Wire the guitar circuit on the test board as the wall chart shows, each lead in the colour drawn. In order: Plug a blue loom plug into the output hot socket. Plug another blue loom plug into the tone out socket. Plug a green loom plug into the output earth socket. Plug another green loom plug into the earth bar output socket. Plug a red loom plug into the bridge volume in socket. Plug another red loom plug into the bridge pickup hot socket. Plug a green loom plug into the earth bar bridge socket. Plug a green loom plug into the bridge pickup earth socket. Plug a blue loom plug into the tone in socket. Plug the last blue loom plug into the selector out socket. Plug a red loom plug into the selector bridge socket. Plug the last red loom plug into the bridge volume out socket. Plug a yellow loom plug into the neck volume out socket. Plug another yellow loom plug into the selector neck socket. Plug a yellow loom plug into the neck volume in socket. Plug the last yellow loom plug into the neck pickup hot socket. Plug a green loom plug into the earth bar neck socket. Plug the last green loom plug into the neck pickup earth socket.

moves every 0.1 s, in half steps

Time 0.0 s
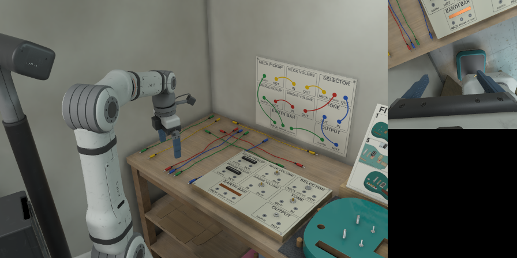C528 R469662519500600501545501411110e441581433

hold
B503500503
B511500510
B521500521
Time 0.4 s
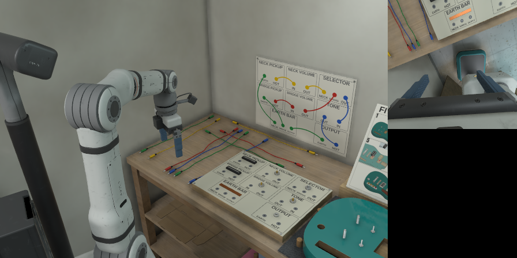C528 R471661521500600501546501411110e443581434

B530501534
B538501545
R498500501 B544502554
B548503560
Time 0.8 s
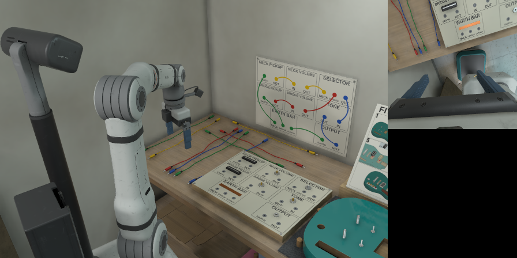C528 R477662533500600501554501416110e455581443

B549503564
B547504562
R499500498 B542504558
B535505549
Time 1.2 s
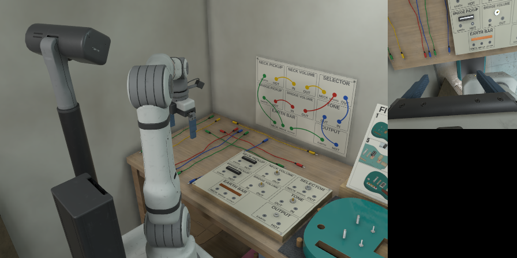C528 R478662548500600501565501424110e470581457

B526506537
B515507520
hold
R500498497
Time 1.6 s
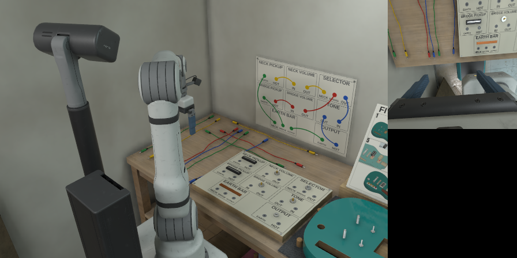C528 R477662552500600501569501428110e475581462

hold
hold
hold
hold
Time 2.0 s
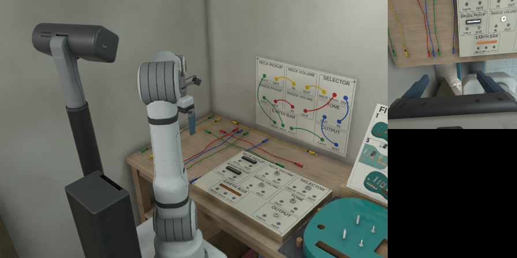C528 R477662552500600501569501428110e475581462

R491482519502498496460 B500500500
R482462540506496491460
R474448556511494487460
R470440564517494485460
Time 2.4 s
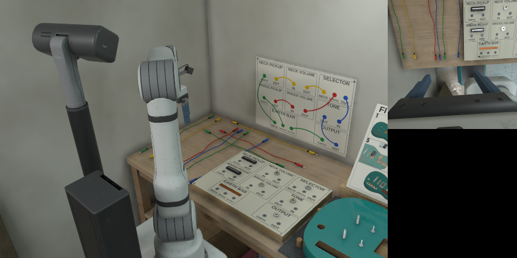C528 R473655559505600505571500430099e474581465

R469436570520492483460
R466434572523490481460
R465432575525490480460
R466432572525490480460
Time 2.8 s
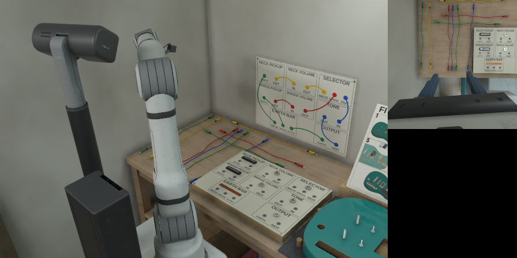C528 R466640575519596522575500434063e472582471

R467432574525490480460
R467432574523490481467
R466432572523490484500
R466436569521492485500
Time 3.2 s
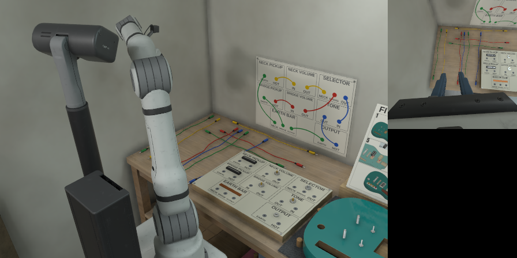C528 R459625591530587539580500440027e468583479

R474446559516494488500
R480458547512496493500
R490474527508498497500
R496490508
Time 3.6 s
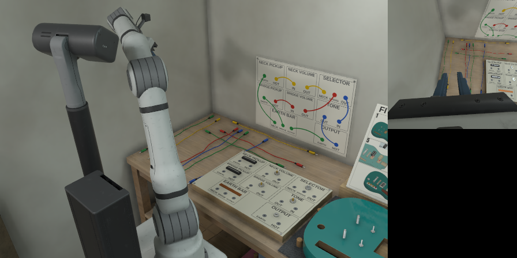C528 R454616601533581548582500442021e464586487

hold
hold
R513526491497500502500
R525554480490502507500
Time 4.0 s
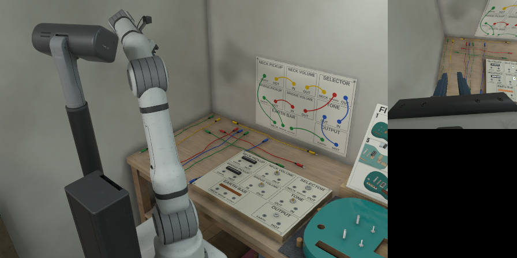C528 R456620600533582546582500442021e465585486

R535574470485504511500
R540586466481504514500
R542594462477504516500
R542594462476504518500
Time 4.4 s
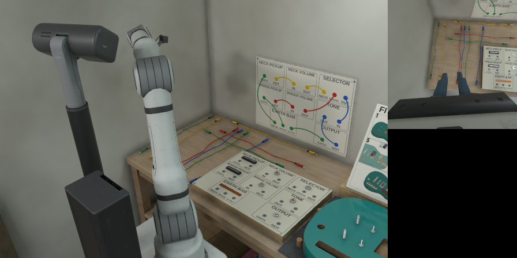C528 R465639592524591533580500440021e469584482

R542594462474504519500
R541594461473506520500
R542594462471506521500
R540592463472506523500
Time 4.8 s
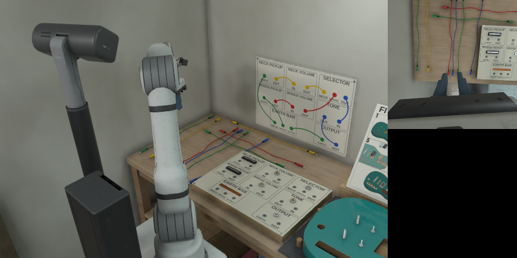C528 R474659584510599512577500437021e472585485

R540592463472506523500
R540590463474506522500
R540590463474506522500
R540590463474506522500
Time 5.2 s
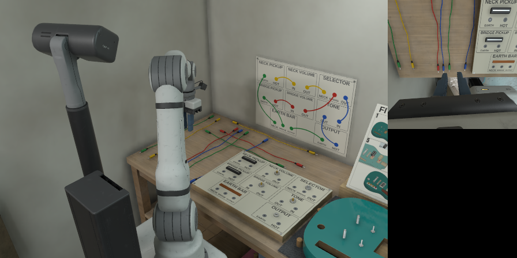C528 R482679576493599492575500433021e477588493

R540592463477504519500
R538590465479504518500
R537586466481504519500
R533580471485504516500
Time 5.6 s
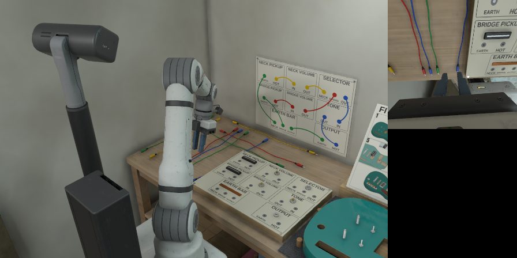C528 R491699569478595478572501431021e485593504

R524570478488504511500
R515554487492502506500
R508530494
hold
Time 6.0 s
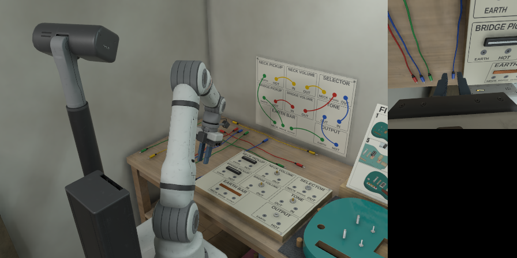C528 R494709566474593473572500430021e489598511

R499498498500500500500
hold
R499500498498500501494
R489506488494502505500
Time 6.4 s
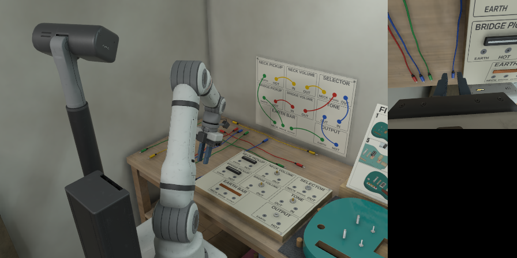C528 R493709566474593473572500430021e489598511

R478512476488504511500
R472518471485506516500
R472520471481508519500
R473524473481508519500
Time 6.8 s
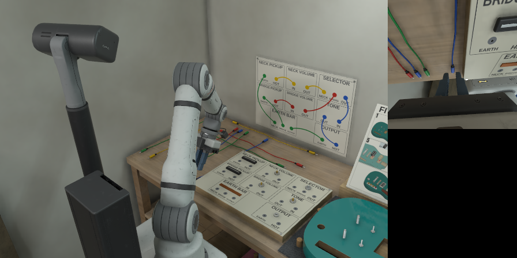C528 R487713560461584463568499427015e491601514

R476526473484506519500
R479528478486504518500
R483532483489504513500
R489532488493504508500
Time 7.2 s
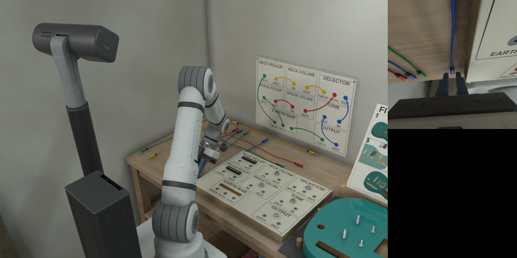C528 R483719556451576458566500425015e493606520

R494524492
R498514497500500500500
hold
hold
hold
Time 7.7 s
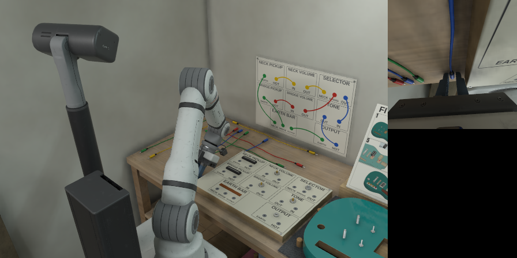C528 R482722555450575457565500424015e494608522

R500502500
R500506500
R500500500
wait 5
R500500500500500500485
hold
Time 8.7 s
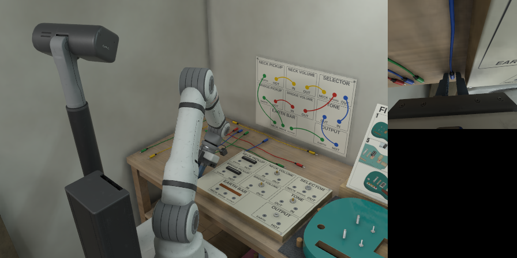C528 R482722555450575457565500424015e494608522

hold
hold
hold
hold
R504470499502504496500
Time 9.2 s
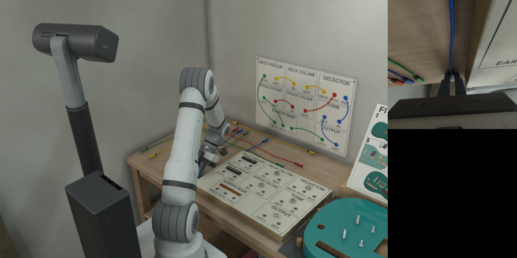C528 R483722555450575457565500424009e494608522

R512438499505510494500
R517416493511518487500
R521412487513524483500
R523412481512528479500
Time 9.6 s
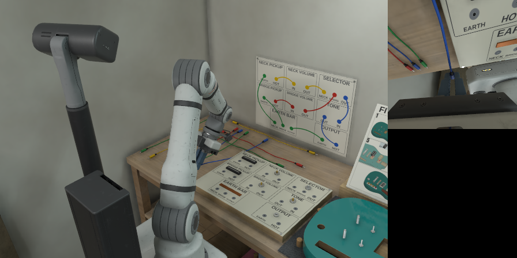C528 R487704553453584471553500415009e492596507

R527418476512528479500
R528426474511528477500
R530432473510528476500
R530438470508528477500
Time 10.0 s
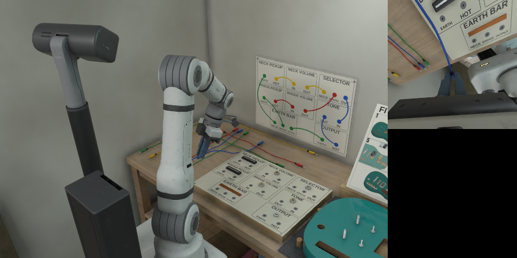C528 R492690548462592486535500406009e486585484

R531444468507528475500
R536452464507530475500
R539458462504530475500
R541466458501528474500
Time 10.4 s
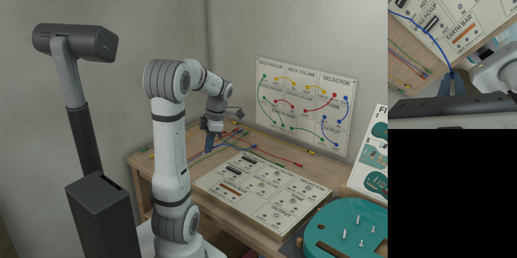C528 R500679540478597497514500401009e479581466

R543474457501528474500
R546480454501528474500
R546486454498528474500
R546492454498528474500
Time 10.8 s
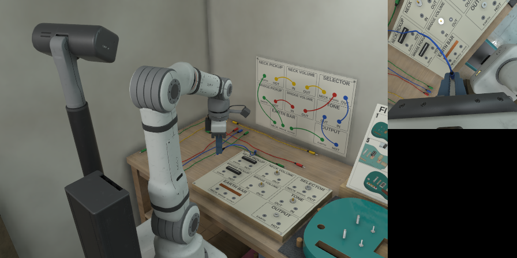C528 R511674529499600500489500401009e473580453

R546496454496528474500
R546498451494528475500
R547498453494530475500
R547500453491530474500
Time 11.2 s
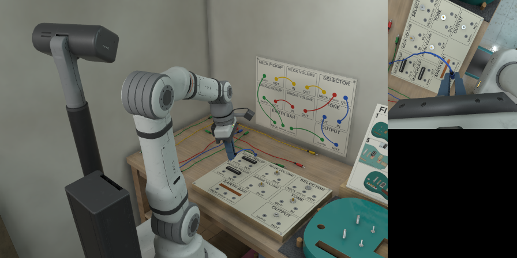C528 R521674518517598495467501405009e470581447

R546500451490528475500
R546504451488528477500
R548506450488528477500
R548510450488528477500
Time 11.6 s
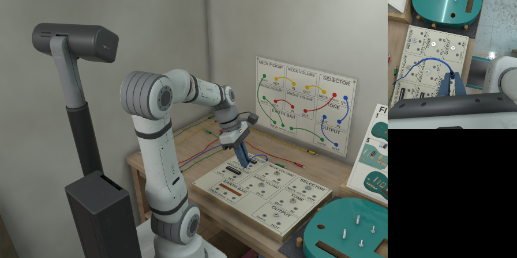C528 R530675509530594483450500413009e469581446

R548514450486528478500
R546522451485530479500
R545532453483530480500
R544542455481528481500
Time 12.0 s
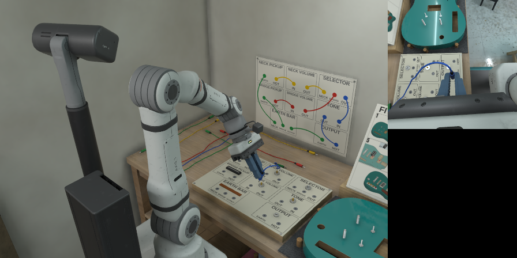C528 R541681497538584463430500428009e473580454

R543550457481528481500
R539562459480528483500
R536570461481528484500
R529574469482526486500
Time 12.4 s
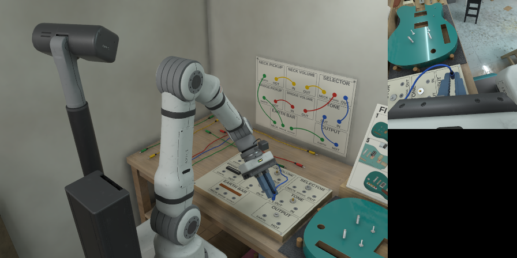C528 R550695488538573443417500445009e486582471

R523574474482522489500
R513564483487516492500
R507548492495510496500
R500526497499504498500
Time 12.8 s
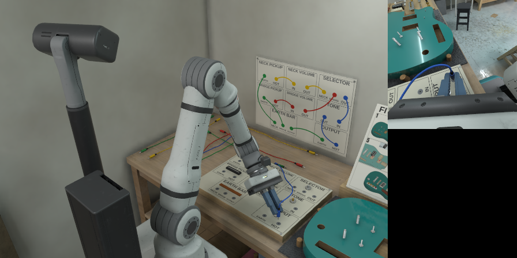C528 R552707485534566433411500454009e500589487

hold
hold
hold
R502500499
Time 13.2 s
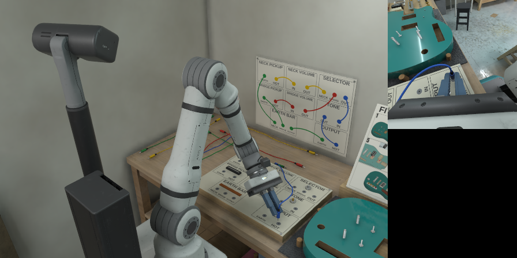C528 R552708485535566433411500454009e501589488

R502504499
R502508496
R502510496
R502510499
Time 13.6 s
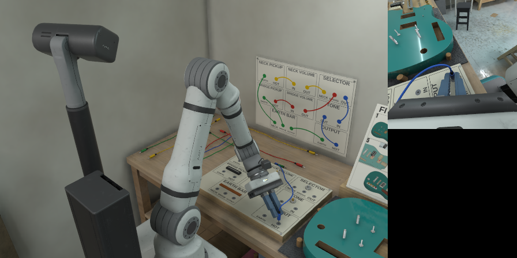C528 R553710484534566433411500454009e502590489

R500510500
R500510500
R500512500
hold
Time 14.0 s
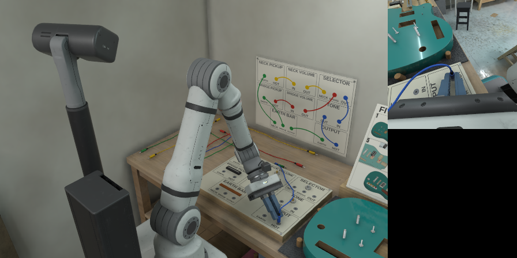C528 R553712484535566433411500454009e504591490

R500504500
hold
hold
R500512500
R502520499
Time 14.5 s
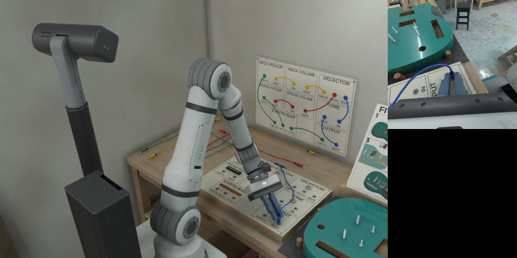C528 R553713484535566433411500454009e505592491

R502522499
R502520499
R502518499
R502516499
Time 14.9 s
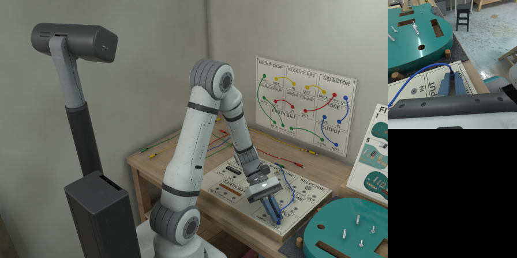C528 R553714484535564432411501454010e506593494

R502506499
R502496499
hold
hold
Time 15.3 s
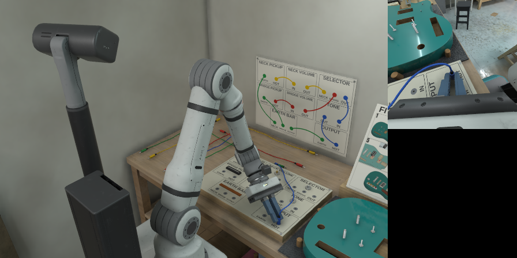C528 R553714484534566433411500454009e505592492

hold
R500500500500500500500
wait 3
R500500500500500500510
R500500500500500500507
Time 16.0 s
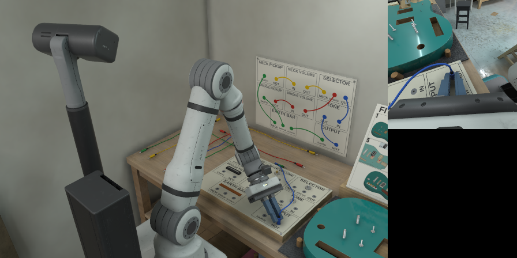C528 R553714484534566433411500454009e505592492

hold
hold
R496490505500500500504
R486466522
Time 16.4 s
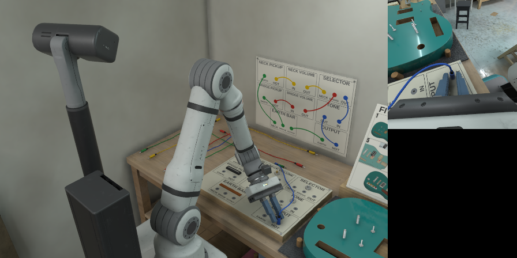C528 R553713485534566433411500454016e505592491

R474442539501500502500
R463426547508502504500
R455420547516506508500
R450416544525508511500
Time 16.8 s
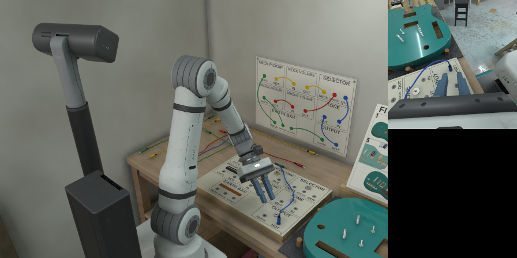C528 R545699494531571437410500456020e493586482

R448416540531508515500
R447420539533510515500
R448426540535510517500
R450432544535510517500
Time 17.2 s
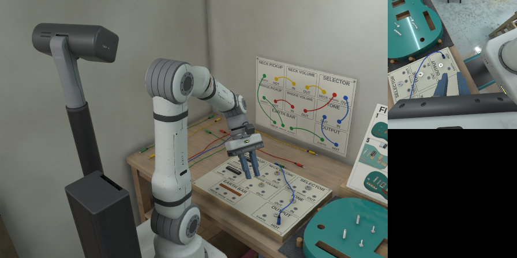C528 R535683502521586453408500461020e479581463

R452442550535510514500
R456458562535510514500
R466476572535510514500
R480492581537510513500
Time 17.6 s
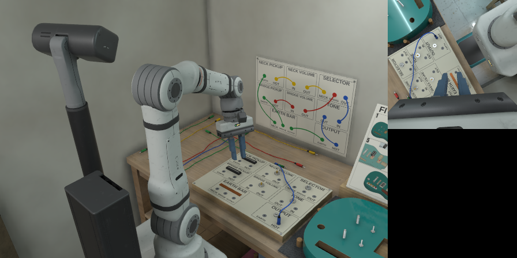C528 R524671516507598479405500468020e474580455

R496506587537510513500
R514522587535508511500
R530538582537508510500
R543552573539510509500
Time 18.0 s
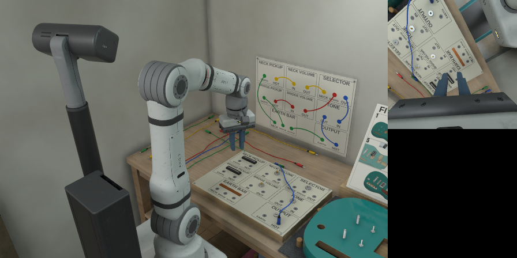C528 R526675535498600506404500474020e478581461

R549564563537510510500
R551572559535510507500
R547572550531508505500
R535564534522506504500
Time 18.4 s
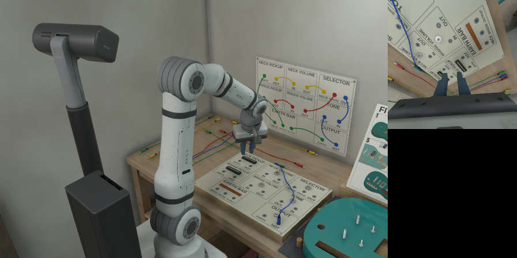C528 R536689548493595531402500480020e488583471

R523550518514504502500
R512528506
hold
hold
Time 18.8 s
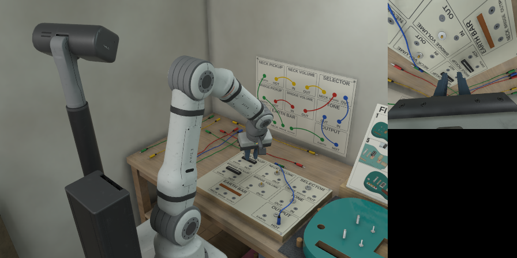C528 R539696550493593537402500482020e493584476

hold
R516510505496508498500
R530520510492514499500
R538524515487520499500
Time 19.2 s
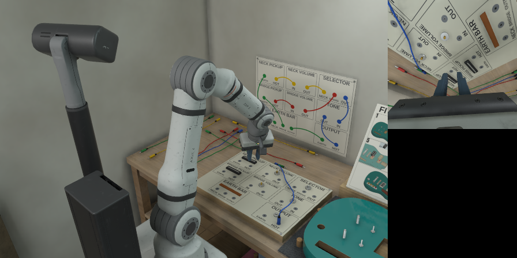C528 R541697551495594535401500486020e495585478

R538526512482524499500
R537524510482526499500
R538524512482526499500
R538524512480528500500
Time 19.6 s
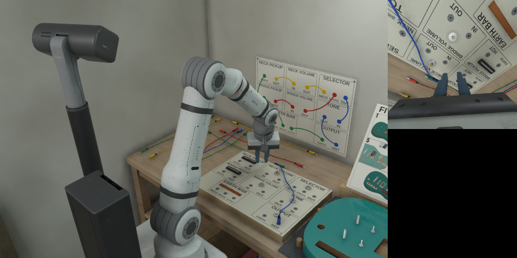C528 R551703554501598522400500506020e501589486

R535524511481528501500
R535524511484526502500
R535522511485522503500
R533520511487518502500
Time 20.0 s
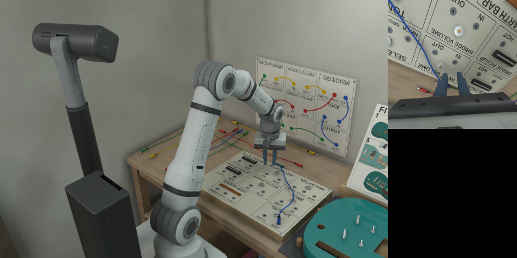C528 R559709556502600508403500525020e509595495

R529518509491514501500
R515510504496508501500
hold
R500500500
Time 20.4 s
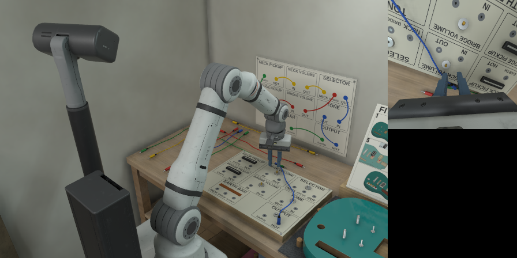C528 R563711557501600504405500532020e512598499

hold
R501500502500500500509
R503496510506504498500
R506496522512510496500
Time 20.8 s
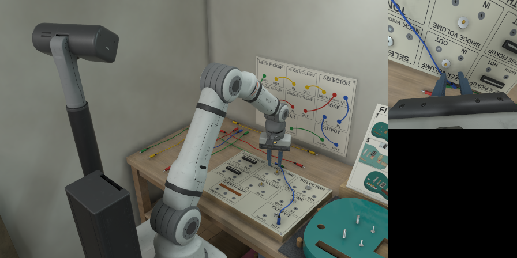C528 R563711559502600505405500533030e512598499

R508498529518514494500
R510500530521516492500
R511502529522518489500
R512506531522520489500
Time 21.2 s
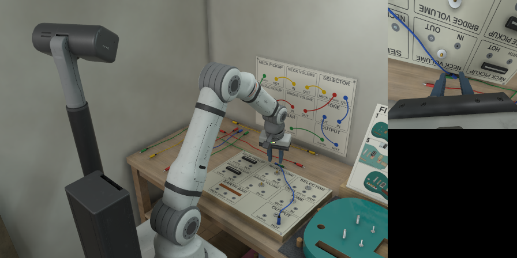C528 R565711565509598519410500544029e511597498

R510512527522518489500
R509516523519516489500
R507520517516514491500
R508524514511510492500
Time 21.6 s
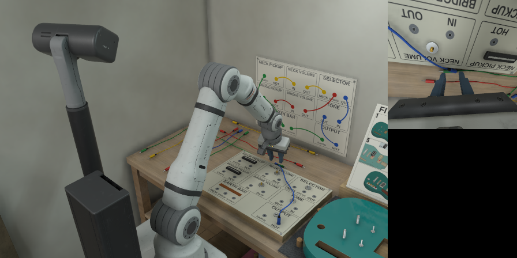C528 R567714570520593531416500555029e511598499

R506526508506506495500
R504524505
R501516502
hold
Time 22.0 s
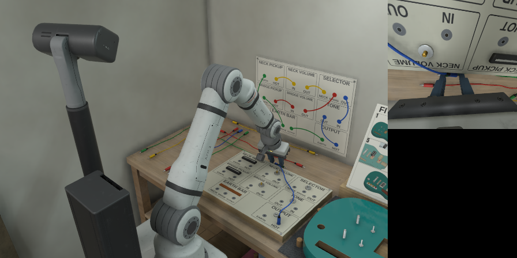C528 R568719571522592533418500557029e513600502

hold
R499500498500500500470
R500500500
hold
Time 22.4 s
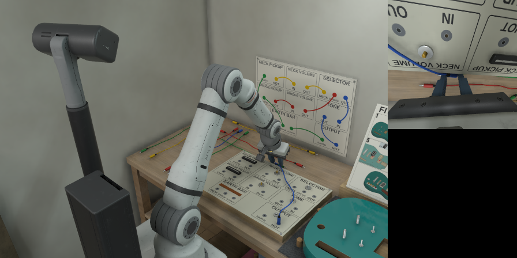C528 R568720571522592533418500557025e513600502

hold
hold
hold
hold
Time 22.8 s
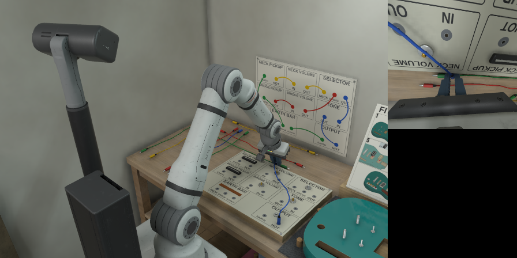C528 R568719571522592533418500557009e513600502

hold
hold
hold
hold
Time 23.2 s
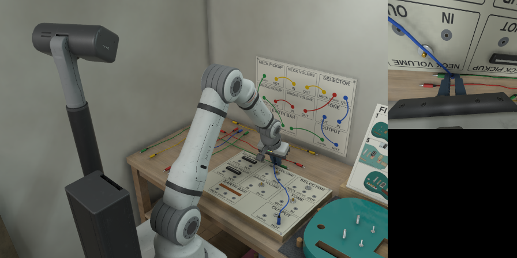C528 R568719571522592533418500557009e513600502

hold
hold
hold
hold
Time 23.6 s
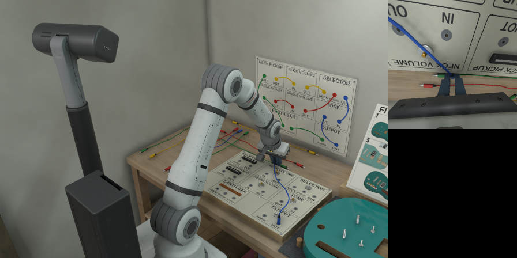C528 R568719571522592533418500557009e513600502

hold
hold
R499494498
R495474489497496502500
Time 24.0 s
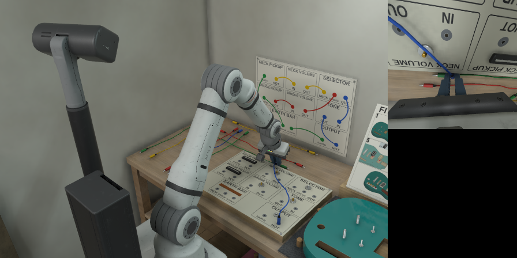C528 R568719571522592533418500557009e513600502

R489448478492490506500
R486430471484484509500
R488426469478480511500
R490430470477476512500
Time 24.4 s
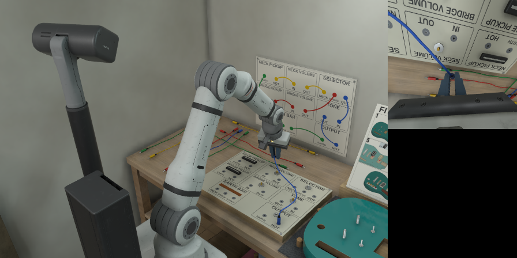C528 R566708567515595527413500549009e508595495

R492434469477474512500
R495438466475474510500
R496446464473476510500
R496454461471476508500
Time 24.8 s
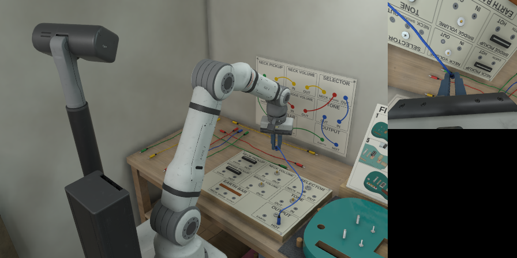C528 R564692558502600508405500530009e507593492

R497460455473476507500
R495468449474474504500
R496478444474474504500
R495488442472476503500
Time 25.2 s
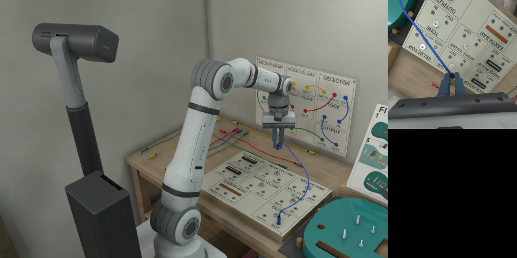C528 R563685548499599488401500511009e506592491

R495496442472476503500
R494498440473474500500
R495500439472474498500
R495502439473476497500
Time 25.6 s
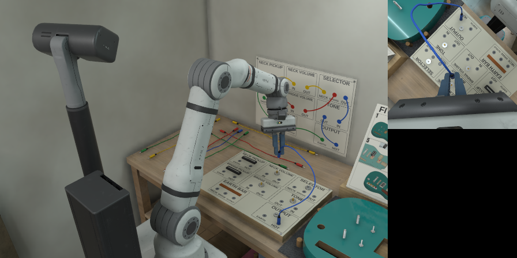C528 R562685534503595468400500492009e504591490

R495506439473476497500
R494516440474474494500
R495526442472474493500
R496538446474476492500
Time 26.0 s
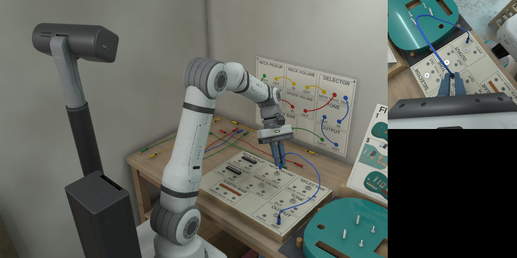C528 R561689521514586451404500473009e502590489

R496550451474476492500
R496558461477476492500
R497562472481480491500
R498556484488486494500
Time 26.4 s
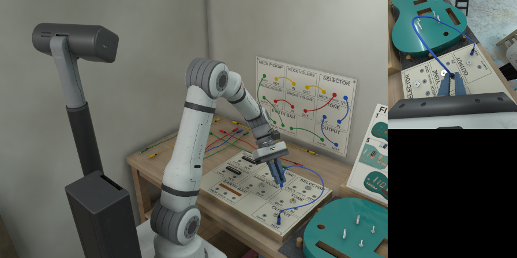C528 R560701512528575441410500457009e503592494

R500544493492492496500
R500524497
hold
hold
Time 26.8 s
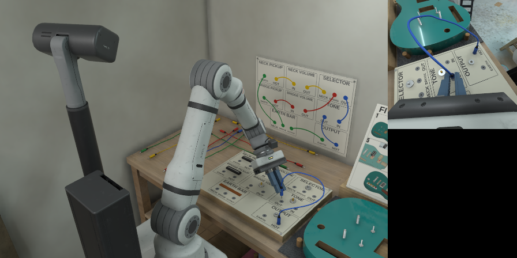C528 R560707512532573439411500454009e505595498

hold
hold
hold
R500500500
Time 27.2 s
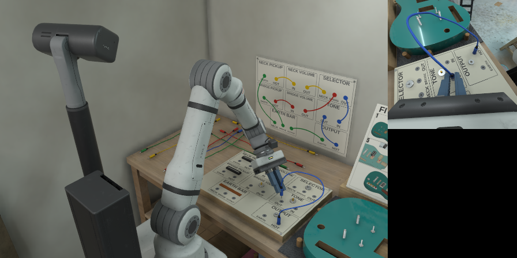C528 R560707511531573439411500454009e505595498

R500504500504500502500
R500508497510500503500
R499510496510500503500
R499512498
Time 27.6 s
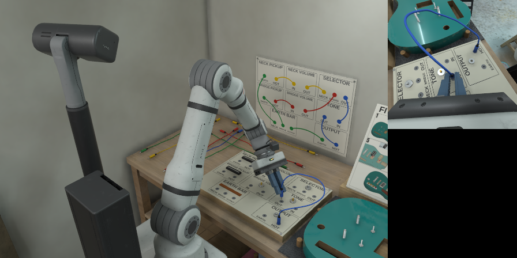C528 R560708511530576442411501454009e505594496

R500512500
R500512500
R500510500
R498508501
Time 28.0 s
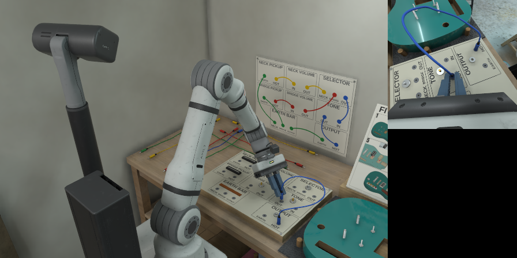C528 R560711511530576443411501454009e506595497

hold
hold
R500514497
R500522497
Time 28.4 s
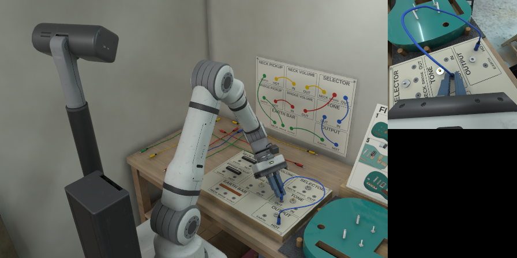C528 R560712511531576443411501454009e506595498

R500524497501500502500
R500526497
hold
hold
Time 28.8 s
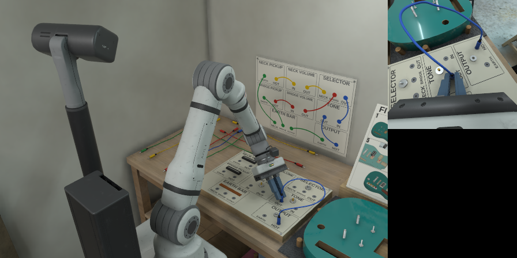C528 R560714511531576442411501454010e507596499

R500506497
R500498497
R499496498
hold
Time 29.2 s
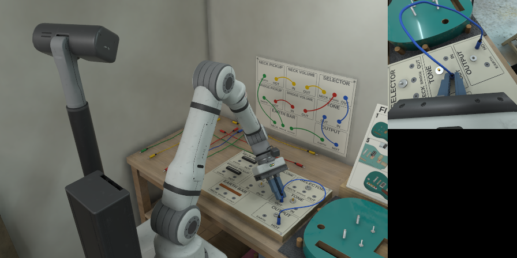C528 R560714511530577443411501454009e507596498

hold
R500500500500500500500
hold
hold
hold
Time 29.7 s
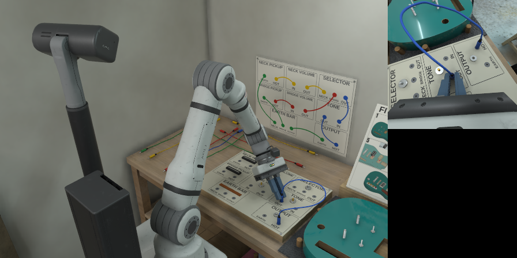C528 R560714511530577444411501454009e507596498

R500500500500500500510
R500500500500500500507
hold
hold
R496490505500500500504
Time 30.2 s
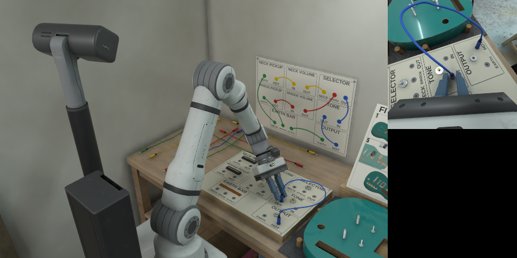C528 R560714511530577444411501454016e507596498

R487466519498500501500
R476448535501496502500
R464444549505488504500
R454452553509482506500
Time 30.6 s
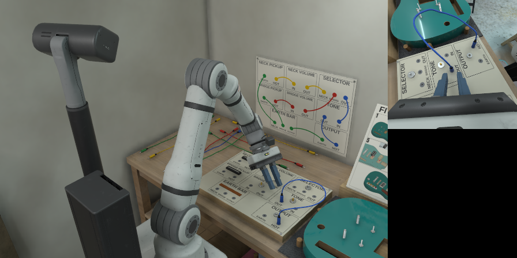C528 R555704518531578446413500450020e501592495

R449468552513474511500
R447486549514470512500
R447496543514470512500
R451502541515470514500
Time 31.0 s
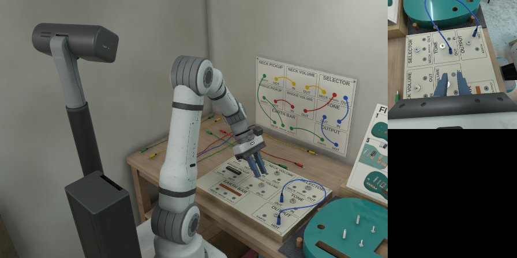C528 R545700527535584459424500435020e492588490

R453502537515468514500
R453502537513468515500
R454502536512468516500
R456502535510468517500
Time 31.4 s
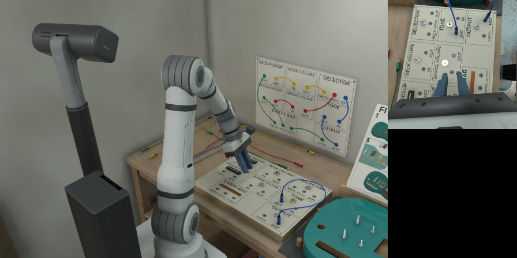C528 R535700536533591476442500419020e487586485

R458502533510470517500
R458502533509470519500
R459502532507468517500
R459502532506468518500
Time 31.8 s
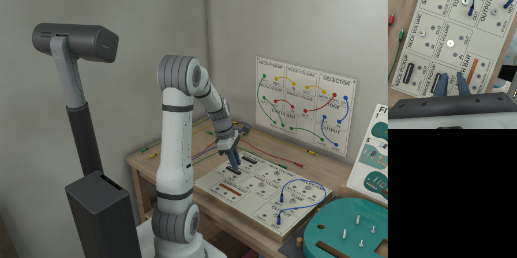C528 R526701543525596490463500407020e485585483

R458502531504470519500
R459502532504470519500
R459500532504468519500
R458500531503468520500
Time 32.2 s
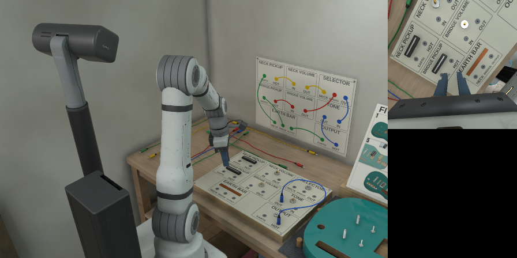C528 R515701551512599498489500401020e484585484

R458500531501468522500
R458502531500468520500
R456500532499470518500
R456500532497470520500
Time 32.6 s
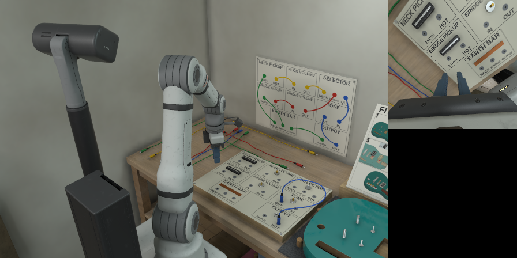C528 R506701558497600499513500401020e485586488

R458502533497468520500
R456504535497468520500
R453502534494468519500
R452504535493468518500
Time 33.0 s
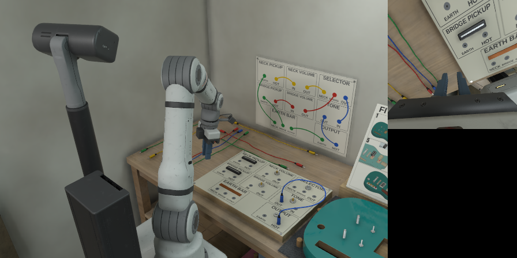C528 R498702564485599495534500406020e486590497

R449506539493470518500
R448510540490470517500
R447514539489470515500
R450520537492474513500
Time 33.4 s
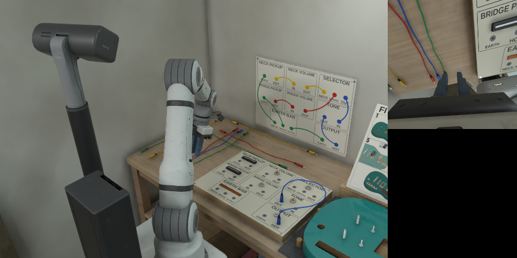C528 R485704574475595482557499418020e485596509

R463526527493480510500
R476526518494486509500
R489516508
R497504500500498500500
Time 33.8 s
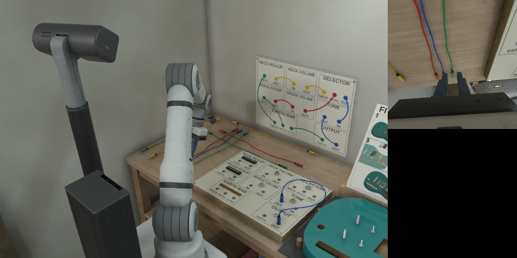C528 R479709579472593475566500425020e484602517

R500498497
hold
R495502496498500504500
R485506486493500510500
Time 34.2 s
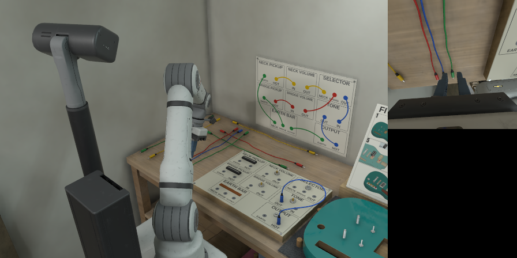C528 R479709578471592474566500425020e484602517

R476512478486498515500
R471518474481496521500
R470522475479496525500
R474526477478496524500
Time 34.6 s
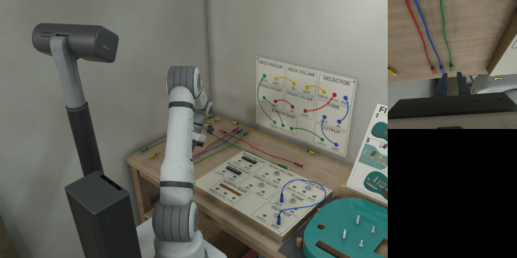C528 R473712573459583462568500427020e485607523

R477528479479496523500
R480530483481498519500
R485532486486498515500
R491532491493500508500
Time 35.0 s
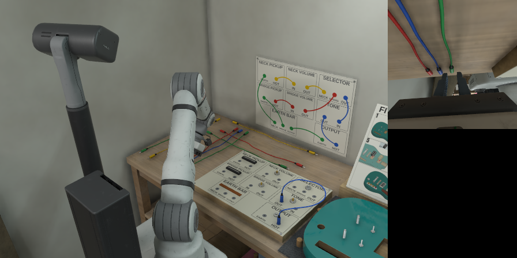C528 R469718569450572451570500428020e487615531

R496526495
R498512497500500500500
hold
hold
R499500498500500500480
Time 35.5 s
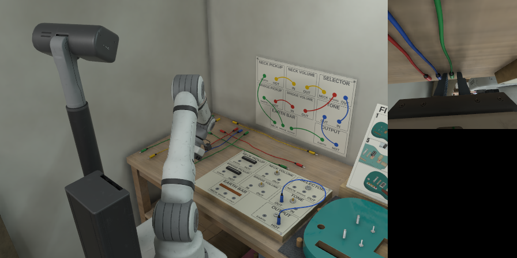C528 R468722569448569450570500428020e487617532

hold
hold
hold
hold
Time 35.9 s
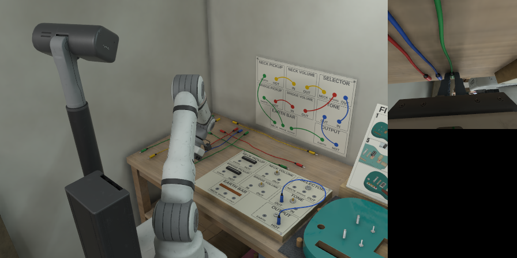C528 R468722568448569450570500428010e487617532

hold
hold
hold
R514476505504500495500
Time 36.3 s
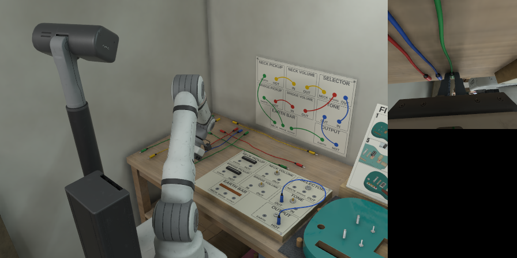C528 R468722568449570450570500428009e487617532

R530452510510502490500
R549444516517502483500
R565450517521502477500
R573458519524504475500
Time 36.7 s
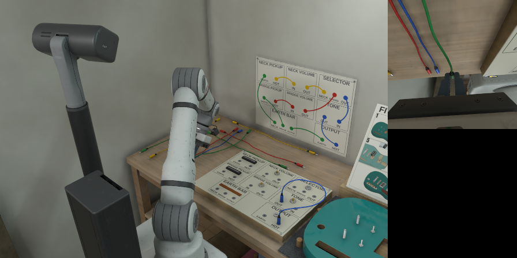C528 R480711572458582461568500427009e488608524

R576466516524504472500
R575472515526506471500
R575476515524508472500
R574478510524508472500
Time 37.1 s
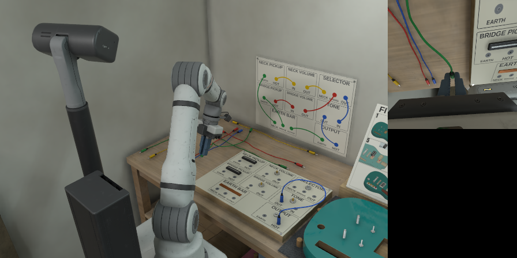C528 R494705575473593477565501424009e490600513

R574482510523508471500
R574484506522510472500
R574484503522514472500
R573486499519514471500
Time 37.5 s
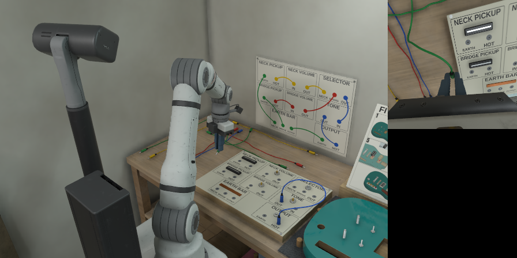C528 R513701576495600497557501418009e490594504

R572488494519516471500
R573490489519518471500
R572490480516518471500
R569494472513520471500
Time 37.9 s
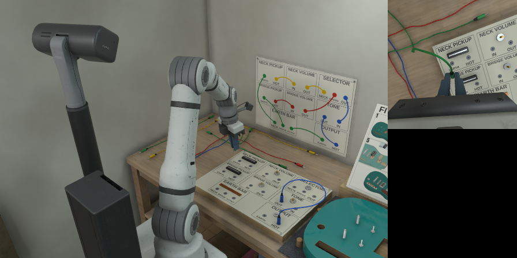C528 R527699574514599508548501412009e490590497

R567496466512522472500
R561496458511524475500
R555498450510526476500
R550500443508526474500
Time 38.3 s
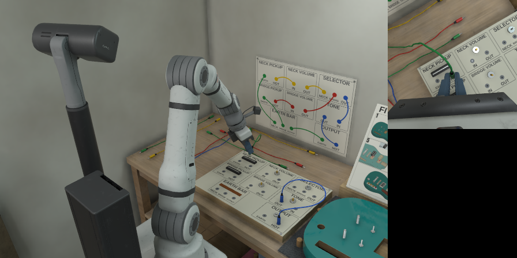C528 R542699563537592512529501404009e490588490

R547500439507528475500
R536498434504530478500
R528498430502532479500
R520498426500534480500
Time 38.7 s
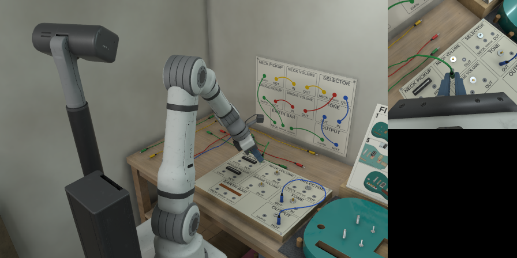C528 R549699548553585504507501400009e489586485

R513500423500534483500
R506500424498534484500
R501498423498536484500
R495500422498536487500
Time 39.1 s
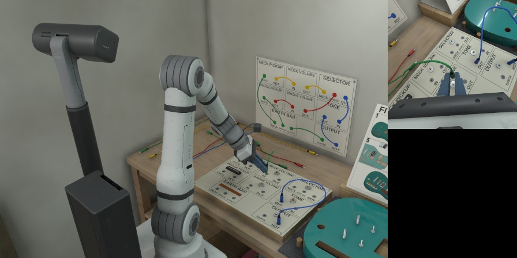C528 R550699531562578488481501402009e487585482

R491500420497536490500
R488502419497536492500
R486504419495536494500
R483506416495536494500
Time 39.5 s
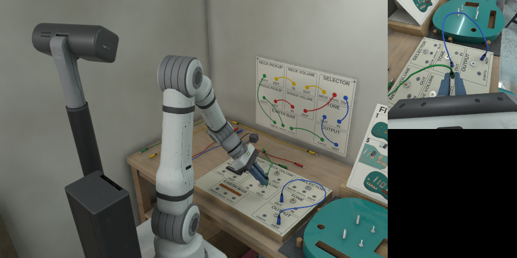C528 R547699514561574470455500411009e486584479

R480510415496538495500
R480518418498534497500
R483526429498530497500
R485532449499522498500
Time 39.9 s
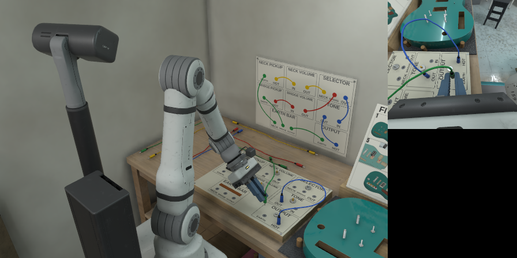C528 R544703498554572456437500423009e487584479

R492532471498512501500
R496520488498506501500
R499508496500502500500
hold
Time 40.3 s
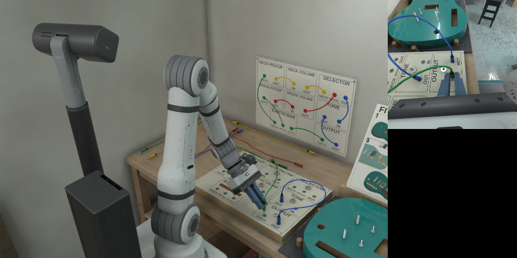C528 R542708494551571452432500427009e490585483

hold
hold
hold
R501504502
R501508502
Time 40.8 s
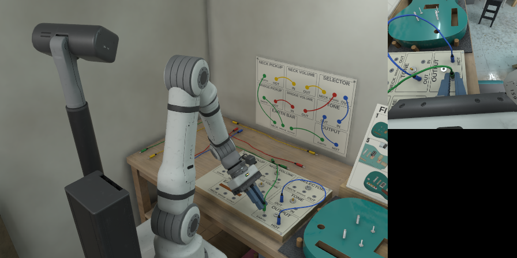C528 R542708494551571452432500427009e490585483

R503510500
R502512499
R500512500
R500510500
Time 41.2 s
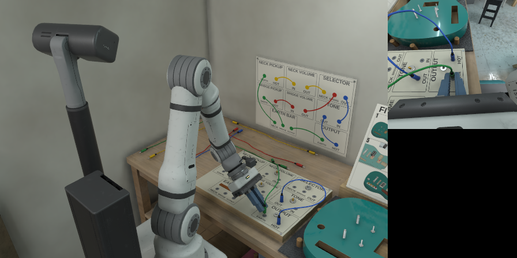C528 R543711495551571452432500427009e491586486

R500510500
R500510500
hold
hold
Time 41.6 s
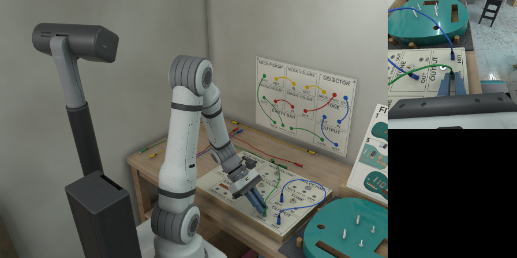C528 R543712495551571452432500427009e492587487

R500502500
hold
R500506500
R500514500
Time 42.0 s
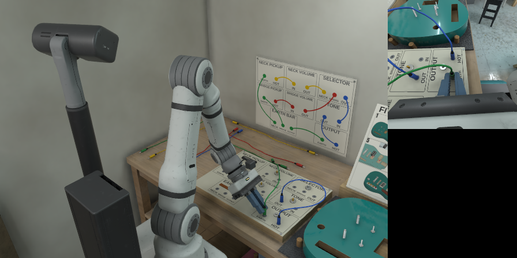C528 R543712495552571452432500427009e492587488

R500520500
R500522500
R500520500
R500518500
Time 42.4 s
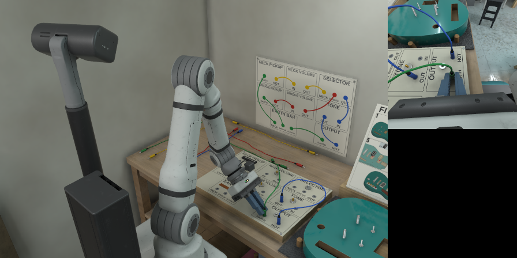C528 R543714495553570451432500427010e494588491

R500514500
R500502500
R500496500
R500494500
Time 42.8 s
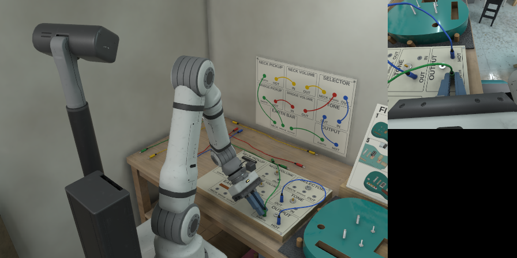C528 R543714494551571452432500427009e493588489

hold
hold
R500500500500500500500
hold
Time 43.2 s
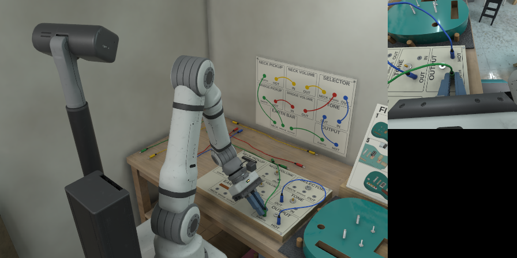C528 R543714494551572453432500427009e493588489

hold
hold
R500500500500500500510
R500500500500500500507
hold
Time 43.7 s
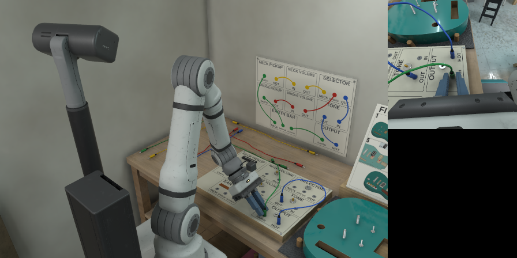C528 R543714494551572453432500427016e493588489

hold
R497494502500500500504
R485474513499500498500
R471452528500500500500
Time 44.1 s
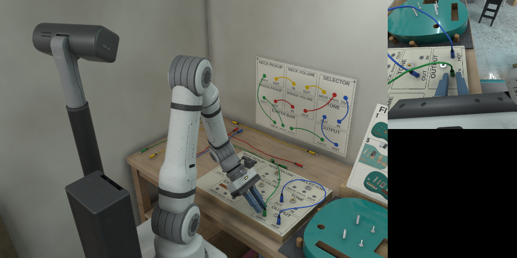C528 R541711497551571452432500427020e492587487

R459440542505504504500
R453438551510510510500
R452442560516514515500
R454448563521516519500
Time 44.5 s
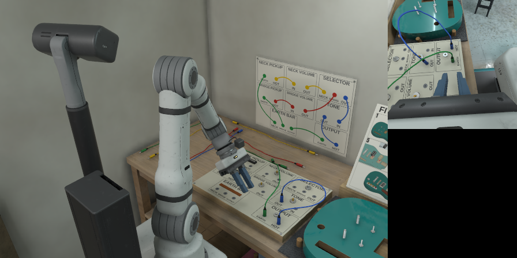C528 R531698508542580456427501432020e483583477

R457458563524518522500
R463466564524518522500
R471474566524518520500
R477478566526518518500
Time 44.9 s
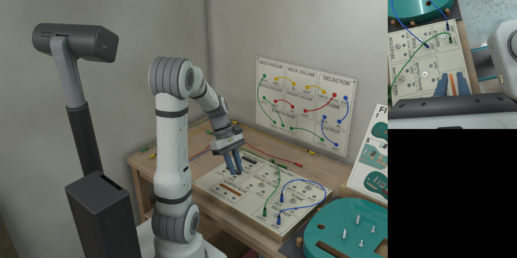C528 R524691521525591466419500441020e481582472

R485486568526518518500
R493492569527518517500
R502496570527518517500
R509498570528518514500
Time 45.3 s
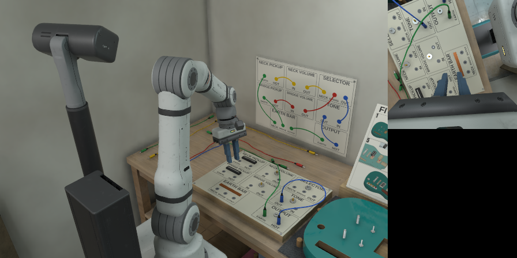C528 R522688538508599485411500454020e483583474

R518500569529518513500
R527502564529518513500
R536504560529518513500
R545504559530518510500
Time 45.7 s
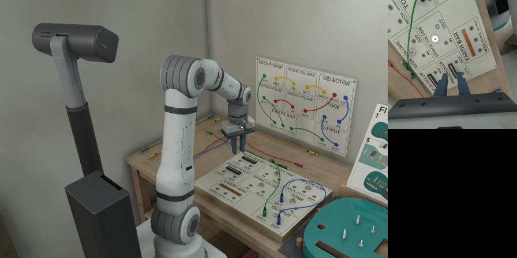C528 R527689550498600504406500465020e488584479

R554506557529518509500
R562510551529516509500
R569516547530516508500
R568518542528516504500
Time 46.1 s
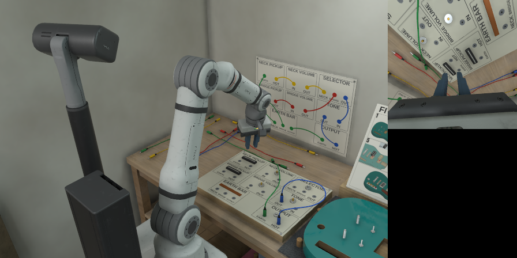C528 R541691562494596526403500477020e496587484

R554524533521512502500
R535528521514508502500
R519518509
hold
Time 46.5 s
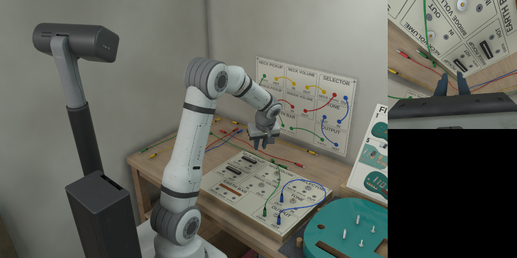C528 R550696567494593537401500484020e502590487

hold
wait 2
R501502502
R518520507496506501500
R537540513490512500500
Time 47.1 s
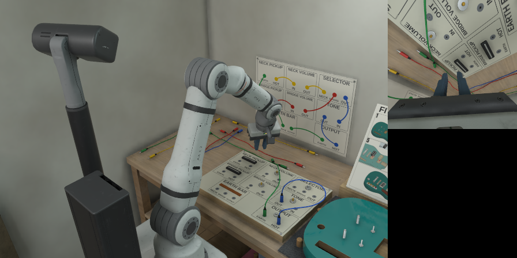C528 R550696567494593536401500484020e504591489

R551552515483518497500
R553554516480520497500
R545548514484518499500
R537540513489512498500
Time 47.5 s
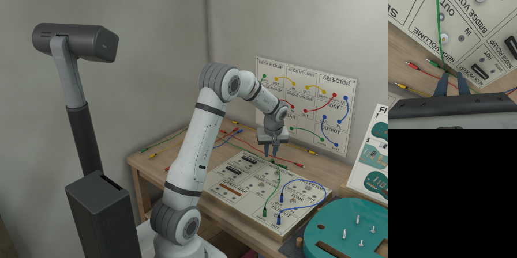C528 R562709571499597524400499499020e512599499

R522522506494506499500
hold
hold
hold
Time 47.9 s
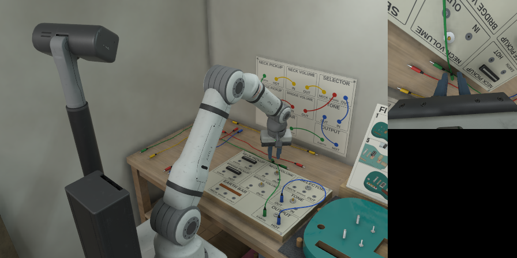C528 R565712571500598522400499501020e514601502

hold
hold
R499500513507500500500
R500502524514500499500
R503506528519500499500
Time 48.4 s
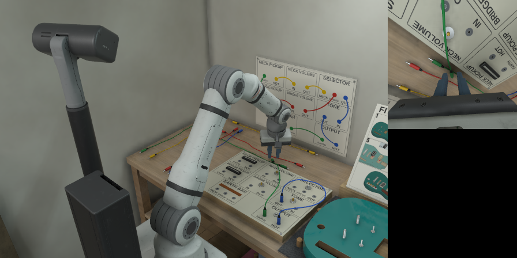C528 R564712574500596527400500501020e515601502

R502512526523500498500
R501516522524500500500
R500520517523502501500
R502524513519502499500
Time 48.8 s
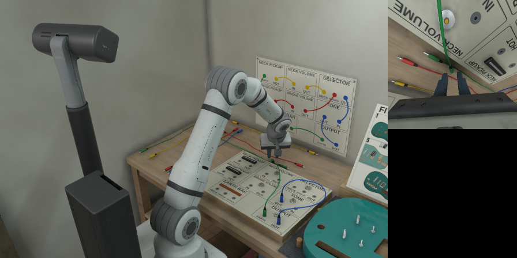C528 R565715579501590543400500502020e516602502

R501526509514500499500
R500524507
R499522506
hold
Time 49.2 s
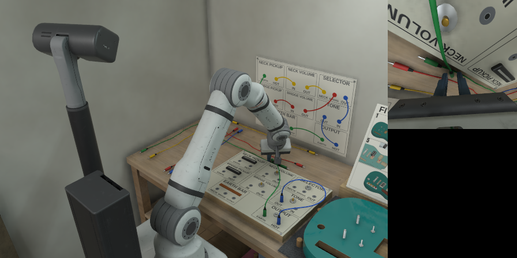C528 R565721581501588548400500502020e519605504

R500504500
hold
R500500500500500500479
hold
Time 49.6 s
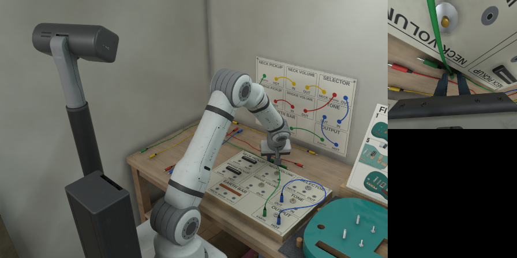C528 R565721581501588548400500502020e519605504

hold
hold
hold
hold
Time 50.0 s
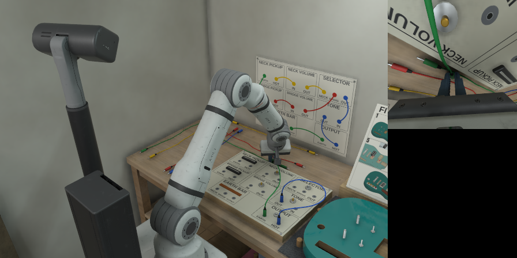C528 R565721581501588548400500502009e519605504

hold
hold
R498472487496496501500
R494442475490492500500
R488420464482486499500
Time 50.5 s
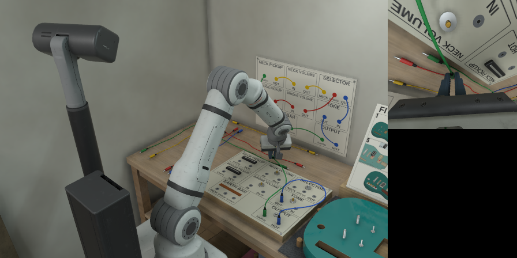C528 R565715578500589545400500499009e517602501

R485416462474480499500
R480418463470478497500
R476424460469476495500
R472432458469476495500
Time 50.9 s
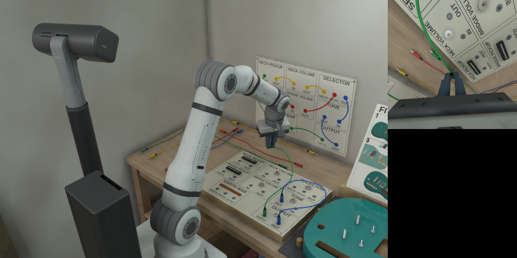C528 R559696569496597523402501481009e509595495

R468440456469476495500
R463452455470476492500
R460462452471476491500
R458474449470476490500
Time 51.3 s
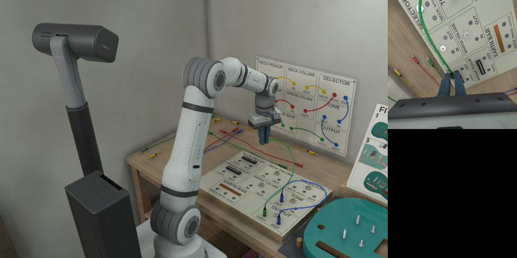C528 R551686559500600501407501463009e501591491

R457484445470476490500
R456490446472476488500
R456496446473476487500
R456498446474476484500
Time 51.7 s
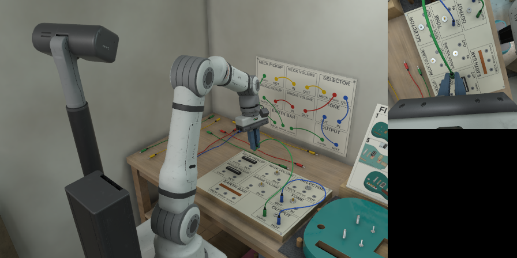C528 R543685548510598484414500449009e493587487

R454500444475476483500
R454502444475476483500
R455506441477478482500
R453512443477478479500
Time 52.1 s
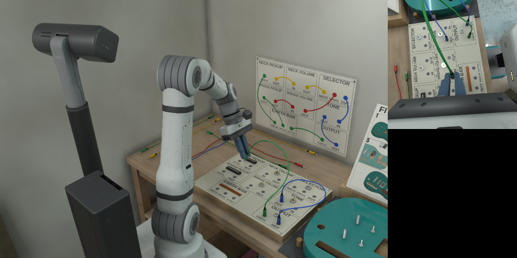C528 R533686536527591470425500434009e485584481

R453522443477476479500
R454536444477476479500
R458550446480478480500
R465564456483480480500
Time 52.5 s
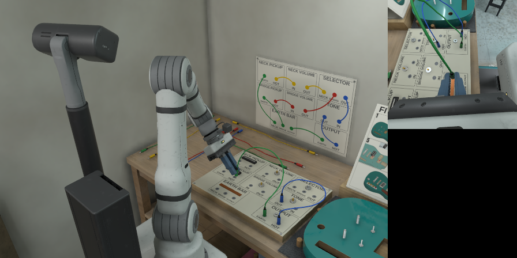C528 R523693524547580462437500422009e480583480

R475570469487482482500
R485560483492488489500
R494546492495492494500
R498526497
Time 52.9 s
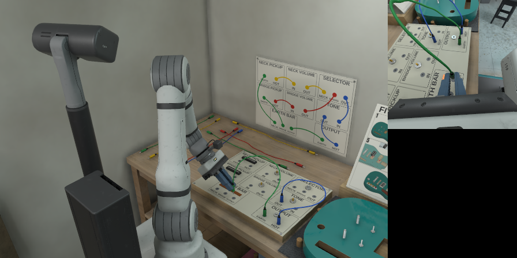C528 R519707519559571462446500416009e479587491

R499508498
hold
hold
hold
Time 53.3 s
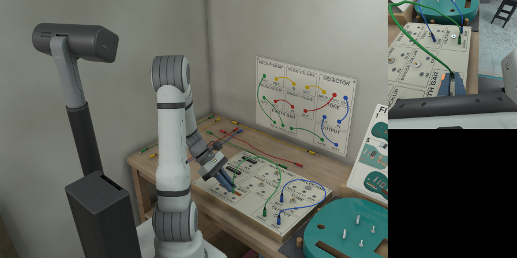C528 R519707519559571462446500416009e479587492

hold
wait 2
R500504500
R500510500
R502512499
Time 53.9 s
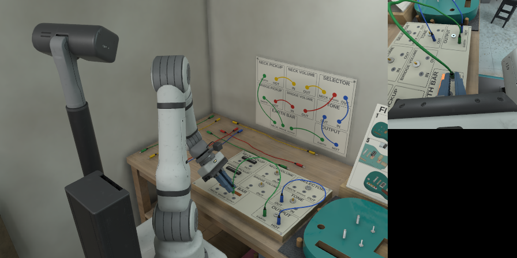C528 R519708519559571462446500416009e479588493

R502510499
R500510500
R500512500
R500512500
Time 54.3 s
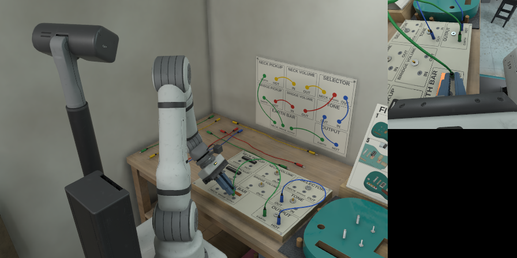C528 R519711519559571462446500416009e479589495

R500510500
hold
R499504498
hold
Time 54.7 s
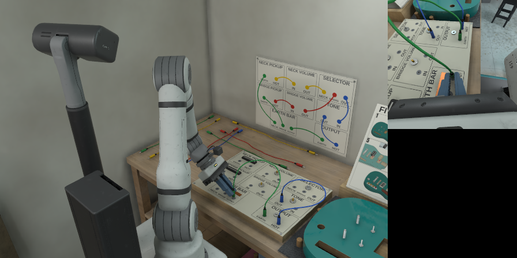C528 R520712519559571462446500416009e479589497

hold
R499510498
R499518498
R500520500
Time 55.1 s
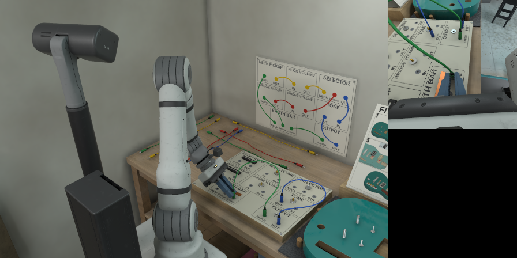C528 R520714519560571462446500416009e479590498

R500520500
R498516501
hold
R498508501
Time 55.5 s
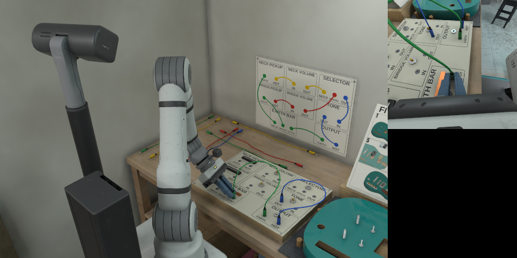C528 R520714519561570462446501416009e479591500

R497498500
R497496500
hold
hold
hold
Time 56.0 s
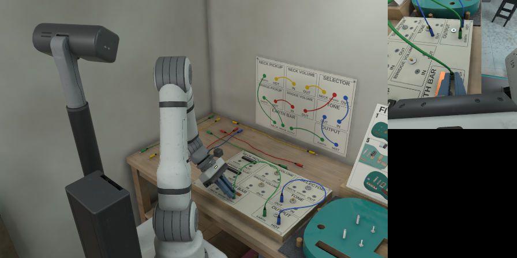C528 R520714519559571462446500416009e479590498

R500500500500500500500
hold
hold
hold
R500500500500500500510
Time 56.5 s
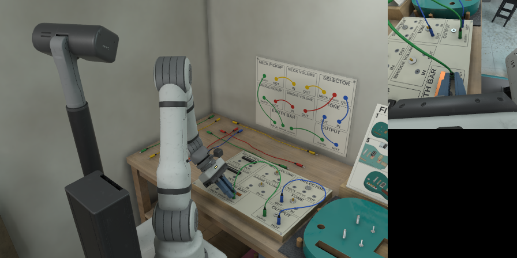C528 R520714519559571462446500416009e480590498

R500500500500500500508
hold
hold
R492490503500500500504
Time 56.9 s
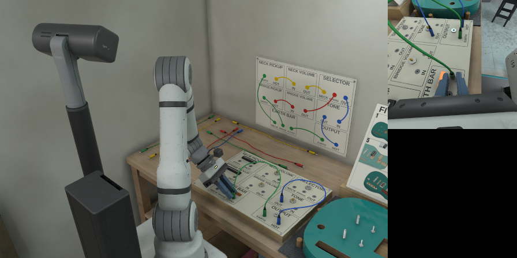C528 R520714519559571462446500416017e480590498

R476468515
R461450528501498502500
R452446543504490509500
R449454549508482514500
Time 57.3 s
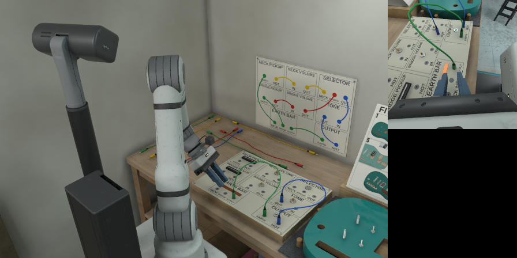C528 R511704526558575467451500413021e476587491

R453470554510476520500
R457486556509472523500
R464496556509472523500
R466500552508472524500
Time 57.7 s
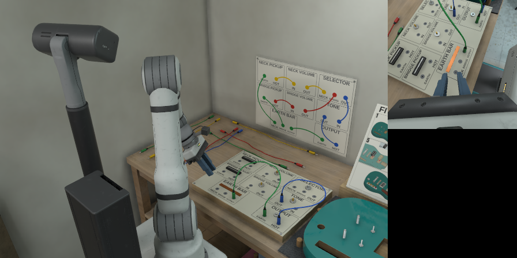C528 R503701537551584482467500406021e474584483

R469502550506470525500
R470502547506470525500
R470502547504472526500
R470500544502472526500
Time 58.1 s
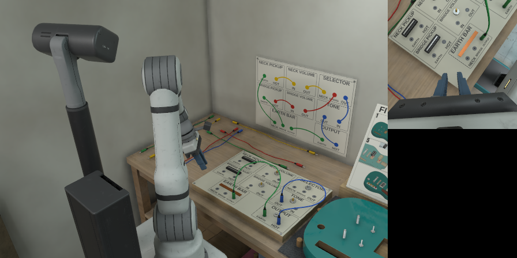C528 R495701549535594497491500400021e474584482

R470500544502472526500
R470502544502472526500
R472502543499472526500
R472502543496470525500
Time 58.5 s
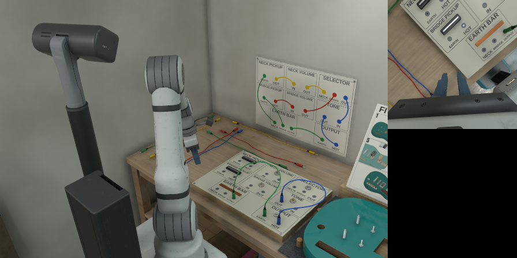C528 R489701557519598502510500401021e476585484

R472500543496470525500
R470500544494472526500
R470500544493472525500
R470502544492470523500
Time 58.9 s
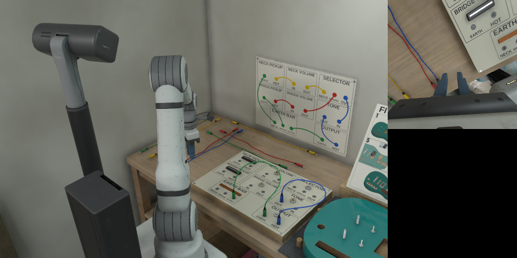C528 R482701568498600499534500406021e477587492

R469502545490470524500
R468504548488472524500
R468506551488472524500
R465510550488472521500
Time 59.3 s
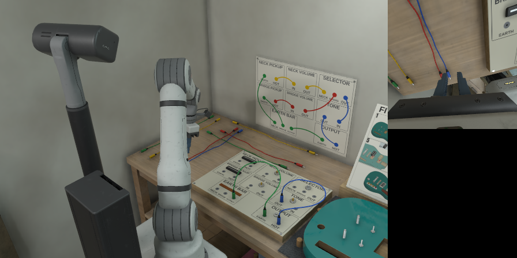C528 R476702577483598489552500415021e479594506

R463514552487472519500
R467520549487474517500
R475528538489480515500
R485528523493488510500
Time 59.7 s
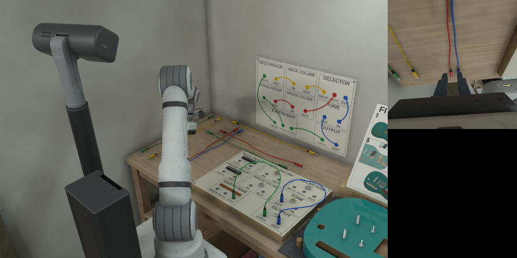C528 R469707588473593475568500427021e479605521

R494516509496494505500
R498504501
hold
hold
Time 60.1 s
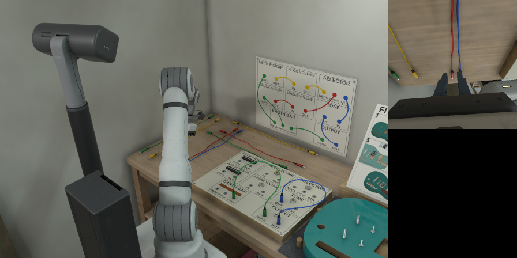C528 R468708589473593474569500428021e479607524

R487506489495500506500
R475512476488500514500
R470518472481502519500
R470520472476502522500
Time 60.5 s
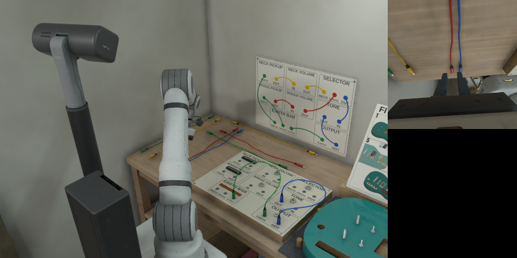C528 R463711584463586465569500427021e479610526

R472524476478500524500
R474528477478500524500
R479532481481500521500
R484534485485500516500
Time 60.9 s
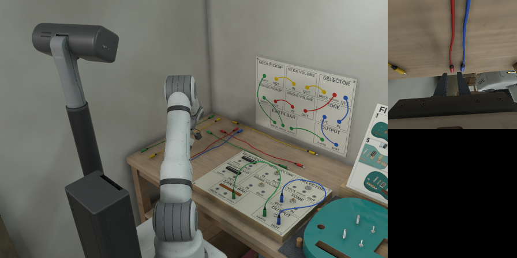C528 R458718579450572452569500428021e481618534

R489532488491500509500
R492528493
R498516497
R500506500
R500504500500500500479
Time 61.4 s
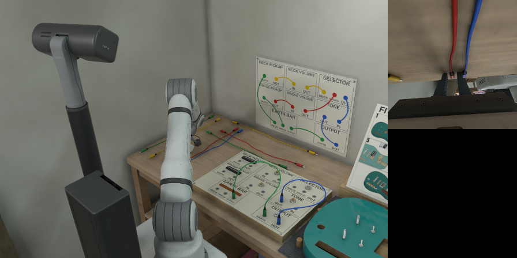C528 R457722578448570451569500428021e481622537

hold
hold
hold
hold
hold
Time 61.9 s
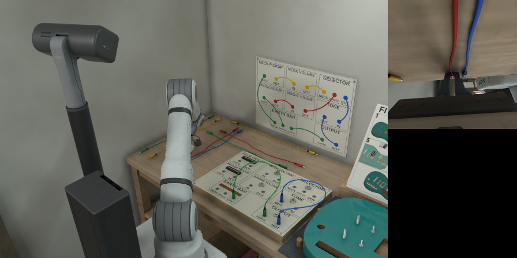C528 R457722578448569451569501428009e481622537

hold
hold
R504476499502504496500
R512444499506508491500
R519416496512514486500
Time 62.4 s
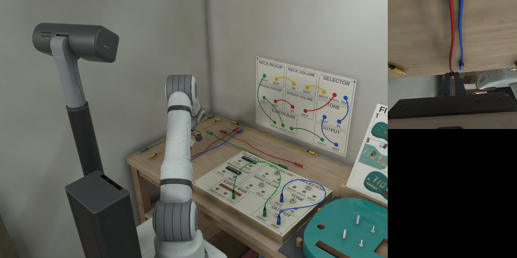C528 R458714578449573455566500425009e481617533

R525406494516520481500
R530406490516522478500
R531412485515524477500
R534420482514524475500
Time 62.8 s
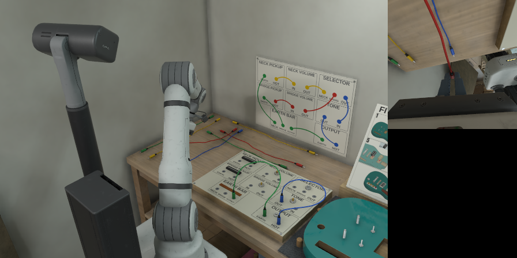C528 R465695576456586473551500414009e481600514

R536426481514524475500
R539434479513524473500
R544440475513524473500
R550448473512524472500
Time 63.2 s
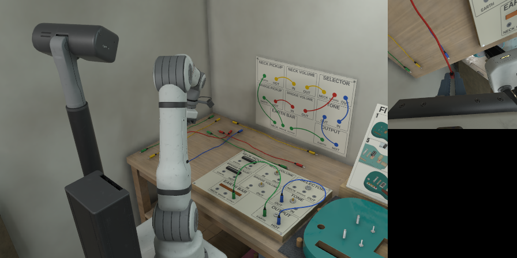C528 R473682571468594488537500407009e480589495

R555458470509524471500
R556468469507524472500
R560478466506524471500
R561486465505524469500
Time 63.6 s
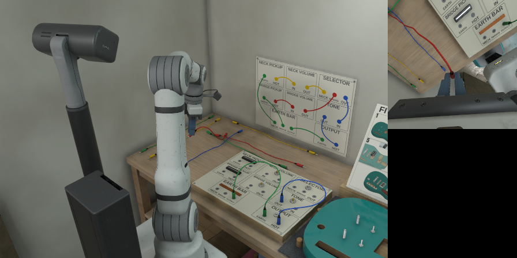C528 R485675565487599498519500402009e478584480

R563492464503524470500
R563496464503524470500
R563498464500524470500
R563500464500524470500
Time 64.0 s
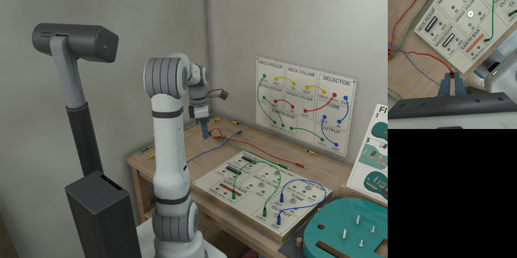C528 R501674556512599500498500400009e477582472

R563502464499524471500
R565506463496524471500
R565512463495526469500
R565518463495526469500
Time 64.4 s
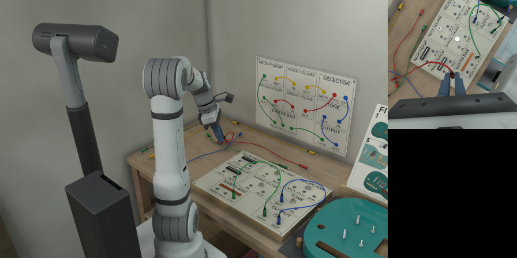C528 R515676547533594493479500402009e477581469

R563528461493524470500
R560540464492524471500
R558552468490524473500
R552564470488524474500
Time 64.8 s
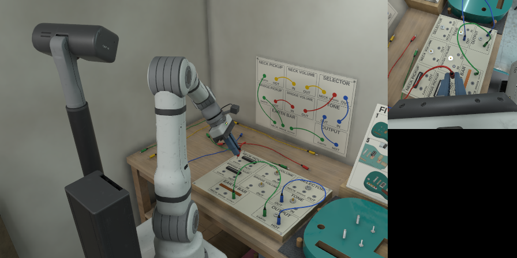C528 R528686540549585480461500408009e480583476

R547574473488524474500
R538580477490522475500
R529578482490518480500
R518566487492512486500
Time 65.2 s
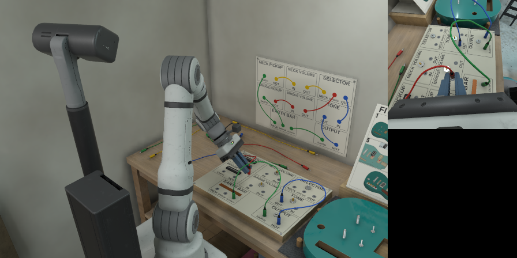C528 R536703535558574465448500415009e485589494

R508548494497508492500
R502524499
R500506500500500500500
hold
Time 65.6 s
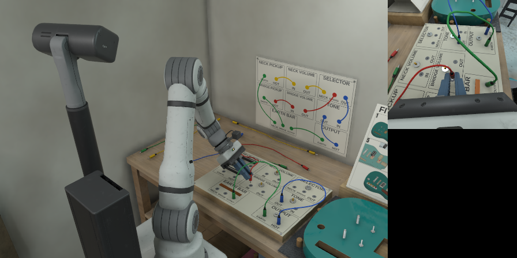C528 R536707535559572463446501416009e487592501

R500500500
hold
hold
hold
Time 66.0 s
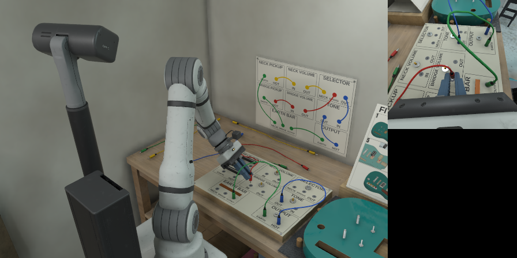C528 R536707535559572463446500416009e487592501

hold
R500504500
R501508502
R502510503
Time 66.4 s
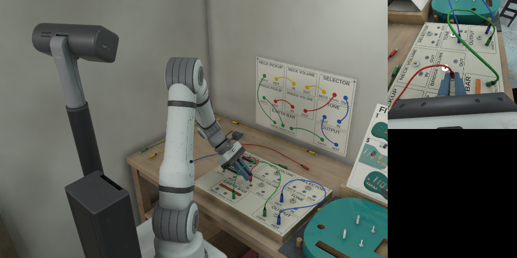C528 R536709535559572463446500416009e487593502

R501510502
R500512500
R500512500
R500510500
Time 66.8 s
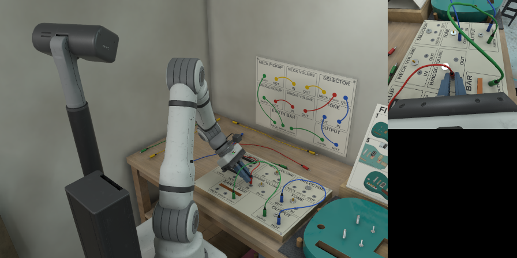C528 R537711535559572463446500416009e487594504

R500510500
R500508500
R500506500
hold
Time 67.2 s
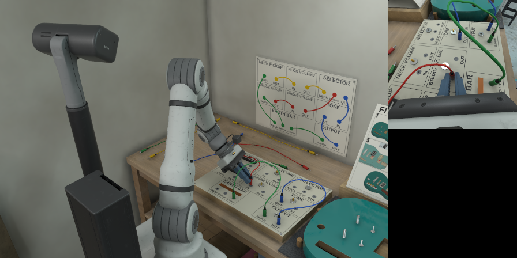C528 R537712535559572463446501416009e488594505

hold
hold
hold
hold
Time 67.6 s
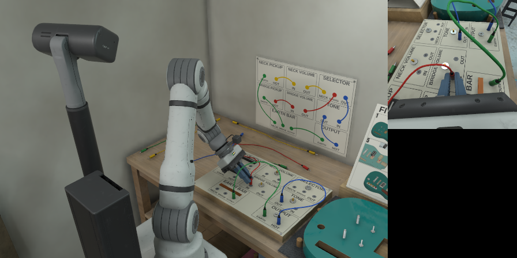C528 R537712535559572463446501416009e488594505

R502512499
R502520499
R502524499
R502526499
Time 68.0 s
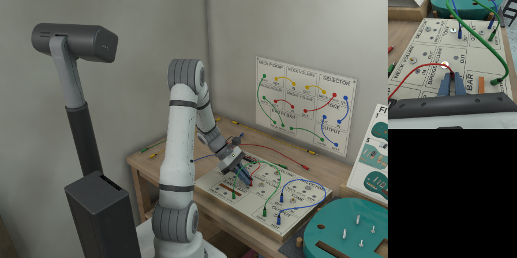C528 R537714535560571462446501416010e488595507

R502520499
R502518499
R502508499
R502500499
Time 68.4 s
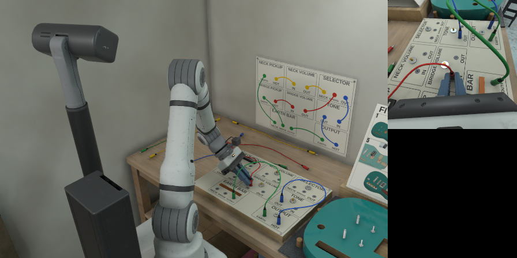C528 R537714535559571462446501416009e488596507

R502498499
hold
hold
hold
R502498499499500498510
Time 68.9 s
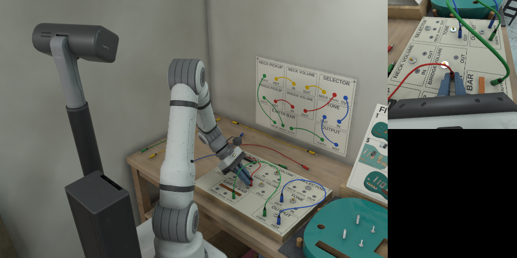C528 R537714535558572463446500416009e488595506

R502498499499500498507
hold
hold
R489488505500500500504
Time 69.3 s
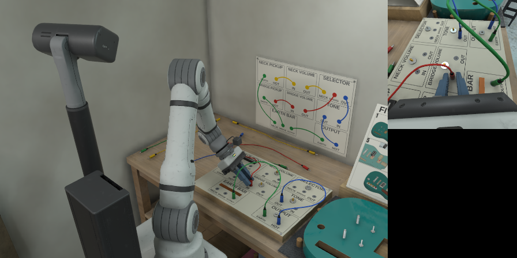C528 R537714535559572462446500416016e488595506

R473468514
R454454526502504503500
R439450535505510511500
R433458537510514517500
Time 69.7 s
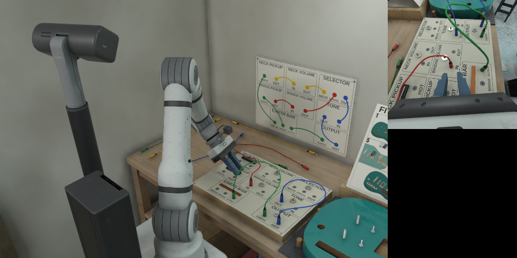C528 R526704541553576462442500419021e483592502

R433470537515518521500
R437484536519522523500
R442494535520522525500
R445498537521522522500
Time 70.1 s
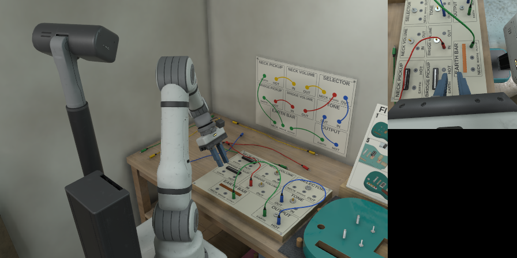C528 R514701548536587466432500427021e481590498

R451498541521522522500
R457500543523522521500
R467500546524520520500
R475500550524520520500
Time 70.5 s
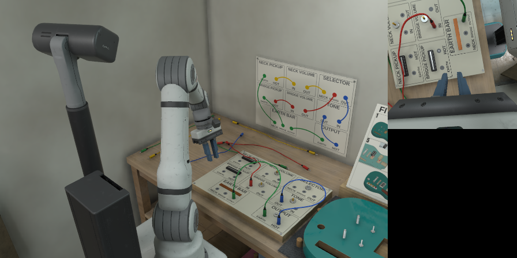C528 R504700559516597479420500440021e481590497

R483500555526522518500
R490502557525522517500
R497500557526520516500
R507500557528520514500
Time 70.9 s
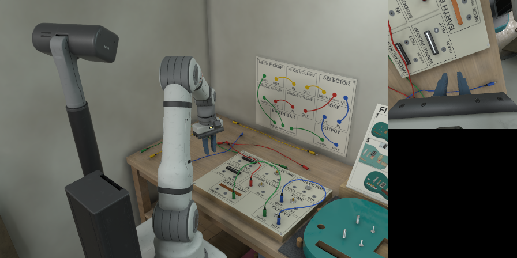C528 R502700572501600497411500454021e484590498

R517498557528522514500
R525498558528522512500
R532500558530520510500
R537502555529520509500
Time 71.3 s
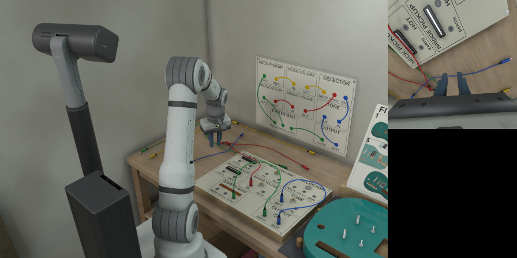C528 R508700584494598519405500469021e488591499

R544504554528520507500
R541510549525518507500
R535518538519514506500
R522518524511508502500
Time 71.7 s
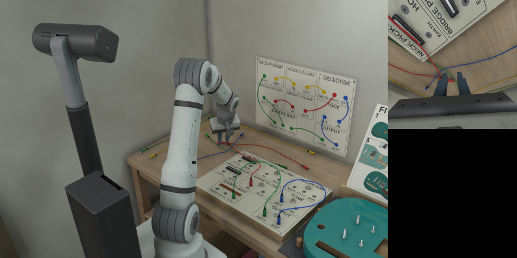C528 R517703594493593535402499481021e493594503

R510510510506504501500
hold
hold
hold
hold
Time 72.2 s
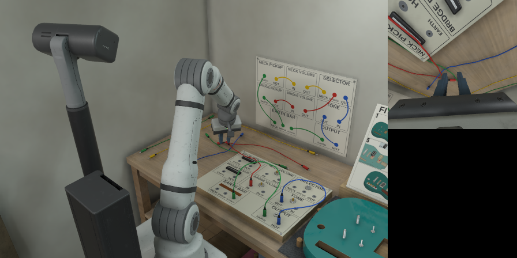C528 R517704595493593537402500482021e493595504

hold
R497500500
hold
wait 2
R504502512502490499500
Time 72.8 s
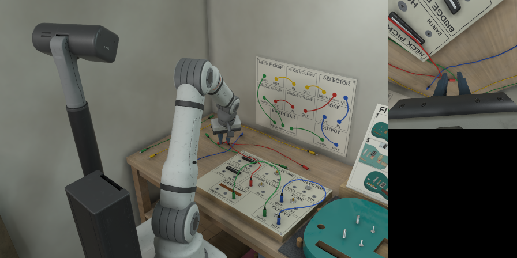C528 R517704595493593536402500482021e493595504

R508506521504478499500
R512510526506470501500
R512508526507466502500
R509508526505464504500
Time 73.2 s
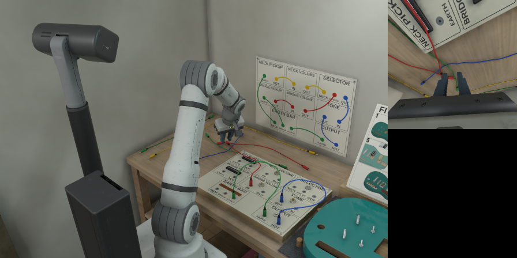C528 R519705599487592538406501465021e497598508

R509508526505464504500
R510506525505464504500
R509506523505464504500
R508506521505464504500
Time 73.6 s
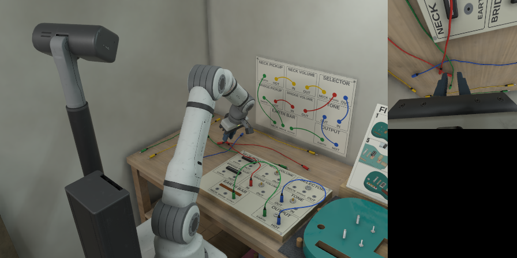C528 R521707605473590535422500438021e503604515

R508508521506464505500
R509508523505462506500
R509508523504462505500
R509506523504464505500
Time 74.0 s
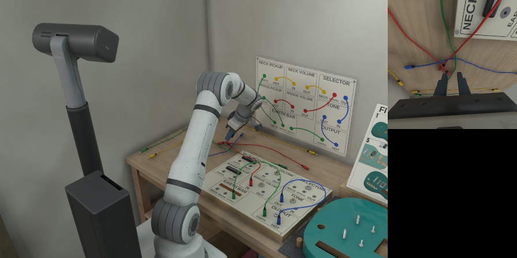C528 R523708610462588529439500420021e508613522

R509506523504464505500
R510508525502466506500
R510510527502468506500
R509508526504474505500
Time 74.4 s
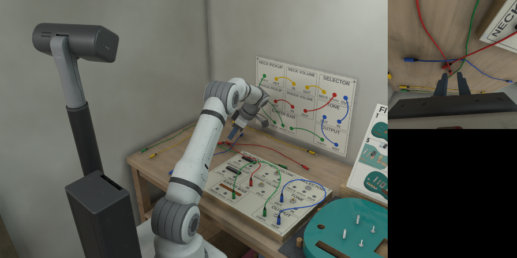C528 R525710616451585518465500406021e514625530

R507506520502480503500
R504502509501488502500
hold
R500500500
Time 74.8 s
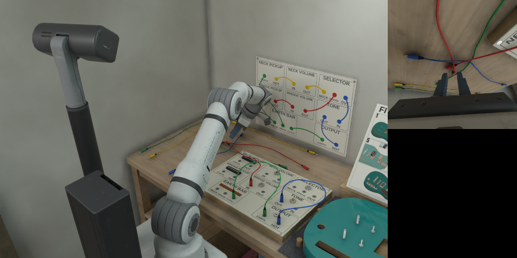C528 R526711618448584514475500403021e515631533

hold
R497500502
R479500505499504498500
R459504508499508498500
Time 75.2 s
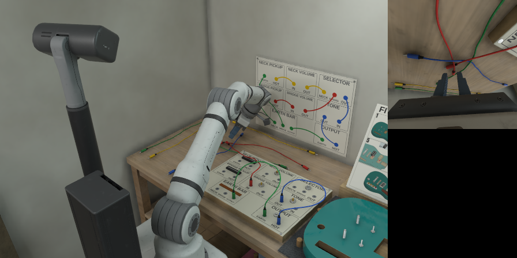C528 R525711619448584514474500404021e514631533

R450514509499510498500
R451522511498510497500
R461532508498508497500
R475536506
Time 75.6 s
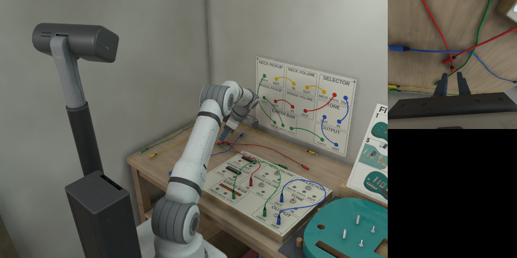C528 R515716621451586517467500406021e509628534

R488532504500502500500
R494522502500502500500
R497512500
hold
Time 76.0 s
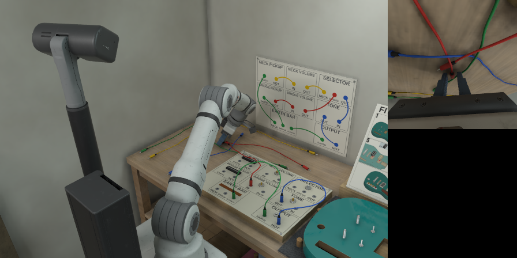C528 R513721622451586517466499406021e508630535

hold
R500498500500500500479
hold
hold
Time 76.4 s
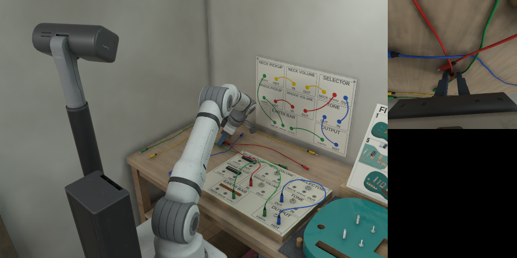C528 R513722622451586517466499406014e508630535

hold
hold
hold
hold
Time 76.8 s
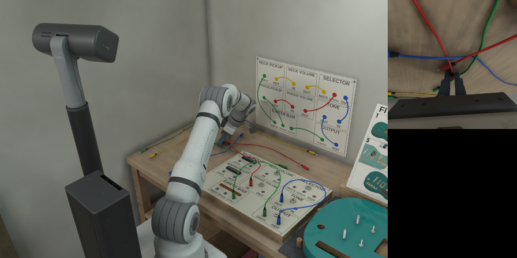C528 R513722622451586517466499406009e508630535

hold
R511486509501506502500
R520474520504512505500
R520474530504518509500
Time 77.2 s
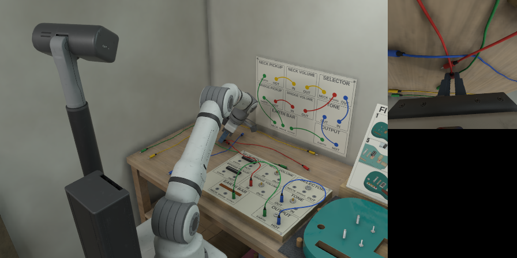C528 R515719624451585520462500407009e509630535

R514484539507524512500
R510494545507528512500
R509498543507528512500
R509502543508528511500
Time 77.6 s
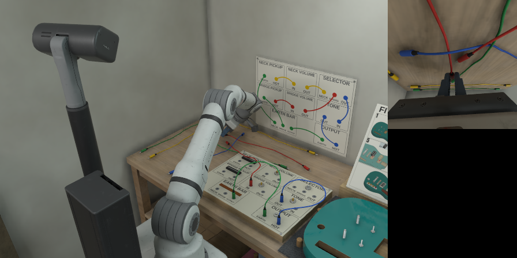C528 R518717633448579533445499417009e512633536

R509506540510526510500
R508512539510526510500
R509518536510524510500
R508522529508518507500
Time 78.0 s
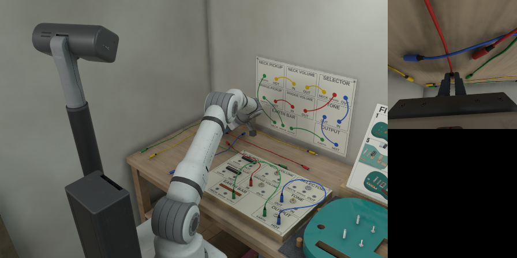C528 R520719641450572549430500428009e513637537

R507522520505514504500
R503512510
R500504503501502502500
hold
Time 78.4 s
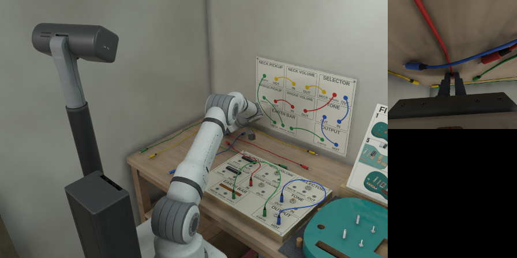C528 R521722644452569553426500433009e513639538

hold
hold
hold
hold
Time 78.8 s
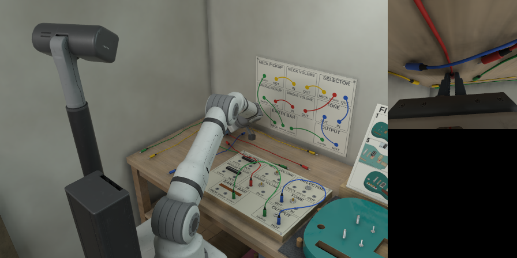C528 R521722644451569554426500433009e513639538

hold
hold
hold
hold
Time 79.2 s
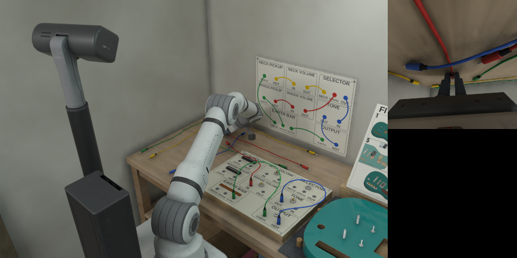C528 R521722644451569554426500433009e513639538

hold
hold
hold
hold
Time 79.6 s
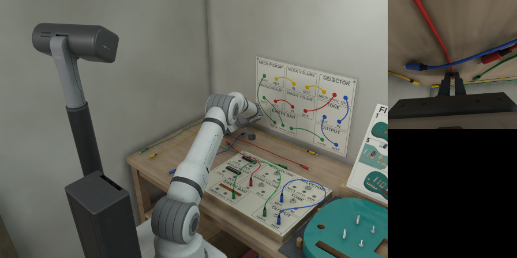C528 R521722644451569554426500433009e513639538

hold
R500500500500500500500
hold
hold
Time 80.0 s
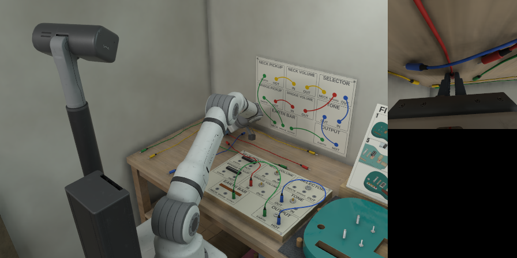C528 R521722644451569554426499433009e513639538

hold
R500500500500500500510
R500500500500500500508
hold
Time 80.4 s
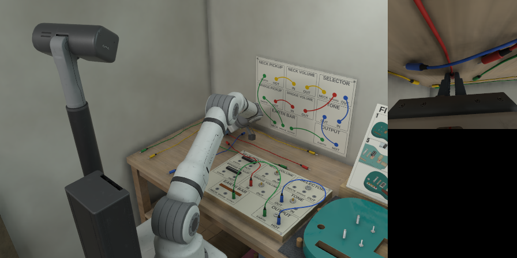C528 R521722644451569554426499433009e513639538

hold
R503496498500500500504
R512480486
R521462475499500498500
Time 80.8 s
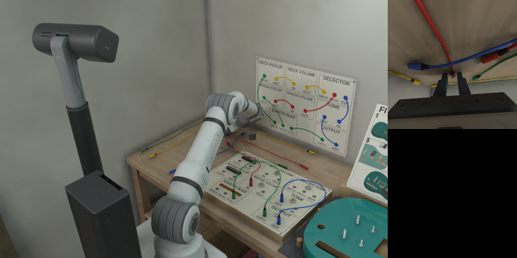C528 R522720643451569553426499433021e514637537

R528442464496500495500
R530434456491502491500
R526430447485504486500
R518436437480506483500
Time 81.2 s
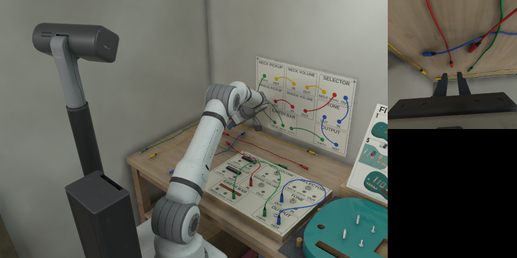C528 R527709635455574551425500434021e513625530

R510460426476506480500
R507486418475506479500
R506512416476506480500
R506528426477506482500
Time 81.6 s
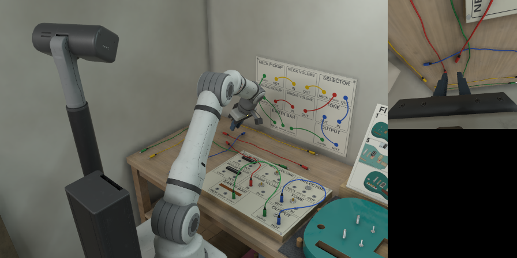C528 R530703617471588538421500438021e508611520

R505538452483504487500
R501540477490502493500
R501526492493502498500
hold
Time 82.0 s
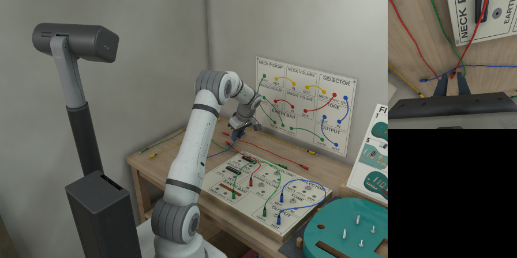C528 R531710610477593530420500440021e507611520

R499500498499500498500
hold
hold
R491502509506506505500
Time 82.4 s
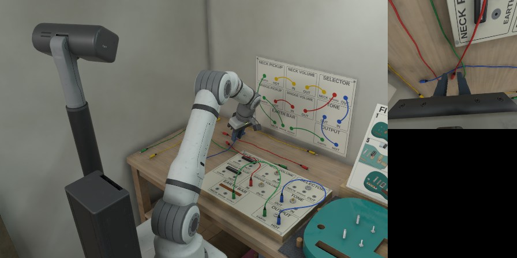C528 R530710610478593530420500440021e507610520

R483506520511512509500
R478508524518516511500
R478510524522518514500
R480512524524522512500
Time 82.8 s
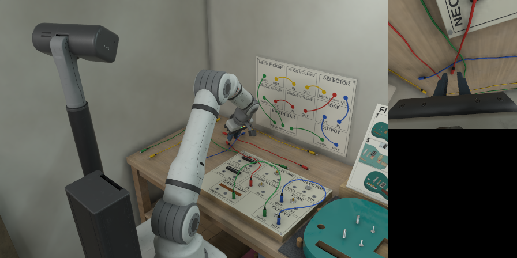C528 R526712614475586543414500450021e506610520

R480516524525522514500
R482518523525522511500
R487520519524520510500
R491522514520516507500
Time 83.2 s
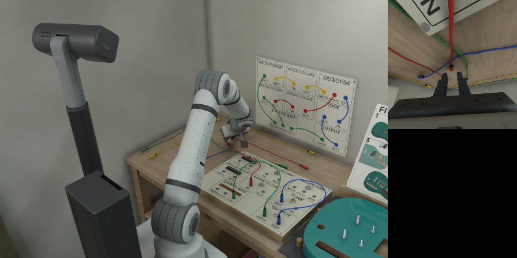C528 R522716619476575562407500464021e506611520

R494526512515514507500
R497528510508508504500
R498526507
R498514504
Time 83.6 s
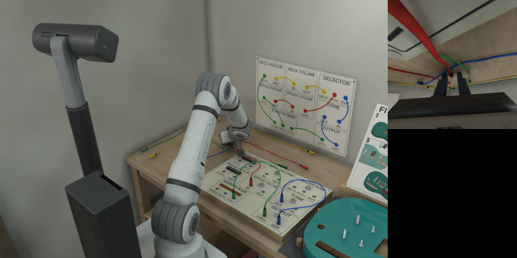C528 R522722621478570568405500470021e507614523

R498504501
R498504501500500500479
hold
hold
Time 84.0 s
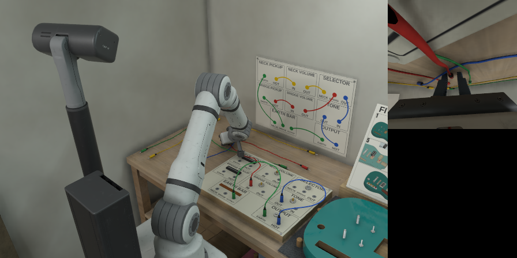C528 R522722621479569569404500470018e507614523

hold
hold
hold
hold
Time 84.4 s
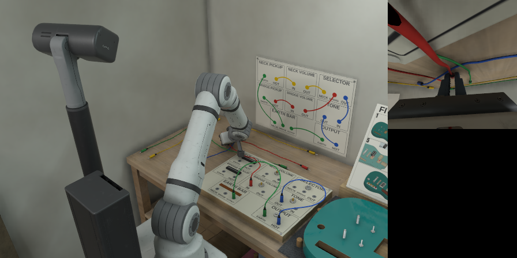C528 R522722621479569569404500470009e507614523

hold
hold
hold
R499480488494496499500
R497454475489490498500
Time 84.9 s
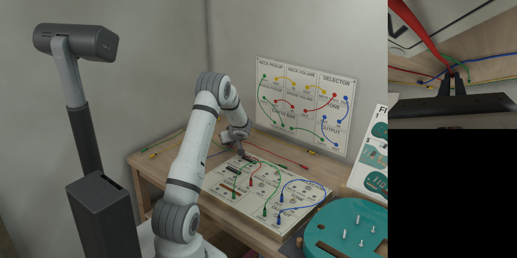C528 R522721620478570568405500469009e506613522

R492432466484484495500
R486430463479478491500
R480434463473474487500
R477440462472474486500
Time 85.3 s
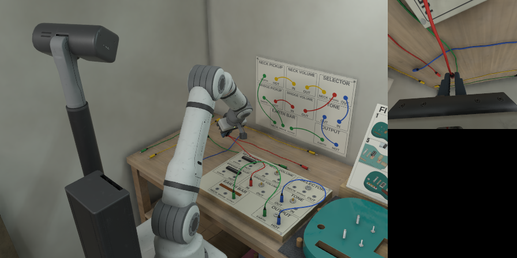C528 R519706613474581553411500455009e502604514

R477446465475474486500
R475450466477474485500
R475454466475474483500
R474456464477474482500
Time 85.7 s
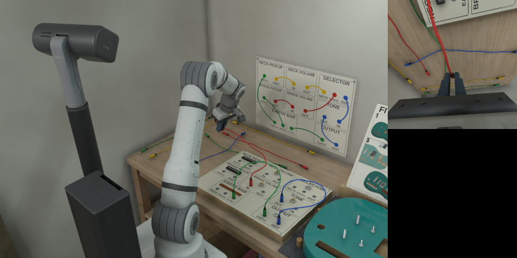C528 R513694604477593529422500437009e496599510

R476462463477474482500
R476466460479474481500
R478470456480476480500
R480474453482474479500
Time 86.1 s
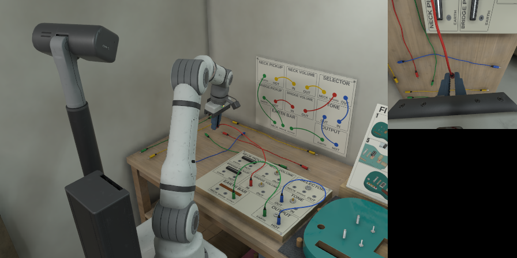C528 R508687595487599511436500423009e490596507

R483482450482474479500
R487490448482474476500
R493494446484474475500
R497496445485476476500
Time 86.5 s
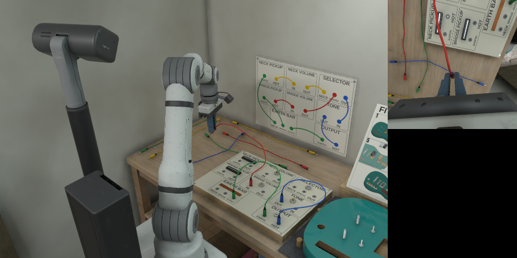C528 R505685585502600499450501413009e485592502

R502500444487476475500
R504502445488474474500
R509504444488474474500
R516508444491474474500
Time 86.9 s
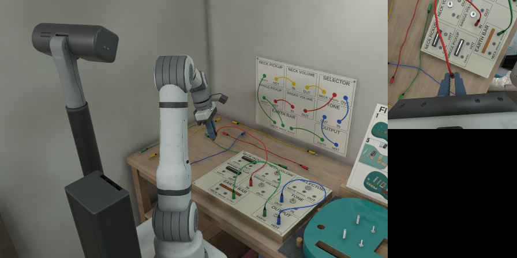C528 R507686571525597492470500405009e480588495

R521512447493476473500
R525516450493476473500
R529524452494474472500
R535530452497474472500
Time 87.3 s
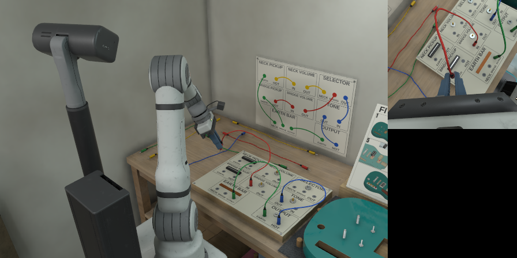C528 R513690560546589495489500401009e478586488

R537534453499474471500
R537540456499476471500
R533548461500478473500
R529554469501480477500
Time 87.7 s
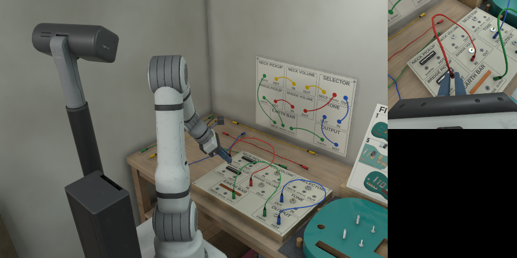C528 R521700551563578504507500400009e477585486

R517550480501484484500
R507542490501490492500
R503524498
R502508499
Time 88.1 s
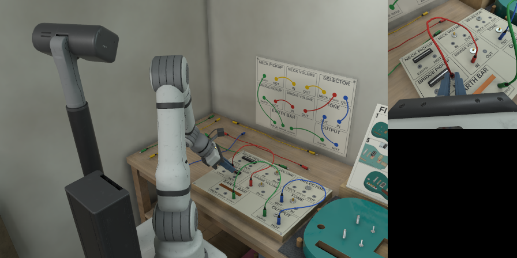C528 R522708549567574509513500401009e478587492

R500498500500500500500
R500498500
hold
hold
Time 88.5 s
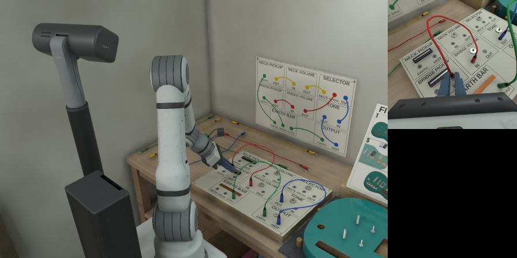C528 R522708549567574509513500401009e478587492

hold
hold
R502504499500500503500
R503508498499500508500
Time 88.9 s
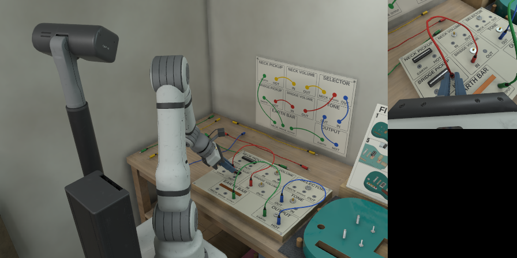C528 R523708549566575509513500401009e478587492

R504510499498500511500
R503510500
R500512500500500503500
R500512500
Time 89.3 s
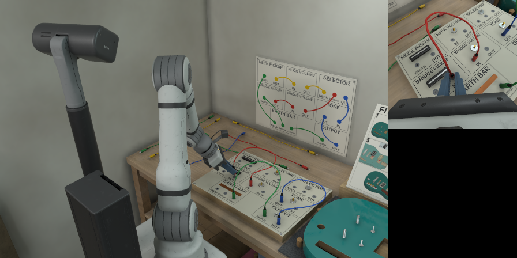C528 R523711549562578508513500401009e479588493

R500512500
R499510498
hold
R500504500
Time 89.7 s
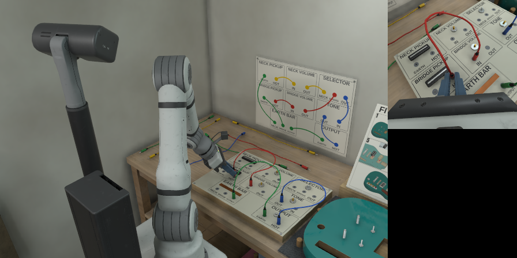C528 R523712549563578509513500401009e479588494

hold
hold
R503512500
R506522501
R506524501
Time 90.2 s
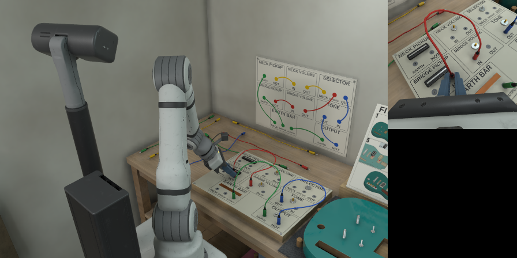C528 R523713549563578508513500401009e480589496

R507524500
hold
R504514499
R504506499
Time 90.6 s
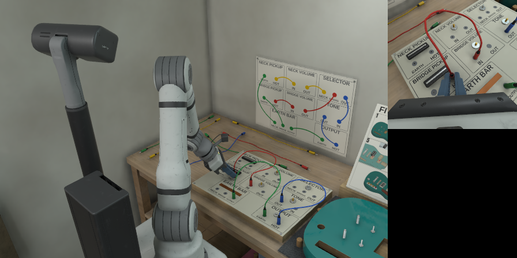C528 R523714549563577509513500401009e480589497

R504498499
R504496499
hold
hold
R500500500500500500500
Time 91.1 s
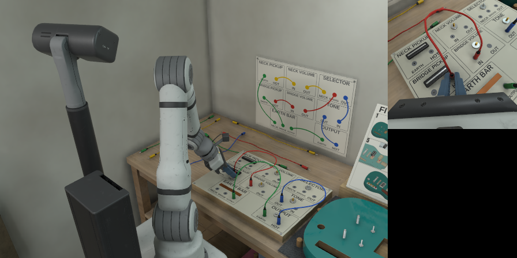C528 R523714549561579508513500401009e480589496

hold
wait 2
R500500500500500500510
R500500500500500500507
hold
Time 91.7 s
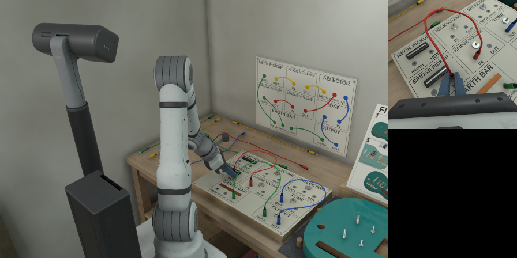C528 R523714549561579508513500401009e480589496

hold
R494490499499500498504
R481464501
R470442507500496500500
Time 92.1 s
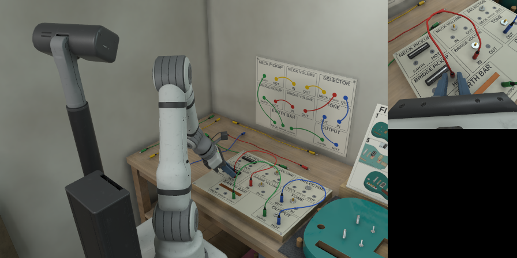C528 R522711550562578508513500401020e479588493

R466434518499488506500
R471440528497478510500
R480452537495470514500
R489462540495468516500
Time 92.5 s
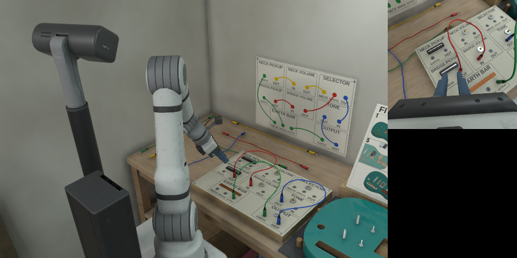C528 R516699554557581514525499403020e477584481

R496470542495466516500
R501476542493466515500
R502480540493466515500
R505484541491464514500
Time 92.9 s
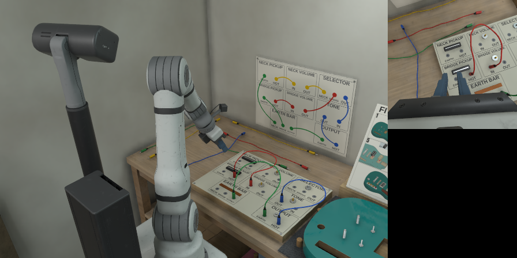C528 R515693563542588523548499412020e479583478

R508486539489464513500
R511490539489464513500
R513490535489466513500
R515492534488466511500
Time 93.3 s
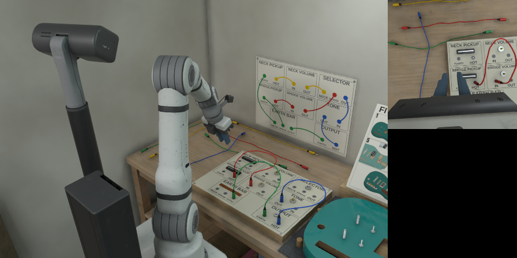C528 R517690572524594525572500430020e482584483

R518494534487464509500
R521498532487464509500
R524498527487466509500
R526498526486466508500
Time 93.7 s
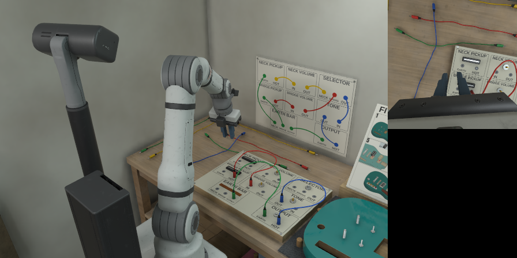C528 R522689579511597520587500451020e487588491

R528500524485464506500
R530502520485466506500
R532502516484466505500
R533502515484466505500
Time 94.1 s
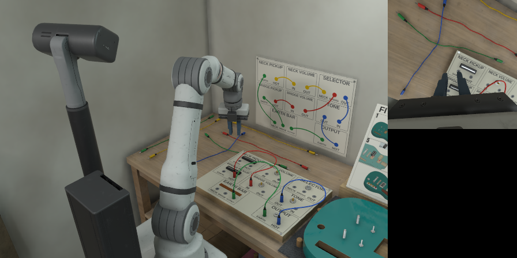C528 R527689583504599512596500472020e493593500

R535504514484466502500
R537506510484466502500
R536508506483466500500
R535512504484466499500
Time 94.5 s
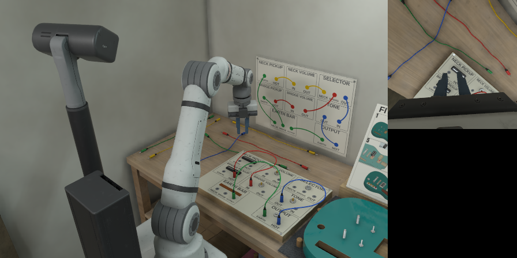C528 R536690586500600498600500502020e499599509

R536514501484466499500
R536516498485466496500
R538518497484466495500
R535520494484466495500
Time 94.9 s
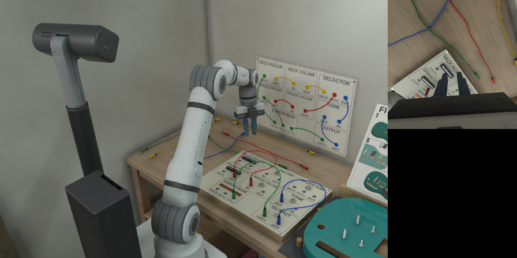C528 R544693586504599486596500528020e503605515

R537522493485466493500
R539524492485466493500
R539526492485466493500
R540530491487466492500
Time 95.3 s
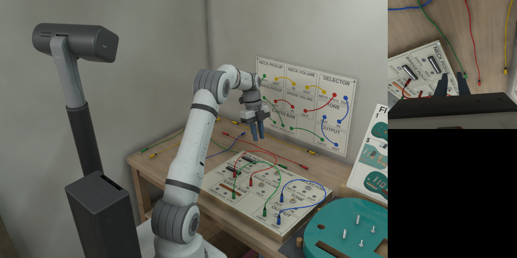C528 R553699584513596477586500552020e506610520

R540532491489468491500
R535534490489470491500
R525534494491476491500
R516528495495484494500
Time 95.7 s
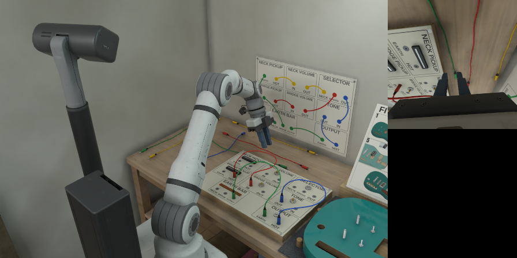C528 R560705583524594474574500568020e507613523

R508514497498492497500
R502502499
hold
hold
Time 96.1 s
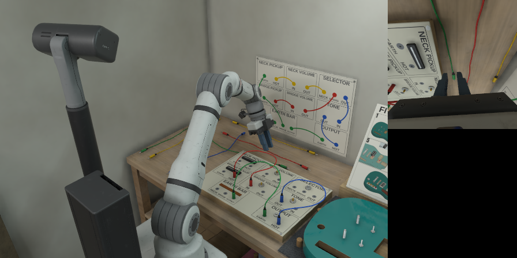C528 R561708582527593474570500572020e508614523

R513506488494500492500
R527512473487500485500
R534516468481498481500
R535518467479498478500
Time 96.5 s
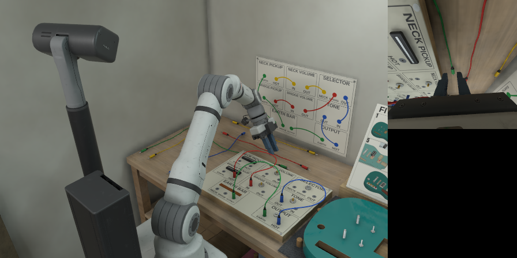C528 R567711577537586464569500572020e508616524

R532524469478498476500
R530528473478500476500
R525532477480500480500
R519534481485498483500
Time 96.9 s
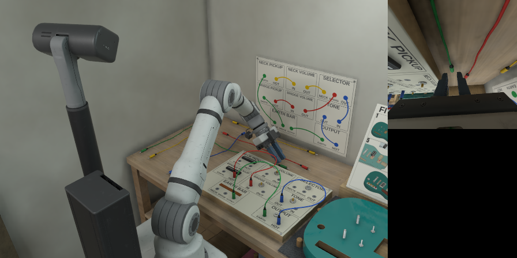C528 R573718571550572452569500572020e510622529

R513534488490498490500
R507530492
R503516498
R500504497
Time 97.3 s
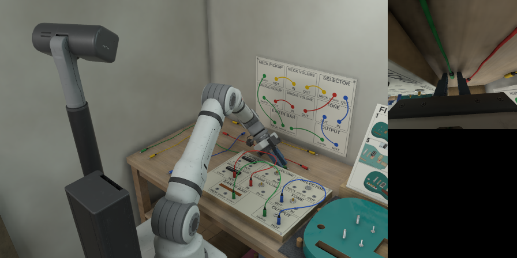C528 R574722570553569451568500573021e511626532

R499502498500500500479
hold
hold
R499504498501502502500
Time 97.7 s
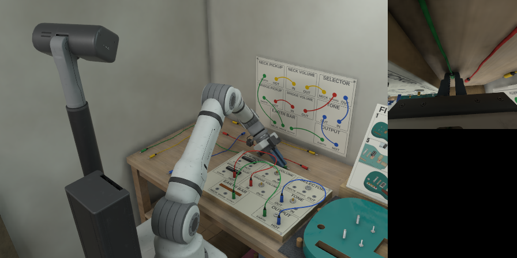C528 R574722570553569451568500573010e511626532

hold
hold
hold
hold
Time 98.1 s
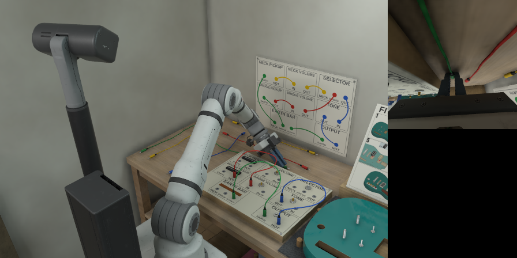C528 R574722570553569451569499573009e511626532

R488480504502506503500
R477458512505512506500
R465446520509520509500
R454452526513528511500
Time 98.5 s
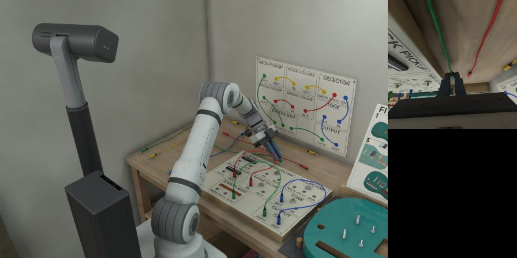C528 R570715572546573449575500566009e509624531

R450462529515532511500
R448468528515534511500
R449474525515534511500
R450478524516532508500
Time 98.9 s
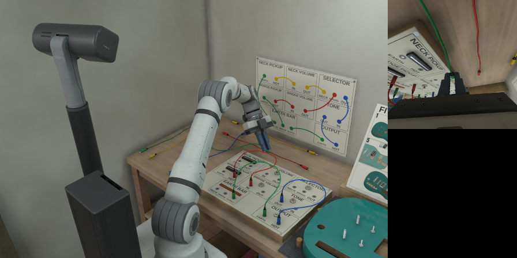C528 R557707579525583450590500543009e508623531

R450480524516532508500
R452482523518532507500
R454486521519534506500
R453486520518534504500
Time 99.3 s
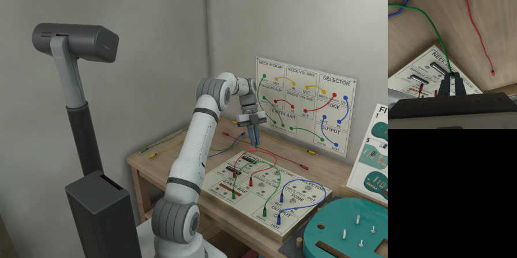C528 R548704584511589456597500523009e506621530

R454486519518532504500
R454488519520532503500
R453488514518532501500
R453490514519532499500
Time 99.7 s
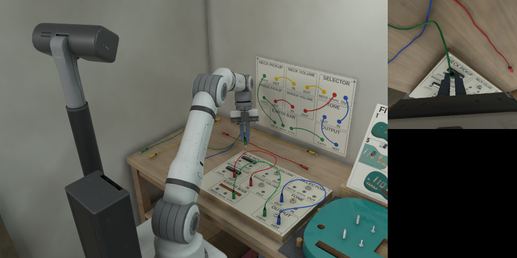C528 R537701588499595469600500495009e504616526

R454490511519532499500
R454490509519532499500
R455492506518532497500
R455494503518532494500
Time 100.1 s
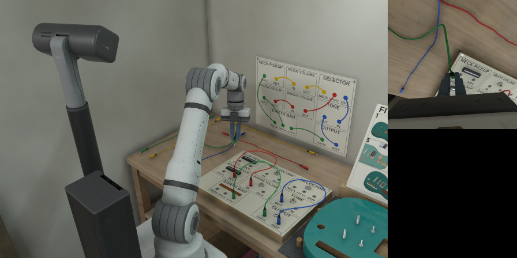C528 R527699590495599483596500471009e499608520

R454496499518532494500
R455496493517532493500
R458496486517532493500
R457498482516532491500
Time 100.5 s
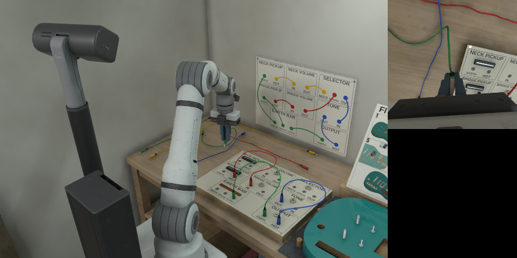C528 R518699589498600496587500451009e493600512

R461498477516532491500
R464498474515532489500
R469498468513532488500
R473500463513532488500
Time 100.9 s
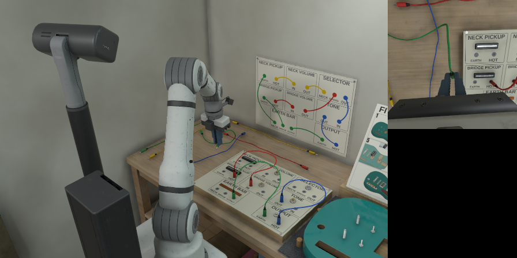C528 R510699582508599508571500429009e486593502

R479500461512532486500
R482498459512532486500
R487498458511534485500
R491498454508534484500
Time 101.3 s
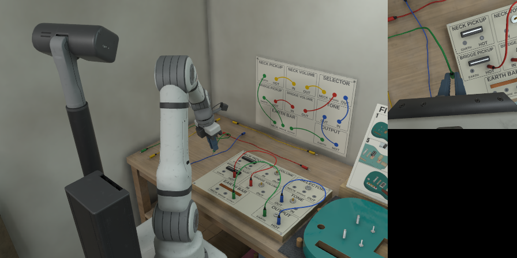C528 R506699573521597513551500414009e481588492

R495500452508532484500
R497500452508532484500
R501498450507534482500
R503498450506534481500
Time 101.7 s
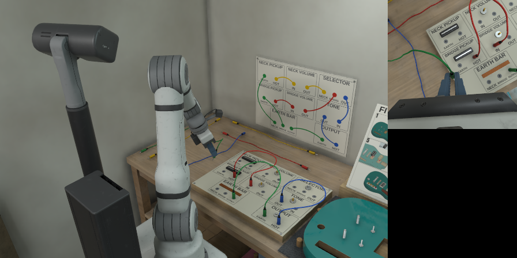C528 R506699562536593511528500404009e478585485

R505500449504532482500
R506500446501534482500
R507500445501534482500
R509500444501532482500
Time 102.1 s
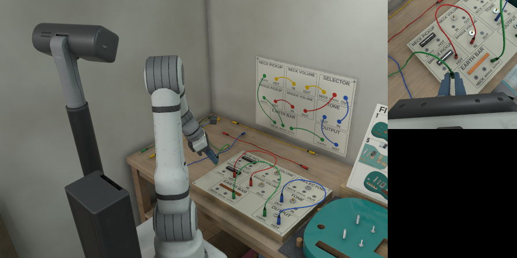C528 R507699552549587503507500400009e475584482

R512502442500532480500
R512504442499534481500
R512506439497534482500
R513510436497532482500
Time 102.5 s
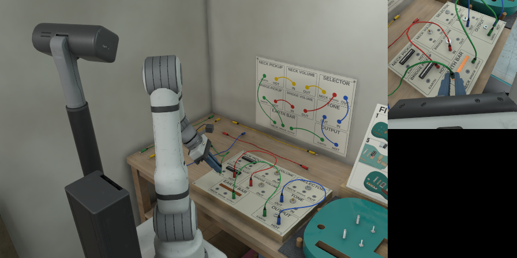C528 R510700537561579487479500402009e474584483

R514516438495530484500
R512522445494526485500
R509530459495520489500
R505530476498512494500
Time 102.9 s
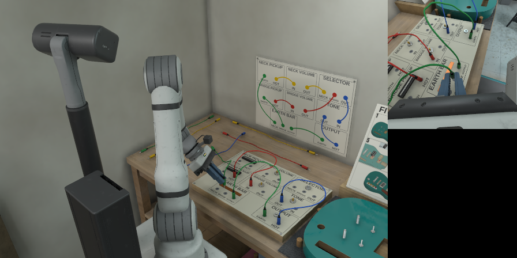C528 R512705527565572474462500407009e474586489

R502520489
hold
R500500500
hold
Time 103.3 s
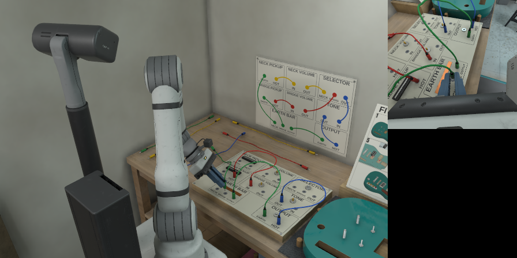C528 R512707526565572473462500408009e474587491

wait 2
R500502500
R501506502
R501510502
R501512502
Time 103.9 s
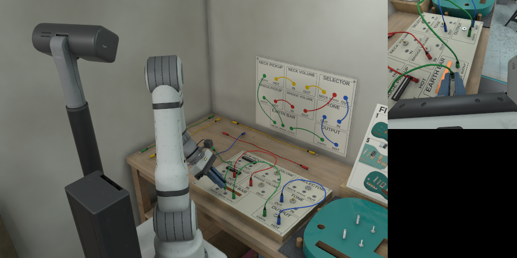C528 R512708526564572473461500408009e474588493

R501512502
R501510502
R500510500
R500510500
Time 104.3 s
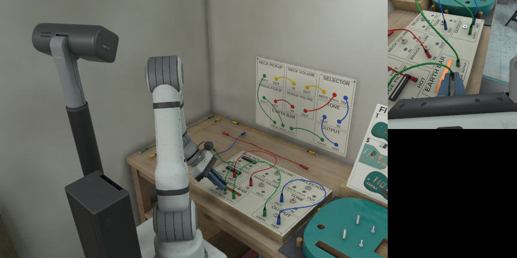C528 R513710526565571473462500408009e474589495

R501496502
hold
hold
R500500500
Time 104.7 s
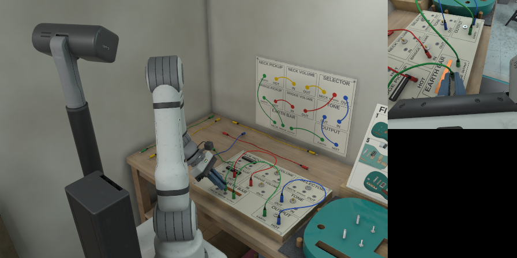C528 R513710526564572473462500408009e474588495

hold
hold
hold
R500496500
hold
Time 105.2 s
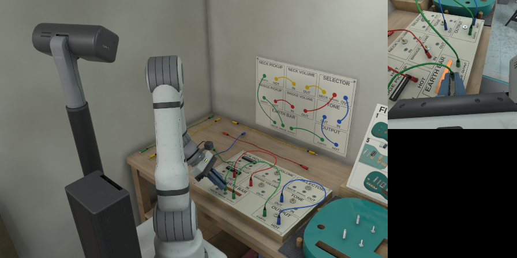C528 R513710526564572473462500408009e474588495

R499496498
R500500497
R500506497
R500510500
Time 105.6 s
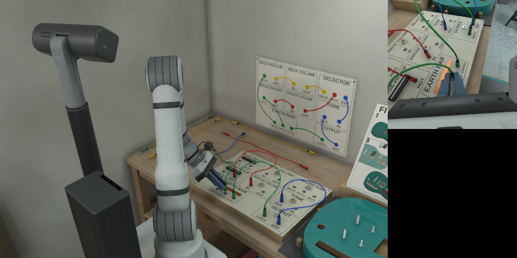C528 R513710526565572473462500408009e474588494

R500512500
R500510500
hold
R500504500
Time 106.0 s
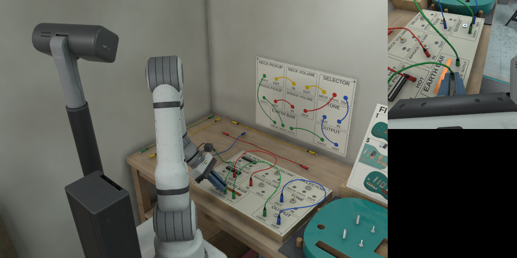C528 R512712526565571473462500408009e474589496

hold
hold
R499512498
R499520498
R499524498
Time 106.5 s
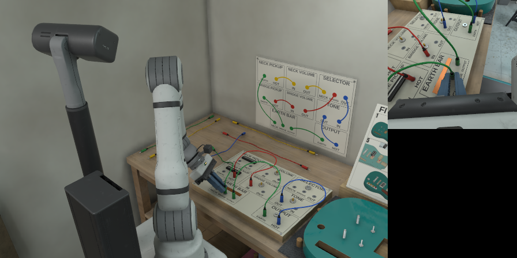C528 R512713526566571473462500408009e474590498

R500524500
R500518500
hold
R500506500
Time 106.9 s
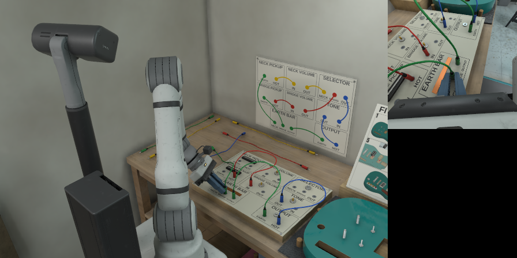C528 R512714526566570473462500408009e474590500

R500498500
R500496500
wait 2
R500500500
hold
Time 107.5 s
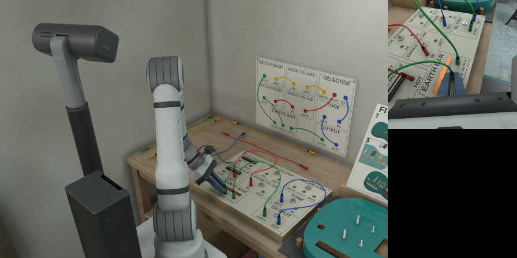C528 R513714526564572473462500408009e474590498

hold
hold
R500500500500500500510
R500500500500500500507
hold
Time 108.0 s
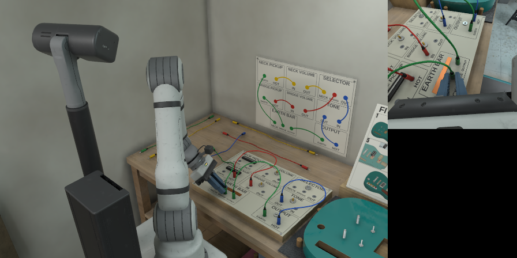C528 R512714526564572473462500408016e474590498

hold
R492490503500500500504
R478468511
R463448524501504502500
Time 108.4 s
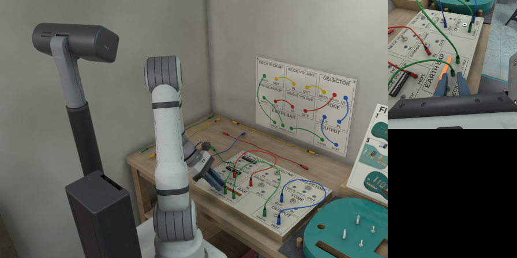C528 R509709528564572473461500408020e473589496

R458442541504510509500
R464452553507514517500
R482472563512518523500
R494488566514522527500
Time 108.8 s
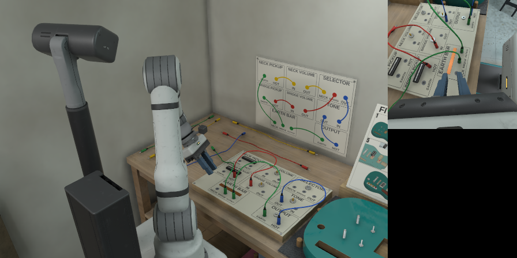C528 R503700540550582472451500413020e474587491

R503496565516524525500
R505500561518522524500
R502502558518522524500
R502500558519522523500
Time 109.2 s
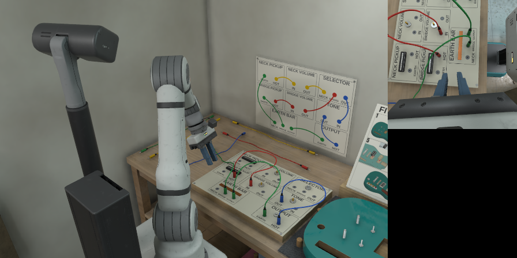C528 R504700553529593476436500423020e478588494

R504500556521522522500
R504500554521522522500
R503500552521522522500
R502500553523522521500
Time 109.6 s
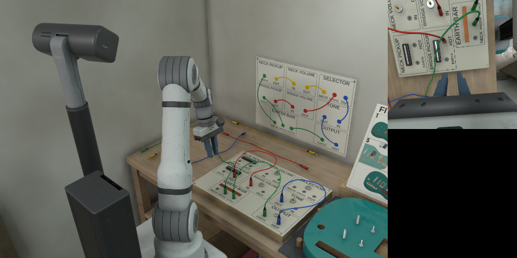C528 R505700565510599488424500435020e482590497

R503500555526522518500
R503498555526522518500
R503500555525522517500
R505500558526522516500
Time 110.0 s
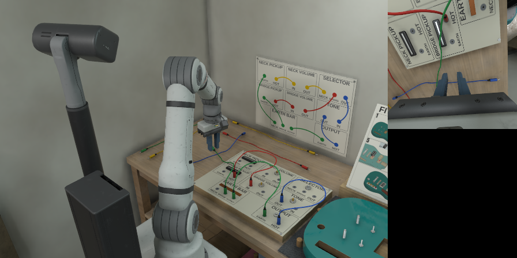C528 R505700576498600504415500447020e486591499

R505500561528522514500
R504498564527522513500
R504500566527522513500
R505506561525520511500
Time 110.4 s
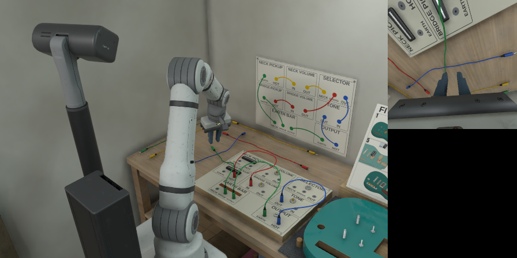C528 R507700592490596527407500464020e489593501

R504518546520516507500
R501522532515510504500
R499514516
hold
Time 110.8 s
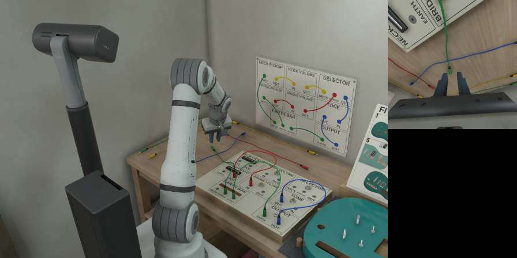C528 R507703597489593536405501470020e490595505

R499498498500500500500
hold
R499504506503500500500
R497514520511500505500
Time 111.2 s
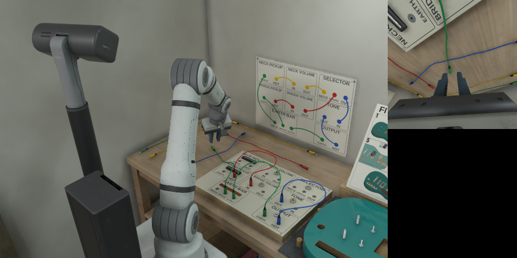C528 R507704598489592538405501470020e490595505

R495524531516498508500
R495528534521496509500
R496528532526498508500
R497528530527498510500
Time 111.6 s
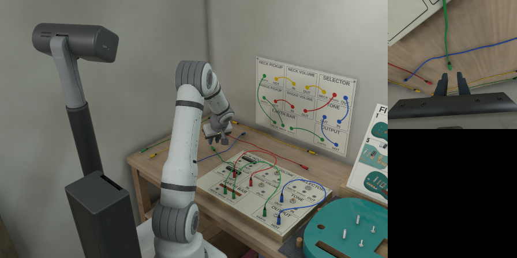C528 R506710605482584552405500468020e493598510

R497528530526498508500
R497530527523498508500
R496530522520498507500
R496530518519498506500
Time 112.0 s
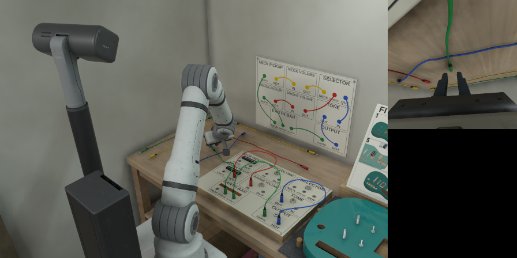C528 R505716610477574563406499467020e497603516

R498530514515500504500
R497528510
R499522506
hold
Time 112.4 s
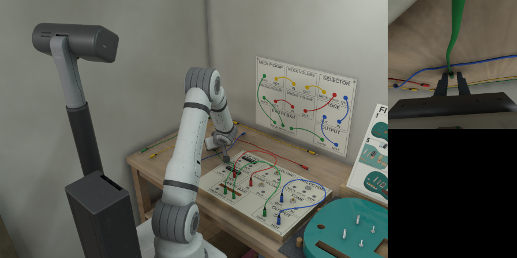C528 R505722612476569568406500467020e499608520

hold
hold
R498504501498500501480
hold
hold
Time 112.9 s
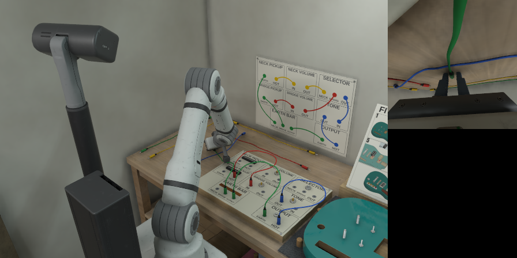C528 R505722613476569568406500467013e499608520

hold
hold
hold
hold
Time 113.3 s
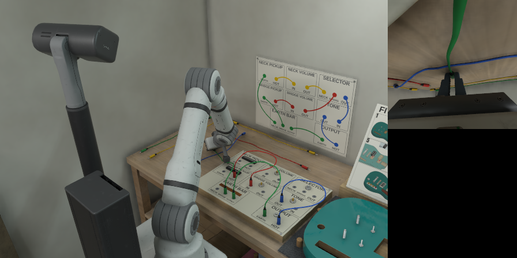C528 R505722613476569568406500467009e499608520

hold
hold
R499482488494496499500
R499458478489494495500
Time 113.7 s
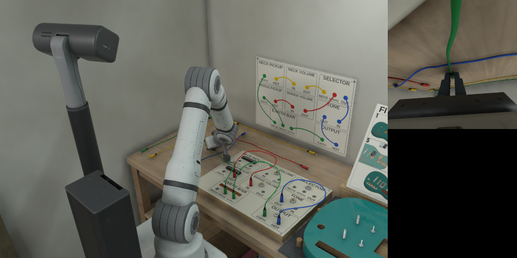C528 R505720611475571566406499465009e499607519

R494438472482492493500
R489436471477490492500
R486438471473488487500
R484440467471486487500
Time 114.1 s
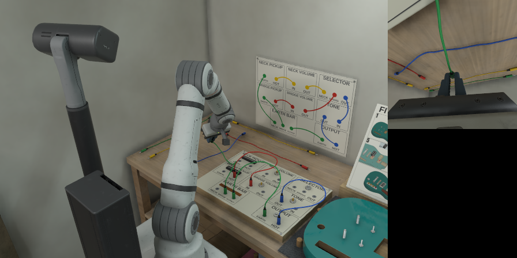C528 R503708606476581553409500459009e493598509

R481444467469486485500
R479448468468486484500
R479450468467486482500
R479454468469486481500
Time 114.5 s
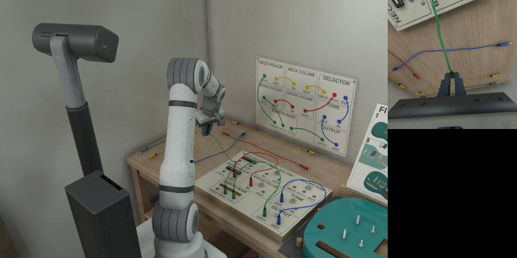C528 R498696599482593531414500450009e487594504

R478458466471486481500
R480460463471486481500
R483466456470486480500
R485474452470486480500
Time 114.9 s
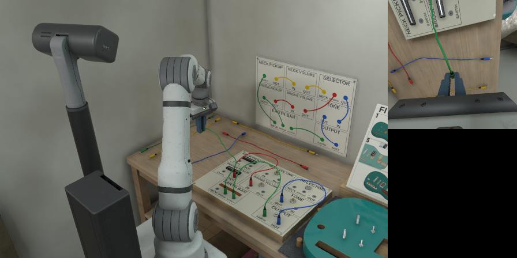C528 R493686589496600505420500440009e482592502

R490484448472486478500
R499492444474486477500
R509500444474486477500
R517504445474486477500
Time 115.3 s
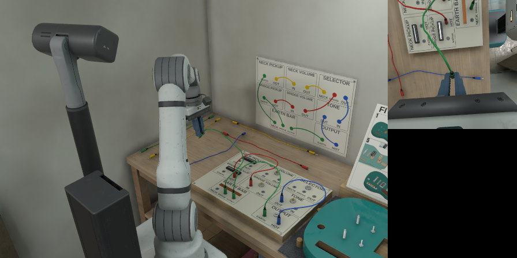C528 R494685577513598486427500432009e479591500

R527510448475486476500
R533516454477484475500
R539526459477486475500
R543532464477486475500
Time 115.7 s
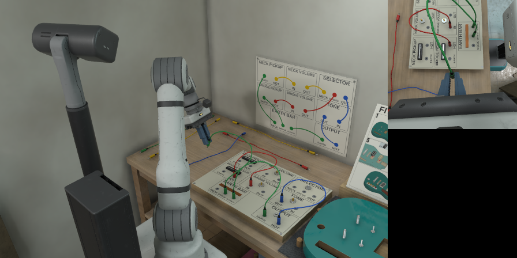C528 R500689568531591473434500425009e477592502

R545540467478486474500
R545546467480486473500
R540552473481486474500
R533554481484488477500
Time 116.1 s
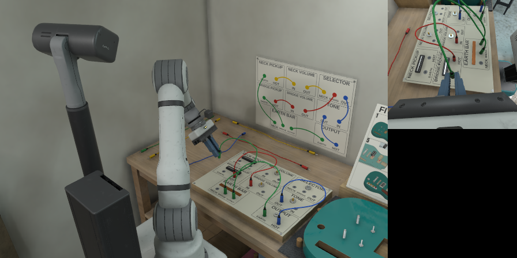C528 R511700561553576463443500418009e477596509

R522552489488492484500
R512542493494494492500
R505524496498498497500
hold
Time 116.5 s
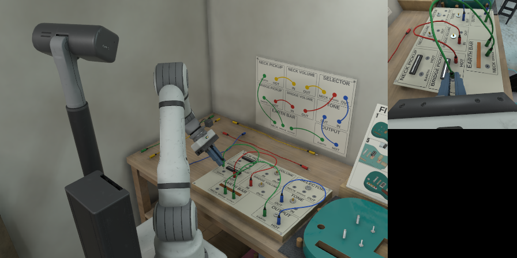C528 R513708560559571462446499416009e476601516

hold
hold
hold
hold
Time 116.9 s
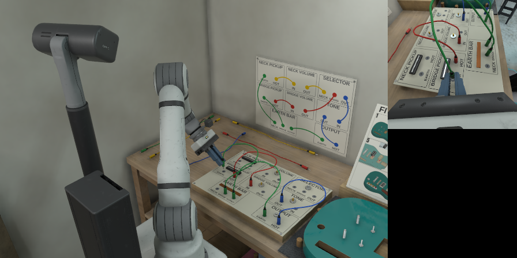C528 R513708560559571462446499416009e476601516

R499500498
R500504500
R500510500
R501512502
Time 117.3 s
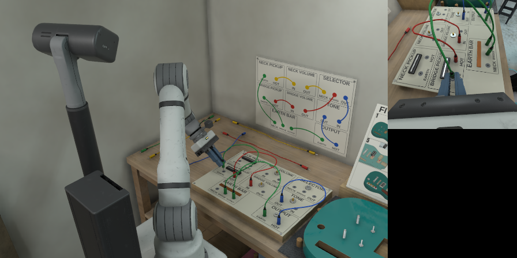C528 R513709560559571461446499416009e476601517

R500510500
R500510500
R500512500
R500512500
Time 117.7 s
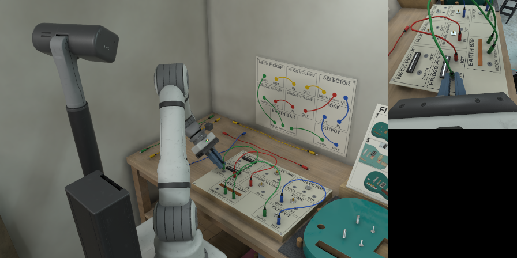C528 R513711560559571462446500416009e476602518

R499510498
hold
hold
R499502498500500500500
hold
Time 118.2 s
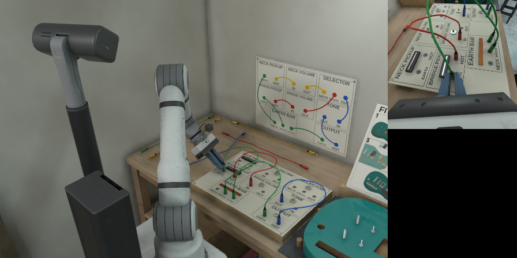C528 R513712560559571462446500416009e476603519

hold
R500510500
R500518500
R500522500
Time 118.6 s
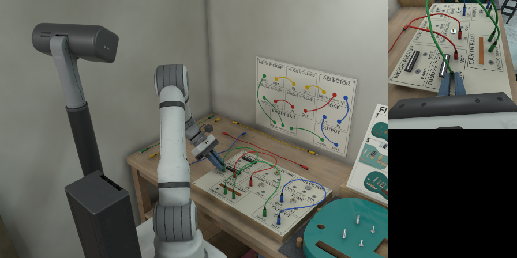C528 R513714560559571462446500416009e476604520

R500520500
R500518500
hold
R500508500
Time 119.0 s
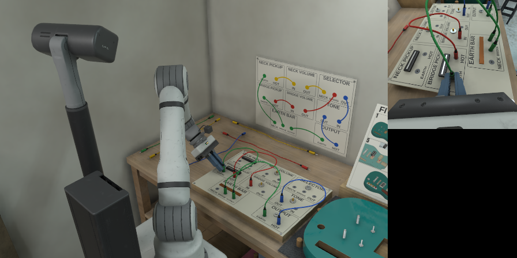C528 R513714560560570461446500416009e476604521

R500500500
R500498500
hold
hold
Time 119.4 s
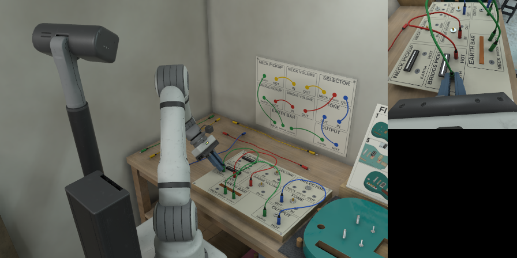C528 R513714560559571462446500416009e476604520

hold
R500498500500500500510
R500498500500500500508
hold
hold
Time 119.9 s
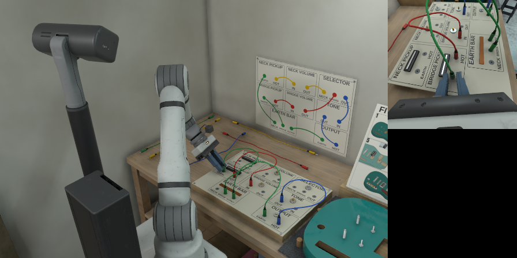C528 R513714560559571462446500416017e476603520

R491488504500500500504
R474468512502500499500
R457454512504496502500
R448452506506490508500
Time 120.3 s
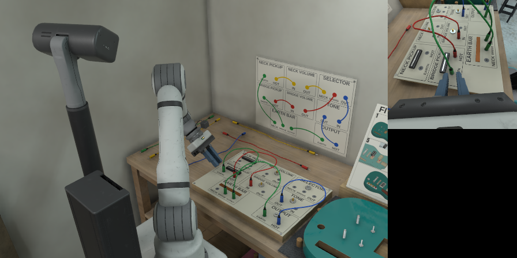C528 R509709561559572463446501416017e474601517

R446460497508484514500
R450472489510478520500
R455484483509474523500
R459492478509474523500
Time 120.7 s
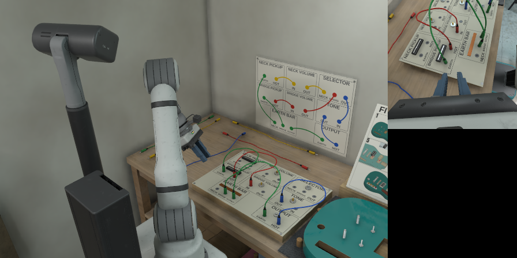C528 R498702560554580476458501409021e471592503

R462498478508476524500
R463500480506476525500
R464500484506476525500
R463500487506474525500
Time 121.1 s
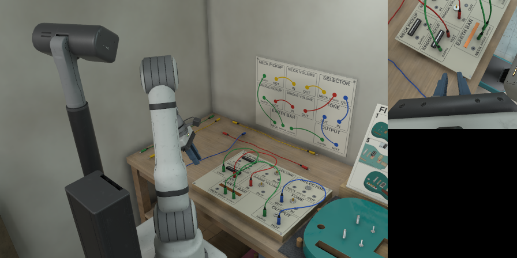C528 R490701556542590490477500403021e471587491

R463500490504474526500
R463500497502476526500
R463500507500476527500
R466502515499474526500
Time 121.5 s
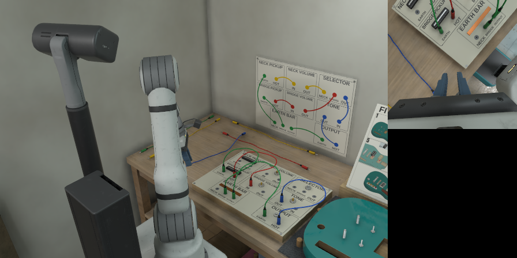C528 R482701555525597499496500400021e472585484

R471502521499474526500
R474502526497476527500
R479502533497476527500
R486504535496474525500
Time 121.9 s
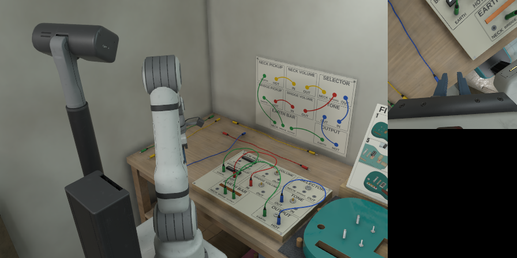C528 R475702561504600501517500401021e474586487

R490504537493474525500
R493506538493474525500
R495508541493474525500
R496508542490474524500
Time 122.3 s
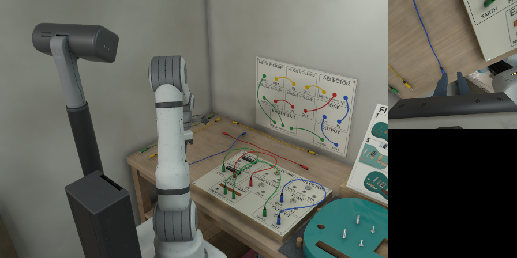C528 R473703568488599496534500406021e477590498

R497512544489476523500
R500516544488476521500
R501518539490480517500
R501522529492484513500
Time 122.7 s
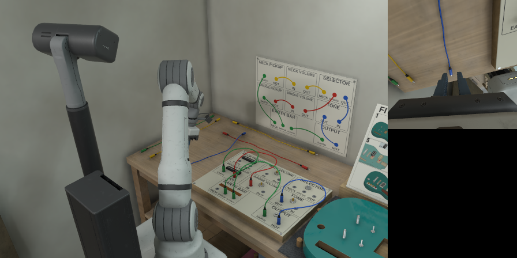C528 R473706579472595483552500414021e481598512

R502520516494490509500
hold
R498502501501498502500
hold
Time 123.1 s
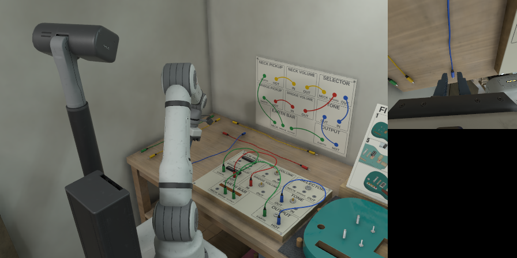C528 R473709581469593479556500417021e482602517

R500498500500500500500
hold
hold
hold
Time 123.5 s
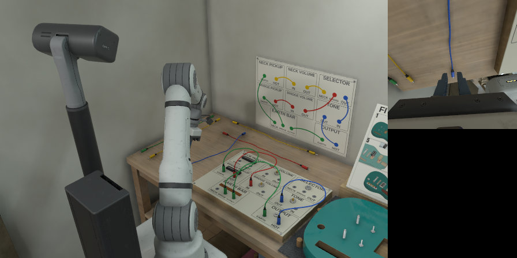C528 R473708581469593479556500417021e482602517

R486506491493500508500
R473512483489500515500
R469518481485500523500
R469520478483502527500
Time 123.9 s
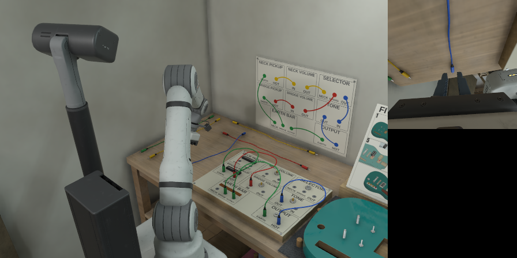C528 R468711577457586471556500417021e483604520

R471524481481502529500
R473526483482500526500
R478530486484500522500
R483532487487500519500
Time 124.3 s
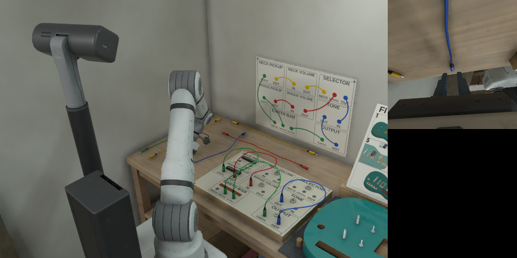C528 R462718574443572461556500417021e485612528

R490532493492500513500
R494528495
R496516498
R499506498
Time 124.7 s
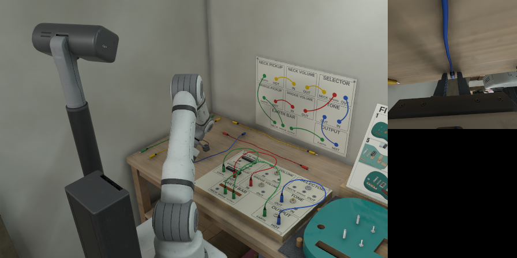C528 R461722573440569460556500417021e486616532

hold
R500502500500500500479
hold
hold
R500502497500500497500
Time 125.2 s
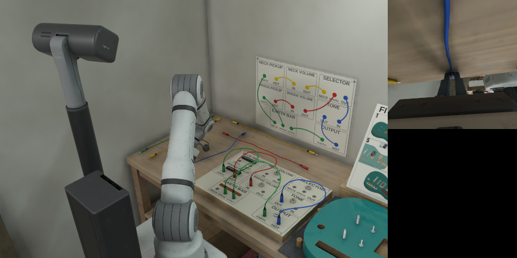C528 R461722573440569460556501417010e486616532

R500502497
hold
hold
hold
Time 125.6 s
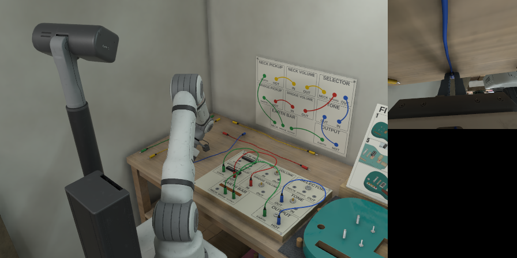C528 R461722573440569460556500417009e486616532

hold
R512476506500504497500
R529450516502508496500
R549434526506514491500
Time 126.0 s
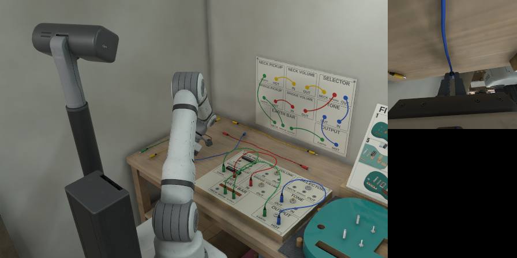C528 R465715575440571464552500415009e487613529

R563434536506520488500
R572436541507522485500
R579440544507524485500
R582442544507528482500
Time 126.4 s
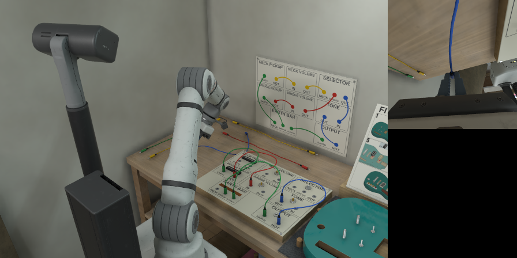C528 R482702584443579478536500407009e492608522

R585446545507528482500
R585450542506530481500
R587454541505530479500
R587454538504530478500
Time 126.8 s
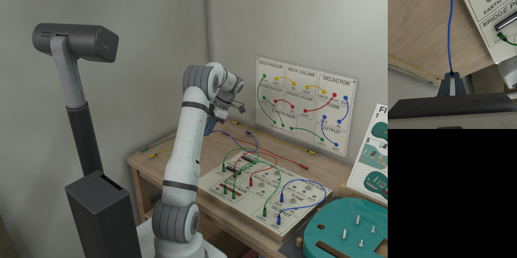C528 R501691593452587493514500401009e497605518

R586458536502532479500
R584462533502532479500
R586466529500530480500
R586468524499530478500
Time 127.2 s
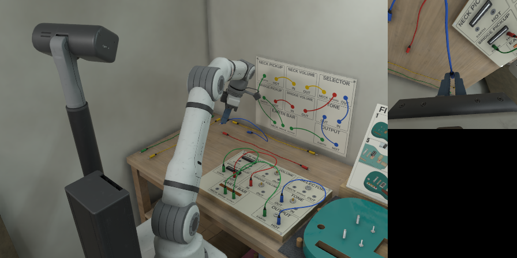C528 R520682600465594503490500400009e501605516

R587472518497530480500
R587476511496530478500
R587482504495532479500
R587486494495532479500
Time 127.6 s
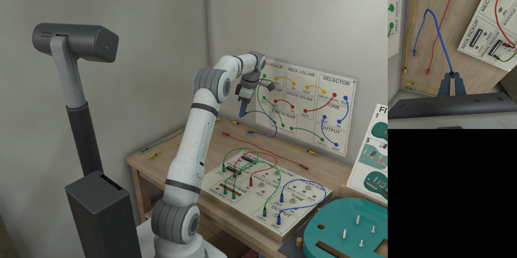C528 R539677602481598506467499406009e506608517

R587488484493530480500
R583492472491530481500
R579498462490530480500
R572500453489530481500
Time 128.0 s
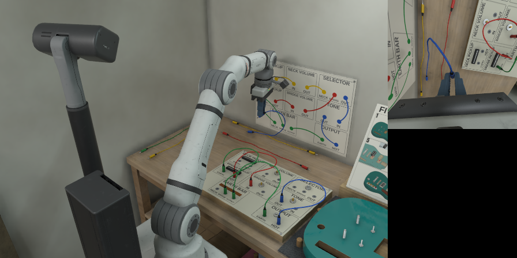C528 R555676596495600503448500414009e510608516

R566498444487530482500
R559498435487532482500
R551496428487532482500
R541496421487530485500
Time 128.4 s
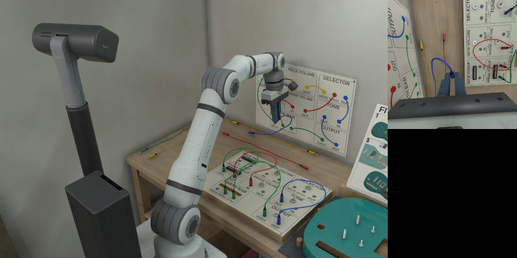C528 R569676580508599492427500431009e512605511

R532496418483530487500
R524494414482530489500
R517492411483530487500
R512492407482532489500
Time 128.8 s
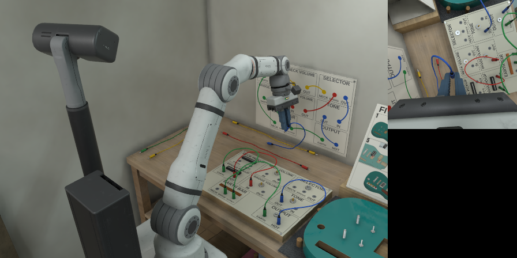C528 R574675561514596477414500450009e511600504

R508490405480532490500
R502492404479530491500
R498494402480530493500
R494496400481530494500
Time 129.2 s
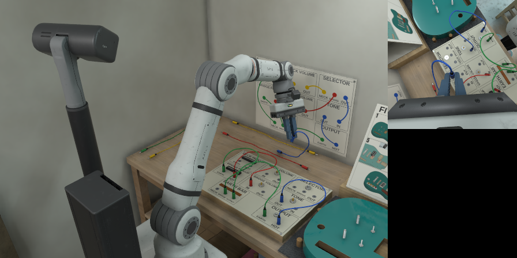C528 R574674543513592462405500469009e509596497

R492502397479532495500
R491512395478532496500
R491522395478530496500
R488538402479528498500
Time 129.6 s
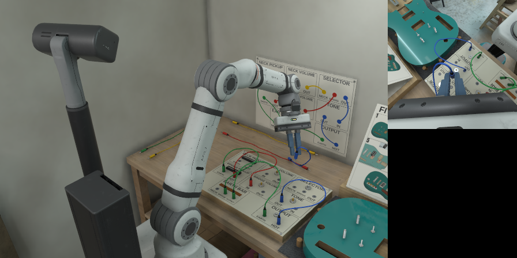C528 R572676520505584446400500492009e509593490

R487554411480528500500
R489572427483528500500
R493586443484524502500
R496588464487520502500
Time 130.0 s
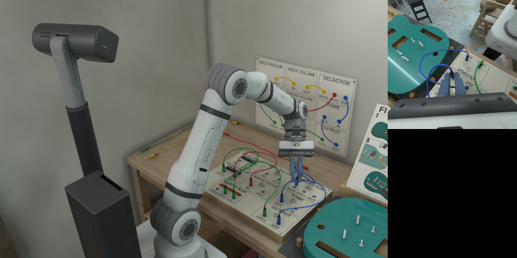C528 R570691504492576436401500512009e515596491

R496584478488518501500
R497568490493512500500
R498550497496506501500
R499526498
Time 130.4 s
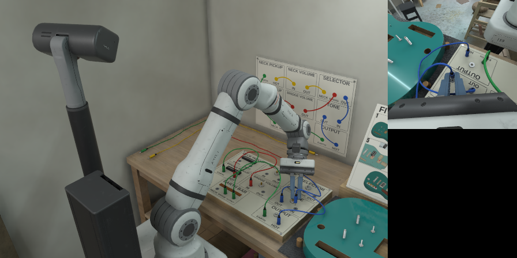C528 R570707500485572432402500522009e524604496

hold
hold
hold
hold
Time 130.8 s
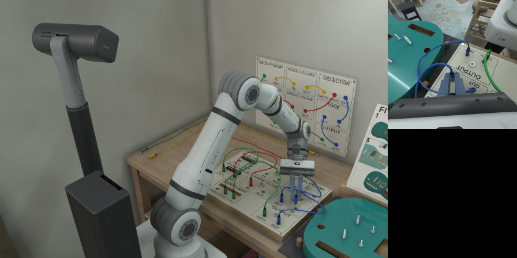C528 R570708500485572432402500522009e524604497

hold
hold
R501498502
hold
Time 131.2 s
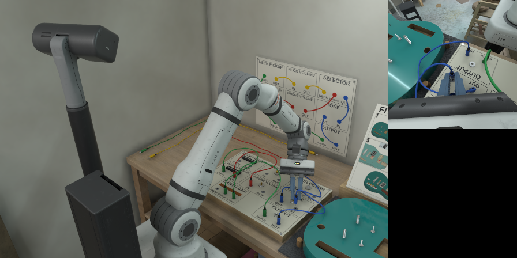C528 R570707501485572432402500522009e524604497

R500500500
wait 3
R500502500
R500506500
R503510500
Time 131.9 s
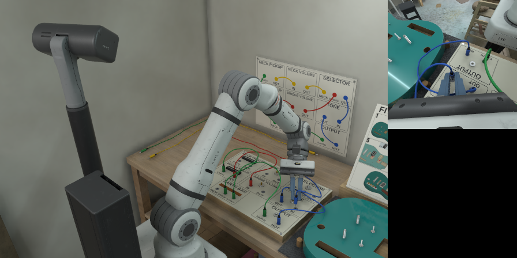C528 R570708501485572432402500522009e525604497

R503512500
R500512500
R500510500
R500510500
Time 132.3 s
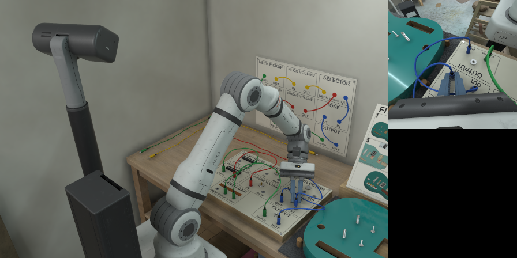C528 R570711501485572432402500522009e526606498

R500510500
R499512498
hold
hold
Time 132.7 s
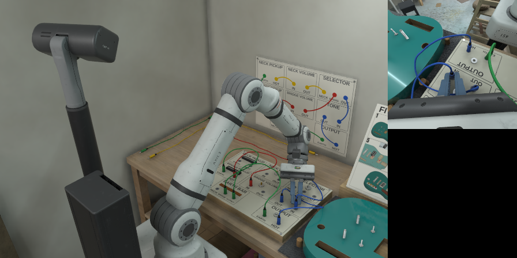C528 R570712501485572432402500522009e527606499

hold
hold
hold
hold
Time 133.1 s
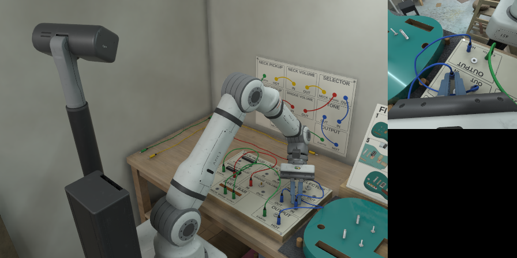C528 R570712501485572432402500522009e527606499

R499512498
R499520498
R499522498
R499524498
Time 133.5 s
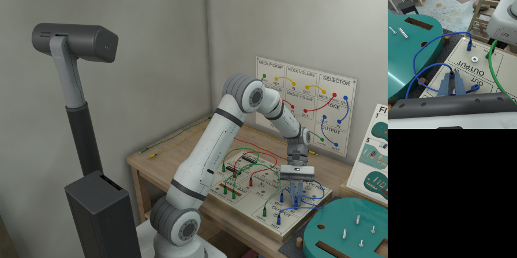C528 R570714501485571431402500522010e528608500

hold
hold
R499508498
R499500498
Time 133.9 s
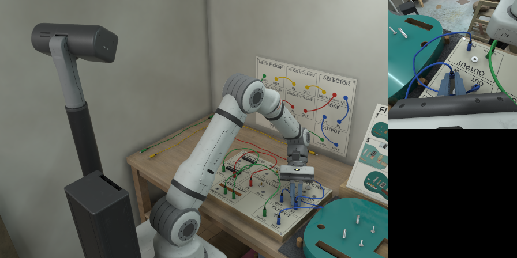C528 R570714501485571431402500522009e528608500

R499498498
hold
hold
R500498500500502500510
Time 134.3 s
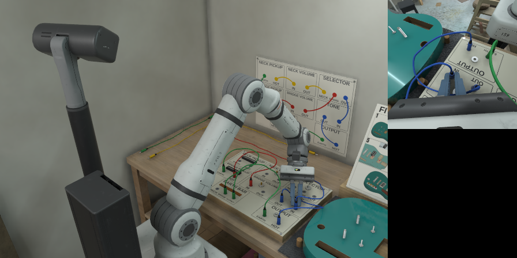C528 R570714501485572432402500522009e527607499

R500498500500502500507
hold
hold
R500488510500500500504
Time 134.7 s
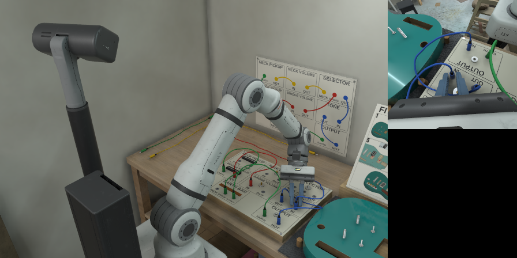C528 R570714501484572432403500523016e527607499

R503466528
R501446549504496499500
R494434564513492498500
R487434567522488496500
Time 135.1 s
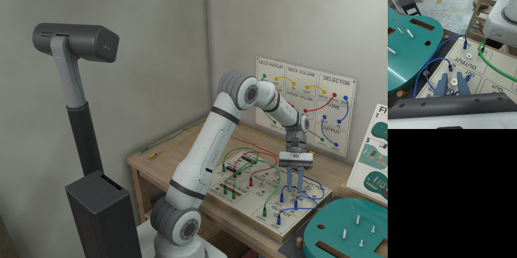C528 R570704510487575435402500520020e522604499

R480442564529486496500
R476454562532484496500
R475462560535484497500
R479470560533484498500
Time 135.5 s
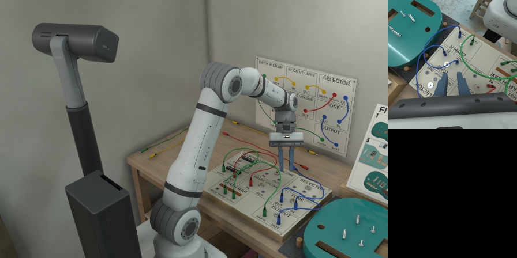C528 R565693524496588453400500508020e511595494

R482476560533482498500
R493484562534482500500
R506490562534484502500
R521498559534484502500
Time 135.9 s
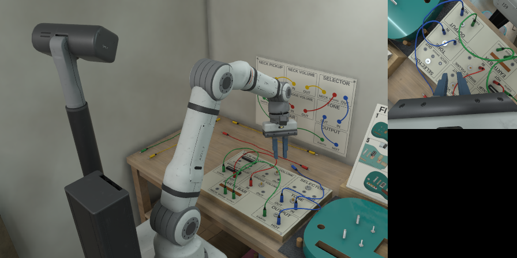C528 R564689538501597477400500495020e506592490

R533506555535484504500
R542510544534482505500
R552518534534482505500
R558526525535484507500
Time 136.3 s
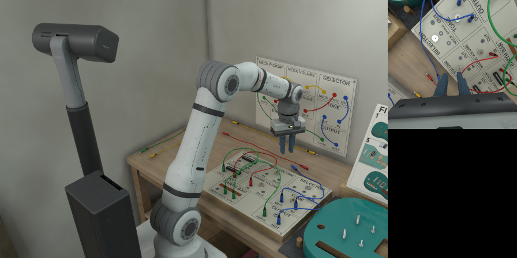C528 R573691548499600502402500481020e511594490

R562530517535484507500
R563538511533484508500
R561544510531484509500
R555546507526486508500
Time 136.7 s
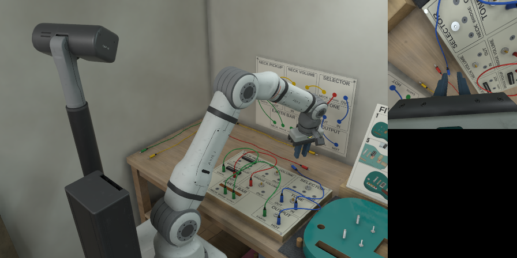C528 R586699551491596526405500470020e523600489

R540546503519488506500
R523534501512492503500
R510516500507498502500
R502504499503500500500
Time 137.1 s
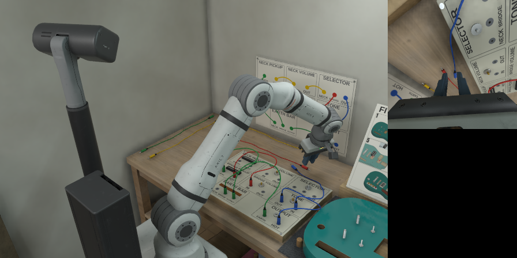C528 R592706551486593535407500464020e531605490

hold
hold
R489506518508500504500
R479516535518500507500
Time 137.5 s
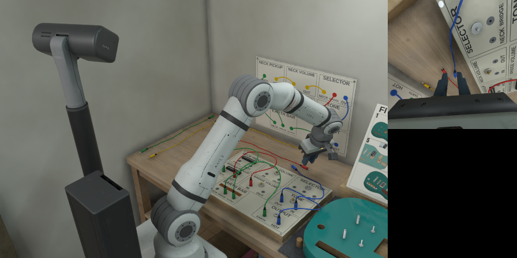C528 R592707553485592537407500464020e531606490

R476524542524500510500
R476524542530500510500
R479528540531500512500
R482530536531500512500
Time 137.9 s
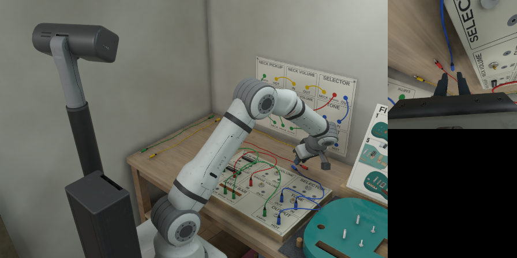C528 R587712562479581555407500464020e535609492

R485536531527500510500
R488538524521500509500
R492534516
R496530508504500502500
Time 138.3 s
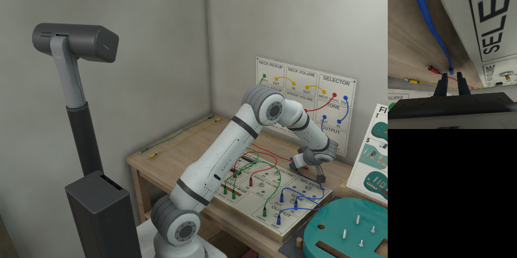C528 R584720567474570566407500464020e540616494

R497516502
hold
R500502500
R500502500500500500479
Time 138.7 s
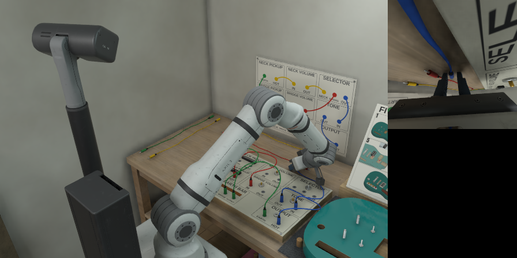C528 R584722568474569567407500464020e541617495

hold
hold
hold
hold
hold
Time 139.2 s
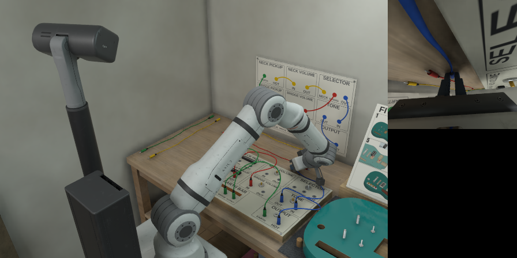C528 R584722568474569567407500464009e541617495

R502476489493500498500
R506450478486500495500
R509430471477500492500
R509428471469502488500
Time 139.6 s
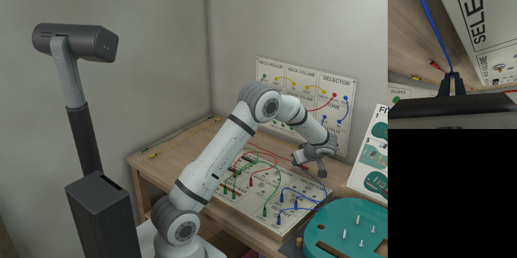C528 R585715565476574563407500464009e536610492

R507430472465502486500
R503434473465502486500
R504440475466502488500
R504442475466500488500
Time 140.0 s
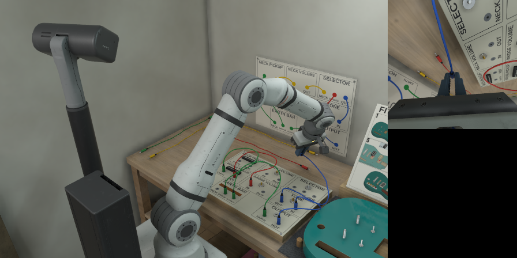C528 R586699558486591539406500466009e526602490

R502446472465500489500
R501450467465502489500
R503460460465502486500
R503468453465500486500
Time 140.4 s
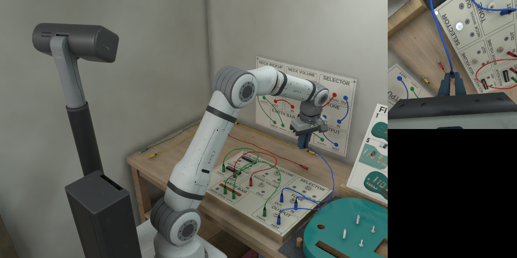C528 R587688551495599515406500466009e520598490

R502478449465502489500
R504486445465502489500
R505494442465500489500
R504500440465502489500
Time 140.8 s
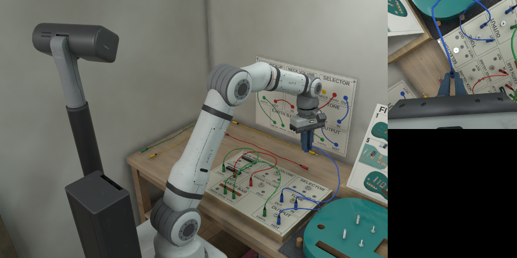C528 R587685541503600492406500467009e517597491

R502504439465502486500
R504508440465502486500
R503516443465500489500
R503530446465500489500
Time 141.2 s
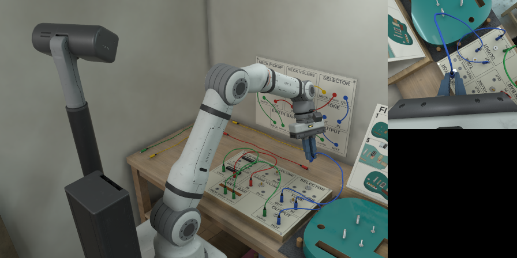C528 R588687526513592463405500468009e516597492

R502544452465502489500
R502554459465502489500
R502562469467502489500
R501562477473502490500
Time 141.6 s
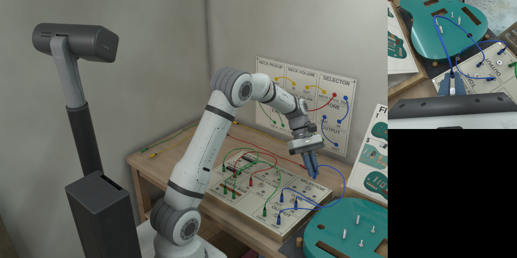C528 R589698517519578440405500470009e520602499

R501554487481500494500
R501542494490500497500
R499524498496500498500
hold
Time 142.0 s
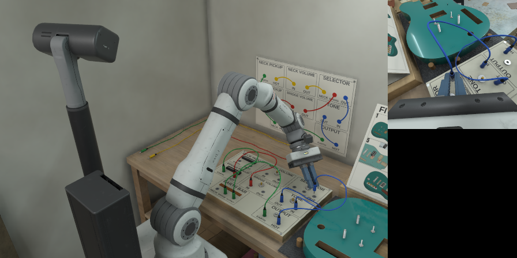C528 R589708515521571433405500470009e524608504

hold
hold
hold
hold
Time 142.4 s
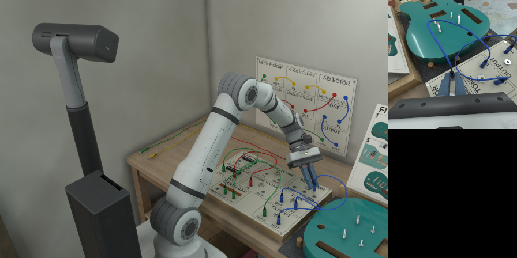C528 R589708515521571433405500470009e524608504

hold
R502504499
R502508499
R502512499
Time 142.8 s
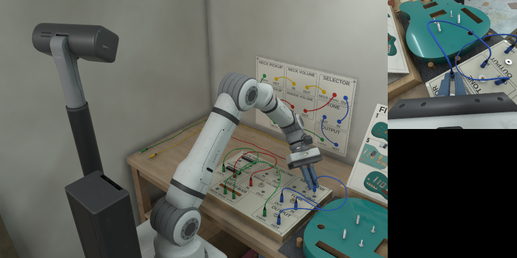C528 R589708515521571433405500470009e524608504

R502512499
R502510499
R500510500
R500510500
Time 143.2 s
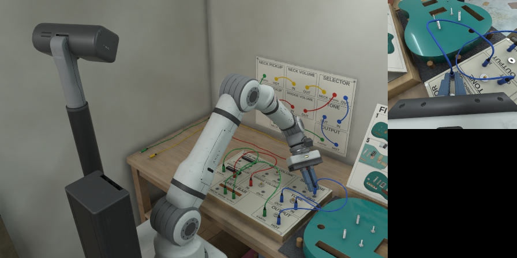C528 R589711515521571433405500470009e525610505

R500510500
R500508500
hold
hold
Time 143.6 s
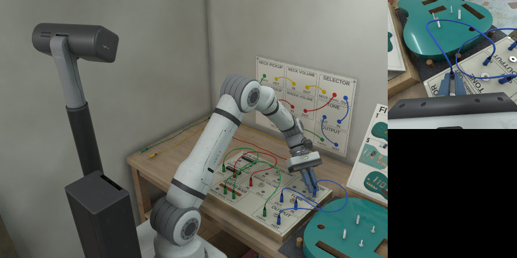C528 R589712515521571433405500470009e526610506

R499512498
R499520498
R499522498
R500524500
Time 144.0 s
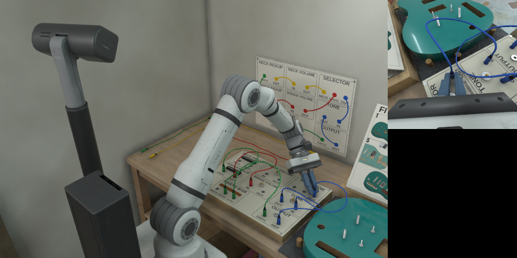C528 R589714515522571433405501470009e526611507

hold
hold
R499508498
R499500498
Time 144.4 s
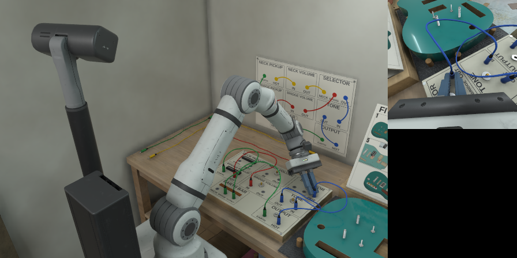C528 R589714515522570432405501470009e526612507

R499498498
hold
hold
hold
hold
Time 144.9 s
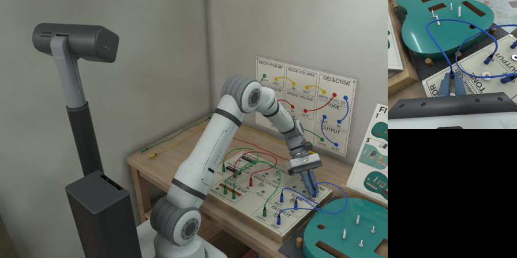C528 R589714515521571433405501470009e526611506

R500498500498500501510
R500498500498500501507
R500498500500500500500
hold
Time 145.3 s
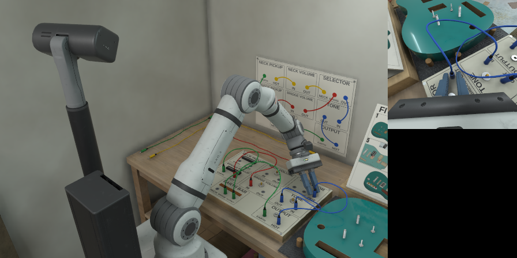C528 R589714515521571433405500470016e526611506

hold
hold
R497486510500500500504
R496464528
R498450541501494502500
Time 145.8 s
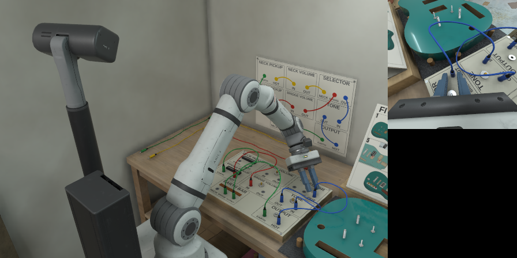C528 R589712517521571433405500470020e525610506

R505450544505484504500
R510454537508474504500
R512464531511468505500
R514472527512464506500
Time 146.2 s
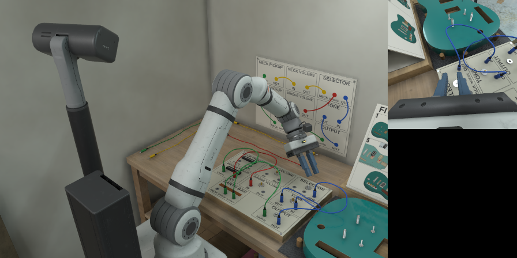C528 R590701525529574440410499457020e520605504

R516476523510464507500
R516480523510464507500
R518482521510464507500
R519482519509464509500
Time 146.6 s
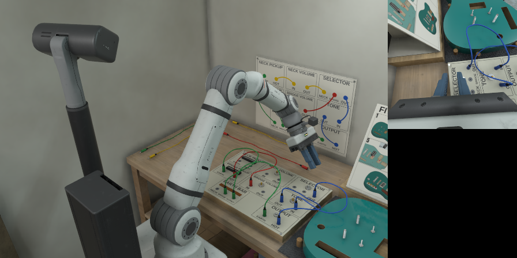C528 R594696531540581457427500431020e516600499

R519484519509464509500
R519486519509464509500
R519486519507464510500
R519486519505464511500
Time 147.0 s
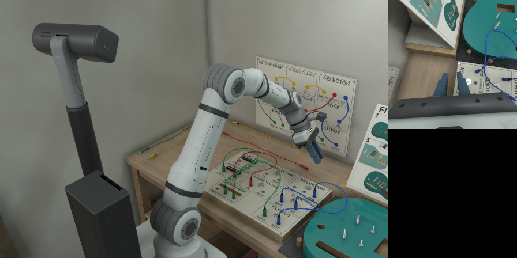C528 R598693535544586474449500414020e514597495

R519488519505464511500
R517490520507464512500
R515492521504464512500
R514492522504464512500
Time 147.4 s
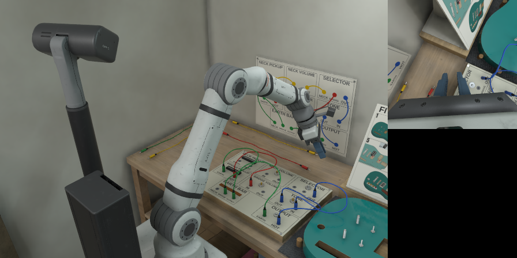C528 R602690540541590489474500403020e515596492

R514494522502464513500
R513494521502464513500
R511496522501464512500
R509496523499464513500
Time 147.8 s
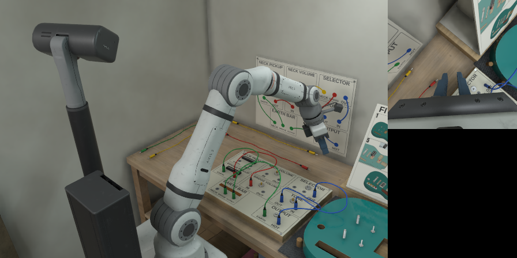C528 R605689545534594500501500400020e518598491

R508496524499464513500
R506498525498464511500
R503498525498464511500
R501498519499472508500
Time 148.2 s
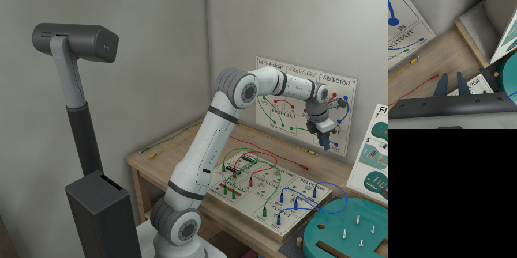C528 R606689550524597507528500404020e522601493

R500500507499486506500
hold
hold
R501500512498486504500
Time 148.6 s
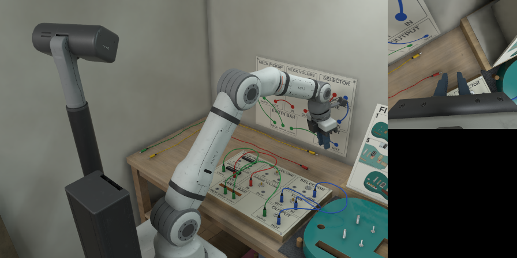C528 R606689551521597508534501406020e524602493

R501500522496470508500
R499502526495464511500
R498500524494464512500
R495500524493464510500
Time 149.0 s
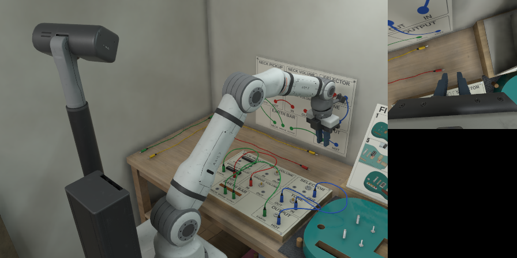C528 R606689555513599509553501415020e528606497

R493502525491464509500
R490504524491464509500
R489504523491464509500
R489506523491464509500
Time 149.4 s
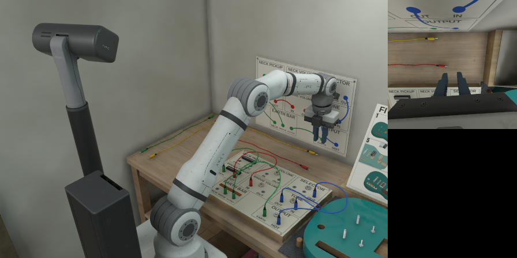C528 R604689561504600504577500436020e531612502

R488508521490464507500
R487508519490464507500
R485508521490464507500
R484510519489464505500
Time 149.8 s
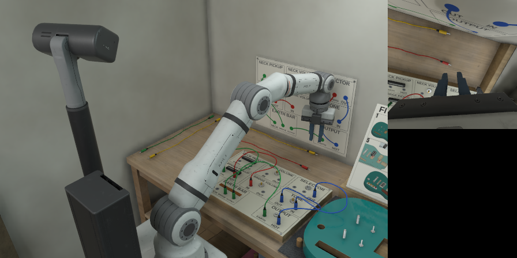C528 R602691565498600498590501456020e534618508

R485512516490466503500
R483512517490466503500
R482512516490464503500
R482516516487464502500
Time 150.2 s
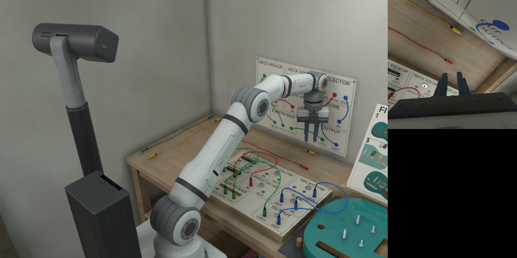C528 R598694570498599488599501485020e533623513

R482514516488464501500
R482516516487464499500
R482516516489464498500
R479518515489464498500
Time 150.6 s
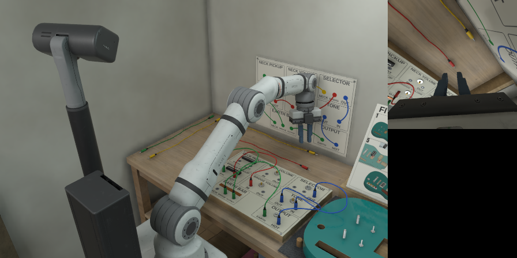C528 R594697573502598479599500512020e531626518

R479520515489464498500
R479522515488464497500
R479522515489464495500
R479524515489466495500
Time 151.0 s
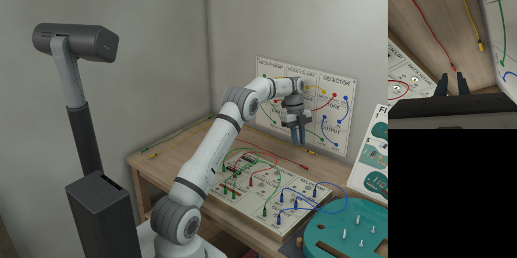C528 R590702576510596473593500536020e526626522

R481524514489468495500
R485526511492472496500
R489522505495480496500
R494512502498490497500
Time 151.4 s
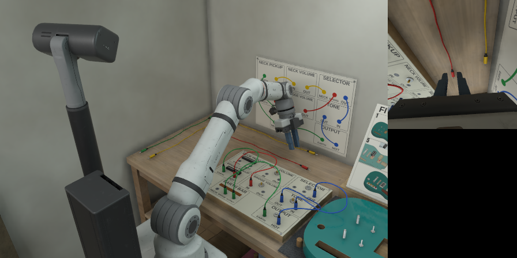C528 R586708579520593469582501557020e523626525

hold
R500500500
hold
R500500497500500500500
R509506486494498495500
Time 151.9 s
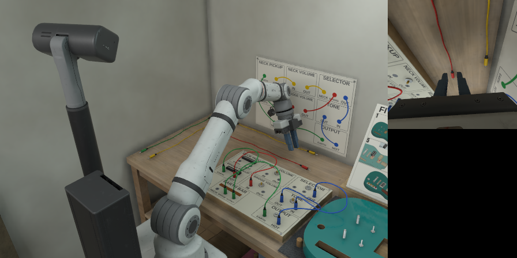C528 R586708579522593469581500558020e522626525

R519512471485498489500
R522516466478500484500
R522518466474500482500
R520522470473498480500
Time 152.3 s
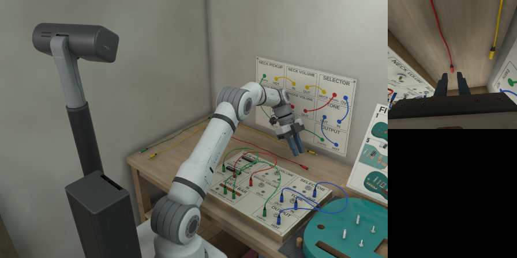C528 R591712573531584456581500559020e523629527

R519528471473498480500
R515530477478498484500
R511532482482500486500
R508532487490500493500
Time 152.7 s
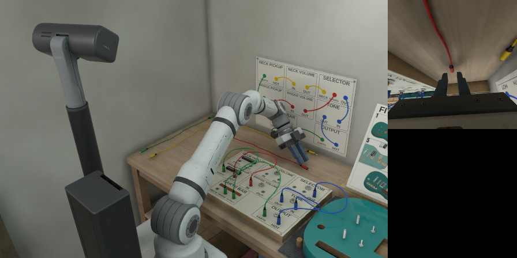C528 R594718567542571443581500559020e523636531

R505530494
R502516496
hold
R500502500500500500479
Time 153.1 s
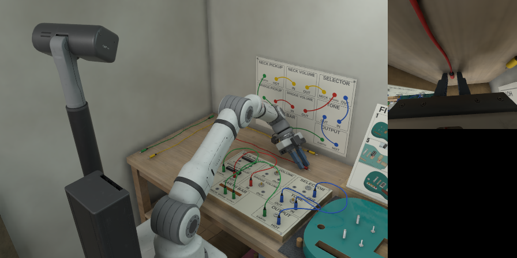C528 R595722566542570442581500559020e524638532

hold
hold
hold
hold
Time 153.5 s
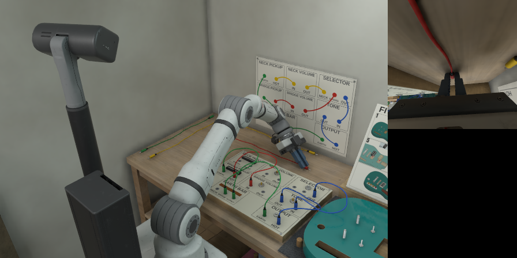C528 R595722567543570442581500559009e524638532

hold
hold
hold
R499472498505504504500
R502442496509510506500
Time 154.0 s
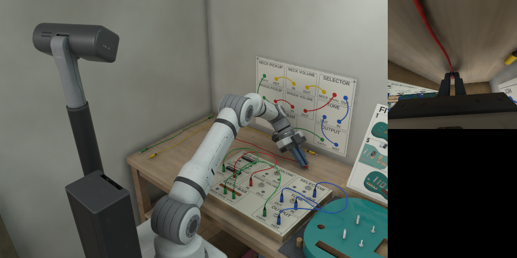C528 R595720567541571443581500558009e524637531

R510420490515516511500
R517420485521520515500
R522422479525524514500
R522428476527526513500
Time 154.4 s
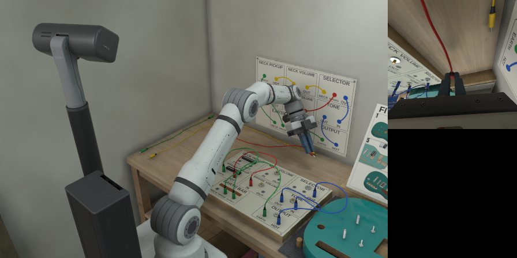C528 R598703564527582449589500546009e527629524

R522434476527526513500
R524440475525524511500
R523444474527524510500
R523446474529524509500
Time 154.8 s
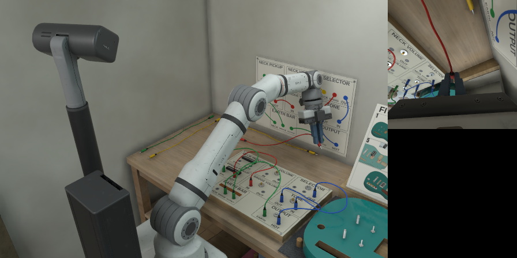C528 R604688557509594466596500527009e532623514

R523450471528524507500
R524452468529526506500
R521456465528526504500
R521460460530524503500
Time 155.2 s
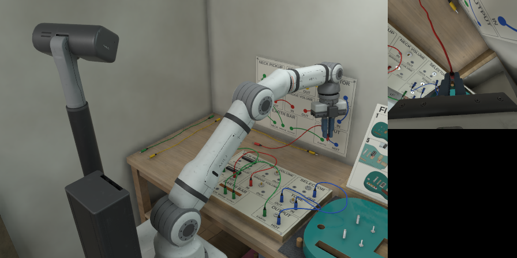C528 R608679551501599483599500510009e534616504

R514468455530524500500
R510476449530524500500
R500486446529524499500
R490496445528524497500
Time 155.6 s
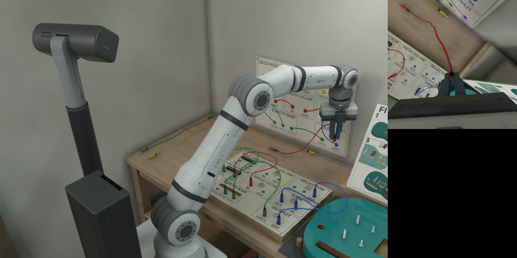C528 R610674539501600509599500490009e531605490

R477504448528524497500
R469510451529524496500
R462520458528526494500
R458528466527526493500
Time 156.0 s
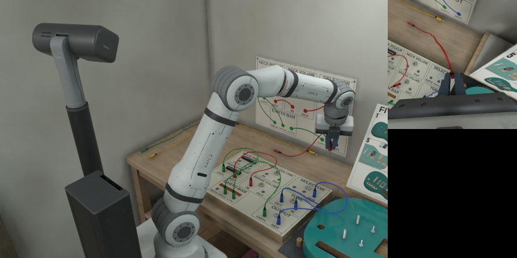C528 R603678529508595529596501471009e519594477

R454536474527524490500
R455542479527522490500
R453546483526524488500
R454548484526524488500
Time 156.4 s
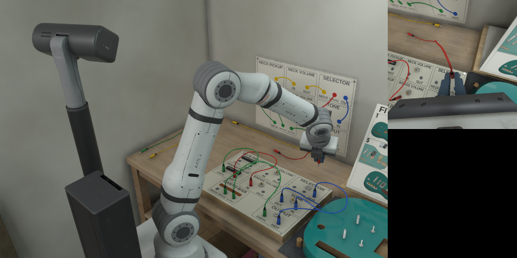C528 R593687525523586545589500454009e508587470

R459546485523522488500
R466546488519518489500
R469544491516516491500
R472542493514514492500
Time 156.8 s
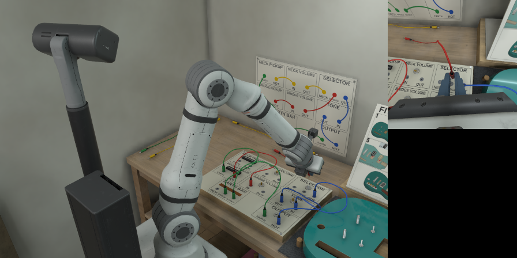C528 R586696522535578552583501444009e504585467

R478538494511512492500
R485538496511510492500
R490536497507508492500
R495532496504506495500
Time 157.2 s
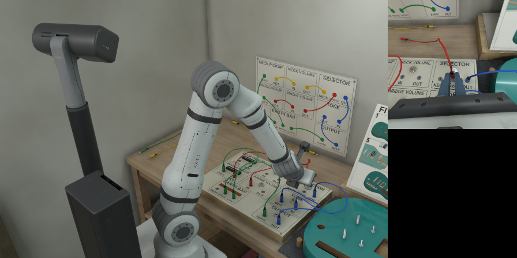C528 R582705521544572554578500437009e507587469

R496522498
R500508500
hold
hold
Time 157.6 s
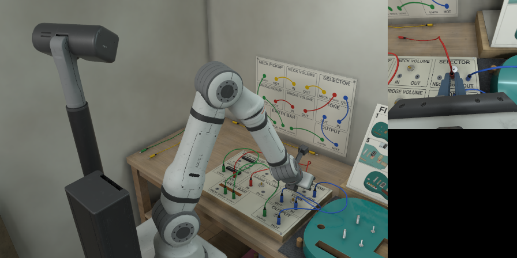C528 R582707521545571554577500436009e509588470

hold
R501502502
R504506502
R505510504
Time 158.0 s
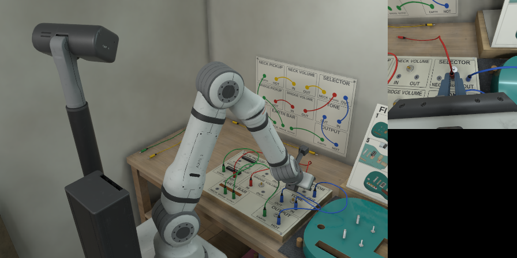C528 R582708521545571554577500436009e510588470

R504510502
R501510502502500499500
R500510500
R500512500
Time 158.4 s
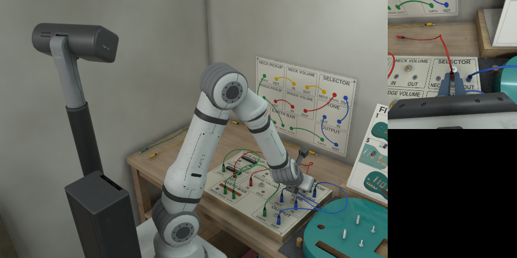C528 R583710522545570555577500436009e512589471

R500500500
hold
hold
hold
hold
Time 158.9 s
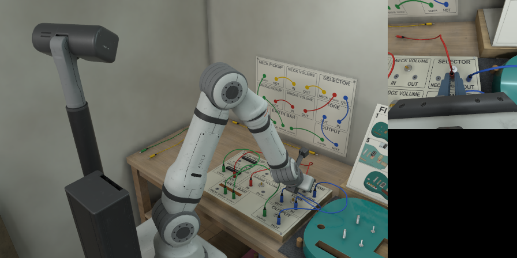C528 R583710522545571555577500436009e512589471

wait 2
R500496500
hold
R499496498
hold
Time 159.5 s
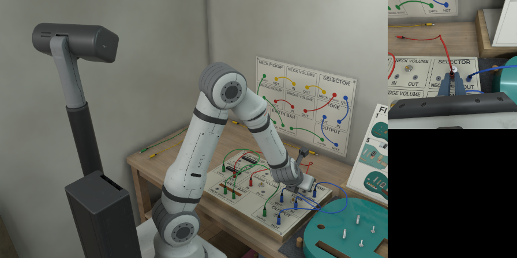C528 R583710522545571555577500436009e512589471

R499504498
R500510500
R500512500
R500500500
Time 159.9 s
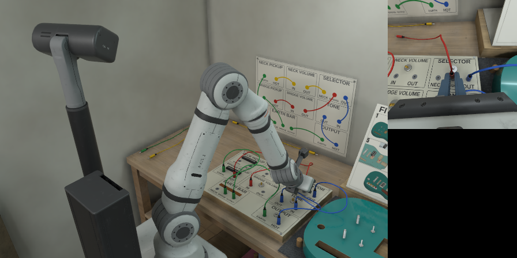C528 R582711521545570555577500436009e513589472

hold
hold
hold
hold
hold
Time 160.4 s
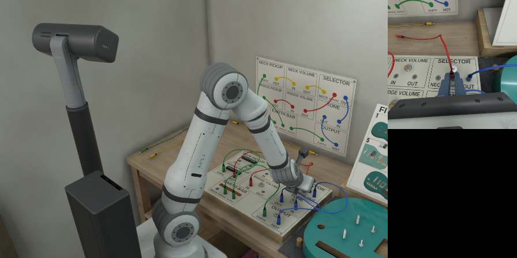C528 R583710521545571555577500436009e512589471

R500494500
R500490500
R500488500
R500488500
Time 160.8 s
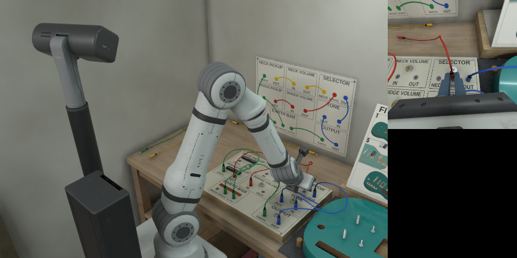C528 R583709521545571555577500436009e511588471

hold
hold
hold
R500500500498500501500
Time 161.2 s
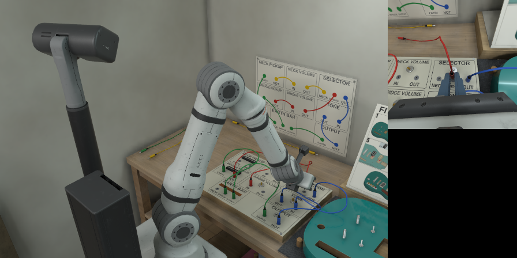C528 R583708521545571555577500436009e510588470

R500504500495500504500
R501510502492500506500
R501512502494500505500
R500512500
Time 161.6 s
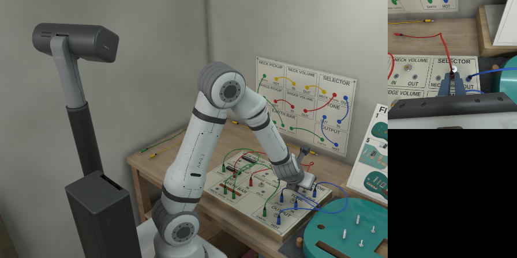C528 R583710522542574552577500436009e511588471

R500510500
R500510500
R500510500
R501510502
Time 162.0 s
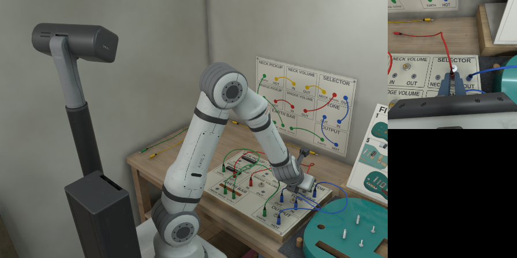C528 R583711522543574552577500436009e512589472

hold
hold
hold
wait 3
R501514502
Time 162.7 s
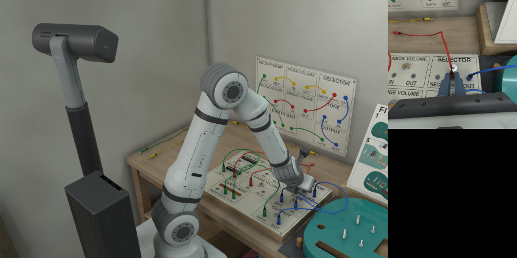C528 R583712522543574552577500436009e513589472

R502524499
R503530500
R501532502
hold
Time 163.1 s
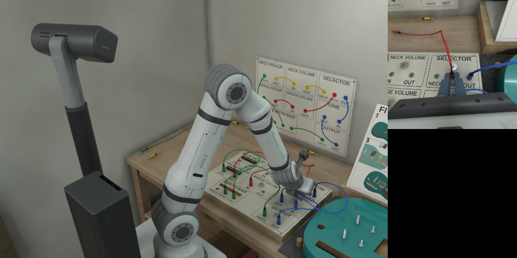C528 R583714521544573553577500436010e515590473

R501520502
R501512502
R501504502
R501502502
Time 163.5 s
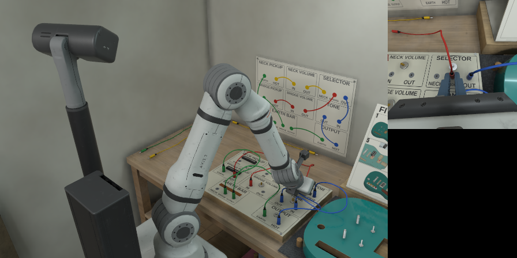C528 R583714521543574552577500436009e514590473

hold
hold
R501508502
R501516502
R501522502
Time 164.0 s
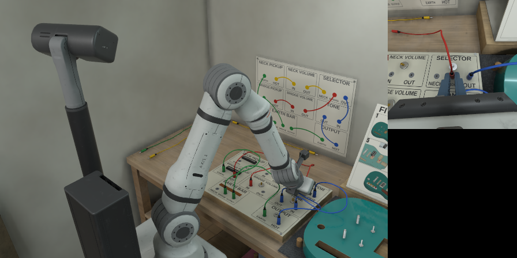C528 R583714521543573552577500436009e515590473

R501526502
hold
R501524502
R501514502
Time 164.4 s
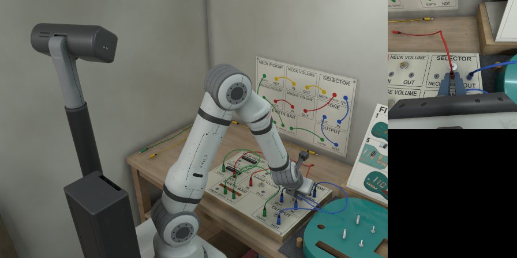C528 R583714521544572553577500436010e515591473

R501502502
R501500502
hold
hold
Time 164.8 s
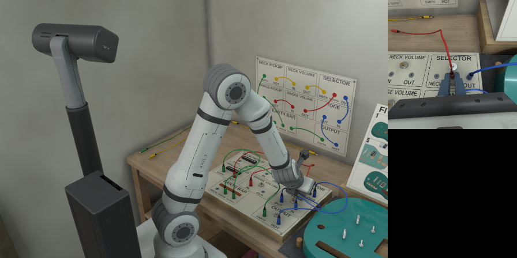C528 R583714521543574552577500436009e514590473

R501500502498500501510
R501500502498500501507
R501500502500500500500
hold
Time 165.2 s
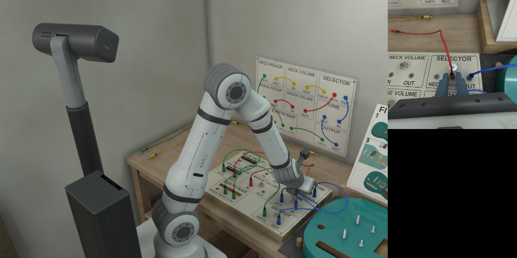C528 R583714522543574551577500436016e514590473

R499496498500500500504
R492472489
R486446481
R488430484497506502500
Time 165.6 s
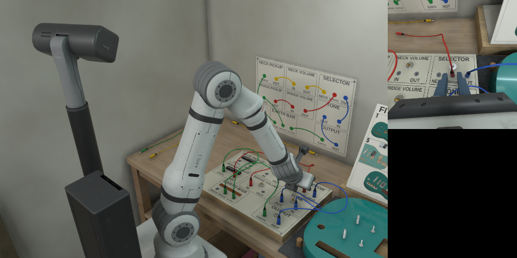C528 R581706519543575551577500436020e508587470

R499426491495510506500
R504436499495512506500
R507450500494512505500
R509460506494512505500
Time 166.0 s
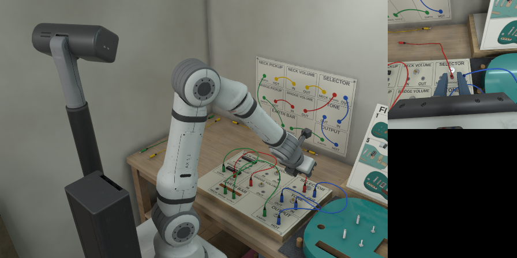C528 R582693519544578544571500429020e496583465

R510466507495512506500
R510466507495512506500
R511464509495514506500
R514460512493516508500
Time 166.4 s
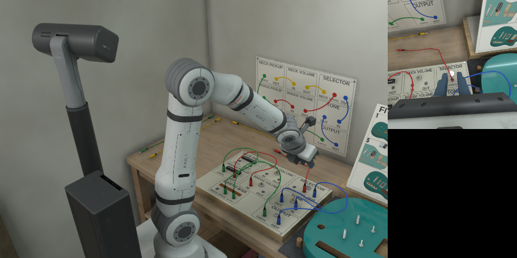C528 R584686521544582538565500424020e492582465

R519454516493520510500
R525444521491526511500
R530438528489530515500
R534436532490534517500
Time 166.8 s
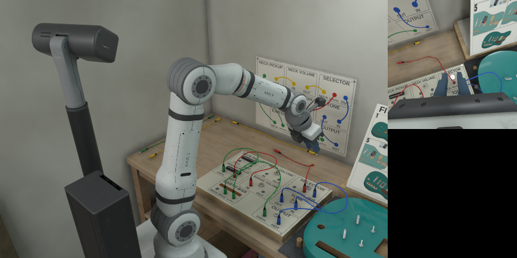C528 R589674525542588525550500414020e493583467

R535440538490534517500
R532448544491534519500
R529456550494534519500
R527466557494532519500
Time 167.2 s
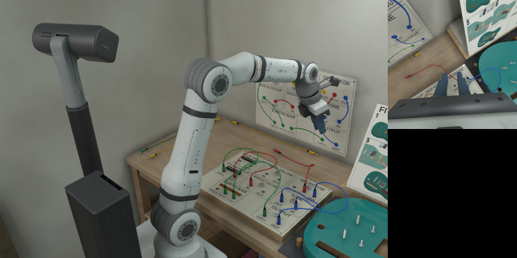C528 R597661536532595508524500403020e503587477

R523476562496532518500
R517488567497532520500
R512496568500532520500
R506502570500532520500
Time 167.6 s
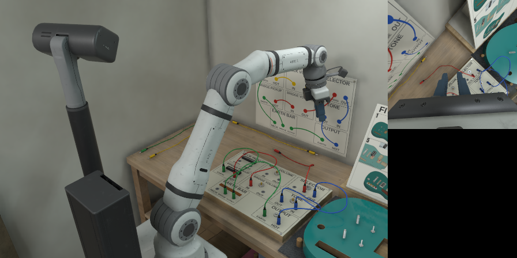C528 R600659549519598500502500400020e516596490

R499508570501532519500
R491518569503532520500
R486528562504532519500
R484538556506532518500
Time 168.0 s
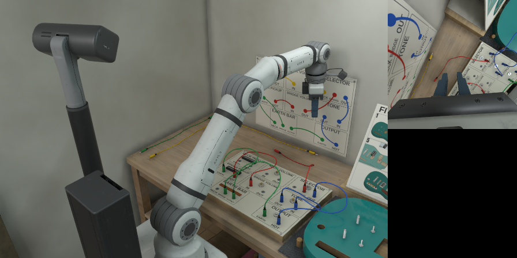C528 R598664565502600499475500403020e527609503

R478546551506534518500
R477554546507534520500
R476560542509532519500
R475564538510532517500
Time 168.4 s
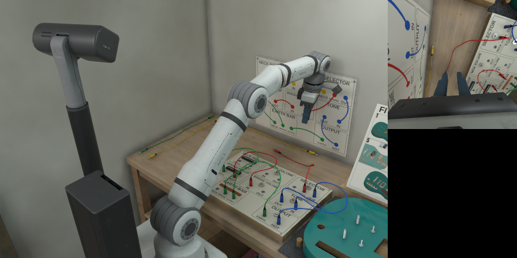C528 R593676575488599506452499412020e531617509

R473566537512532516500
R471572538512532516500
R471576538513532515500
R472580536513532515500
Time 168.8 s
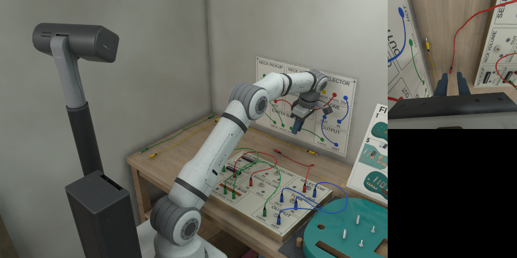C528 R587692584480596518432500427020e532619510

R472580533514530512500
R477574526511524509500
R483558520509516506500
R490534510505508504500
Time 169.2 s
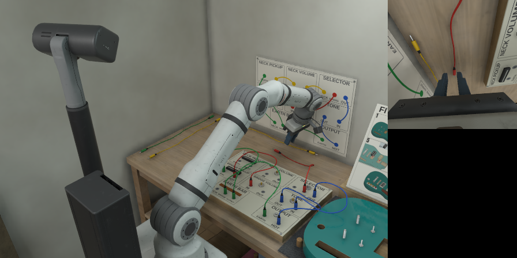C528 R583706589477593528422500438020e532621512

R497512502
hold
hold
R490506510509502506500
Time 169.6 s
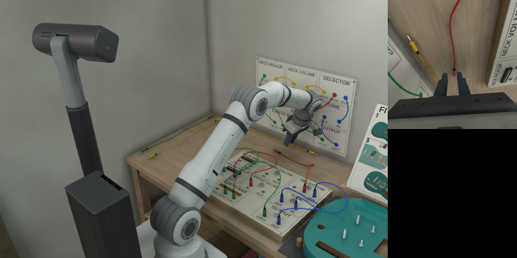C528 R582708590476592530421500439020e533621512

R478514521517502513500
R473520524522502516500
R474522526526504518500
R478526524527506520500
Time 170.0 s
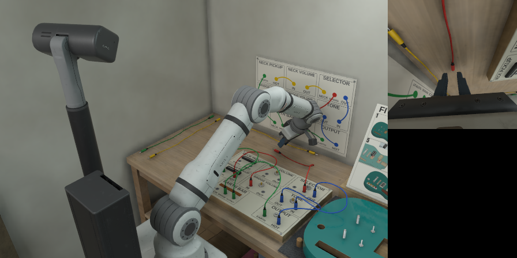C528 R577712595467582546419500441020e534623512

R480528520526504518500
R483532517523504515500
R488532514519504513500
R493532510511502509500
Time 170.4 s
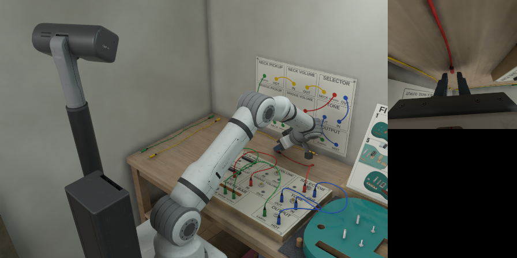C528 R574719599460570559418500443020e538627512

R495528506
R497516502
hold
hold
R499502498500500500479
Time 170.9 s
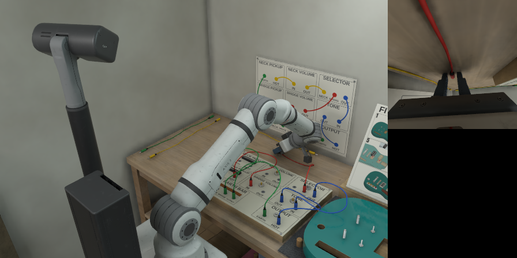C528 R573722599459569560418500443020e539630513

hold
hold
R497502500
hold
hold
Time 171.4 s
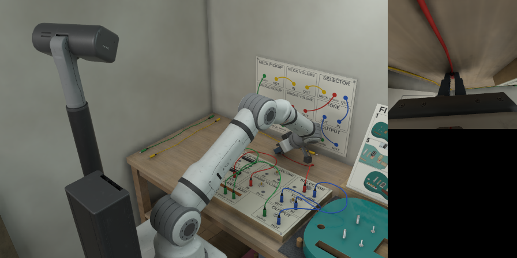C528 R573722599459569560417501444009e539630513

R506478488493502498500
R514450475488506494500
R519428461485510489500
R520426453478516486500
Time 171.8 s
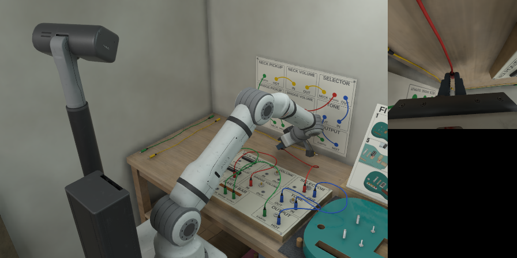C528 R576713594465575557415500447009e536622509

R521430450472518486500
R518436450471518484500
R516442451471520484500
R513448451471520487500
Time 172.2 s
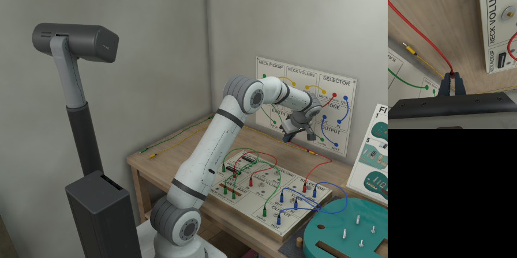C528 R580699583481588544408500460009e527609502

R512452449470520490500
R510456449470518490500
R506460446469518491500
R503466443469520491500
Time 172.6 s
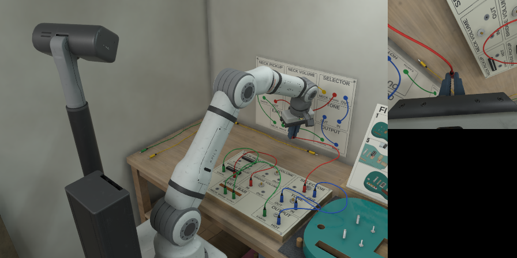C528 R581689572493597525403500474007e521602498

R499474441468520494500
R494482438469520495500
R488490439469518495500
R482494439468518496500
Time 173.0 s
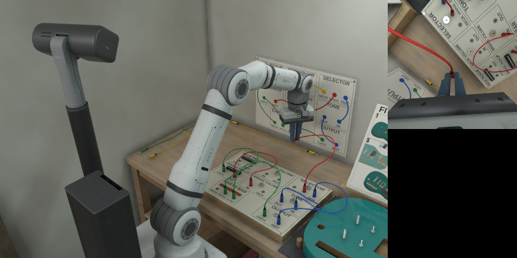C528 R581685560499600505401500487009e516599496

R476498440466520498500
R474500440467520499500
R468502442468518501500
R463504445468518501500
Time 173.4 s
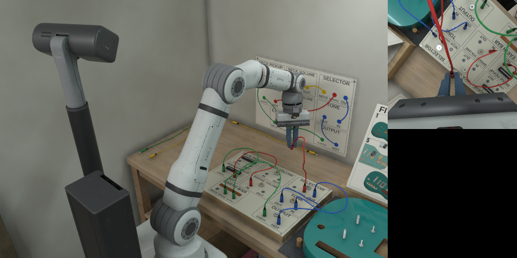C528 R575685546499598478400500503009e514598496

R458510449468520504500
R455514451468520504500
R450522455469518505500
R443526460469518505500
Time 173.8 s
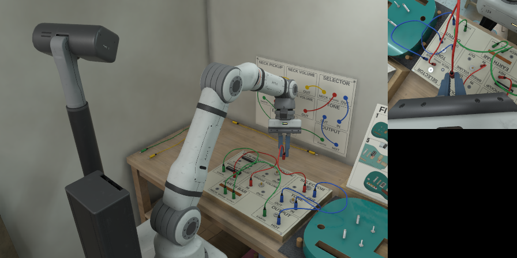C528 R565688535492590457402500518009e512598498

R442534461469520508500
R440542462470520510500
R445552468471518508500
R454556477476514508500
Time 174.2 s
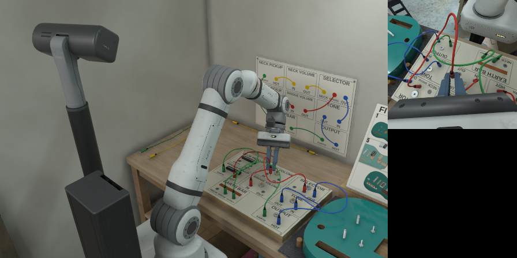C528 R552698527480577439405500532009e514602503

R471552487485510506500
R485542493492506503500
R495524496
R497508500500502500500
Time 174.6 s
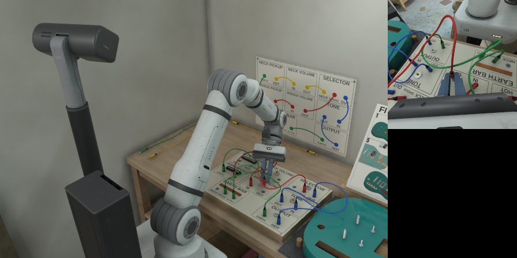C528 R548706525474571435407500537009e517606508

hold
hold
hold
hold
hold
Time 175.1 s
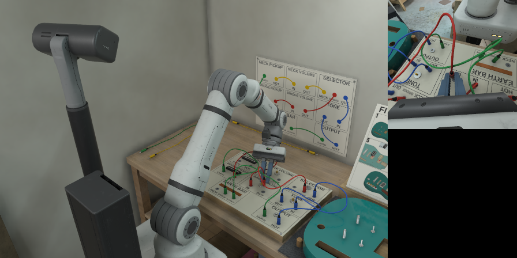C528 R548707525474571435407500537009e517606508

R500504500
R497508500
R496510498
R494510499
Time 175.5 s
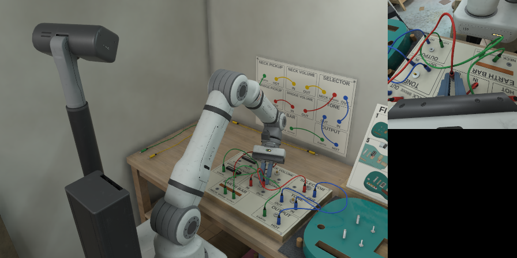C528 R547708525474571435407500537009e517607509

R497510500
R500512500
R500512500
R500510500
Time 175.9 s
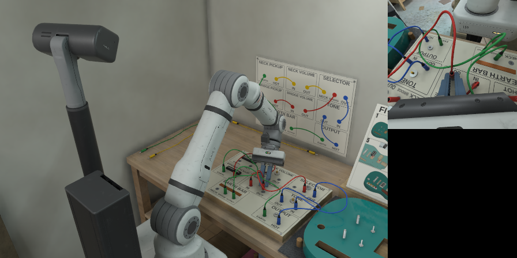C528 R547711525474571435407500537009e518608510

R500510500
hold
hold
hold
R499502498
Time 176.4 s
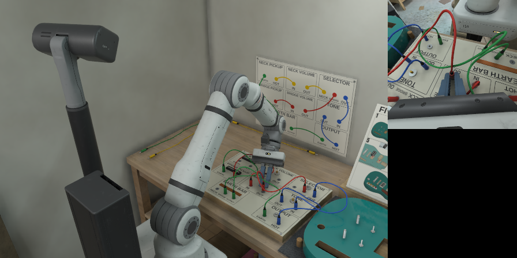C528 R547712525474571435407500537009e518609510

R499510498
R499518498
R499520498
R499520498
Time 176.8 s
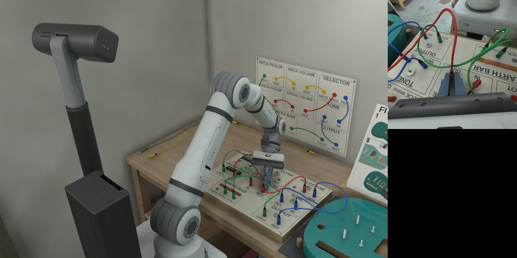C528 R547714525474571434407500537009e519610511

hold
hold
R499504498
R499496498
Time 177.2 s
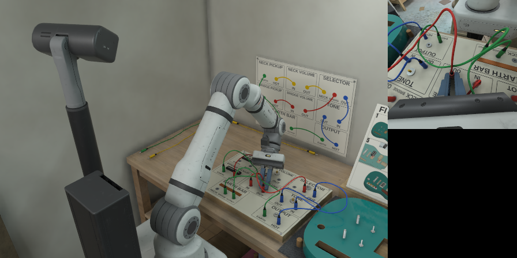C528 R547714525474571434407500537009e519610511

R499494498
hold
hold
hold
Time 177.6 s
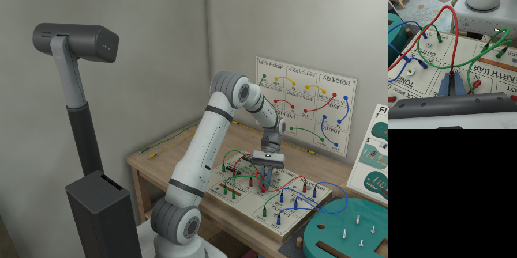C528 R547714525474572435407500537009e519609510

hold
R499500498500500500500
hold
hold
hold
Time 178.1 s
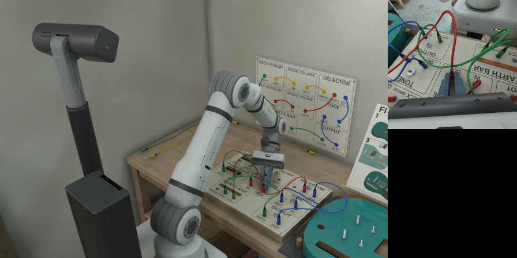C528 R547714525474572436407500537009e519609510

R500500500500500500500
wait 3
R500500500500500500510
R500500500500500500508
hold
hold
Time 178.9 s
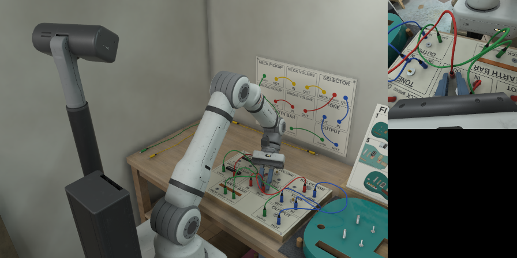C528 R547714525474572436407500537017e519609510

R500494503500500500504
R507472520498500501500
R514448539500498500500
R520432555508494497500
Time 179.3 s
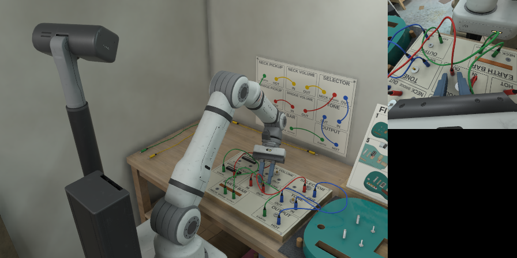C528 R549708530474572435407500537021e518609511

R522426563516490495500
R523430570524486492500
R525438576529482492500
R524452577531480492500
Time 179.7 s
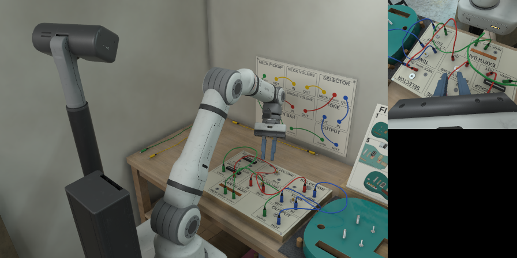C528 R554693545485583446404500527021e513605509

R522466578531480492500
R522480578532482494500
R522490578534482495539
R523496575532480496500
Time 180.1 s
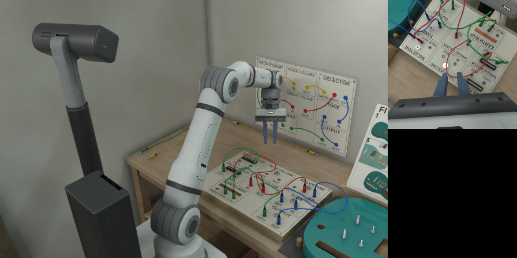C528 R559688562495594466401500513023e511604509

R521498573533480498500
R521500573533482498500
R520502572534482500500
R520504575534480502500
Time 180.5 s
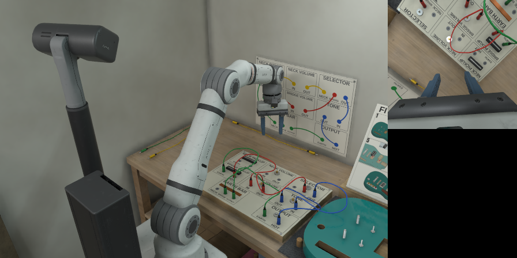C528 R563688578500599490400500498059e512605511

R521504576534482502500
R521510576534482502500
R521516576534482505500
R521528576534480505500
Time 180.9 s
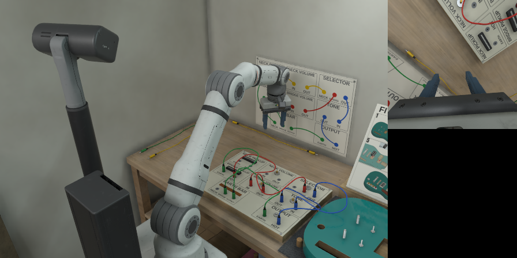C528 R567689593498599511401500485060e516610514

R521542576532480506500
R519556570531482509500
R518564561529484509500
R512562543522488506500
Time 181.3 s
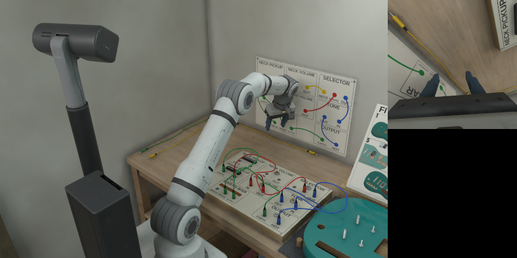C528 R572700610488593535405500470060e524621519

R506552525516492505500
R503530510
hold
hold
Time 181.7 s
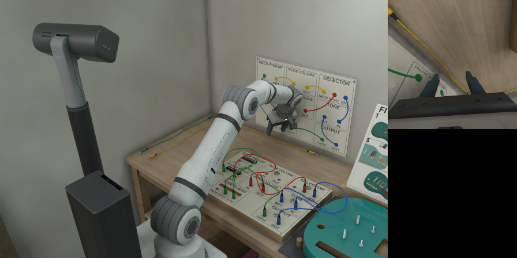C528 R573707614485590541406500466060e527625521

hold
R495514514507500502500
R488528528512500503500
R488540531515500504500
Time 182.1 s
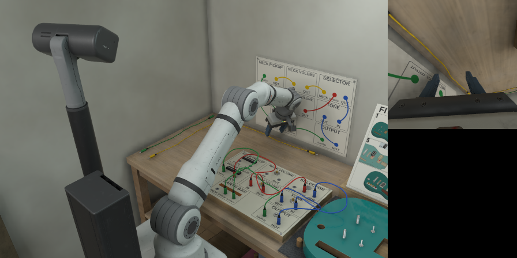C528 R572710617484588545406500466060e527627522

R488542528516500505500
R493542520514500505500
R493538515511500505500
R496530508
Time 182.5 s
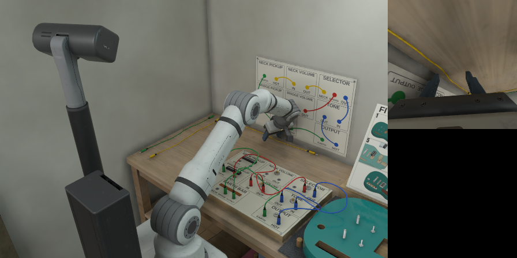C528 R570719622481582553406500466060e529632525

R498522504
R500510503
hold
R500502500500500500460
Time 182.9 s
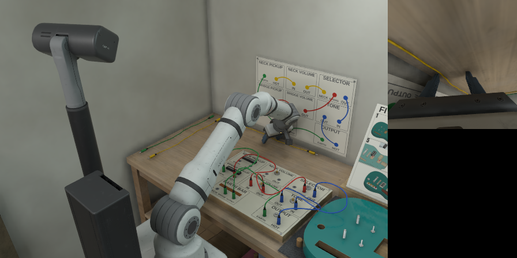C528 R570722622481582554406500466060e529634525

R500502500500500500460
R500502500500500500460
R497502500500500500460
R497502500500500500460
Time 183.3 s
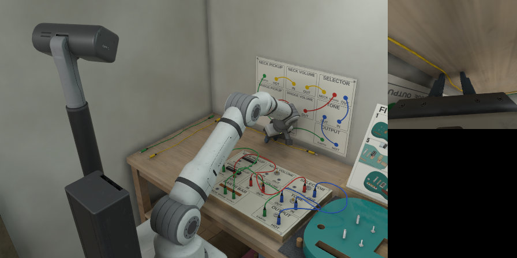C528 R570722622481582554406500466030e529633525

R500502500500500500466
hold
hold
hold
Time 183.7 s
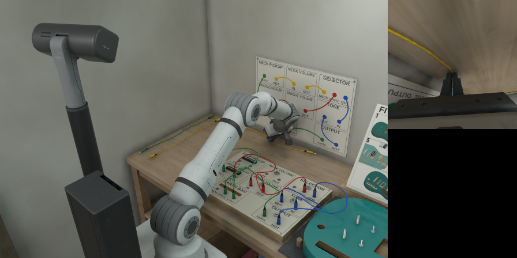C528 R570722622481582555406500466002e529633525

hold
hold
hold
hold
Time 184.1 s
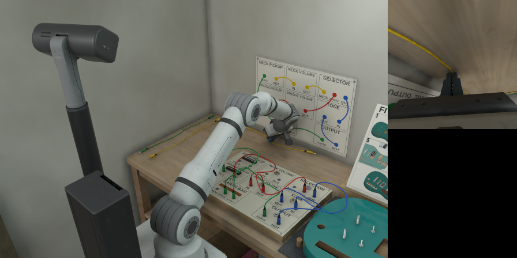C528 R570722622481582555406500466001e529633525

R480494483500496500500
R459484461500492500500
R445482441500484500500
R439490430498478501500
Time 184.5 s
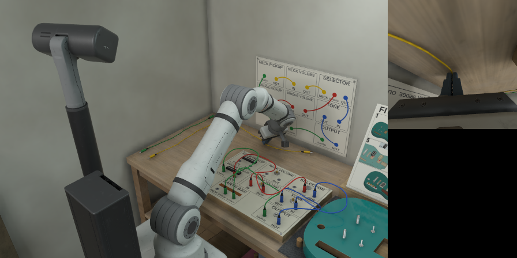C528 R561720613477582553409501458001e526625521

R441500426498476501500
R445502428500478500500
R458506442500482500500
R469510461498488501500
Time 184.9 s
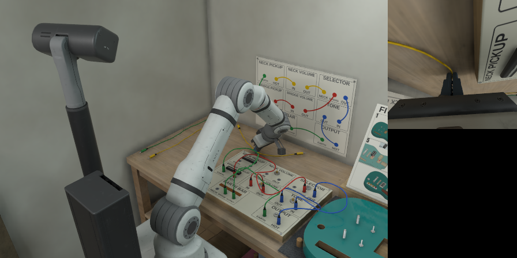C528 R551721599469582549416501446001e523616515

R483508480
hold
hold
R500500500
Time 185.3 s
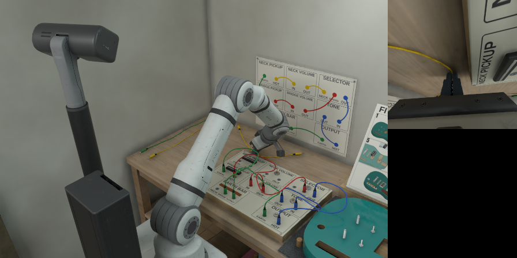C528 R549722598468582548417500445001e522615514

R500500500500500500516
hold
hold
hold
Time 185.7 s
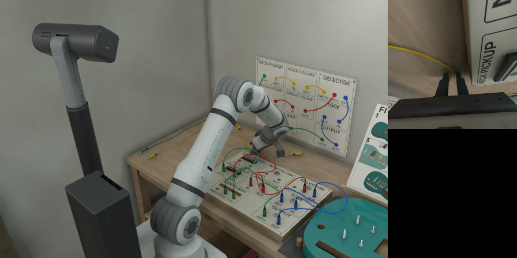C528 R549722598468582548417500445017e522615514

hold
hold
R500496497500500500504
R509476486
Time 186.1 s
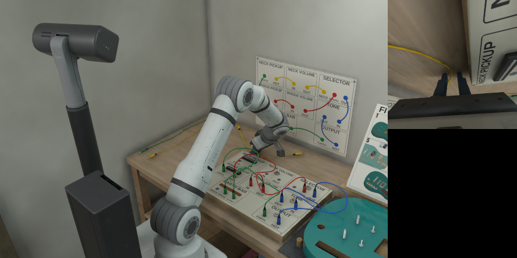C528 R549722598468582548417500445021e522614514

R517454473500498500500
R520448466500488500500
R516458468498478501500
R512472476497470500500
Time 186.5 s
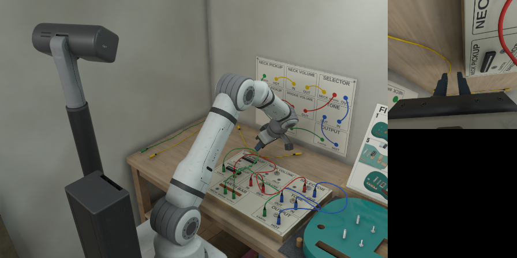C528 R553711591463582544423500436021e523610509

R509482481499464498500
R505486484499462498500
R507488485497462500500
R507486485499462498500
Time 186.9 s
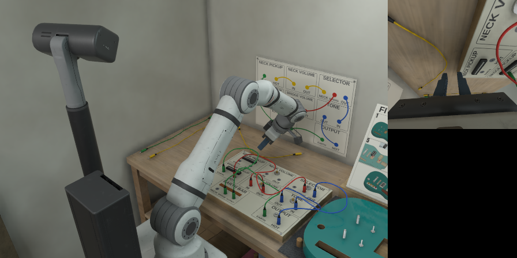C528 R555708587454583531445500417021e526614510

R507488485499462498500
R507488485499462498500
R507490485500462500500
R505492484500464500500
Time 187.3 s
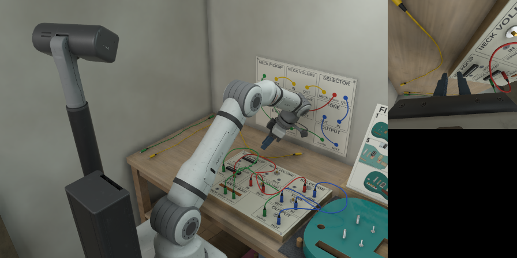C528 R556706584448584516471500404021e528618513

R505492484499464498500
R505492486499462498500
R505492486499462498500
R507494485500462497500
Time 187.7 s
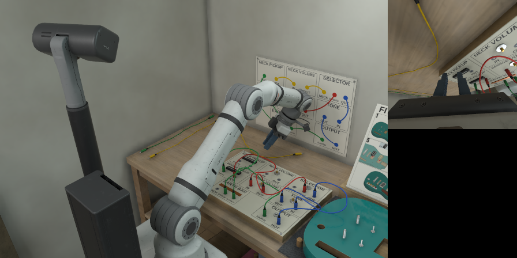C528 R557704581446584502495500400021e530622516

R507494485500462497500
R505496486499464498500
R505496486500464500500
R507494485502462499500
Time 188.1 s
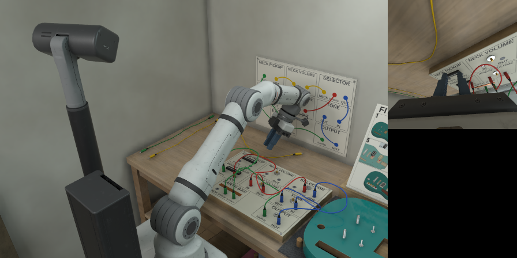C528 R559703577450585486527500404021e530625519

R507494485500462497500
R508496487500462497500
R508496487500462500500
R508496487500464500500
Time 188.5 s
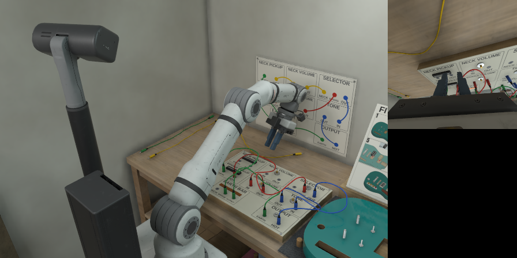C528 R560702575456586475550500413021e529627521

R508496487502464499500
R508496487502462499500
R508496487502462499500
R509498489500462497500
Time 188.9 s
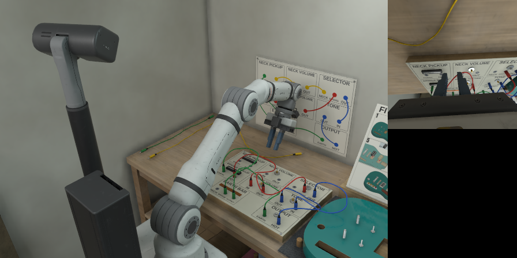C528 R562702572465587464572501431021e527627523

R510496490502462499500
R511496492502464499500
R511498492502466499500
R506498495502478499500
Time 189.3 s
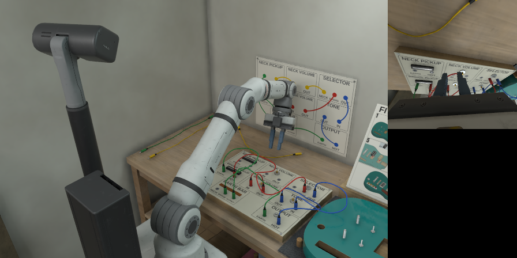C528 R565701570478588457589500455021e524626523

hold
R502500499
hold
R502500499500498500500
R505500496500484500500
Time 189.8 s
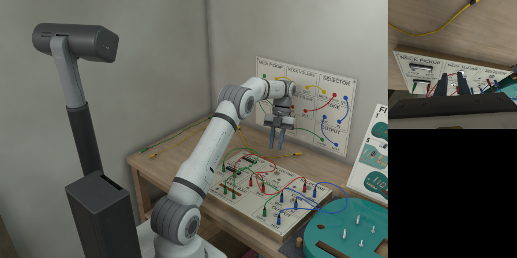C528 R565701570479588457590500457021e524625523

R510500497502470499500
R513498498502464499500
R514498499503462500500
R514500502503462500500
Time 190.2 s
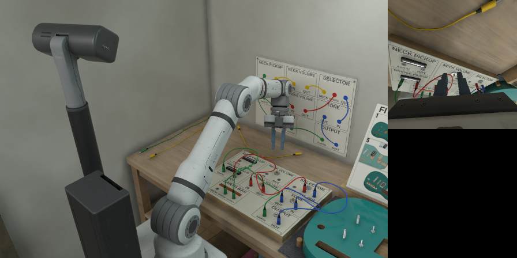C528 R568701569491588454598501481021e522624524

R514500505502462499500
R512500506502462499500
R513500508503462500500
R511500509503464500500
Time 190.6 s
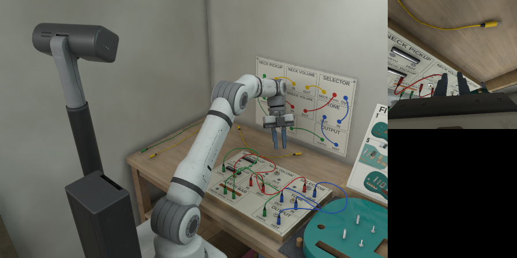C528 R571701571504589455600500510021e519622524

R510500510503464500500
R509500513503462500500
R509500513503462500500
R507502512500462500500
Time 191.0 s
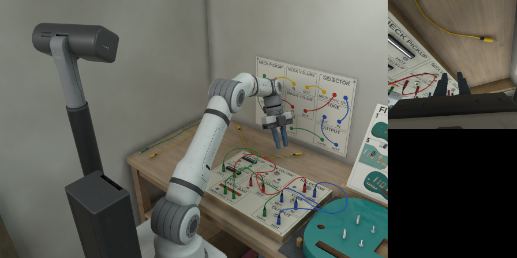C528 R573702573516590459593500537021e516619523

R507500512500462500500
R508500514503464500500
R508500514504464502500
R505502514501462502500
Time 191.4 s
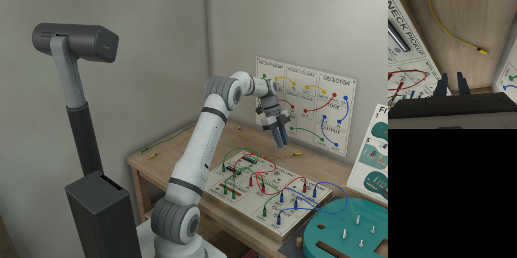C528 R575702576526591466579500562021e514616522

R506500515501462502500
R506502515501464502500
R506502515501464502500
R505502516501462502500
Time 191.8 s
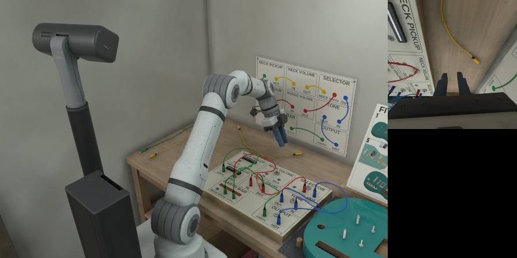C528 R576702579533591474561501579021e512614521

R505500516502462503500
R505502516502462503500
R506504518501464502500
R506504518501464502500
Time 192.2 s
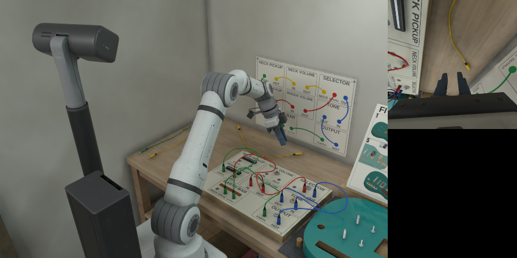C528 R577703583537592485536501593021e512612519

R506504518501462502500
R506506518501462502500
R504508519501464502500
R504510519501464502500
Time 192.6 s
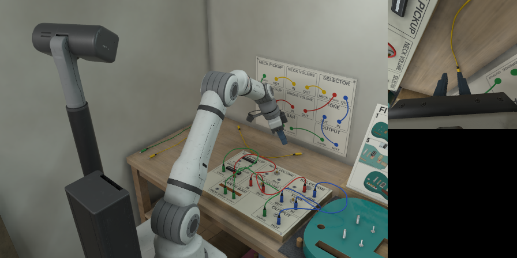C528 R578704588539592498505500600021e512611518

R505510516500466503500
R504512512500472503500
R501514509501480502500
R500508503501488502500
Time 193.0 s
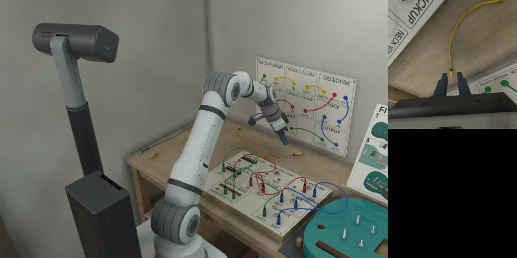C528 R579707591537593505485500599021e513611517

R500502500
hold
hold
R513504501501502492500
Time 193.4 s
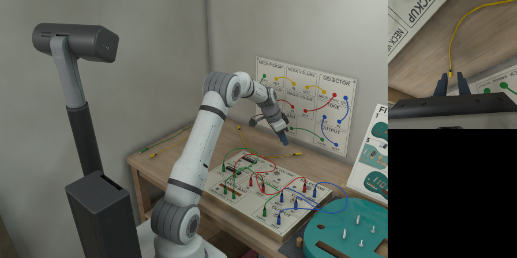C528 R579707591536593507482500598021e513611517

R526510501503504483500
R531516502504506478500
R533518501504506475500
R532520499504506472500
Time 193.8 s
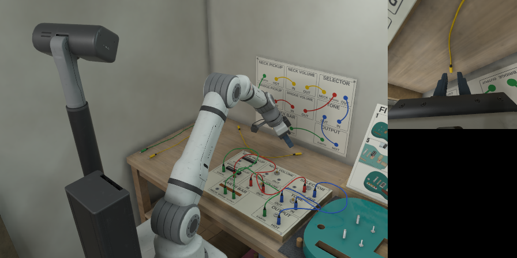C528 R586711591550586507486500599021e513613519

R530520500504506472500
R527522503503506473500
R524524502504506475500
R518528501502504479500
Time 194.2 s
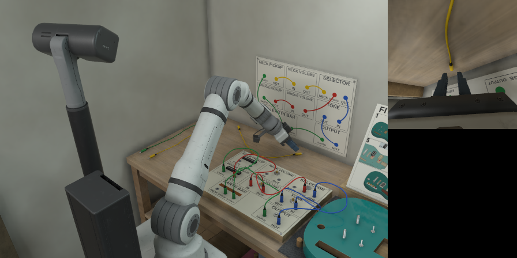C528 R591715591565576506490500599021e514618523

R514528499501502484500
R510528500501502492500
R506524501
R503512500
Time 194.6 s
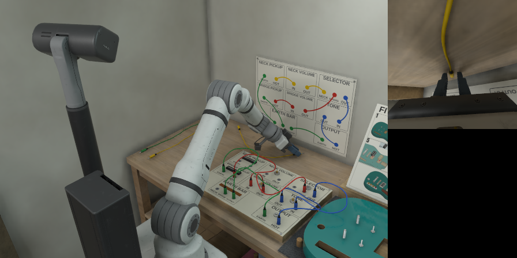C528 R594722591572569506492500600021e515622526

hold
hold
R500502500500500500478
hold
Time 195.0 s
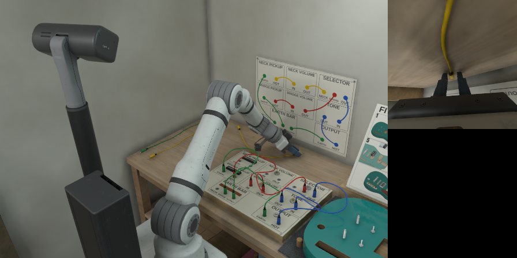C528 R594722592572569506492500600020e515622526

hold
hold
hold
hold
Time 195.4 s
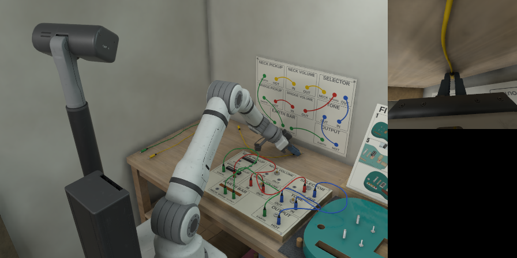C528 R594722592572569506492500600009e515622526

hold
hold
R495474489499500506500
R489446478497498512500
R494424468496496522500
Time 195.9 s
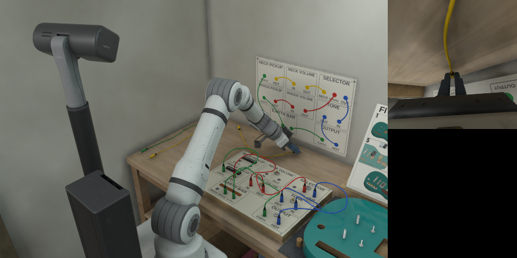C528 R593717589569572506491500600009e514618523

R504424458498496531500
R513428453497496537500
R517434453495496538500
R519442454493496538500
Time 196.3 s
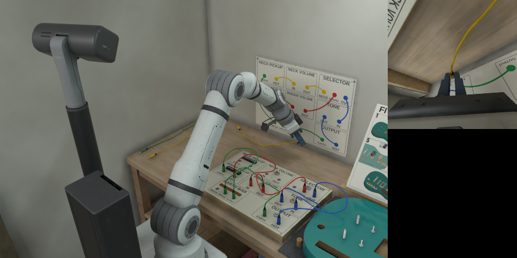C528 R594702581552585506488500599009e516608511

R519450454493496538500
R517454453495494538500
R515458449495494538500
R512464445494494536500
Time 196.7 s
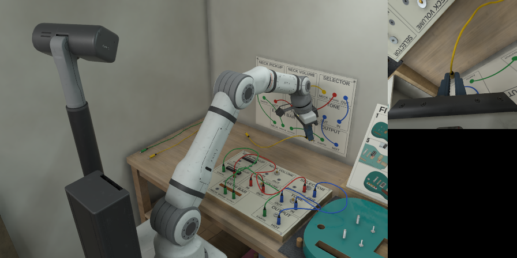C528 R599690569522597504484500599009e523607504

R505472442493494538500
R495480439493496538500
R485490439493496538500
R472498441492496536500
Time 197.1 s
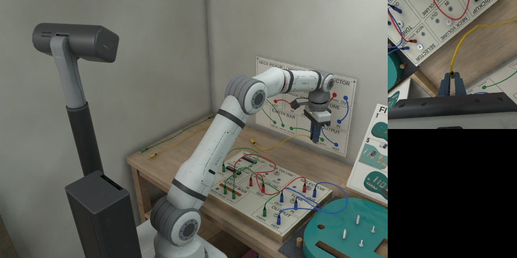C528 R598686556494600499480500598009e530610500

R461502447492496536500
R451508454492494536500
R443514462490494537500
R437520472490496537500
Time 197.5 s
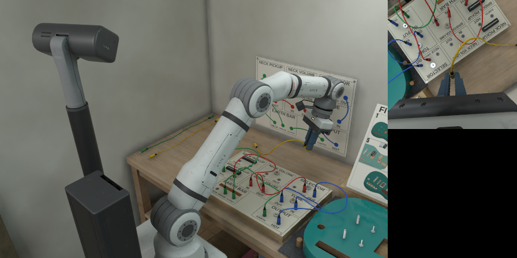C528 R588688546468595492476500597009e533611498

R433526479490496537500
R431534483489494535500
R429542487489494535500
R436550490491496531500
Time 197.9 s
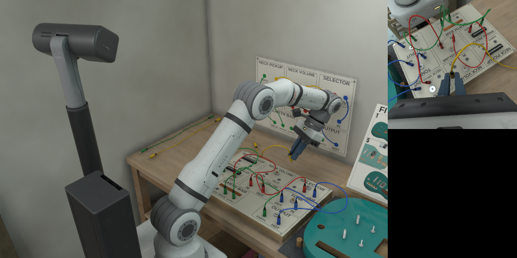C528 R575694543447584485473501596009e535615501

R445554493493498528500
R465552496494498519500
R483542497497498512500
R494522499
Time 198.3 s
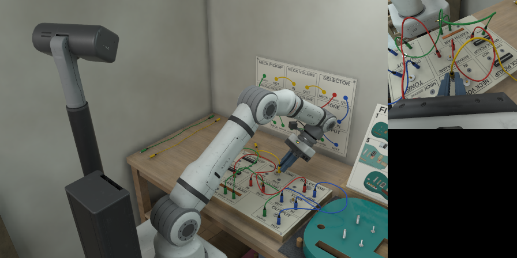C528 R564706541433571479470500596009e538621505

R499506498
R500500500
hold
hold
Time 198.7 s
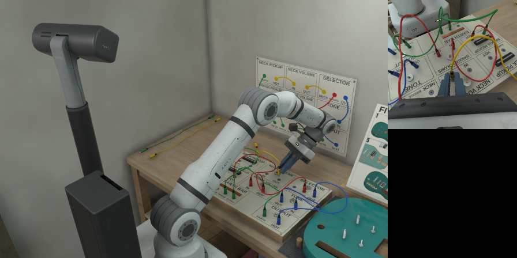C528 R564707541433571479470500596009e539621505

hold
hold
R500502500
R500506500
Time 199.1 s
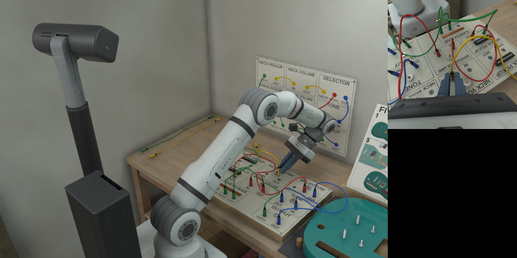C528 R564707541433571479470500596009e539621505

R500510500
R500510500
R500510500
R500512500
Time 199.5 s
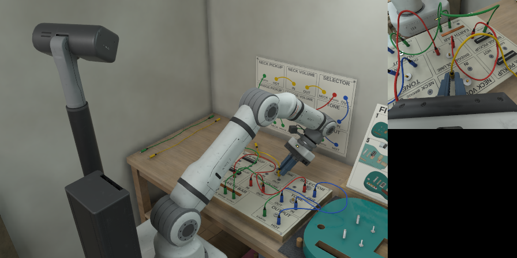C528 R564710541433571479470500596009e539622505

R500512500
R500510500
R499508498
R499508498
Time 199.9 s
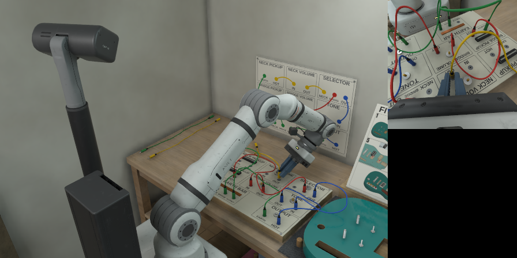C528 R565711541433571479470500596009e540623506

hold
hold
hold
R500510500
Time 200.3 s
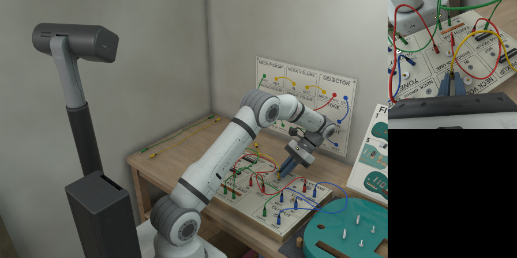C528 R565712541433571479471500596009e540623506

R500520500
R500522500
R500524500
R500520500
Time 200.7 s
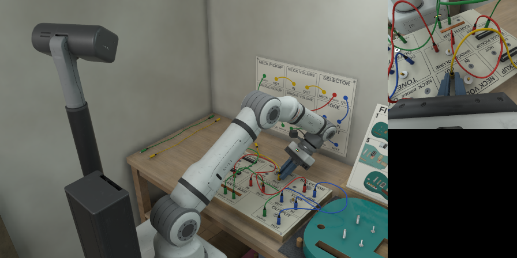C528 R565714541432570479470500596009e541625506

R500516500
R500508500
R500500500
R500498500
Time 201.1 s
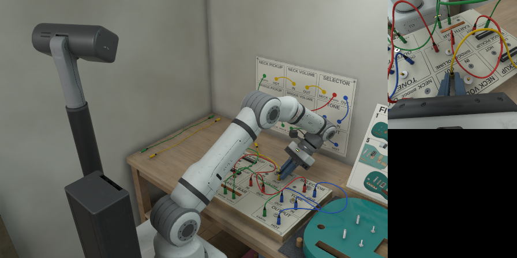C528 R565714541432570479470500596009e541625506

hold
hold
R500496500500500500510
R500496500500500500507
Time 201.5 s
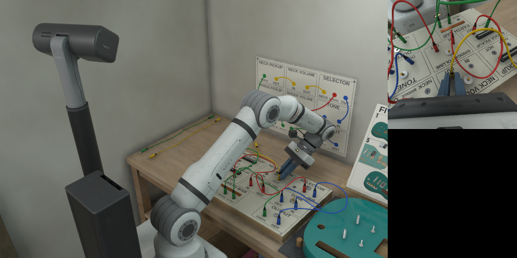C528 R564714541433571479470500596012e540624506

hold
R500500500
R508488504500500500504
R524462510
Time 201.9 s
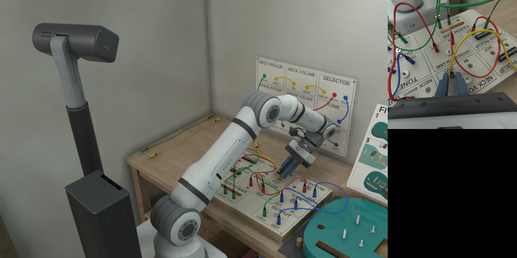C528 R566711542433571479470500596017e540624506

R531442512500506500500
R528438514500518497500
R519442516502528493500
R512450513501534492500
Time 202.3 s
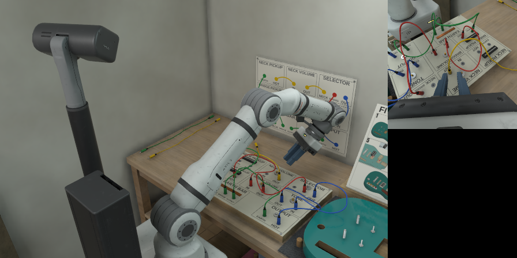C528 R571698545433574490485500599020e540621503

R508456511500536490500
R505460511500538490500
R503462510500538490500
R504464509500538493500
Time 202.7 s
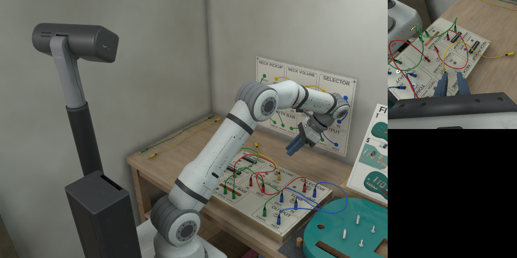C528 R573690548438578508514500599020e536613496

R503464510499536491500
R501466512499536491500
R500466510499538491500
R501468509496538491500
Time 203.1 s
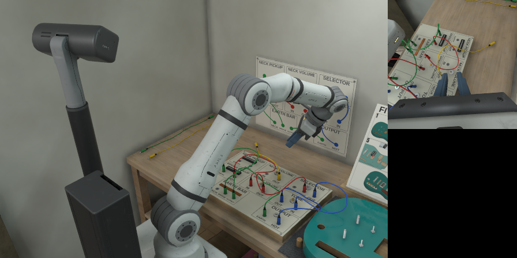C528 R573682550448582524541500591020e530605491

R500468510494536492500
R497468512495536494500
R498470511497536492500
R497470510494536492500
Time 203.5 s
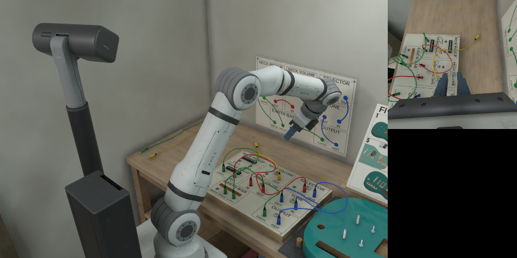C528 R573676552461586533565500576020e522598486

R495472511492538493500
R497472512492538493500
R497472512492536493500
R497474512494536495500
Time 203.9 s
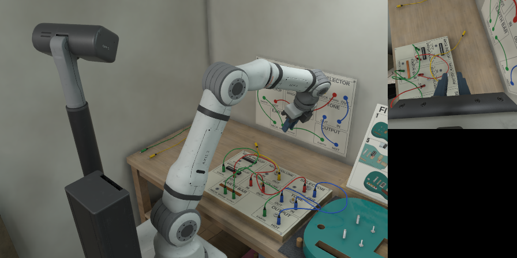C528 R572669555475589538583500555020e514593483

R495476514494536495500
R496476515492536496500
R495476516492538496500
R495478516490538497500
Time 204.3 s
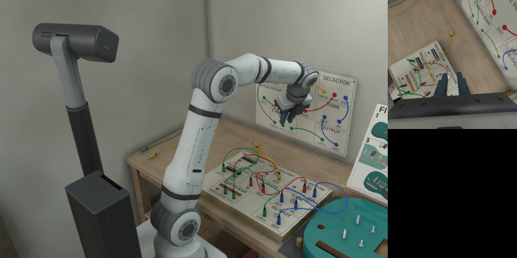C528 R571664558488592538596500529020e507589481

R493480518490536497500
R495482521490536497500
R494484522492538499500
R491486521492538499500
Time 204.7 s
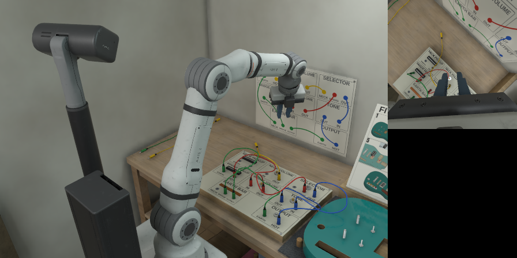C528 R569661563500594533600500502020e503588482

R491488521492536499500
R492490523491536501500
R493494525491538501500
R492498526491538501500
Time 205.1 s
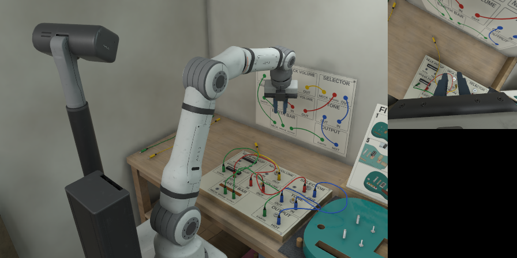C528 R568659568507596525597500474020e501589485

R489496525492538503500
R490498524492538503500
R494500519494528502500
R497500510497514502500
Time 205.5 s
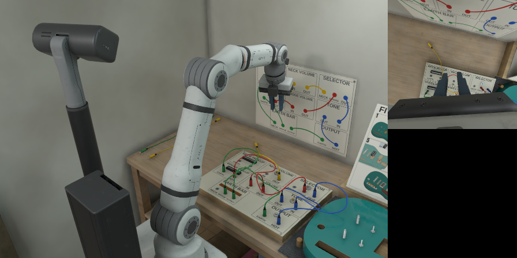C528 R566659573510598518588500452020e502590490

hold
hold
hold
R495500511497514502500
R493500520494530505500
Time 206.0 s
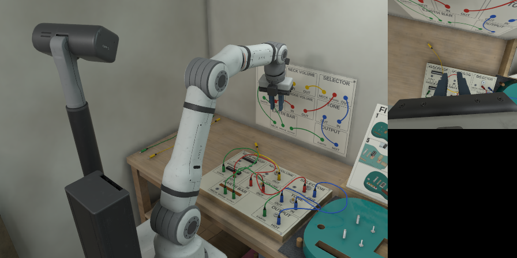C528 R566658573510598517585500448020e502591491

R489502525492538503500
R490500524494538505500
R490500524495536506500
R492504526495536506500
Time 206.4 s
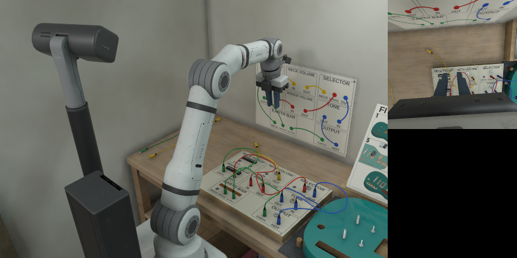C528 R564659579510599509568500426020e504595498

R489506525495538506500
R489508523495538506500
R492510523496536508500
R492512523496536508500
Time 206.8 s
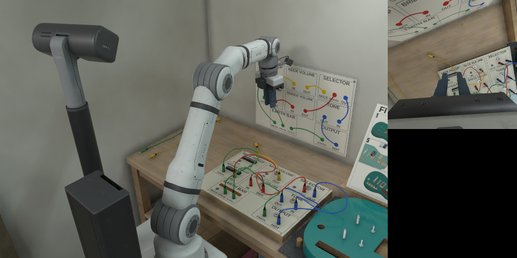C528 R562661584506600503544500410020e507600505

R491514521496538508500
R491518519497538510500
R493520518499536508500
R495520516499536508500
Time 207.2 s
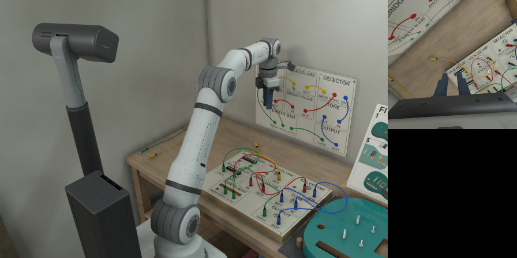C528 R560664588500600500520500402020e510605511

R492522516499536508500
R493524515501538509500
R495526514501538509500
R495524511501536509500
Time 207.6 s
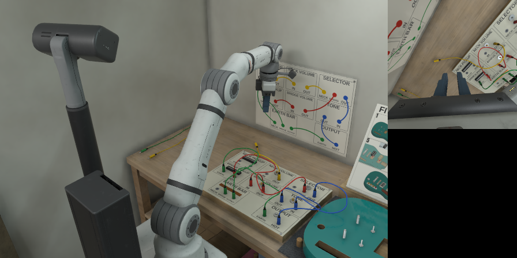C528 R558670592493600501489500401020e512608514

R494526512501536509500
R495528511503538508500
R497528512503538508500
R495526511503536508500
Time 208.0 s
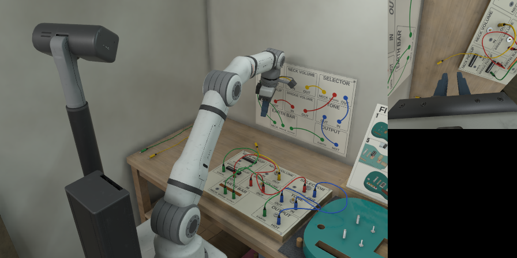C528 R558676595487599505461500408020e514610515

R495528511505536506500
R494530509506536508500
R496530508506536508500
R497532510505538506500
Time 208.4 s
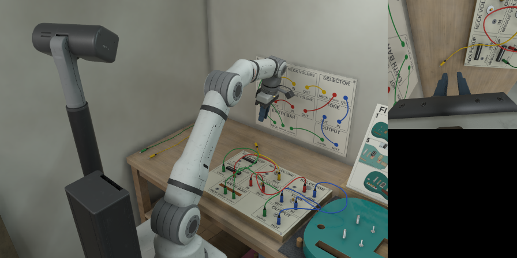C528 R557682597484598513438500422020e514609514

R497532510506538505500
R497532510508536504500
R496534508508536504500
R496536508508538504500
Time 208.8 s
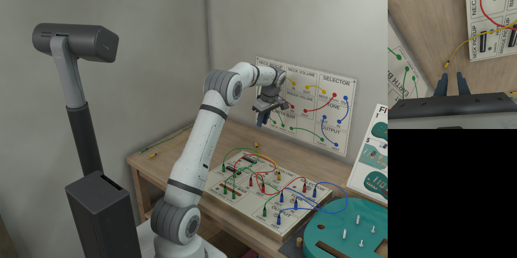C528 R556690599485596522418500442020e514608513

R497538510508538504500
R497538510508536504500
R496540508508534504500
R498538507508532501500
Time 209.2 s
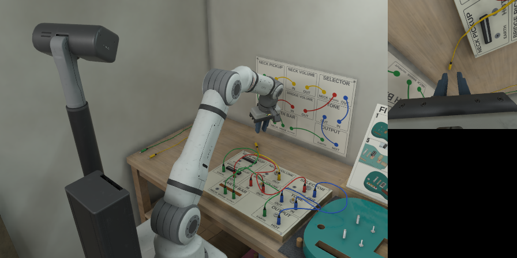C528 R555697601488595530407500464020e513607512

R496534505508528501500
R498530504506522501500
R500518503503512500500
hold
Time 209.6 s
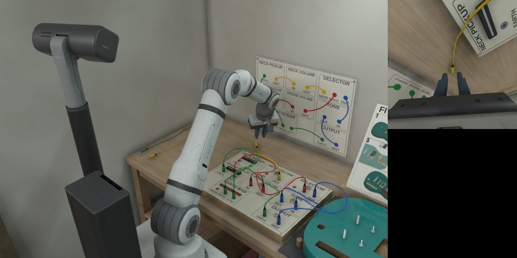C528 R555705602494593537401500483020e513607513

hold
hold
R497508510508502501500
R494518522517504503500
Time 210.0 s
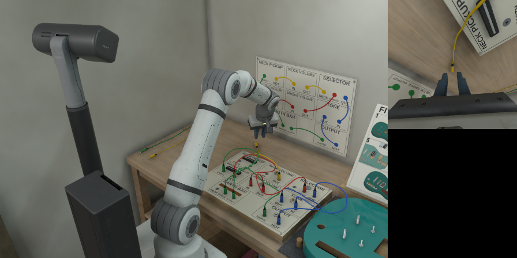C528 R555706604494591541401500484020e513607513

R493526528521506505500
R493526528525506504500
R494528526530508503500
R495528524530508503500
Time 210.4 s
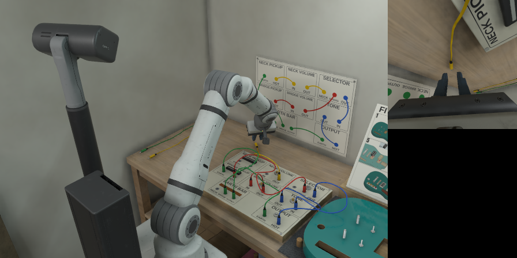C528 R553711609493583556401500489020e514609514

R498528521527508503500
R499526518524506502500
R499526513518506501500
R500526510513504501500
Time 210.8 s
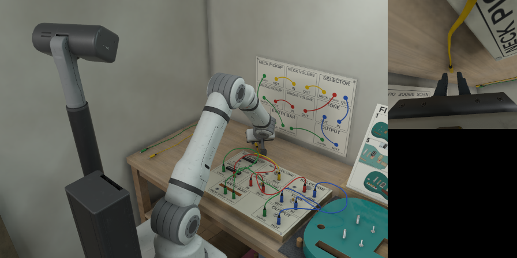C528 R553718613496571570400500494020e516612516

R499524508507502500500
R499524506
R500514503
hold
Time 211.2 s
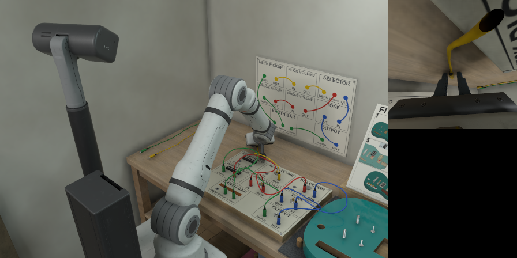C528 R553722614496570571400500495020e518615518

hold
R498502501500500500479
hold
hold
hold
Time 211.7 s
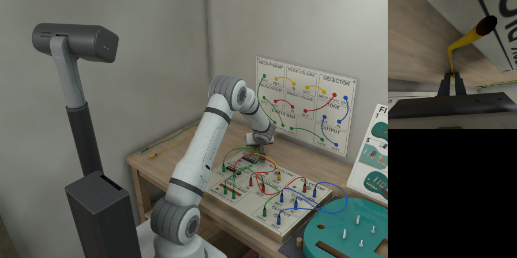C528 R553722614496570572400500495010e518615519

hold
R500502500
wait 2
R507476490500502500500
R518450477500506500500
R534428468497510500500
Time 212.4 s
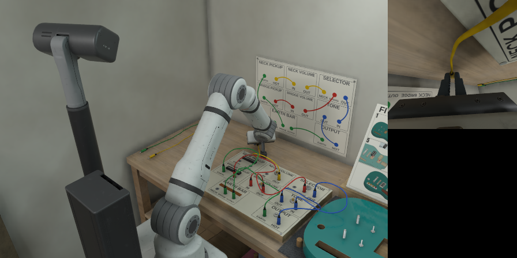C528 R554719613497570572400500496009e517612515

R548424467494516499500
R564426468491520501500
R574430469488520501500
R579436469486520501500
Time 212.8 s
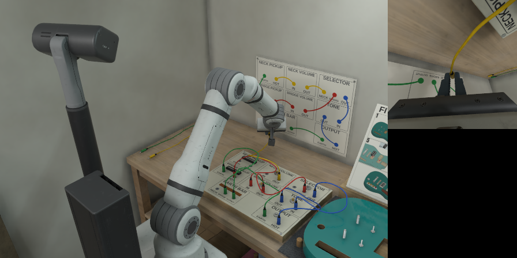C528 R568701605506574567400500510009e516604506

R580440467482522503500
R582444460478522504500
R583450454474520504500
R577464446470520507500
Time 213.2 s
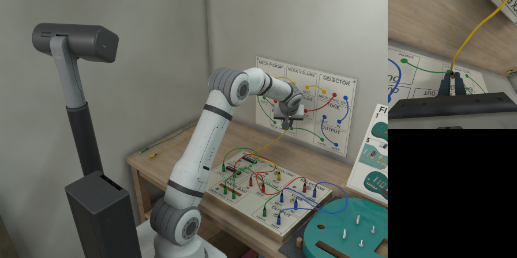C528 R585689596513584553403500525009e519604503

R568474438469518508500
R555484430467516509500
R540492426468514511500
R525498425467512512500
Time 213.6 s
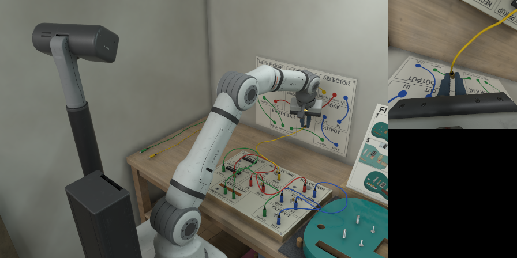C528 R597685581512594531407500536009e524607502

R515500425468510514500
R504504428468508514500
R494508430466508515500
R483510433466506515500
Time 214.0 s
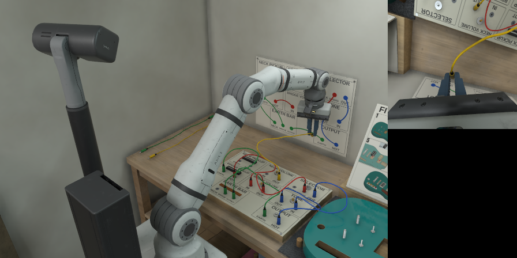C528 R599686565503600506410500543009e528610502

R478512437467506516500
R472514438467506516500
R469516444467504516500
R466518446467502516500
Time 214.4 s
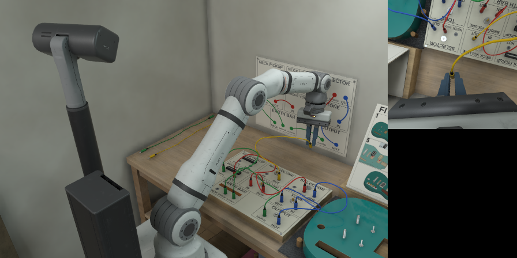C528 R593689552491598482411500546009e530612504

R464520447469504518500
R462522448469504518500
R461526449467502519500
R459530451466502518500
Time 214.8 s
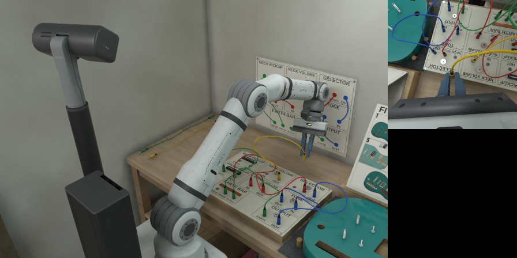C528 R586693542479590463412500548009e531615506

R460532452467502516500
R464538457472500516500
R470540465476500515500
R478540476483502510500
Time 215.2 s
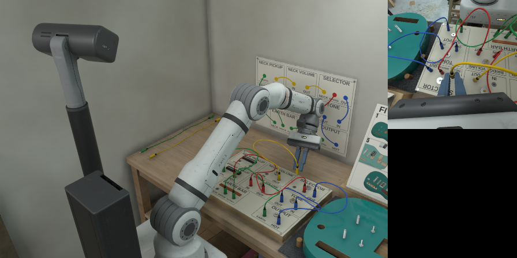C528 R577702531467575442413500549009e533620509

R488536487489502505500
R495522494495500504500
hold
hold
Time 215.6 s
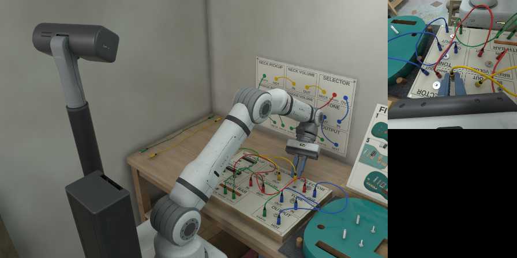C528 R576707530465570438413500550009e535623511

hold
hold
hold
hold
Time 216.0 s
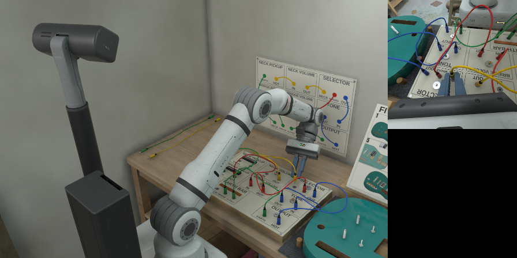C528 R576707530465571439413500550009e535623511

hold
R500502500
R499508498
R499512498
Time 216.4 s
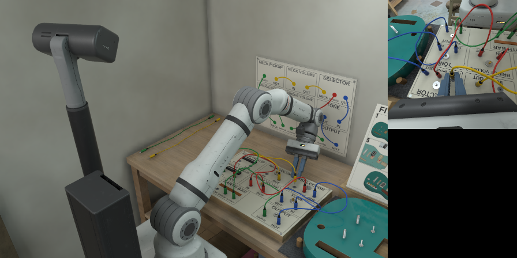C528 R576708530465571439413500550009e535623511

R500512500
R500510500
R500510500
R500510500
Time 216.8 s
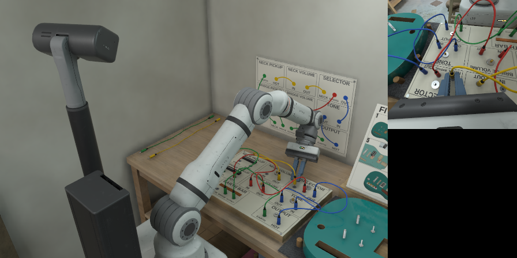C528 R576710530465571439413500550009e536624511

R500510500
R500508500
hold
hold
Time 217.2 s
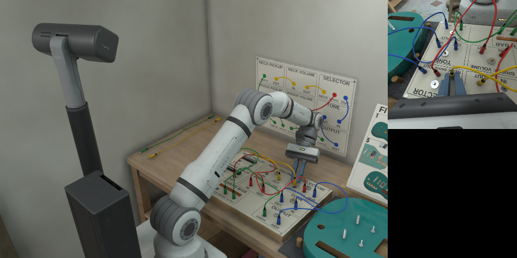C528 R576711530465570438413500550009e536625512

R500514500
R500522500
R500524500
R500526500
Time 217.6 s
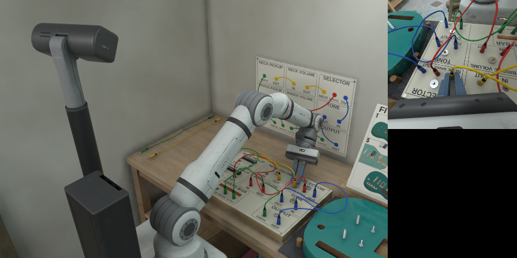C528 R576713530465570438413500550009e537626513

hold
hold
R500506500
R500498500
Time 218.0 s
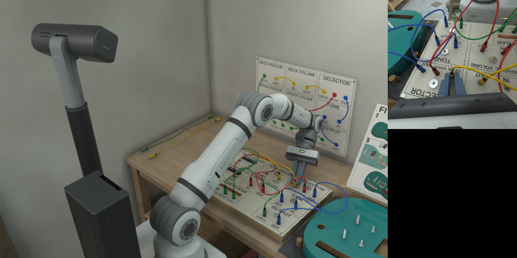C528 R576714530465570438413500550009e537627513

R500496500
hold
hold
R500500500
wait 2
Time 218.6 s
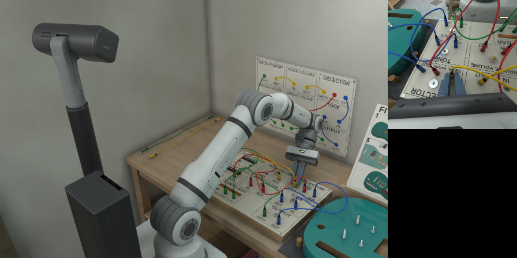C528 R576714529465571439413500550009e537626512

hold
R500500500500500500510
R500500500500500500507
hold
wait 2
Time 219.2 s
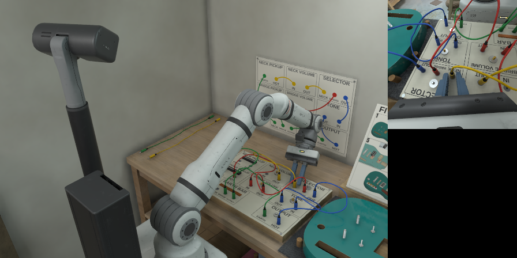C528 R576714530465571439413500550016e537626512

hold
R502490506500500500504
R508466524
R505444544502496499500
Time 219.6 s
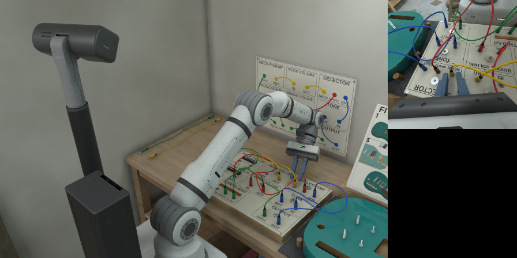C528 R577709533465571439413500549020e536626513

R490432554505486496500
R472432557509476496500
R454442556512470496500
R444456548512466496500
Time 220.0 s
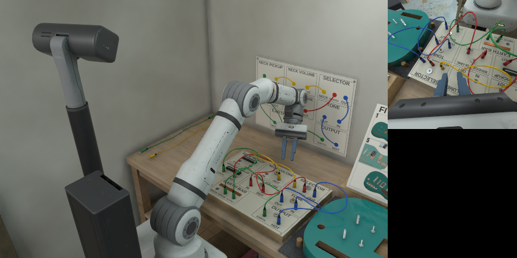C528 R570696545479576439405500532020e527620516

R437468543514464495500
R437476539515464497500
R439482535514464499500
R440488534514466499500
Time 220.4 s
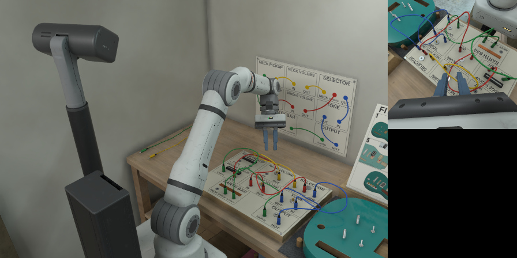C528 R556691554497583444400500505020e513609515

R440490534514466499500
R442490532516464501500
R445492533515464504500
R446494532515466504500
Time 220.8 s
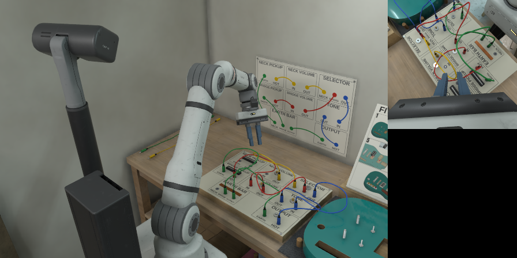C528 R544689561510588454402500478020e502602511

R446498532515466504500
R446498532514464505500
R448498530512464506500
R450498529513466508500
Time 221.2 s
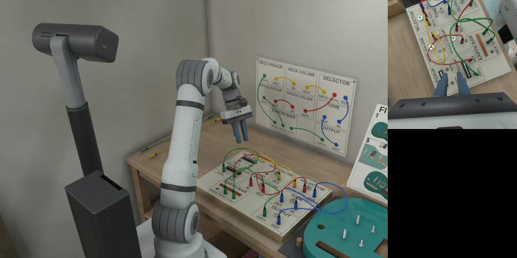C528 R532689568518593467412500453020e494597508

R448498528513466508500
R448498528511464509500
R450500529513464511500
R450500529511466512500
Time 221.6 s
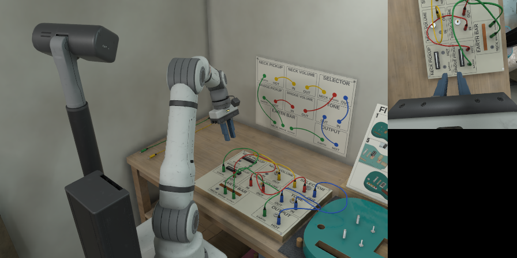C528 R521689574518596481428500431020e488594504

R448500528510466510500
R450500529510464510500
R450500529509464513500
R450500529508466514500
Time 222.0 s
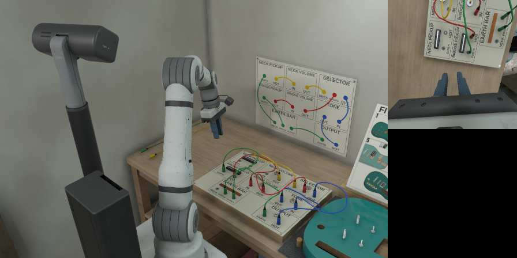C528 R510689581514599492449500414020e484593503

R450500529506466515500
R448502528505464514500
R448502528505464514500
R448502530505464514500
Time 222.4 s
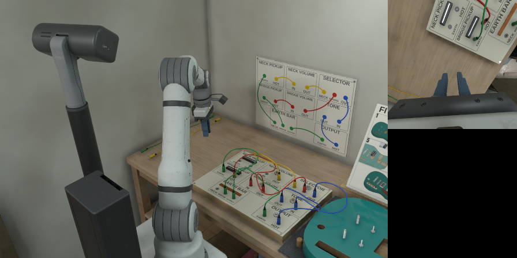C528 R498689587505600499474500403020e482593504

R448502530503466515500
R447502529502466516500
R447504529502464516500
R445506530502464516500
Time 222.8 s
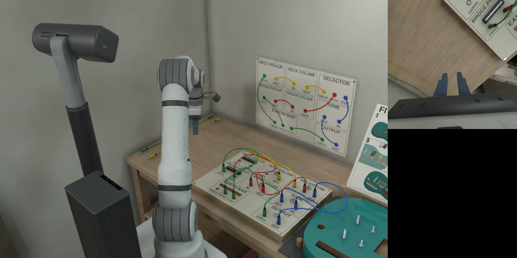C528 R487690594494600500501500400020e481595508

R444508531499466516500
R444510531498466514500
R444512531498464514500
R441514531496464515500
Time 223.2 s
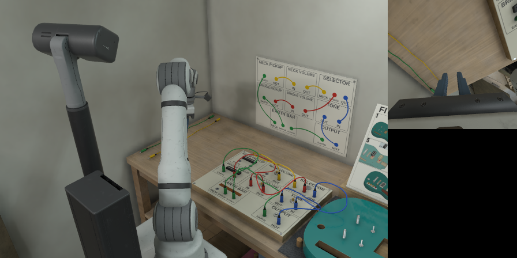C528 R474692601484599495527500404020e478600516

R440518534495466516500
R439524535493466515500
R439528535495464514500
R436534534494464512500
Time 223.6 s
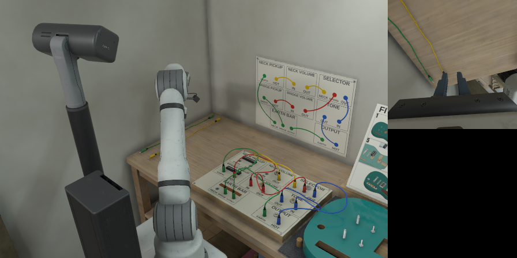C528 R462697607477596487549500413020e475610527

R438540533491466511500
R444546531493470510500
R458546523494476509500
R471536514495484506500
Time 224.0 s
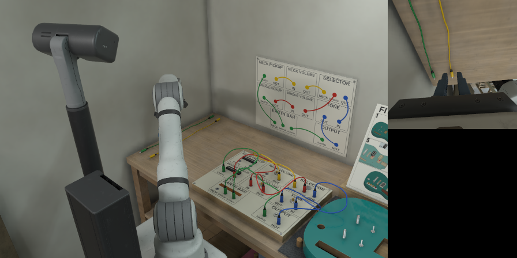C528 R450707614474593475569500427020e470625539

R488520507
R497506502501498502500
hold
hold
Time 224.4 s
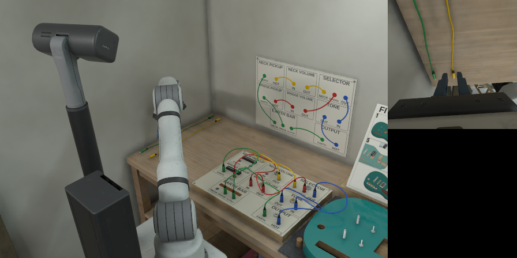C528 R449709615473593474570500429020e469628541

R489504488492500506500
R477510475485500513500
R472516471481500519500
R473518470479500523500
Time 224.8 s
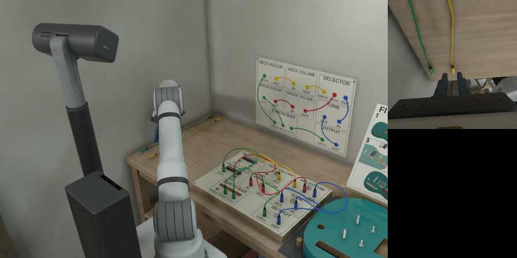C528 R445711611466587466570500429020e469631543

R474522472476500525500
R477526475475500523500
R480530480480498520500
R484532485485498516500
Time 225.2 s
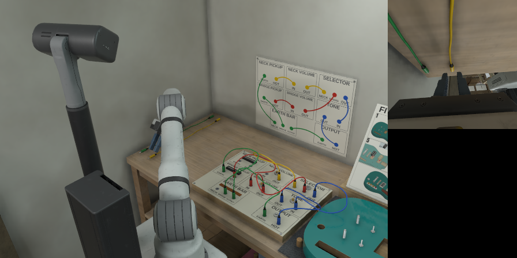C528 R439717605451572451571500430020e471639547

R489532488491500509500
R494528495
R498516497
R499506498500500500500
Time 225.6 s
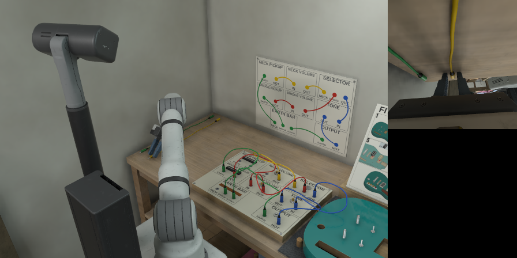C528 R438722604450570449571500430020e471644549

hold
R500500500500500500479
hold
hold
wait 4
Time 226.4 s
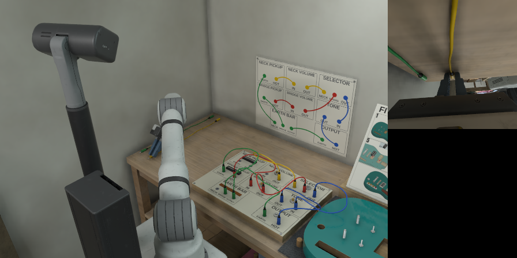C528 R438722604449570449571500430010e471644549

hold
hold
hold
R510472503502506499500
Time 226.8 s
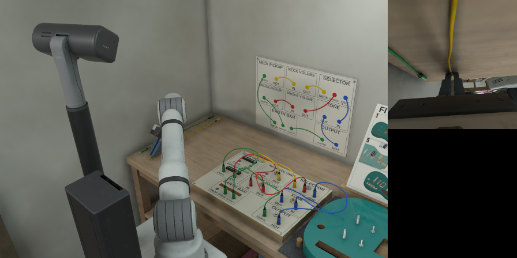C528 R438722604449570449571500430004e471644549

R520444507504512495500
R535424511509520491500
R547424513512528486500
R555426512511532485500
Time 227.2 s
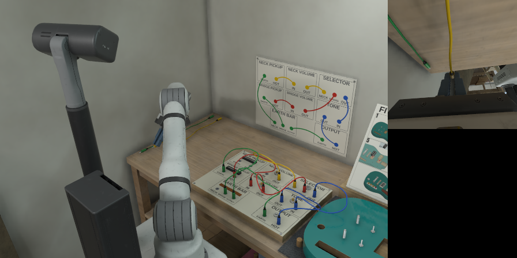C528 R445708606447575461560500420009e475630542

R557432510510532483500
R556440509510532483500
R558446508509532481500
R558450505507532480500
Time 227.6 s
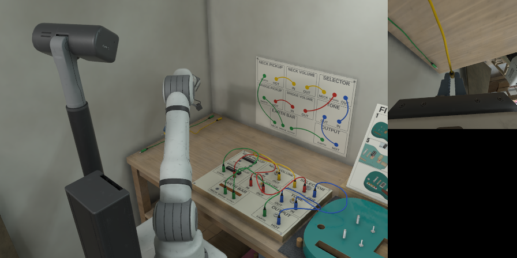C528 R458694608450584479538500408009e480616532

R556454506506532481500
R555456504506532481500
R557460503506534481500
R559464499503532480500
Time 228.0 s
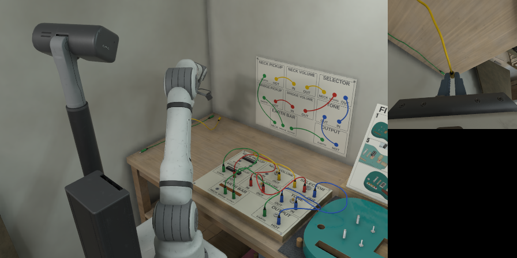C528 R470685609460591495514500401009e483607523

R559468496500532480500
R559474496500532480500
R559478492500532480500
R559480489497532480500
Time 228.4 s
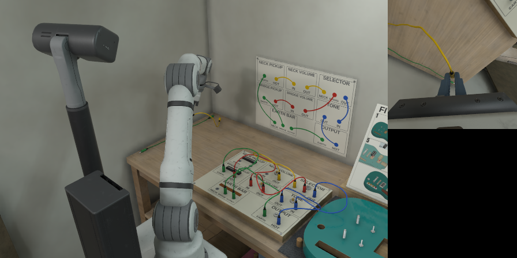C528 R483679608473596503489500401009e484602517

R561484488496532481500
R561488485496532481500
R559492482495534479500
R557494480493534480500
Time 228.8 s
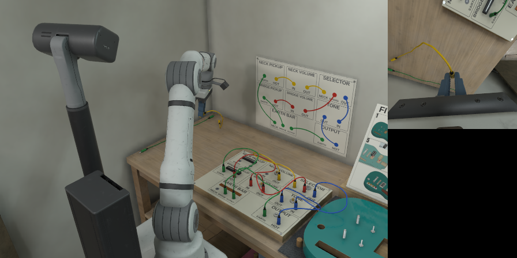C528 R496676604488599505465500406009e485599513

R558498478491532481500
R558500475490532483500
R556498474490532483500
R554498473488532484500
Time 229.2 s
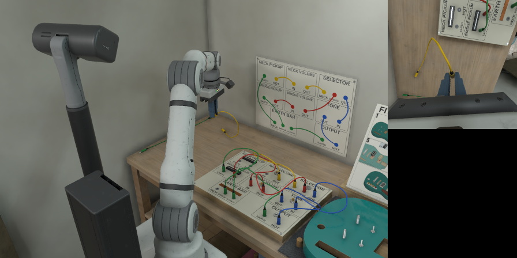C528 R509676599502600499443500418009e487598512

R556500472488532484500
R554500468487532485500
R551500465485532486500
R551502465485532486500
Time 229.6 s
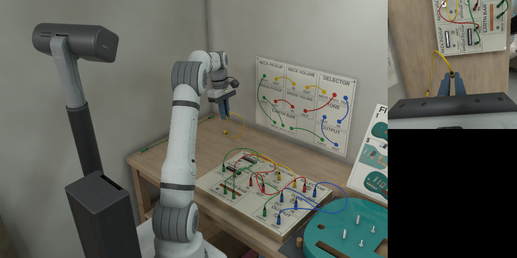C528 R521676592511599487425500434009e490599512

R552502462485532486500
R549500459483532487500
R547502456483534490500
R546504454481534491500
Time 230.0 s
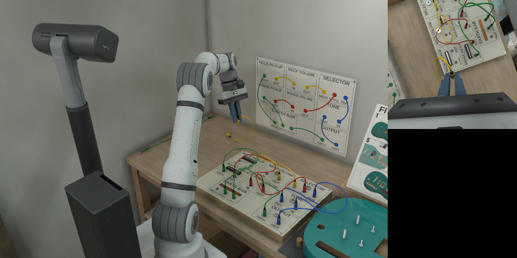C528 R532677584514595472411500455009e494601514

R545504450481532491500
R543506447481532494500
R542510445481532494500
R543514444481532494500
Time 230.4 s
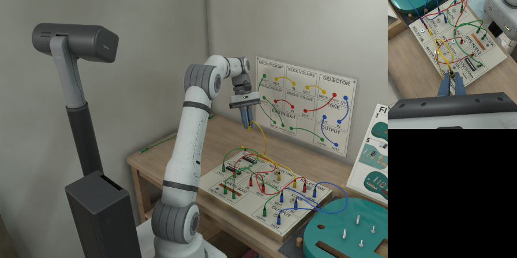C528 R540678574510590458403500476009e500604515

R542518442480532497500
R539526442480532500500
R536538444480532500500
R530554449480532500500
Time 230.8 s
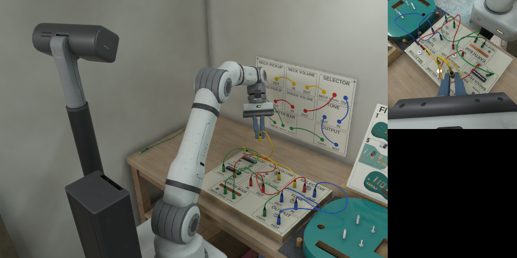C528 R549683561500583444400500500009e508608516

R524566455481532501500
R518576467482530503500
R512578479485526503500
R505566489490518503500
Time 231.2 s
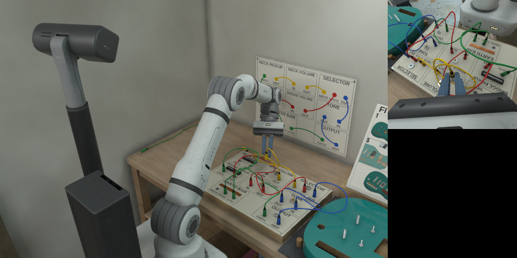C528 R554698552484574435403500524009e518618521

R501548494494512502500
R499526498
hold
hold
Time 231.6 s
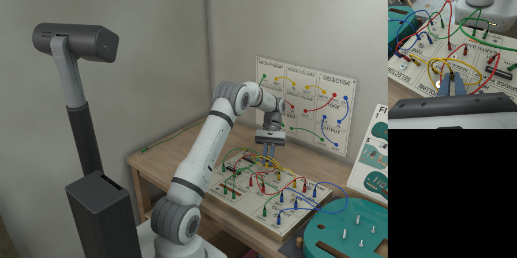C528 R554707551478571433405500531009e520622523

hold
hold
hold
hold
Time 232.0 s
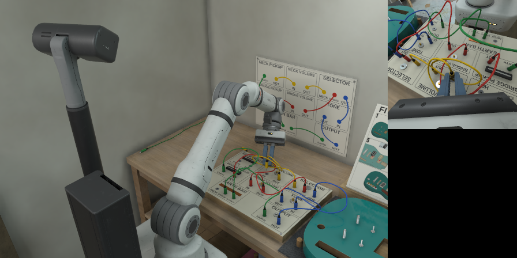C528 R554707552478571433405500531009e520622523

R500482497
R500468493
R495466486
R494472482
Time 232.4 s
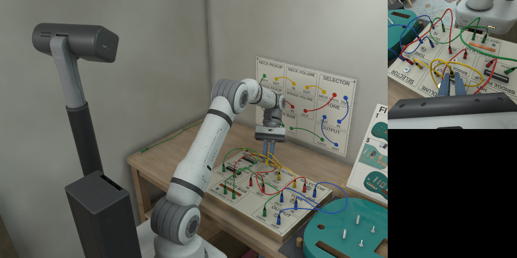C528 R554703551478572434405500531009e519619521

R493482480
R493492480
R495498486
hold
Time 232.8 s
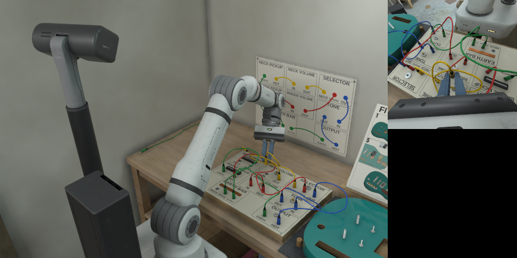C528 R553699546478571433405500531009e518615518

hold
hold
hold
R500518500
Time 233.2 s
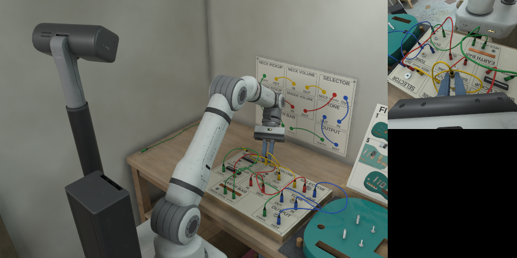C528 R553700546478571433405500531009e518615518

R500536500
R501538502
R502528506
R503516515
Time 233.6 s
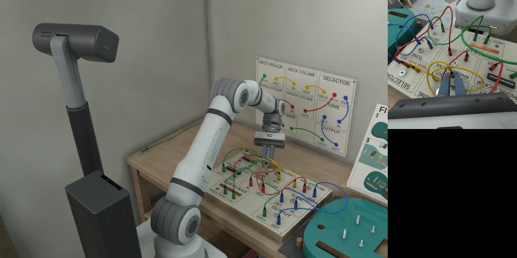C528 R553707547478571433405500531009e519618520

R506508522
R506502525
R506500522
R505498514
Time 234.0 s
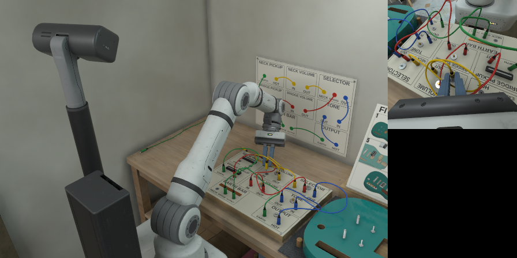C528 R554708552478571433405500531009e520623524

hold
hold
hold
R499502498
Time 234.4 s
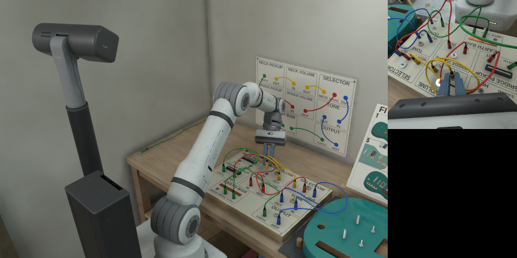C528 R554708552478571433405500531009e521623524

R499504498
R499508498
R500510497
R500510497
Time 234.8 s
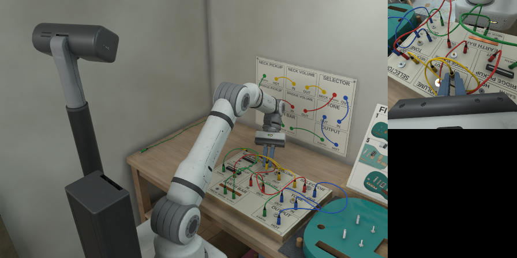C528 R554709552478571433405500531009e521623524

R500510497
R499512498
R500512500
R500510500
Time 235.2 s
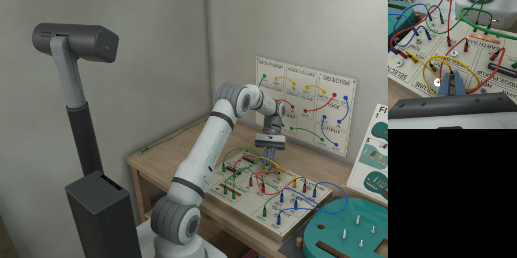C528 R554712552478571433405500531009e521624525

R500510500
hold
hold
hold
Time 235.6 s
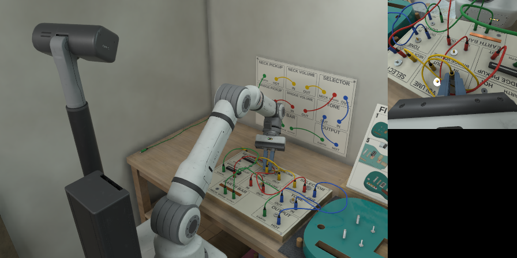C528 R554713552478571433405500531009e521625525

hold
R500510500
R499518498
R499522498
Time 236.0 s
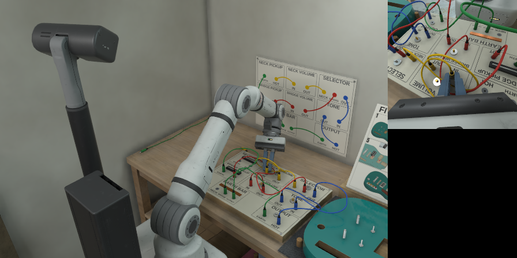C528 R554714552478571433405500531009e522626525

R500522500
hold
R500518500502500499500
R500508500
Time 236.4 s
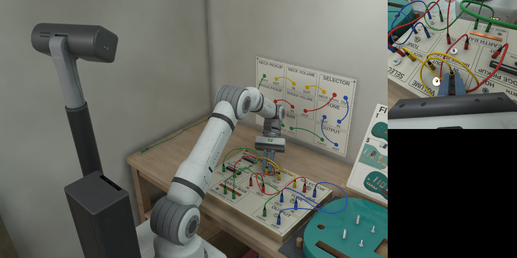C528 R554714552478570432405500531009e522627526

R500500500
R500498500
hold
hold
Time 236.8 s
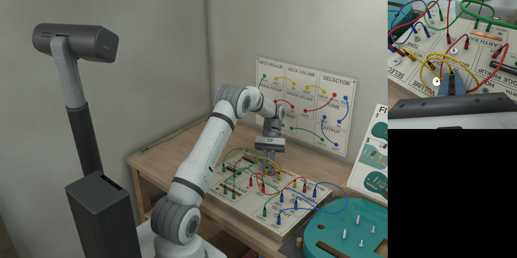C528 R554714552479571433405500531009e522626525

R500498500500500500510
R500498500500500500507
hold
hold
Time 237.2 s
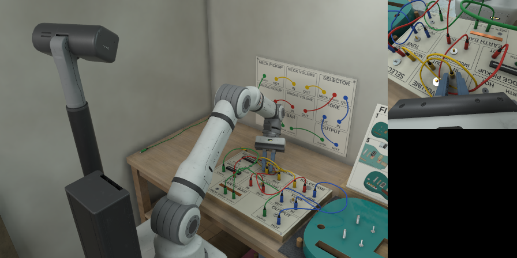C528 R554714552479571433405500531016e522626525

hold
hold
R504490509500500500504
R510470527
R517456544504496499500
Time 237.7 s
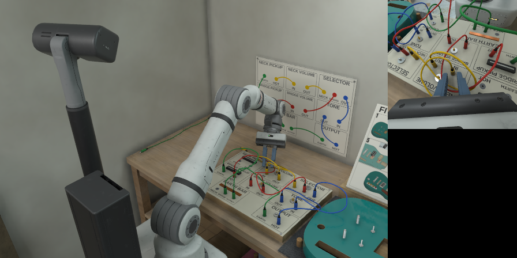C528 R556711554479571433405500531020e522627526

R526452553510490497500
R532458554518484494500
R534472550522480494500
R532482544526476496500
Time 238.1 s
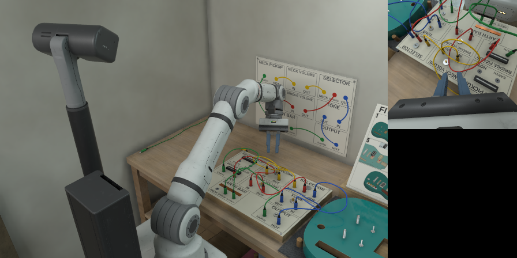C528 R562703566488579440402500520020e521627527

R532490541528476497500
R529494540528476497500
R528500539528476497500
R523500538529476499500
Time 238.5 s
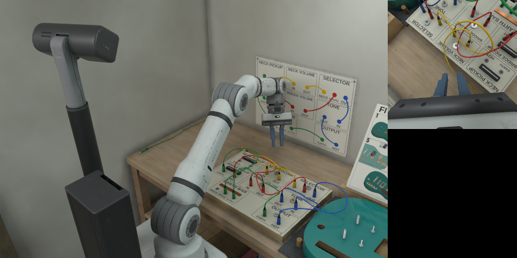C528 R569701576500591459400500500020e520624525

R518500539528476502500
R512500541528476502500
R505500544528476504500
R493498542528476504500
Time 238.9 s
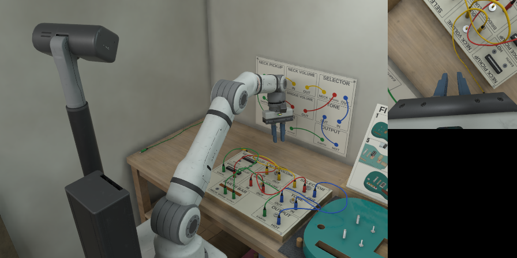C528 R571701585504598480402500481020e519621523

R485502538528478504500
R475500533528476507500
R468498528527476510500
R462498523527476510500
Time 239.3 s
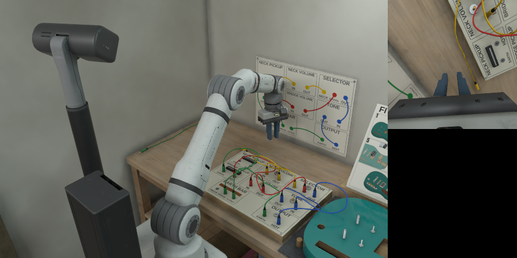C528 R566701592500600500407500464020e516615519

R459500518525476511500
R453500514524476512500
R451500511525478514500
R449502508523478515500
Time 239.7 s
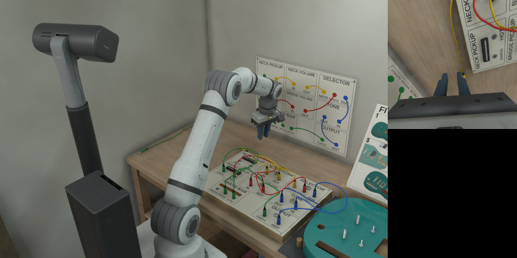C528 R557702595491598516413500450020e513609514

R448504506522478516500
R453510507518480514500
R462518505515484511500
R474518502510490507500
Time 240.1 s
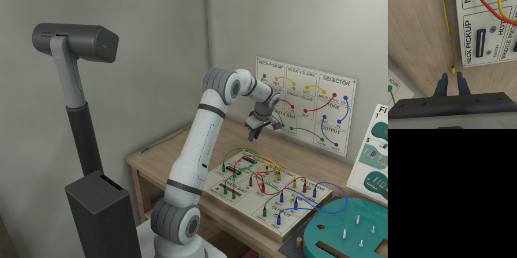C528 R546704596478593528422501437020e512607512

hold
hold
hold
R493512510508500507500
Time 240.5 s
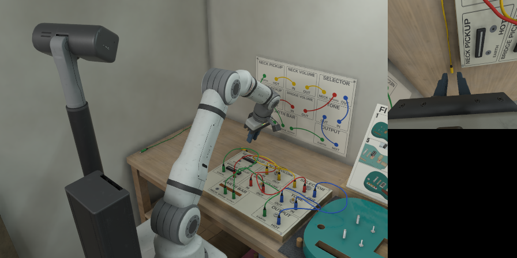C528 R545705597476593529423501437020e512607512

R484522522515500514500
R480530527520500520500
R480530527524500522500
R482532523525500521500
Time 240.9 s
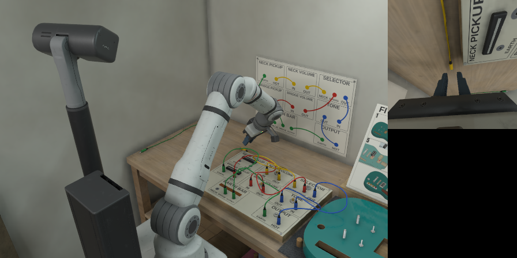C528 R541712602463582543423499436020e516611514

R484532522527500520500
R486532518523502518500
R489534513518502514500
R491532509511500509500
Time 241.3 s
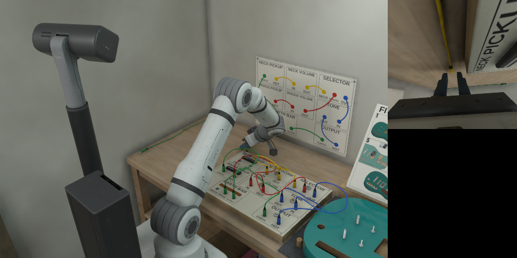C528 R538719606455570555422500437020e521617517

R495530506
R497518502
hold
R498502501
R498502501498500501479
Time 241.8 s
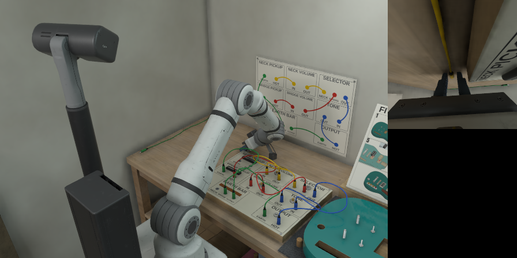C528 R538722606454569556423500437020e523619519

hold
hold
hold
hold
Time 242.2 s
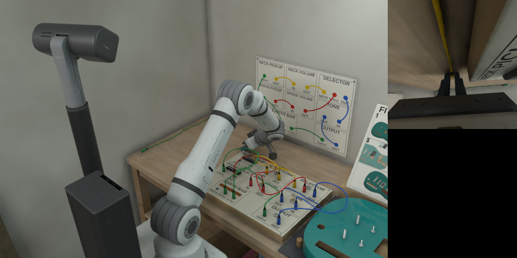C528 R538722607454569556422500437010e523620519

hold
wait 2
R502478489494498495500
R505452479489496491500
R502432476483494483500
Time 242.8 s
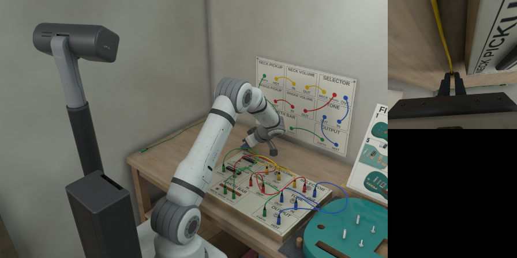C528 R539717604456573553423500436009e521616517

R495434476476492478500
R487438479472492476500
R485442479472492476500
R482448479472492476500
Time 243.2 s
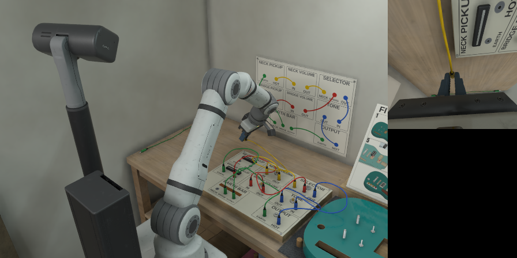C528 R536704599467588535427500432009e511606512

R479452481474492474500
R477454479474492474500
R476456478473492473500
R478462476474490472500
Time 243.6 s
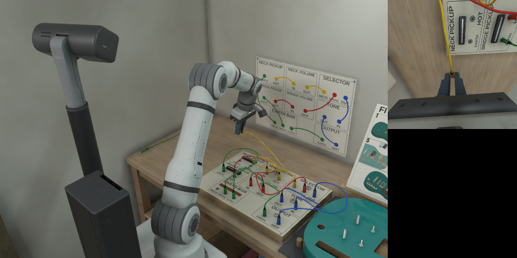C528 R531693595484597515431500427009e502601510

R477466472476490473500
R478474464476492473500
R482480459477492472500
R490490453477492472500
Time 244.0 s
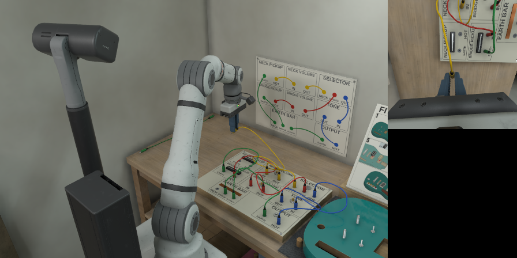C528 R527688588504600497436500423009e494597508

R500498448476492470500
R511508450476492470500
R519514454477492472500
R527520458479492471500
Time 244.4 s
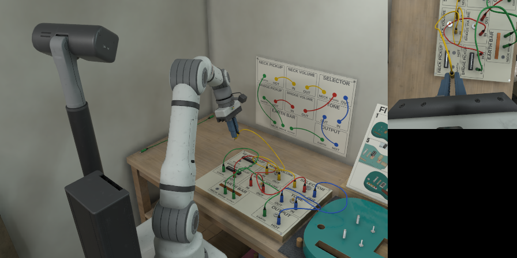C528 R529689577526595481441500419009e489596507

R532526462478492469500
R534534465479492468500
R534542468480492470500
R530548473482492471500
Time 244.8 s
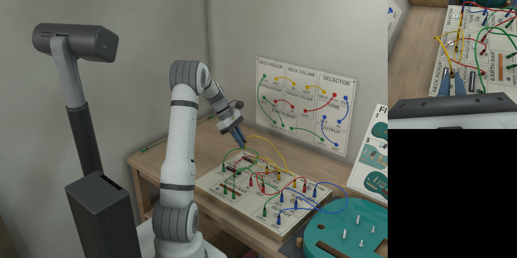C528 R535695570545584470445500416009e488598511

R525552480484492475500
R516548488490494483500
R508540494495498489500
R502522496
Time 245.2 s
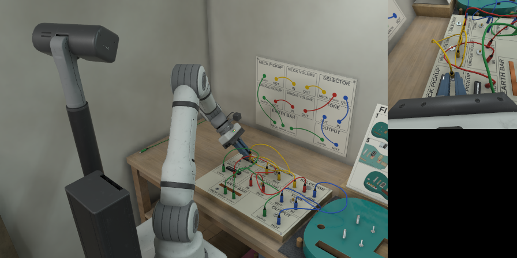C528 R540706566560572465449500414009e489604519

hold
hold
R500500500
hold
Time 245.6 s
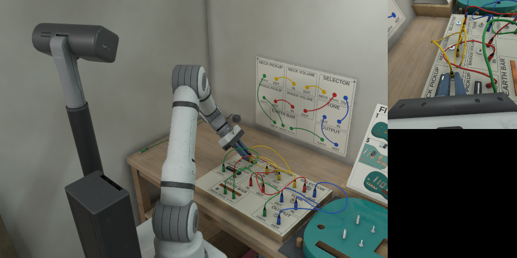C528 R540708566560571464449500414009e489604519

hold
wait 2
R500502500
R502506499
R503510500
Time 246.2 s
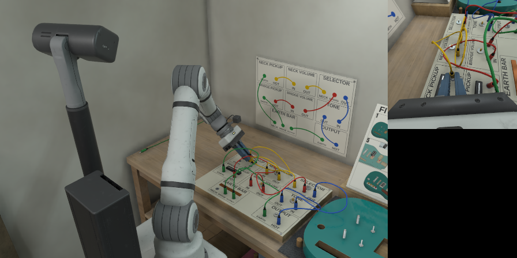C528 R540709566560571464449500414009e489605520

R503512500
R500510500
R500510500
R500510500
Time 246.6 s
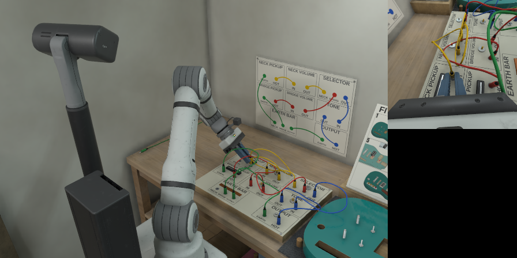C528 R540711566560571464449500414009e489606521

R500512500
R500510500
R500508500
hold
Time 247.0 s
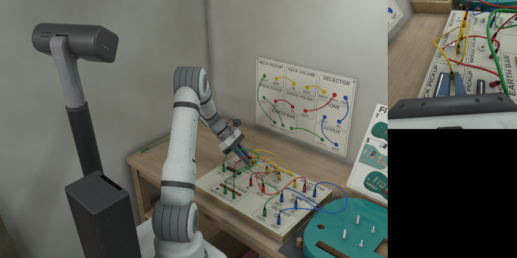C528 R540712566561571464449500414009e489607522

hold
hold
hold
hold
R500512500
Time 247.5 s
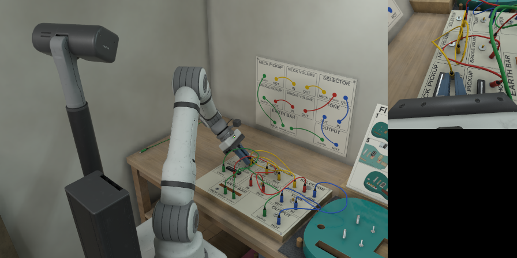C528 R540713566561571464449500414009e489607522

R500520500
R500524500
R500526500
R500520500
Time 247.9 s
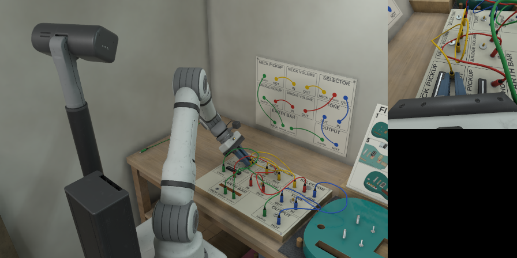C528 R540714566562570464449501414009e489608523

R500518500501498504500
R500510500
R500500500
R500498500
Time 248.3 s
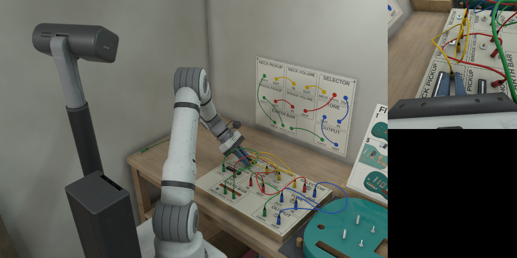C528 R540714566561571464449500414009e489608523

hold
hold
R500498500500500500510
R500498500500500500507
hold
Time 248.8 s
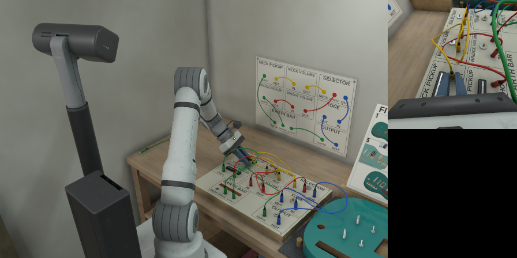C528 R540714566561571464449500414012e490607522

hold
hold
hold
R492490506500500500505
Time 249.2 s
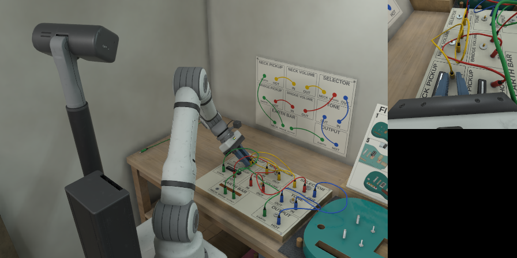C528 R540714566561571464449500414016e490607522

R475468516
R453450527502498503500
R433446537504494509500
R420456543507490517500
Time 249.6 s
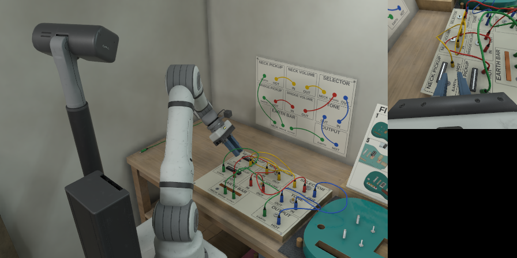C528 R531705572559574467451500413021e484604519

R409472549511484522500
R408486550512482526500
R411496548511482529500
R417500546512480531500
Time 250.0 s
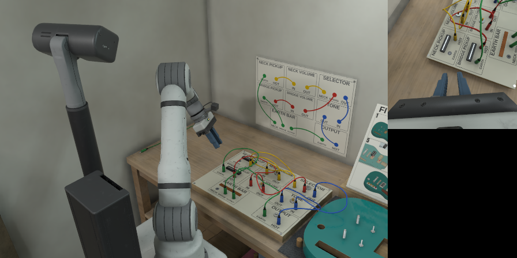C528 R511701582548586480463499407021e478600516

R420502543511480532500
R421502541511480532500
R423502541508480531500
R425500540506480532500
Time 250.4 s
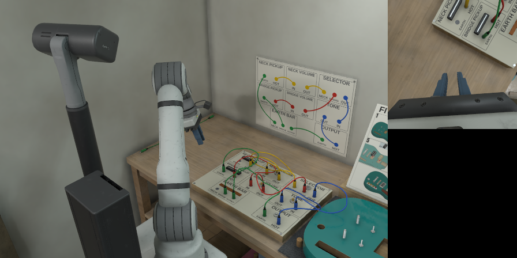C528 R492701592526596494480499402021e475600515

R425500540506480532500
R425502540505482534500
R425502540504482532500
R423502541502480533500
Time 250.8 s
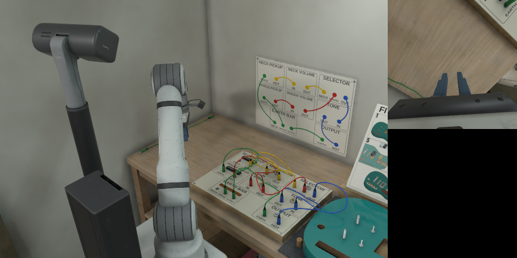C528 R477701600506600499492500400021e474602518

R421502541502480533500
R419504542499480533500
R416506544498480531500
R413512546498482531500
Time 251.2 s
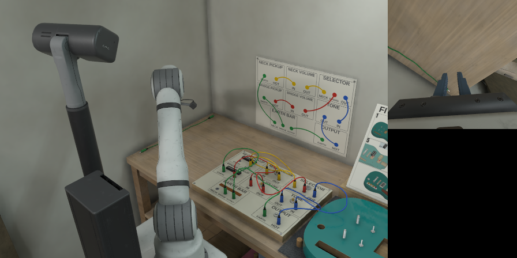C528 R457702611479598497510500401021e472608525

R411516545497482530500
R424524538496486525500
R446532527496490518500
R469528515498494511500
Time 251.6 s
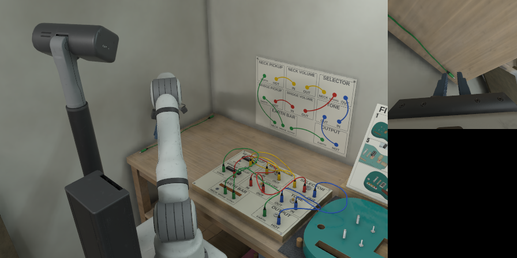C528 R443707618464593492520499402021e469620535

R488514507
hold
hold
hold
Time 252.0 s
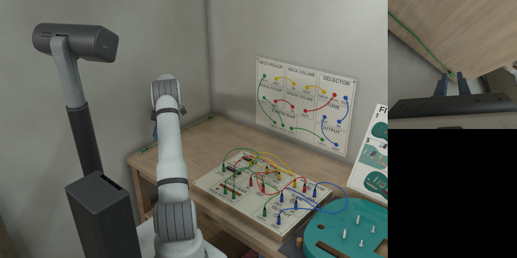C528 R442708619463593492520500402021e469622537

R487504499500500510505
R473508497497500520500
R468512496496502525500
R468512496494502529500
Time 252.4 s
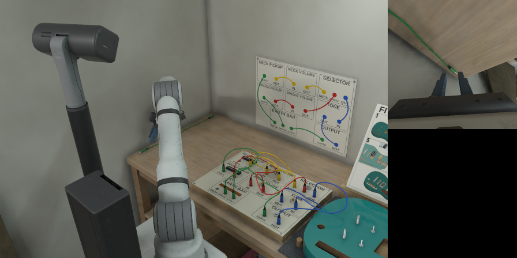C528 R437710619452587491520501402026e469624538

R468516496492500533500
R468520496493500535500
R470522497494502532500
R475520496494502529500
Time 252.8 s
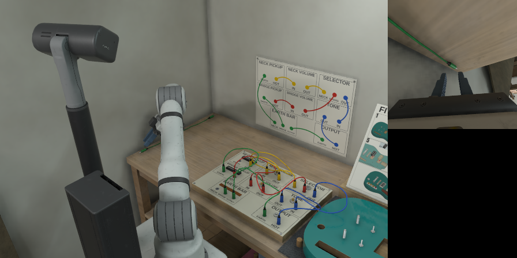C528 R429715618431571487519500402026e472630542

R480524497494500526500
R486528498495500521500
R489528498498500511500
R493526498
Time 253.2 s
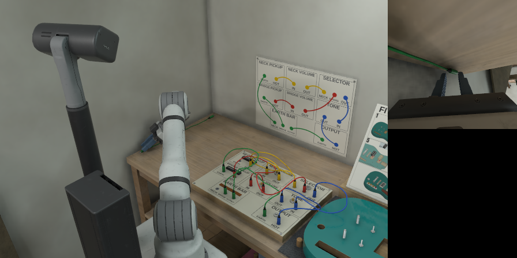C528 R426720617423562485519500402026e473637546

R496516498
hold
R500502500
R500502500500500500474
hold
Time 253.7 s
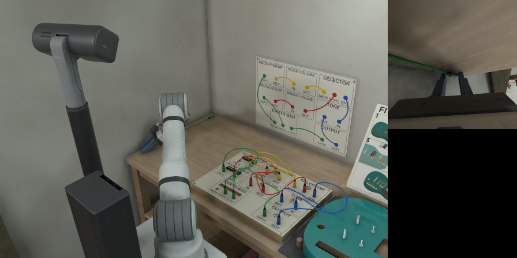C528 R426722617422561485519500402026e473638547

hold
hold
hold
hold
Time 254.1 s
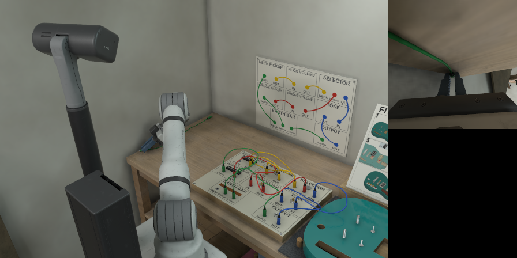C528 R426722617422561485519501402009e473638547

hold
hold
R513476488499502496500
R530452476502504489500
R545432463503506480500
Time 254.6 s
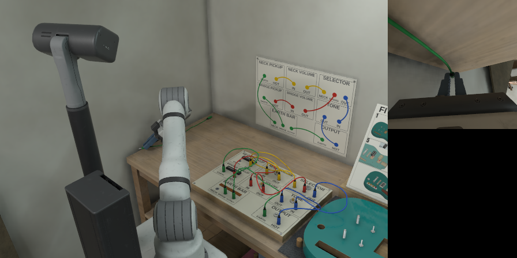C528 R431715614426566488517501401009e474631543

R552428452504506472500
R559434442505508466500
R563442434504510465500
R565456433503510463500
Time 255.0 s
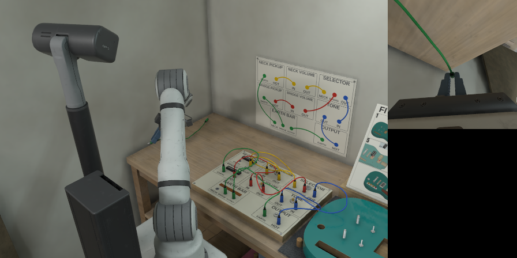C528 R444702601443582495510501400009e475609526

R563470434502510462500
R562480432502510462500
R562486432502510462500
R561492434502510462500
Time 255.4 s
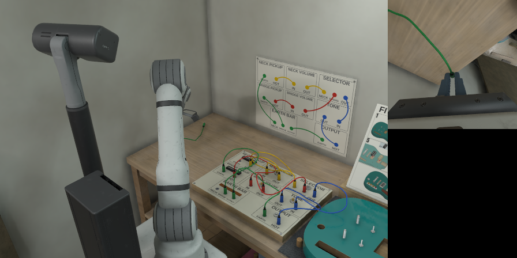C528 R457698586467595500502501400009e475596509

R559496435499510461500
R560498436499510461500
R560500436499510461500
R560500436496512461500
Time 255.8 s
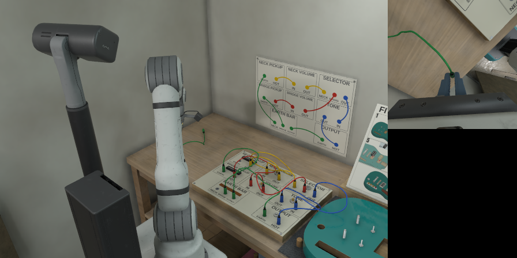C528 R470697572495600501494501400009e474589495

R560500436496512461500
R561500434496510461500
R562500432495510462500
R564500431495512462500
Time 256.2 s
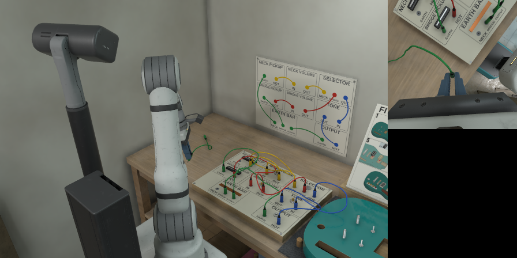C528 R483698558523597497486500401009e473585486

R567502429495512462500
R571502421492510461500
R574504419490510463500
R567518426492510466500
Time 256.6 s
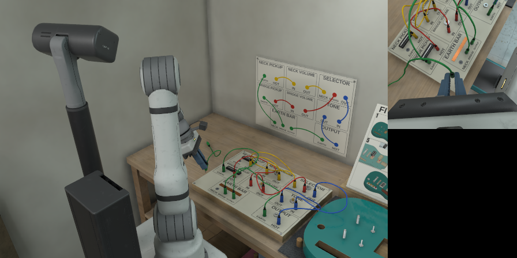C528 R498699541547587490478500402009e473583480

R557530439494508472500
R536540461494506482500
R516540481497504490500
R505526494
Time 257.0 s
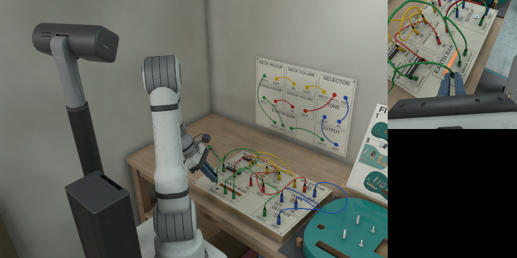C528 R505706533557581485475500403009e473585486

hold
hold
R500500500
hold
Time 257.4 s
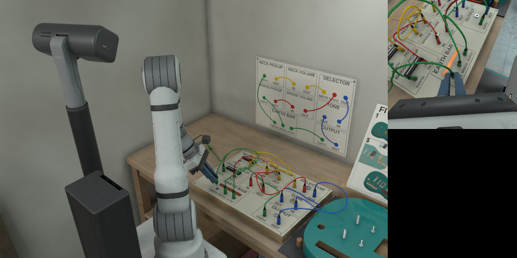C528 R505707533557581485475500403009e473585487

hold
hold
R500504500
R502508499
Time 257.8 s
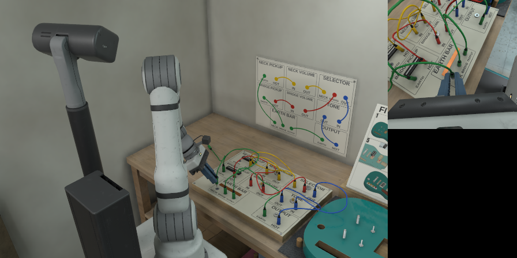C528 R505708533557581485475500403009e473585487

R502512499
R500512500
R500510500
R500510500
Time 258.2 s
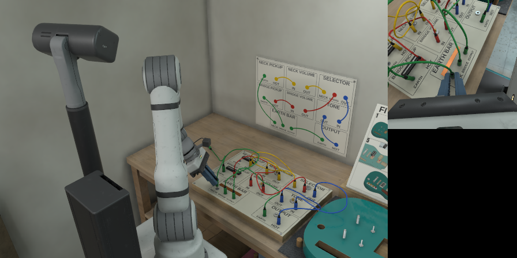C528 R505710533557581485475500403009e473586489

R500512500
R500510500
hold
hold
hold
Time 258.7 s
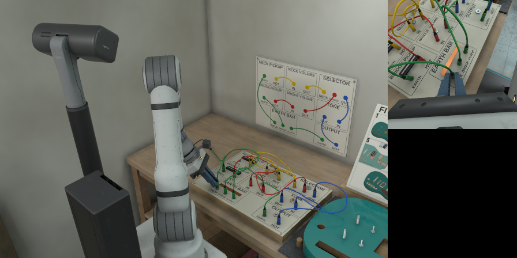C528 R505712533558580485475500403009e473587491

R500512500
R500520500
R502522499
R502524499
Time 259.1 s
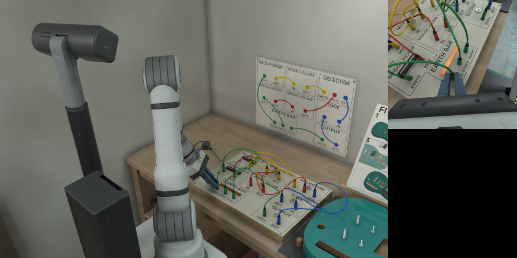C528 R505713533558580485475501403009e473588493

R502518499
R502516499
R502506499
R502498499
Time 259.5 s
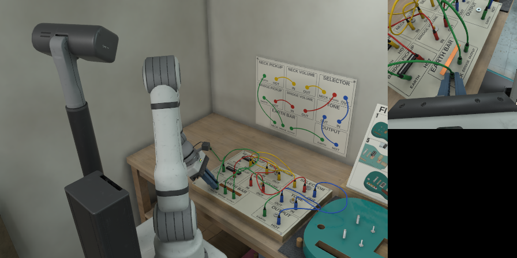C528 R505714533558580485475501403009e473588493

R502496499
hold
hold
R500500500
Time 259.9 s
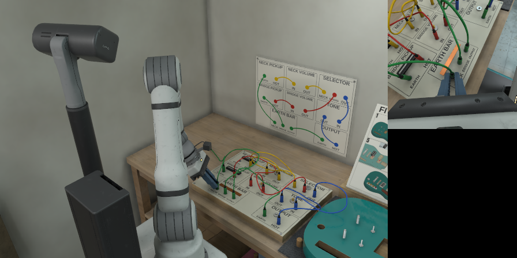C528 R505714533557581485475500403009e473587492

hold
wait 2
R500500500500500500510
R500500500500500500508
hold
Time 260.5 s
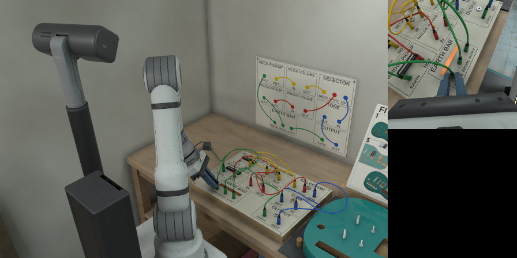C528 R505714533557581485475500403016e473588493

hold
R494488502500500500503
R482464506
R471440514500502503500
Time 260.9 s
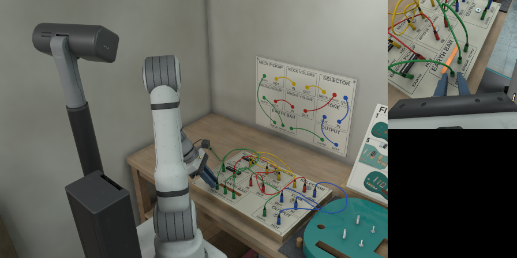C528 R504712533557581485475500403020e473586490

R466424525501510509500
R471422538505518516500
R485434551506524522500
R498452558508526524500
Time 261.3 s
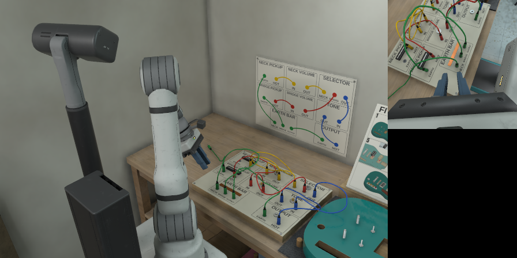C528 R498694542546587482463500407020e474584481

R504468564509528523500
R507480564512528523500
R509490563514528522500
R509496563515528521500
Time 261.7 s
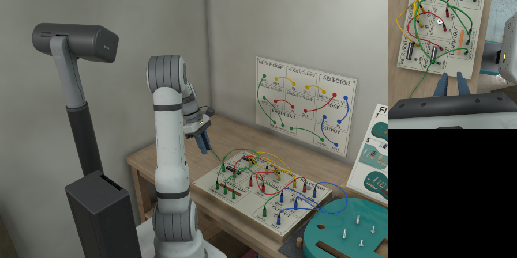C528 R499689554528594482447499415020e477585487

R508498561517526520500
R508500561517526520500
R506500560519528519500
R508502561520528517500
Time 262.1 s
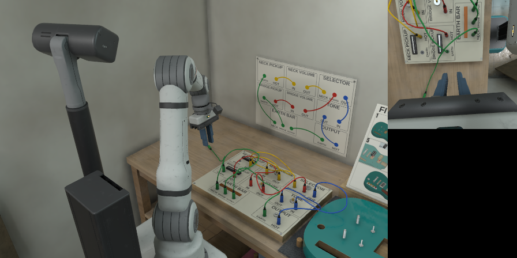C528 R501689567510599490431499428020e481588493

R508502561520526517500
R508506561522526516500
R508512561523526515500
R509518560523528515500
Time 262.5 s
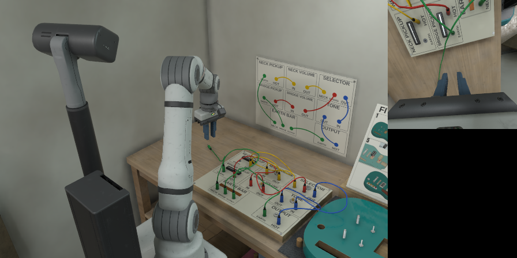C528 R503690583495600507416500445020e485590498

R506528560524528512500
R508540559524526510500
R506550552524524510500
R505556544521524509500
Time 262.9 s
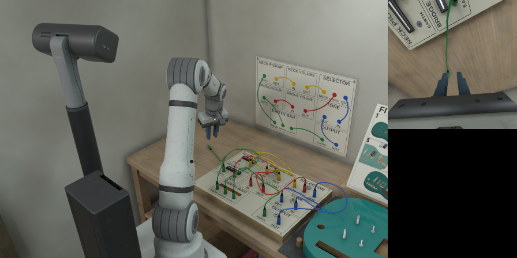C528 R504698595490596526407500463020e488594504

R502556530518518507500
R501544519512512503500
R500522507
R500504500503502500500
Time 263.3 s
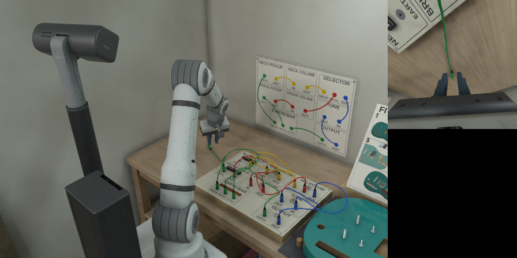C528 R505708600490593535404500473020e490597509

hold
hold
R495506516508498501500
R491512531518496504500
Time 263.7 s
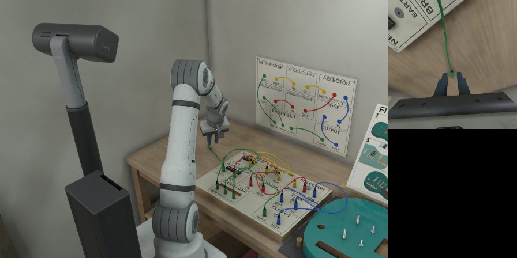C528 R505707600490592537404500473020e490597509

R492518536522496506500
R493518535526496508500
R491518531526496508500
R492520530526496508500
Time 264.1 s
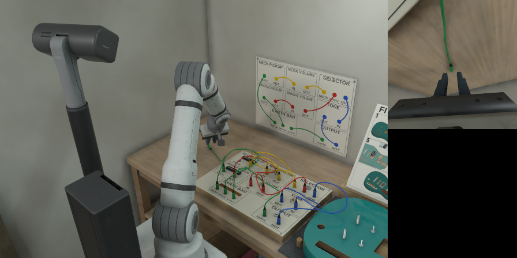C528 R503711608484584551405500470020e492600513

R493520528525496507500
R495522524522498506500
R494524519519498506500
R496528515516498505500
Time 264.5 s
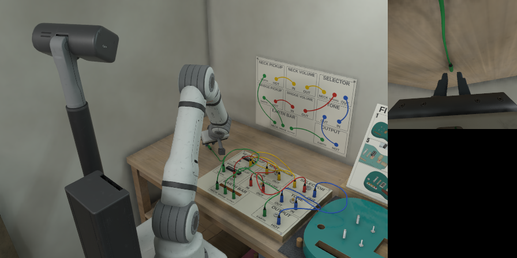C528 R501717614478573565405500468020e495605518

R498528511
R500524507
R498514504
hold
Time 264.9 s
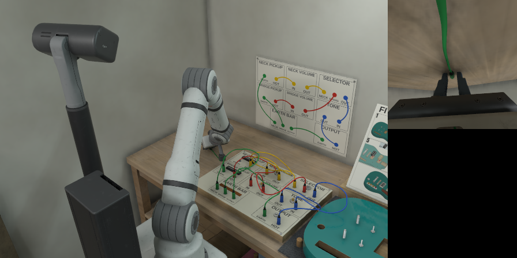C528 R501722616477570568405500468020e496608522

hold
R500502500500500500480
hold
hold
hold
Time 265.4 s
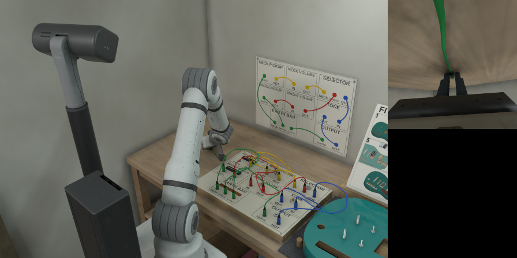C528 R501722615477570568405500467012e496608522

R501502502500500500500
hold
hold
R500502500
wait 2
R503482490494498499500
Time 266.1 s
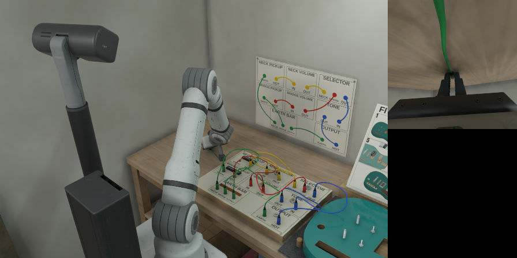C528 R501722615477569568405500467009e496608522

R506460481490496497500
R504448475484494495500
R503452473477492492500
R504454475475492489500
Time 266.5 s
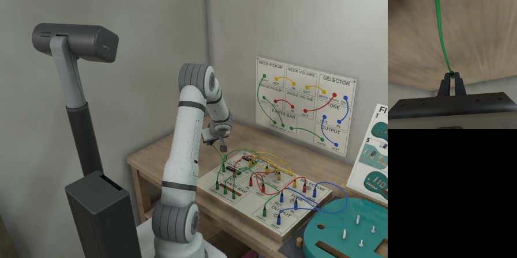C528 R502714611476576561407500464009e494602514

R506454474471490487500
R506456471469490485500
R508458470467490485500
R506460468467490485500
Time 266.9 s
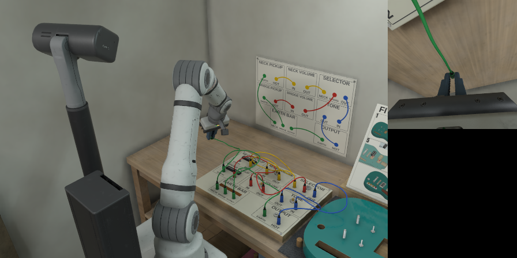C528 R503703605481590538410500456009e491597509

R506462468468490484500
R506464468470490482500
R508466467469488481500
R510472463469488481500
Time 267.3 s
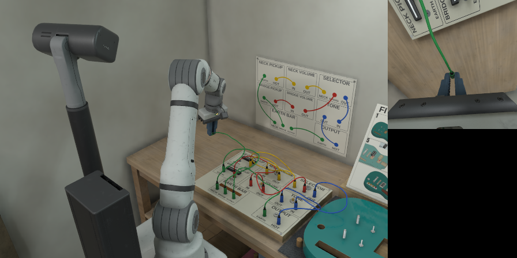C528 R504695598492599515414501449009e488596508

R516478461469490481500
R521486460470490482500
R525492462471490481500
R529496462472488478500
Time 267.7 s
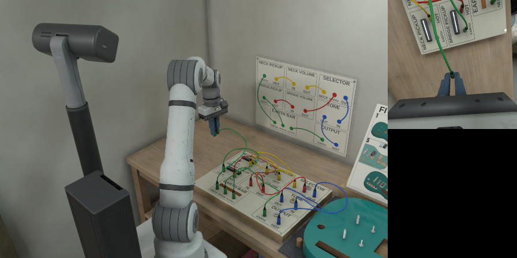C528 R509691589505600493418500443009e487597510

R530500463472488478500
R534504468472490478500
R539506472472490478500
R543510474474490477500
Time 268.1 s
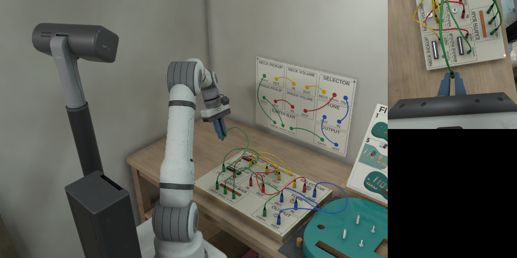C528 R516692582523594473423500436009e486600514

R544516475474490477500
R545526480472488476500
R544534485474488474500
R537542490478490476500
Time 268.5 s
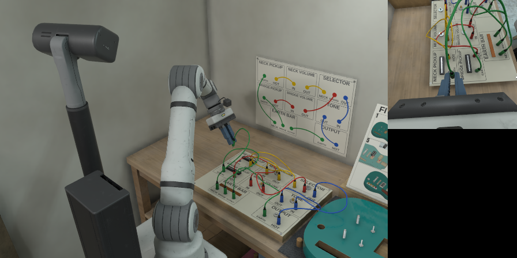C528 R526697577541581458429500430009e487606522

R527546493481492481500
R516544495488494487500
R508536497493496490500
R503520498
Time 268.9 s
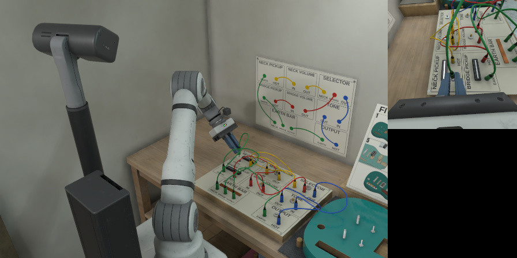C528 R530707576552571452432500427009e487613529

hold
hold
hold
R500502500
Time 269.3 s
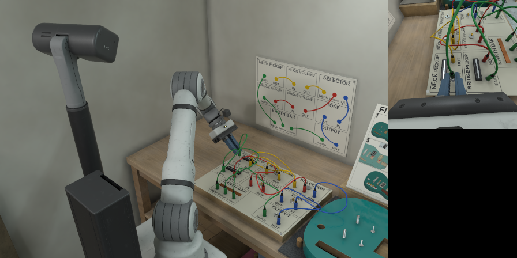C528 R530708576552571452432500427009e487613529

R500506500
R499508498
R499510498
R499510498
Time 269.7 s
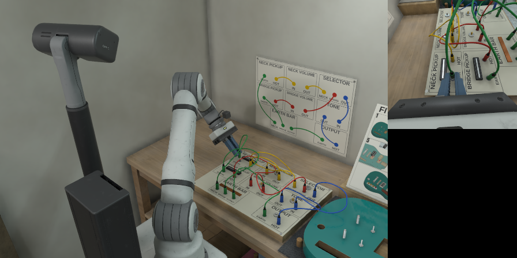C528 R530710576552571452432500427009e487614530

R500512500
R500510500
R500510500
R499510498
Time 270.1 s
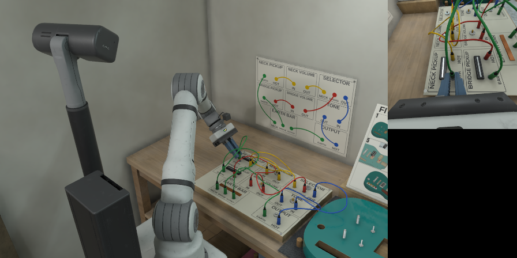C528 R530712576553570452432501426009e487615531

R499508498
hold
R500500500500500500500
hold
hold
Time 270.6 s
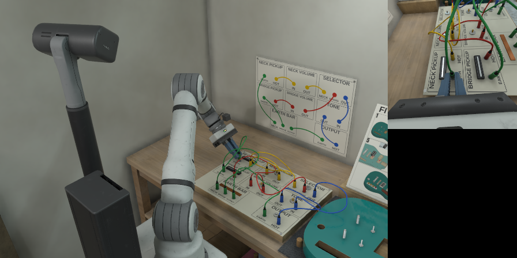C528 R530712576553570452432501426009e487615531

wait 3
R500508497498500501500
R500518497
R500524497
R500526497
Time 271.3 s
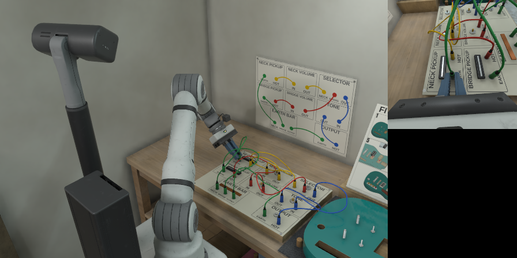C528 R530713576553570452432501426009e487616532

hold
hold
R500506497502500503500
R500498497
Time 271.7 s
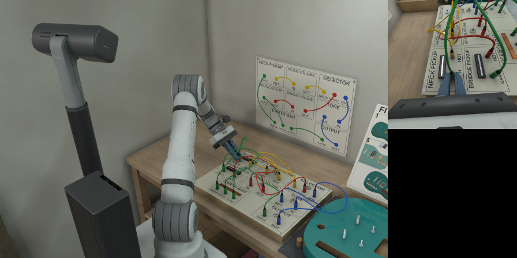C528 R530714576553570452432501426009e487617532

R500496497
hold
hold
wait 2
R499498498500500500500
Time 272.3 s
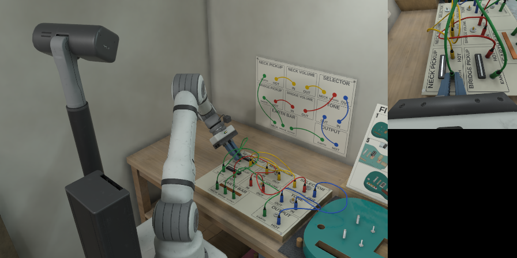C528 R531714576552571453433501426009e487616531

hold
hold
hold
R500500500500500500500
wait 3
R500500500500500500510
R500500500500500500507
hold
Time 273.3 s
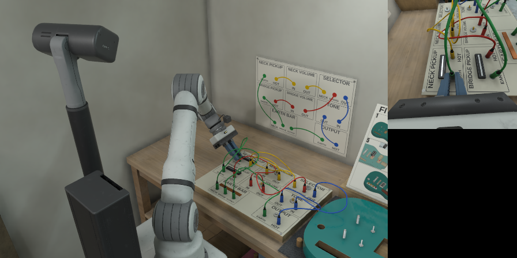C528 R531714576552571453433501426011e487616531

hold
R498494504
R486474515497500500500
R473448527
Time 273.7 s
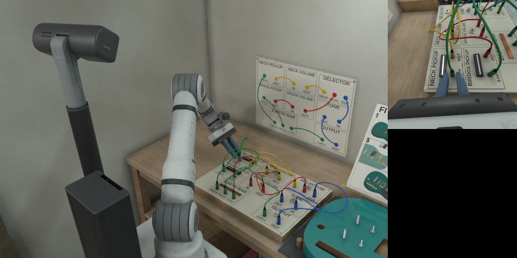C528 R528710578552571452432500426016e486616531

R462432533
R459420535
R467410529
R475404523500500500533
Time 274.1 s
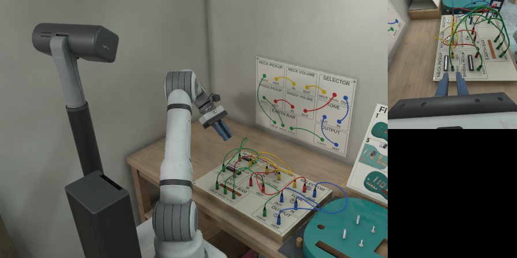C528 R521692585552571452433500426016e482613529

R481404519
R483412517
R485428513
R490446510
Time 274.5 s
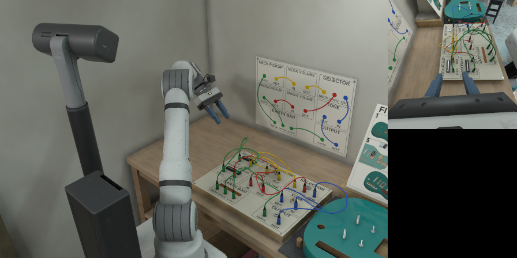C528 R517674588552571452433500426049e480610527

R495472504
R498492501
hold
hold
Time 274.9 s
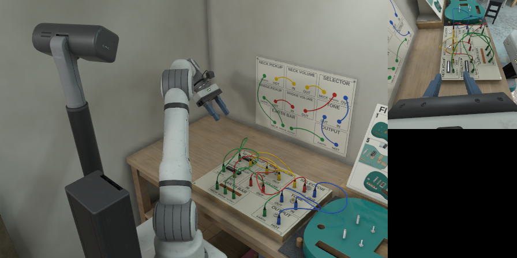C528 R517672589552571452433500426049e479610527

hold
hold
hold
hold
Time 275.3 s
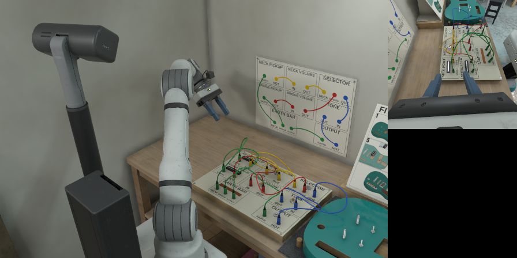C528 R517672589552571452433500426049e479610527

done
